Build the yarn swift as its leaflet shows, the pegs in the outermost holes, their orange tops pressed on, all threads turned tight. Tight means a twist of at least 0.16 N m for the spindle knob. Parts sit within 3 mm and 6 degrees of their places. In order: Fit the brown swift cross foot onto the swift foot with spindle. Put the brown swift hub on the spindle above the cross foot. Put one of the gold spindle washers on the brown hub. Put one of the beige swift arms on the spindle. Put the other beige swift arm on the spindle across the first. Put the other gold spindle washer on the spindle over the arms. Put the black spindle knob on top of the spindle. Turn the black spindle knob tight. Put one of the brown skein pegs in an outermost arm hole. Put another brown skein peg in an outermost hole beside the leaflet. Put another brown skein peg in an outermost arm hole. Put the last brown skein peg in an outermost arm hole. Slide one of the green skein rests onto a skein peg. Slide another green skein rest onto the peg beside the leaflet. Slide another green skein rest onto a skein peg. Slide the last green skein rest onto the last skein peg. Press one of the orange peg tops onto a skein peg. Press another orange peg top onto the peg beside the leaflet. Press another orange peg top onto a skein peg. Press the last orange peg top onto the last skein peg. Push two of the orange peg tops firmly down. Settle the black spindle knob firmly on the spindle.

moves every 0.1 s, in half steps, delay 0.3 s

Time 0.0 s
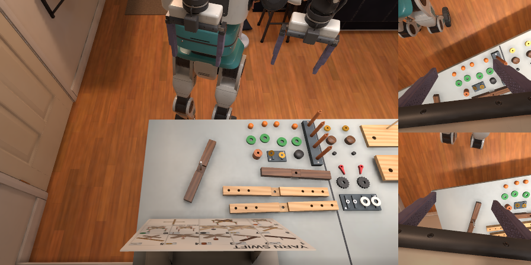C561 R494638389500600500595500470128e430583426 L576653396500600500596500471128e633598444

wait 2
R500502494499500499500
R502504485495500497500
R505508472489500494500
R505510461486500491500
R506510452482498489500
R508508442477498486500e475522493
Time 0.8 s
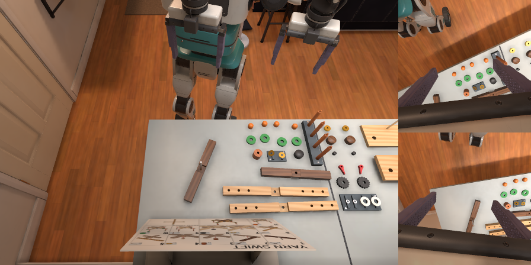C561 R495639387502600497595497470128e429583426 L576653396500600500596500471128e633598444

R510506433473496484500e469528492
R510502424468496483500e468528494
R511498418464494481500e465528496
R509492414461492481500e462532499
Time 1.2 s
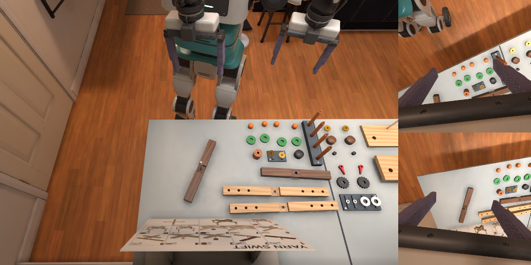C561 R496641375511598482595484473128e425586425 L576653396500600500596500471128e633598444

R508482413457492479500e459538499
R509474414453490477500e457540500
R509464417449486478500e454544503
R509454425446484481500e454548506
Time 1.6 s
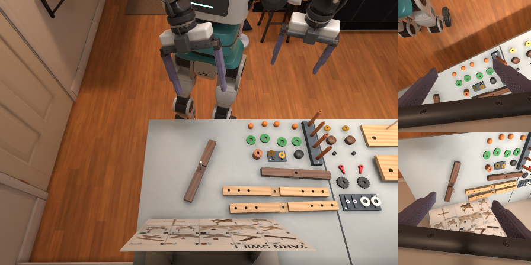C561 R498640357526587458592465485128e418593424 L576653396500600500596500471128e633598444

R508442440443480481500e451554508
R507432456440478481500
R504426475437476483500
R504420496433474487500
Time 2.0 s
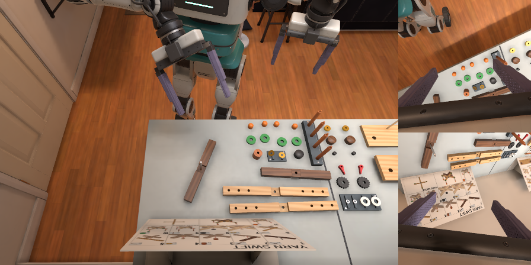C561 R500631340544560433586450512128e409602424 L576653396500600500596500471128e633598444

R503414521431470492500e456548526
R501412547428468497500e456542531
R501412571425468503500e460538533
R500420594422466508500
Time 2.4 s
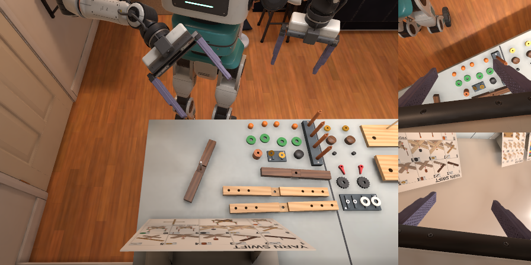C561 R501617336560524424576454546128e398614427 L576653396500600500596500471128e633598444

R499434613421464516500
R495450627419466523500e462518542
R493476634419466532500e465510545
R490506634420466542500e468504545
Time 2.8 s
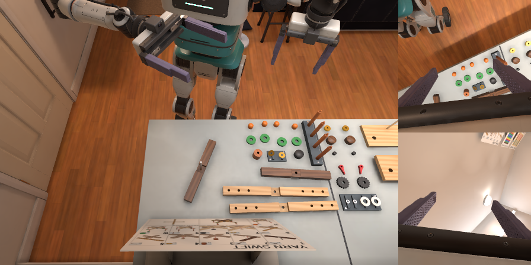C561 R501597354580483443558500582128e389623435 L576653396500600500596500471128e632599444

R483536625422468548500e470500545
R472562610426472555500e472494546
R458590588434476561500e475494547
R442608565441480566500e479496543
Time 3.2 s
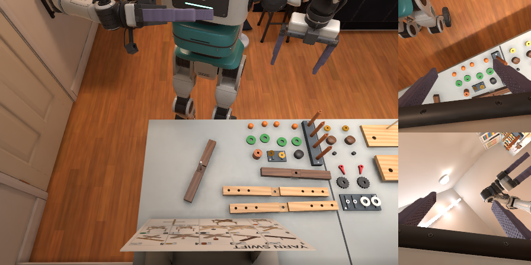C561 R499594383596483478528561574128e381625445 L576653396500600500596500471128e632599444

R424616544448482571500e481498541
R405618525455488572500e483494541
R386612510463492573500e483492544
R371600499470498572500e488490540
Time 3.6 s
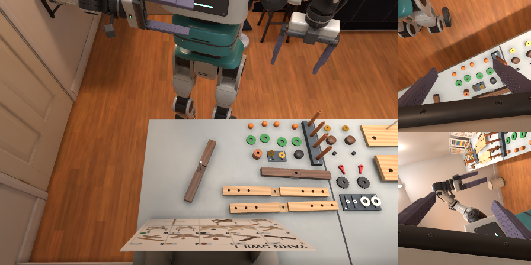C561 R489615400597524493480591536128e375624456 L576653396500600500596500471128e633598443

R360586493476502569500e489492539
R355568493482506567500e492492534
R354552495488510562500e492496534
R357536498491512556500e495498528
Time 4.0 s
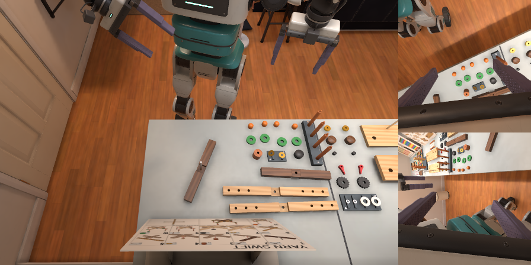C561 R467636403576563487438577514128e371623466 L576653396500600500596500471128e633598443

R364522503494514553500
R376510508496514546500
R390502512498514540500
R404498515501514534500
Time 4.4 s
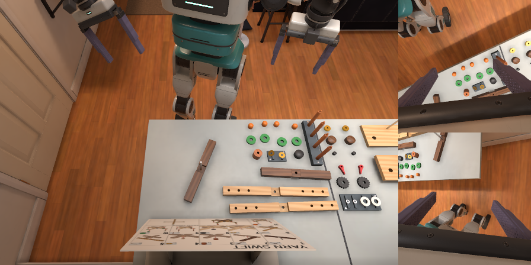C561 R431650402534590474409538513128e369622474 L576653396500600500596500471128e633598443

R418494516501514528500
R435492515501512523500e498502510
R452494513502510517500e498506504
R468496509501506513500
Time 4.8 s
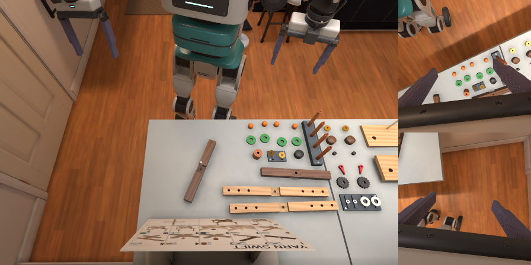C561 R408650406504596471403512523128e369621480 L576653396500600500596500471128e633598443

R483498505
hold
hold
hold
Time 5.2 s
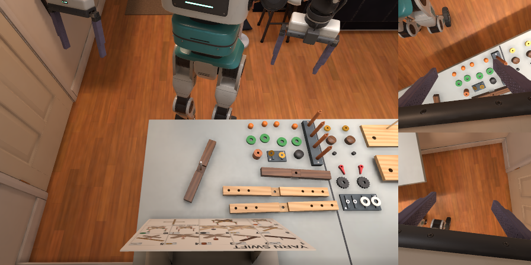C561 R399649408492596472404501529128e369622482 L576653396500600500596500471128e633598443

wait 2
L499500496499500501500
L496502490497498503500
L493506480493494504500
L489508470490492506500
L485508462487492509500
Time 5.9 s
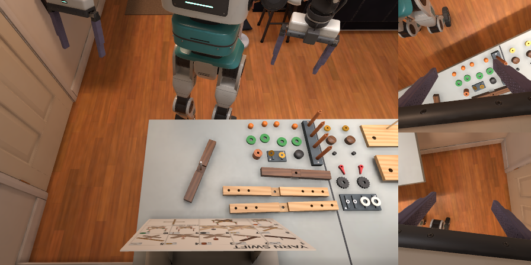C561 R398649408491596472404500529128e369622482 L576653395500600500596500471128e633598443

L482508452484490512500
L479508441481488514500
L476506433478486517500
L472502426475486520500
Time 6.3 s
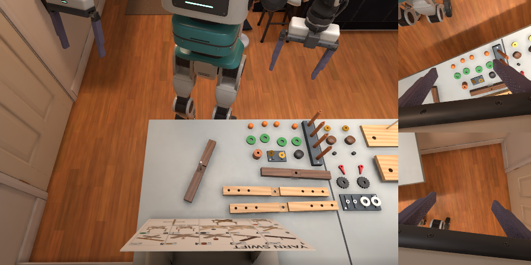C561 R398649408492595472404500529128e369622482 L574655389495600492597503476128e633600442

L468498419473486521500
L466494413470486524500
L462490408467486526500
L457482407467486529500e504532480
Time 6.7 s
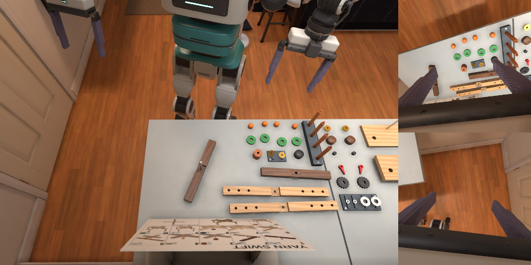C561 R398649408492595472404500529128e369622482 L568656375484596476598512484128e634604440

L453474408465488533500e504538480
L447466410464492535500
L441458416464496537500
L434450425464500540500
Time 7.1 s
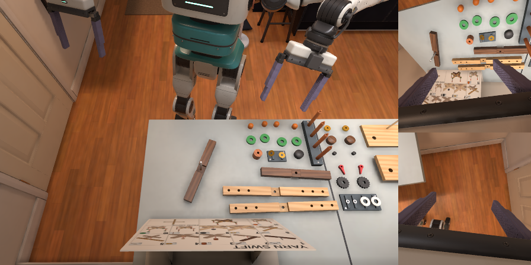C561 R398649408492595472404500529128e369622482 L560654355470583453595528490128e635610436

L429444438464504540500
L422438454465510542500
L414434472466516543500
L405432496466524543500
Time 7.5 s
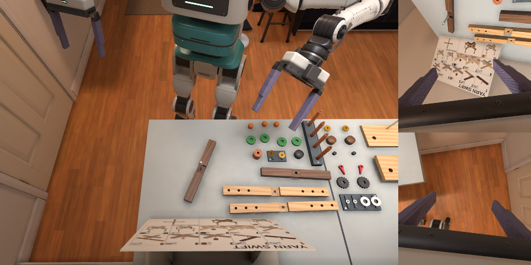C561 R398649408491595472404500529128e369622482 L547646337452557433585551483128e635618431

L400434519469532543500e489538464
Re501496504 L398438545472538541500e485532465
L404438566474544537500
L432444565478540530500e486518472
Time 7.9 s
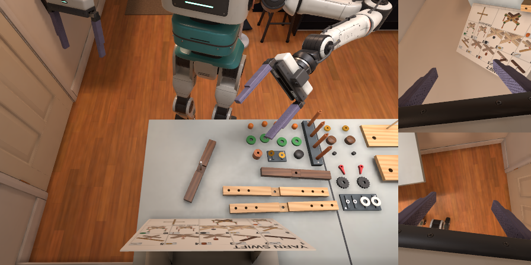C561 R398649408491595472404500529128e369622482 L529632331431521430562567459128e633627424

L477450534488526519500e492508488
L507456507495514510500e499500499
L519462494501506504500e503490503
L522468489501504501500e505486506
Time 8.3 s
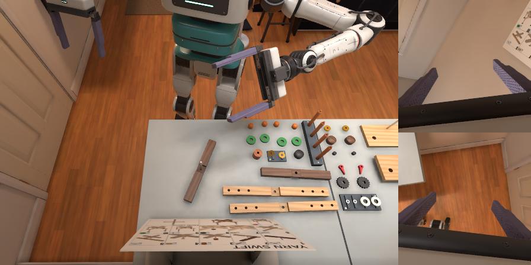C561 R398649408491596472404500529128e369622482 L509619342413488453526570433128e630632417

L522474489500504497500e502490506
L519478494489504488500e505492506
L513478512458504473500
L503482540415508452500
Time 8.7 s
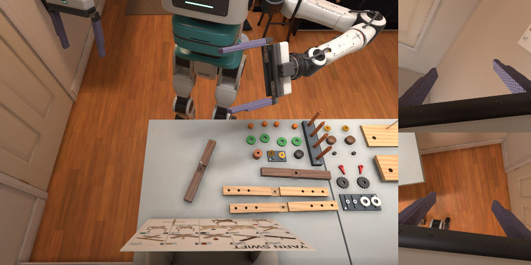C561 R398649408492596472404500529128e369622482 L512610342410483460518569430128e630631417

L486508569390520437500
L470544590389534432500
L470574593399544434500
L486588584409548436500e489496475
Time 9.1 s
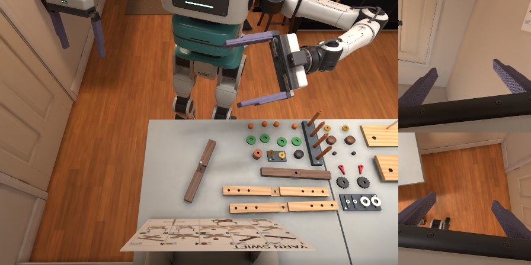C561 R398649408492596472404500529128e369622482 L515605346406490468526538411128e631629418

L506596567416548438500e490494477
L523596547423548440500e490494477
L538590528430546442500e489494475
L552580510435544442500e487492479
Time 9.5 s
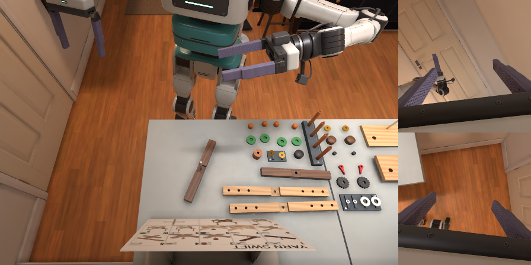C561 R398649408492596472404500529128e369622482 L510617363402519491501463407128e629628415

L561570499441540445500e487494482
L567558488448538447500e487492485
L569546482455534449500e488490484
L569532476462532451500e488488484
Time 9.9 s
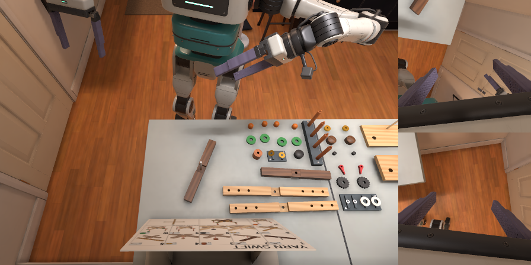C561 R398649408492595472404500529128e369621482 L518639372422563500443430456128e627627410

L568522474467528454500
L565512474471524459500
L562506477475520460500
L557500479479518465500
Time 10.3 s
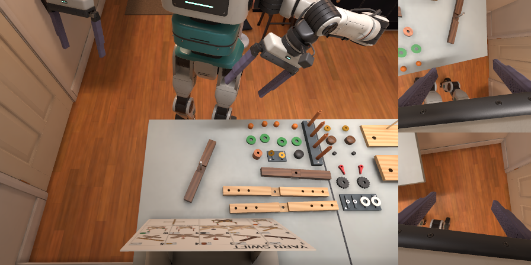C561 R398649408491596472404500529128e369622482 L533649368450586491413450498128e625625407

L548498482483514469500
L542494484487510474500
L535492488490508480500
L526494490492506485500
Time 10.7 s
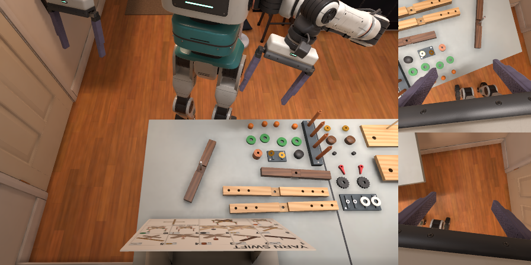C561 R398649408491595472404500529128e369622482 L545651363472594480405476519128e623623405

L519496494495504488500
L511498498
hold
L500500500500500500500
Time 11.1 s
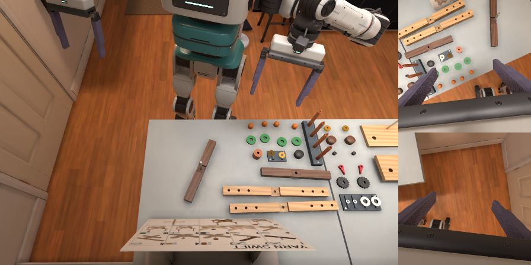C561 R398649408492595472404500529128e369622482 L554649360488595473404497528128e622622404

hold
hold
R492494531499494501460 L505512490500488500460
R489488560494486502460 L510524481500476500460
R487486567493484501460 L510532478500470500460
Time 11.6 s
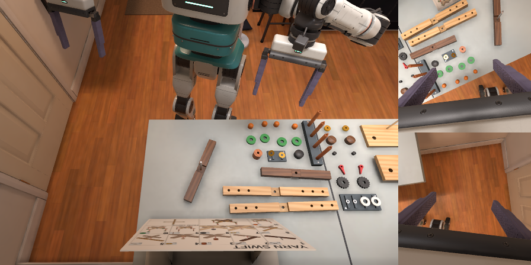C561 R398649408492596472404500529128e369622482 L556649359491596472404500530128e622622404

R490490555494486500500 L511534477500466500460
R495496531499492501460 L513536472499464499460
R498498510500498500460 L514536471499464499460
R500500500501500499460 L513538472500466500460
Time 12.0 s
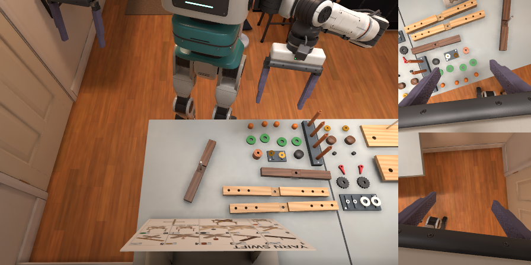C561 R396647418493594467402500522125e369623495 L557653356495596471401500515103e621623403

R500500500 L511536474500466500466
L513536475500464500500
L514536474500464500500
L513536475500466500500
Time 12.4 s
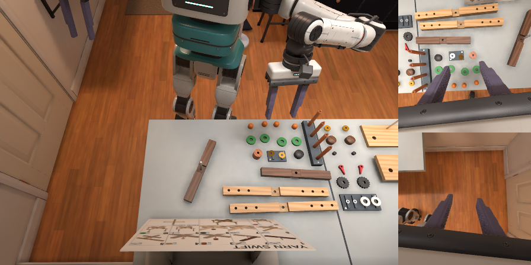C561 R395646422494594466402500518045e369623501 L560661350504596471401500488057e620625401

L511534474499466499500e492504488
L511536474499464499500
L511536474499464501500
L513536475500466500500
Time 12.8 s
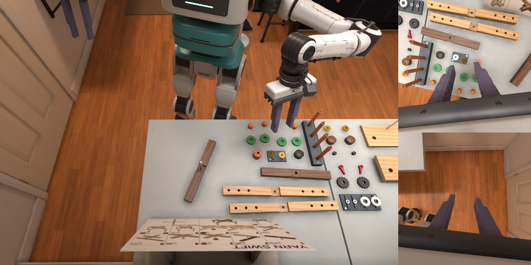C561 R395646422494594466402500518045e369623501 L563669344511596473408500462044e617628398

L513536475500466500500
L511536477500466500500
L511534477499466499500
L514536477499464499500
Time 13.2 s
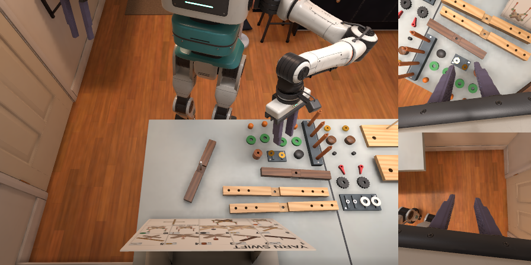C561 R395646422494594466402500518045e369623501 L565677339517596477419500441044e614629395

L513536475500464500500
L511536477499466501500
L511536477499466501500
L510536475500466500500
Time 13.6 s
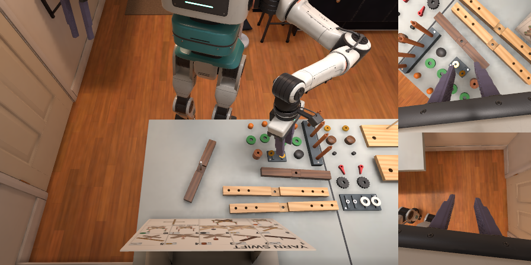C561 R395646422494594466402500518045e369623501 L568685333524595483441501419044e610632392

L510536475500466500500
L510536475499466499500
L510534478499466499500
L508530482500470500500
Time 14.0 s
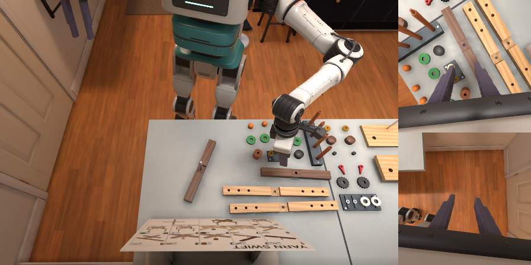C561 R395646422494594466402500518045e369623501 L571692329527596489461501408044e605635388

L508524485499478501500
L505512490497488500500
R500500500
L497500500500500500500
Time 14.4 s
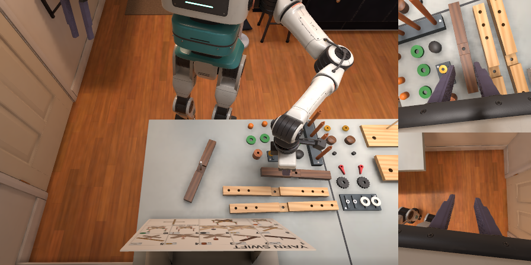C561 R395646422494594466402500518045e369623501 L573701323529596498489501401044e599638385

L500500500
hold
hold
hold
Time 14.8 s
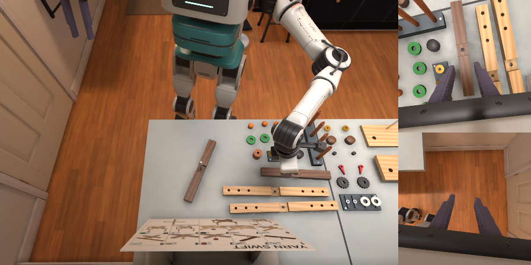C561 R395646422494594466402500518045e369623501 L573703322529596499494500400044e597639384

L510522499
L518546500
L514554501
L504544499
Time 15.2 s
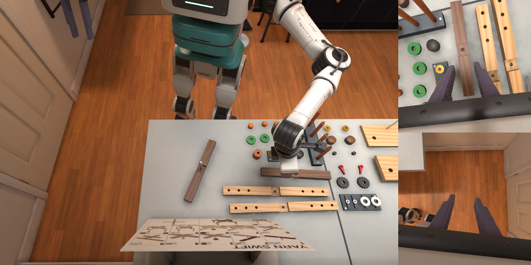C561 R395646422494594466402500518045e369623501 L574703322529596499494500400044e597639384

L500526500
hold
hold
L500498500499500499460
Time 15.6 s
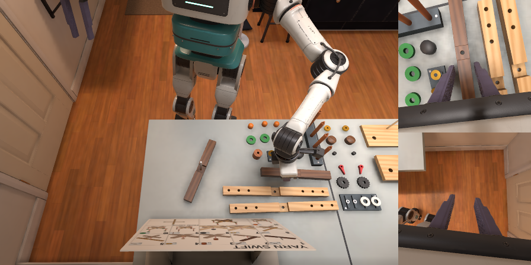C561 R395646422494594466402500518045e369623501 L576713322529596499494501400044e598642385

L500500500499500499460
L500500500500500500460
hold
L500500500500500500461
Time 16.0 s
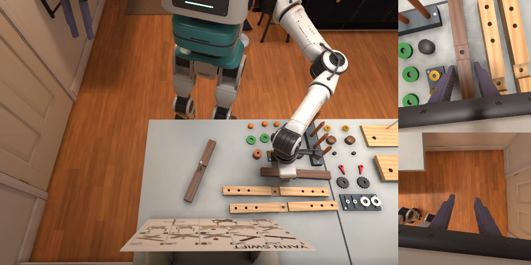C561 R395646422494594466402500518045e369623501 L576714322530595498494500400044e598643385

hold
hold
hold
hold
hold
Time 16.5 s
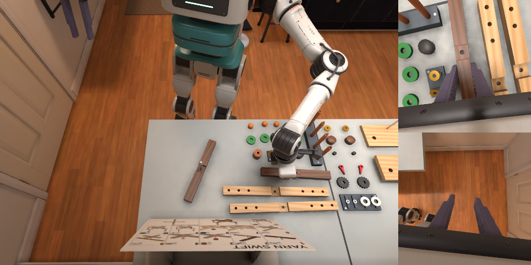C561 R395646422494594466402500518045e369623501 L576714322530595498494500400029e598643385

L494464500
L483432502500502500500
L453430507499506501500
L424446514500508500500
L406458514501510499500e453484475
L401466515501510499500e449484476
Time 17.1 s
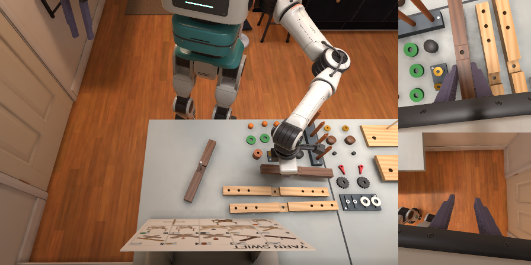C561 R395646422494594466402500518045e369623501 L573704322529596498493500400029e598640385

L400472517500510500500e448480477
L398476515500512500500e443472478
L398478515501512501500e439466479
L398480515501510501500e434476483
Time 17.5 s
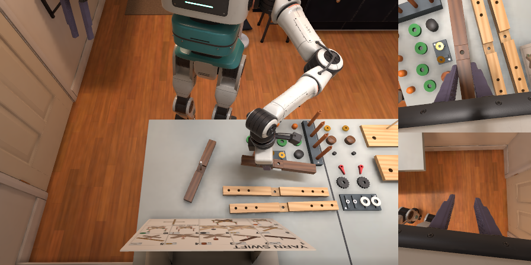C561 R395646422494594466402500518045e369623501 L553696326529595496486500401029e590637380

L398482515500510500500e424476484
L397484516500512500500e423472488
L397486516499512501500e420478494
L397488516499512501500
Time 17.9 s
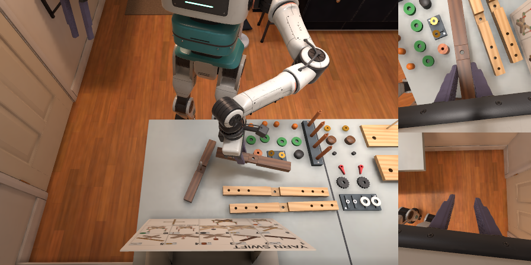C561 R395646422494594466402500518045e369623501 L531691329529596494477500403029e576631376

L397490516500512500500
L398494515500512500500
L413496513499510501500
L434498510499506501500
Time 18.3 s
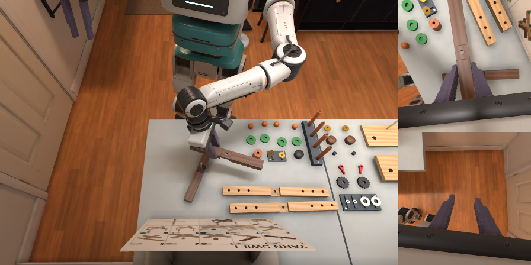C561 R395646422494594466402500518045e369623501 L508688333528596491469500405029e558626374

L464500505500504500500
L487500501
hold
hold
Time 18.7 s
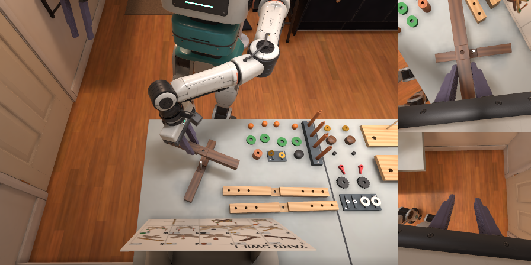C561 R395646422494594466402500518045e369623501 L491688336527596489463500407029e540626377

L500508476493500498500
L499518453488500495500
L499530463490500495500
L501534486492500497500
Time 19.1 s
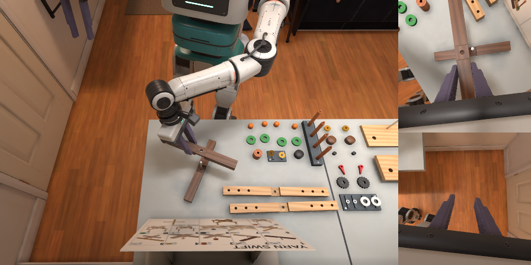C561 R395646422494594466402500518045e369623501 L490688335527595488462500407029e538626377

L501524499
hold
L500500500
hold
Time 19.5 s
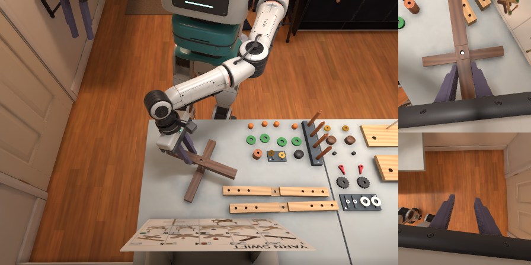C561 R395646422494594466402500518045e369623501 L490694329530594482462494408029e534628379

L500500500
L499508501
L500516503
L500520503
L498518504
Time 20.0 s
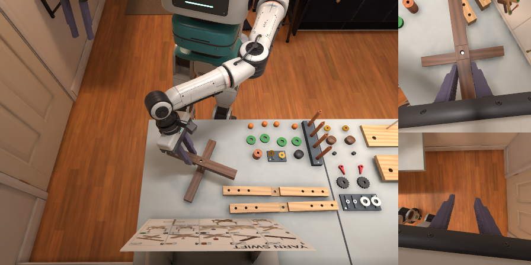C561 R395646422494594466402500518045e369623501 L490695329530594482462494407029e535629379

hold
L499502501
hold
hold
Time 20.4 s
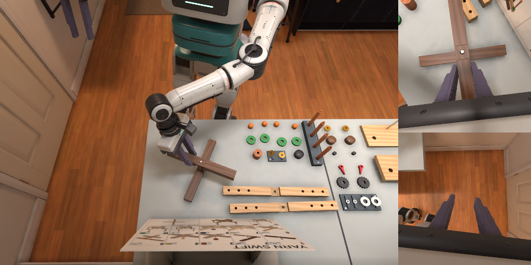C561 R395646422494594466402500518045e369623501 L490699329530594482463494407029e534631379

L500514500504500502500
L499530501507500505500
L498540504504500504500
L500540503
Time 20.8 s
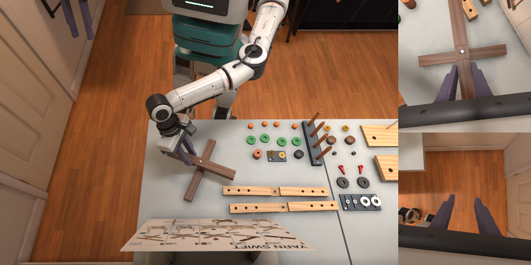C561 R395646422494594466402500518045e369623501 L490699329530594482462494407029e534631379

L500542503
L498540504
L498530504506500500500
L500522503510500502500
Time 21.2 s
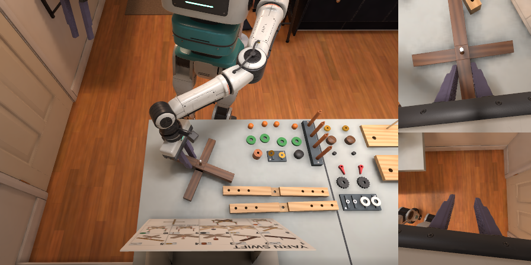C561 R395646422494594466402500518045e369623501 L490708330528595485462496407029e535635379

hold
L499504501
hold
hold
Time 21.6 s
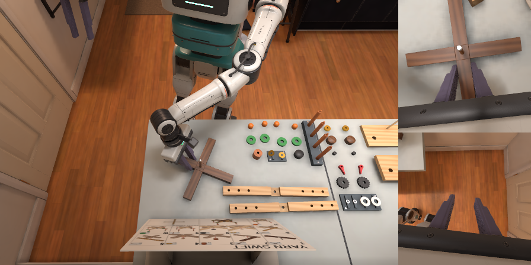C561 R395646422494594466402500518045e369623501 L489713330528595488463500407029e532638381

L499506501501500501515
hold
hold
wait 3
L501492501
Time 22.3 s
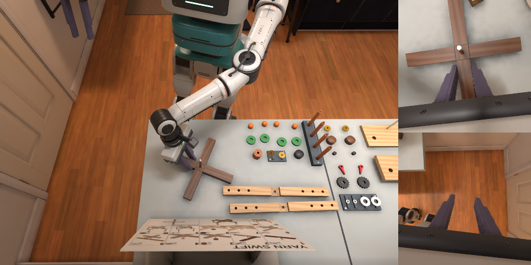C561 R395646422494594466402500518045e369623501 L489714330528595488463499407035e532638381

L499464508501502501500
L503436519503506503500
L518434535502516506500
L535446552502524506500
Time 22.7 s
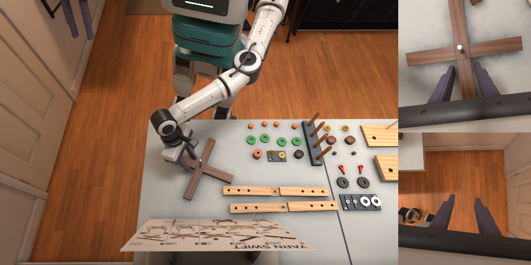C561 R395646422494594466402500518045e369623501 L489713331527596489462500407044e532638381

L559464552504528504500
L580482542505532503500
L593496530504536502500
L599506522503536500500
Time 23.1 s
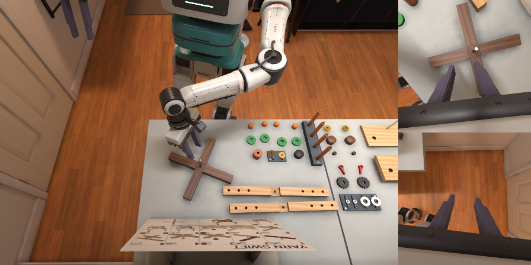C561 R395646422494594466402500518045e369623501 L494700339521597486450499414044e547632375

L604512515501536499500
L603512508501536499500
L599510500500536497500
L595510496497536497500
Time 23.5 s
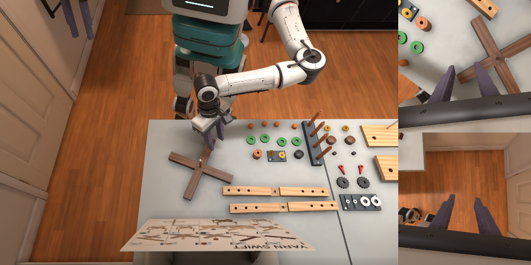C561 R395646422494594466402500518045e369623501 L515699345516597483429499430044e574631375

L591506491496536496500
L587500490496536496500
L573498489496532498500
L556496488496524498500
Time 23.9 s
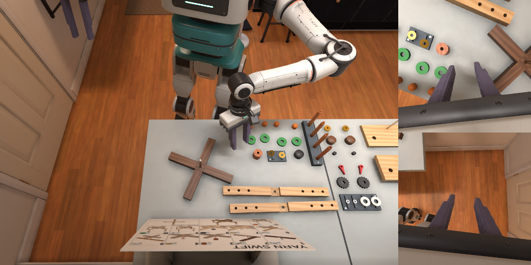C561 R395646422494594466402500518045e369623501 L536701345512597477412499452044e597631383

L535496491497516497500
hold
L501500499
hold
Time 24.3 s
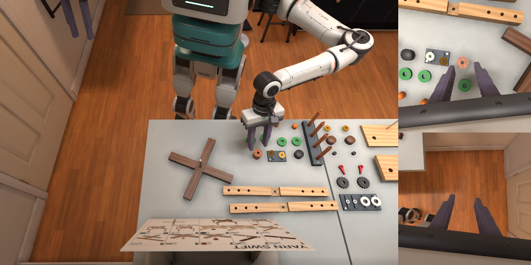C561 R395646422494594466402500518045e369623501 L551701343508596472404499472044e613631394

hold
L502518493
L502542485500498500500
L502552485
L502548493
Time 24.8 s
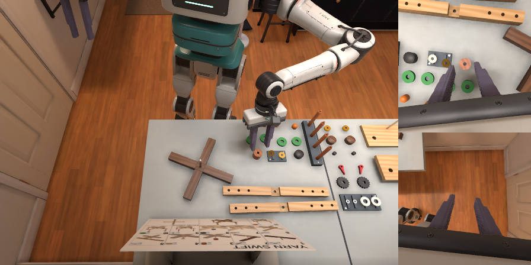C561 R395646422494594466402500518045e369623501 L552701343508596472403500474044e614630395

L501532499e499502499
hold
hold
L500500500500500500460
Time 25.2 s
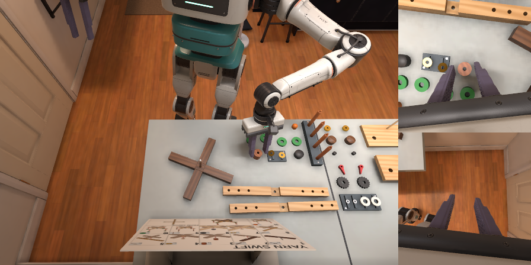C561 R395646422494594466402500518045e369623501 L552709340508596472404500473044e612634394

L500500500500500500460
L500500500500500500460
hold
L501500501500500500490
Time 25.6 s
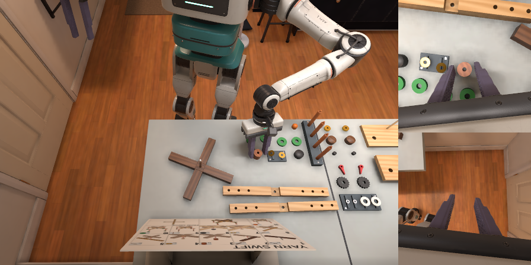C561 R395646422494594466402500518045e369623501 L552712340508596472404500473044e612633394

L501500501500500500490
L500500500500500500490
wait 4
L493468498500504500500
L479438497500508500500
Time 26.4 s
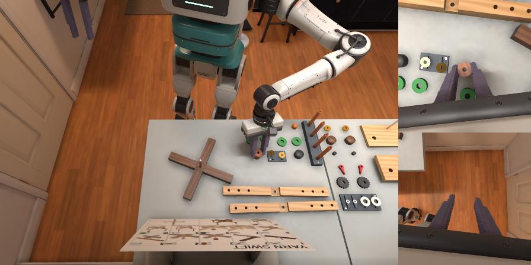C561 R395646422494594466402500518045e369623501 L552712340508596472404500473029e612633394

L444442494499516501500
L411462490500526500500
L397470487499528499500
L397470487499528501500
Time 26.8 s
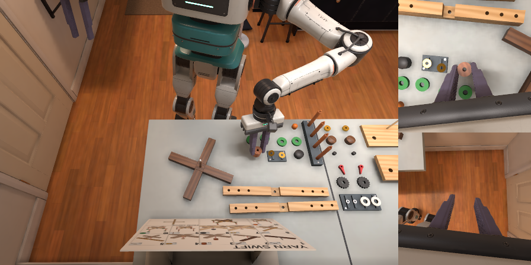C561 R395646422494594466402500518045e369623501 L549704340506595471403500477029e612631393

L397468487499528501500e430484460
L397468487500528500500
L397468487500526500500
L402466486500526503500
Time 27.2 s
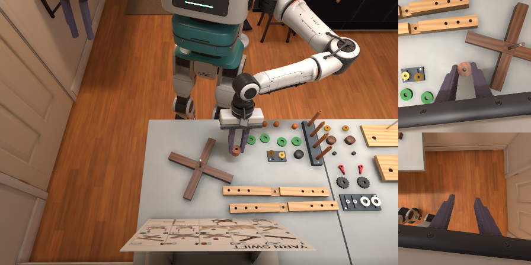C561 R395646422494594466402500518045e369623501 L527697337500595470400500498029e599630384

L417466485500524503500
L440470486500518500500
L466480492500510500500
hold
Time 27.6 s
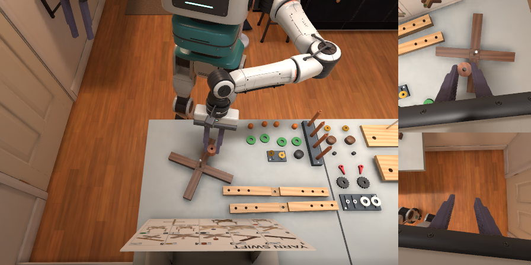C561 R395646422494594466402500518045e369623500 L505689334494596471402500519029e582627377

hold
hold
hold
hold
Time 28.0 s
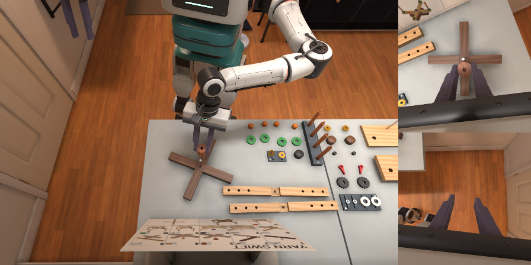C561 R395646422494594466402500518045e369623500 L499686333492596471403500525029e575625375

L498504483499500501500
L495510467497500505500
L496516471495500507500
L498516483495500507500
L499512493
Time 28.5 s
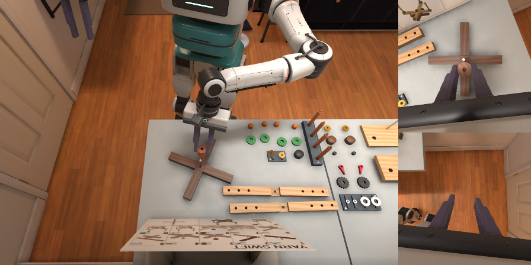C561 R395646422494594466402500518045e369623501 L499686331492595471403499525029e575625375

L499504499
hold
hold
L501508501
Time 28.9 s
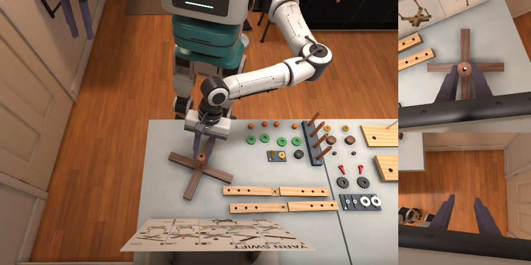C561 R395646422494594466402500518045e369623501 L498689327488594469403496525029e576628376

L503516503499500501500
L503520503
L504520502
hold
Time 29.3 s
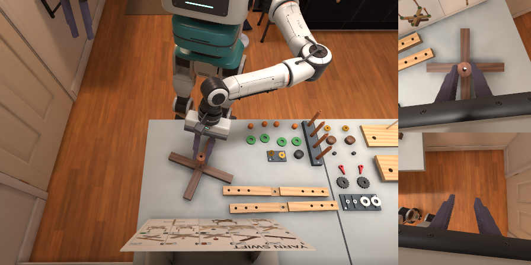C561 R395646422494594466402500518045e369623501 L498691327488594468403496525029e576628376

L501504501
hold
L500500500
L500504500501500499500
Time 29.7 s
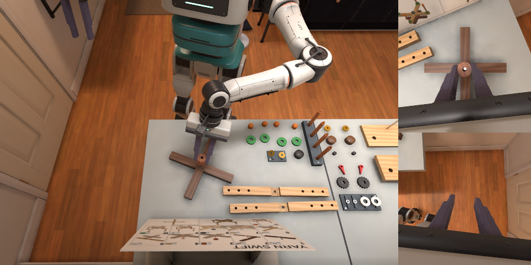C561 R395646422494594466402500518045e369623501 L499694327487594468403495525029e577630376

L499530499503500495500
L499556499503500492500
L499560499503500495500
L499548499502500496500
L499526501
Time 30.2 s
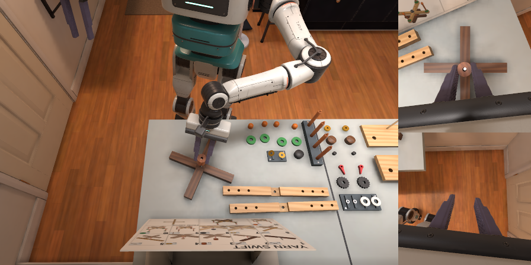C561 R395646422494594466402500518045e369623500 L499696327489595469403497525029e576631376

hold
hold
hold
L501502499501500499515
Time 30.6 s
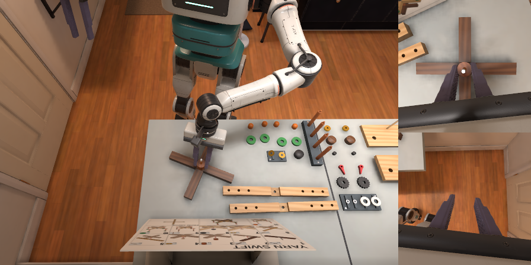C561 R395646422494594466402500518045e369623500 L498706327492595471403500525029e573635375

hold
hold
hold
L500500500
hold
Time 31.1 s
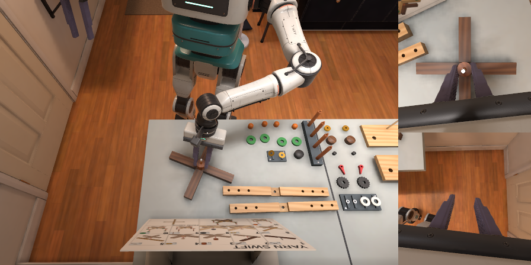C561 R395646422494594466402500518045e369623501 L498706327493595471403500525029e572635375

L499494501
L501468501500508500500
L504444504500516500500
L507452507499524501500
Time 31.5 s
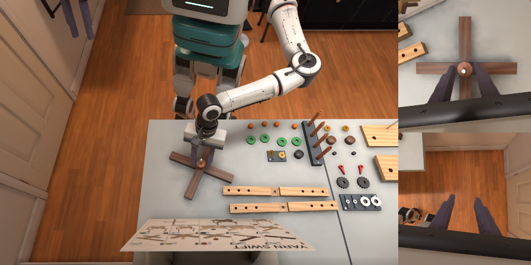C561 R395646422494594466402500518045e369623501 L499707327493595471403500525044e572635375

L509476513501532501500
L512488513501536501500e532488506
L512488513500536500500
L515488514500536500500
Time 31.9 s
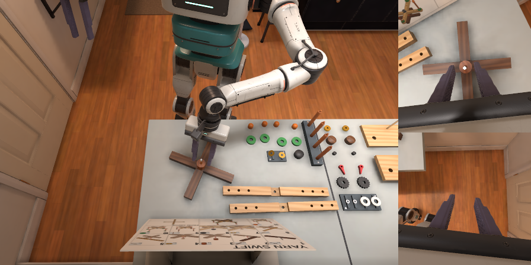C561 R395646422494594466402500518045e369623501 L499698328489595472406500535044e576631376

L516490515500536500500
L520492517500536500500
L523492517501536499500
L526492517501538499500
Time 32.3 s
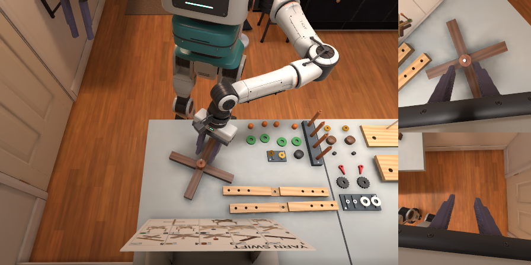C561 R395646422494594466402500518045e369624500 L502695331482595476420500559044e583629377

L529494517500538500500
L532496517500536500500
L534496518500536500500
L537496518500536500500
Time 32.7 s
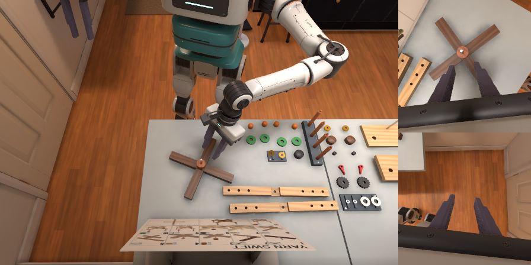C561 R395646422494594466402500518045e369624500 L507693335476595482439500580044e591629380

L540498518501536499486
L541500517501536499500
L543500515500536500500
L549500516500536500500
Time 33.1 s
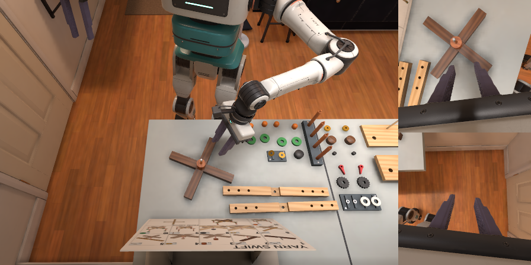C561 R395646422494594466402500518045e369624500 L514692339472595489464500593044e599630384

L551502516501536499500
L553504512501536499500
L555506510500536500500
L557508511500538500500
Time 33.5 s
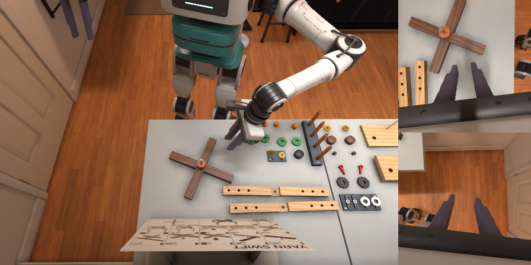C561 R395646422494594466402500518045e369624500 L524692343470595497490500600030e606631388

L560508508500538500500
L564510502500536500500e518492514
Re500496503 L565512501501536499500e513494512
L565512495500536500500
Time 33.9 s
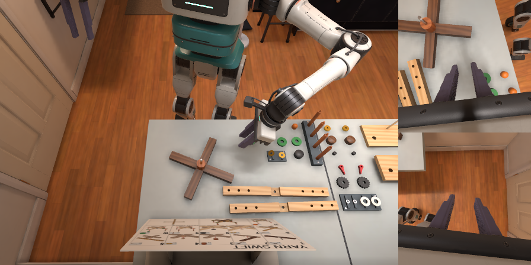C561 R395646422494594466402500518045e369624500 L536693345470595505518500598030e611631393

L567516491499536499500
L569518487499536499500
L568518483500536500500
L559518482501532499500
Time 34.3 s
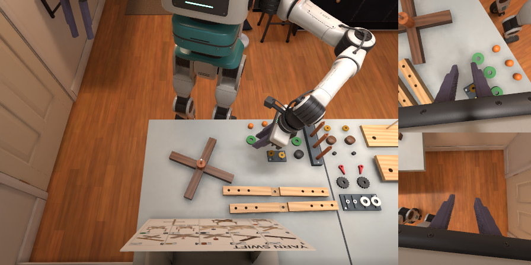C561 R395646422494594466402500518045e369623501 L550696345473595513544500590030e615631396

L545514484500526497500
L525508492499514499500
L509504498
hold
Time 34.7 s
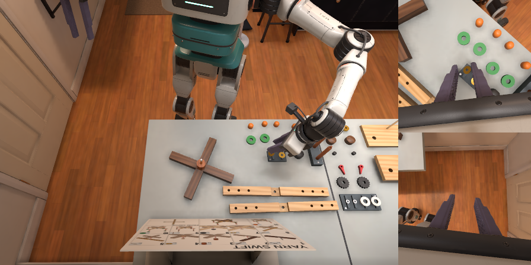C561 R395646422494594466402500518045e369623501 L565700342477595520566500575030e614632395

hold
L493514504500500500470
L485528510
L484534512
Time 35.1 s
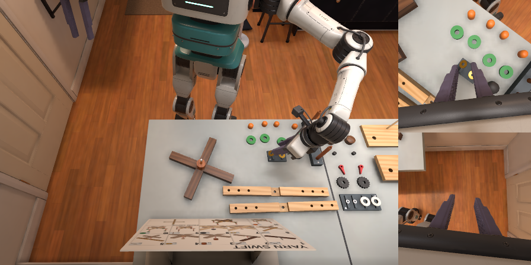C561 R395646422494594466402500518045e369623501 L568701341479595521570500571030e613632395

L487532509
L491526508
L497520503
L501516501
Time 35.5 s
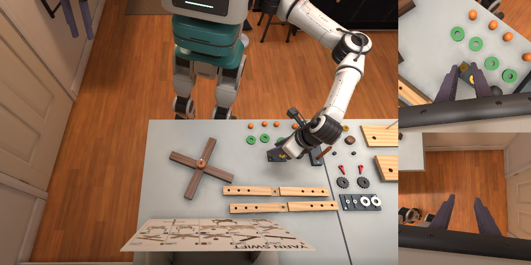C561 R395646422494594466402500518045e369623501 L566706342479595521570500571030e613634395

L501514499
L501510499
hold
L506506500
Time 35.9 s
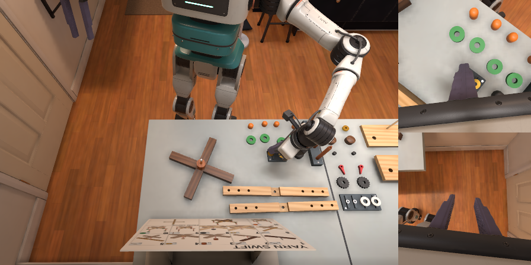C561 R395646422494594466402500518045e369623501 L565711343479595521570500571000e613636395

L510506499
hold
hold
L504498502
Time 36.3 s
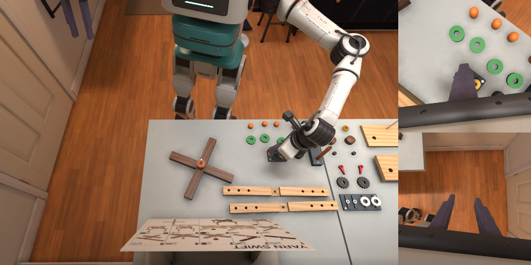C561 R395646422494594466402500518045e369623501 L565711343478595521570500571000e613636395

L506490500499500499530
L504474496
L506462492500500500500
L508458488
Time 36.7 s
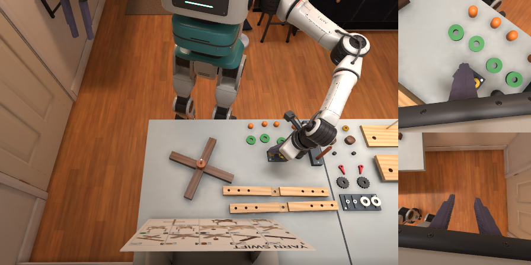C561 R395646422494594466402500518045e369623501 L566711343478595521570500571000e614636395

L508462488
L505476493
L501492499
hold
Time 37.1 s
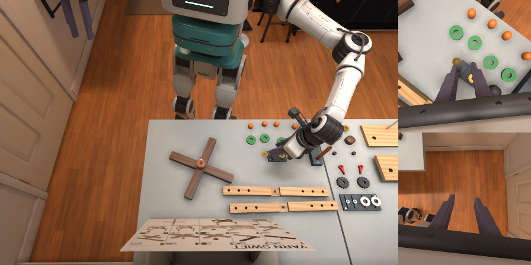C561 R395646422494594466402500518045e369623501 L567704342479595521570500571030e614634395

hold
L496504498497490497500
L492506497495480494500
L492508499495474491500
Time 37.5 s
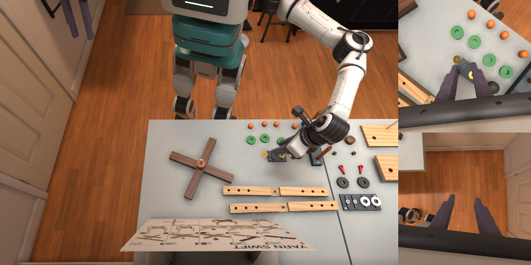C561 R395646422494594466402500518045e369623501 L568701341479595521570500571030e614633395

L490510498495472491500
L489510499493474493500
L489508499495474491500e507492507
L492508499496472493500
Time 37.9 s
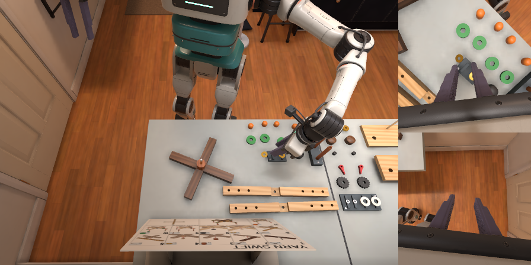C561 R395646422494594466402500518045e369623501 L566702340481597515559499581030e615633396

L490508498496472493500
L492510499496474490500
L489508499496474490500
L490508501496472490500
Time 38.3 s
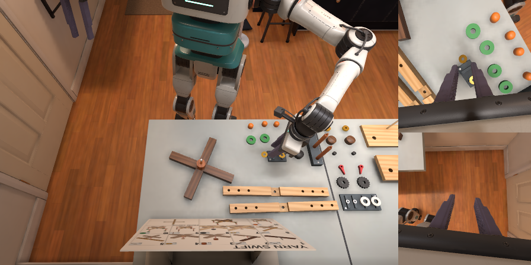C561 R395646422494594466402500518045e370622501 L564704340485599507541500591030e616632397

L490508501498472491500
L490508501498474491500
L492508499499474490500
L491508502499474490500
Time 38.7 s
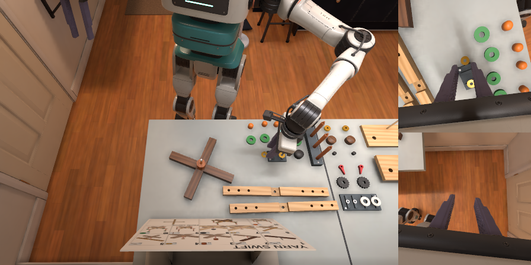C561 R395646422494594466402500518045e370622501 L562706340491600502523500597030e615632397

L491508502499474490500
L490508501501472489500
L493510501502474490500
L493516501502480493500
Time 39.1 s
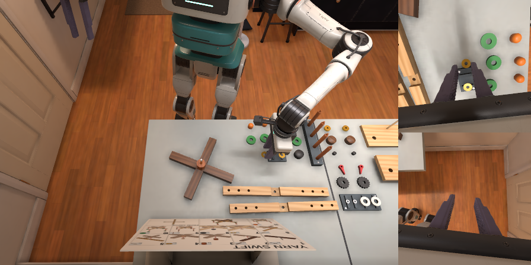C561 R395646422494594466402500518045e370622501 L560708340498600500501500600030e613633395

L496522501500486494500
L497528503
L499530501500498500500e499502499
L500518500
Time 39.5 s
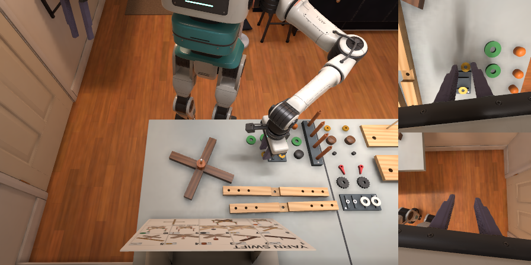C561 R395646422494594466402500518045e369622501 L558711341505600501483500599030e609634391

hold
L500500500
L500500500500500500470
hold
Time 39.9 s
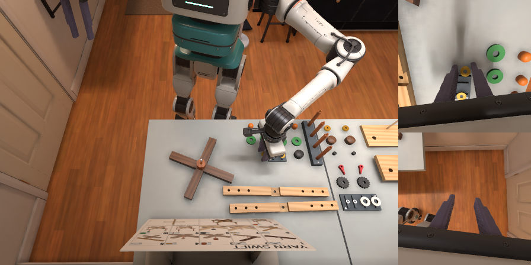C561 R395646422494594466402500518045e369623501 L558715341506600501481500598030e608635390

hold
hold
hold
hold
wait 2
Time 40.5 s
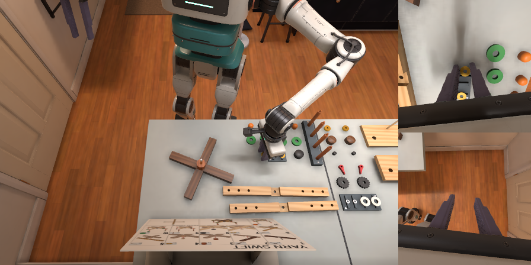C561 R395646422494594466402500518045e369623501 L558715341506600501481500598022e608635390

L483474496500500503500
L459450493498498507500
L430450487496496511500
L408464483498496515500
L396468480496496517500
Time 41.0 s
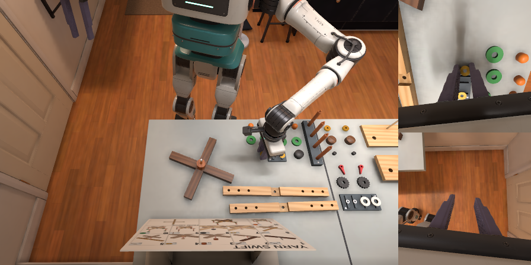C561 R395646422494594466402500518045e369623501 L555711340504600501481500598022e608634390

L394468479495496518500
L395468478495496518500
L397468477495496518500
L397464477495496518500
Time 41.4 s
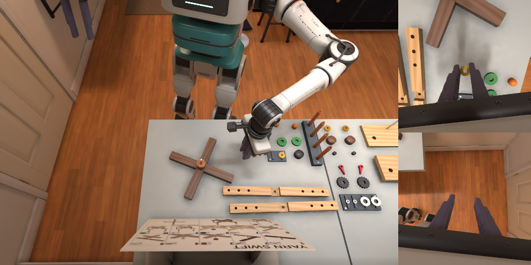C561 R395646422494594466402500518045e369623501 L538704337495600499478500598022e600633385

L401462478495496518500
L416462478495496518500
L439468479495498515500
L467480487
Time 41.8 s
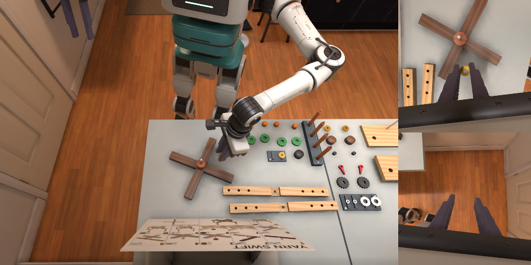C561 R395646422494594466402500518045e369623501 L512696332480598495475500597022e589633379

L490494495498500504500
hold
hold
L485512498500500503500
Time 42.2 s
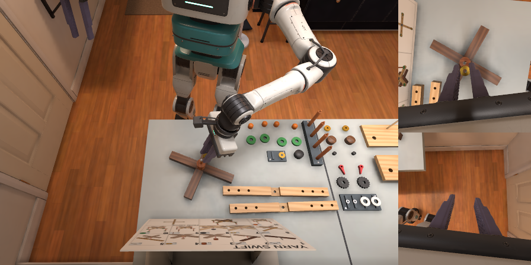C561 R395646422494594466402500518045e369623501 L501690328472596492474500596022e581632377

L472522493500500506500
L479518494500500506500
hold
L500500500
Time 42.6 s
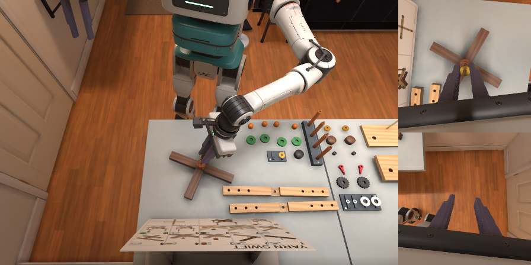C561 R395646422494594466402500518045e369623501 L499692328470595492474500597022e581632377

hold
L500502500
L500512500
L500522500
L499526499
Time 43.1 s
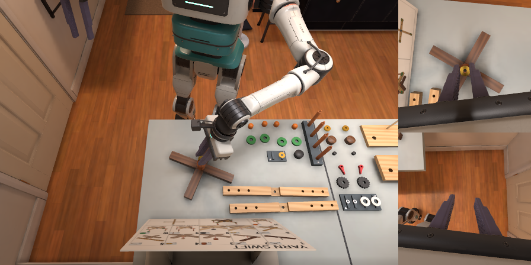C561 R395646422494594466402500518045e369623501 L497693327468594491474500596022e580634377

L497528500e501502501
L499528501e501504501
L500524500
L500516500
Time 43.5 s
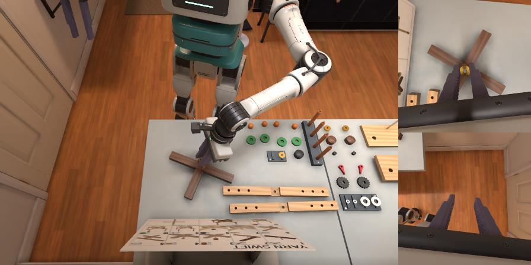C561 R395646422494594466402500518045e369623501 L497696327468594492474500596022e580636377

L500506500
hold
hold
L500500500500500500510
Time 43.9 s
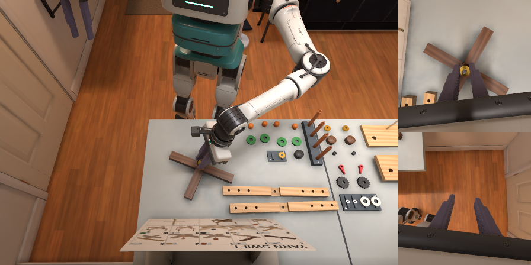C561 R395646422494594466402500518045e369623501 L497702327468594492474500596022e580637377

L500500500500500500509
hold
hold
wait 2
L501482501
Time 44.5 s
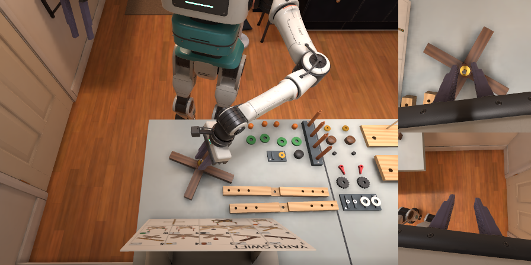C561 R395646422494594466402500518045e369623501 L497702327468594491474500596032e580637377

L504452504500504500500
L521444511499512499500
L547462523500522497500
L565482531501530499500
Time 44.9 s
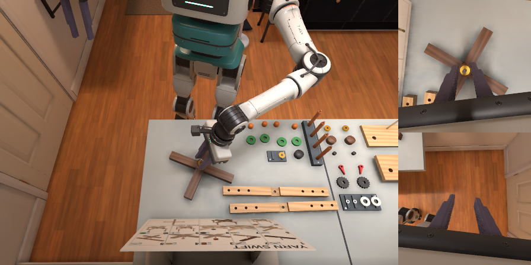C561 R395646422494594466402500518045e369623501 L497699327468594491474500597031e580636377

L576492532501534499500
L579498532500534497507
L579502529500534497500
L582504529502534496500
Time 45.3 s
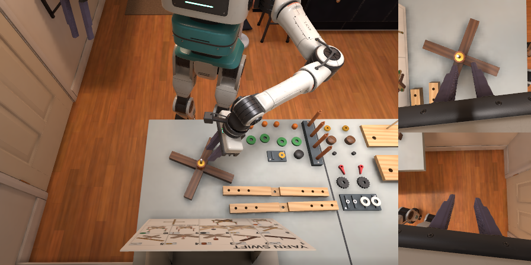C561 R395646422494594466402500518045e369623501 L506692332468595496488500599031e588633379

L586504528502534496500
L579504526500530497500
L567504521501524499500
L543504515501516499500
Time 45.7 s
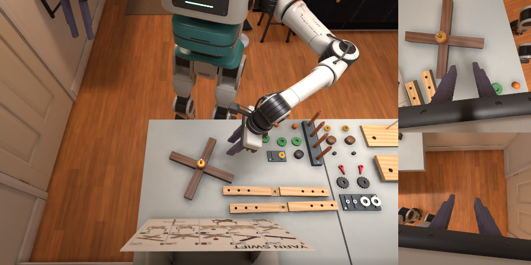C561 R395646422494594466402500518045e369623501 L526692339470595505518500598038e600633385

L518502505
L503500500500502500500
hold
hold
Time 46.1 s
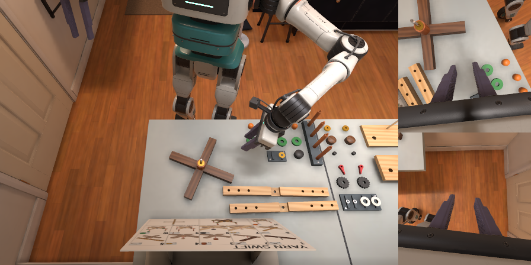C561 R395646422494594466402500518045e369623501 L538693343472595510533500594038e609633391

B504500500
B514500500
B529500500
B543500501
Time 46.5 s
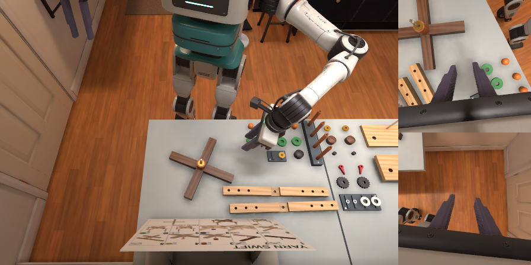C561 R395646422494594466402500518045e369623501 L538693343472595510533500594038e609633391

B553500501
B557500501
B557500500
B553500500
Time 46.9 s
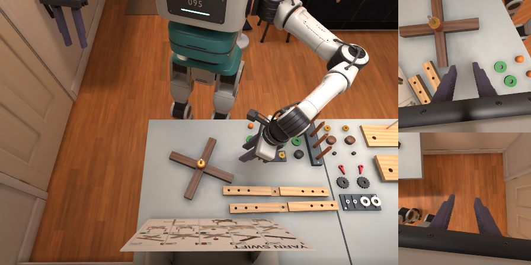C561 R391646408494594466402500518045e366623490 L534693329472595509533500594038e606633380

L501500501 B544500501
B532500501
B517500500
B504500504
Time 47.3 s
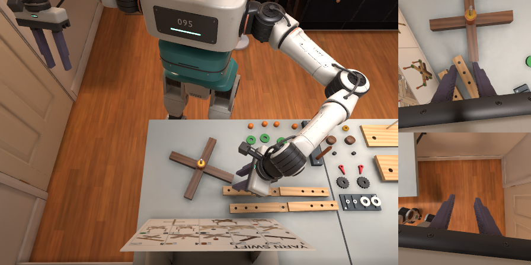C561 R384646385494594467402500518045e359623466 L527693306472595510533500594038e598633357

B498500517
B498500534
R502500496 L503502497 B500500549
L503502497 B501500559
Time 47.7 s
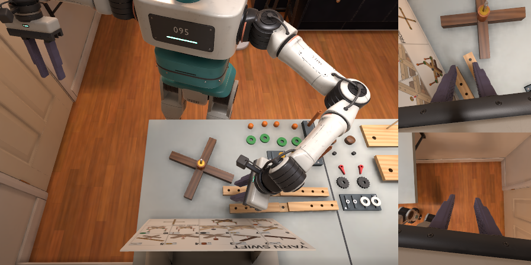C561 R383646377495594467401500517045e356623456 L527693300472595510532500595038e596633348

R501500499 B501500564
B500500563
B500500557
B500500545
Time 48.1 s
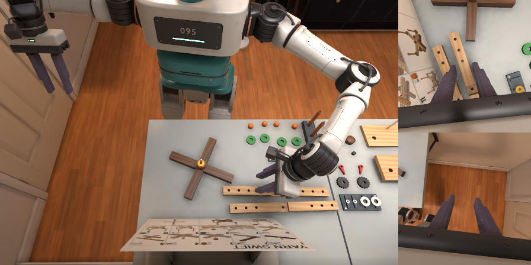C561 R392646363499594466400500504045e355623438 L545693306471595506519500598038e608633364

B500500529
R499500501 L497500500 B500500512
R497500503 L496500498
hold
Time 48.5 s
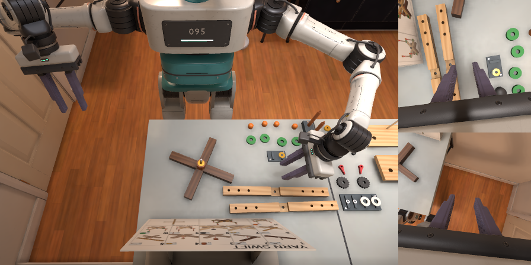C561 R407646347505594466401500486045e357623414 L567693317470595500502500600038e619633385

L500500500
hold
hold
hold
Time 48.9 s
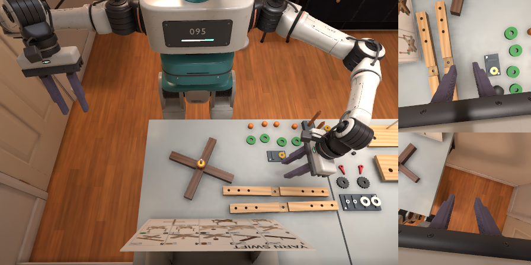C561 R408646346505594466401500484045e358623411 L569693318470595500500500600038e620633387

L509512484
L519526467
L525536456
L527538452
L524532458
L517522468
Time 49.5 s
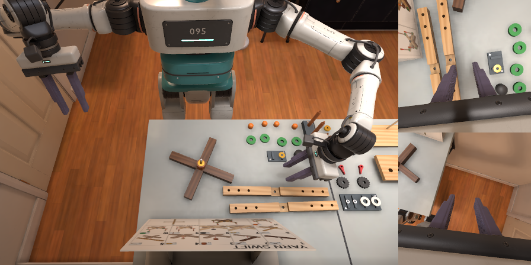C561 R408646346506594466401500484045e358623411 L571695315470595500500500600038e619634385

L509512484
hold
hold
hold
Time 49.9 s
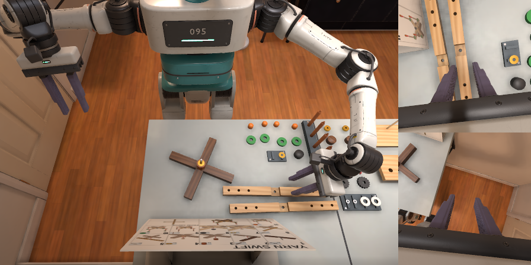C561 R408646346505594466401500484045e358623411 L576702306470595500500500600038e614637379

L487522498501502499500
L475544496
L479554497500502500500
L493546498
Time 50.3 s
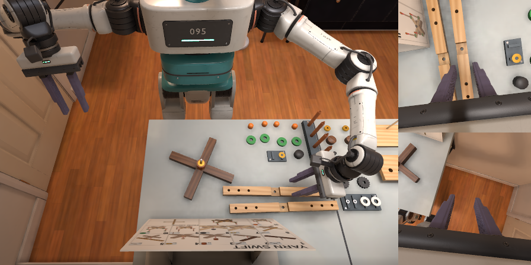C561 R408646346506594466401500484045e358623411 L577703305470595500500500600038e613637379

L500526500
L500508500
hold
L500500500500500500463
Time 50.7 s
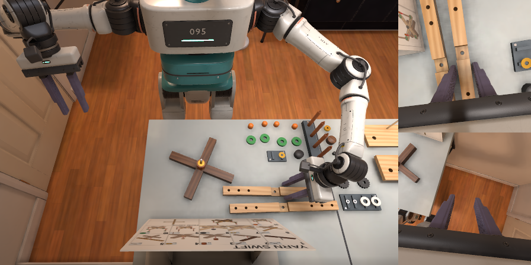C561 R408646346506594466401500484045e358623411 L573713305470596501502500600038e611641377

hold
hold
hold
hold
hold
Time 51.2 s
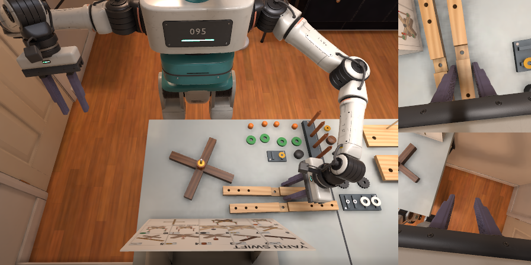C561 R408646346506594466401500484045e358623411 L573714305470596501502500600038e611641377

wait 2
L496466501500496500500
L487436506500490500500
L467436514500480500500
L448458522500470500500
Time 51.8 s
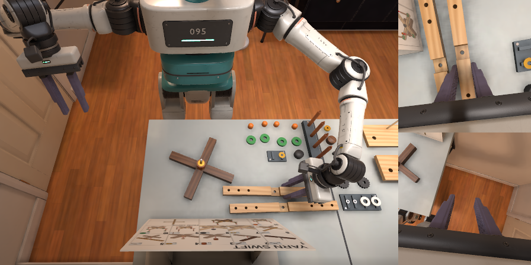C561 R408646346505594466401500484045e358623411 L573714305471596501501499600030e611641377

L435470526500466500500
L429476528501466501500
L423480528500466503500
L423480531500466503500
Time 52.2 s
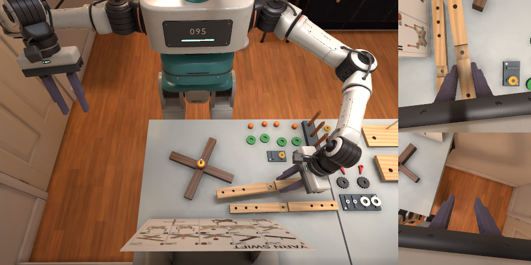C561 R408646346506594466401500484045e358623411 L565702308472596495483501599030e614637380

L423480531501464501500e494488490
L426482531501464501500
L426482531501466501500
L427484532500466503500
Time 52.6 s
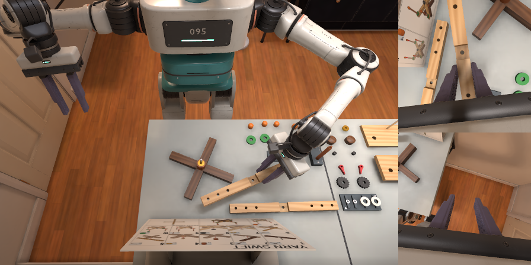C561 R408646346505594466401500484045e358623411 L550698314474596488461501592030e615636381

L430484533500466503500
L433484536501466501500
L436484536501466501500
L437484534501466501500
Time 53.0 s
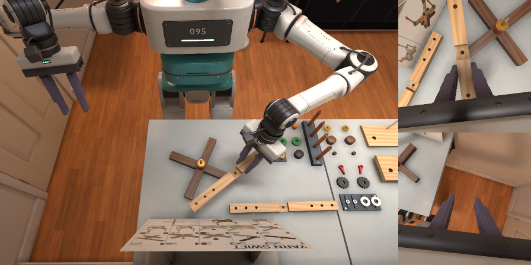C561 R408646346505594466401500484045e358623411 L532694322478596481436501576030e611634376

L441484536501464501500
L445486535500466503500
L454488530499472501500e451490469
L466490525500478500500e459488475
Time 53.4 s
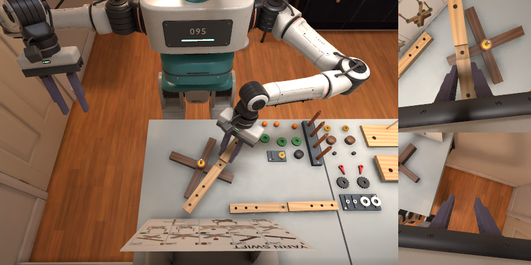C561 R408646346505594466401500484045e358623411 L518690329483596476418500557030e603633368

L481494514501486501500e478494487
Le495496497
hold
hold
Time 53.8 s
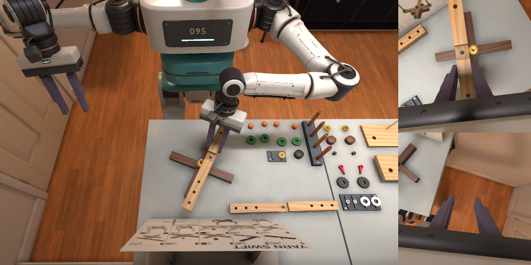C561 R408646346505594466401500484045e358623411 L509688336489596473408500539030e592631361

L480502502496500504500
L463510501494500508500
L466516501495500510500
L479518500497500508500
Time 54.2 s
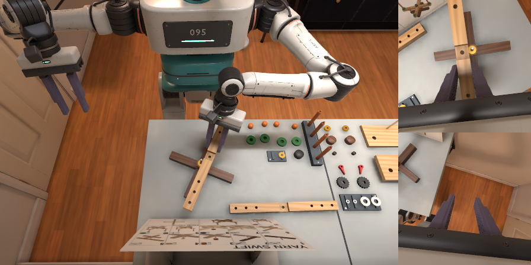C561 R408646346506594466401500484045e358624411 L509688336488595473408499538030e591631360

L493512501497502505500
hold
hold
hold
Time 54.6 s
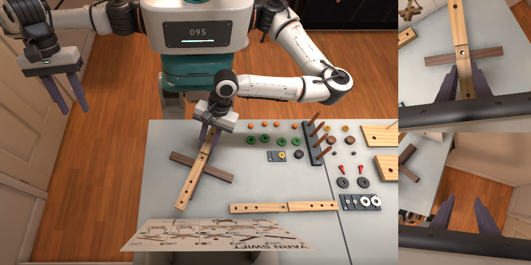C561 R408646346506594466401500484045e358623411 L502692336482594470408495539030e589634359

L501508501
L501518501501498501500
L503520503
L503518503500500500500
L501510501
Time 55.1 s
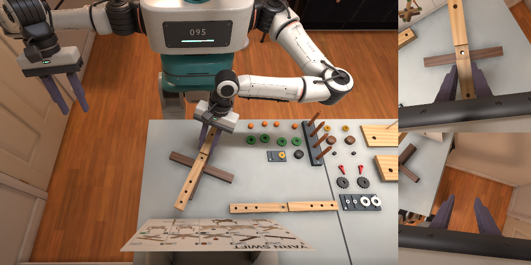C561 R408646346506594466401500484045e358623411 L502692336482593469408495539030e590635360

hold
L500500500
hold
L500500500500500497500
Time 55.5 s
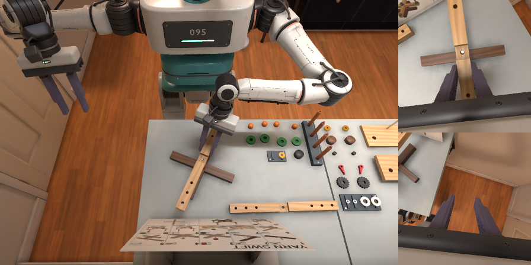C561 R408646346506594466401500484045e358623411 L503696336481594470408494539030e590637360

L500508500503500492500
L500516500505500488500
L503518500504500489500
L504516502
L504510502
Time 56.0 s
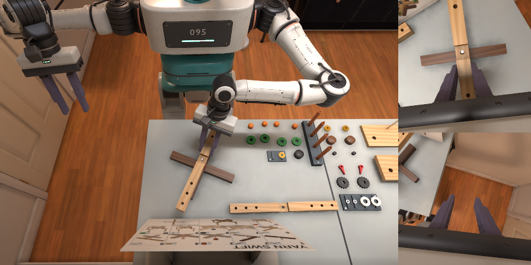C561 R408646346505594466401500484045e358623411 L503698336485595472408497538030e589637359

L501504501
hold
hold
L500500500500500500515
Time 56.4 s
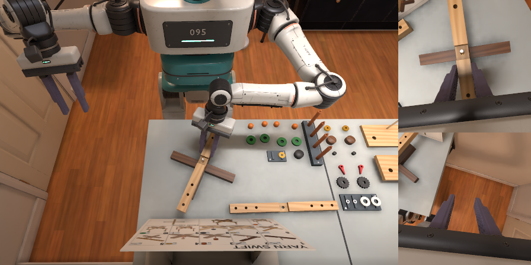C561 R408646346505594466401500484045e358623411 L504701337489596473408500539030e586638358

hold
hold
hold
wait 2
L501494499
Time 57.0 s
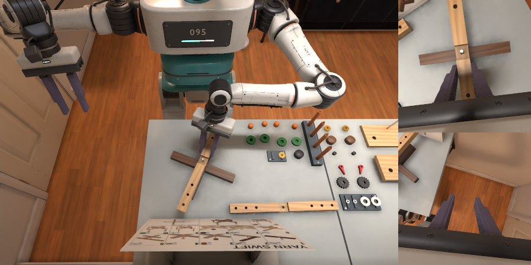C561 R408646346506594466401500484045e358623411 L503701337489596473408500538037e586638358

L507466496500494500500
L513440491500488500500
L528450480500478500500
L543476473500468500500
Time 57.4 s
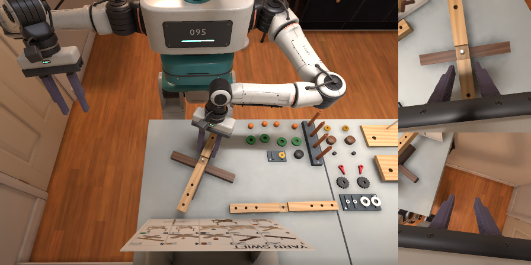C561 R408646346506594466401500484045e358623411 L504699336489596473407500538045e586638358

L549492468500462500500
L549498468500462500500
L549500468500462500500
L549500470500462500500
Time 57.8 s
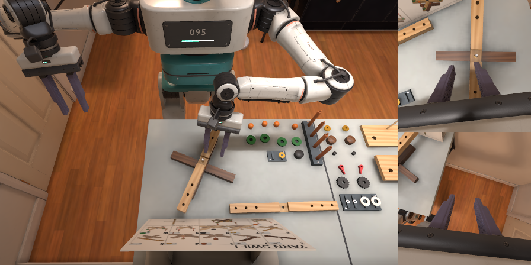C561 R408646346506594466401500484045e358623411 L511691332494596471402500520045e589633359

L549502470500462500500
L549504470500464500500
L547504469500464500500
L547504469500462500500
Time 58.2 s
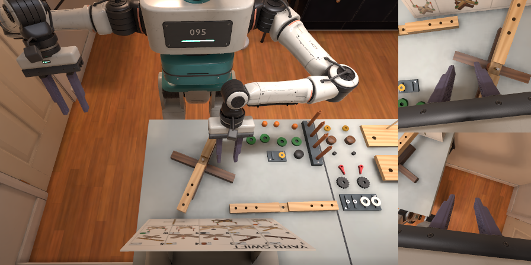C561 R408646346506594466401500484045e358623411 L521690325502596471400500490045e592633361

L549504470500462497500
L549506470500462497500e505496503
L547506472500464500500e505492503
L547506472500464500500e505496503
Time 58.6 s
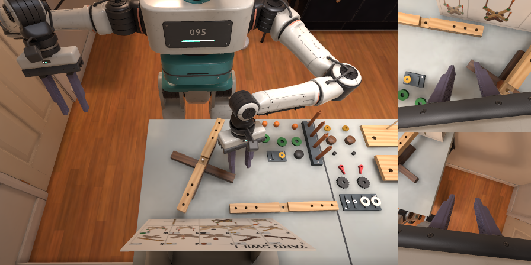C561 R408646346506594466401500484045e358623411 L531691319509596473406499466045e595633362

L549506470499462499500e501506501
L547508472499462499500e501504501
L547508472500464500500
L547508472500464500500
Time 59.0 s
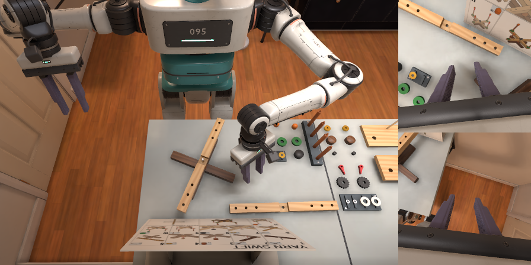C561 R408646346505594466401500484045e358623411 L543693312518596477421500438045e596633363

L547510472499462499500
L546510473499462499500
L546510473500464500500
L546512473499464501500
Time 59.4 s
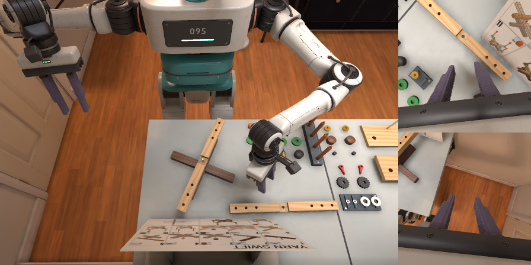C561 R408646346505594466401500484045e358623411 L553695305524596484442500418045e596633363

L544514471497464500500
L544514471499462499500
L546516473500462500500
L546518473500464500500
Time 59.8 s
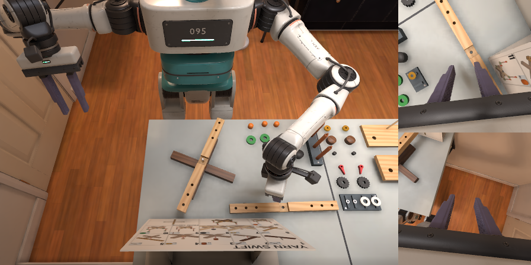C561 R408646346505594466401500484045e358623411 L563697299527596491468500405045e595634362

L538518477499470499500
L529516482499476499500
L516510488499486499500
hold
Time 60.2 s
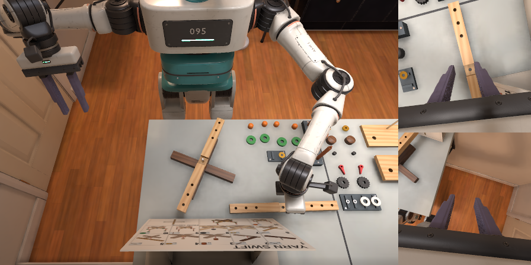C561 R408646346505594466401500484045e358623411 L573701293529596499495501400045e590636360

L500500500
hold
L503504500
L510524499
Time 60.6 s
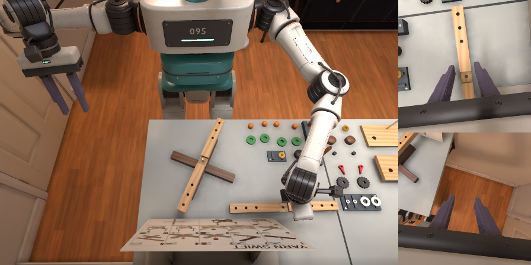C561 R408646346505594466401500484045e358623411 L576703291529596501504500400045e588636359

L518544500500502500500
L514552501
L506544500
L500526500
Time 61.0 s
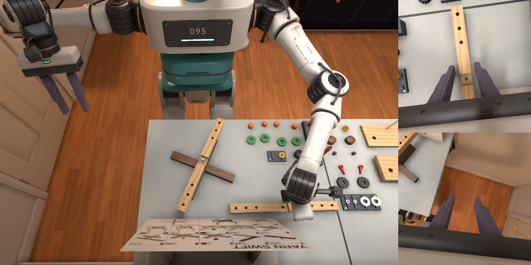C561 R408646346506594466401500484045e358623411 L577705291530596501504500400045e588637359

hold
hold
L500500500500500500460
L500500500500500500460
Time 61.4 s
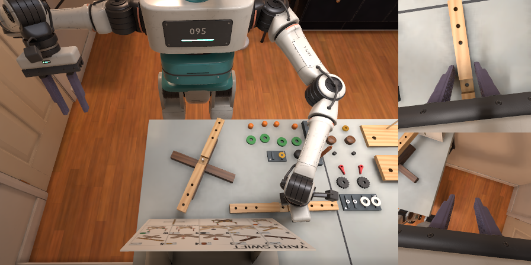C561 R408646346506594466401500484045e358623411 L579714292530596501503500400045e588641360

L500500500500500500460
hold
hold
L500500500500500500470
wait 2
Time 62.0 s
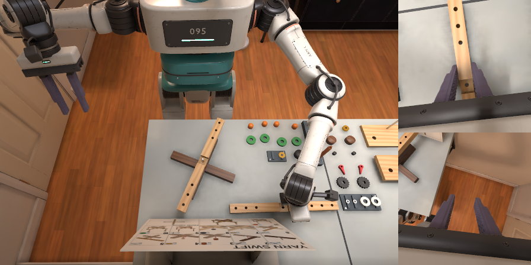C561 R408646346506594466401500484045e358623411 L579714292530595501503500400030e588641360

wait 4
R521498500508500491500 L496464501497504503500
R542496503515500481500 L490432501493510504500
R555494505521500476500 L479428503487516509500
R559492504521502473500 L467444508481522512500
R561492499522504470500 L460452509478524514500
R559490501520504469500 L455456510479524516500
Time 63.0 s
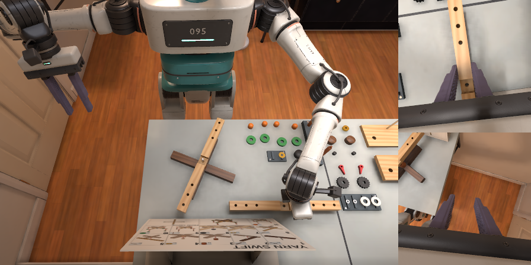C561 R413646346512595472402508485045e358622408 L578707292528596497499497400030e592638361

R558490502519506470500 L451460511481526517500
R559490501519506470500 L450460513481526517500
R559490501519508470500 L448460514481524517500
R558490499516508470500 L445460514480522520500
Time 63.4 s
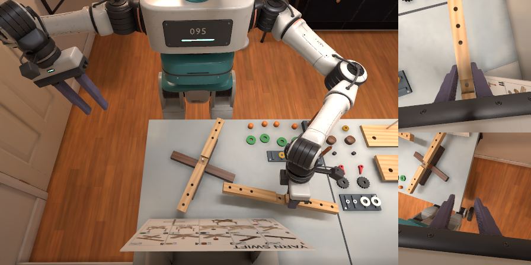C561 R426644346533594487406531490045e360622400 L570696293517596477483480403030e603636369

R557488498516510470500 L444460515480522520500
R557488498516510470500 L445458517482522522500
R557488498515510468500 L444460518483522523500
R555486496515512468500 L442460519483522523500
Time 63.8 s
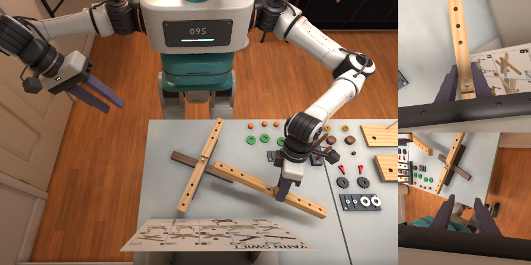C561 R439642346553585497415553501045e362624397 L558687296498592461470463412030e611636376

R554486498513514470500 L442458519483522523500e522496528
R554486498512514468500e493506517 L442456519483522526500e521498530
R553486496512514468500 L442456522484522527500
R551486495510516469500 L441456523487520528500
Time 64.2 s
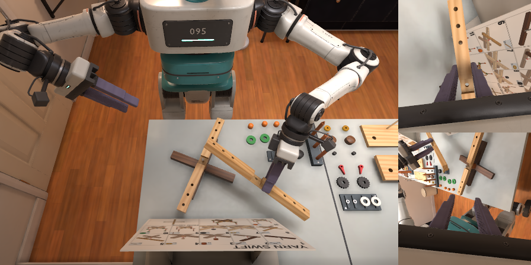C561 R451639345571571501430570515045e362626396 L546678300476584451463446424030e616637383

R551488495512516471500 L441458523488520529500
R550486493512516471500 L442456525488520529500
R550484493510518469500 L442456528490518531500
R549484492510520469500 L443454529492518531500
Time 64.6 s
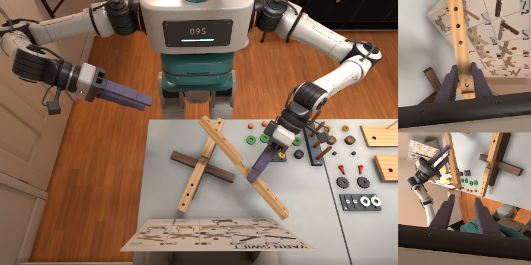C561 R463636344585552498450582529045e360628399 L533669305453571448465430438030e620637388

R546486491509520471500 L443452529492518531500
R544486493507520472500 L444454531495518531500
R539488492507518475500 L446452532497518532500
R530490495507514481500 L447452534497518532500
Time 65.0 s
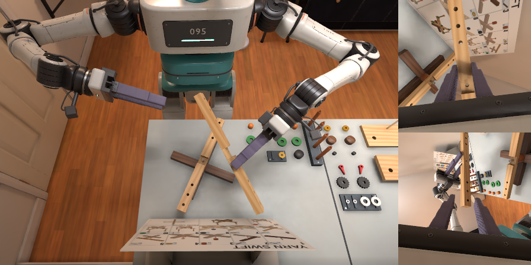C561 R474633343594532490474588541045e360630402 L520659311431554451474419448030e622640392

R516494497504508489500 L447452534499516533500
L448452535501516531500
L457458533503514527500
L467468526503510521500
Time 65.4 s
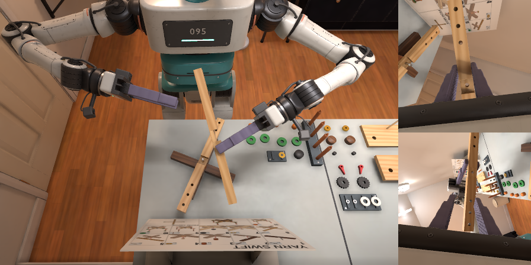C561 R483630341596516479496588548045e360631402 L508648318415534460487412454030e621644392

L481482514502506514500
hold
hold
hold
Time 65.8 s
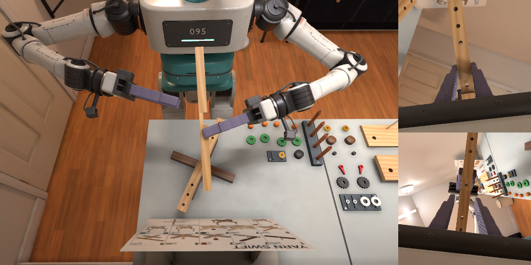C561 R483630341596514478498587548045e360631402 L498639325406516470500412453030e618650390

R524498500499500501500
R548498500
R555498502499500501500
R548498503
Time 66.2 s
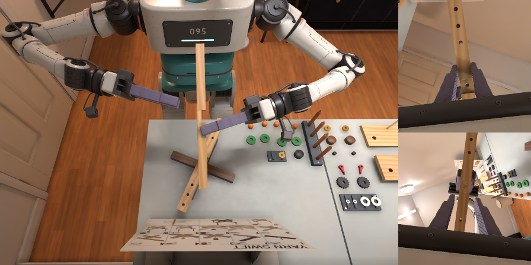C561 R483630341596514478498588548045e360631402 L498639325405513471502412453030e618651390

R541498504
R534500502
R520500501
hold
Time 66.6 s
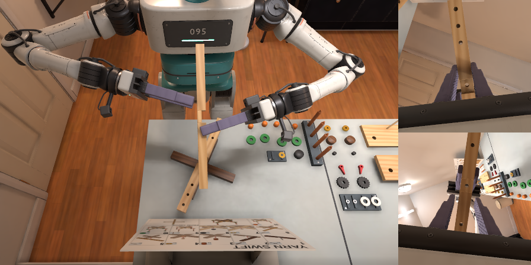C561 R494630341596515478497588547045e364631392 L498639325405513470502412453030e618651390

hold
R500502500500500500460
R500502500500498500460
R500500500500500500460
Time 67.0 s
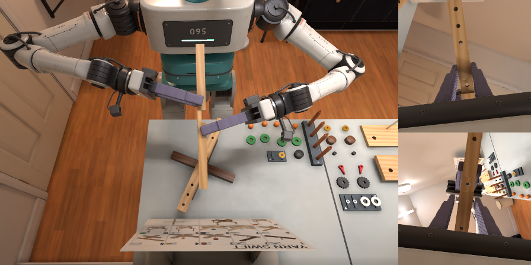C561 R499629342596515477498588547045e366629387 L498639325405513470502412453030e618651390

R500500500500500500461 L500498500
hold
hold
hold
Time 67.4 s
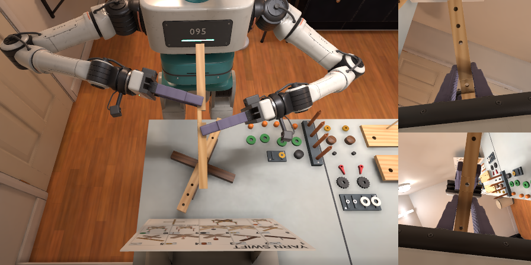C561 R499630342596515478497588547030e366630387 L498639325405513471502412453030e618651390

hold
hold
hold
L500500500500500500516
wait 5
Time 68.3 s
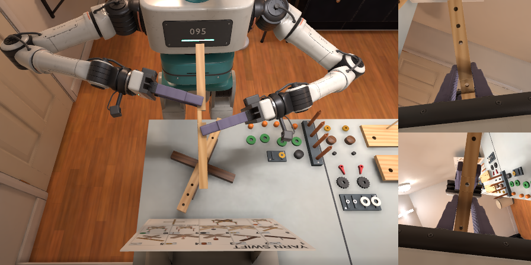C561 R499630342596515478497588547030e366630387 L498639325405513470502412453031e618651390

R489500499498496504500 L514502501500502494500
R470504500496490511500 L542506503498508489500
R464508502495482515500 L551508503497514481500
R473510505492476518500 L538510501496518474500
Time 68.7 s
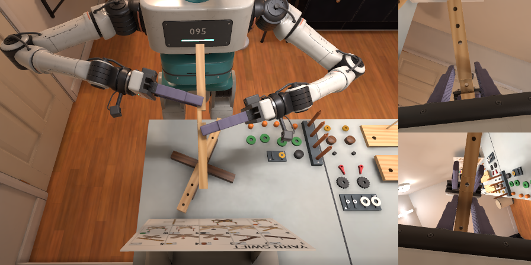C561 R498630342596515479496588547030e366630387 L498639325405514471502412453046e618651390

R483512505492474521500 L524512497495518470500
R484514503490474522500 L520516496495518470500
R486516502490474522500 L524516494493518468500
R489518502490474522500 L527514492492518467500
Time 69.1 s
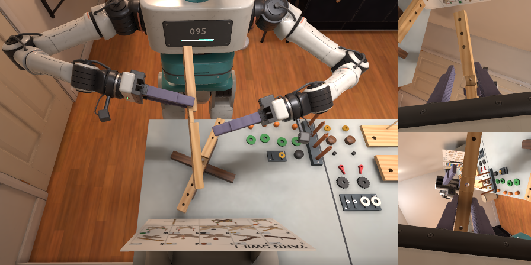C561 R492632342596527492479588542030e365632388 L507640326406528480483412456046e619648391

R489518502489474521500e523482463 L526514487492516467500
R489520499487474522500e525482465 L528516486491516468500e481468466
R490520498486476520500 L529518485491516468500
R490522498486476520500 L529516482491514468500
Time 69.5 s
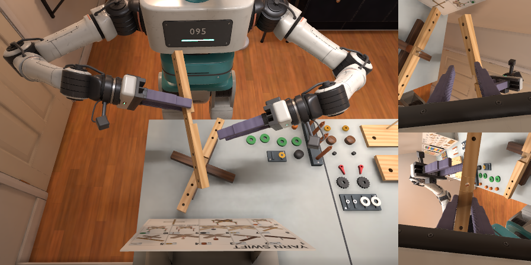C561 R489635343591541507459586531030e370631380 L512643324412547490460416464046e616643383

R492524497486476520500 L531518481491514468500
R492524494485474519500 L531516478489512467500
R492526494485474519500 L533516476486512467500
R492526494483476517500 L531516475486512467500
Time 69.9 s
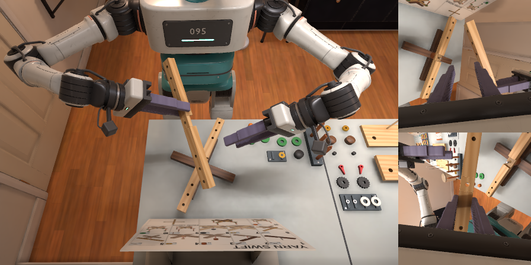C561 R487640343581556519441580513030e376627373 L518647321425566495437426475046e611636376

R495526494481476517500 L533516474486510467500
R493528493481476517500 L531514472485510468500
R495528491481476517500 L531514472483510469500
R496530490481476517500 L533512471482508468500
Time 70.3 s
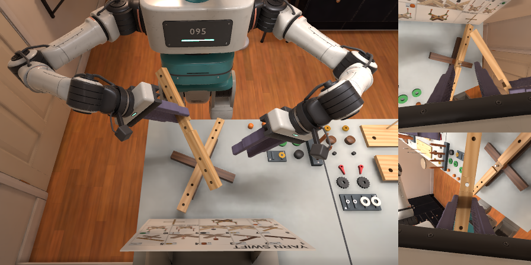C561 R485646341565571526429569488030e383625366 L526651315446584495417445490046e606630370

R496532490479476516500 L532510469482506468500
R497532487478476514500 L529510469481506469500
R498534486477476513500 L529510469481506469500
R499534487478476511500 L529508469479504470500
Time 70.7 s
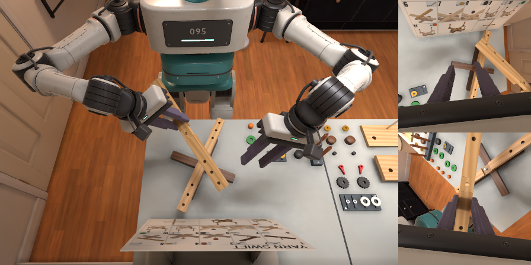C561 R484653339550583526425556465030e390622361 L533654309467593487406467502046e602624367

R499536487477476510500 L526506472479504473500
R501540486475476508500 L521504479483502478500
R504542483475476508500 L514502485488502484500
R504542483474476507500
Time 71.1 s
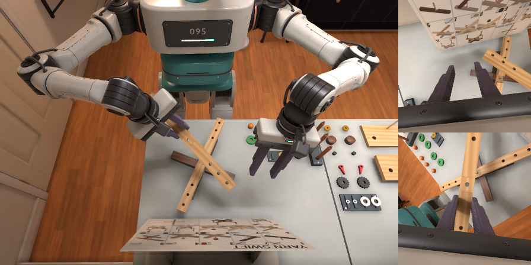C561 R483661336537591519429541443030e395621357 L539656302488596473401490509046e600621366

R505546482474476507500
R507548481474476504500
R507554481476476503500 L500500500
R508558479474476501500
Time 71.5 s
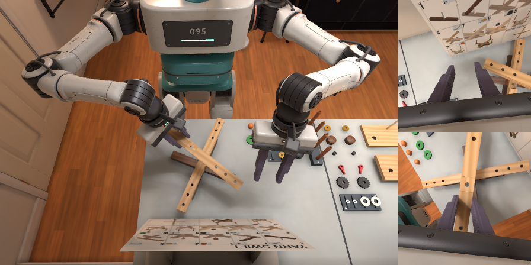C561 R484670333529596507439524424030e397623356 L542656299496594467401500511046e599620365

R510556481477476501500
R508546485480480499500e497516503
R505532490487488498500e491512505
R502514496e499502501
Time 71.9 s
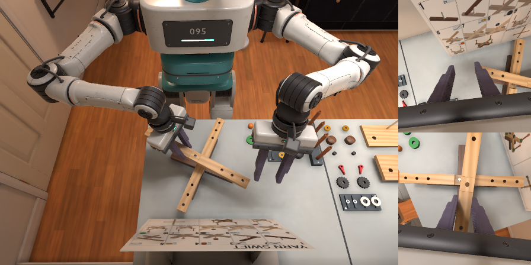C561 R486681329526596495453508412030e397627356 L542656299496594467401500511046e599620365

hold
R500498500500500500500
hold
R509500510499500499500
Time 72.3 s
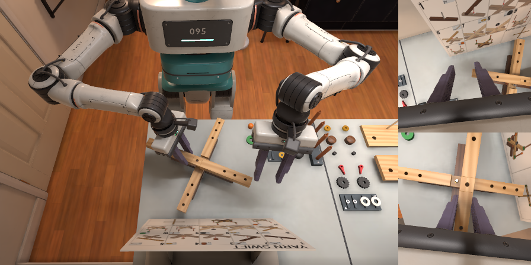C561 R487689326527596488462500408030e397630356 L542656299496594467401500511046e599620365

R525506528496500496500
R528518531493500495500
R516530518492500494500
R505528506495498494500
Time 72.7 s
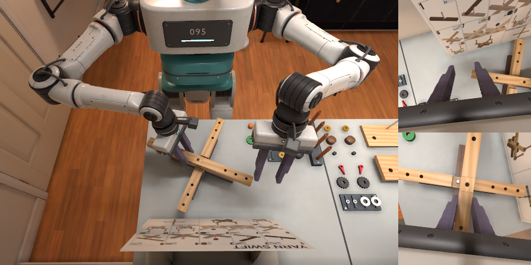C561 R488689328528595488462499408030e397630356 L542656299496594467401500511046e599620365

R501514501
hold
R500498500
hold
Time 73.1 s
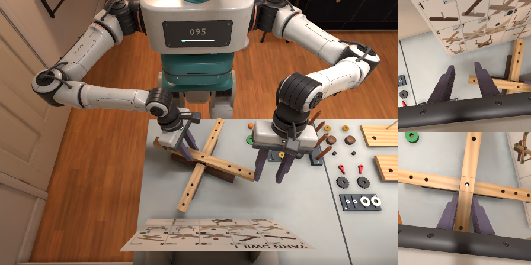C561 R491694332531594484462496407030e397633356 L542656299496594467401500511046e599620365

hold
hold
R499498499
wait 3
R500508500499502499500
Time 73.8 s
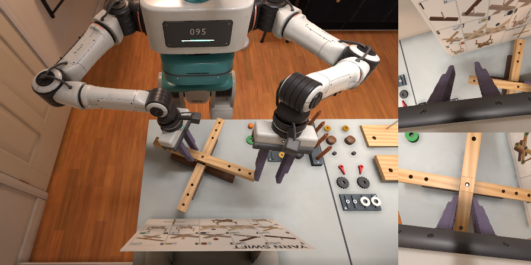C561 R491694331531594484462496407030e396633356 L542656299496594467401500511046e599620365

R501516501
R500518503
R500514503
R500512503
R498512504
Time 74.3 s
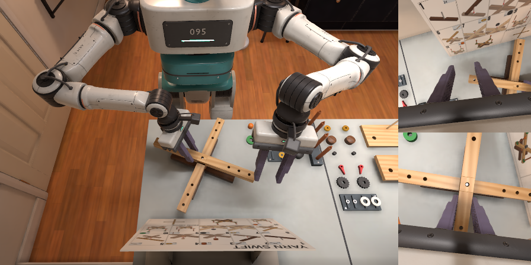C561 R491696331531593483461496408030e396634357 L542656299496594467401500511046e599620365

R498508504
hold
R500500500
hold
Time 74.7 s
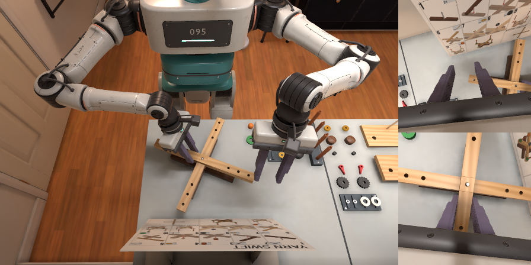C561 R491699332531593483461496408030e396636357 L542656299496594467401500511046e599620365

hold
R500500500501500501500
R500502500504500504500
R500502500504500504500
R500502500505500503500
R500502500505500503500
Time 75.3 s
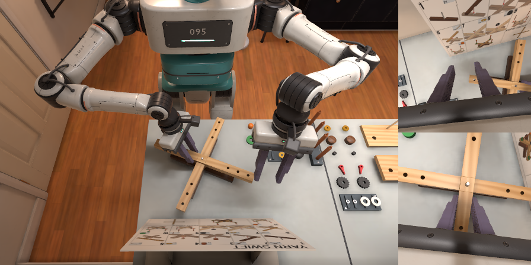C561 R491700332531594483461496408030e396636357 L542656299496594467401500511046e599620365

R500502500504500502515
hold
R500500500
hold
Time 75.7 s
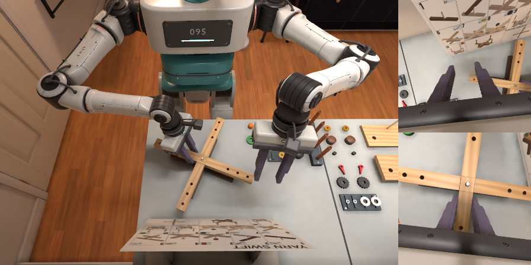C561 R491700332528595487462499408030e399636355 L542656299496594467401500511046e599620365

R497496500 L503504503500498500484
R490472501500502500500 L517522519
R477444499500504500500 L532542539500498500500
R451440498499506499500 L544554552503496500500
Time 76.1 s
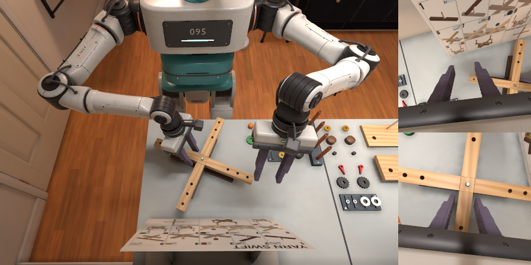C561 R491700332528595488462500408045e399636355 L542656299496594467401500511046e599620365

R425448497499508499500 L546560558503496500500
R411454496500508497500 L546562558503496500500
R410454495500508497500 L547562560503496500500
R410456495499508499500 L550564560504496499500
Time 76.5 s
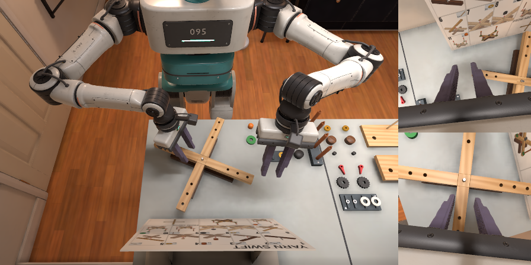C561 R485691332528595487459499409045e393631358 L548664306497594467400500508030e607624371

R411454493500508500500 L547564560504496499500
R411454493500508500500e448480562 L547562560503496500500
R411452493500510500500e455478561 L549562558503494500500
R412450495500508500500 L547562560
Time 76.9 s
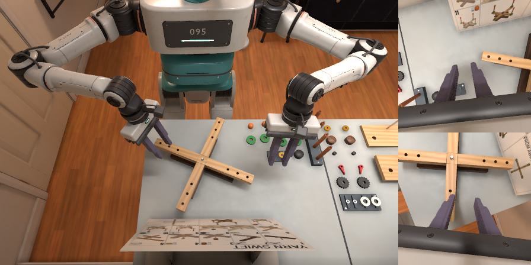C561 R466681331529594484453499412045e377628371 L559678319498595468400500505030e619630385

R418448492500508500500 L546562558503496500500
R434452492500508500500 L541552549503496500500
R452458491 L530540537
R475476496500502500500 L517522519
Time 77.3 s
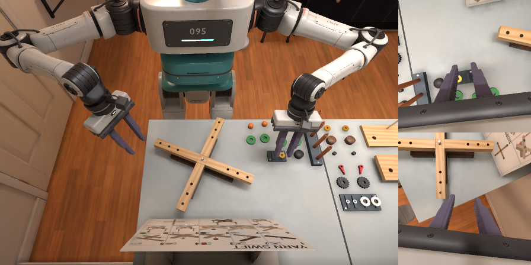C561 R446670330529594482448499415045e367624385 L569692332499595469400500502030e627633401

R493492498
R499500499
hold
hold
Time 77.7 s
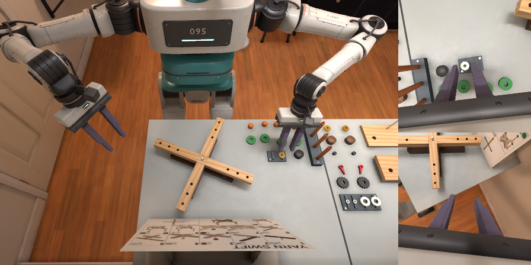C561 R435661328529594480444500417045e364623390 L576701341499595470400500500030e630632412

hold
hold
R501502501
hold
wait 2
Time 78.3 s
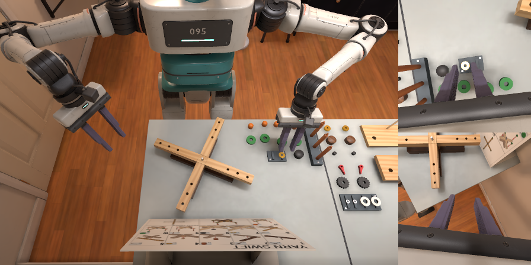C561 R435661328529594480444500417045e364623390 L576701341500596470400500500030e630632412

L501520492501498499500
L500538484
L498540486500498500500
L501530492
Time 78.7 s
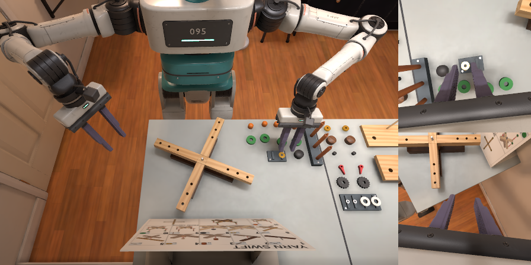C561 R435661328529594480444499417045e364623390 L576701340500596470400500500030e630632412

L500528497
L500526500
R501500499 L500516500
hold
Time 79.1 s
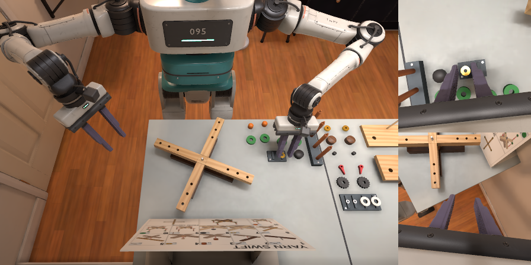C561 R435661328529594480444499417045e364623390 L576709338500596471400500499030e629635409

R500500500
L500500500500500500471
hold
hold
hold
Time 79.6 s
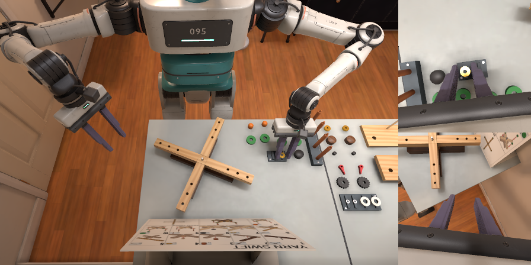C561 R435661328529594480444499417045e364623390 L576712338500596471400500499030e629636409

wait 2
L492470499500504500500
L476442497500508500500e498482486
L447438494500516500500
L420452491500524500500
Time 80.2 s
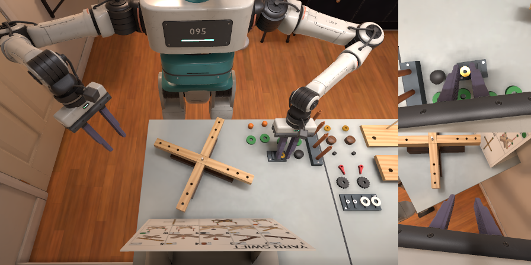C561 R435661328529594480444500417045e364623390 L576712338500596471400500499023e629636409

L408464490500528500500
L403468490500530500500
L401474491500530500500
L400476490501530501500
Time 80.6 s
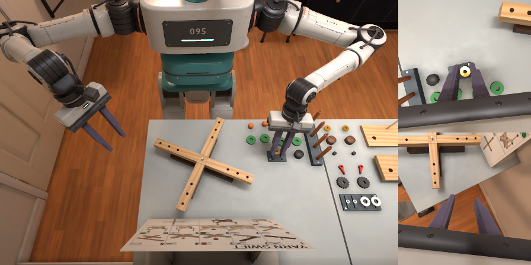C561 R435661328529594480444499417045e364623390 L565700337497596471401500511023e627634401

L402480488500530503500
L400482490499530501500e443498430
L400486490500530500500e435492429
L400488490500530500500
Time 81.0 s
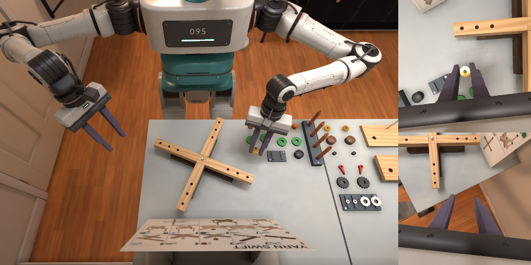C561 R435661328528594480444499417045e364623390 L543694334491596473406500533023e618636384

L399490491499530501500
L401494491499530501500
L417498494500526503500
L437498495500520503500
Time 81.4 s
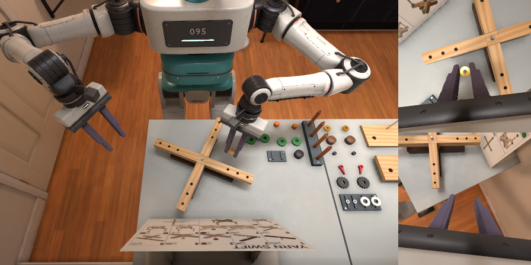C561 R435662328528594480444499417045e364623390 L521691332485596476415500553023e603636369

L465498496499512501500
hold
hold
hold
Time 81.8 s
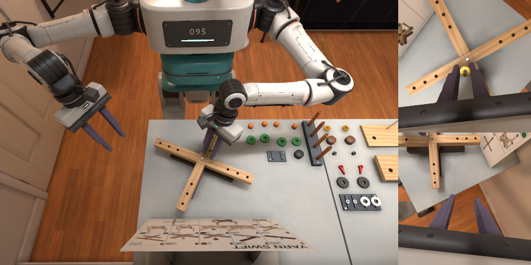C561 R435661328529594480444499417045e364623390 L503690331480596479427500569023e590636360

L491504490
L481510482
L481514485
L489516491
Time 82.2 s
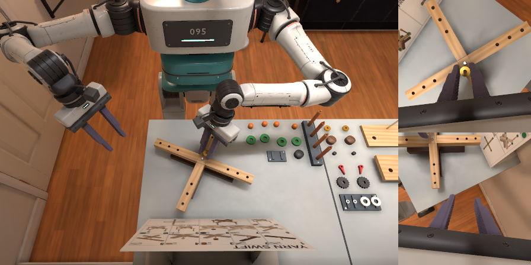C561 R435661328529594480444499417045e364623390 L502690331479595479429500570023e589636359

hold
L500504500
hold
hold
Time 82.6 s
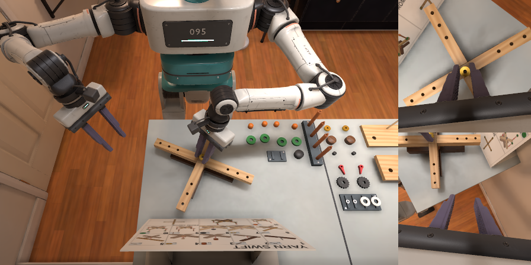C561 R435662328529594480444500417045e364623390 L498692328480596479429500570023e585637358

L500512500501500501500
L500522500
L501516499
hold
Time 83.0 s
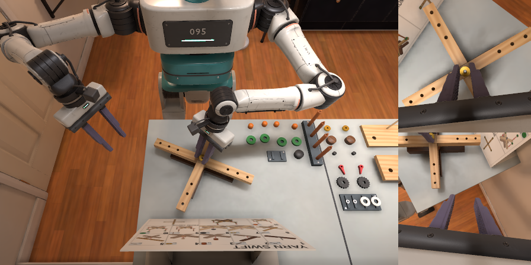C561 R435661328529594480444500417045e364623390 L498693328479595479429500570023e585638358

hold
L499500501500500500510
L499500501500500500507
hold
L500500500
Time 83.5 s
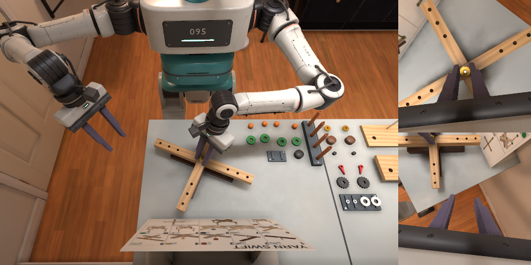C561 R435661328529594480444500417045e364623390 L498696327479595479429499570023e586639358

R504504502500500500507 L501494499
R528520507496496496500 L507468499
R553540515494492490500 L518444503501502499500
R570554521494490487500 L553454509504504496500
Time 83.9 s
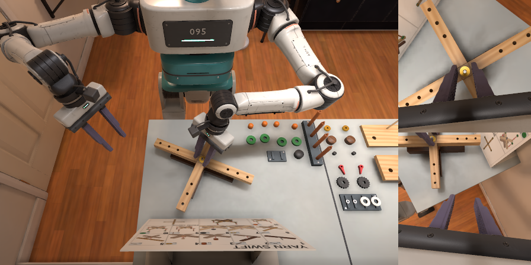C561 R435662328529594480444499417045e364623390 L498696328479595479429499570030e585639358

R578560522492490485500 L587478514506506495500
R584562522491488484500 L601496515506508495500
R584562525491488484500 L602506516506508492500
R581562525491490484500e505522488 L601510517506508492500
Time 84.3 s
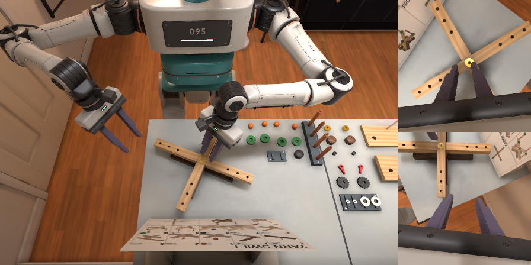C561 R445669331535591478448500414052e364626391 L504687328480596481430499571030e590635360

R579558523493490483500 L601512517506508492500e562492555
R568548520494490484500 L602514516506508492500
R551538516495492488500 L601514515506508492515
R528522510 L601518517506508492500
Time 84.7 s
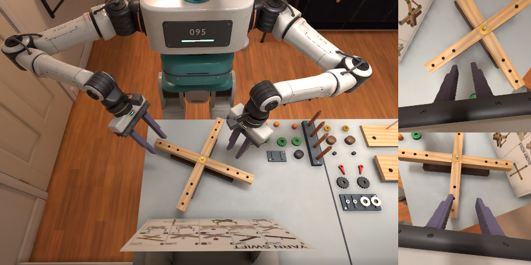C561 R465685337549584476456499410052e366631388 L529688332484598486435500576030e606635370

L602518516506508492500
R500502500 L602520516506508492500
L601520515506508492500
L600522516506508492500
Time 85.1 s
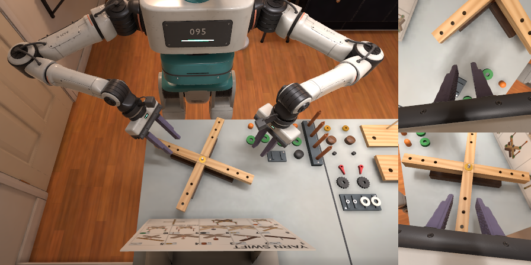C561 R475691340555580476461500408052e368636384 L551692336488599492440500580030e618633384

L600524513506506492500
L598528514505506490500
L595530514505508490500
L580530512505506493500
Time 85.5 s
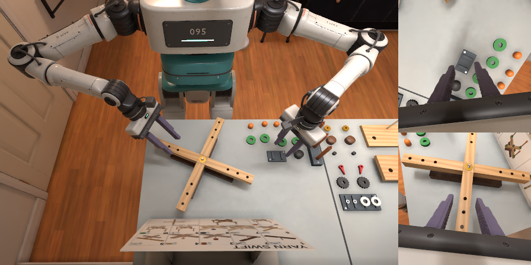C561 R475692339555580476461500408052e368636384 L574696339493600496444499583045e626633398

L562526509503504495500
L534514505
L510504502
hold
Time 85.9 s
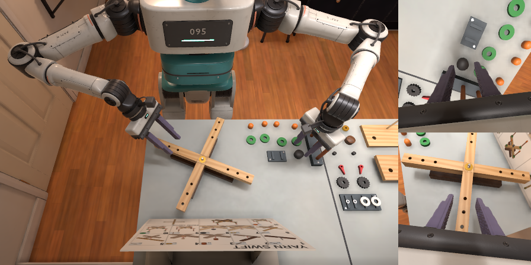C561 R475692339555580476461500408052e368636384 L591702342498600500448499586045e629633407

hold
hold
hold
L499500499
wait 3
R499530499500498500500 L493516495500502500500
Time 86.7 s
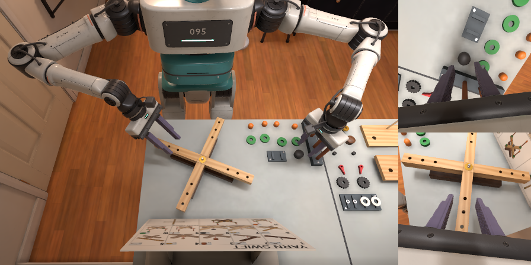C561 R475692339555580476461500408052e368636384 L595704342500600500449500586045e630633409

R497560497 L485532492
R497574497 L486538494
R499574499 L492536497e498500491
R501562501 L497532500e499498496
R500546500 L499526499e499508499
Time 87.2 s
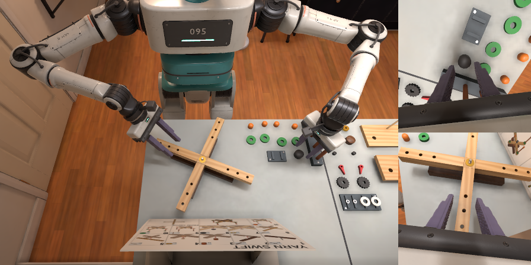C561 R475696339555580477461500408052e368638384 L594706342500600500450500586045e629634407

R499526499 L500518500e499508499
R500508500
hold
R500500500500500500460 L500498500499500499460
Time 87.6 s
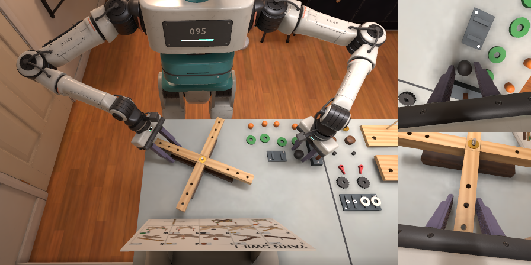C561 R475712339556580477461500408052e369643384 L593714341500600500450499586045e628635406

R500500500500500500460 L500500500500500500460
R500500500500500500460 L500500500500500500460
hold
R500500500500500500463
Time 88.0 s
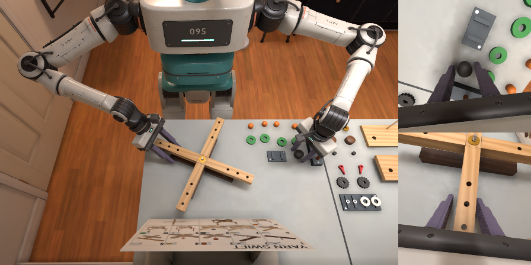C561 R475713339556580476461500408052e370644384 L593715341500600500450500586045e628635406

L500500500500500500467
hold
hold
hold
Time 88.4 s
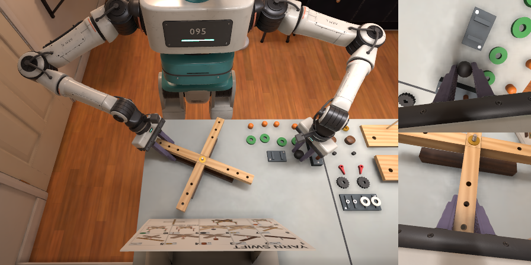C561 R475713339556580476461500408030e370644384 L593715341500600500450500586032e628635406

hold
L496466501
L487436501500496500500
L456434496500486500500
L427448493503476500500
L411460493501472499500
L406470493500470500500
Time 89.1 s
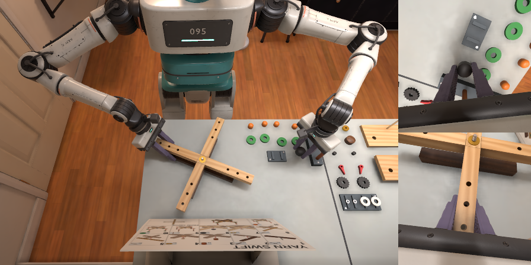C561 R475713339556580476461500408030e370644384 L590706341500600499447500585032e629634406

L403474493499468501500e467500436
L401476491500468503500e460498431
L403480493501468501500e452498428
L403482493500468500500
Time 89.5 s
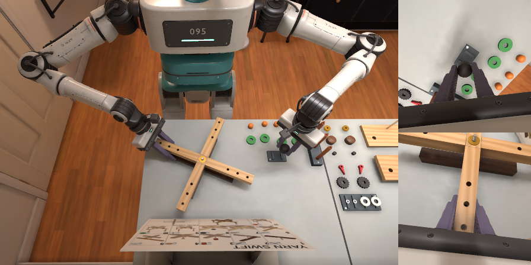C561 R475713339556580476461500408030e370644384 L571698339500600500430500572032e624634395

L400484493500468500500
L400486493499468501500
L401484491499468501500
L401486491499468501500
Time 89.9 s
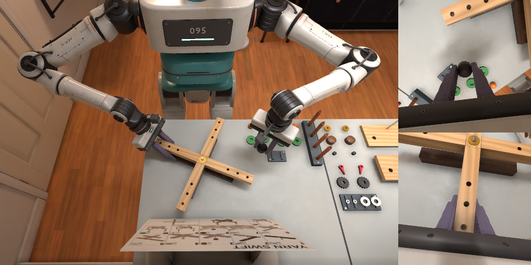C561 R475713339556580476461500408030e370643384 L552694338501600500417500555032e614634379

L401490494501468501500
L401492494501466501500
L400494493499466501500e413490457
L403496493499468501500
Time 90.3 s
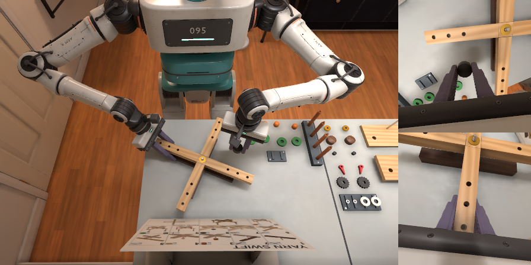C561 R475713339556580476461500408030e370644384 L527690336500600500405500531032e598634365

L417498494499474501500
L437498495499480501500
L466500498499488501500
L490500498
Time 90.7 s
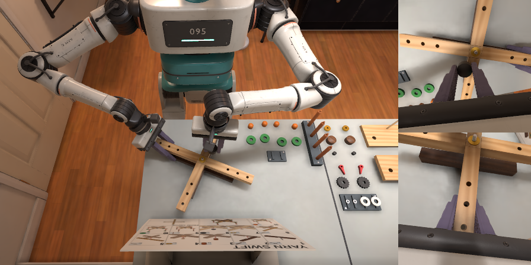C561 R475713339556580476461500408030e370644384 L506689335500600501400500507032e579633355

hold
hold
hold
hold
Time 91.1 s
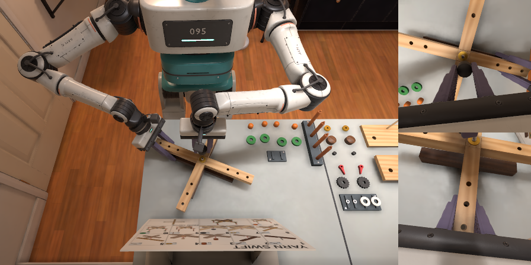C561 R475713339556580476461500408030e370644384 L499689334500600500400500499032e571632353

hold
L501500501
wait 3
L500508479
L499514463
L499516472
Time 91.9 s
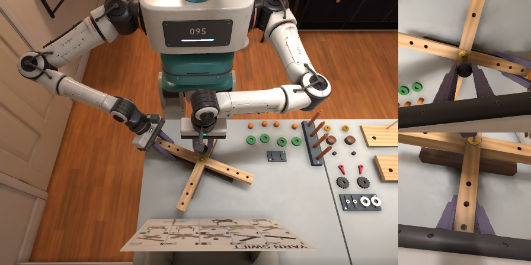C561 R475713339556580476461500408030e370644384 L500689334500600500400500500032e572633353

L499516487500500500500
L500516497
L500514500
L500508500
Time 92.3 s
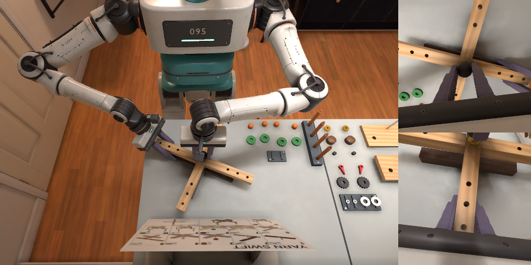C561 R475713339556580476461500408030e370644384 L499692329500600500400500500032e570633353

hold
hold
L500502500500542500500
L500502500500586500500
L500502500500602500500
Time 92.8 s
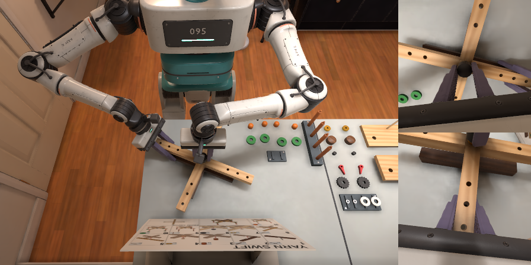C561 R475713339556580476461500408030e370644384 L499694329500600500400500500032e570635353

L500502500500602500500
L500502500500602500500
L500502500500604500500
L500502500500604500500
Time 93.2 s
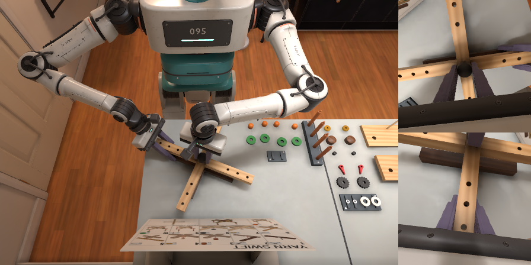C561 R475713339556580476461500408030e370644384 L499694329500600500412500548032e570634353

L500502500500602500500
L500502500500602500500
L500502500500602500500
L500502500500602500500
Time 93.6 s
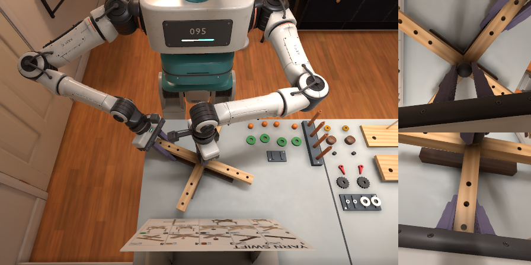C561 R475713339556580476461500408030e370644384 L499694329500600500471500596032e570633353

L500502500500602500500
L500502500500602500500
L500502500500602500500
L500502500500602500500
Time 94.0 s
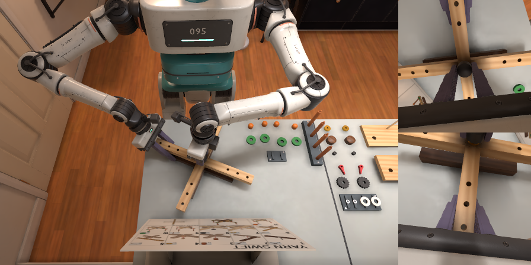C561 R475713339556580476461500408030e370644384 L499694329500600500545500589032e570632353

L500502500500602500500
L500502500500602500500
L500502500500602500500
L500502500500600500500
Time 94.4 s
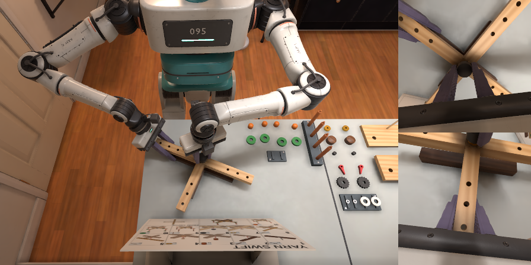C561 R475713339556580476461500408030e370644384 L499694329500600500595500532032e570631353

L500502500500600500500
L500502500500602500500
L500502500500596500500
L500502500500560500500
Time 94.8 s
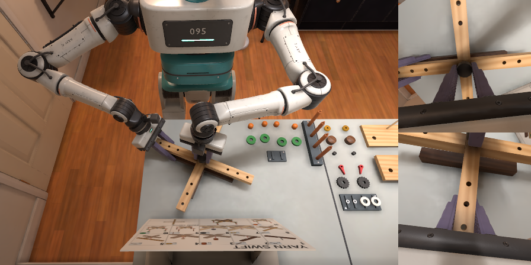C561 R475713339556580476461500408030e370644384 L499694329500600500591500458032e571630353

hold
hold
L500502500500500500500
L500502500500500500510
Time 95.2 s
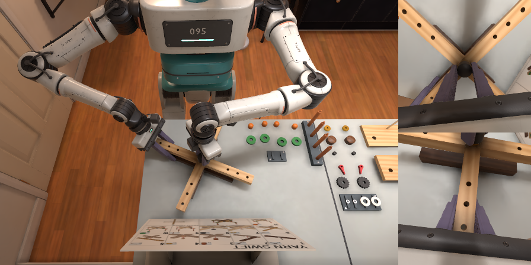C561 R475713339556580476461500408030e370644384 L499694329500600500550500413032e571630353

L500502500500500500509
hold
hold
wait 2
L499500499500492500500
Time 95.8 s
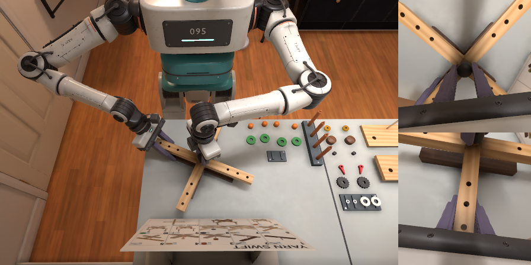C561 R475713339556580476461500408030e370644384 L499694329500600500546500411032e571630353

L500500497500454500500
L500500500500412500500
L500500500500394500500
L500500500500392500500
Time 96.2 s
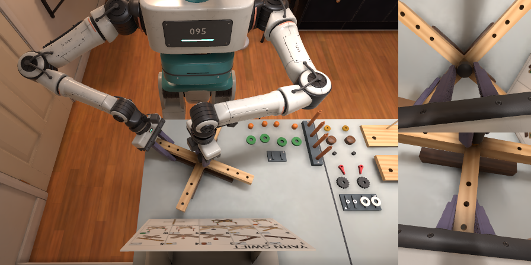C561 R475713339556580476461500408030e370644384 L499695329500600500548500412041e571630353

L500500500500392500500
L500500500500392500500
L500500500500390500500
L500500500500390500500
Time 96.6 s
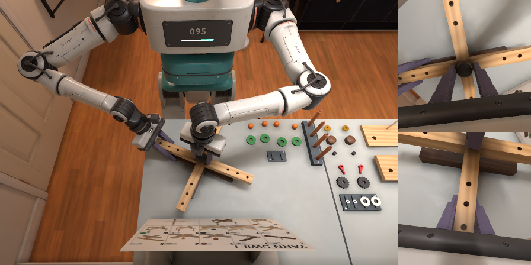C561 R475713339556580476461500408030e370644384 L499695328500600500590500457041e570630353

L501500501500392500500
L501500501500392500500
L500500500500392500500
L500500500499392501500
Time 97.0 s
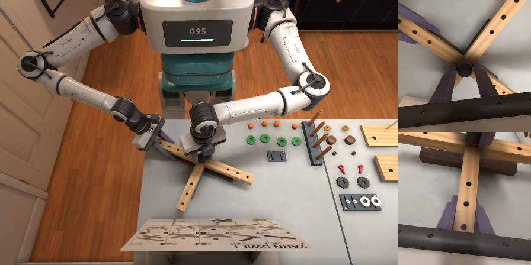C561 R475713339556580476461500408030e370644384 L499695328501600500588500547041e570631353

L499500501499392501500
L500500500500390500500
L499500499500390500500
L499500499500392500500
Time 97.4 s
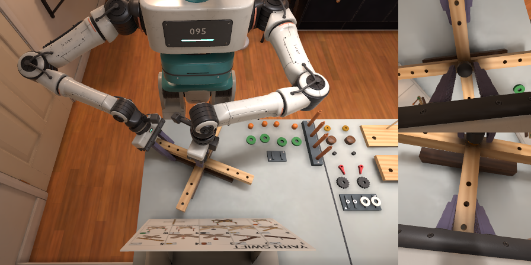C561 R475713339556580476461500408030e370644384 L500695329500600500527500596041e570632353

L500500500500392500500
L501500501500392500500
L501500501500392500500
L500500500500390500500
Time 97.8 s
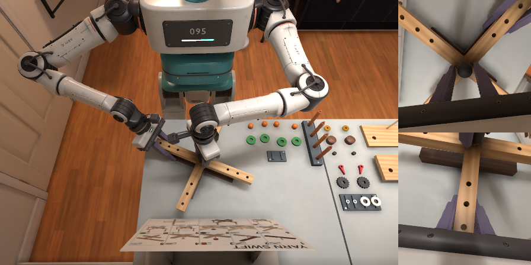C561 R475713339556580476461500408030e370644384 L499695329500600500447500585041e570633353

L500500500500390500500
L500500500500392500500
L500500500500392500500
L500500500500392500500
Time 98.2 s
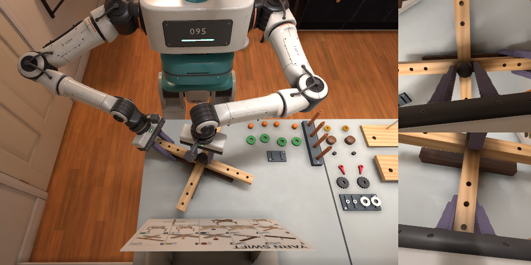C561 R475713339556580476461500408030e370644384 L500695329500600500402500519041e570634353

L500500500500392500500
L500500500500390500500
L500500500500390500500
L500500500500400500500
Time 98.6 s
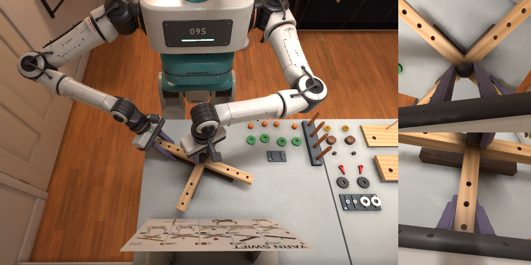C561 R475713339556580476461500408030e370644384 L500695329500600500419500441041e570635353

L500500500500438500500
L500500500500478500500
hold
L500500500500500500485
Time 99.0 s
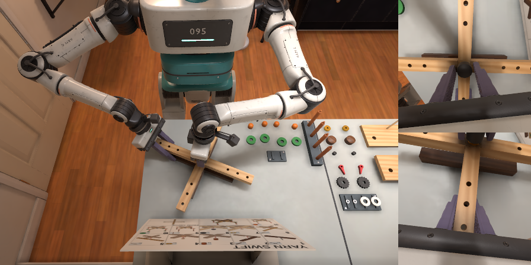C561 R475713339556580476461500408030e370644384 L500695329500600500486500401041e570637353

hold
hold
hold
L499500499500508500500
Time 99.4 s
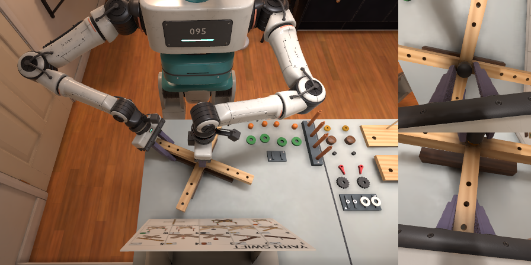C561 R475713339556580476461500408030e370644384 L500695329500600500496500400041e570637353

L499502499500546500500
L499502499500586500491
L500502500500606500500
L500502500500608500500
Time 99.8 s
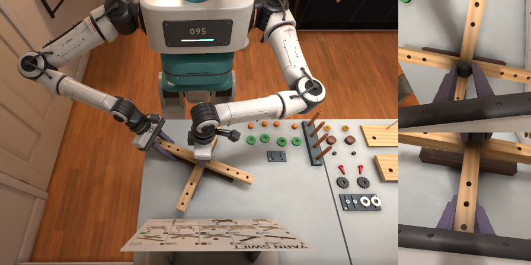C561 R475713339556580476461500408030e370644384 L500695329500600500489500401033e570637353

L500502500500608500500
L500502500500610500500
L500502500500610500500
L500502500500608500500
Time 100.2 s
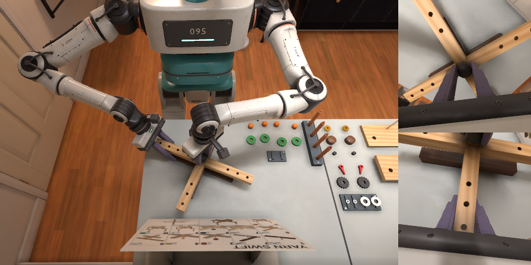C561 R475713339556580476461500408030e370644384 L499695329500600500423500437033e570635353

L500502500500608500500
L500502500500610500500
L500502500500610500500
L500502500500610500500
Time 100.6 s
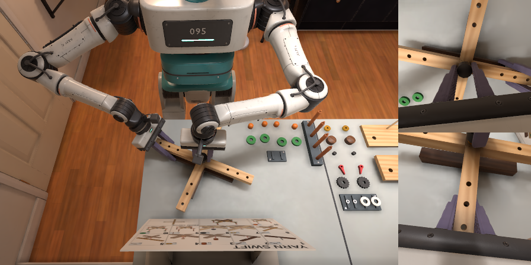C561 R475713339556580476461500408030e370644384 L499695329500600501401500514033e570634353

L500502500500610500500
L500502500500608500500
L500502500500608500500
L501502499499610501500
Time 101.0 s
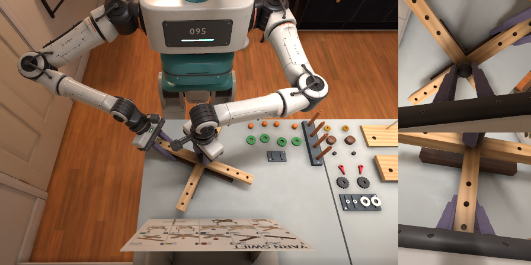C561 R475713339556580476461500408030e370644384 L499695329500600501443500582033e570633353

L501502499499610501500
L501502499500608500500
L501502499499608499500
L501502499499610499500
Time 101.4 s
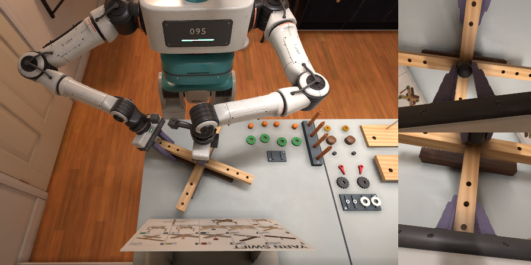C561 R475713339556580476461500408030e370644384 L499695329500600500522500598033e570632353

L501502499500610500500
L501502499500608500500
L501502499500608500500
L499502499500608500500
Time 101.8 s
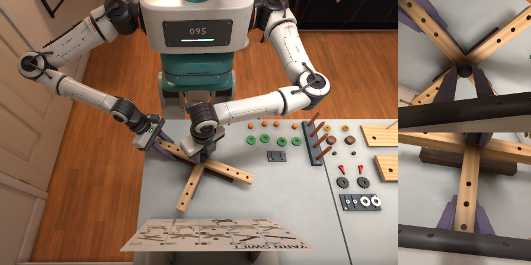C561 R475713339556580476461500408030e370644384 L499695329500600500587500550033e570631353

L499502499500608500500
L499502499499610501500
L499502499499610501500
L499500499500602500500
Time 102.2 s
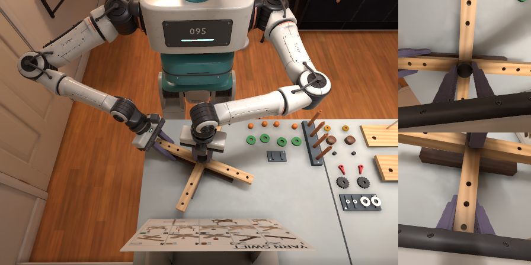C561 R475713339556580476461500408030e370644384 L499695329500600500596500471033e571630353

L499500499500564500500
hold
hold
hold
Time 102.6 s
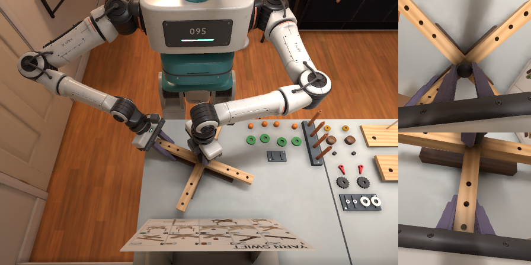C561 R475713339556580476461500408030e370644384 L500695329500600500549500413033e571630353

L499500499500500500510
L499500499500500500508
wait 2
L501500501500476500500
L501500501500432500500
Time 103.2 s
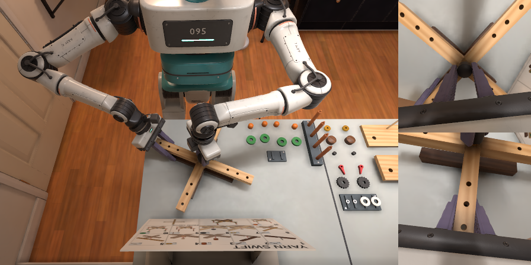C561 R475713339556580476461500408030e370644384 L499695329500600500546500411038e571630353

L500500500500402500500
L500500500500392500500
L500500500500392500500
L500502500500392500500
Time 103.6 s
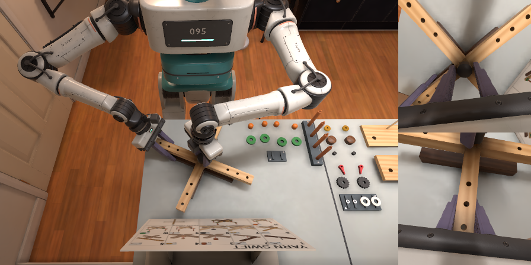C561 R475713339556580476461500408030e370644384 L499695329500600500565500424041e571630353

L500502500500390500500
L500500500500390500500
L500500500500392500500
L500500500500392500500
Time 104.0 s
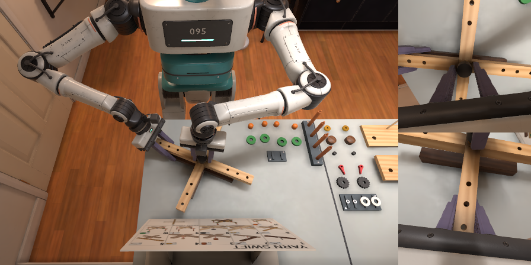C561 R475713339556580476461500408030e370644384 L499695328500600500600500496041e570630353

L500500503500392500500
L500500503500392500500
L500500500500392500500
L500500500500390500500
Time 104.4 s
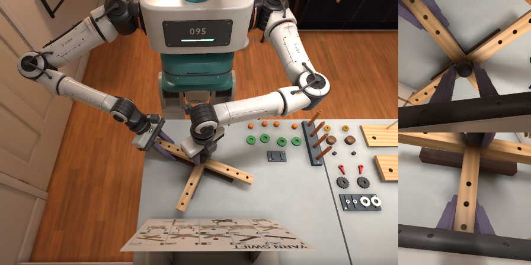C561 R475713339556580476461500408030e370644384 L499695328501600500571500571041e570631353

L500500500500390500500
L500500500500392500500
L500500500500392500500
L500500500500392500500
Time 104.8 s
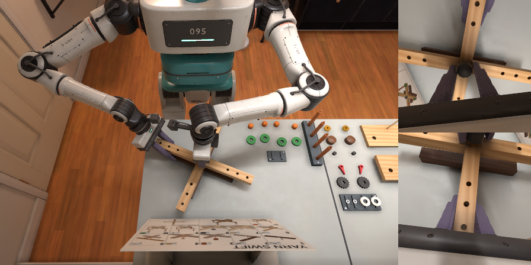C561 R475713339556580476461500408030e370644384 L499695329501600500496500600041e570632353

L500500500500392500500e501512501
L500500500499390499500
L500500500499390499500
L500500500500392500500
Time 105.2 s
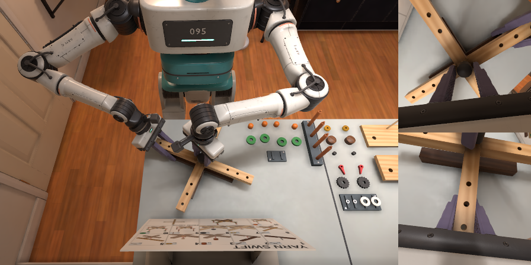C561 R475713339556580476461500408030e370644384 L499695329500600501424499566041e570633353

L500500500500392500500
L500500500500392500500
L500500500500392500500
L500500500500390500500
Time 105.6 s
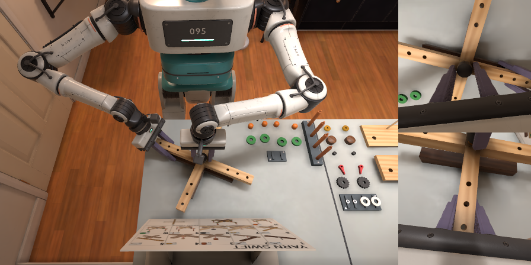C561 R475713339556580476461500408030e370644384 L499695329500600500401500489041e570635353

L500500500500390500500
L500500500500392500500
L500500500500416500500
L500500500500460500500
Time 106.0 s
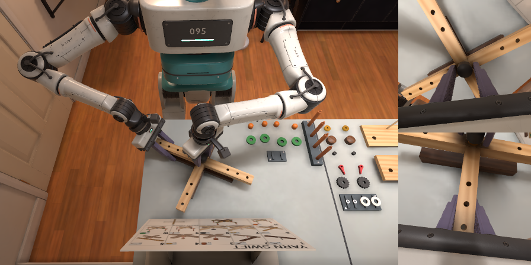C561 R475713339556580476461500408030e370644384 L499695329500600500441500420041e570636353

hold
hold
L500500500500500500486
hold
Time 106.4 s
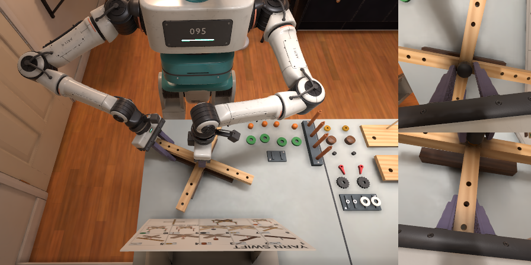C561 R475713339556580476461500408030e370644384 L499695329499600500495500400041e570638353

hold
hold
hold
hold
L500500500500524500500
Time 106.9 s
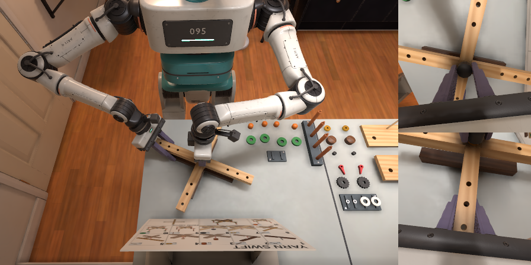C561 R475713339556580476461500408030e370644384 L499695329500600500495500400033e570638353

L500500500500568500490
L500500500500598500500
L500500500500608500500
L500500500500610500500
L500500500500610500500
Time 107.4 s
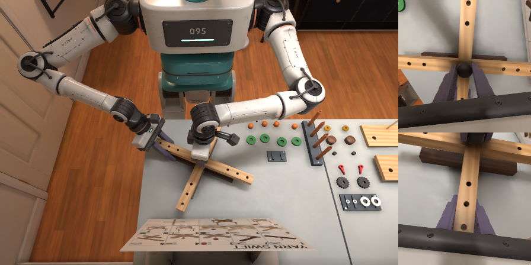C561 R475713339556580476461500408030e370644384 L499695329499600500472500404033e570637353

L500500500500608500500
L500500500500608500500
L500500500500608500500
L500500500500610500500
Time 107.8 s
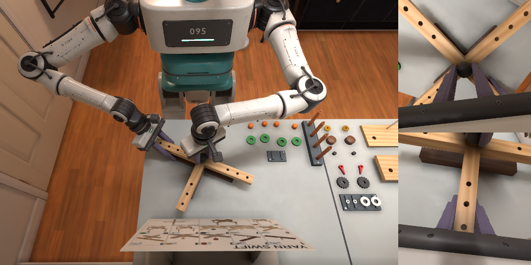C561 R475713339556580476461500408030e370644384 L499695329500600500411500455033e570635353

L501500501500610500500
L501500501500608500500
L500500500500608500500
L500500500500610500500
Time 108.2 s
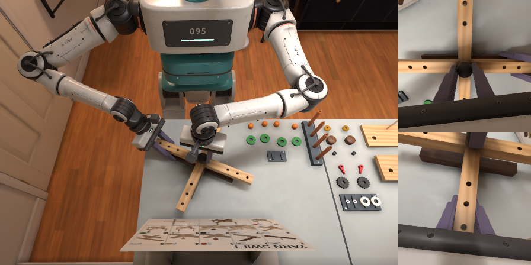C561 R475713339556580476461500408030e370644384 L499695328500600501406500535033e570634353

L500500500500610500500
L500500500500608500500
L500500500500608500500
L500500500500608500500
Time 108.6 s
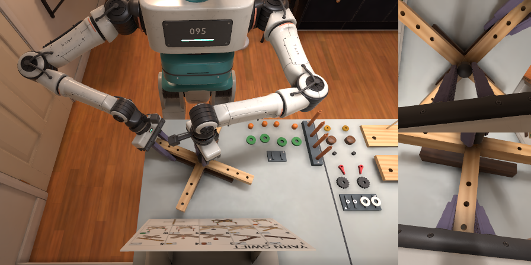C561 R475713339556580476461500408030e370644384 L499695329500600501462500592033e570633353

L501500499500610500500
L501500499500610500500
L500500500500608500500
L500500500500608500500
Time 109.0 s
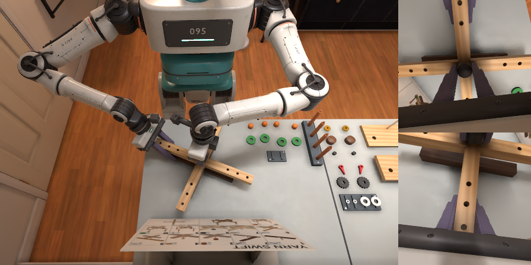C561 R475713339556580476461500408030e370644384 L499695329501600500541500591033e570632353

L499500499500608500500
L499500499500608500500
L499500499500610500500
L500500500500610500500
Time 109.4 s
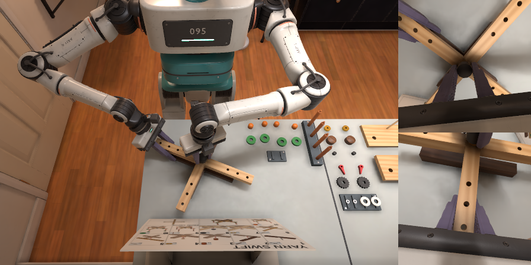C561 R475713339556580476461500408030e370644384 L499695329500600500591500541033e571631353

L500500500500608500500
L500500500500608500500
L500500500500584500500
L500500500500542500500
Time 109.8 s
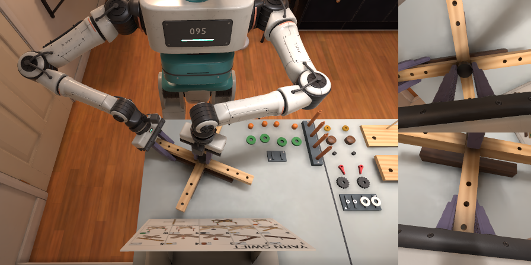C561 R475713339556580476461500408030e370644384 L499695329500600499588500452033e571630353

hold
hold
L500500500500500500510
L500500500500500500508
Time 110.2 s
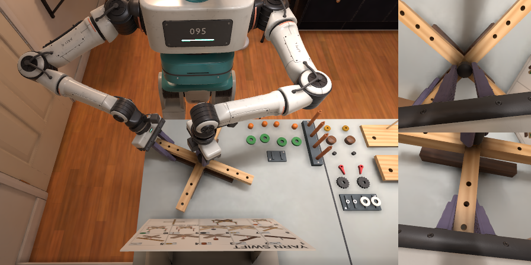C561 R475713339556580476461500408030e370644384 L499695329500600500546500411033e571630353

hold
hold
L500500500500492500500
L500500500500454500500
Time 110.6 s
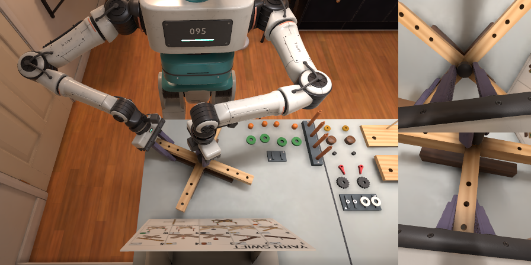C561 R475713339556580476461500408030e370644384 L499695329500600499546500411043e571630353

L500500500500414500500
L500500500500394500500
L500500500501390501500
L500500500501392501500
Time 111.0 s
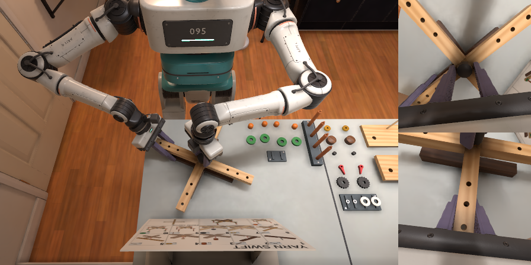C561 R475713339556580476461500408030e370644384 L499695329500600499566500424041e571630353

L500500500500392500500
L500500500500392500500
L500500500500392500500
L500500500500390500500
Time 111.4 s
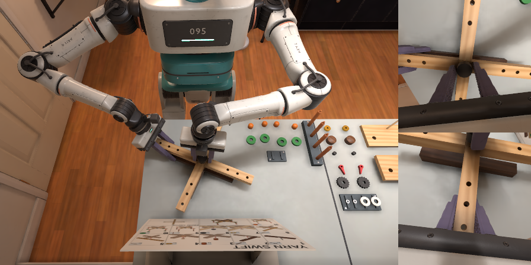C561 R475713339556580476461500408030e370644384 L500695328500600500600500496041e571630353

L499500501500390500500
L500500500500392500500
L500500500500392500500
L500500500500392500500
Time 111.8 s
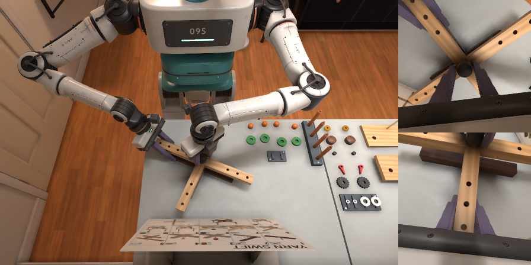C561 R475713339556580476461500408030e370644384 L499695328500600500577500563041e570631353

L500500500500392500500
L500500500499392501500
L500500500499390501500
L500500500500390500500
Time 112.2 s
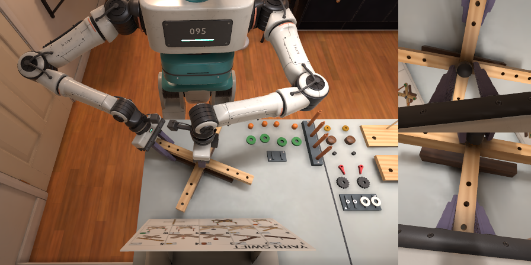C561 R475713339556580476461500408030e370644384 L500695328501600500496500600041e570632353

L500500500500392500500
L499500501500392500500
L501500501500392500500
L500500500500392500500
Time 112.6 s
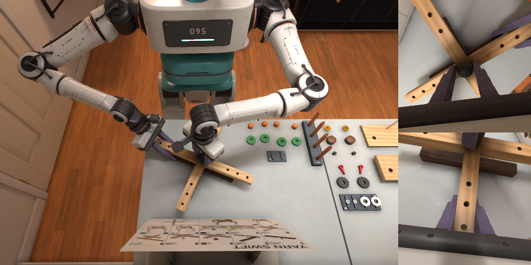C561 R475713339556580476461500408030e370644384 L500695328500600500431500572041e570633353

L500500500500390500500
L500500500500390500500
L500500500500392500500
L500500500500392500500
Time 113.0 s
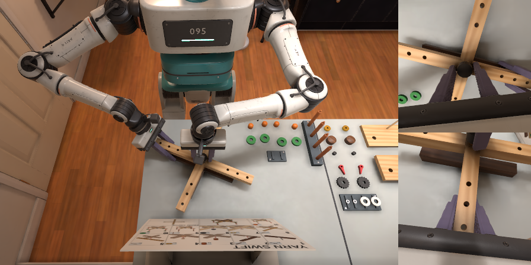C561 R475713339556580476461500408030e370644384 L499695329500600500401500489041e570634353

L500500500500392500500
L500500500500392500500
L500500500500398500500
L500500500500436500500
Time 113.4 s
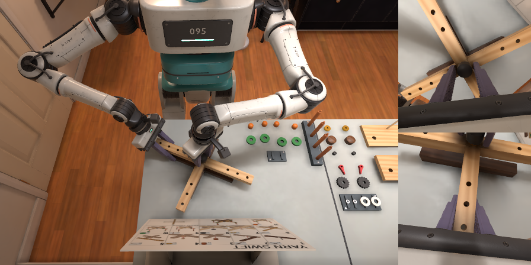C561 R475713339556580476461500408030e370644384 L499695329500600500441500419041e570636353

hold
hold
L500500500500500500486
hold
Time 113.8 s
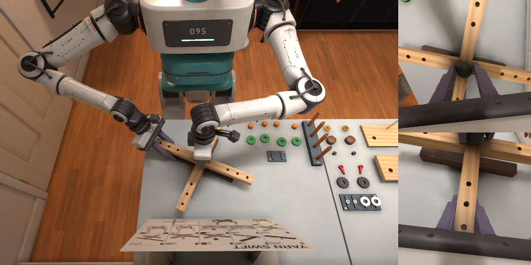C561 R475713339556580476461500408030e370644384 L499695328500600500494500400041e570637353

hold
hold
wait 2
L500500500500508500500
L500500500500546500492
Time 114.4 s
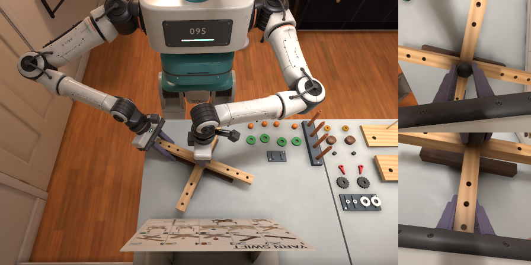C561 R475713339556580476461500408030e370644384 L499695329500600500496500400033e570637353

L500500500500586500500
L500500500500604500500
L500500500500608500500
L500500500500610500500
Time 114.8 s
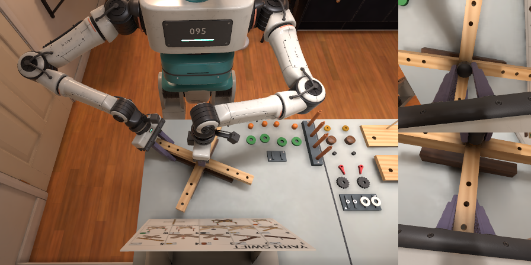C561 R475713339556580476461500408030e370644384 L499695329500600500481500402032e570637353

L500500500500610500500
L500500500500608500500
L500500500500608500500
L500500500500610500500
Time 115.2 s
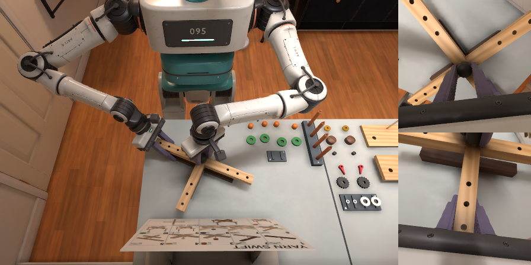C561 R475713339556580476461500408030e370644384 L499695329500600500416500446032e570635353

L500500500500610500500
L500500500500608500500
L500500500500608500500
L500500500500610500500
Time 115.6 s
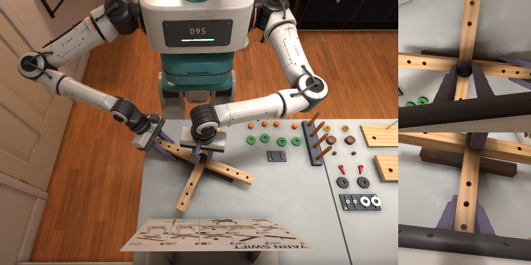C561 R475713339556580476461500408030e370644384 L499695329500600501403500525032e570634353

L500500500500610500500
L500500500500608500500
L500500500500608500500
L500500500500610500500
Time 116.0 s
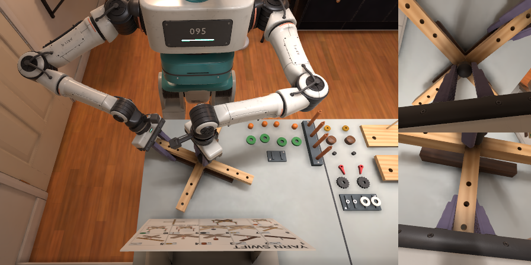C561 R475713339556580476461500408030e370644384 L499695329500600501452500588032e570633353

L500500500500610500500
L500500500500608500500
L500500500500608500500
L500500500500610500500
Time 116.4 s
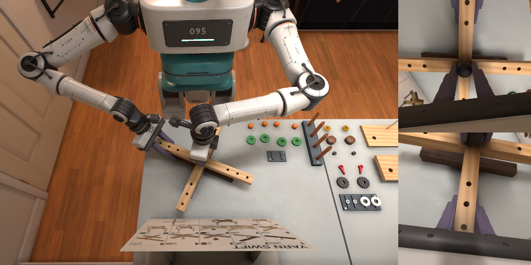C561 R475713339556580476461500408030e370644384 L499695329501600500532500595032e570632353

L500500500500610500500
L500500500500608500500
L500500500500608500500
L500500500500608500500
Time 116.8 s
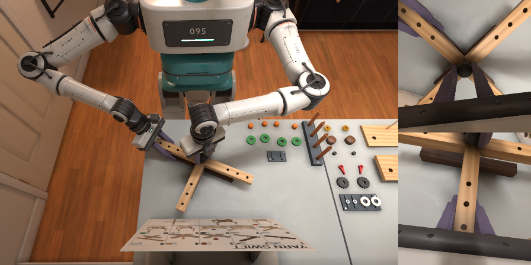C561 R475713339556580476461500408030e370644384 L499695329501600500591500541032e570631353

L500500500500610500500
L500500500500610500500
L500500500500602500500
L500500500500562500500
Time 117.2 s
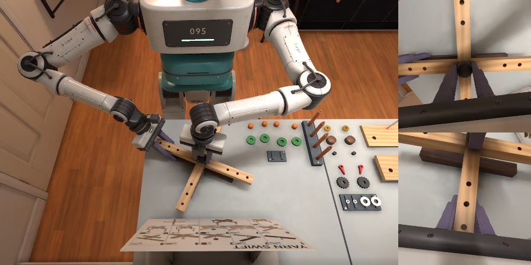C561 R475713339556580476461500408030e370644384 L499696329500600500592500462032e571630353

L500500500500522500500
hold
hold
L500500500500500500510
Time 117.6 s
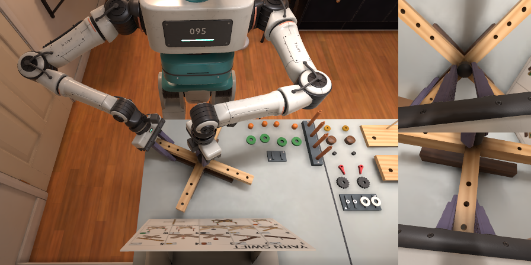C561 R475713339556580476461500408030e370644384 L499696329500600500548500412032e571630353

L500500500500500500509
hold
hold
L500500500500492500500
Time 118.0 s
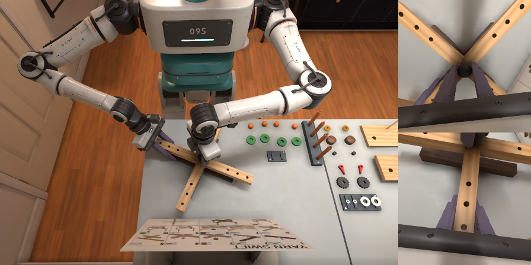C561 R475713339556580476461500408030e370644384 L499696329500600499546500411033e571630353

L500500500500454500500
L500500500500414500500
L500500500500394500500
L500500500501392501500
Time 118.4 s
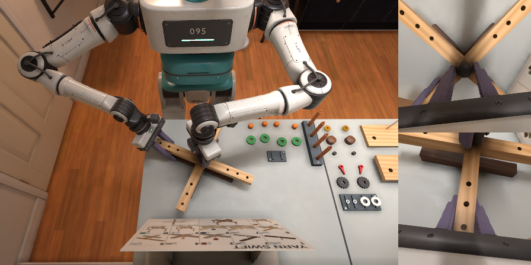C561 R475713339556580476461500408030e370644384 L499696329500600499552500415041e571630353

L500500500501392501500
L500500500500390500500
L500500500500390500500
L500500500500392500500
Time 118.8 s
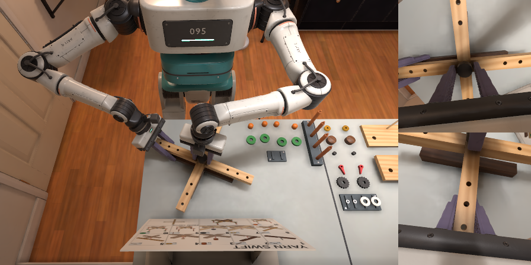C561 R475713339556580476461500408030e370644384 L499696328500600500597500476041e571630353

L501500501500392500500
L499500501500392500500
L500500500500392500500
L500500500500392500500
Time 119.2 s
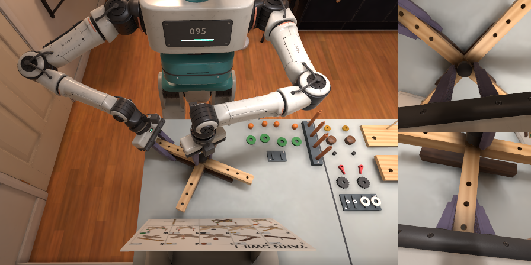C561 R475713339556580476461500408030e370644384 L500696328500600500584500555041e571631353

L500500500500390500500
L500500500500390500500
L500500500500392500500
L500500500500392500500
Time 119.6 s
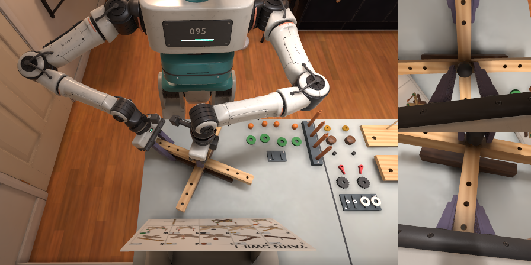C561 R475713339556580476461500408030e370644384 L499696329501600500517500599041e570632353

L500500500500392500500
L500500500500392500500
L500500500500392500500
L500500500500390500500
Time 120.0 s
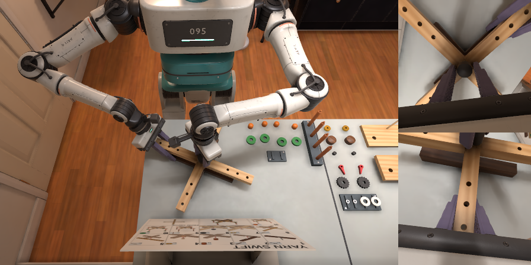C561 R475713339556580476461500408030e370644384 L499696329500600501448500585041e570633353

L500500500500390500500
L500500500499392499500
L500500500499392499500
L499500501500392500500e499514501
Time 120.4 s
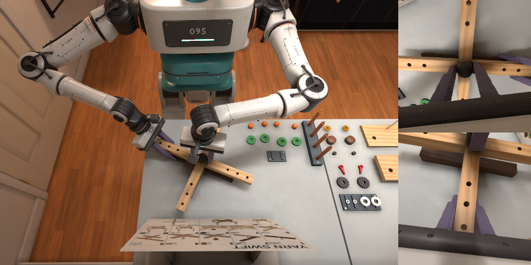C561 R475713339556580476461500408030e370644384 L499696328500600501400500509041e570634353

L500500500500392500500
L500500500500392500500
L500500500500390500500
L500502500500398500500
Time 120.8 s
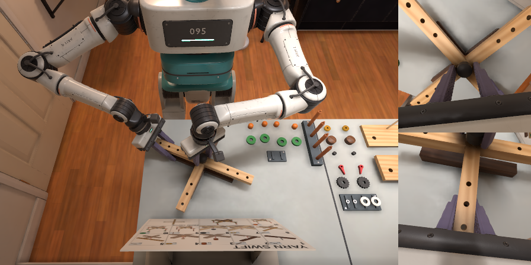C561 R475713339556580476461500408030e370644384 L499696328500600500419500441041e570636353

L500500500500438500500
L499500501500478500500
hold
L500500500500500500485
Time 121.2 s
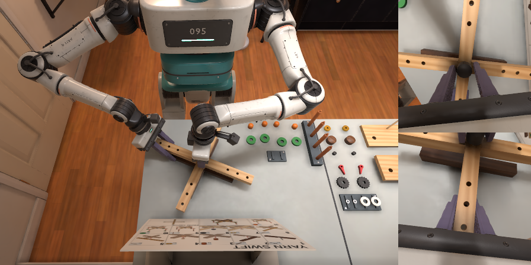C561 R475713339556580476461500408030e370644384 L499696328500600500492500400041e570638353

hold
hold
hold
hold
hold
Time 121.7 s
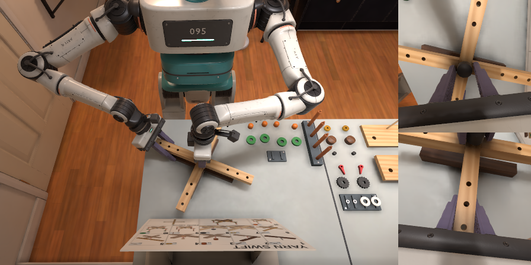C561 R475713339556580476461500408030e370644384 L499696329500600500496500400041e570638353

L500500500500508500491
L500500500500542500500
L500500500500580500500
L500500500500598500500
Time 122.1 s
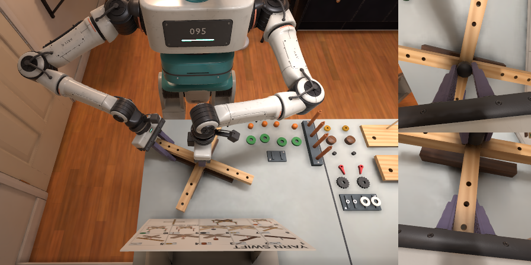C561 R475713339556580476461500408030e370644384 L499696329500600500495500400033e570638353

L500500500500600500500
L500500500500600500500
L500500500500600500500
L500500500500600500500
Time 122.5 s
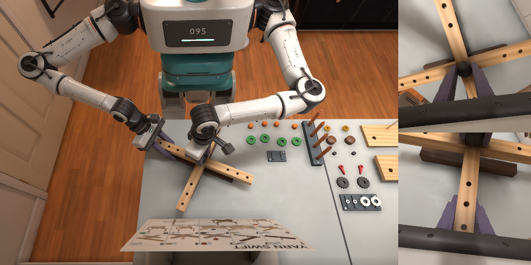C561 R475713339556580476461500408030e370644384 L499696329500600500440500420033e570637353

L500500500500600500500
L500500500500602500500
L500500500500602500500
L500500500500600500500
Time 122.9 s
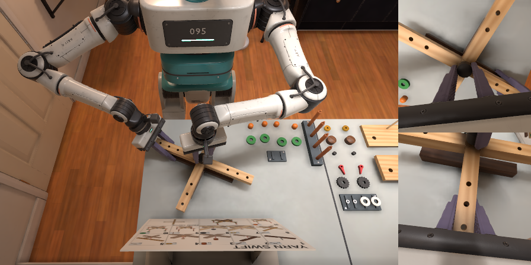C561 R475713339556580476461500408030e370644384 L499696329500600500402500483033e570635353

L500500500500600500500
L500500500500602500500
L500500500500602500500
L500500500500600500500
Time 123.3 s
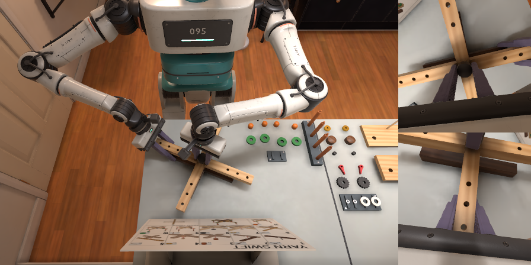C561 R475713339556580476461500408030e370644384 L499696329500600500417500555033e570634353

L500500500500600500500
L500500500500600500500
L500500500500600500500
L500500500500602500500
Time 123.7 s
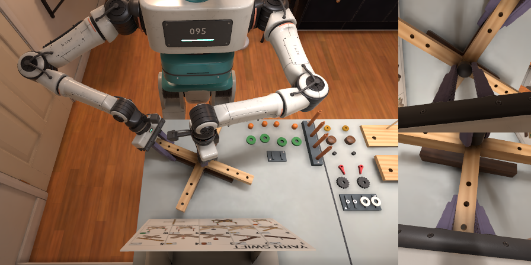C561 R475713339556580476461500408030e370644384 L499696329500600500478500598033e570633353

L500500500500602500500
L500500500500602500500
L500500500500596500500
L500500500500562500490
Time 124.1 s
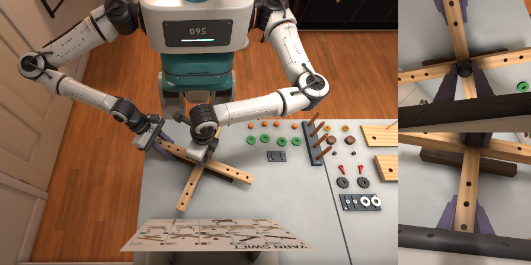C561 R475713339556580476461500408030e370644384 L499696329501600500551500586033e570632353

L501500501500524500490
L500500500500506500490
hold
hold
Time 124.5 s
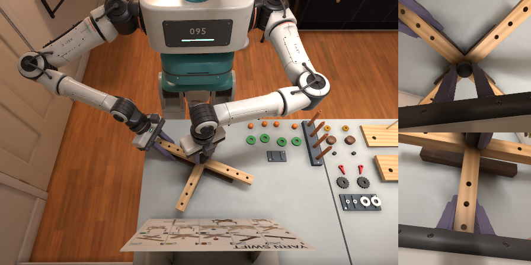C561 R475713339556580476461500408030e370644384 L499696329500600500588500548033e570631353

hold
hold
hold
hold
R500500500500498500516 L500500500500502500512
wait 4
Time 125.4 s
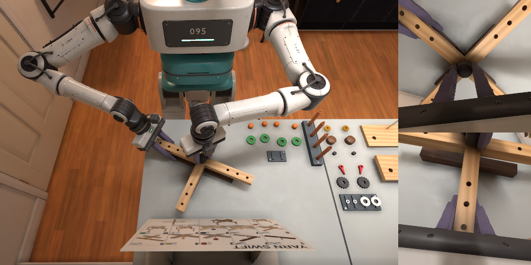C561 R475713339556580477461500408030e370644384 L499696329500600500588500547036e571631353

hold
R500482500 L504482502
R500448500 L511448501500498500500
R499420501 L534434502501490501500
R497406500 L568446504503480500500
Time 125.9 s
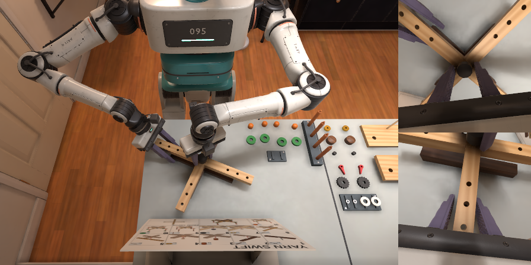C561 R475713339556580477462500408046e370644384 L499696329500600500589500546045e571631353

R482406497501504501500 L594466507504474502500
R455418494501510504500 L603476508504472502500
R430432493504516507500 L604482509504470502500
R415442492505518509500 L600484507504470502500
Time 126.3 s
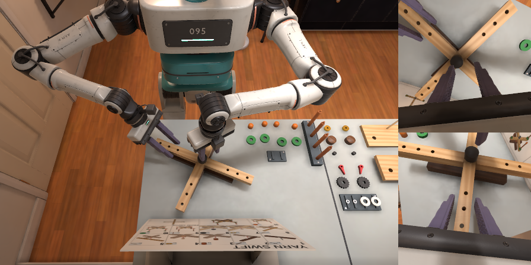C561 R474697339556580477461500408046e368638385 L507684329500600500585500553045e578626354

R410450489505518509500 L603488508504472502500
R409454487505520509500 L604488506504472502500
R406454487505520509500 L603490508503470503483
R404458489507520507500 L603492508503470503500
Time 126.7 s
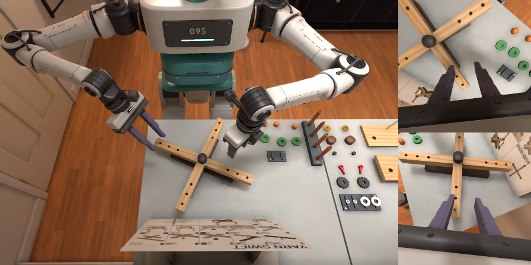C561 R460681338549583473452500412046e363631394 L530680331497600502571500571045e597625364

R403460490508522509500 L604492506503472503500
R403462490506522510500 L604494506503472503500
R403464490508522509500 L604496506503470503500
R401464491508522509500 L604496506501470501500
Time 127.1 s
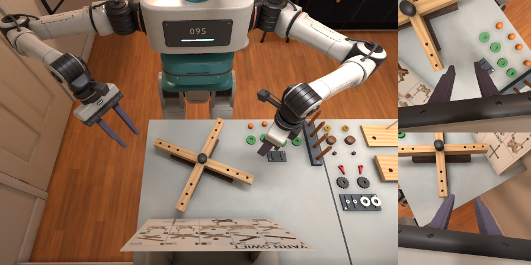C561 R440671335540586470439500421046e359627406 L553678332493600503553501585035e613626378

R400466490508522509500 L604498506501470501500
R399470491509522508500 L604500506503470503500
R407476492509520508500 L603500505503472503500
R424482493507516507500 L603502505501472501500
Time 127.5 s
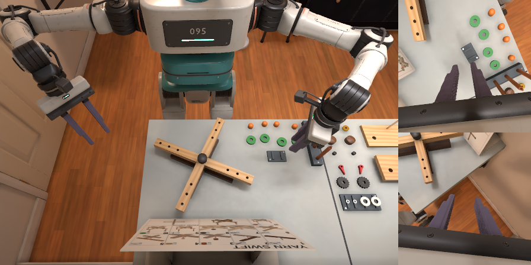C561 R418663333529590469427500432046e357625413 L576676334490599503533501594028e623626392

R449488494504512504500 L595504504501474501500
R479494497 L579506505500478503500
R496500498 L554504503499484501500
hold
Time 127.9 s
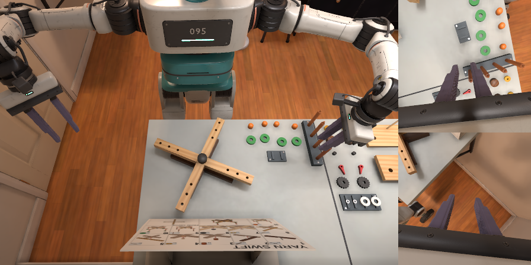C561 R398657332521593471418501443046e357625415 L599676335486599502512500599028e628627404

hold
L499500499
R500500500
L494512500
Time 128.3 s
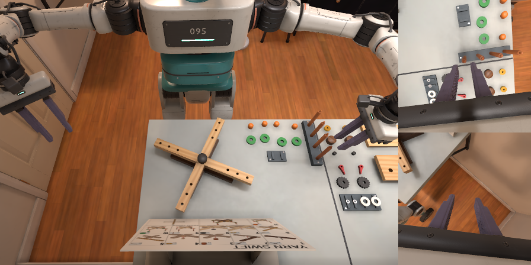C561 R396656332519594471416500445046e357625414 L611677336485599500500500600028e630627409

L483532499
L482548500
L490552501
L497538500
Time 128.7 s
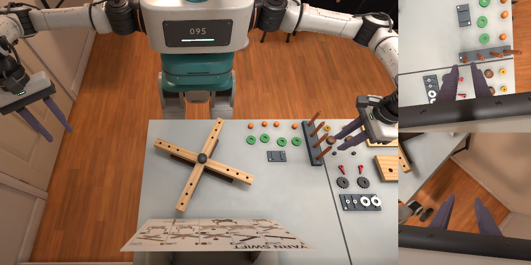C561 R396656332519594471416500445046e357625414 L610678335485599500500500600028e630627409

L500516500
hold
L500500500
L500500500500500500497
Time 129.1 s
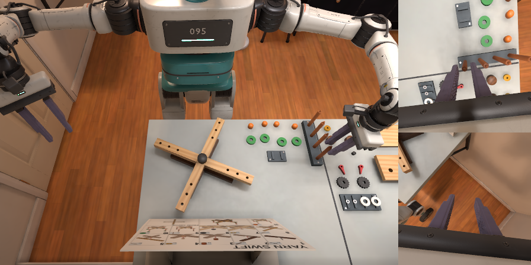C561 R396656332519594471416500445046e357625414 L608688335485599500500500600028e630629409

hold
hold
L500500500500498500497
hold
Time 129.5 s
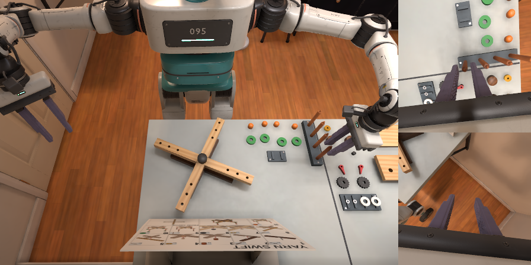C561 R396656332519594471416500445046e357625414 L608688335485599500500500600027e630629409

L500500500500500500497
hold
L500500500500500500497
hold
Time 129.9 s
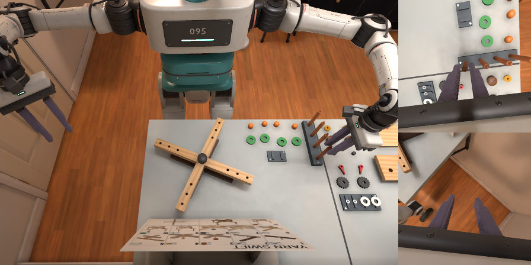C561 R396656332519594471416500445046e357625414 L608688335485599500499500600022e630629409

L500500500500500500497
hold
L500500500500500500497
hold
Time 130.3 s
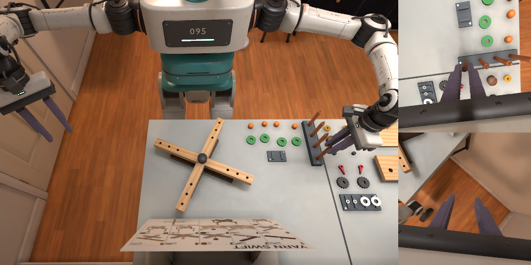C561 R395656332519594471416500445046e357625414 L608688335485599500499500600013e630629409

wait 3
L497462500e500488494
L491426502500498500500e499482490
L465424512500486500500e499484496
L438440523501474499500e498490504
L422458529500466500500e500490503
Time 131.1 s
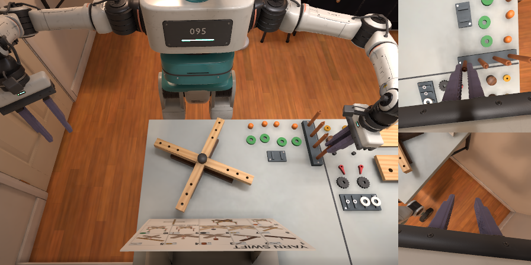C561 R396656331519594471416500445046e357624414 L607685335485599500499500600012e630628409

L413474532501462501500e500492503
L412482530501462501500
L412484530501462501500
L412486530501462501500
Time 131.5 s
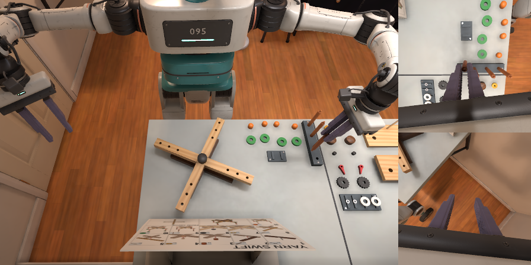C561 R395657332519594471416500445046e357625414 L596672340486599497482500598012e630625410

L410488531500462503500
L410490531500462503500
L413490532501462501500
L413492532501462501500
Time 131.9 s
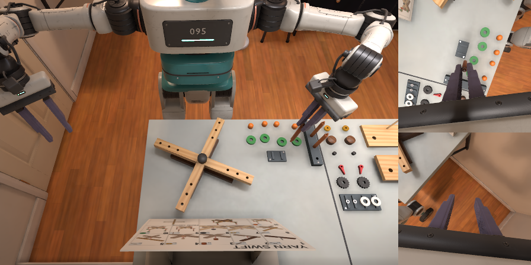C561 R395656332519594471416500445046e357625414 L579668346487599494458500591012e629624407

L412492530501462501500e471474440
L412492530501462501500
L413494532501462501500
L413498532500462503500
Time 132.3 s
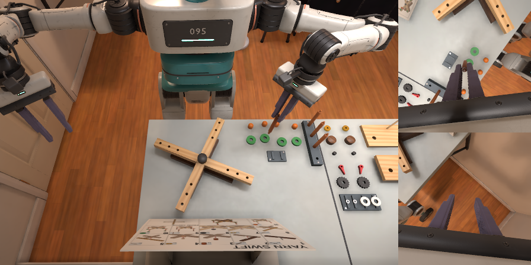C561 R396656332519594471416500445046e357625414 L557666353490599490432500573012e625622397

L413500532499462501500
L412502533501462501500
L413504532501462501500
L425508527501466501500
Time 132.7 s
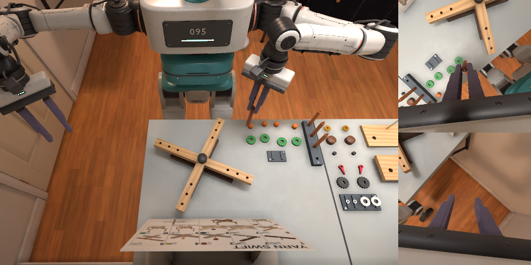C561 R396656332519594471416500445046e357625414 L538665360493599487414500551012e615615381

L442510522501474501500
L468506512500486503500
hold
hold
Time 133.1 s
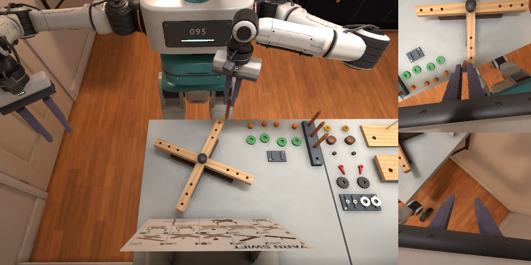C561 R395656332519594471416500445046e357625414 L520666367497599486403501526012e596607366

hold
L501510492500500500496
L501518486500500500509
L501520489
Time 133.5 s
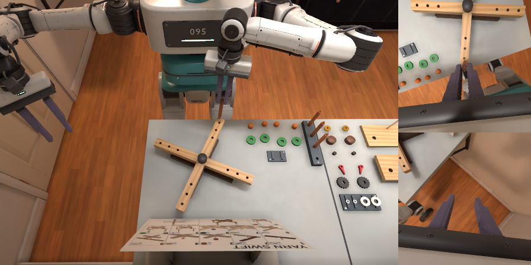C561 R396656332519594471416500445046e357625414 L516666369497599486402500520012e591606363

L500516494
L500516500
L500518500
L500520500
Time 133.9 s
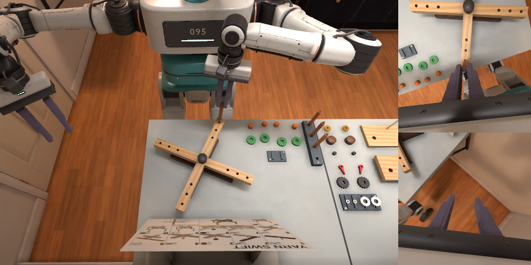C561 R396656332519594471416500445046e357625414 L516670367497599486402500520012e592608363

L500520500e500500500
L500512500e500498500
hold
hold
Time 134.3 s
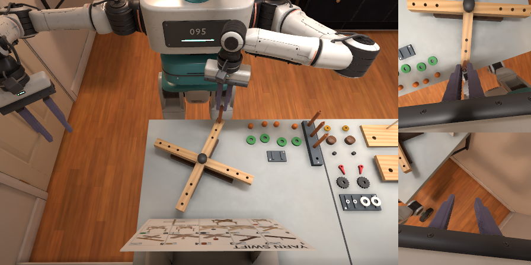C561 R395656332519594471416500445046e357625414 L516673366497599486402500520013e592610362

hold
L500500500500500500516
hold
hold
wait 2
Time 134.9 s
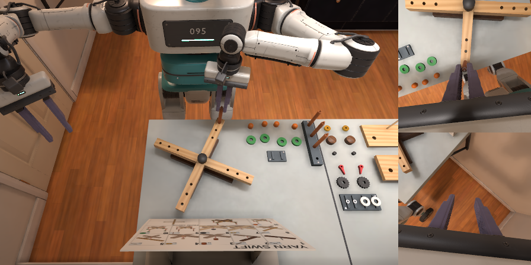C561 R396656332519594471416500445046e357625414 L516675367497599486402500520013e592610362

hold
L504482499500498500500
L513450497500496500500
L537442494500492500500
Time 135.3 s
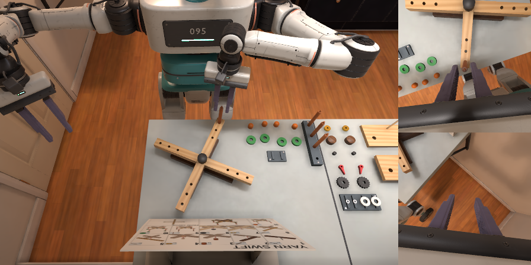C561 R395656332519594471416500445046e357625414 L516675367497599486402500520029e592610362

L574462487500484500500
L602486482500476500500
L609498481500474500500
L606504481500476497500
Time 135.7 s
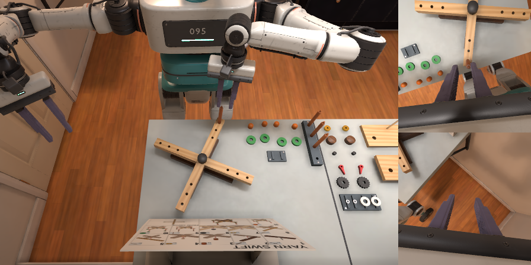C561 R395656332519594471416500445046e357624414 L520667366497599485401500516029e596607366

L606506481500476497500
L607508480500476497500
L607510480500476500500
L606514481500476500500
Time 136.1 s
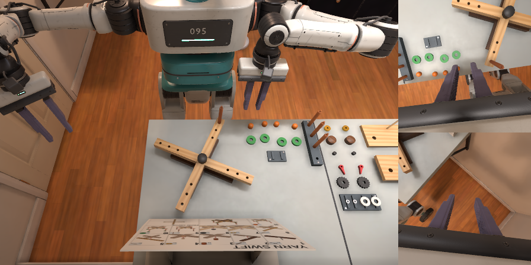C561 R396656332519594471416500445046e357625414 L539665362499599485400499500029e616612383

L606514481500474497500
L606516481500474497500
L606518481499476499500
L605520479499476499500
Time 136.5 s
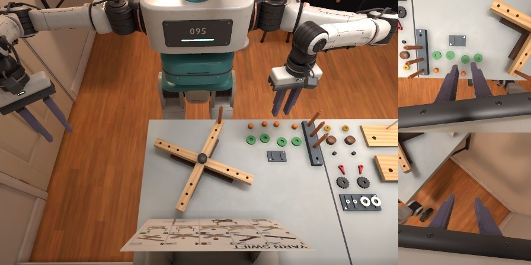C561 R396656332519594471416500445046e357625415 L566668357501599486402499480029e628620403

L603524481500476497500
L592528483500478497500
L576528486499482499500
L550520490499488499500
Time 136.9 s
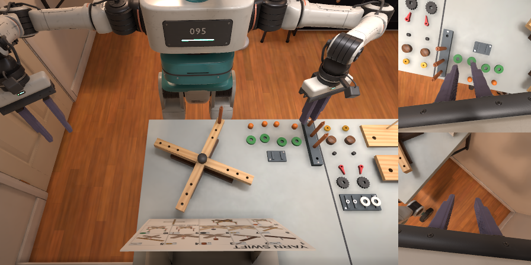C561 R396656332519594471416500445046e357625414 L586671354504599486407499464029e632624419

L522508494
hold
hold
hold
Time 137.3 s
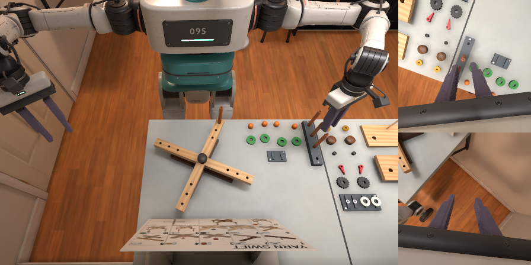C561 R396656332519594471416500445046e357625414 L606677350507599487414500450029e632625425

L500500500
L501504499
L505522490
L508542482
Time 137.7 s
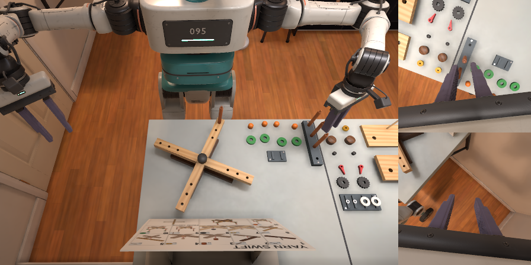C561 R396656332519594471416500445046e357625414 L606677350507599487414500449029e632625425

L506550486
L503546495
L500528500
hold
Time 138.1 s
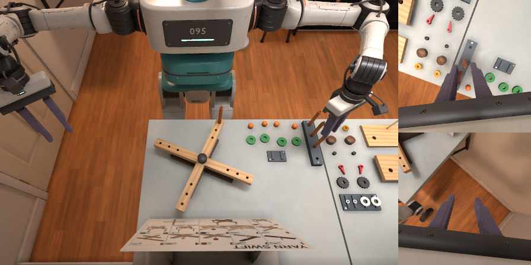C561 R396656332519594471416500445046e357625414 L607683348507599487414500450029e632626425

hold
L500500500499500501497
hold
L499500501500500500500
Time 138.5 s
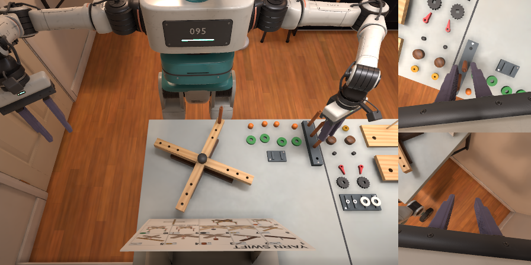C561 R396656332519594471416500445046e357625414 L608688347508599487414500450029e632626425

hold
hold
L501500499500500500497
hold
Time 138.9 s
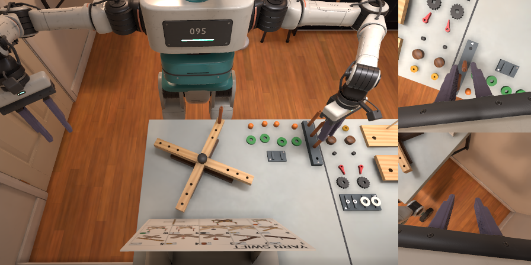C561 R396656332519594471416500445046e357625414 L607688347507599487414499450026e632626425

L500500500500500500497
hold
L500500500500500500497
hold
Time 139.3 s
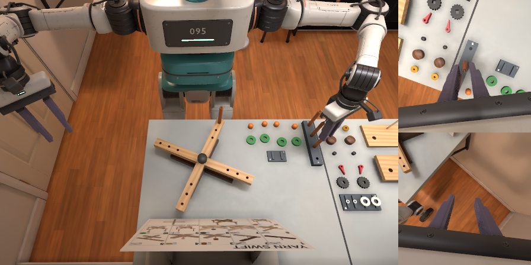C561 R396656332519594471416500445046e357625414 L608688347507599487414500450023e632626425

L500500500500500500497
hold
L500500500500500500497
hold
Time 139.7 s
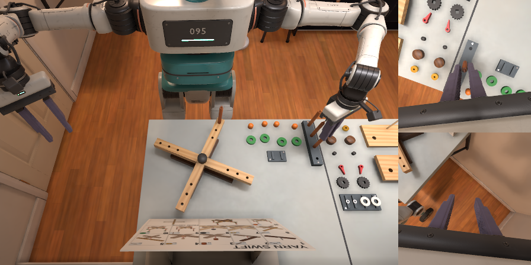C561 R396656332519594471416500445046e357625414 L608688347507599487414500450014e632626425

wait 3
L497464500
L492430497500502500500
L464428484500508500500
Re500502500 L434442471500514500500e493484434
L415462461501518499500e487480418
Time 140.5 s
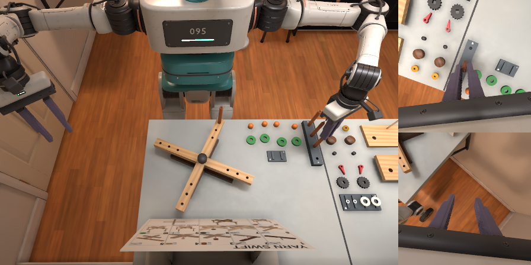C561 R396656332519594471416500445046e357625414 L607685347507599487414499450012e632626425

L408474456501520499500e481478415
L403484457501522501500e474482413
L403484457500522500500
L402488456500520500500
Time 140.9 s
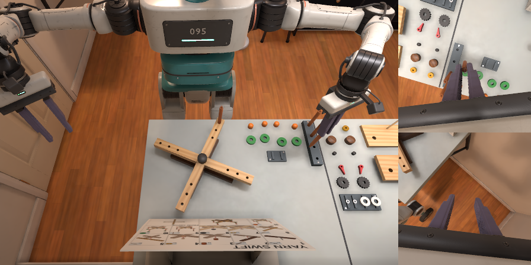C561 R396656332519594471416500445046e357625414 L595672342506599486409500458012e631623412

L402488456499520501500
L402488456499522501500
L402490456499522501500
L402492456499522501500e438482430
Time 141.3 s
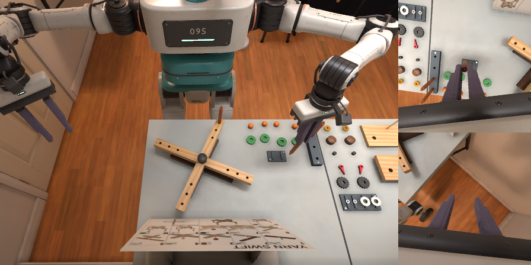C561 R396656332519594471416500445046e357625414 L574669332505599486404501473012e623619392

L402492456499522501500
L402490456499522501500
L402492456499520501500
L402494456499520501500
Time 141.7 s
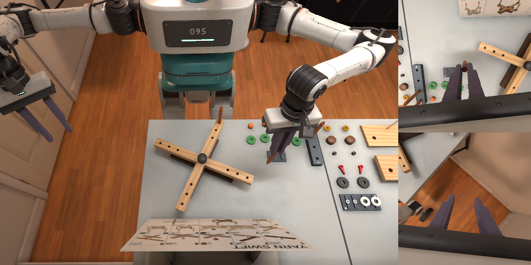C561 R396656332519594471416500445046e357625414 L552667323502599485401500489012e610616375

L402494456500522500500
L403494457499522501500
L403496457499522501500
L402496456499522501500
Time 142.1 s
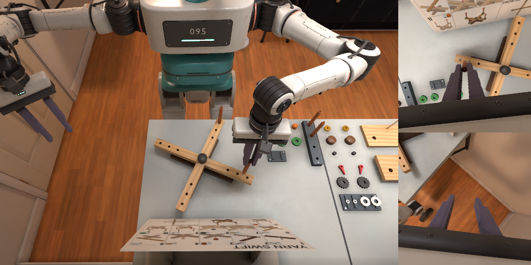C561 R396656332519594471416500445046e357625414 L530665313499599485400500505012e593614362

L402498456499520501500
L402502456499520501500
L405506456499522501500
L419510463497518500500
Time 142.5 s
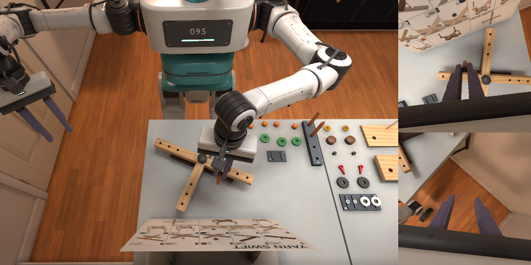C561 R396656332519594471416500445046e357625414 L512664305497599486402500520012e572612354

L438512469497514500500
L467508481
hold
hold
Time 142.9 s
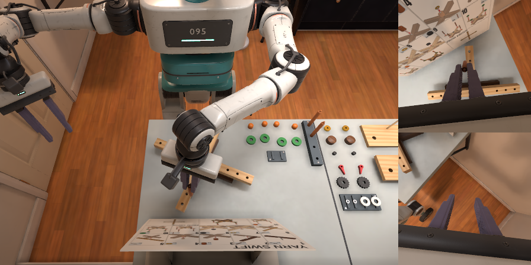C561 R395656332519594471416500445046e357625414 L488665295495599487407500536012e547612353

L501500499499500501500
hold
L499502499499500501496
L496508493499500501509
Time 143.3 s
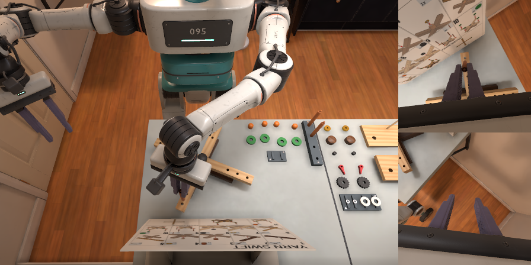C561 R396656332519594471416500445046e357625414 L484666292494599487408500539012e541613353

L494516487
L495520491
L499518496
L500516497
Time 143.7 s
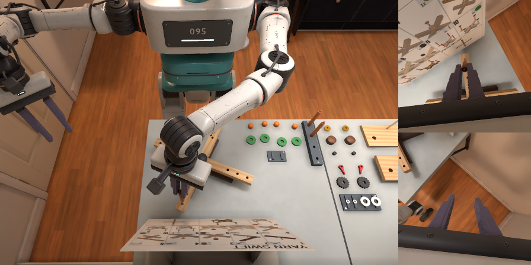C561 R396656332519594471416500445046e357625414 L484667292493599486408499539012e541613353

L500516500
L500520500
L500520500
L500514500501500501500
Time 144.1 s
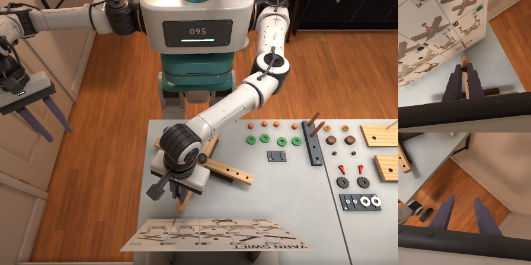C561 R396656332519594471416500445046e357625414 L483671290493599486408499539013e539616353

hold
hold
hold
L500498500500500500515
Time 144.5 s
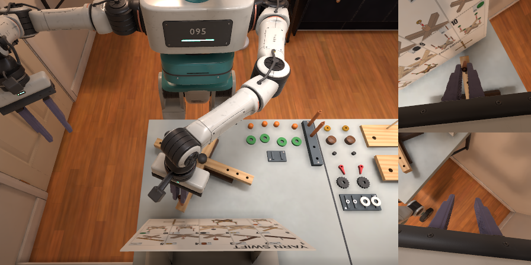C561 R396656332519594471416500445046e357625414 L483675290493599486408499539013e540618353

hold
hold
hold
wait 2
L507486505
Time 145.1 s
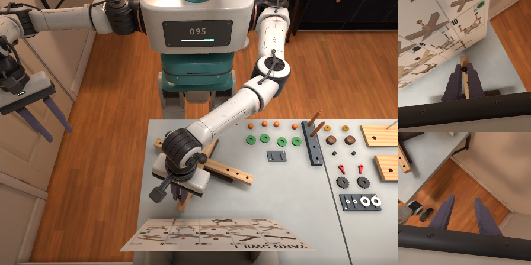C561 R396656332519594471416500445046e357625414 L483675290493599486408499539016e540618353

L518458511
L540452524499498501500
L566478541499496501500
L583502552500496500500
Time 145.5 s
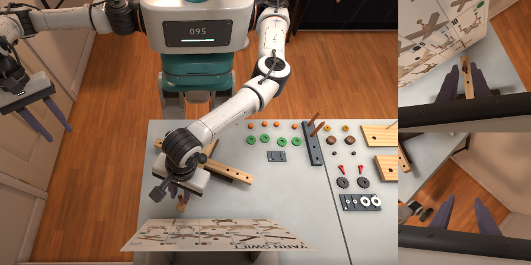C561 R395656332519594471416500445046e357625414 L484674291493599486408499539028e541617353

L591510558501496499500
L593510559501496499500
L593512559501496499500
L596512560503496500500
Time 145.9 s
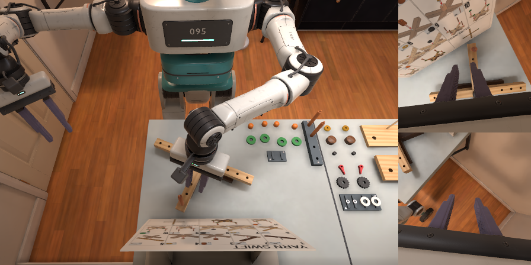C561 R396656332519594471416500445046e357625414 L496668298493598484407499537028e561614352

L596512560503496500500
L596512560
L596512560501496499500
L594512558
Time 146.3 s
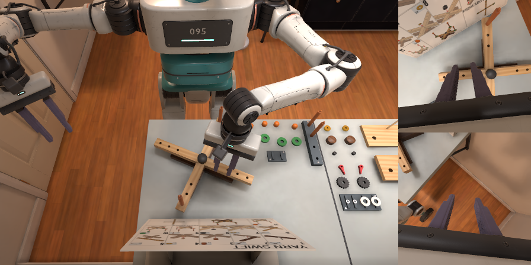C561 R395656332519594471416500445046e357625414 L517670311493598484406499535028e586616358

L594510558504496499500
L596510557
L596510557501498499500
L596510557501496499500
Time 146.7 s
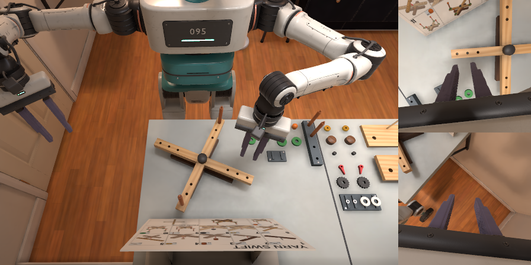C561 R396656332519594471416500445046e357625414 L537672324494598483405499532028e606619371

L596510557
L594510555501498499500
L594508555501498499500
L596508554501496499500
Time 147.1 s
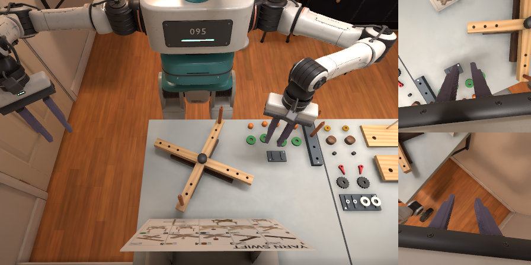C561 R396656332519594471416500445046e357625414 L556674335494598484405499530028e622623390

L596506551501496499500
L598506550
L598506550503498497500
L594504545
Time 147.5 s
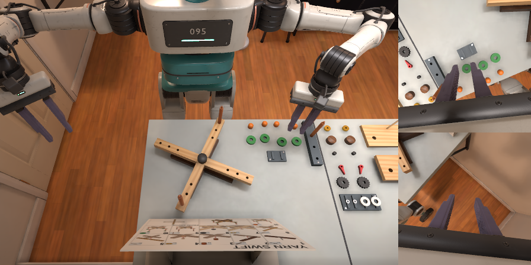C561 R396656332519594471416500445046e357625414 L579676348495599484404499528028e631625415

L581502537501498499500e495508566
L558500526e494508545
L529500512e497504518
Le501500501
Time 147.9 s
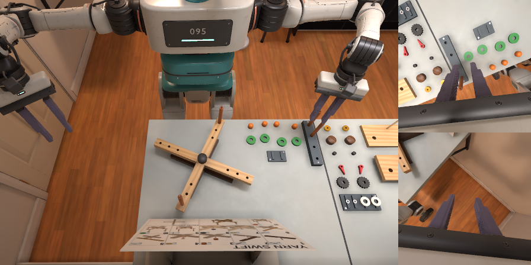C561 R396656332519594471416500445046e357625414 L600677359495599484404500526028e632626437

hold
hold
hold
L496522490501498499500
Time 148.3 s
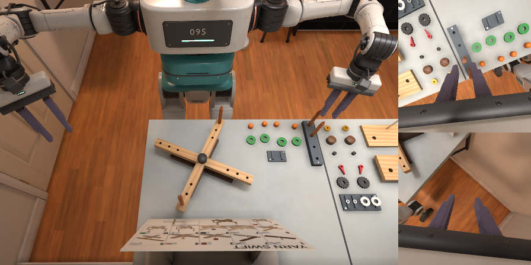C561 R396656332519594471416500445046e357625414 L608677362495599485403500526028e631627443

L494546481
L497552484
L499546496
L500528500500500500500
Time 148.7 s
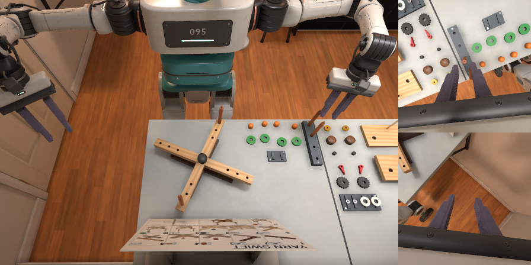C561 R396656332519594471416500445046e357625414 L608679361496599485403500525028e631627442

hold
hold
L500498500500500500497
hold
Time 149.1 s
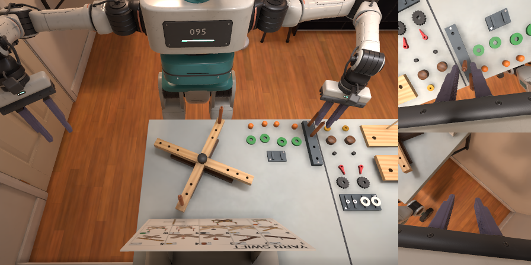C561 R396656332519594471416500445046e357625414 L607688360496599486403500525028e631626441

hold
hold
L500500500500500500497
hold
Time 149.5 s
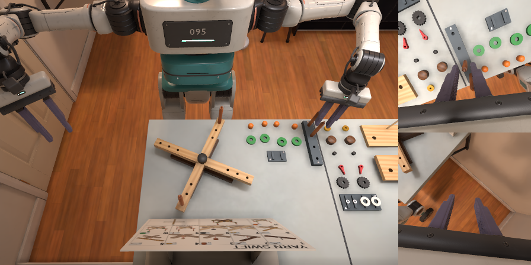C561 R395656332519594471416500445046e357625414 L607688359496599486403500525028e631626441

L500500500500500500497
hold
L500500500500500500497
hold
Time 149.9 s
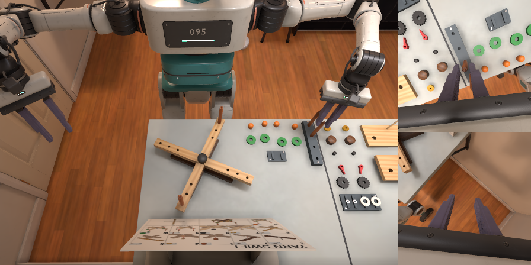C561 R396656332519594471416500445046e357625414 L607688359496599486403500525019e631626441

L500500500500500500497
hold
L500500500500500500497
hold
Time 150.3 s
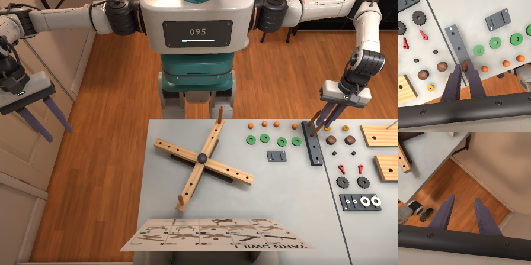C561 R396656332519594471416500445046e357625414 L607688359496599486403500525013e631626441

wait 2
L497464500
L489432499500504500500
L462430496500514500500
L431444492500524500500
L409460487500530500500
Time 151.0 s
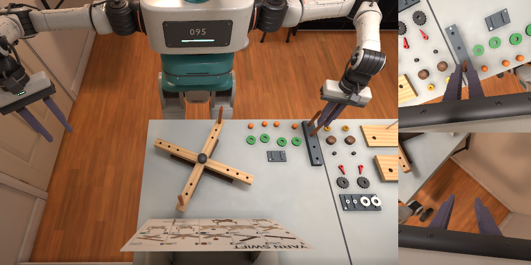C561 R396656332519594471416500445046e357625414 L607688360496599486403500525012e631626441

L397476487501534501500
L393484488501536501500
L394486489500536500500e491484414
Re500498500 L394488489500536500500e484480410
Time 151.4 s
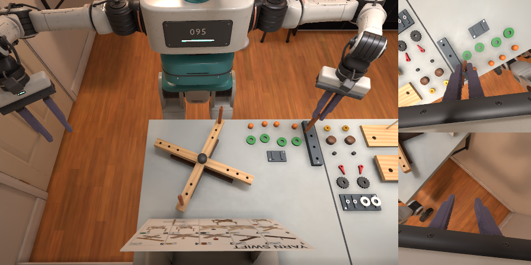C561 R396656332519594471416500445046e357625414 L594673358494599486408501540012e632626431

L395488487501536501500e477480405
L395490487501536501500
L395490487500536503500
L394492489500536503500
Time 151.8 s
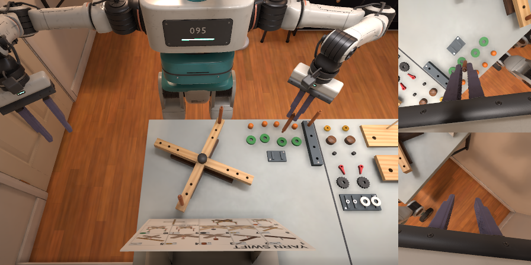C561 R396656332519594471416500445046e357624414 L571669355491599489423501564012e630623411

L394492489499536501500
L395492487499536501500
L395492487500534503500e428482419
L394494489501534501500
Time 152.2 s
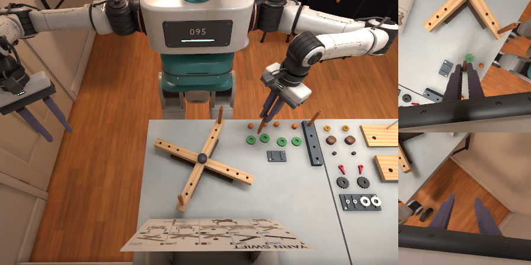C561 R396656332519594471416500445046e357625414 L547667353488599492443500582012e621619389

L394494489500536500500
L396496488499536501500
L396496488499536501500
L396498488500536503500
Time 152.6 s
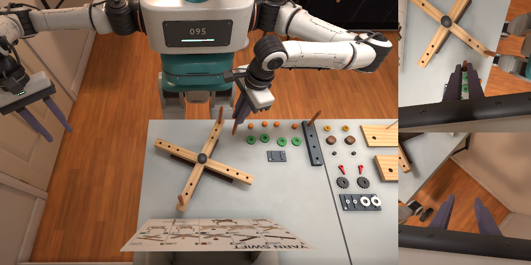C561 R396656332519594471416500445046e357625414 L524665350487599496467499594012e604615370

L396498488500536503500
L396500488499536501500
L396500488499536501500
L396502488499536501500
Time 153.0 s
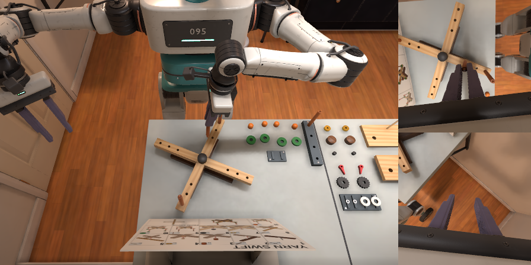C561 R396656332519594471416500445046e357625414 L501665348486599500494499600012e583614357

L399506488499534501500
L413508489499528501500
L433508490499522501500
L463506495499514501500
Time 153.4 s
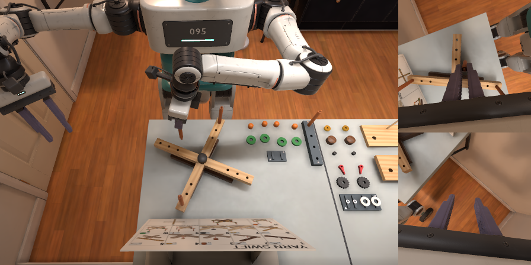C561 R395656332519594471416500445046e357625414 L478665345487599504522499598012e560614352

L490502498
hold
L501498499500498503500
hold
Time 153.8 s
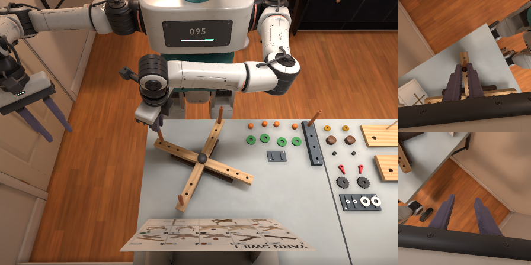C561 R395656332519594471416500445046e357625414 L463667344488599506538499592012e544614353

L499502499499500501496
L494508502499500501509
L490516506
L491518505
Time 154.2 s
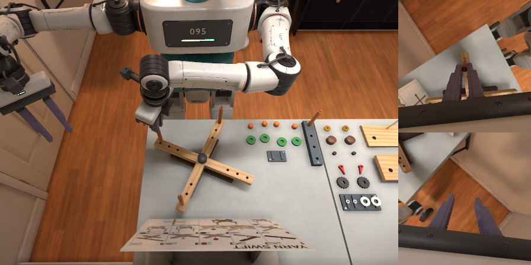C561 R396656332519594471416500445046e357625414 L463666344486599506538500592012e545614352

L496516501
L500516500
L500518500
L500520500
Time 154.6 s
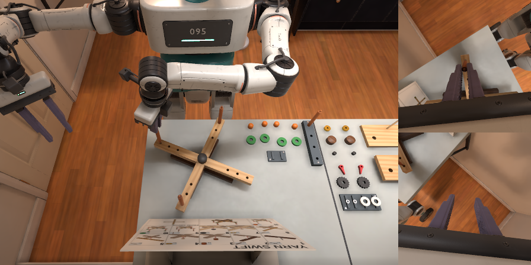C561 R396656332519594471416500445046e357625414 L462669345486599505538500592012e544616352

L500520500
L500514500
hold
hold
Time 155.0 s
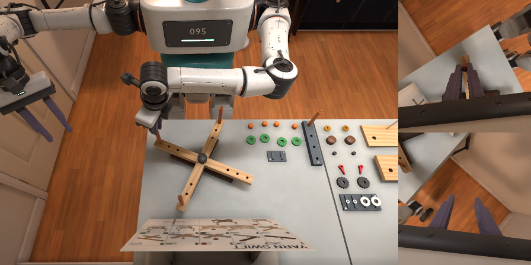C561 R395656332519594471416500445046e357625414 L461673345486599505538500592012e544618352

hold
L500498500500500500516
hold
L500500500
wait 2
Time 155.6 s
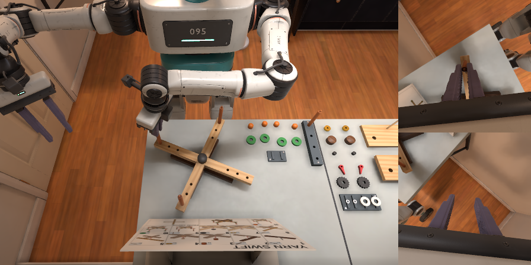C561 R396656332519594471416500445046e357625414 L461675345486599505538501592012e545619352

hold
L506482500
L513450502500498500500
L538440507500490500500
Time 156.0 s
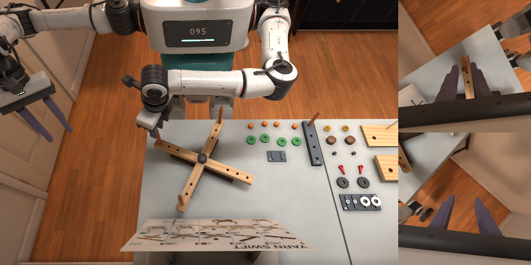C561 R396656332519594471416500445046e357625414 L461675345486599505538501592028e545619352

L574460514500482500500
L599482519500478500500
L605494522500476500500
L605500522501476499500
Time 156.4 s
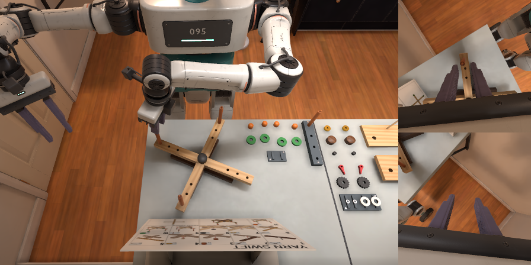C561 R395656332519594471416500445046e357625414 L465667345486599505535501594028e548615352

L605502522503476500500e605500525
L606504521503476500500
L606506521501476499500
L605506522501476499500
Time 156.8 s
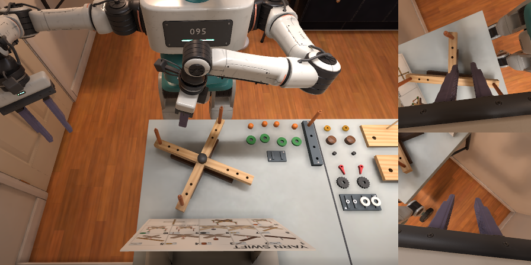C561 R396656332519594471416500445046e357625414 L487664350484599501518502598028e571614354

L605506522501476499500
L608508522501476499500
L606510521501476499500
L606510521503476497500
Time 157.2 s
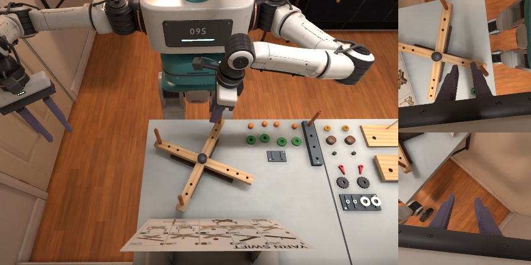C561 R396656332519594471416500445046e357625414 L510665354484599499500501600028e594616363

L605510522503476497500
L605510522501476499500
L606510521501476499500
L606512521500476497500
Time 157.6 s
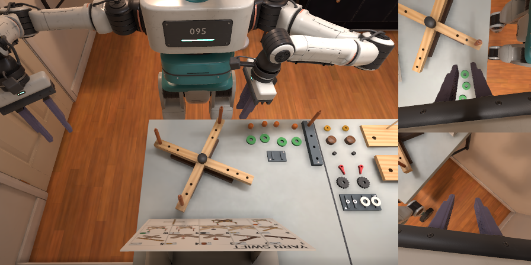C561 R396656332519594471416500445046e357625414 L534667359484599496481501598028e615620380

L604512520500476497500
L604512520501476499500
L604514520501476499500
L605516522500476500500
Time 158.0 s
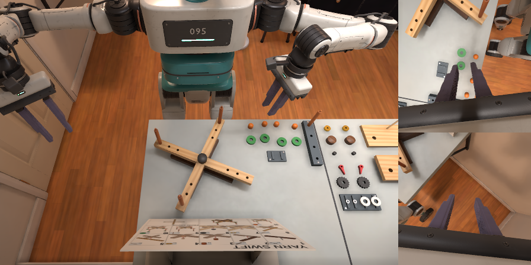C561 R396656332519594471416500445046e357625414 L557669363485599494464501593028e629623405

L606516521499476499500e497506605
L605516519500476497500e490508589
L604516520501476499500e487506579
L597516519501478499500e486504563
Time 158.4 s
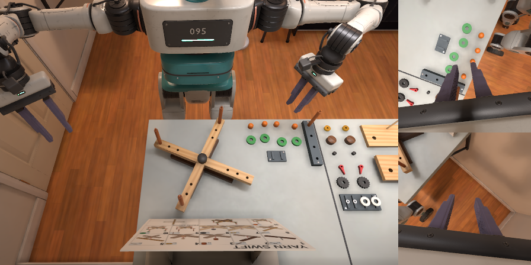C561 R396656332519594471416500445046e357625414 L580672368486599491447500585028e632625432

L580514515500480497500e489504547
L553510509500486497500
L522504504
hold
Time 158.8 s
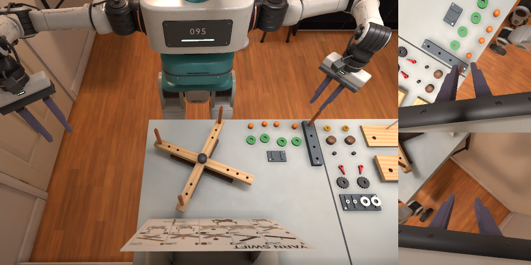C561 R396656332519594471416500445046e357625414 L602676372488599489433500574028e629626450

L500500500
hold
L496512496
L487534488
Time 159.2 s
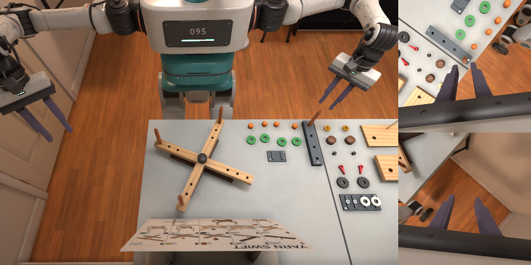C561 R395656332519594471416500445046e357625414 L609677373489599489429500570028e628626454

L485548486500502500500
L492550494
L499538499
hold
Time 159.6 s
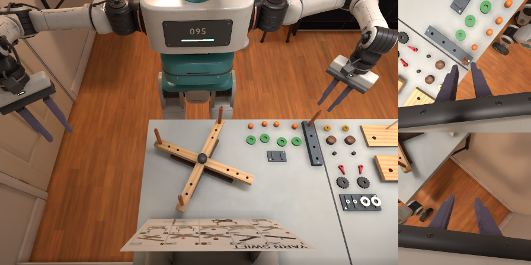C561 R395656332519594471416500445046e357625414 L608681372490599489429500570028e628626453

L500502500
hold
L500500500500500500497
hold
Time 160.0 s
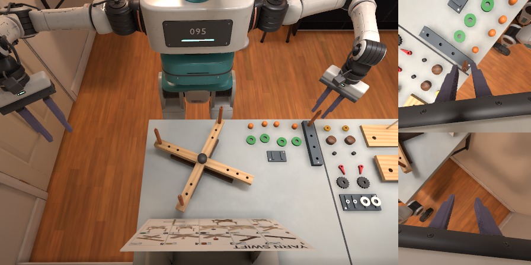C561 R396656332519594471416500445046e357625414 L607688371489599489429500571028e629625453

hold
L500500500500500500497
hold
L500500500500500500497
hold
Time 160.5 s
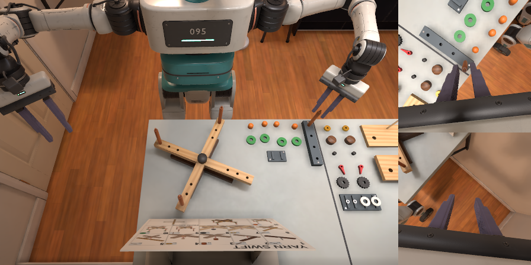C561 R396656332519594471416500445046e357625414 L607688371490599489429500571025e628625453

L500500500500500500497
hold
L500500500500500500497
hold
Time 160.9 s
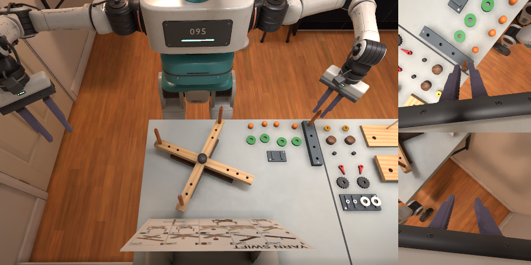C561 R396656332519594471416500445046e357625414 L607688371490599489429500571019e628625453

L500500500500500500497
hold
hold
hold
hold
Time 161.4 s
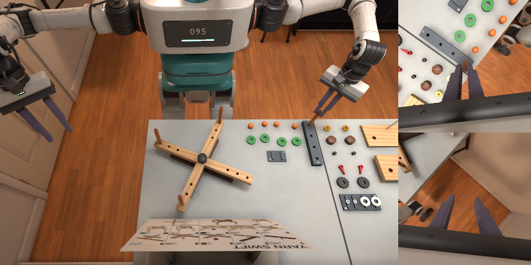C561 R396656332519594471416500445046e357625414 L607688371490599489429500571012e628625453

L499466499
L496434496500502500500
L478426482500508500500
L458434465501516501500
L442452447501524501500
L433470439500530500500
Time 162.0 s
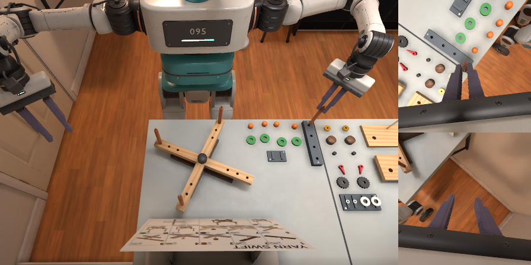C561 R395656332519594471416500445046e357625414 L606679371489599489430501572012e629625451

L426480437500530500500
L425484436500530500500
L426488435500532500500e485494390
L425488433500532500500e479488395
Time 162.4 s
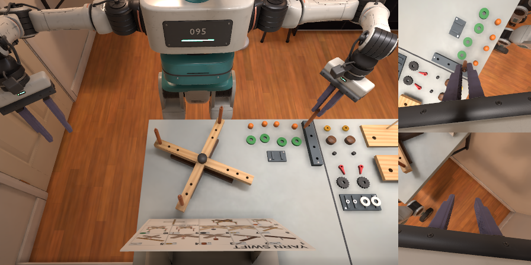C561 R396656332519594471416500445046e357625414 L593669359487599491445500584012e632625433

L425490433499530501500
L426492435499532501500
L426494435499532501500
L425496433497530500500
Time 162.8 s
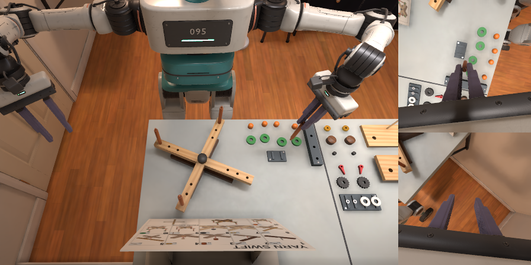C561 R396656332519594471416500445046e357625414 L577667345486599496466499594012e629624408

L425498433499530499500
L426498435500532500500
L426502435499532501500
L427504436499530501500
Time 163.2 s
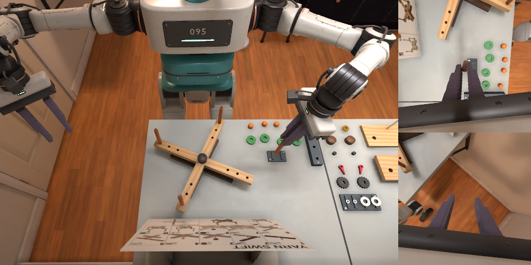C561 R396656332519594471416500445046e357625414 L560665330485599499490500599012e620622386

L438506445499526501500
L454506458497520500500
L476504476497510500500
hold
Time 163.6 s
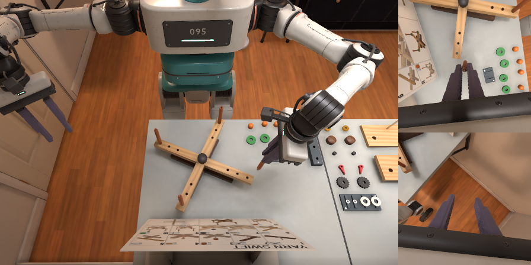C561 R396656332519594471416500445046e357625414 L544666316485599503513499599012e604621369

L500498500
hold
L500500500499500501500
hold
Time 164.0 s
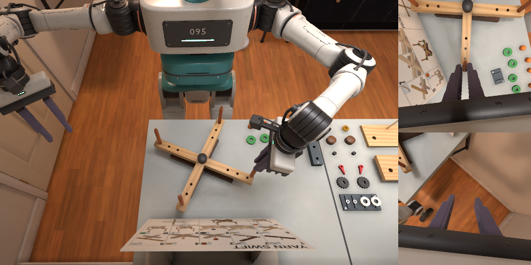C561 R396656332519594471416500445046e357625414 L539667312486599503520500598012e597621364

L497506500500500500496
L490514501500500500509
L487520503
L494518502
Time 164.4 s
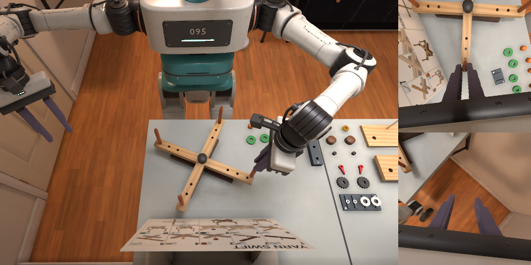C561 R396656332519594471416500445046e357625414 L539667312485599503520500598012e597621364

L499516501
L500516500
L500520500
L500522500
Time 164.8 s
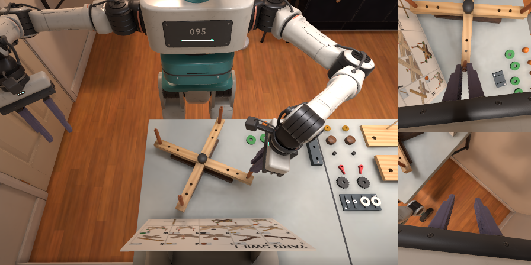C561 R395656332519594471416500445046e357625414 L537670312485599503520500598012e597623364

L500516500
hold
L500502500
hold
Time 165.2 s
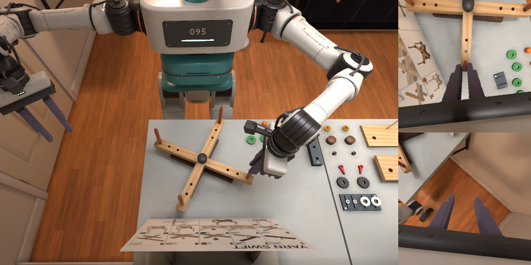C561 R396656332519594471416500445046e357625414 L537675312485599503520500598012e598625364

hold
hold
L500500500500500500516
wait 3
L504482502
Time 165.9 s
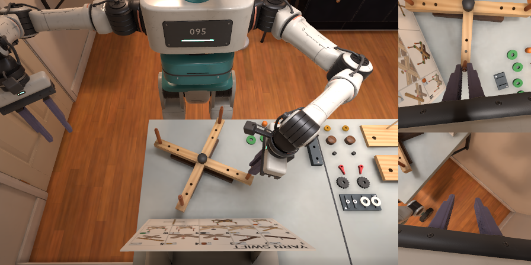C561 R396656332519594471416500445046e357625414 L537675312485599503520500598014e598625364

L510450505500498500500
L523442523500494503500
L541466552501490504500e554486543
L548502572501488507500
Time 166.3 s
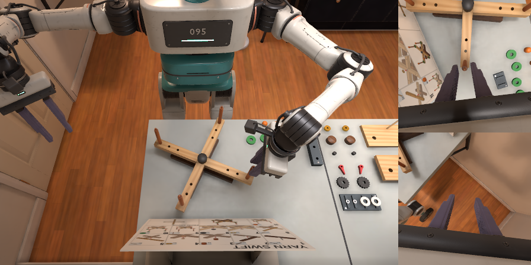C561 R396656331519594471416500445046e357625414 L538672313485599503520500598028e598624364

L539532583502488509500
L526552584502488509522
L516564579502488509500
L511570576502490509500
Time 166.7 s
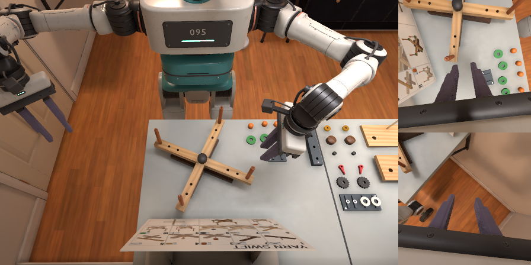C561 R395656332519594471416500445046e357625414 L545667322482598501514501599028e608622373

L507574571502492506500
L503578567502494506500
L501584561501494507500
L500578554
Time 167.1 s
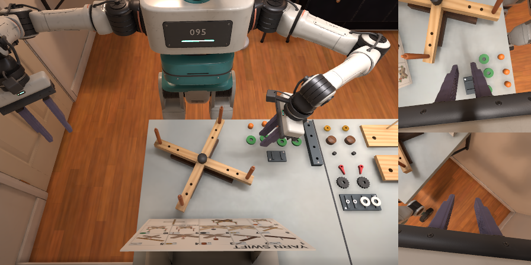C561 R396656332519594471416500445046e357625414 L550682342475597500504501600034e621629389

L497566542501498504500
L497544527
L499520511
hold
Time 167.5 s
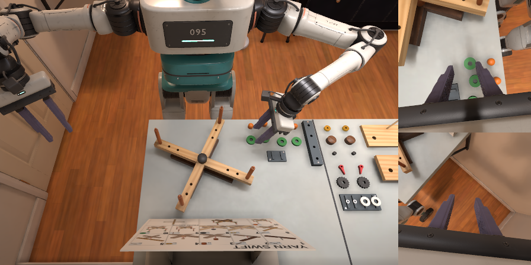C561 R396656332519594471416500445046e357625414 L550699354471596499500501600050e627634402

hold
L492522499
L482546500500498500500e491508481
L484552500e491512484
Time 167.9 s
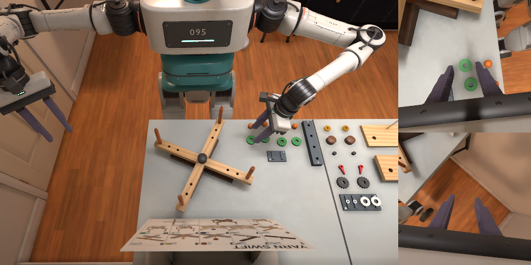C561 R395656332519594471416500445046e357625414 L550703357470595499500501600050e628635404

L493544498
L499526501
L501508501
L501500499500500500500
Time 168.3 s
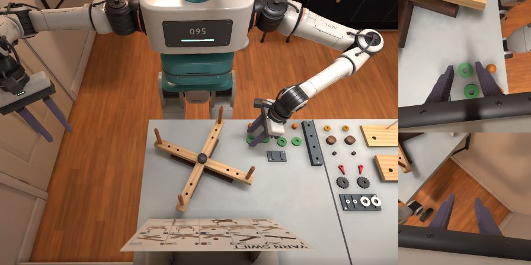C561 R395656332519594471416500445046e357625414 L547712357470596500499500600050e627637402

L500500500500500500460
L500500500500500500460
L500500500500500500460
L501500499500500500460
hold
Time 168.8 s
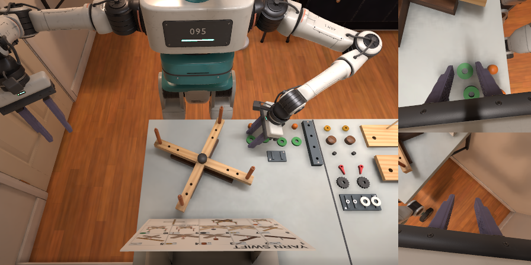C561 R395656332519594471416500445046e357625414 L547714357470595500499500600050e627638401

hold
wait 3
L496466501500502500500
L491432505500506500500
L479418513500514497500
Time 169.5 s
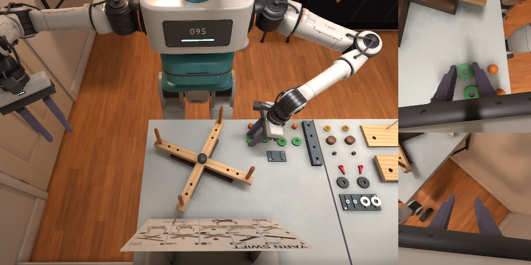C561 R395656332519594471416500445046e357625414 L547714357470595500499500600037e627638402

L466414516502522496500
L459414517502526496500
L454414517501530499500
L452414516500530500500e468468440
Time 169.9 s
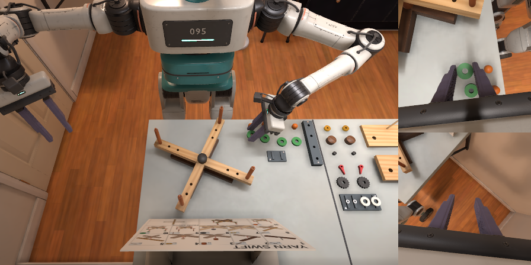C561 R396656332519594471416500445046e357625414 L545703358471596500504501600037e626636400

L450416513500530500500
L446418511501530501500
L444422509503530503500
L449438505503524503500
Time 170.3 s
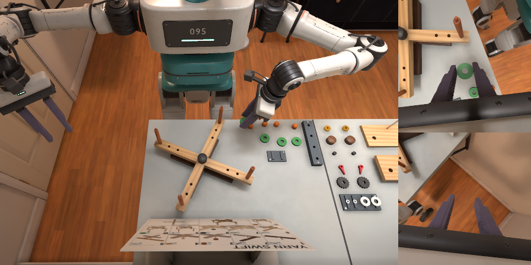C561 R396656332519594471416500445046e357625414 L535683362474596507525500597037e621630388

L456456504503518503500
L473478503501510504500
L492494499
hold
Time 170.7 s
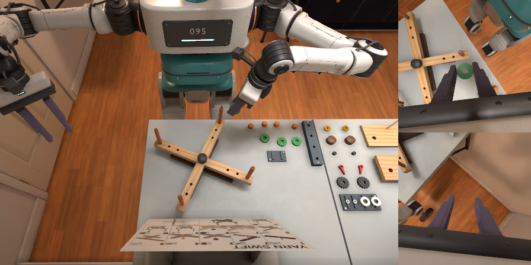C561 R395656332519594471416500445046e357625414 L524667364475596513545500589037e610624374

hold
L482508510500500500509
L468514521
L472520517
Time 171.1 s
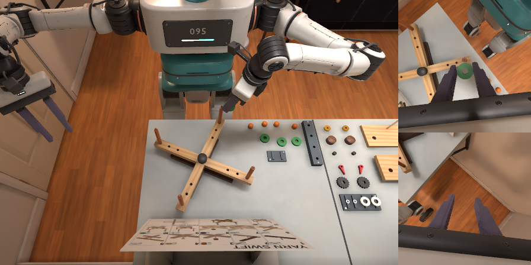C561 R396656332519594471416500445046e357625414 L520664364474595515549500587037e607623371

L484524509
L493524504
L497522500
L500522500
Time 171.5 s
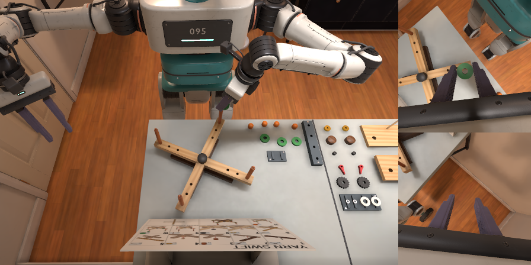C561 R395656332519594471416500445046e357625414 L515667367474595515549500587037e604623369

L500522500
hold
L501504499
hold
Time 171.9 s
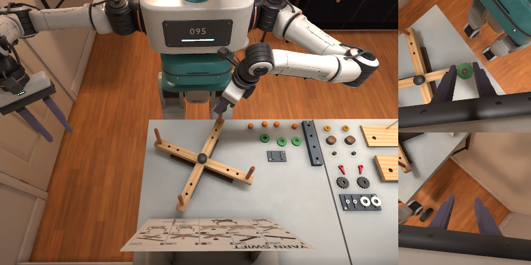C561 R395656332519594471416500445046e357625414 L514672367474595515549500587038e604626369

hold
L500532500e504506504
L500566500e509526508
L500582500
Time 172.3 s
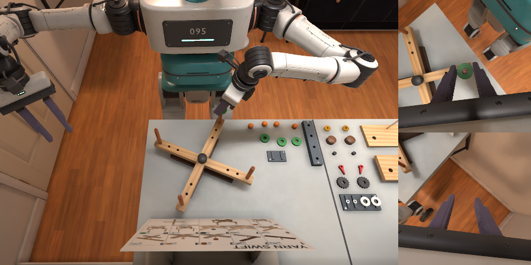C561 R395656332519594471416500445046e357625414 L515674367474595515549500587038e604627369

L500580500
L500564500
L500544500
L500522500
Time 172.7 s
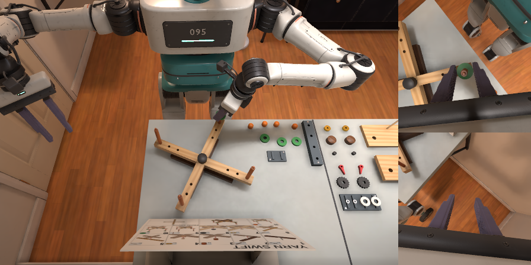C561 R395656332519594471416500445046e357625414 L514685367474595515549500587038e605632370

hold
hold
hold
L500500500500500500512
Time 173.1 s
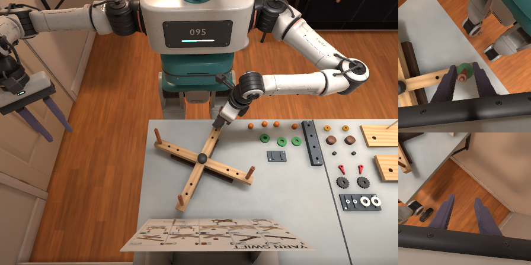C561 R396656332519594471416500445046e357625414 L514696367474595515549500587038e606638371

hold
hold
hold
L513488494
L532468482
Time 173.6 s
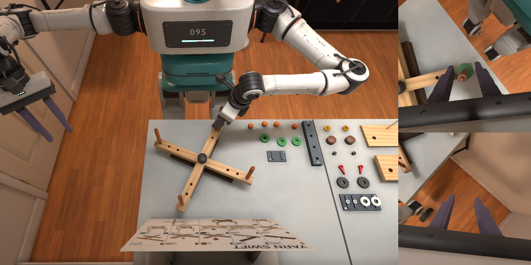C561 R396656332519594471416500445046e357625414 L514696367474595515549500587050e606638371

L555462478500494500500
L575476479500484500500
L586496485500478500500
L590512490500472500500
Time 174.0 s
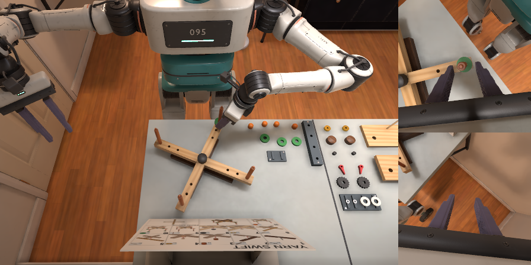C561 R395656332519594471416500445046e357625414 L518692365474595515549500587050e608636373

L591522491500470497500e555492593
L591530494500470497500e544490592
L588536494501470499500e538488592
L588538494500468500500
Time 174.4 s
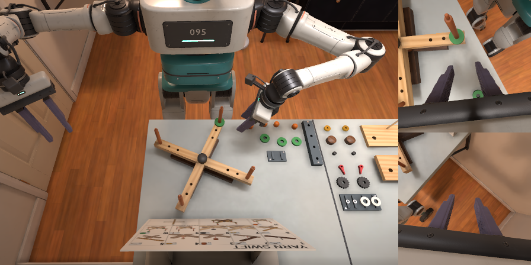C561 R396656332519594471416500445046e357625414 L536690362471595510535500594050e621634389

L576536492499470499500
L557536492500476497500
L536526492500484497500
L516512497
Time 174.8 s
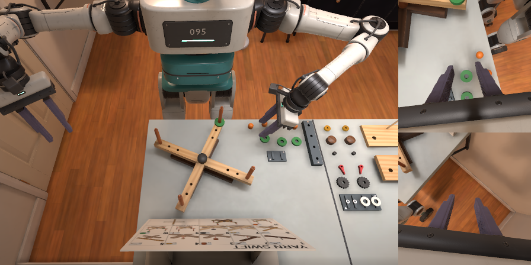C561 R396656332519594471416500445046e357625414 L557699360470595503509500600050e630631410

hold
L499500501500500500500
L499500499
L493512498
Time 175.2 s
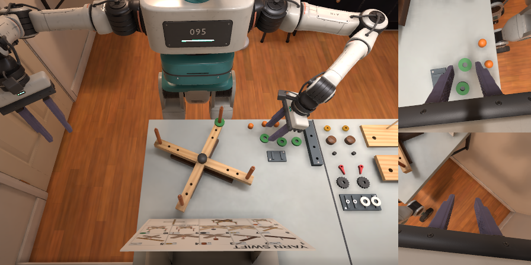C561 R395656332519594471416500445046e357625414 L564703359471596500499500600050e631631417

L483534499
L480548499
L489550499
L497536500
L499516501
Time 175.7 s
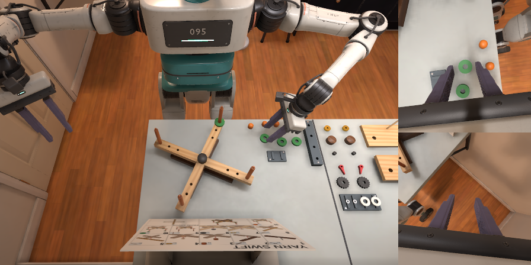C561 R396656332519594471416500445046e357625414 L562707359471596500499500600050e631632415

hold
hold
L500500500501500501460
L501500499501502501460
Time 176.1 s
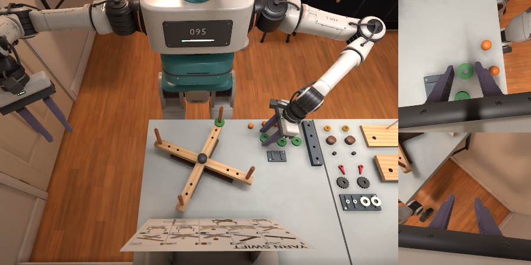C561 R396656332519594471416500445046e357625414 L561714359471596500499500600050e630634413

L500500500500502500460
hold
hold
hold
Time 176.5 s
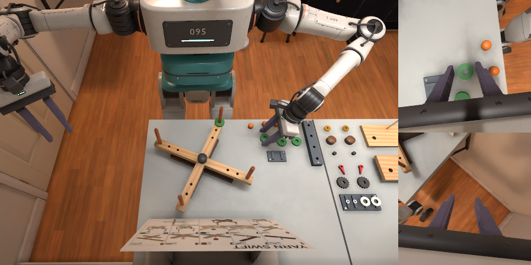C561 R396656332519594471416500445046e357625414 L561715359470595500500499600050e630634413

hold
hold
L501500499500498500490
L501500499500498500490
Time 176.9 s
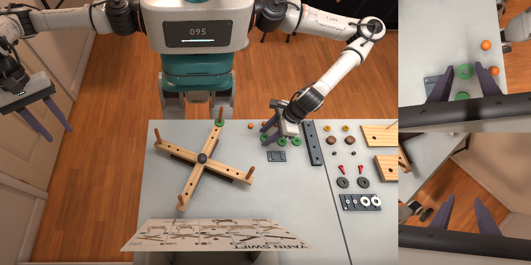C561 R396656332519594471416500445046e357625414 L560714359470595500500500600040e630634413

L500500500500500500490
hold
hold
hold
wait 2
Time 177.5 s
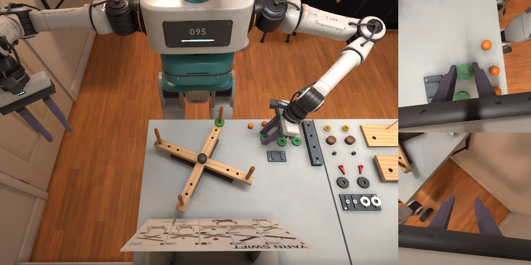C561 R396656332519594471416500445046e357625414 L561714359470595500499500600037e630634413

L496464496500498500500
L488432489500494500500
L466426474500484500500
L443436454500474500500
L431444443500468500500
L429448440500466500500e466498413
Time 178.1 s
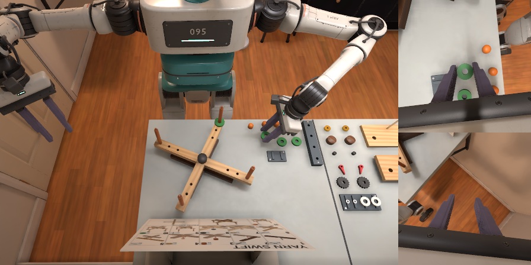C561 R396656332519594471416500445046e357625414 L559705357470596499496500600037e630633413

Re500498500 L429452440499464501500e461492414
L427454439499464501500e453488414
L429456438499464501500
L429456438499464501500
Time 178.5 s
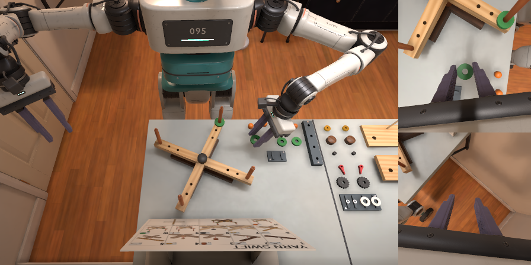C561 R396656331519594471416500445046e357624414 L544692345472596492472500596037e625633396

L429460440499464501500
L429460440500464500500
L429460440500464500500
L429462440499464501500
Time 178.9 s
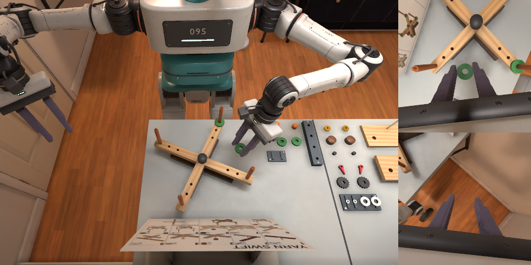C561 R396656332519594471416500445046e357625414 L528683331475596484447500585037e613631377

L429464440499464501500
L430464439499464501500
L430466439497466500500
L430468442497466500500
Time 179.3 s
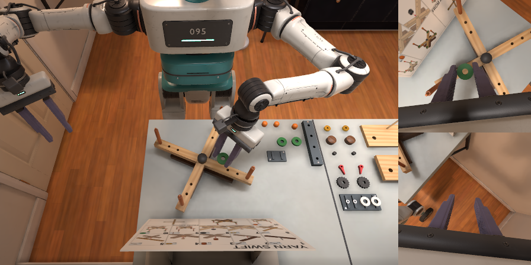C561 R395656332519594471416500445046e357625414 L512675318480596479426500567037e596626363

L430472442499464501500
L433476442499466501500
L442484450497470500500
L454490460497476500500
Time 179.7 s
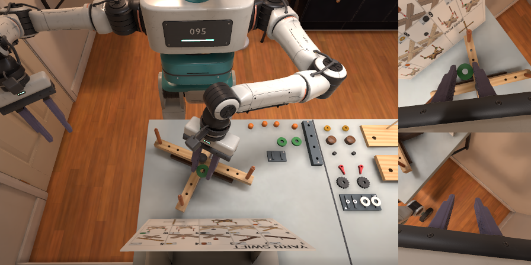C561 R395656332519594471416500445046e357625414 L496667305487596474411500545037e575619354

L476496479499488501500
L493500493
L501500499
hold
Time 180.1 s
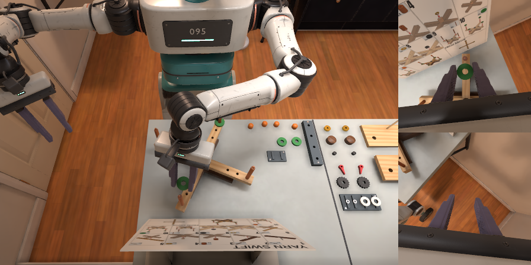C561 R395656332519594471416500445046e357625414 L485664296493596472403500526037e554615352

L499502496500500500509
L496506480
L491512465499500499500
L491518468497500500500
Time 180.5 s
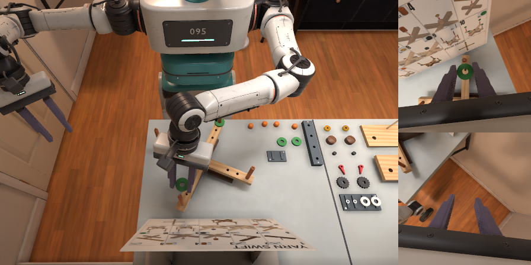C561 R396656332519594471416500445046e357625414 L484664295492595471403500526037e553615352

L494522481
L499524493
L499524499
L500522500
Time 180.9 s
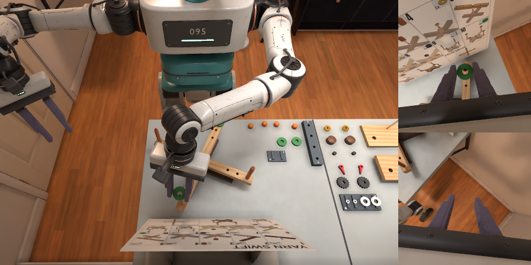C561 R395656332519594471416500445046e357625414 L483667289493595470403500525037e549616352

L500520500
L500514500
hold
hold
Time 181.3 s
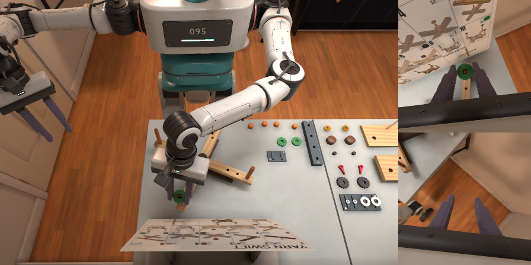C561 R395656332519594471416500445046e357625414 L483672289492595470403500525037e549619352

hold
L501532499
L501566499
L500584500
L500580500
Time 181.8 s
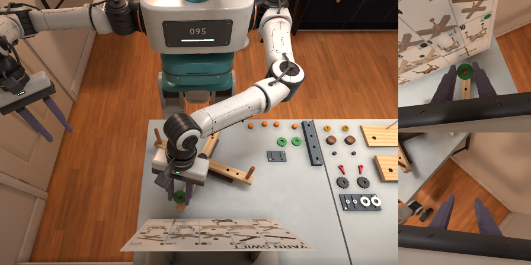C561 R395656332519594471416500445046e357625414 L483673289492595470403500525037e549620351

L499564501
L500544500
L500522500
hold
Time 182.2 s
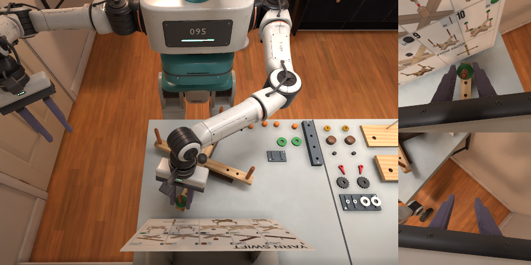C561 R396656332519594471416500445046e357625414 L483689289492595470403500525037e550628351

hold
L500500500500500500513
hold
hold
hold
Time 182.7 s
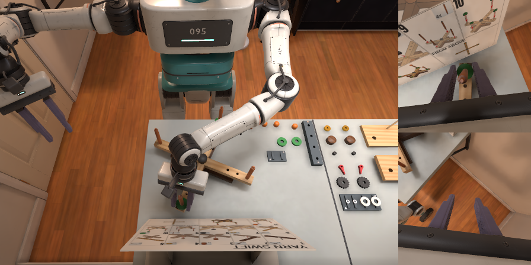C561 R396656332519594471416500445046e357625414 L483695289492595470403500525037e550631351

L502494506
L508474527
L520454552500504500500
L538450567500514500500
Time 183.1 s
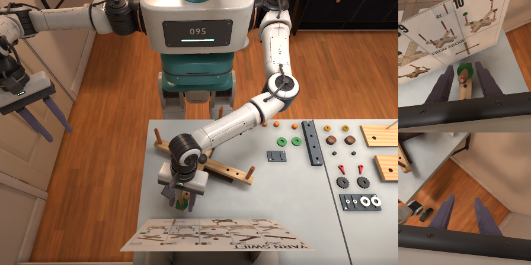C561 R396656332519594471416500445046e357625414 L483695289492595470403500525050e550631351

L558458574503524500500
L575474573503532500500
L585488569501536499500
L590496565501536499500
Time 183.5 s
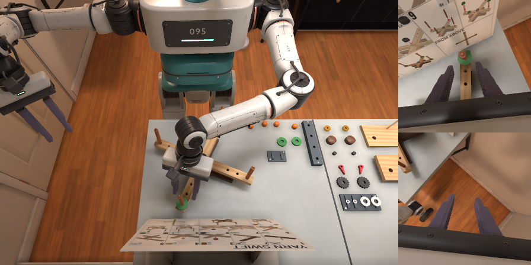C561 R395656332519594471416500445046e357625414 L487688299491595470405500530050e561627351

L591502561503536500500
L593506559503538500500
L594508558503538497500
L596512557503538497500e595502577
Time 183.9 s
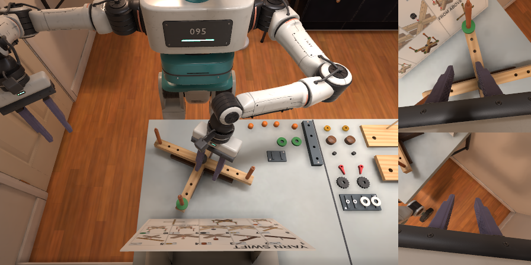C561 R396656332519594471416500445046e357625414 L505684313484595473415501553050e586627358

L596514557501538499500
L597516555501538499500
L596518554501536499500
L595522552501536499500
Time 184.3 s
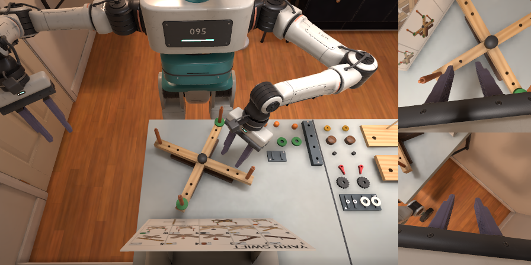C561 R395656332519594471416500445046e357625414 L525685326477595479433500574050e608629372

L596524551501536499500
L595526550501536499500
L595530550501538499500
L595538547501536499500
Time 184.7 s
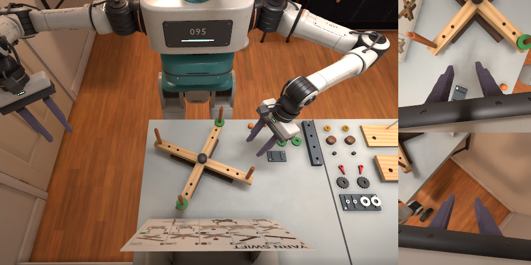C561 R396656332519594471416500445046e357625414 L546689338473595486456501590050e624630393

L589542544501534499500
L576542537501530499500
L559536528500524497500
L535520515500514497500
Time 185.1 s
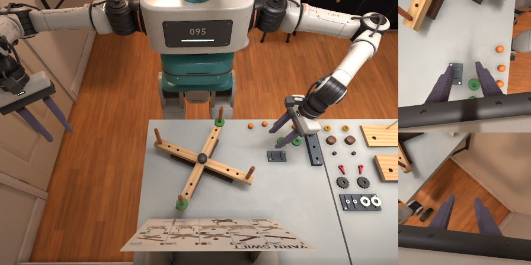C561 R396656332519594471416500445046e357625414 L567696349470595494482500598050e631630414

hold
hold
L499500499500500500500
hold
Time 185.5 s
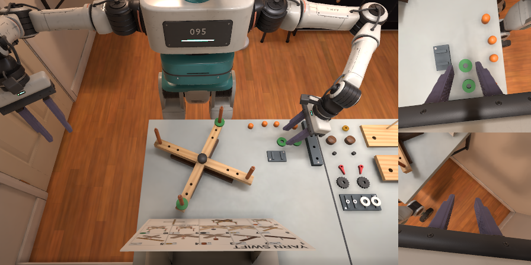C561 R396656332519594471416500445046e357625414 L580703355470595500499500600050e632629423

hold
L487524501
L479548500
L484554500
L496544501
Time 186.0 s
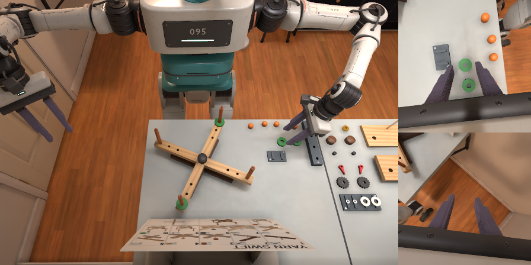C561 R396656332519594471416500445046e357625414 L580703355470595500500500600050e632629422

L499526501
hold
hold
L501500499500500500460
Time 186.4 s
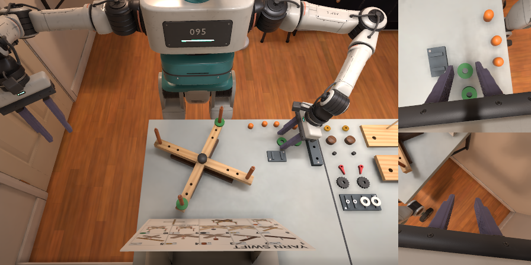C561 R396656332519594471416500445046e357625414 L577713355470595500499500600050e632631419

L501500499500500500460
L500500500500500500460
hold
L500500500500500500460
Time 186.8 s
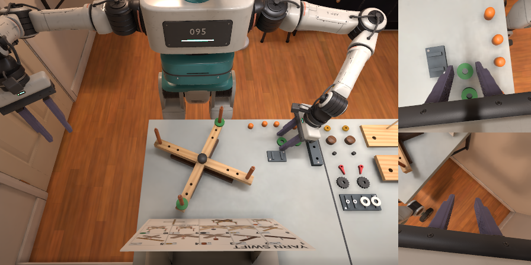C561 R396656332519594471416500445046e357625414 L577715355470595500500500600050e632631419

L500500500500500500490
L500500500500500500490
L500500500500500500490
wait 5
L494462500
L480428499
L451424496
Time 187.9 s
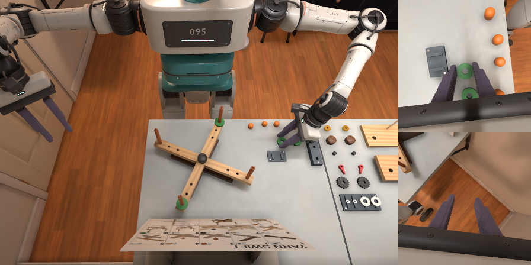C561 R395656332519594471416500445046e357625414 L577715355470595500500500600037e632631419

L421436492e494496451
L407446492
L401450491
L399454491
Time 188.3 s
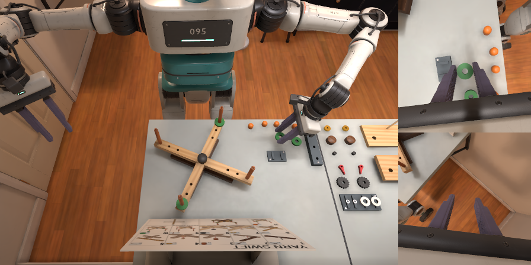C561 R396656332519594471416500445046e357625414 L572703354470596499499500600037e632630418

L397456490
L399460491e460488410
L397460490e447482408
L397460490e442486410
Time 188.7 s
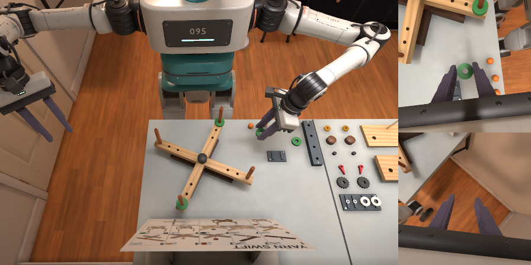C561 R396656332519594471416500445046e357625414 L548690352471596500500500600037e627630401

L397460490
L396464491
L394464489
L394466489
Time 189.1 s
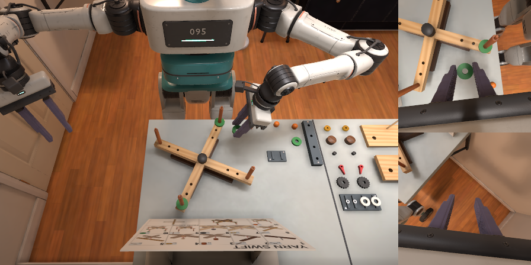C561 R396656332519594471416500445046e357625414 L525681350471596500500500600037e616627381

L396466491
L396468491
L394468489
L394470489e403470469
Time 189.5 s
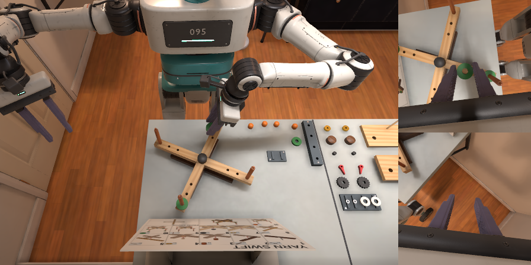C561 R396656332519594471416500445046e357625414 L502674348471596500500499600037e597623364

L396474491
L410478492
L428484491
L461490495
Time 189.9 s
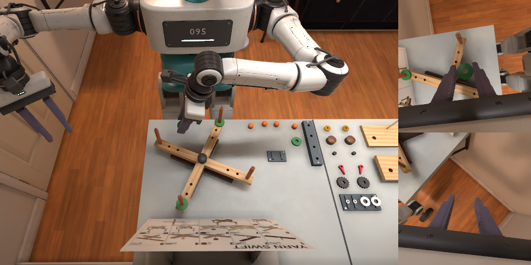C561 R396656331519594471416500445046e357625414 L482668346471596500500499600037e575617354

hold
L500500500
hold
L497502500500500500509
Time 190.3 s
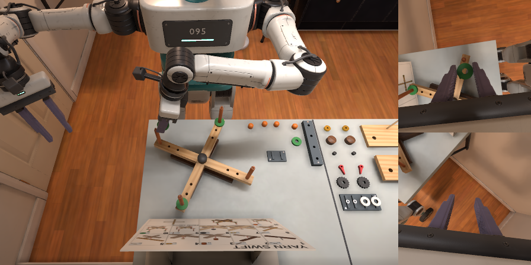C561 R395656332519594471416500445046e357625414 L466664345471596500499500600037e560614352

L480506499
L462512499500500503500
L466518498
L480522499
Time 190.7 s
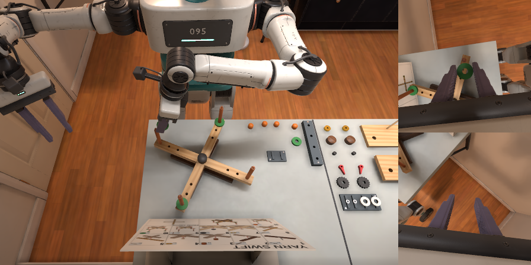C561 R396656332519594471416500445046e357625414 L466664345470595500499500600037e560614352

L493524501
L499524501
L500522500
L500520500
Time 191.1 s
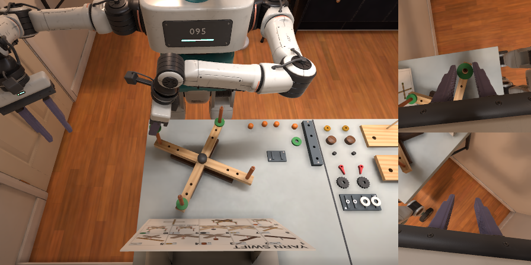C561 R395656332519594471416500445046e357625414 L460668345469595500499500600037e555616352

L500512500
hold
hold
L500534500
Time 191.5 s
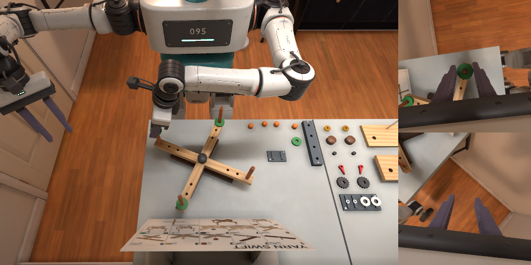C561 R395656332519594471416500445046e357625414 L460673345469595500499500600037e555618351

L501568499
L500582500
L501580501
L501564501
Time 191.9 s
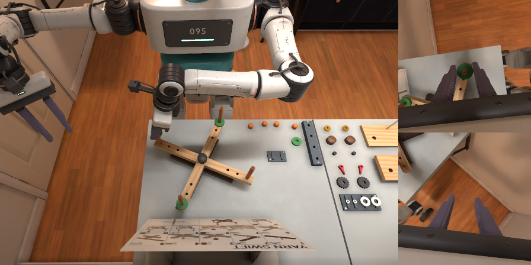C561 R395656332519594471416500445046e357625414 L460678345469595500499500600037e555620351

L501544499
L500522500
L500506500
hold
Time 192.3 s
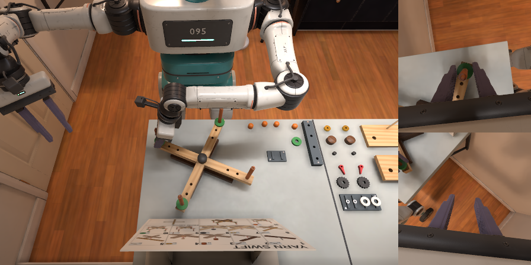C561 R396656332519594471416500445046e357625414 L460694345469595500500500600037e556628351

hold
hold
hold
L500500500500500500513
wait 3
L516488500
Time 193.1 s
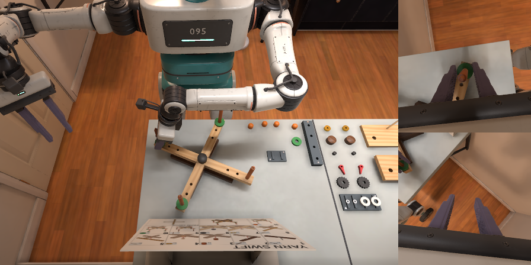C561 R396656332519594471416500445046e357625414 L460695345469595500499500600037e556630351

L544466501
L574458502500502500500
L595472504500504500500
L607490506500506500500
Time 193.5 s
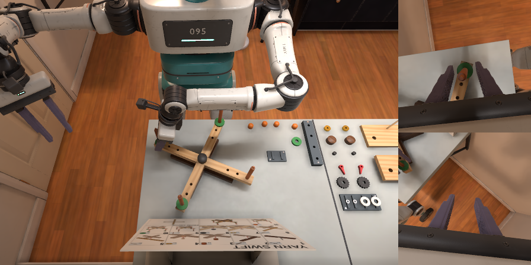C561 R395656332519594471416500445046e357625414 L461694345469595500499500600050e557629351

L611502508501508499500
L610506509501508499500
L610508509501508499500
L610508509501508499500e590500554
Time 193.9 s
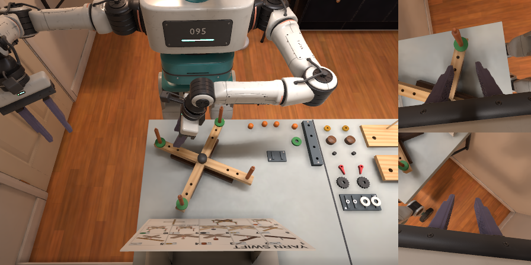C561 R395656332519594471416500445046e357625414 L480688345469595500502501600050e576627354

L610510509501506499500
L610510509500506497500
L608512511500506497500
L608512511501506499500
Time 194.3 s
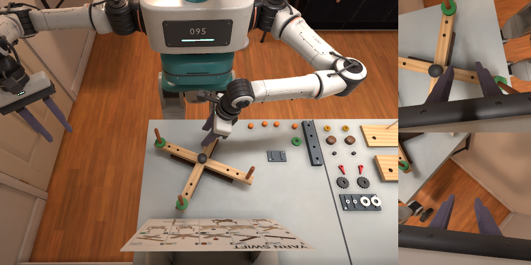C561 R395656332519594471416500445046e357625414 L501689347469595502507501600050e598628364

L610514509501508499500
L610514509501508499500
L608514511500506497500
L608514511500506497500
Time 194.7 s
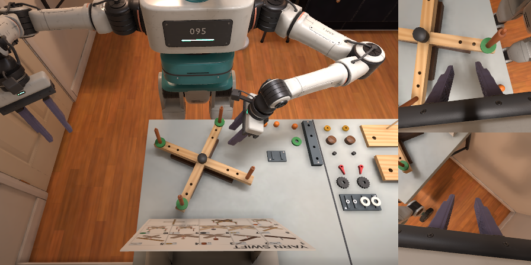C561 R395656332519594471416500445046e357625414 L528692349469595503512501599050e616630381

L609514508500506497500
L609516508501506499500
L608518511501506499500
L608522511500508497500
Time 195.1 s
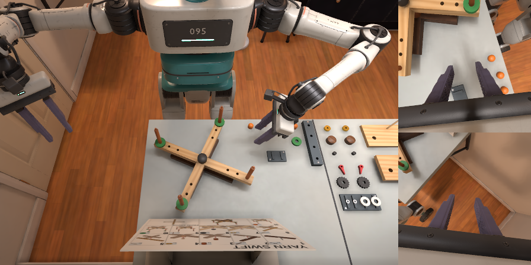C561 R396656332519594471416500445046e357625414 L553695352470595505517501598050e627630401

L607522509499508499500
L597522507
L582522505501504499500
L555516505
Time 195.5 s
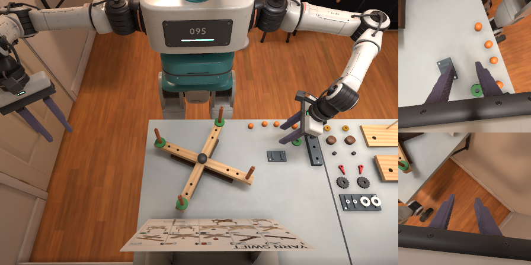C561 R396656332519594471416500445046e357625414 L574698354470595506521500598050e631629416

L524508503
hold
L499500499499500499500
hold
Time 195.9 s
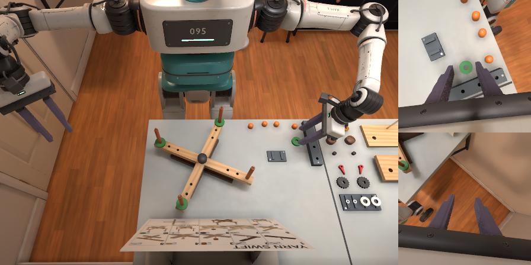C561 R396656332519594471416500445046e357625414 L594703355470595508525500597050e632628422

L494512500
L484534503
L483548505499502499500
L490550501
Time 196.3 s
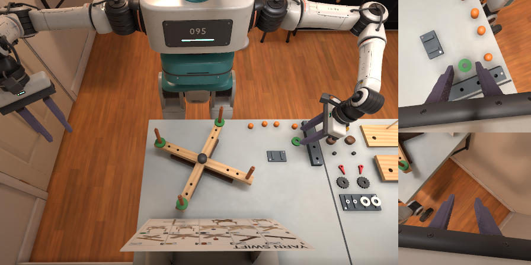C561 R395656332519594471416500445046e357625414 L595703355471595507525500597050e632628422

L497536500
L500516500
hold
L500500500
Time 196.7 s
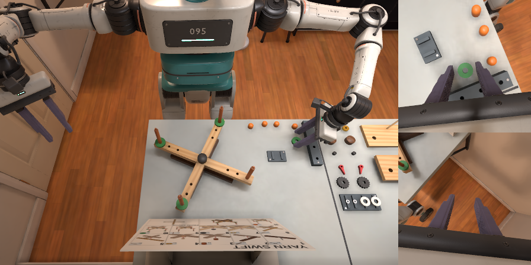C561 R395656332519594471416500445046e357625414 L592712356472596507526501597050e632630421

L500500500500500500460
L500500500500500500460
L500500500500500500460
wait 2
L500500500500500500490
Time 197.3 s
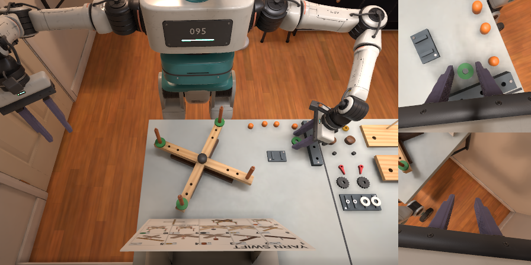C561 R396656332519594471416500445046e357625414 L592714356472596507526501597050e632630420

L500500500500500500490
L500500500500500500490
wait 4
L496466498500496500500
L488432492500492500500
L466426477500482500500
L443436463501472501500
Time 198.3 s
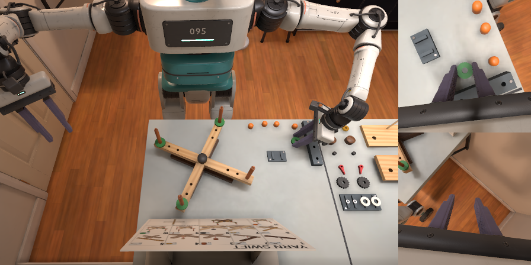C561 R396656332519594471416500445046e357625414 L592714356472596507526501597034e632630420

L431440452501468501500e494496451
L428442446500468500500e492492443
L430446445500468500500e488490436
L431446443500468500500
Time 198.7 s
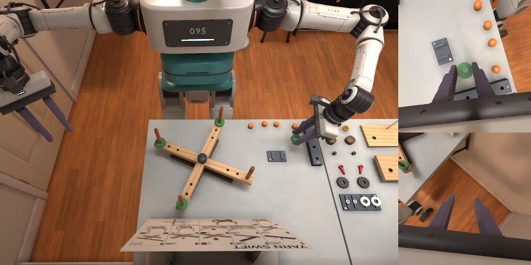C561 R395656332519594471416500445046e357625414 L585700351471596503513501599034e632629419

L431444443499470501500
L431444443499470501500
L433446442499470501500
L434446441500470500500
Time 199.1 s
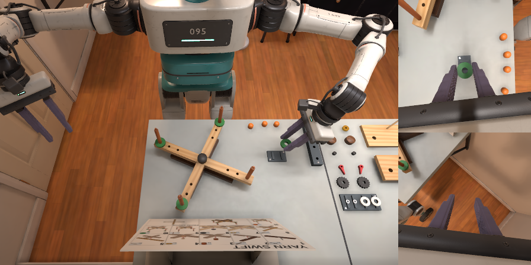C561 R395656332519594471416500445046e357625414 L569688339472596497489500599034e629627405

L435444442500472500500
L437444444499474501500
L446452451499476501500
L460462461499482501500
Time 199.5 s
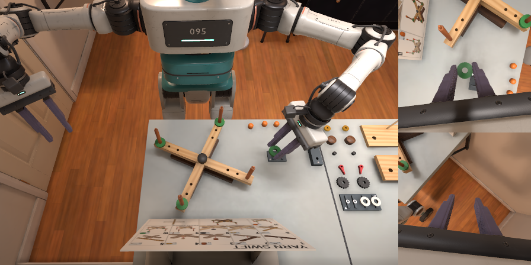C561 R396656332519594471416500445046e357625414 L554675326473596490467500594034e621624389

L479478479499490501500
hold
L500500500
hold
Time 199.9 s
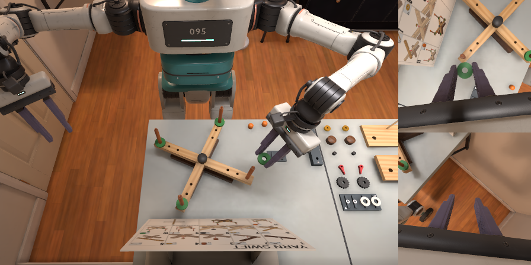C561 R395656332519594471416500445046e357625414 L543665316475596486451500587034e612619377

L497502497500500500509
L484508491e487492488
L470516484
L473520484
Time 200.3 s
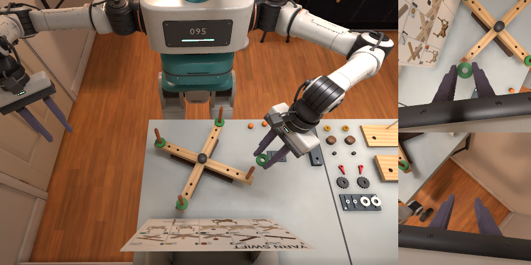C561 R396656332519594471416500445046e357625414 L542664315475596485450500586034e611618376

L484524491
L495524497
L500522500
L500522500500500503500
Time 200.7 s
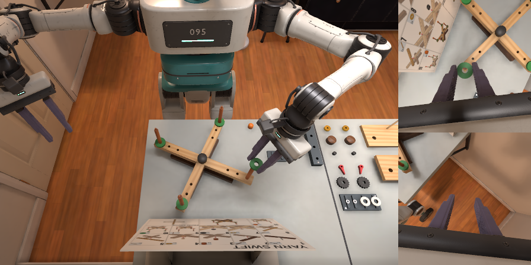C561 R395656332519594471416500445046e357625414 L537667312475596485449500586035e608618373

L500520500
L500512500
hold
L500502500
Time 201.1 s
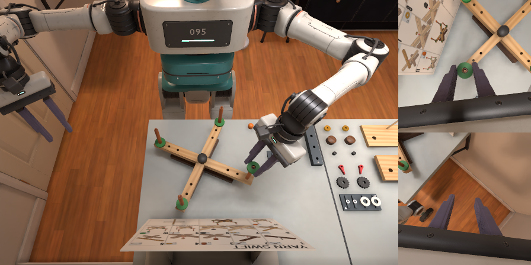C561 R395656332519594471416500445046e357625414 L536672312474595485449500586035e608620373

hold
L500506500
L500532500
L500564500
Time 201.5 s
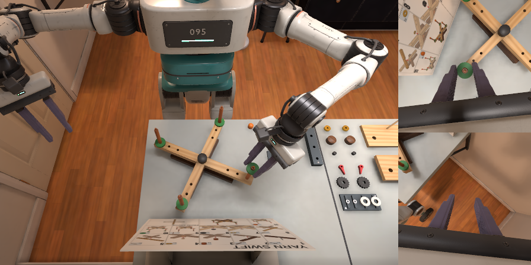C561 R395656332519594471416500445046e357625414 L536674312474595485449500586035e608621373

L500580500
L501580501
L501564501
L501542499
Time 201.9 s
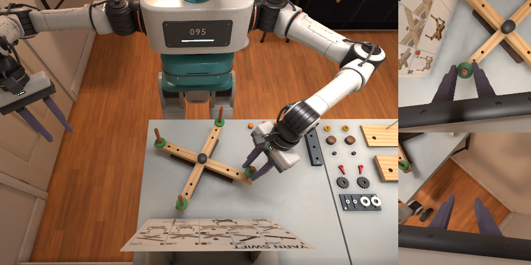C561 R396656332519594471416500445046e357625414 L536683312474595485450500586035e609624373

L501520499
L500506500
hold
hold
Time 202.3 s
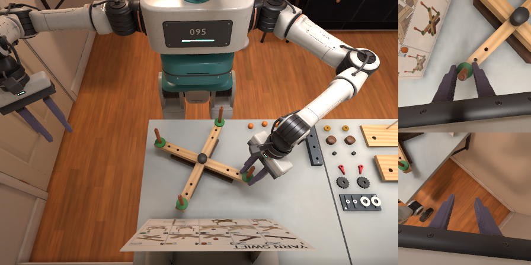C561 R396656332519594471416500445046e357625414 L536695312474595485450500586035e609630373

L500500500501500499515
hold
hold
hold
hold
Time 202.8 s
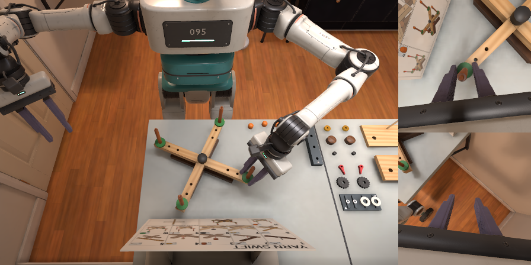C561 R396656332519594471416500445046e357625414 L536696312474595485449500586035e609630373

hold
R506500500500498500490 L504496502
R538496498496490498500 L525476516
R575492497492480494500 L548458533
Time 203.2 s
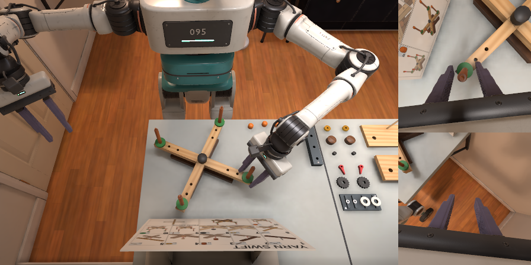C561 R396656332519594471416500445046e357625414 L536696312474595485449500586050e609630373

R599490500489472491500 L565466555
R609490502488468489500 L572486570
R613496507489468488500 L575504578e558494593
R613502510489468488500 L573514582
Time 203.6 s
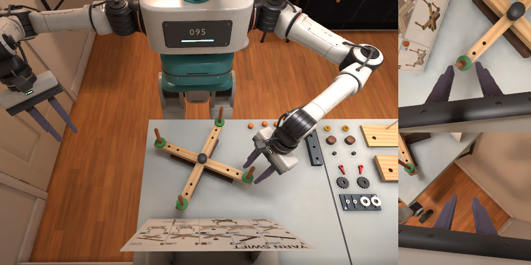C561 R404656331523592470421500439036e357625412 L542691315474595485449500586050e613629378

R611506514490466485500 L573518582
R608510516491466484500 L572520581501502499484
R606514521492466485500 L573520580
R605520525494468487500 L573522580
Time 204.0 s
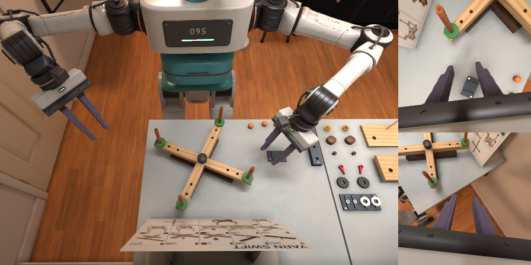C561 R428655332538588470438500422036e359625406 L558690332474595485449500586050e626627398

R602524527492468485500e514510464 L573522580
R600526532494466484500 L573524580
R598528536497466484500 L572526578
R597532537498466486500 L572528575e482490604
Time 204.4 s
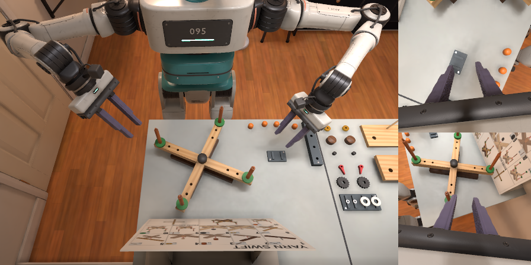C561 R452658337553581476460500408036e361628398 L574695349474595485450500587042e632627423

R595536538498466486500 L563526562e481498584
R594538542499466487500 L548522548e482496561
R591538545499466487500 L528514526
R588540548501466489500 L511506509
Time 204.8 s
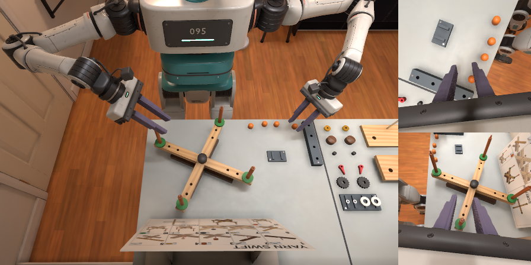C561 R474664344566574490485500401036e366633388 L590700366474595485450500587034e630625447

R585544550501466489500e556540448
R583542552501468489500
R572536545502472490500
R556530536502478493500
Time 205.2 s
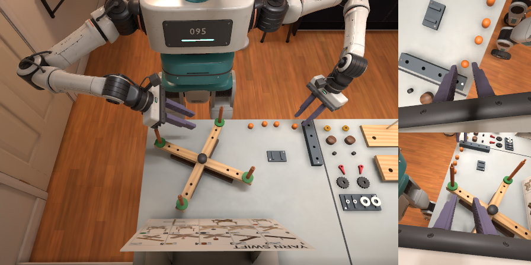C561 R494673354573568508511500401036e376642375 L596703373474595485450500587034e627624456

R529516520500488497500
R508504506500496500500
hold
hold
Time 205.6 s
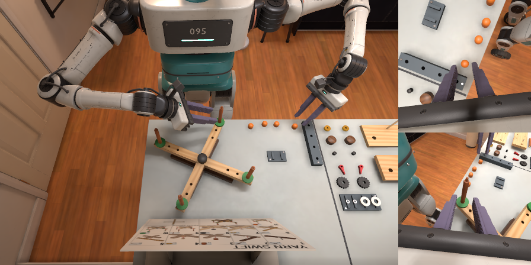C561 R509681363574562524531500405036e388650366 L597703373474596485450500587034e627624456

hold
hold
hold
R499500499
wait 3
R515514505 L490524495
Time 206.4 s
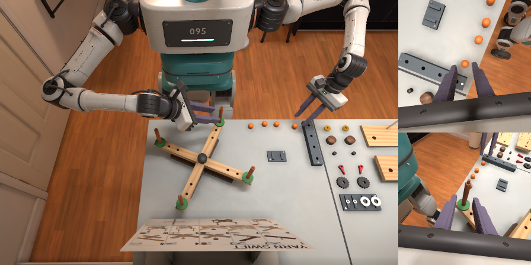C561 R511682365574562527534500406036e389651365 L596703373474596485450500587034e627624455

R532528509 L482546489500498500500
R539532511 L486552491
R532526512 L495544497
R518514508 L499526501
hold
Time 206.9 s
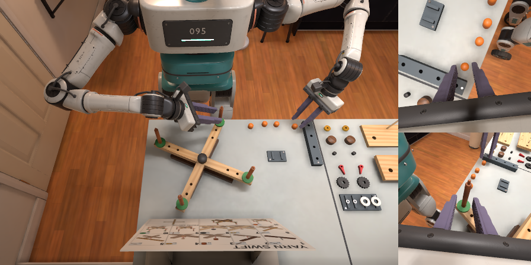C561 R514685366574562527534500406036e392652364 L594708372475596485450500586034e628624452

hold
R499500499500500500464 L501500501500500500466
hold
R500500500 L500500500
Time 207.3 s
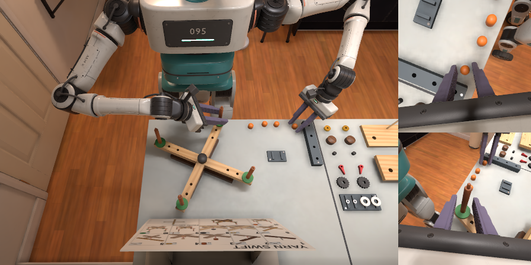C561 R519688367574562527534500406036e396655363 L594715372475596485449500586034e629624450

hold
hold
hold
hold
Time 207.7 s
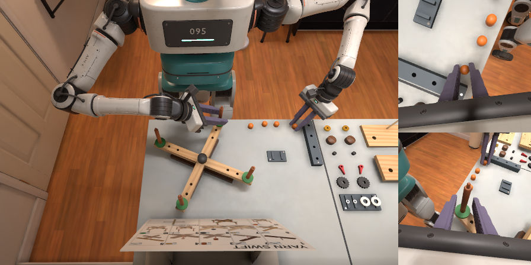C561 R519688367574562527534500406036e396655363 L594715372474596485449500586021e629624450

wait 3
L496466498500502500500
L487432498500506500500
L468420497500516500500e500510500
L444424494500526500500
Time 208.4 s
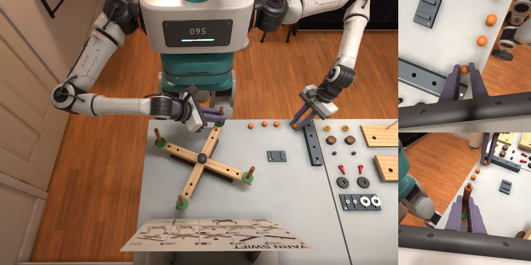C561 R519688367574562527534500406012e396655363 L594714372474596485449500586021e629624450

L428430491500532500500
L420436491501532501500
L415442492501530501500
L413444492500530500500
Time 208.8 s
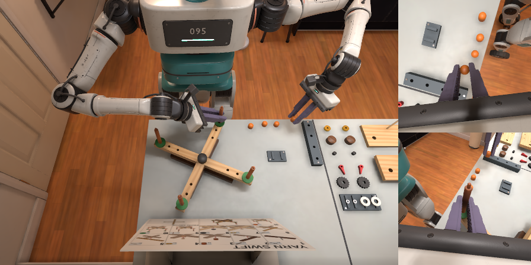C561 R519688367574562527534500406012e396655363 L585697370473596488462501593021e629625450

L410448492500528500500
L410450492501528501500
L410452492500528503500
L411452490500526503500
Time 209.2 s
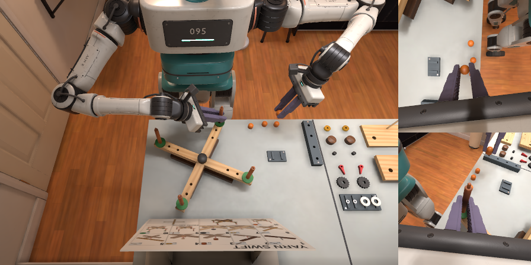C561 R519688367574562527534500406012e396655363 L566684369472596495485500599021e632626433

L410454492501526501500e469478386
L407458492501526501500e456468387
L404462491499524501500e443470390
L406466493499520501500
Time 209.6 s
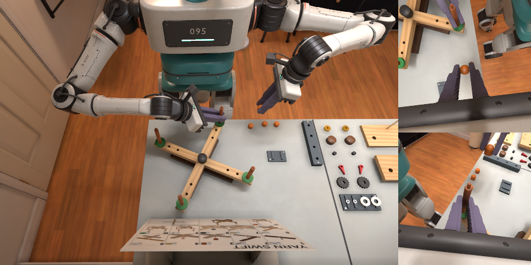C561 R519688367574562527534500406012e396655363 L547673367471596502505500600021e630625408

L420476494500516503500
L435488496500510503500
L463496498
hold
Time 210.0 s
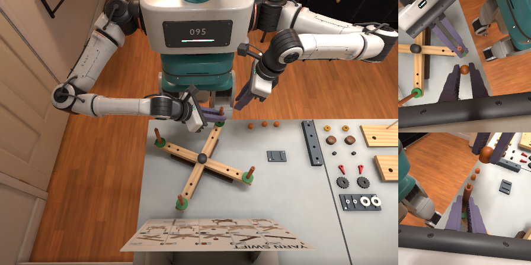C561 R519688367574562527534500406012e396655363 L526665365472596506522500598021e617618384

hold
hold
L483508505
L468518509
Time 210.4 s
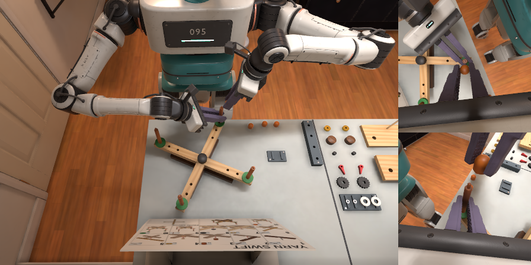C561 R519688367574562527534500406012e396655363 L520664365472596507525500597021e611616376

L475522508
L490520504501500501500
L499520501
L500522500
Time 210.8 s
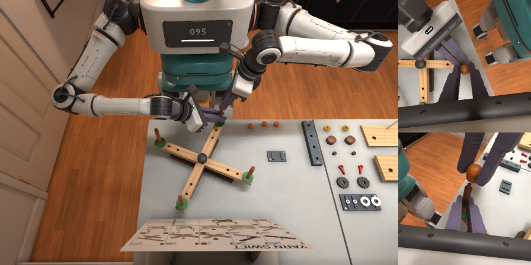C561 R519688367574562527534500406012e396655363 L516667366472596507525500597021e608617373

L500514500
hold
hold
hold
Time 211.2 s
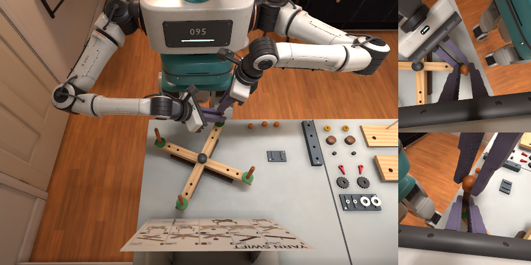C561 R519689367573562527534500406012e396655363 L515671366471595508525500597021e608619373

R500492500 L500508500
R500488500 L500512500
R500486500
L503512500
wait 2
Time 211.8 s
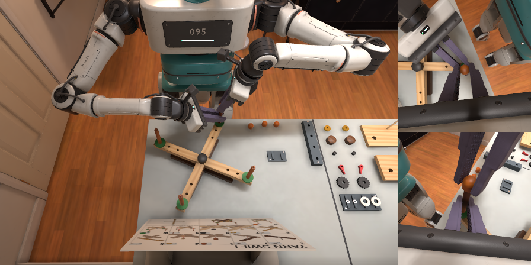C561 R519689367573563527534501406012e396655363 L515671366470595508525500597021e608619373

R500494500 L500508500
R500498500 L500504500
R500502500 L500500500
R500506500 L500498500
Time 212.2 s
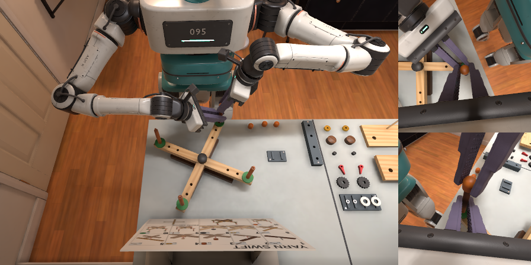C561 R519688367573563527534500406012e396654362 L515671366470595508525500597021e608620373

R497508500
hold
hold
hold
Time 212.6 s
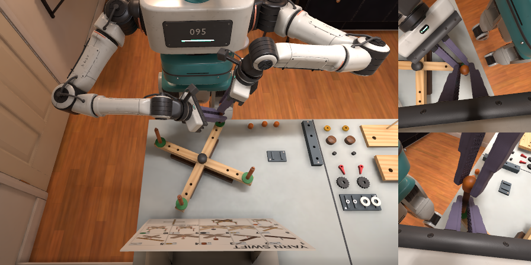C561 R519688367574562527534499406012e396655363 L515671366471595508525500597021e608619373

R501506499 L504498499
R503504497500502503524 L506502498500500500514
R503504497 L506502498
R501502499500500500500
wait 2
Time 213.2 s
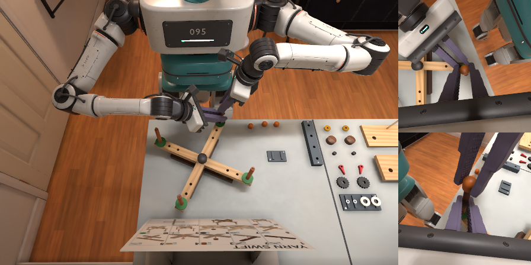C561 R519688367574562526534500406012e396655362 L516671366471595508525500597021e608619373

hold
hold
hold
R496496498 L501496499
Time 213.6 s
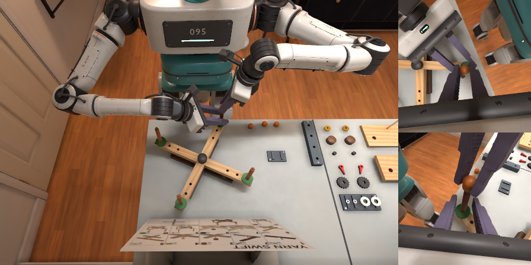C561 R520688367574562526534500406036e396655362 L516671366471595508525500597021e609620373

R472478490 L511476498e509484510
R448458477500502500500 L527462495500498503500
R433448466500508497500 L553488496501492504500
R425450457503512495500 L575524500502486506500
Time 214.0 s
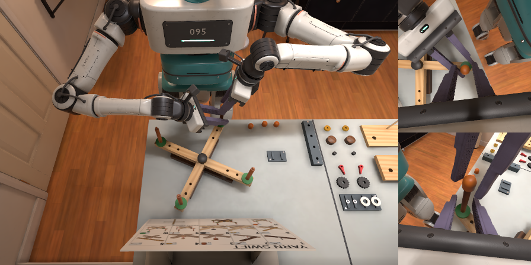C561 R519688367574562526534500406036e396655362 L516671366471595508525500597035e609619373

R426458443502514493500 L585544505501482507500
R429466432502518493500 L585548508501482507500
R433476421503520492500 L582550511501482507500
R434484414503522492500 L580552512501480507500
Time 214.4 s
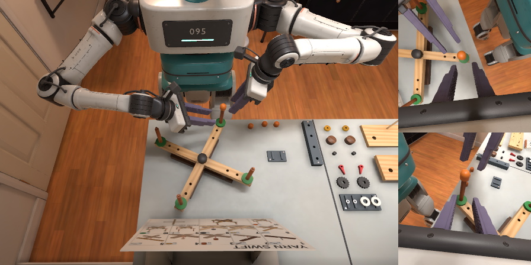C561 R505678360576560523528500404036e384649369 L527669365468594507519500598035e619621385

R439492410501522492500e474488528 L581554513500480506500
R445498407501522492500 L580554515500480506500
R449502403501524492500 L580554515500480506500
R454508399499524493500 L580554515501480507500
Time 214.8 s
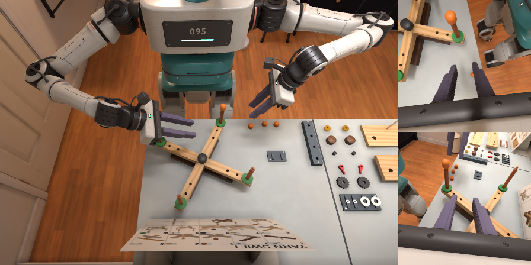C561 R490672343583555512514500401036e374647379 L545680367461592502505500600035e631627412

R459514397499522493500 L577554517501478507500
R468520397499520493500 L575554519500478506500e485490580
R479528398500518494500 L564546518498480504500
R493536402499514496500 L549534516497484503500
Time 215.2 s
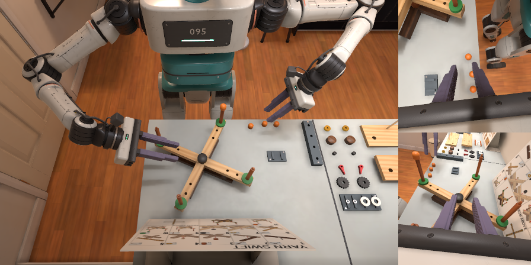C561 R478672322587550497497500400036e372647381 L563692371456590495490500599035e632625438

R510538421499508499500 L526520511500492500500
R520536445 L508506503
R516522470
hold
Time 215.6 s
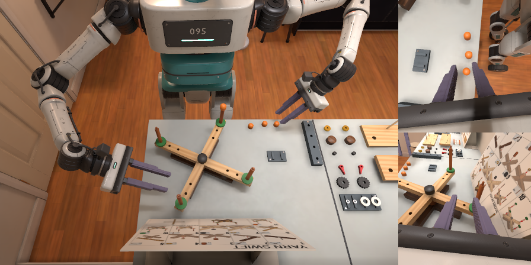C561 R473677302588546487485501401036e379651375 L575701374453588488476500597035e628623453

hold
hold
R520510496 L489524496500498500500
R542518493 L479548494
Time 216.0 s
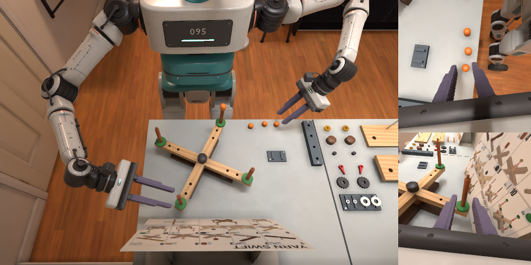C561 R476683292588545485483500401036e385654370 L578703375454588487474500597035e628623453

R546522491 L485552495
R537520494 L495544497
R521512497 L499526501
R507504499
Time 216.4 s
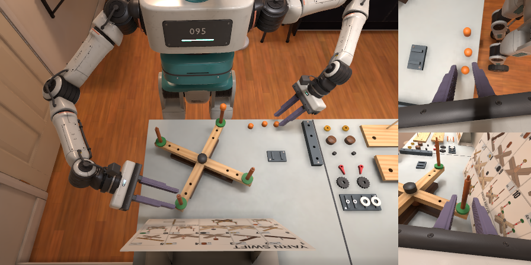C561 R481685291588546485483500401036e388655368 L575708374454588487473500596035e629623450

L500500500
R499500501499500501464 L500500500500500500466
hold
R500498500
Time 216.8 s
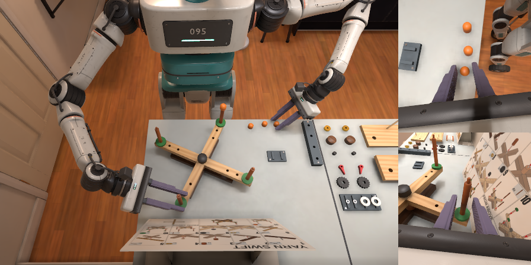C561 R486688290588546485483500401036e391656367 L574714374454588487473500596035e630623447

hold
hold
hold
hold
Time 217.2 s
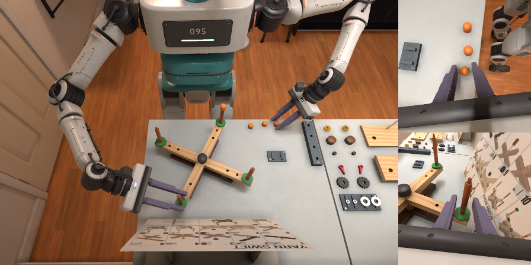C561 R486688290587546485483499401036e391656367 L574714374454588487473500596022e630623447

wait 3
L495464494
L485432486500498500500
L464428468500494500500
L441440448501490501500
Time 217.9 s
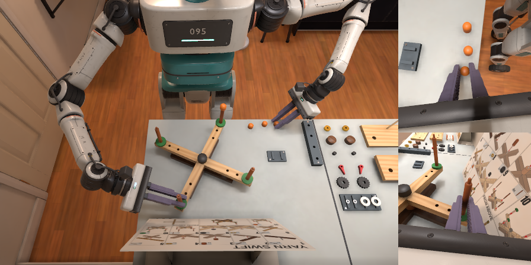C561 R486687290587546485483499401012e391656367 L574714374454588487473500596021e630623447

L430448436501488501500
L428454433499488501500
L428456433499488501500
R500500500 L426458435499486501500
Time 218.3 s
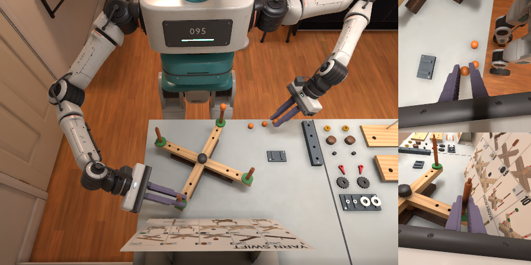C561 R486687290587546485483499401012e391656367 L567700367454588485469500595021e631624443

L426460432499486501500
L426462432499486501500e480498387
L425462433500486500500e467494388
L425462433500488500500e463490391
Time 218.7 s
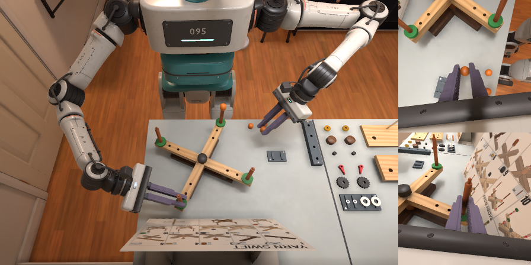C561 R486688290587546485483499401012e391656367 L551690353456588481460500592021e632628421

L425464433499488501500
L426464432499486501500
L426464432499486501500
L425466430499488501500
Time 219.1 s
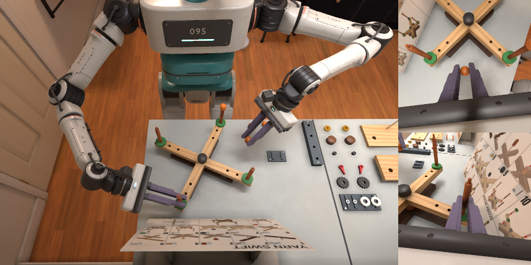C561 R486687290587546485483499401012e391656367 L534682338458588478452499588021e625627395

L423468432499488501500
L425470433497486500500
L425468430497486500500
L425470430500486500500e415470447
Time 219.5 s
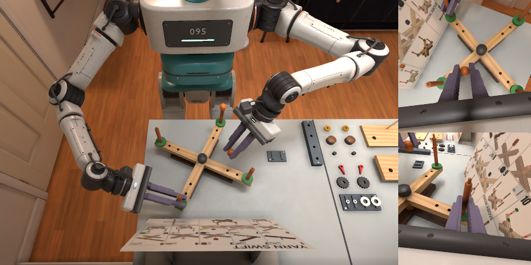C561 R486688290587546485483499401012e391656367 L520675325460588474444499583021e611624375

L425474430499486501500e409476452
L425478433497488500500e413480462
L434484441499490501500e421486471
L449490452499490501500e433494479
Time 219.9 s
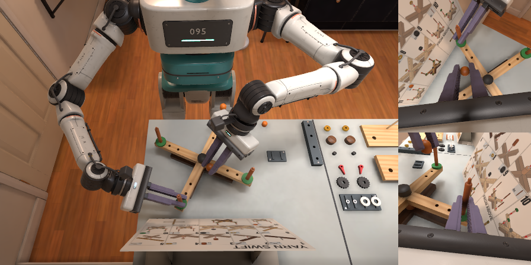C561 R486688290587546485483499401012e391656367 L503668310463588470436500577021e593619361

L473496473e464502489
L494500490e493502498
Le504498502
hold
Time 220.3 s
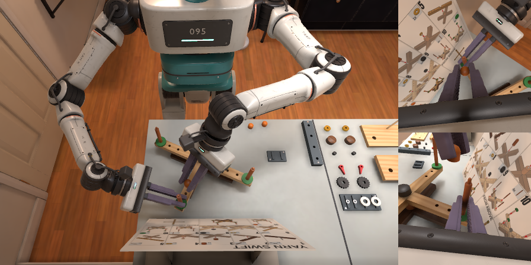C561 R486688290587546485483499401012e391656367 L487664295466588467429499571021e574616354

hold
L484506485
L470514473
L476520479
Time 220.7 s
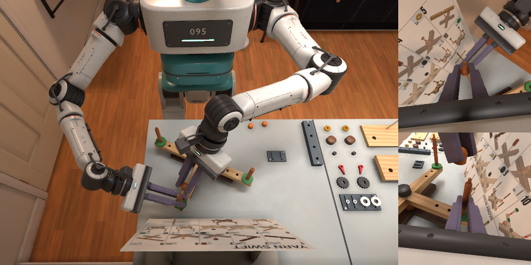C561 R486688290587546485483499401012e391656367 L486664294466588466429500570021e573616354

L491520490
L499522499
L499522501
L499518501
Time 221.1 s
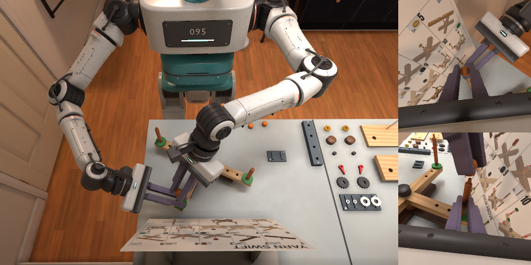C561 R486688290587546485483500401012e391656367 L481666290466588466429500570021e568617353

hold
R503490500499500499500
hold
L501508501
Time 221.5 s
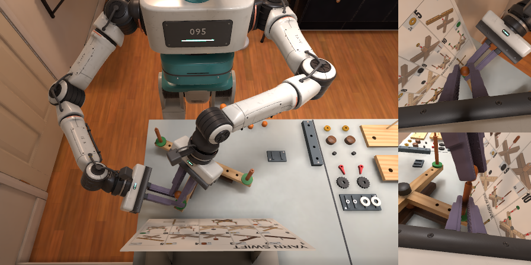C561 R485689290587546485483500401012e391656367 L481669290466587465429500570021e568619353

L501488501
L507468505
L517470519
L528482529
R500504500 L523494520
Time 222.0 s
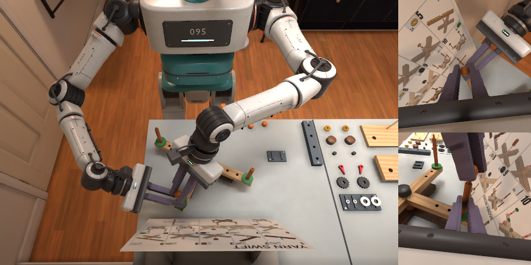C561 R486688290588546484483500401012e391656367 L481668290466587466429500570021e568618353

hold
hold
L499502501
hold
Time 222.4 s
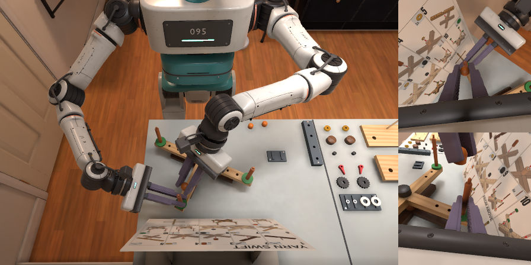C561 R486687290588546484483499401012e391656367 L486663294466587466429500570021e573616354

L497502497
L483506483
L470514473
L476520479
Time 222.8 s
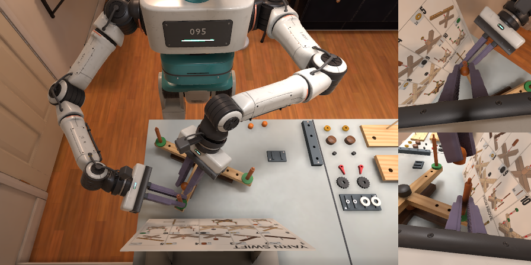C561 R486688290588546484483499401012e391656367 L486664294466588466429500570021e573616354

L488520489
L497520497
L500522500
hold
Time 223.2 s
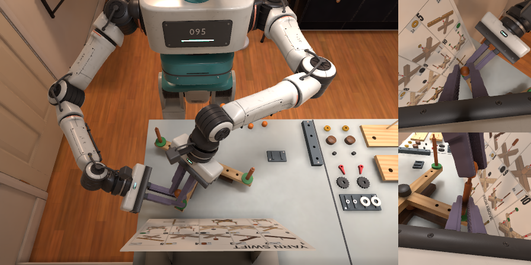C561 R486688290588546485483500401012e391656367 L481667290466588466429500570021e567617353

L500504500
hold
hold
L500502500
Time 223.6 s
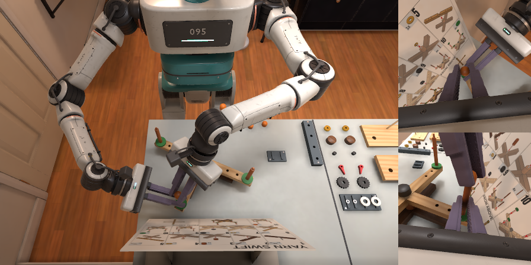C561 R486688290587546485483500401012e391656367 L481670290466588466429500570021e568619352

R500498500 L500504500
R500494500 L500506500
R500492500 L500510500
R501488499 L501512501
L501514501
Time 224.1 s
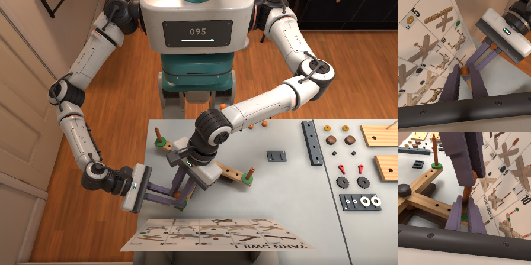C561 R486688290587546485483500401012e391656367 L481670290466588466429500570021e567619352

R501486499
L500516500
hold
hold
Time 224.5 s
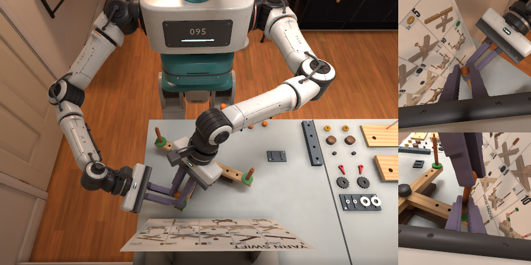C561 R486688290587547485483500401012e391656367 L481670290466587465429500570021e568619352

L501518501
hold
R501492499 L501516501
R500496500 L501512501
R500500500 L500508503
R499504501 L500502503
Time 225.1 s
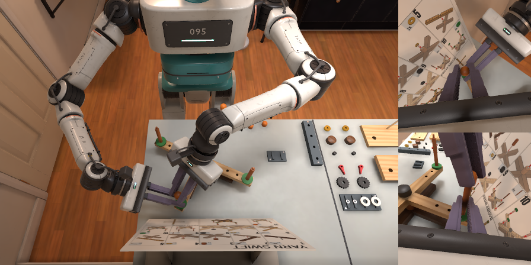C561 R486687290587547485483500401012e391656367 L481670290465587465429500570021e568619352

R499506501 L499500501501502499500
R497508500
L500500500500500500500
hold
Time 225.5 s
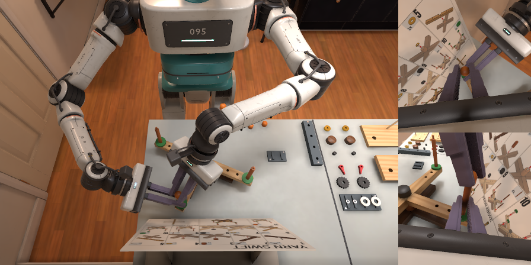C561 R486687290588545484483499401012e391656367 L481669290466587465429500570021e568619352

hold
hold
hold
R499506501
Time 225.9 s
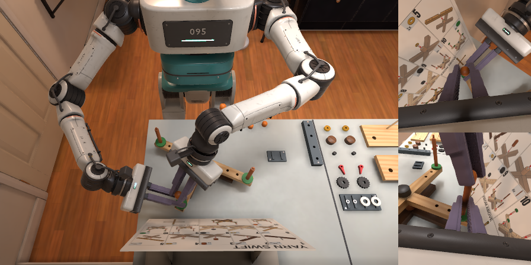C561 R486687290588545484483499401012e391656367 L481670290466588466429500570021e567619352

R499506501
L500500500
hold
hold
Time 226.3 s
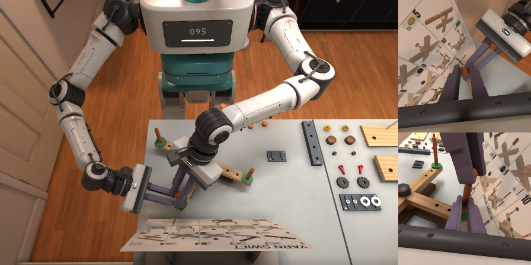C561 R486688290588546484483499401012e391657367 L481669290466588466429500570021e567619352

R500498500 L500504500
R500494500 L500508500
R500492500 L500512500
R500492500 L500512500
R500488500 L501514501
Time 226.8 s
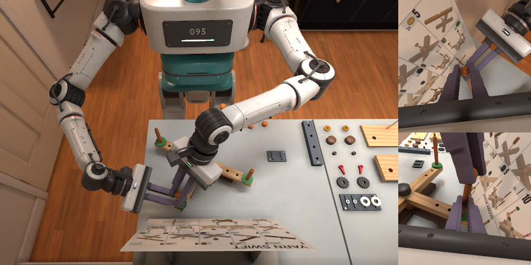C561 R486688290587546485483500401012e391657367 L481670290466588466429500570021e567619352

R503486500 L503516500
L503518500
hold
R501484499
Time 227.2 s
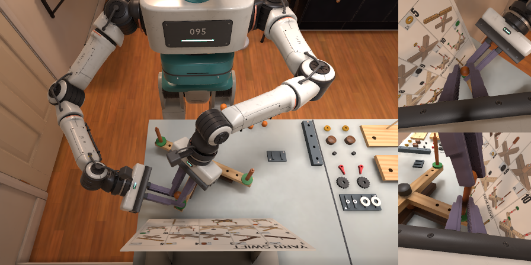C561 R485688290587547485483500402012e390656367 L481671290465587465429500571021e568620352

hold
R501486499
R501490499 L501514501
R501494499 L501510501
R500498500 L501506501
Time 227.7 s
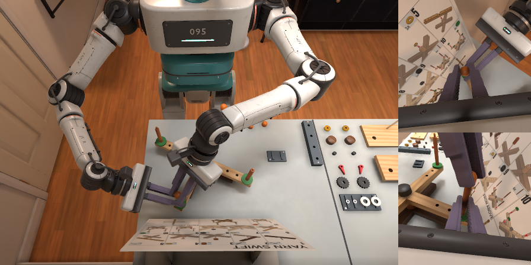C561 R485688290587547485483500402012e391656367 L481670290465587465429500570021e568620352

R499502501 L500504500
R499506501 L500500500
R499510501 L500496500
hold
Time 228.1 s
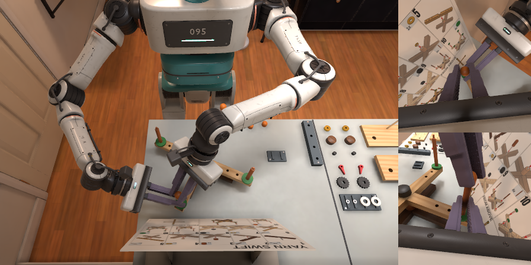C561 R486687290588546484483499401012e391656367 L481670290466587465429500570021e568619352

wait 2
R494510502 L497498503
R493508504501500501524 L496500504500500500514
L496502504
hold
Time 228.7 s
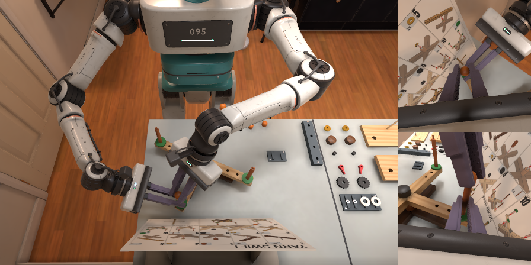C561 R486687290588545484483499401012e391657367 L481670290466588466429500570021e567619352

L500500500
hold
hold
R494498502 L503496503
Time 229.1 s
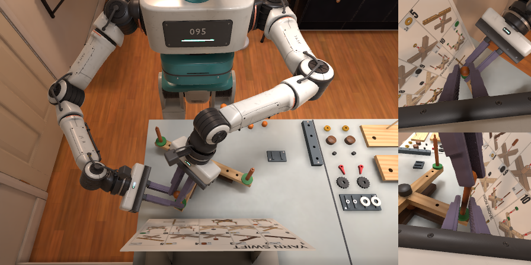C561 R485688291588545484483499401019e390657367 L480670290466588465429501570021e567619352

R468488512500500503500 L509474510501504499500
R442476525501500504500 L523454523501510499500
R431476548501500510500 L543470545501520499500
R431484569503500516500e429456555 L563502565503530497500
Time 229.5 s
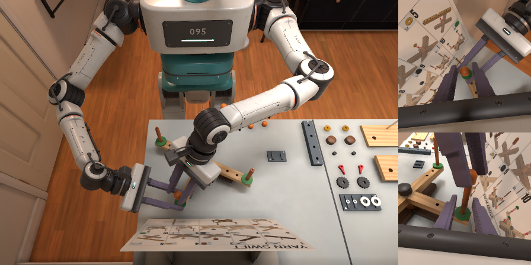C561 R485688291588546485483500401036e390657367 L480670290466588466429500570035e567619352

R436486581503500519500 L572520572504532496500
R440486586505500517500 L573526574504532496500
R442488589505500517500 L572530575503534495500
R445486592503500516500 L572530572503534495500
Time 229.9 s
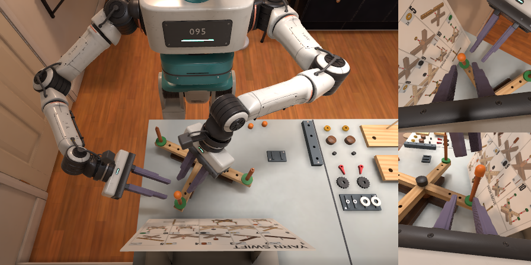C561 R471684301584552484482499402036e377650377 L489665299463588472440500580035e579618355

R452486593502498511500 L572532572503532495500
R459490595502498509500 L572534572503532495500
R474496598 L572534572503532495500
R493504597503500500500 L572534572503532495500
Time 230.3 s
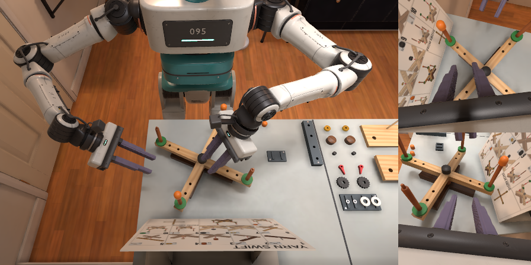C561 R458680320576563484481499402036e364640393 L505670315460590482461501592035e597622363

R517514576500500494500 L572534572503532495500
R533520546499498490500 L572534570503532495500
R526514520 L571536568502532493500
R510506505 L571538568502532493500
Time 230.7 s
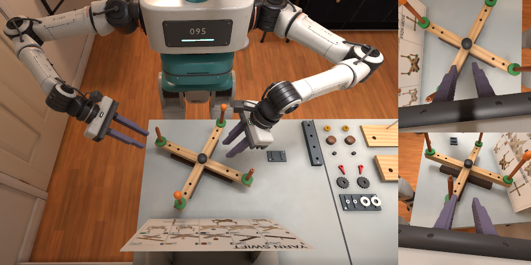C561 R452679341574566485481499402036e358631411 L521677331461592493484501599035e611627375

L571538568500532494500e538504567
L572538570500530494500e537496572
R500500500 L571540568500530494500
L570540567500532494500
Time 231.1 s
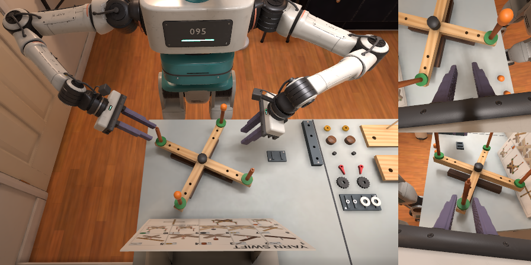C561 R457682347577563485481499402036e357629414 L537685346464593502508501600035e621630389

L570542567500532494500
L567546564499528496500
L558542553499524496500
L544532541499520496500
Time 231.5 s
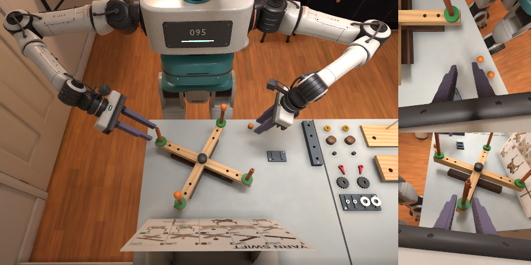C561 R457682347577563485482499402036e357630414 L552694361469594510531501595035e629630406

L524518521
hold
hold
L500500500
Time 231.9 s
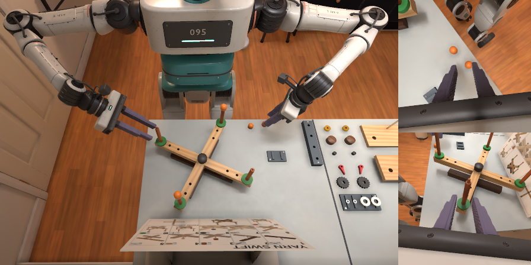C561 R457682347577563485482499402036e357630414 L565702373473595514548501587035e632630420

hold
hold
R500498500
hold
R501498501
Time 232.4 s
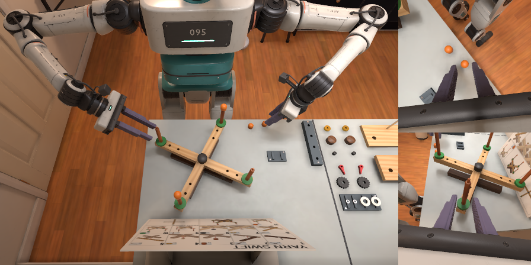C561 R457682347577563485482499402036e357630414 L566703374474596514549500587035e632630421

hold
hold
hold
R517514495501500499500 L490524504500502500500
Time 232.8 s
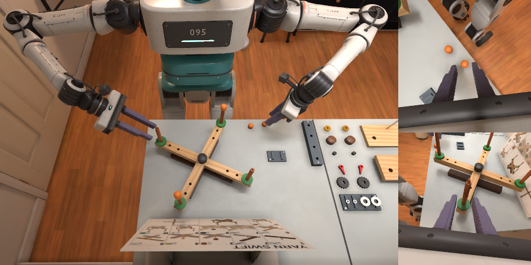C561 R457682347577563485482499402036e357630414 L566703374474596514549500587035e632630421

R535528491 L483546507
R538532488 L487552506
R532526491e508518469 L494544502
R519514497 L499526501
hold
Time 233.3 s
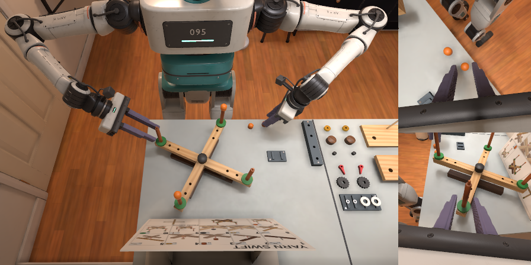C561 R461685346577562486482500402036e358633410 L564708375474596515550500587035e632631419

L501500499500500500500
R500500500500502500464 L501500499500500500466
L500500500
hold
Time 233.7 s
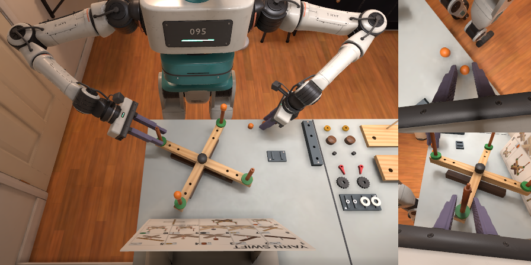C561 R465688345577562486482500402036e359636406 L563715375474595515550500587035e631632418

hold
hold
hold
hold
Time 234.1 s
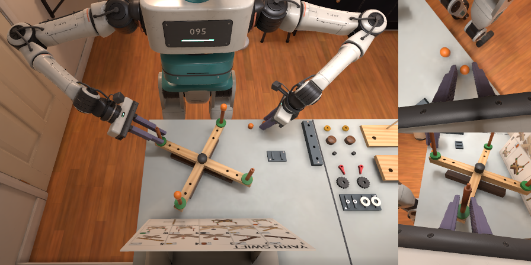C561 R465688345577562485481500402013e359636406 L563715375474596515550500587027e631632418

hold
L493466493
L483434483
L462430467500498500500
L442440453501496501500
L427446447501494501500
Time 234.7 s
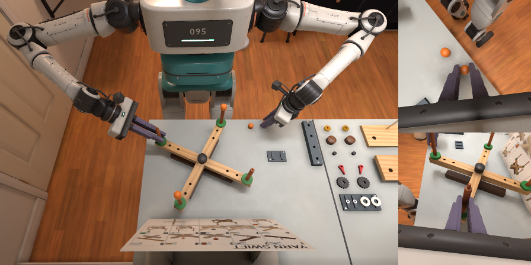C561 R465688345577562485481500402012e359636406 L563712375474595515550500587021e631631418

L420450448500494500500
L416454454500494500500e456494402
L415456458500494500500e450488408
L413458459499492501500e447486416
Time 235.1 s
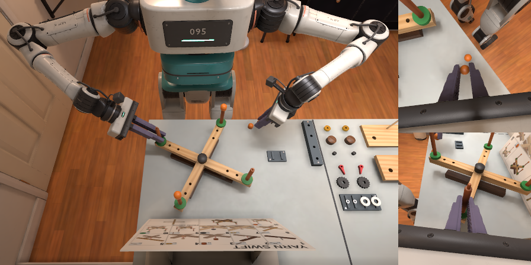C561 R465688345577562485481500402012e359636406 L551698366474595514548500588021e628632403

L412460461499492501500e440486420
L409460463499492501500e436482425
L407460465499492501500
L408462469500492503500
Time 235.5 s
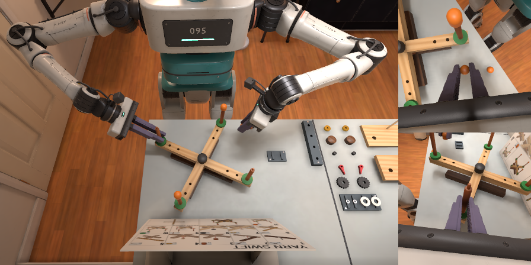C561 R465689345577562485481500402012e359635406 L533688356474596513543499590021e617630382

L407462470500492503500
L405464474499492501500
L404464479499492501500
L402466483499492501500
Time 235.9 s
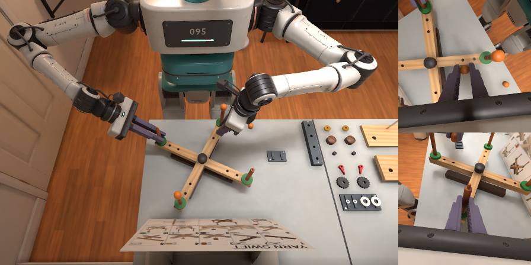C561 R465688345577562485481500402012e359636406 L515680349473596512539499592021e601626366

L400466487499492501500
L400468495499492501500
L402472501499492501500e414470485
L416478508499494501500
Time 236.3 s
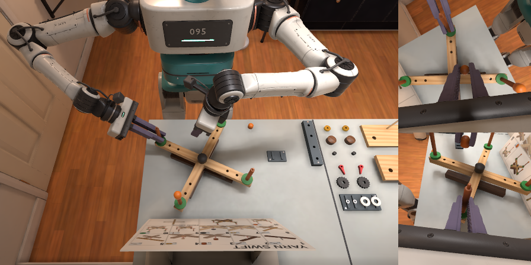C561 R465688345577562485481500402012e359636406 L491671344472596510532499595021e581621356

L434484510499496501500
L466492506
R500500500
L500500500
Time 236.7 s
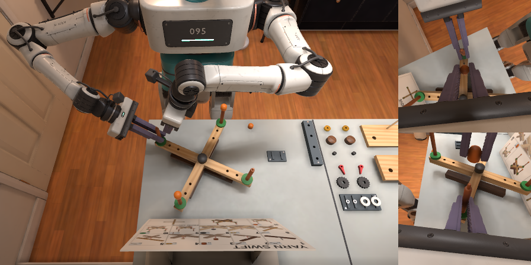C561 R465688345577562485481500402012e359635406 L470665344472596508527500596021e562614352

L500500500501500501500
L497502503
L484508506
L470518508
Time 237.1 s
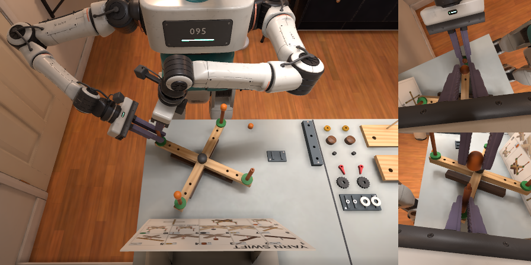C561 R465688345577562485481500402012e359635406 L466664345471595507526500597021e558614352

L474522507
L490520504
L500520500
L501522499
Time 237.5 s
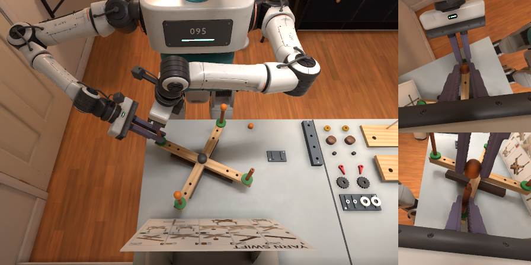C561 R465688345577562485481500402012e359635406 L464665345471595508526500597021e555615352

L500514500
hold
hold
hold
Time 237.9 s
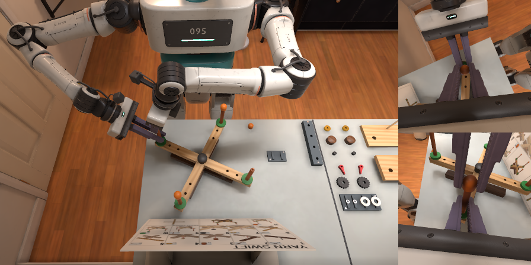C561 R465689345577562485481500402012e359635406 L461671346471595508526500597021e555617352

hold
hold
hold
R500498500
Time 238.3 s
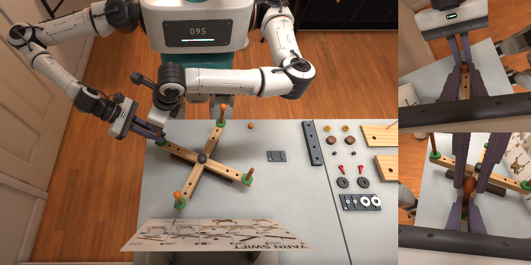C561 R465689345577562485481500402012e359636406 L461671346471595508526500597021e555617351

L500504500
R500496500 L500508500
R500492500 L500512500
R500488500 L501514501
R500484500 L501518501
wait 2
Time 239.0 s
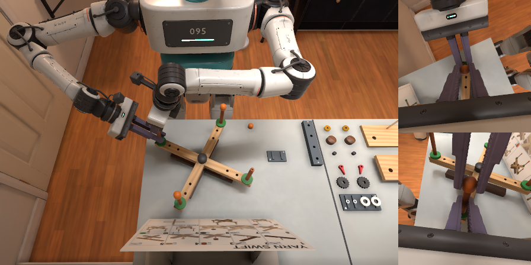C561 R465689345577562485481501402012e359635406 L461671346470595508526500597021e555617351

hold
hold
hold
hold
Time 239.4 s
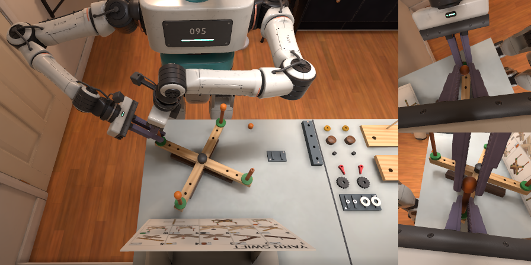C561 R465688345577563485481500402012e359635406 L461671346470595508526500597021e555617351

R500496500 L500512500
R500502500 L500508500
R500506500 L501506501
R499508501 L501502501
R499508501 L500498500
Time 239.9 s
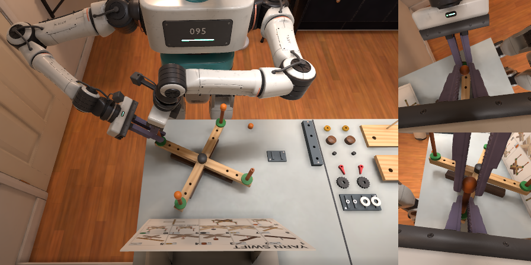C561 R465688345577562485481500402012e359635406 L461671346470595508526500597021e555617351

hold
hold
hold
L500500500
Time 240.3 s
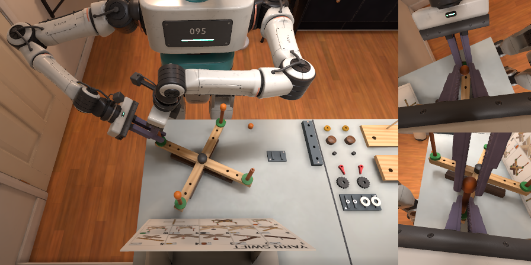C561 R465688345577562485481500402012e359635406 L461672346471595508526500597021e555617351

R499504501501500501524 L500502500500500500513
hold
hold
hold
hold
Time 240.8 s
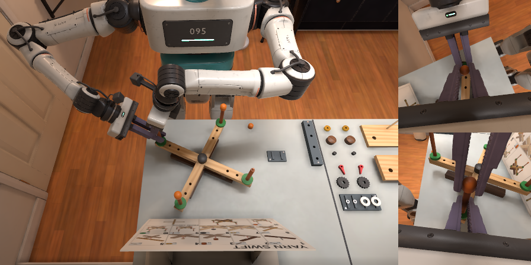C561 R465688345577562485481500402012e359635406 L461672346471595508526500597021e555617351

hold
R494496500 L503494500
R471480494 L510466494500502500500
R446462484 L525440489500504500500
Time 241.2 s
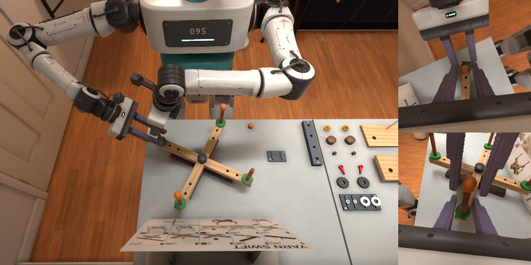C561 R465689345577562485481500402036e359636406 L461672346471595508526500597034e555617351

R443456457500498500500 L559454485500508500500
R462458430500496500500 L590484484500512500500
R502456418500494500500 L607510488501512499500
R538454426500492500500 L609526499501512499500
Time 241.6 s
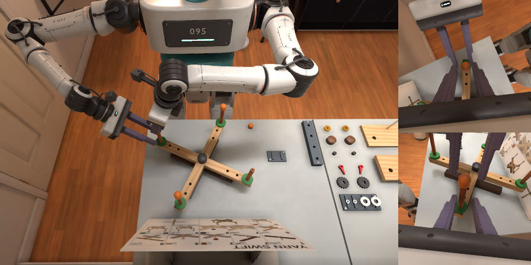C561 R459684344577562485481500402036e358632410 L464665345471595508527500596034e556614352

R569458442500490500500 L606536508501512499500
R588466454499490501500 L603538513500510500500
R597474462499490501500 L600542516501508499500
R600482471500490500500e562504413 L599546519501508499500
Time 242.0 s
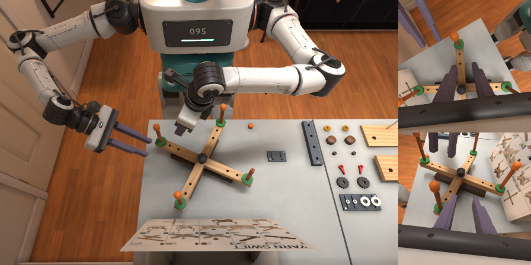C561 R456676330578562488484500401036e362637397 L482665342472595510535500594034e575618354

R602492476499490499500 L598548523501508499500e583526552
R603498478499492499500 L595548528501508499500e583520560
R605508479499492499500 L591550534501508499500
R604516482500492500500 L590554538500506497500
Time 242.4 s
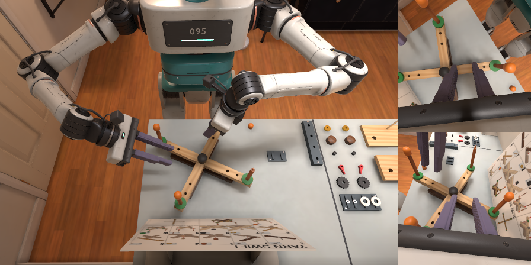C561 R476669320578562495493501400036e375641376 L505673345472595512541500591034e596625363

R603522484500494500500 L587554543499504499500
R600530483497494500500 L583554549500504500500
R597538486497494500500 L579556556501504499500
R593542484499496499500 L570556561
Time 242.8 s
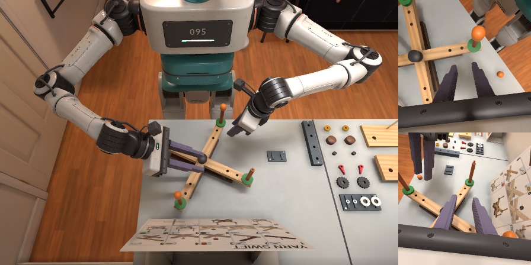C561 R501670315578562502501501400036e392643361 L528686353473595514547500588034e613630377

R579540486500496500500 L558548556
R561532491 L543536545
R533518495 L523520525
R509508498 L508506509
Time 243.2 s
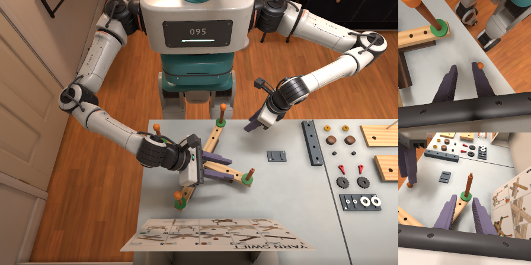C561 R523677311578562505506500400036e411646352 L545698365474595515549500587034e625634397

hold
hold
hold
hold
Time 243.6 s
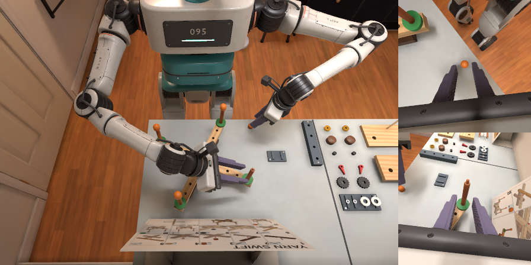C561 R532682310578562506507500400036e419648351 L551703371474595515549500587034e629633407

R517512501499498499500 L490524504500502500500
R535526504 L483546507
R541532504 L487552506
R535526504 L496546504
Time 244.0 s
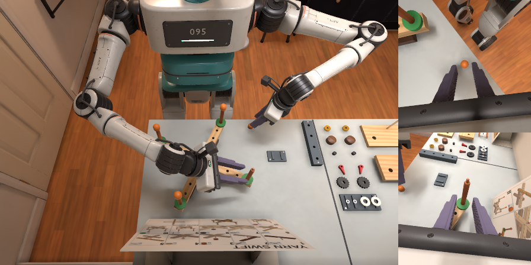C561 R532682310578562506507500400036e419648351 L551703371474595515549500587034e629633406

R521516503 L499528501
hold
R499500499
R497500500500500500464 L501498501500500500466
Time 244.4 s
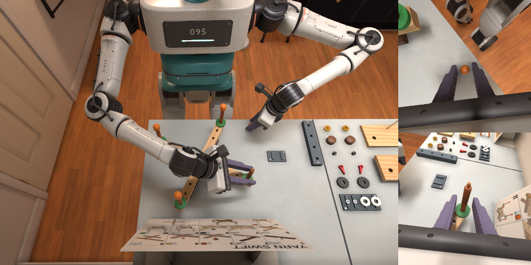C561 R539688311578562506508500400036e426651350 L549714373474595515550500587034e628637404

hold
L500500500
hold
hold
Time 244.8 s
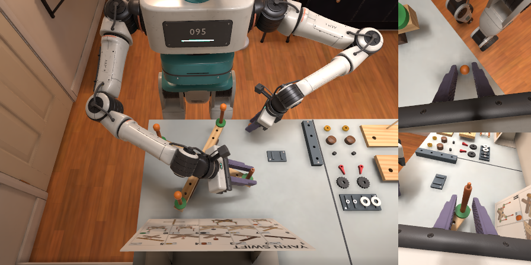C561 R540689311578562506508500400036e426651351 L549715373474595515550500587034e628637404

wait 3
L500466497500498500500e503480500
L499434490500494500500e503474500
R500498500 L496422469500484500500
L492424446500474500500
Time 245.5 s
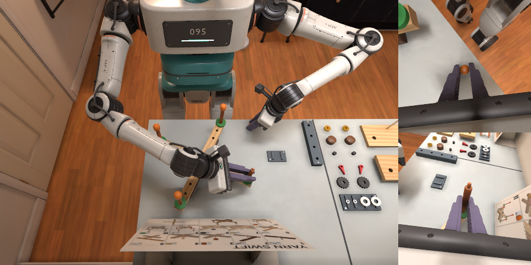C561 R540689311578562506508500400012e426651351 L549715373474595515550500587021e628637404

L489428430500470500500
L489432424500470500500
L491436420500470500500
L491440417500470500500
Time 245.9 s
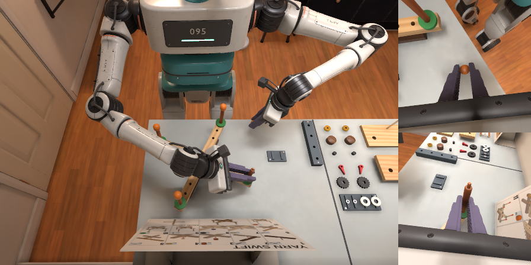C561 R540688311578562506508500400012e426651351 L548699366473595512539500592021e627633402

L491442417499470501500
L489442416497470500500e474476453
L489444416499470499500e469472453
L490448413500470500500e466472453
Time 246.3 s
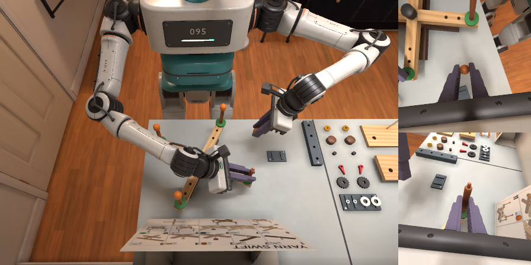C561 R540688311578562506508500400012e426651351 L546685349471595506517499599021e623630392

L490452410499470501500e465480454
L488456411497470500500e460478455
L489468424499474499500
L491478439499480499500
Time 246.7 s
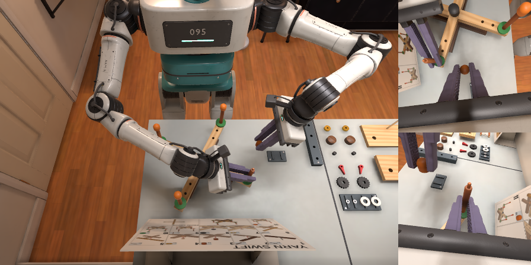C561 R540689311578562506508500400012e426651350 L544674332470596500497499600021e616624381

L495488464
hold
hold
hold
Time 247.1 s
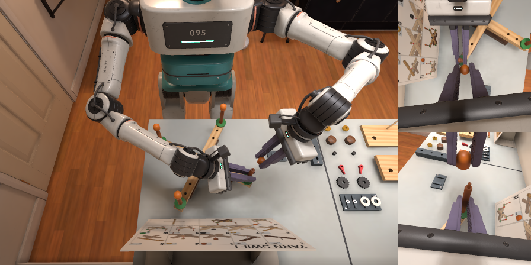C561 R540688311578562506508500400012e426651350 L541664313471596494475499597021e608620372

hold
L483510496
L468518491
L473522494
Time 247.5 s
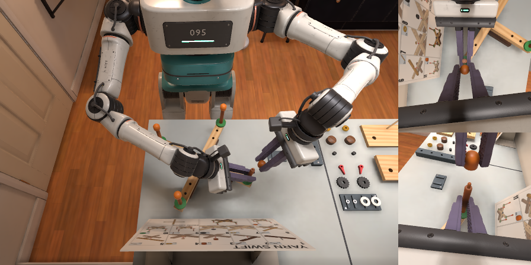C561 R540688311578562506508500400012e426651350 L541664312472596492474500597021e607620372

L490520498499498501500
L499522501
L501520501
L500512500
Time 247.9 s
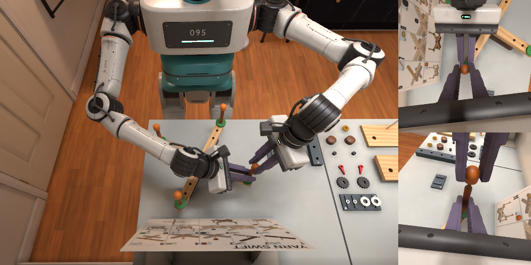C561 R540688311578562506508500400012e426651350 L536667311472596493474500597021e605621370

L500506500
hold
hold
R500494500 L500508500
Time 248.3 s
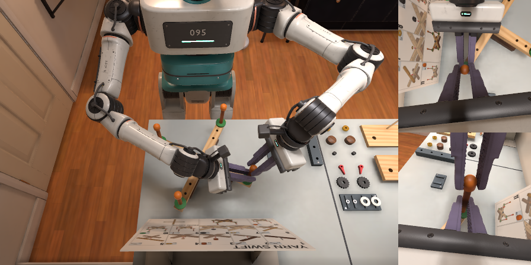C561 R540689311578562506508500400012e426651350 L536671311471595491474501596021e606623370

R500490500 L500510500
R503486500 L500514500
R503484500 L501516501
R501484501 L501516501
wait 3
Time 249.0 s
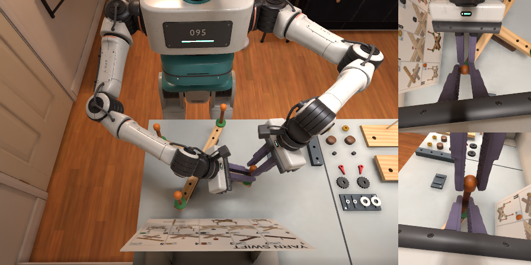C561 R540689311578563506508500400012e426651350 L536671310470595491474501596021e606623370

hold
R501492499 L501512501
R501498499 L501506501
R500502500 L501502501
R499506501 L500500503
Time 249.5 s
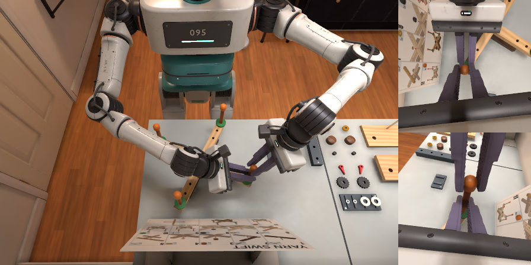C561 R540688311578563506508500400012e426651350 L536671310470595491474501596021e606623370

L500498500
R499508499 L500498500
hold
hold
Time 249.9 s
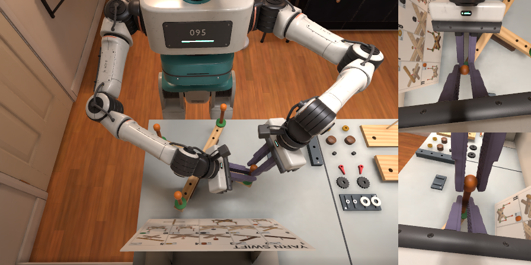C561 R540688311578562506508500400012e426651350 L536671311471595492474501596021e606623370

hold
L500500500
hold
hold
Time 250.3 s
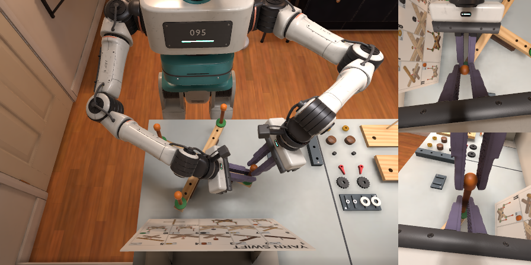C561 R540689311578562506508500400012e426651350 L536670311471595492474501596021e606623370

R499502501
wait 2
R499500499 L500502500
R499498499500500500524 L500504500500500500513
L500504500
R500498500
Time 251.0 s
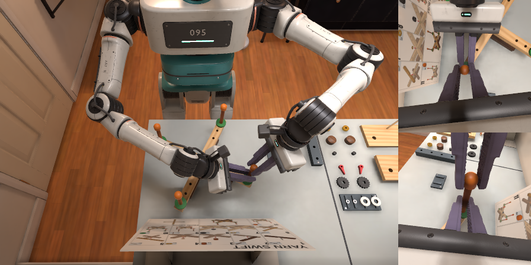C561 R540689311578562506508500400012e426651350 L536670311471595492474500596021e606623370

hold
R496496501 L501494499
R473478503500502503500 L504468499501504499500
R447460504500504506500 L510442499502508496500
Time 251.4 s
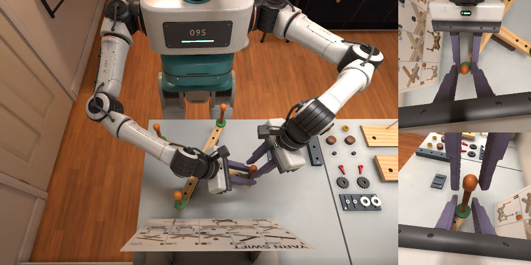C561 R540689311578562506508500400036e426651350 L536671311471595492474500596034e606623370

R430448514501506513500 L517454498501518492500
R423446528499510520500 L523482499502526487500
R421446535500514524500 L523504499504530486500
R418448538501514526500e444426509 L520516498501532486513
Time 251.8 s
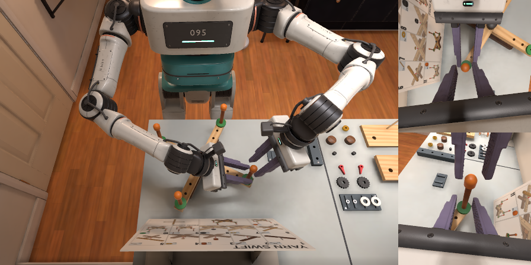C561 R534684311577564505506499400036e420648350 L538665310472596493476500597034e604620369

R417450539503514527500 L517524498500530484500
R417452542504514529500 L514528498500530484500
R414456544505514530500 L512532495499532487500
R412458546505516530511 L513536494498532489500
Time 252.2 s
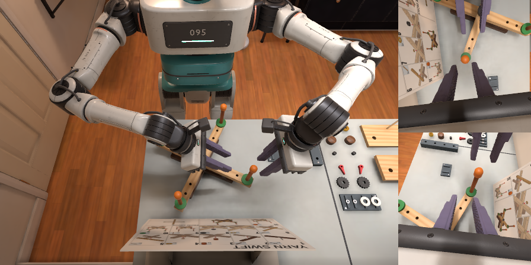C561 R517672318566575497497499400036e406635352 L542664310481598500498500600034e601618367

R411462547505516530500 L510538491497530487500
R409466548507516532500 L508540488495530488500
R409472548509516532500 L506538486496526490500
R409480548509516532500 L505532488496520493500
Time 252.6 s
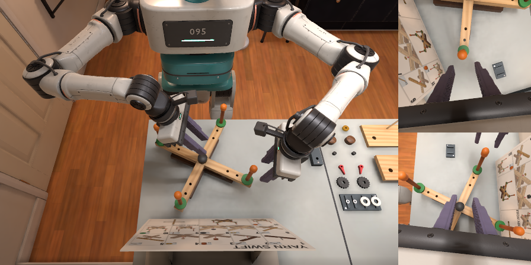C561 R498662327548588492485500401036e397621356 L545671309491600502522500598047e598619364

R408490550511516530500 L501518492497512497500
R408502550511516530500e474474525 L499504499499504499500
R411524547512516529500
R418546543511514525500 L500500500
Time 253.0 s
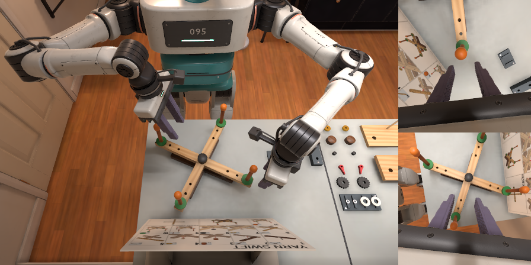C561 R478656338526596492472499404047e391612361 L547679306499600501541500591047e596621363

R439572530509510519500
R459586515506506510500
R478582506504504504500
R489566502
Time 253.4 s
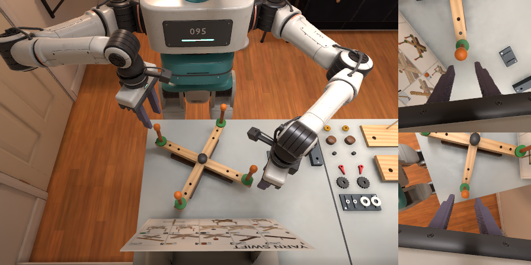C561 R459661348505600497461500408047e384610367 L546679306499600500542500591047e595622363

R496536501
hold
R501500499
hold
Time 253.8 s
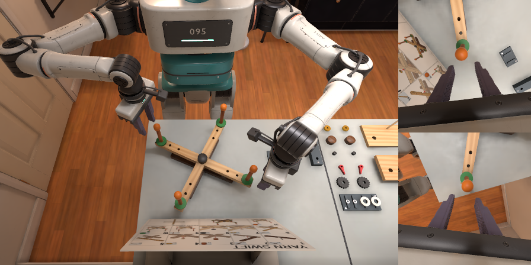C561 R453678350500600500458500409047e380618369 L546679306499600500542500591047e595622363

hold
hold
R500498500
hold
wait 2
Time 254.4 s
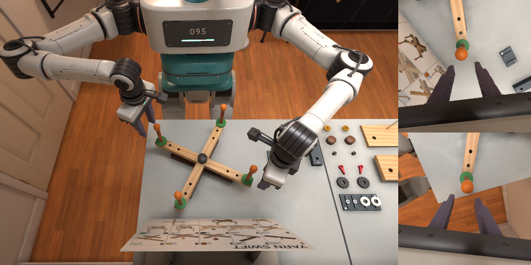C561 R453680350500600500458500409047e380619369 L546679306499600500542500591047e595622363

R517522493 L484522509
R535544485 L466544516
R541556483e537518467 L459556517
R538556482499502501500e533516471 L462556518
R525554489 L474554513
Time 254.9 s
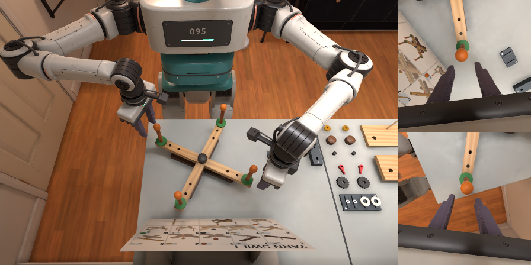C561 R454681349500600500458500409047e381620368 L545681307499600500542500591047e595622362

R512550495500500500494 L487552506500500500494
R504540499 L496540501
R500526500 L499528501
R500512500 L500514500
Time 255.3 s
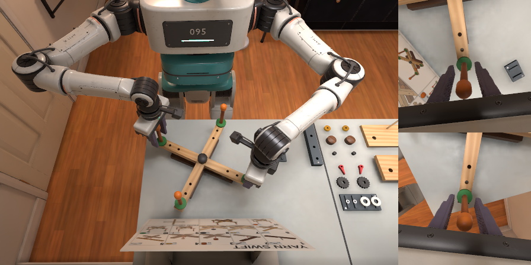C561 R462693346499600500457500410047e389624361 L538693310500600500542500591047e593628361

R500504500
hold
R500504500500500500500
hold
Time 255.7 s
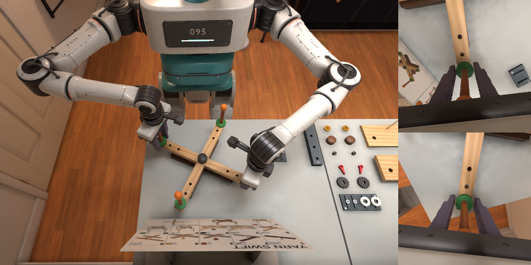C561 R462699346499600500457500410041e389627361 L537699311500600500542500591041e593631361

hold
hold
R499510501 L503510500
R499516501 L503518500
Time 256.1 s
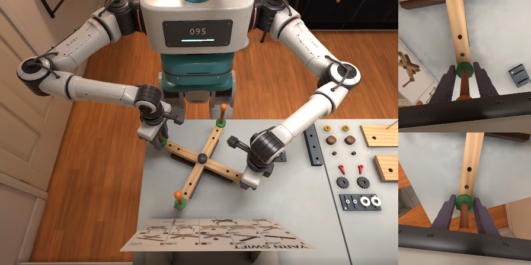C561 R462699346500600500457499410041e389627361 L537699311500600500542500591041e593631361

R499522501 L501524501
R497526500 L501530501
R497526500
L504528502
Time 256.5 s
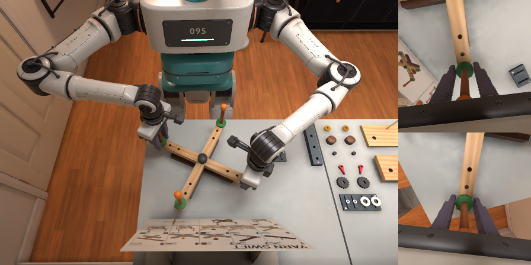C561 R462700346500600499457499410041e389627361 L537699310499600499542501591041e593631361

R497514500 L504518502
R496502501 L504506502
R497500500 L503504500
hold
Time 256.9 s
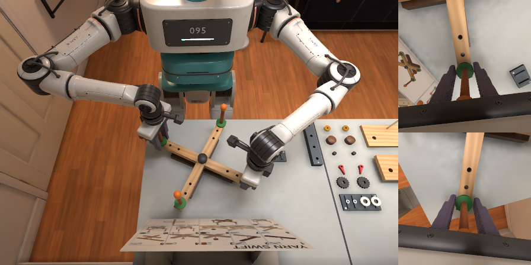C561 R463700346500600499457499410041e389628361 L537699310499600498542502591041e593631361

hold
hold
R499476501500500500506 L503476500500500500506
R493448504 L506448498
R478430511 L520428490
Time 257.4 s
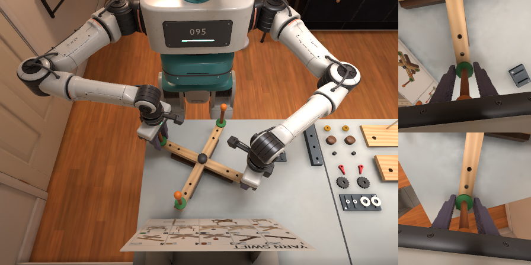C561 R462699346500600500457499410041e389627361 L537699311500600500542500591041e593631361

R463428519 L536426484
R459434517 L542434481
R461444513e467472532 L539446484
R462454491498504494500 L530462492503490503500
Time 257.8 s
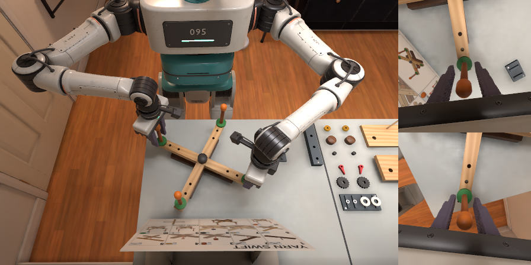C561 R460690347500600499457499410047e387623363 L539690310500600500542500591047e594627361

R462462467494508484500 L522476504504478504500
R459462451491510478500 L521484511504472507500
R454458442489510478500 L522482513502468509500
R454454439486512478500 L525480513502466509500
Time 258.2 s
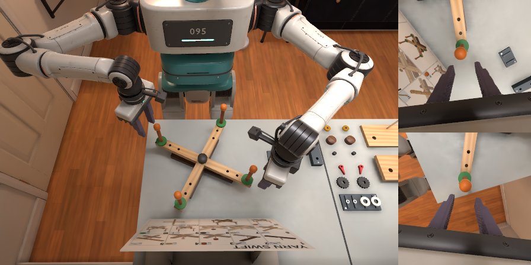C561 R451677348502600498456499410047e378618371 L547678307498600500540500592047e596621363

R455456441486512478500 L523480511502468509500
R461464449488510481500 L523478511501468510500
R468472461491508487500 L525478510501466510500
R484484479493504493500 L525480510501466510500
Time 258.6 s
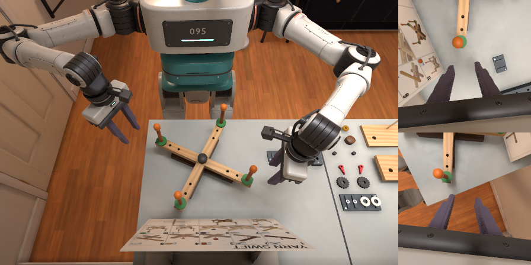C561 R442668337518598489449500414047e368620384 L552674309492600501517500599047e602621367

L524480509498468510500
L524480509498468510500
L525478510498468510500e529492533
L525478510498468510500
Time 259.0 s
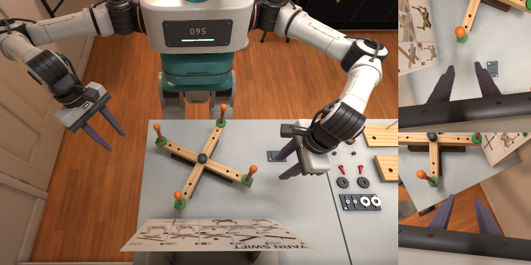C561 R435661328528594481444500417047e364621391 L557669311485599499492500600047e608621373

L524480509498468510500
L525480507497468508500
L525478507497466508500
L526478509495466507500
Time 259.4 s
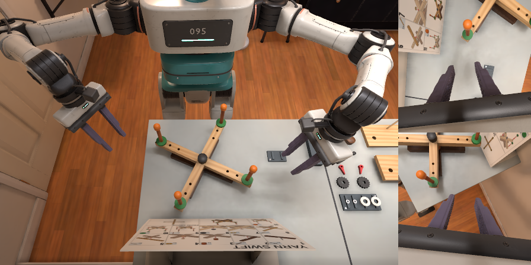C561 R435661328528594481444500417047e364621391 L563664313478597492467500595047e615620380

L526480509495468507500
L524482506495474507500
L517486504497480505500
R499500499 L508494503497488503500
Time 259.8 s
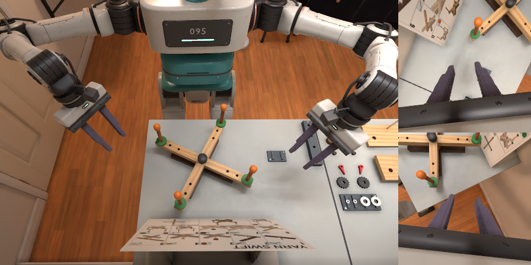C561 R435661328528594481444500417047e364621391 L568660315475596485447500585047e620620388

L503498500
hold
hold
R507514496496492493540
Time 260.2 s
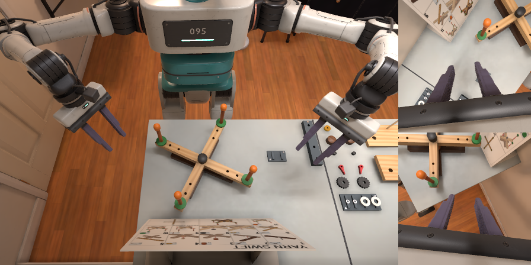C561 R435661328528594481444500417047e364621391 L572656316475594476432500573047e624620393

R515530492491484484540
R516538491488480481540
R516540491489478478540
R518540490489478475540
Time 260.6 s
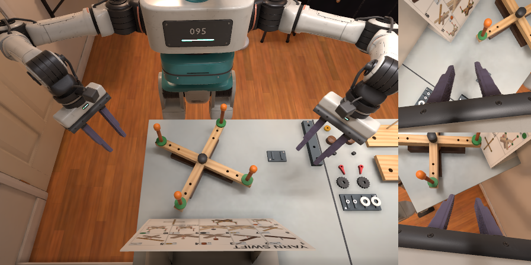C561 R436662328531593480446500416047e364621392 L572656316475594476432500573047e624620393

R516540488489478475535
R516540491490478474500
R517540493493478474500
R517540493493478474500
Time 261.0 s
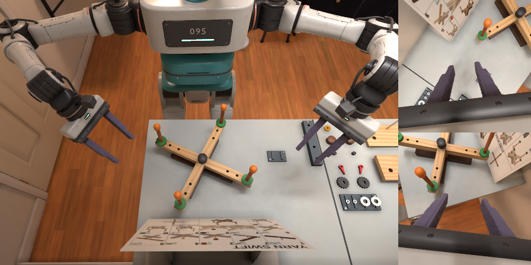C561 R440671326549585479461500408086e361626398 L572656316475594476432500573047e624620393

R516540491493478474500
R515540492493478474500
R516538494496476474500
R516538494496476474500e518528463
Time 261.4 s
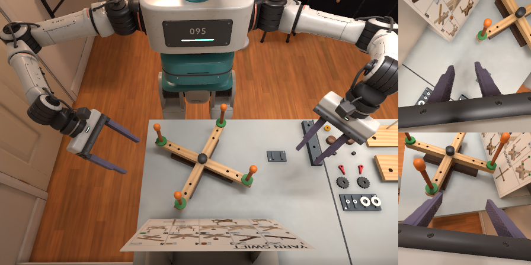C561 R443680324567572485477501403100e361630400 L572656316475594476432500573047e624620393

R516540494499478474500
R514540495499478474500
R513536497499478474500
R511530498500482479500
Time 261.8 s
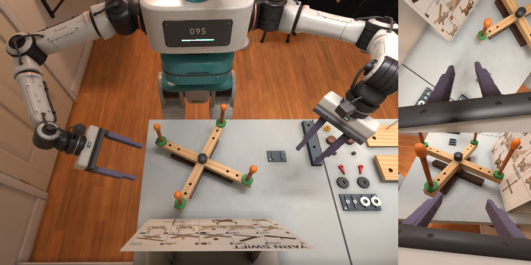C561 R447689322582557496494500400100e363636394 L572656316475594476432500573047e624620393

R510524499501486483500
R506514498501492492500
R501504499500498497500
hold
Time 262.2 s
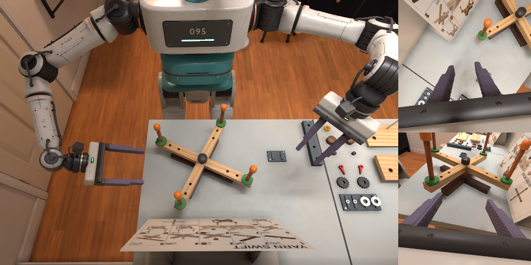C561 R449696321591540509510500401100e370646384 L572656316475594476432500573047e624620393

hold
R500514500502500493500
R500528500502500485500
R501536499503500479500
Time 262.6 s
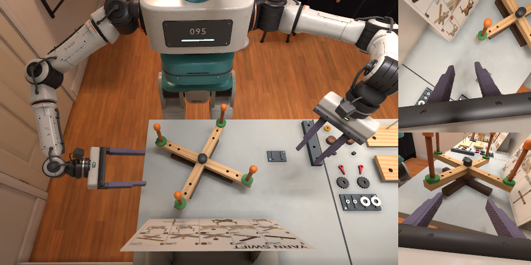C561 R450698321592536513514500401100e373648382 L572656316475594476432500573047e624620393

R500534500503500479500
R500530500504500480500
R500524500502500485500
R500514500501500492500
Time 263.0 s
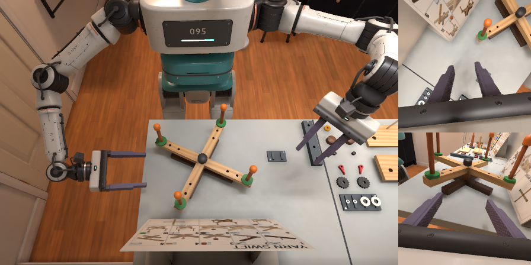C561 R450703321595527513514500401100e376654380 L572656316475594476432500573047e624620393

hold
R500500500
hold
L496504504
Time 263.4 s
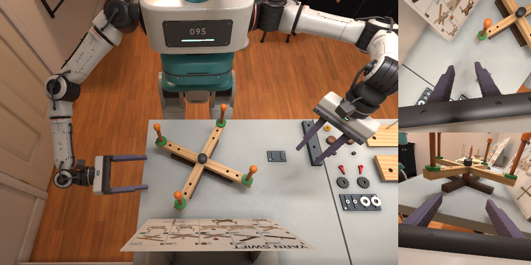C561 R450708321598515514514500401100e382661377 L572656316475594476432500573047e624620393

L471518518504504496500
L441532530509510492500
L420542533509512489500
L409546530511512488500e469496450
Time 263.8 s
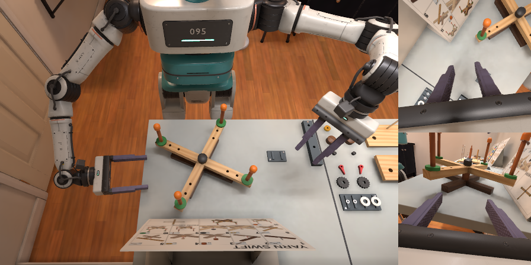C561 R450708321598515514514500401100e382661377 L571657317475594477432500573047e624620393

L405544525511514488500e457490439
Re500496497 L402540522509514489500
L400538519508514491500
L400538517506514489500
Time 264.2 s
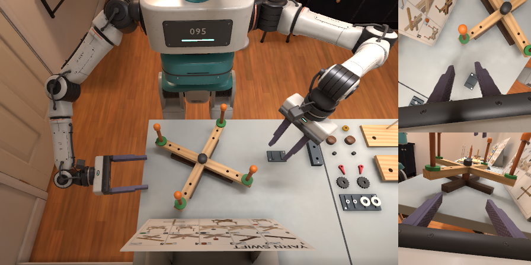C561 R450708321598515514514500401100e382661377 L556665323481597485438500579047e619620386

L400538514506514489500
L399534509506514489500
L398530508506514489500
L398526505505514490500
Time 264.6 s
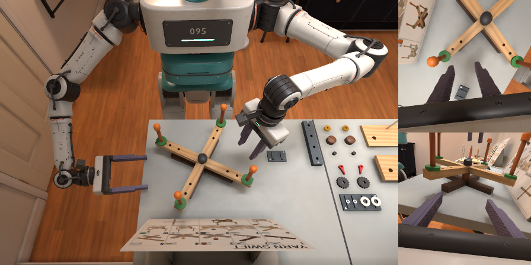C561 R450708321598515514514500401100e382661377 L531675328490599493448500585047e606619371

L412520503505512493500
L431514500503508495500
L462508499500504497500
L489502499500502500500
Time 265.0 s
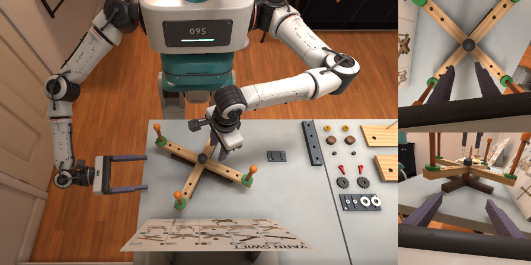C561 R450708321598515514514500401100e382661377 L509681330498600499457500590047e584619357

L500500500
hold
R503500500501500501510
R516502497499496508500 L497508497
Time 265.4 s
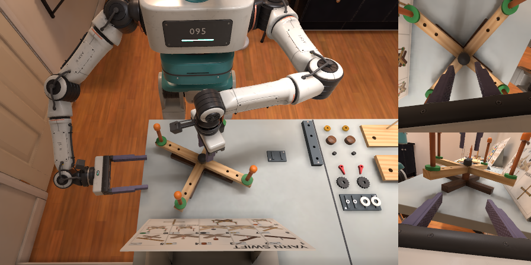C561 R450708321598515514514500401100e382661377 L502683329500600500460500592047e573620353

R532502493496490517500 L495514497
R542502493496486520500 L495520497
R543502491494488521500 L492520497
R540502491494488521500 L492520497
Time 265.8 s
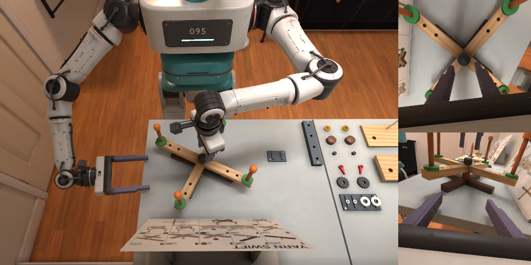C561 R452708321597520516516500401100e382660377 L502684329500600500460500592047e573620353

R540502491494488521500 L493518498500498500500
R540502491494486521500 L496516498
R539502492494488521500 L499516499
R539504495493490517500 L500516500
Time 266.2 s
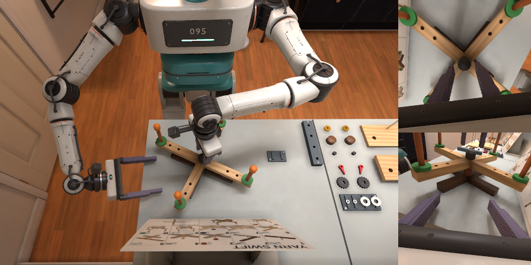C561 R460709319592533523525500403110e386656371 L500688329500600500460500592047e572622353

R535506501495492512500 L500514500
R530508503 L500514500
R527510506 L500514500
R525512510500500500500 L500514500
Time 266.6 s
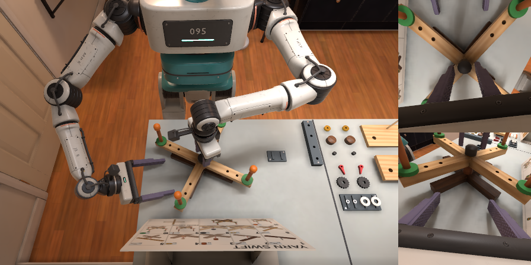C561 R470710318582548530534500406110e391652365 L500692328500600500459500591047e571624353

R524510509 L500512500
R514506506
hold
R500500500
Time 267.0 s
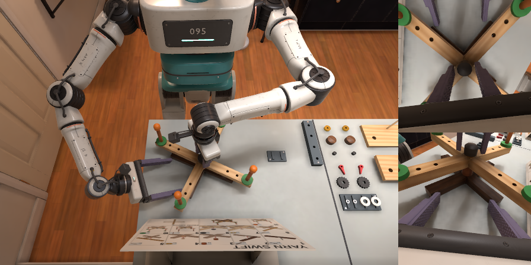C561 R476712319581550531535500406110e393653363 L500695328500600500459500591047e571626353

L500500500500500500480
hold
hold
hold
hold
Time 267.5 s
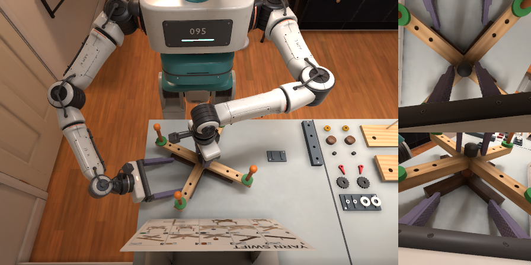C561 R477712320581550531535500406110e393653363 L500695329500600500459500591047e571626353

hold
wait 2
L500500500500544500490
L500500500500588500500
L500500500500604500500
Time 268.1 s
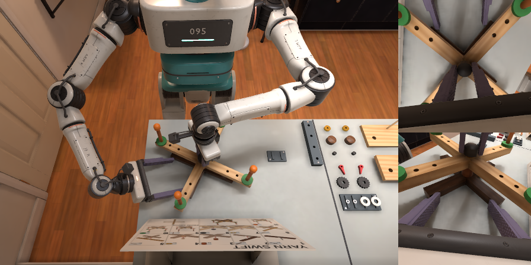C561 R477712320581550530535500406110e393653363 L500695328500600500459500591033e571626353

L497500503500598500500
L497500503500562500500
L497500503501524501500
hold
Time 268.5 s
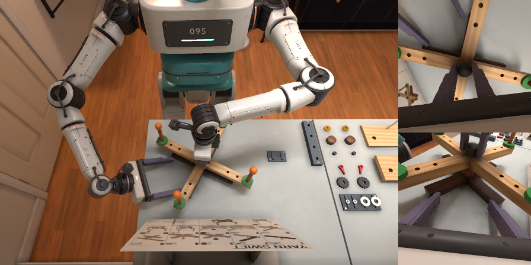C561 R477712320581550531535500406110e393653364 L500695328500600500518500598033e571626353

hold
hold
hold
L499500501500502500500
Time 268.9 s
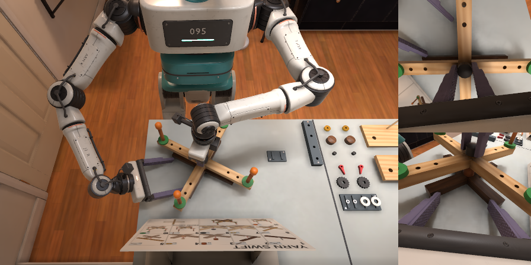C561 R477712320581550531535500406110e393653364 L500695328500600500535500594033e571626353

hold
hold
hold
hold
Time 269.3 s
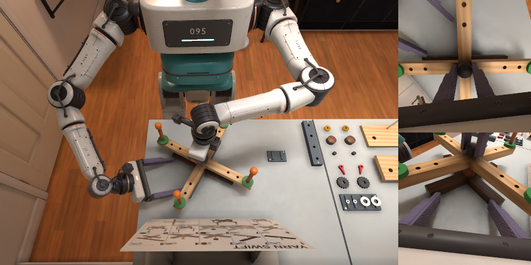C561 R477712320581550531535500406110e393653363 L500695328500600500535500594033e571626353

hold
hold
hold
hold
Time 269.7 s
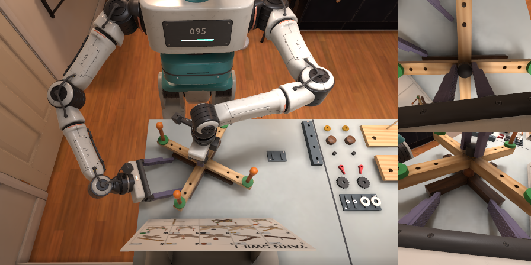C561 R477712320581550531535500406110e393653363 L500695328500600500535500594033e571626353

hold
hold
hold
hold
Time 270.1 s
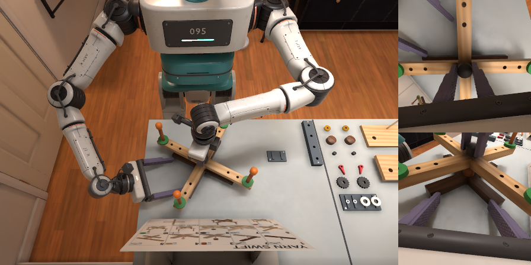C561 R477712320581550531535500406110e393653363 L500695328500600500535500594033e571626353

hold
hold
hold
hold
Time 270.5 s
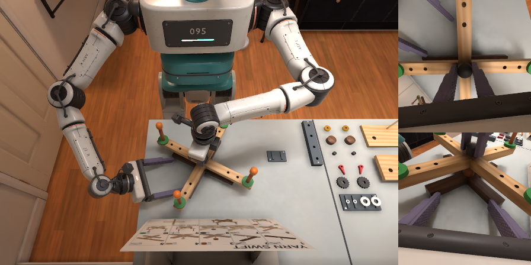C561 R477712320581550531535500406110e393653363 L500695328500600500535500594033e571626353

hold
hold
hold
hold
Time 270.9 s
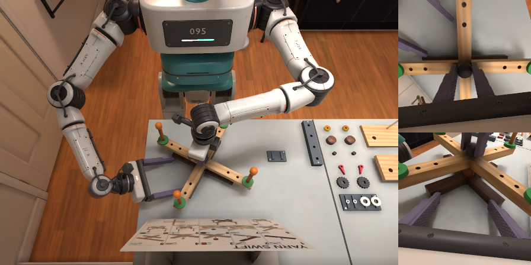C561 R477712320581550531535500406110e393653363 L500695328500600500535500594033e571626353

hold
hold
hold
hold
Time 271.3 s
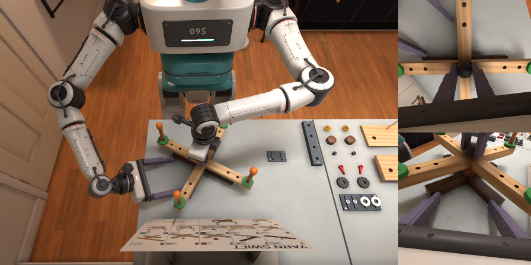C561 R477712320581550531535500406110e393653363 L500695328500600500535500594033e571626353

hold
hold
hold
hold
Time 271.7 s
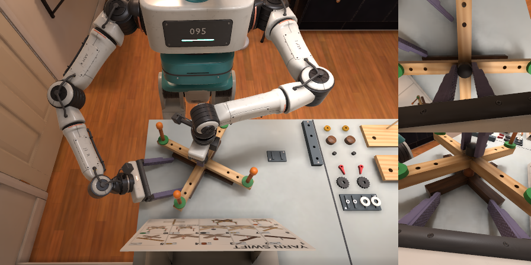C561 R477712320581550531535500406110e393653363 L500695328500600500535500594033e571626353

hold
hold
hold
hold
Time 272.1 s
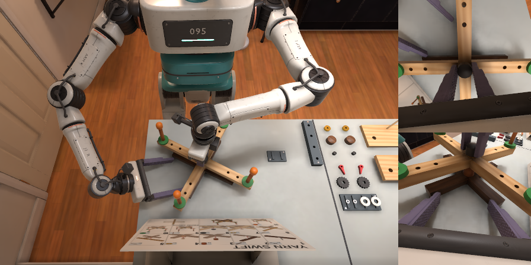C561 R477712320581550531535500406110e393653363 L500695328500600500535500594033e571626353

hold
hold
hold
hold
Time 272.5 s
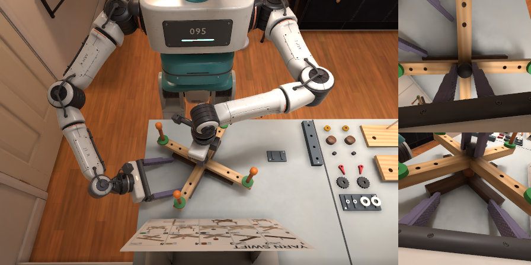C561 R477712320581550531535500406110e393653363 L500695328500600500535500594033e571626353

hold
L499500501500502500512
hold
hold
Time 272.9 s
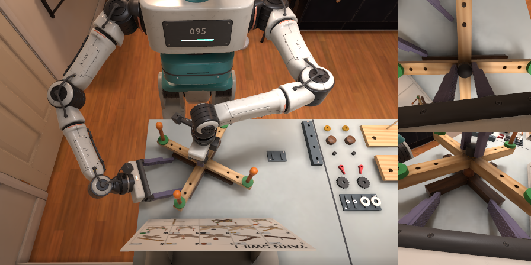C561 R477712320581550531535500406110e393653363 L500695328500600500535500594033e571626353

hold
R489496494 L501488499
R461484483500502503500 L504456499501498501500
R438470475497508505500e468468509 L513430499501490504500
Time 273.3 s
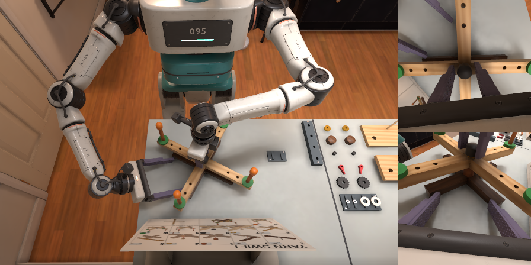C561 R477712320581550531535500406110e393653363 L499695329500600500535500594045e571626353

R434462473496518511500 L528426502502478506500
R439456479496526517500 L544434501502470509500
R448452490496528520500 L555444499502468509500
R453450499496528520500 L562450498502468509500
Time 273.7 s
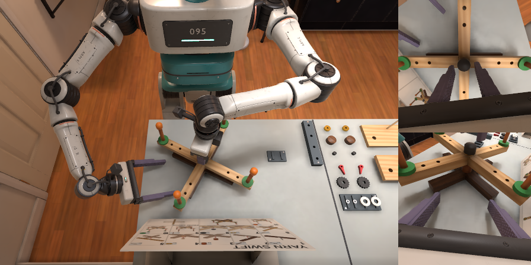C561 R468708316581553526531500405110e390650364 L501685328498600500530500595045e573622353

R456448504497528521500 L565456495501466510500
R458446510500528521500 L570460491501466510500
R461446513500528521500 L573464492501468510500
R462448515500528521460 L574466490501468510500
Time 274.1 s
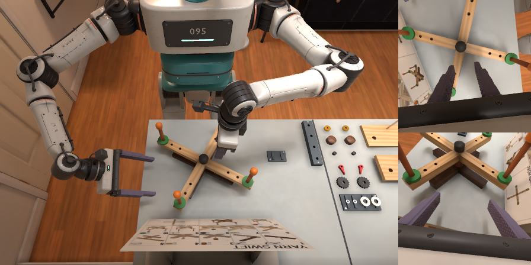C561 R456697314576565507510500400110e376639374 L514673328490600500506500600045e586618358

R463448519503526521460 L576468489499466508500
R468448521504526520460 L579470486498466510500e559494552
R468448521504528520500 L579474486498468510500
R470448521507528520460 L582476484497468508500
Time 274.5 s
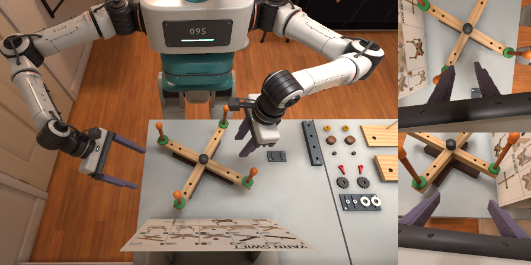C561 R449687316565575493491499400110e367629386 L528665327483599497484500599045e601617367

R472450522509528519469 L585478481495468507500
R475450523509528519500 L588482478494466508500
R477452526510528520500 L592490477494466508500
R482456524510526518500 L589494477495470507500
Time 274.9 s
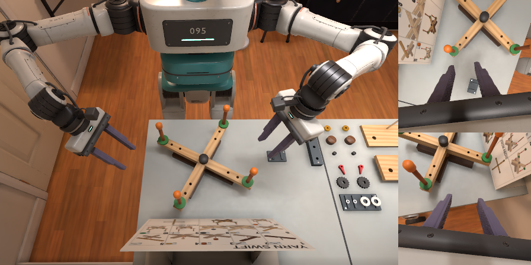C561 R441674322549586483468500405049e363623393 L548659323477597489457500590045e613617378

R485464519508522515500 L575498476495476507500
R488476513506516510500 L554500482496482504500
R495488507 L527500492499490501500
R500498503501502501500
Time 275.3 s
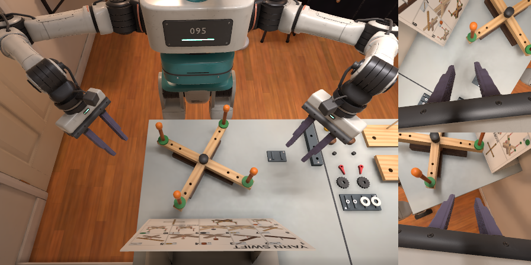C561 R436664327532592480449499414046e363618393 L567656318475595480437500578045e621619390

Re501492501
hold
L500500500
R500500500
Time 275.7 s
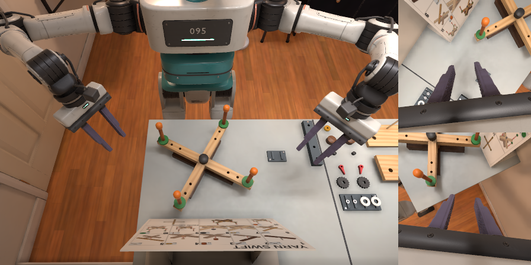C561 R435661328528594480444499417046e364617392 L572656316474594477432500573045e624620393

hold
hold
hold
hold
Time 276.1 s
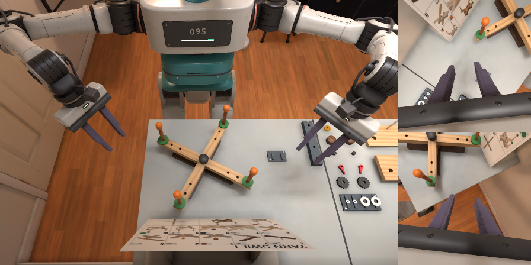C561 R435661328528594480444499417046e364616393 L572656316475594477432500573045e623620393

hold
hold
hold
hold
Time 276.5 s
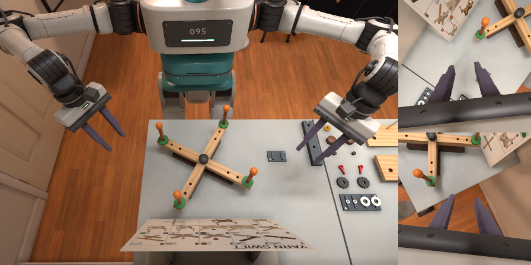C561 R435661328528594480444499417046e364616393 L572656316475594477432500573045e623620393

done
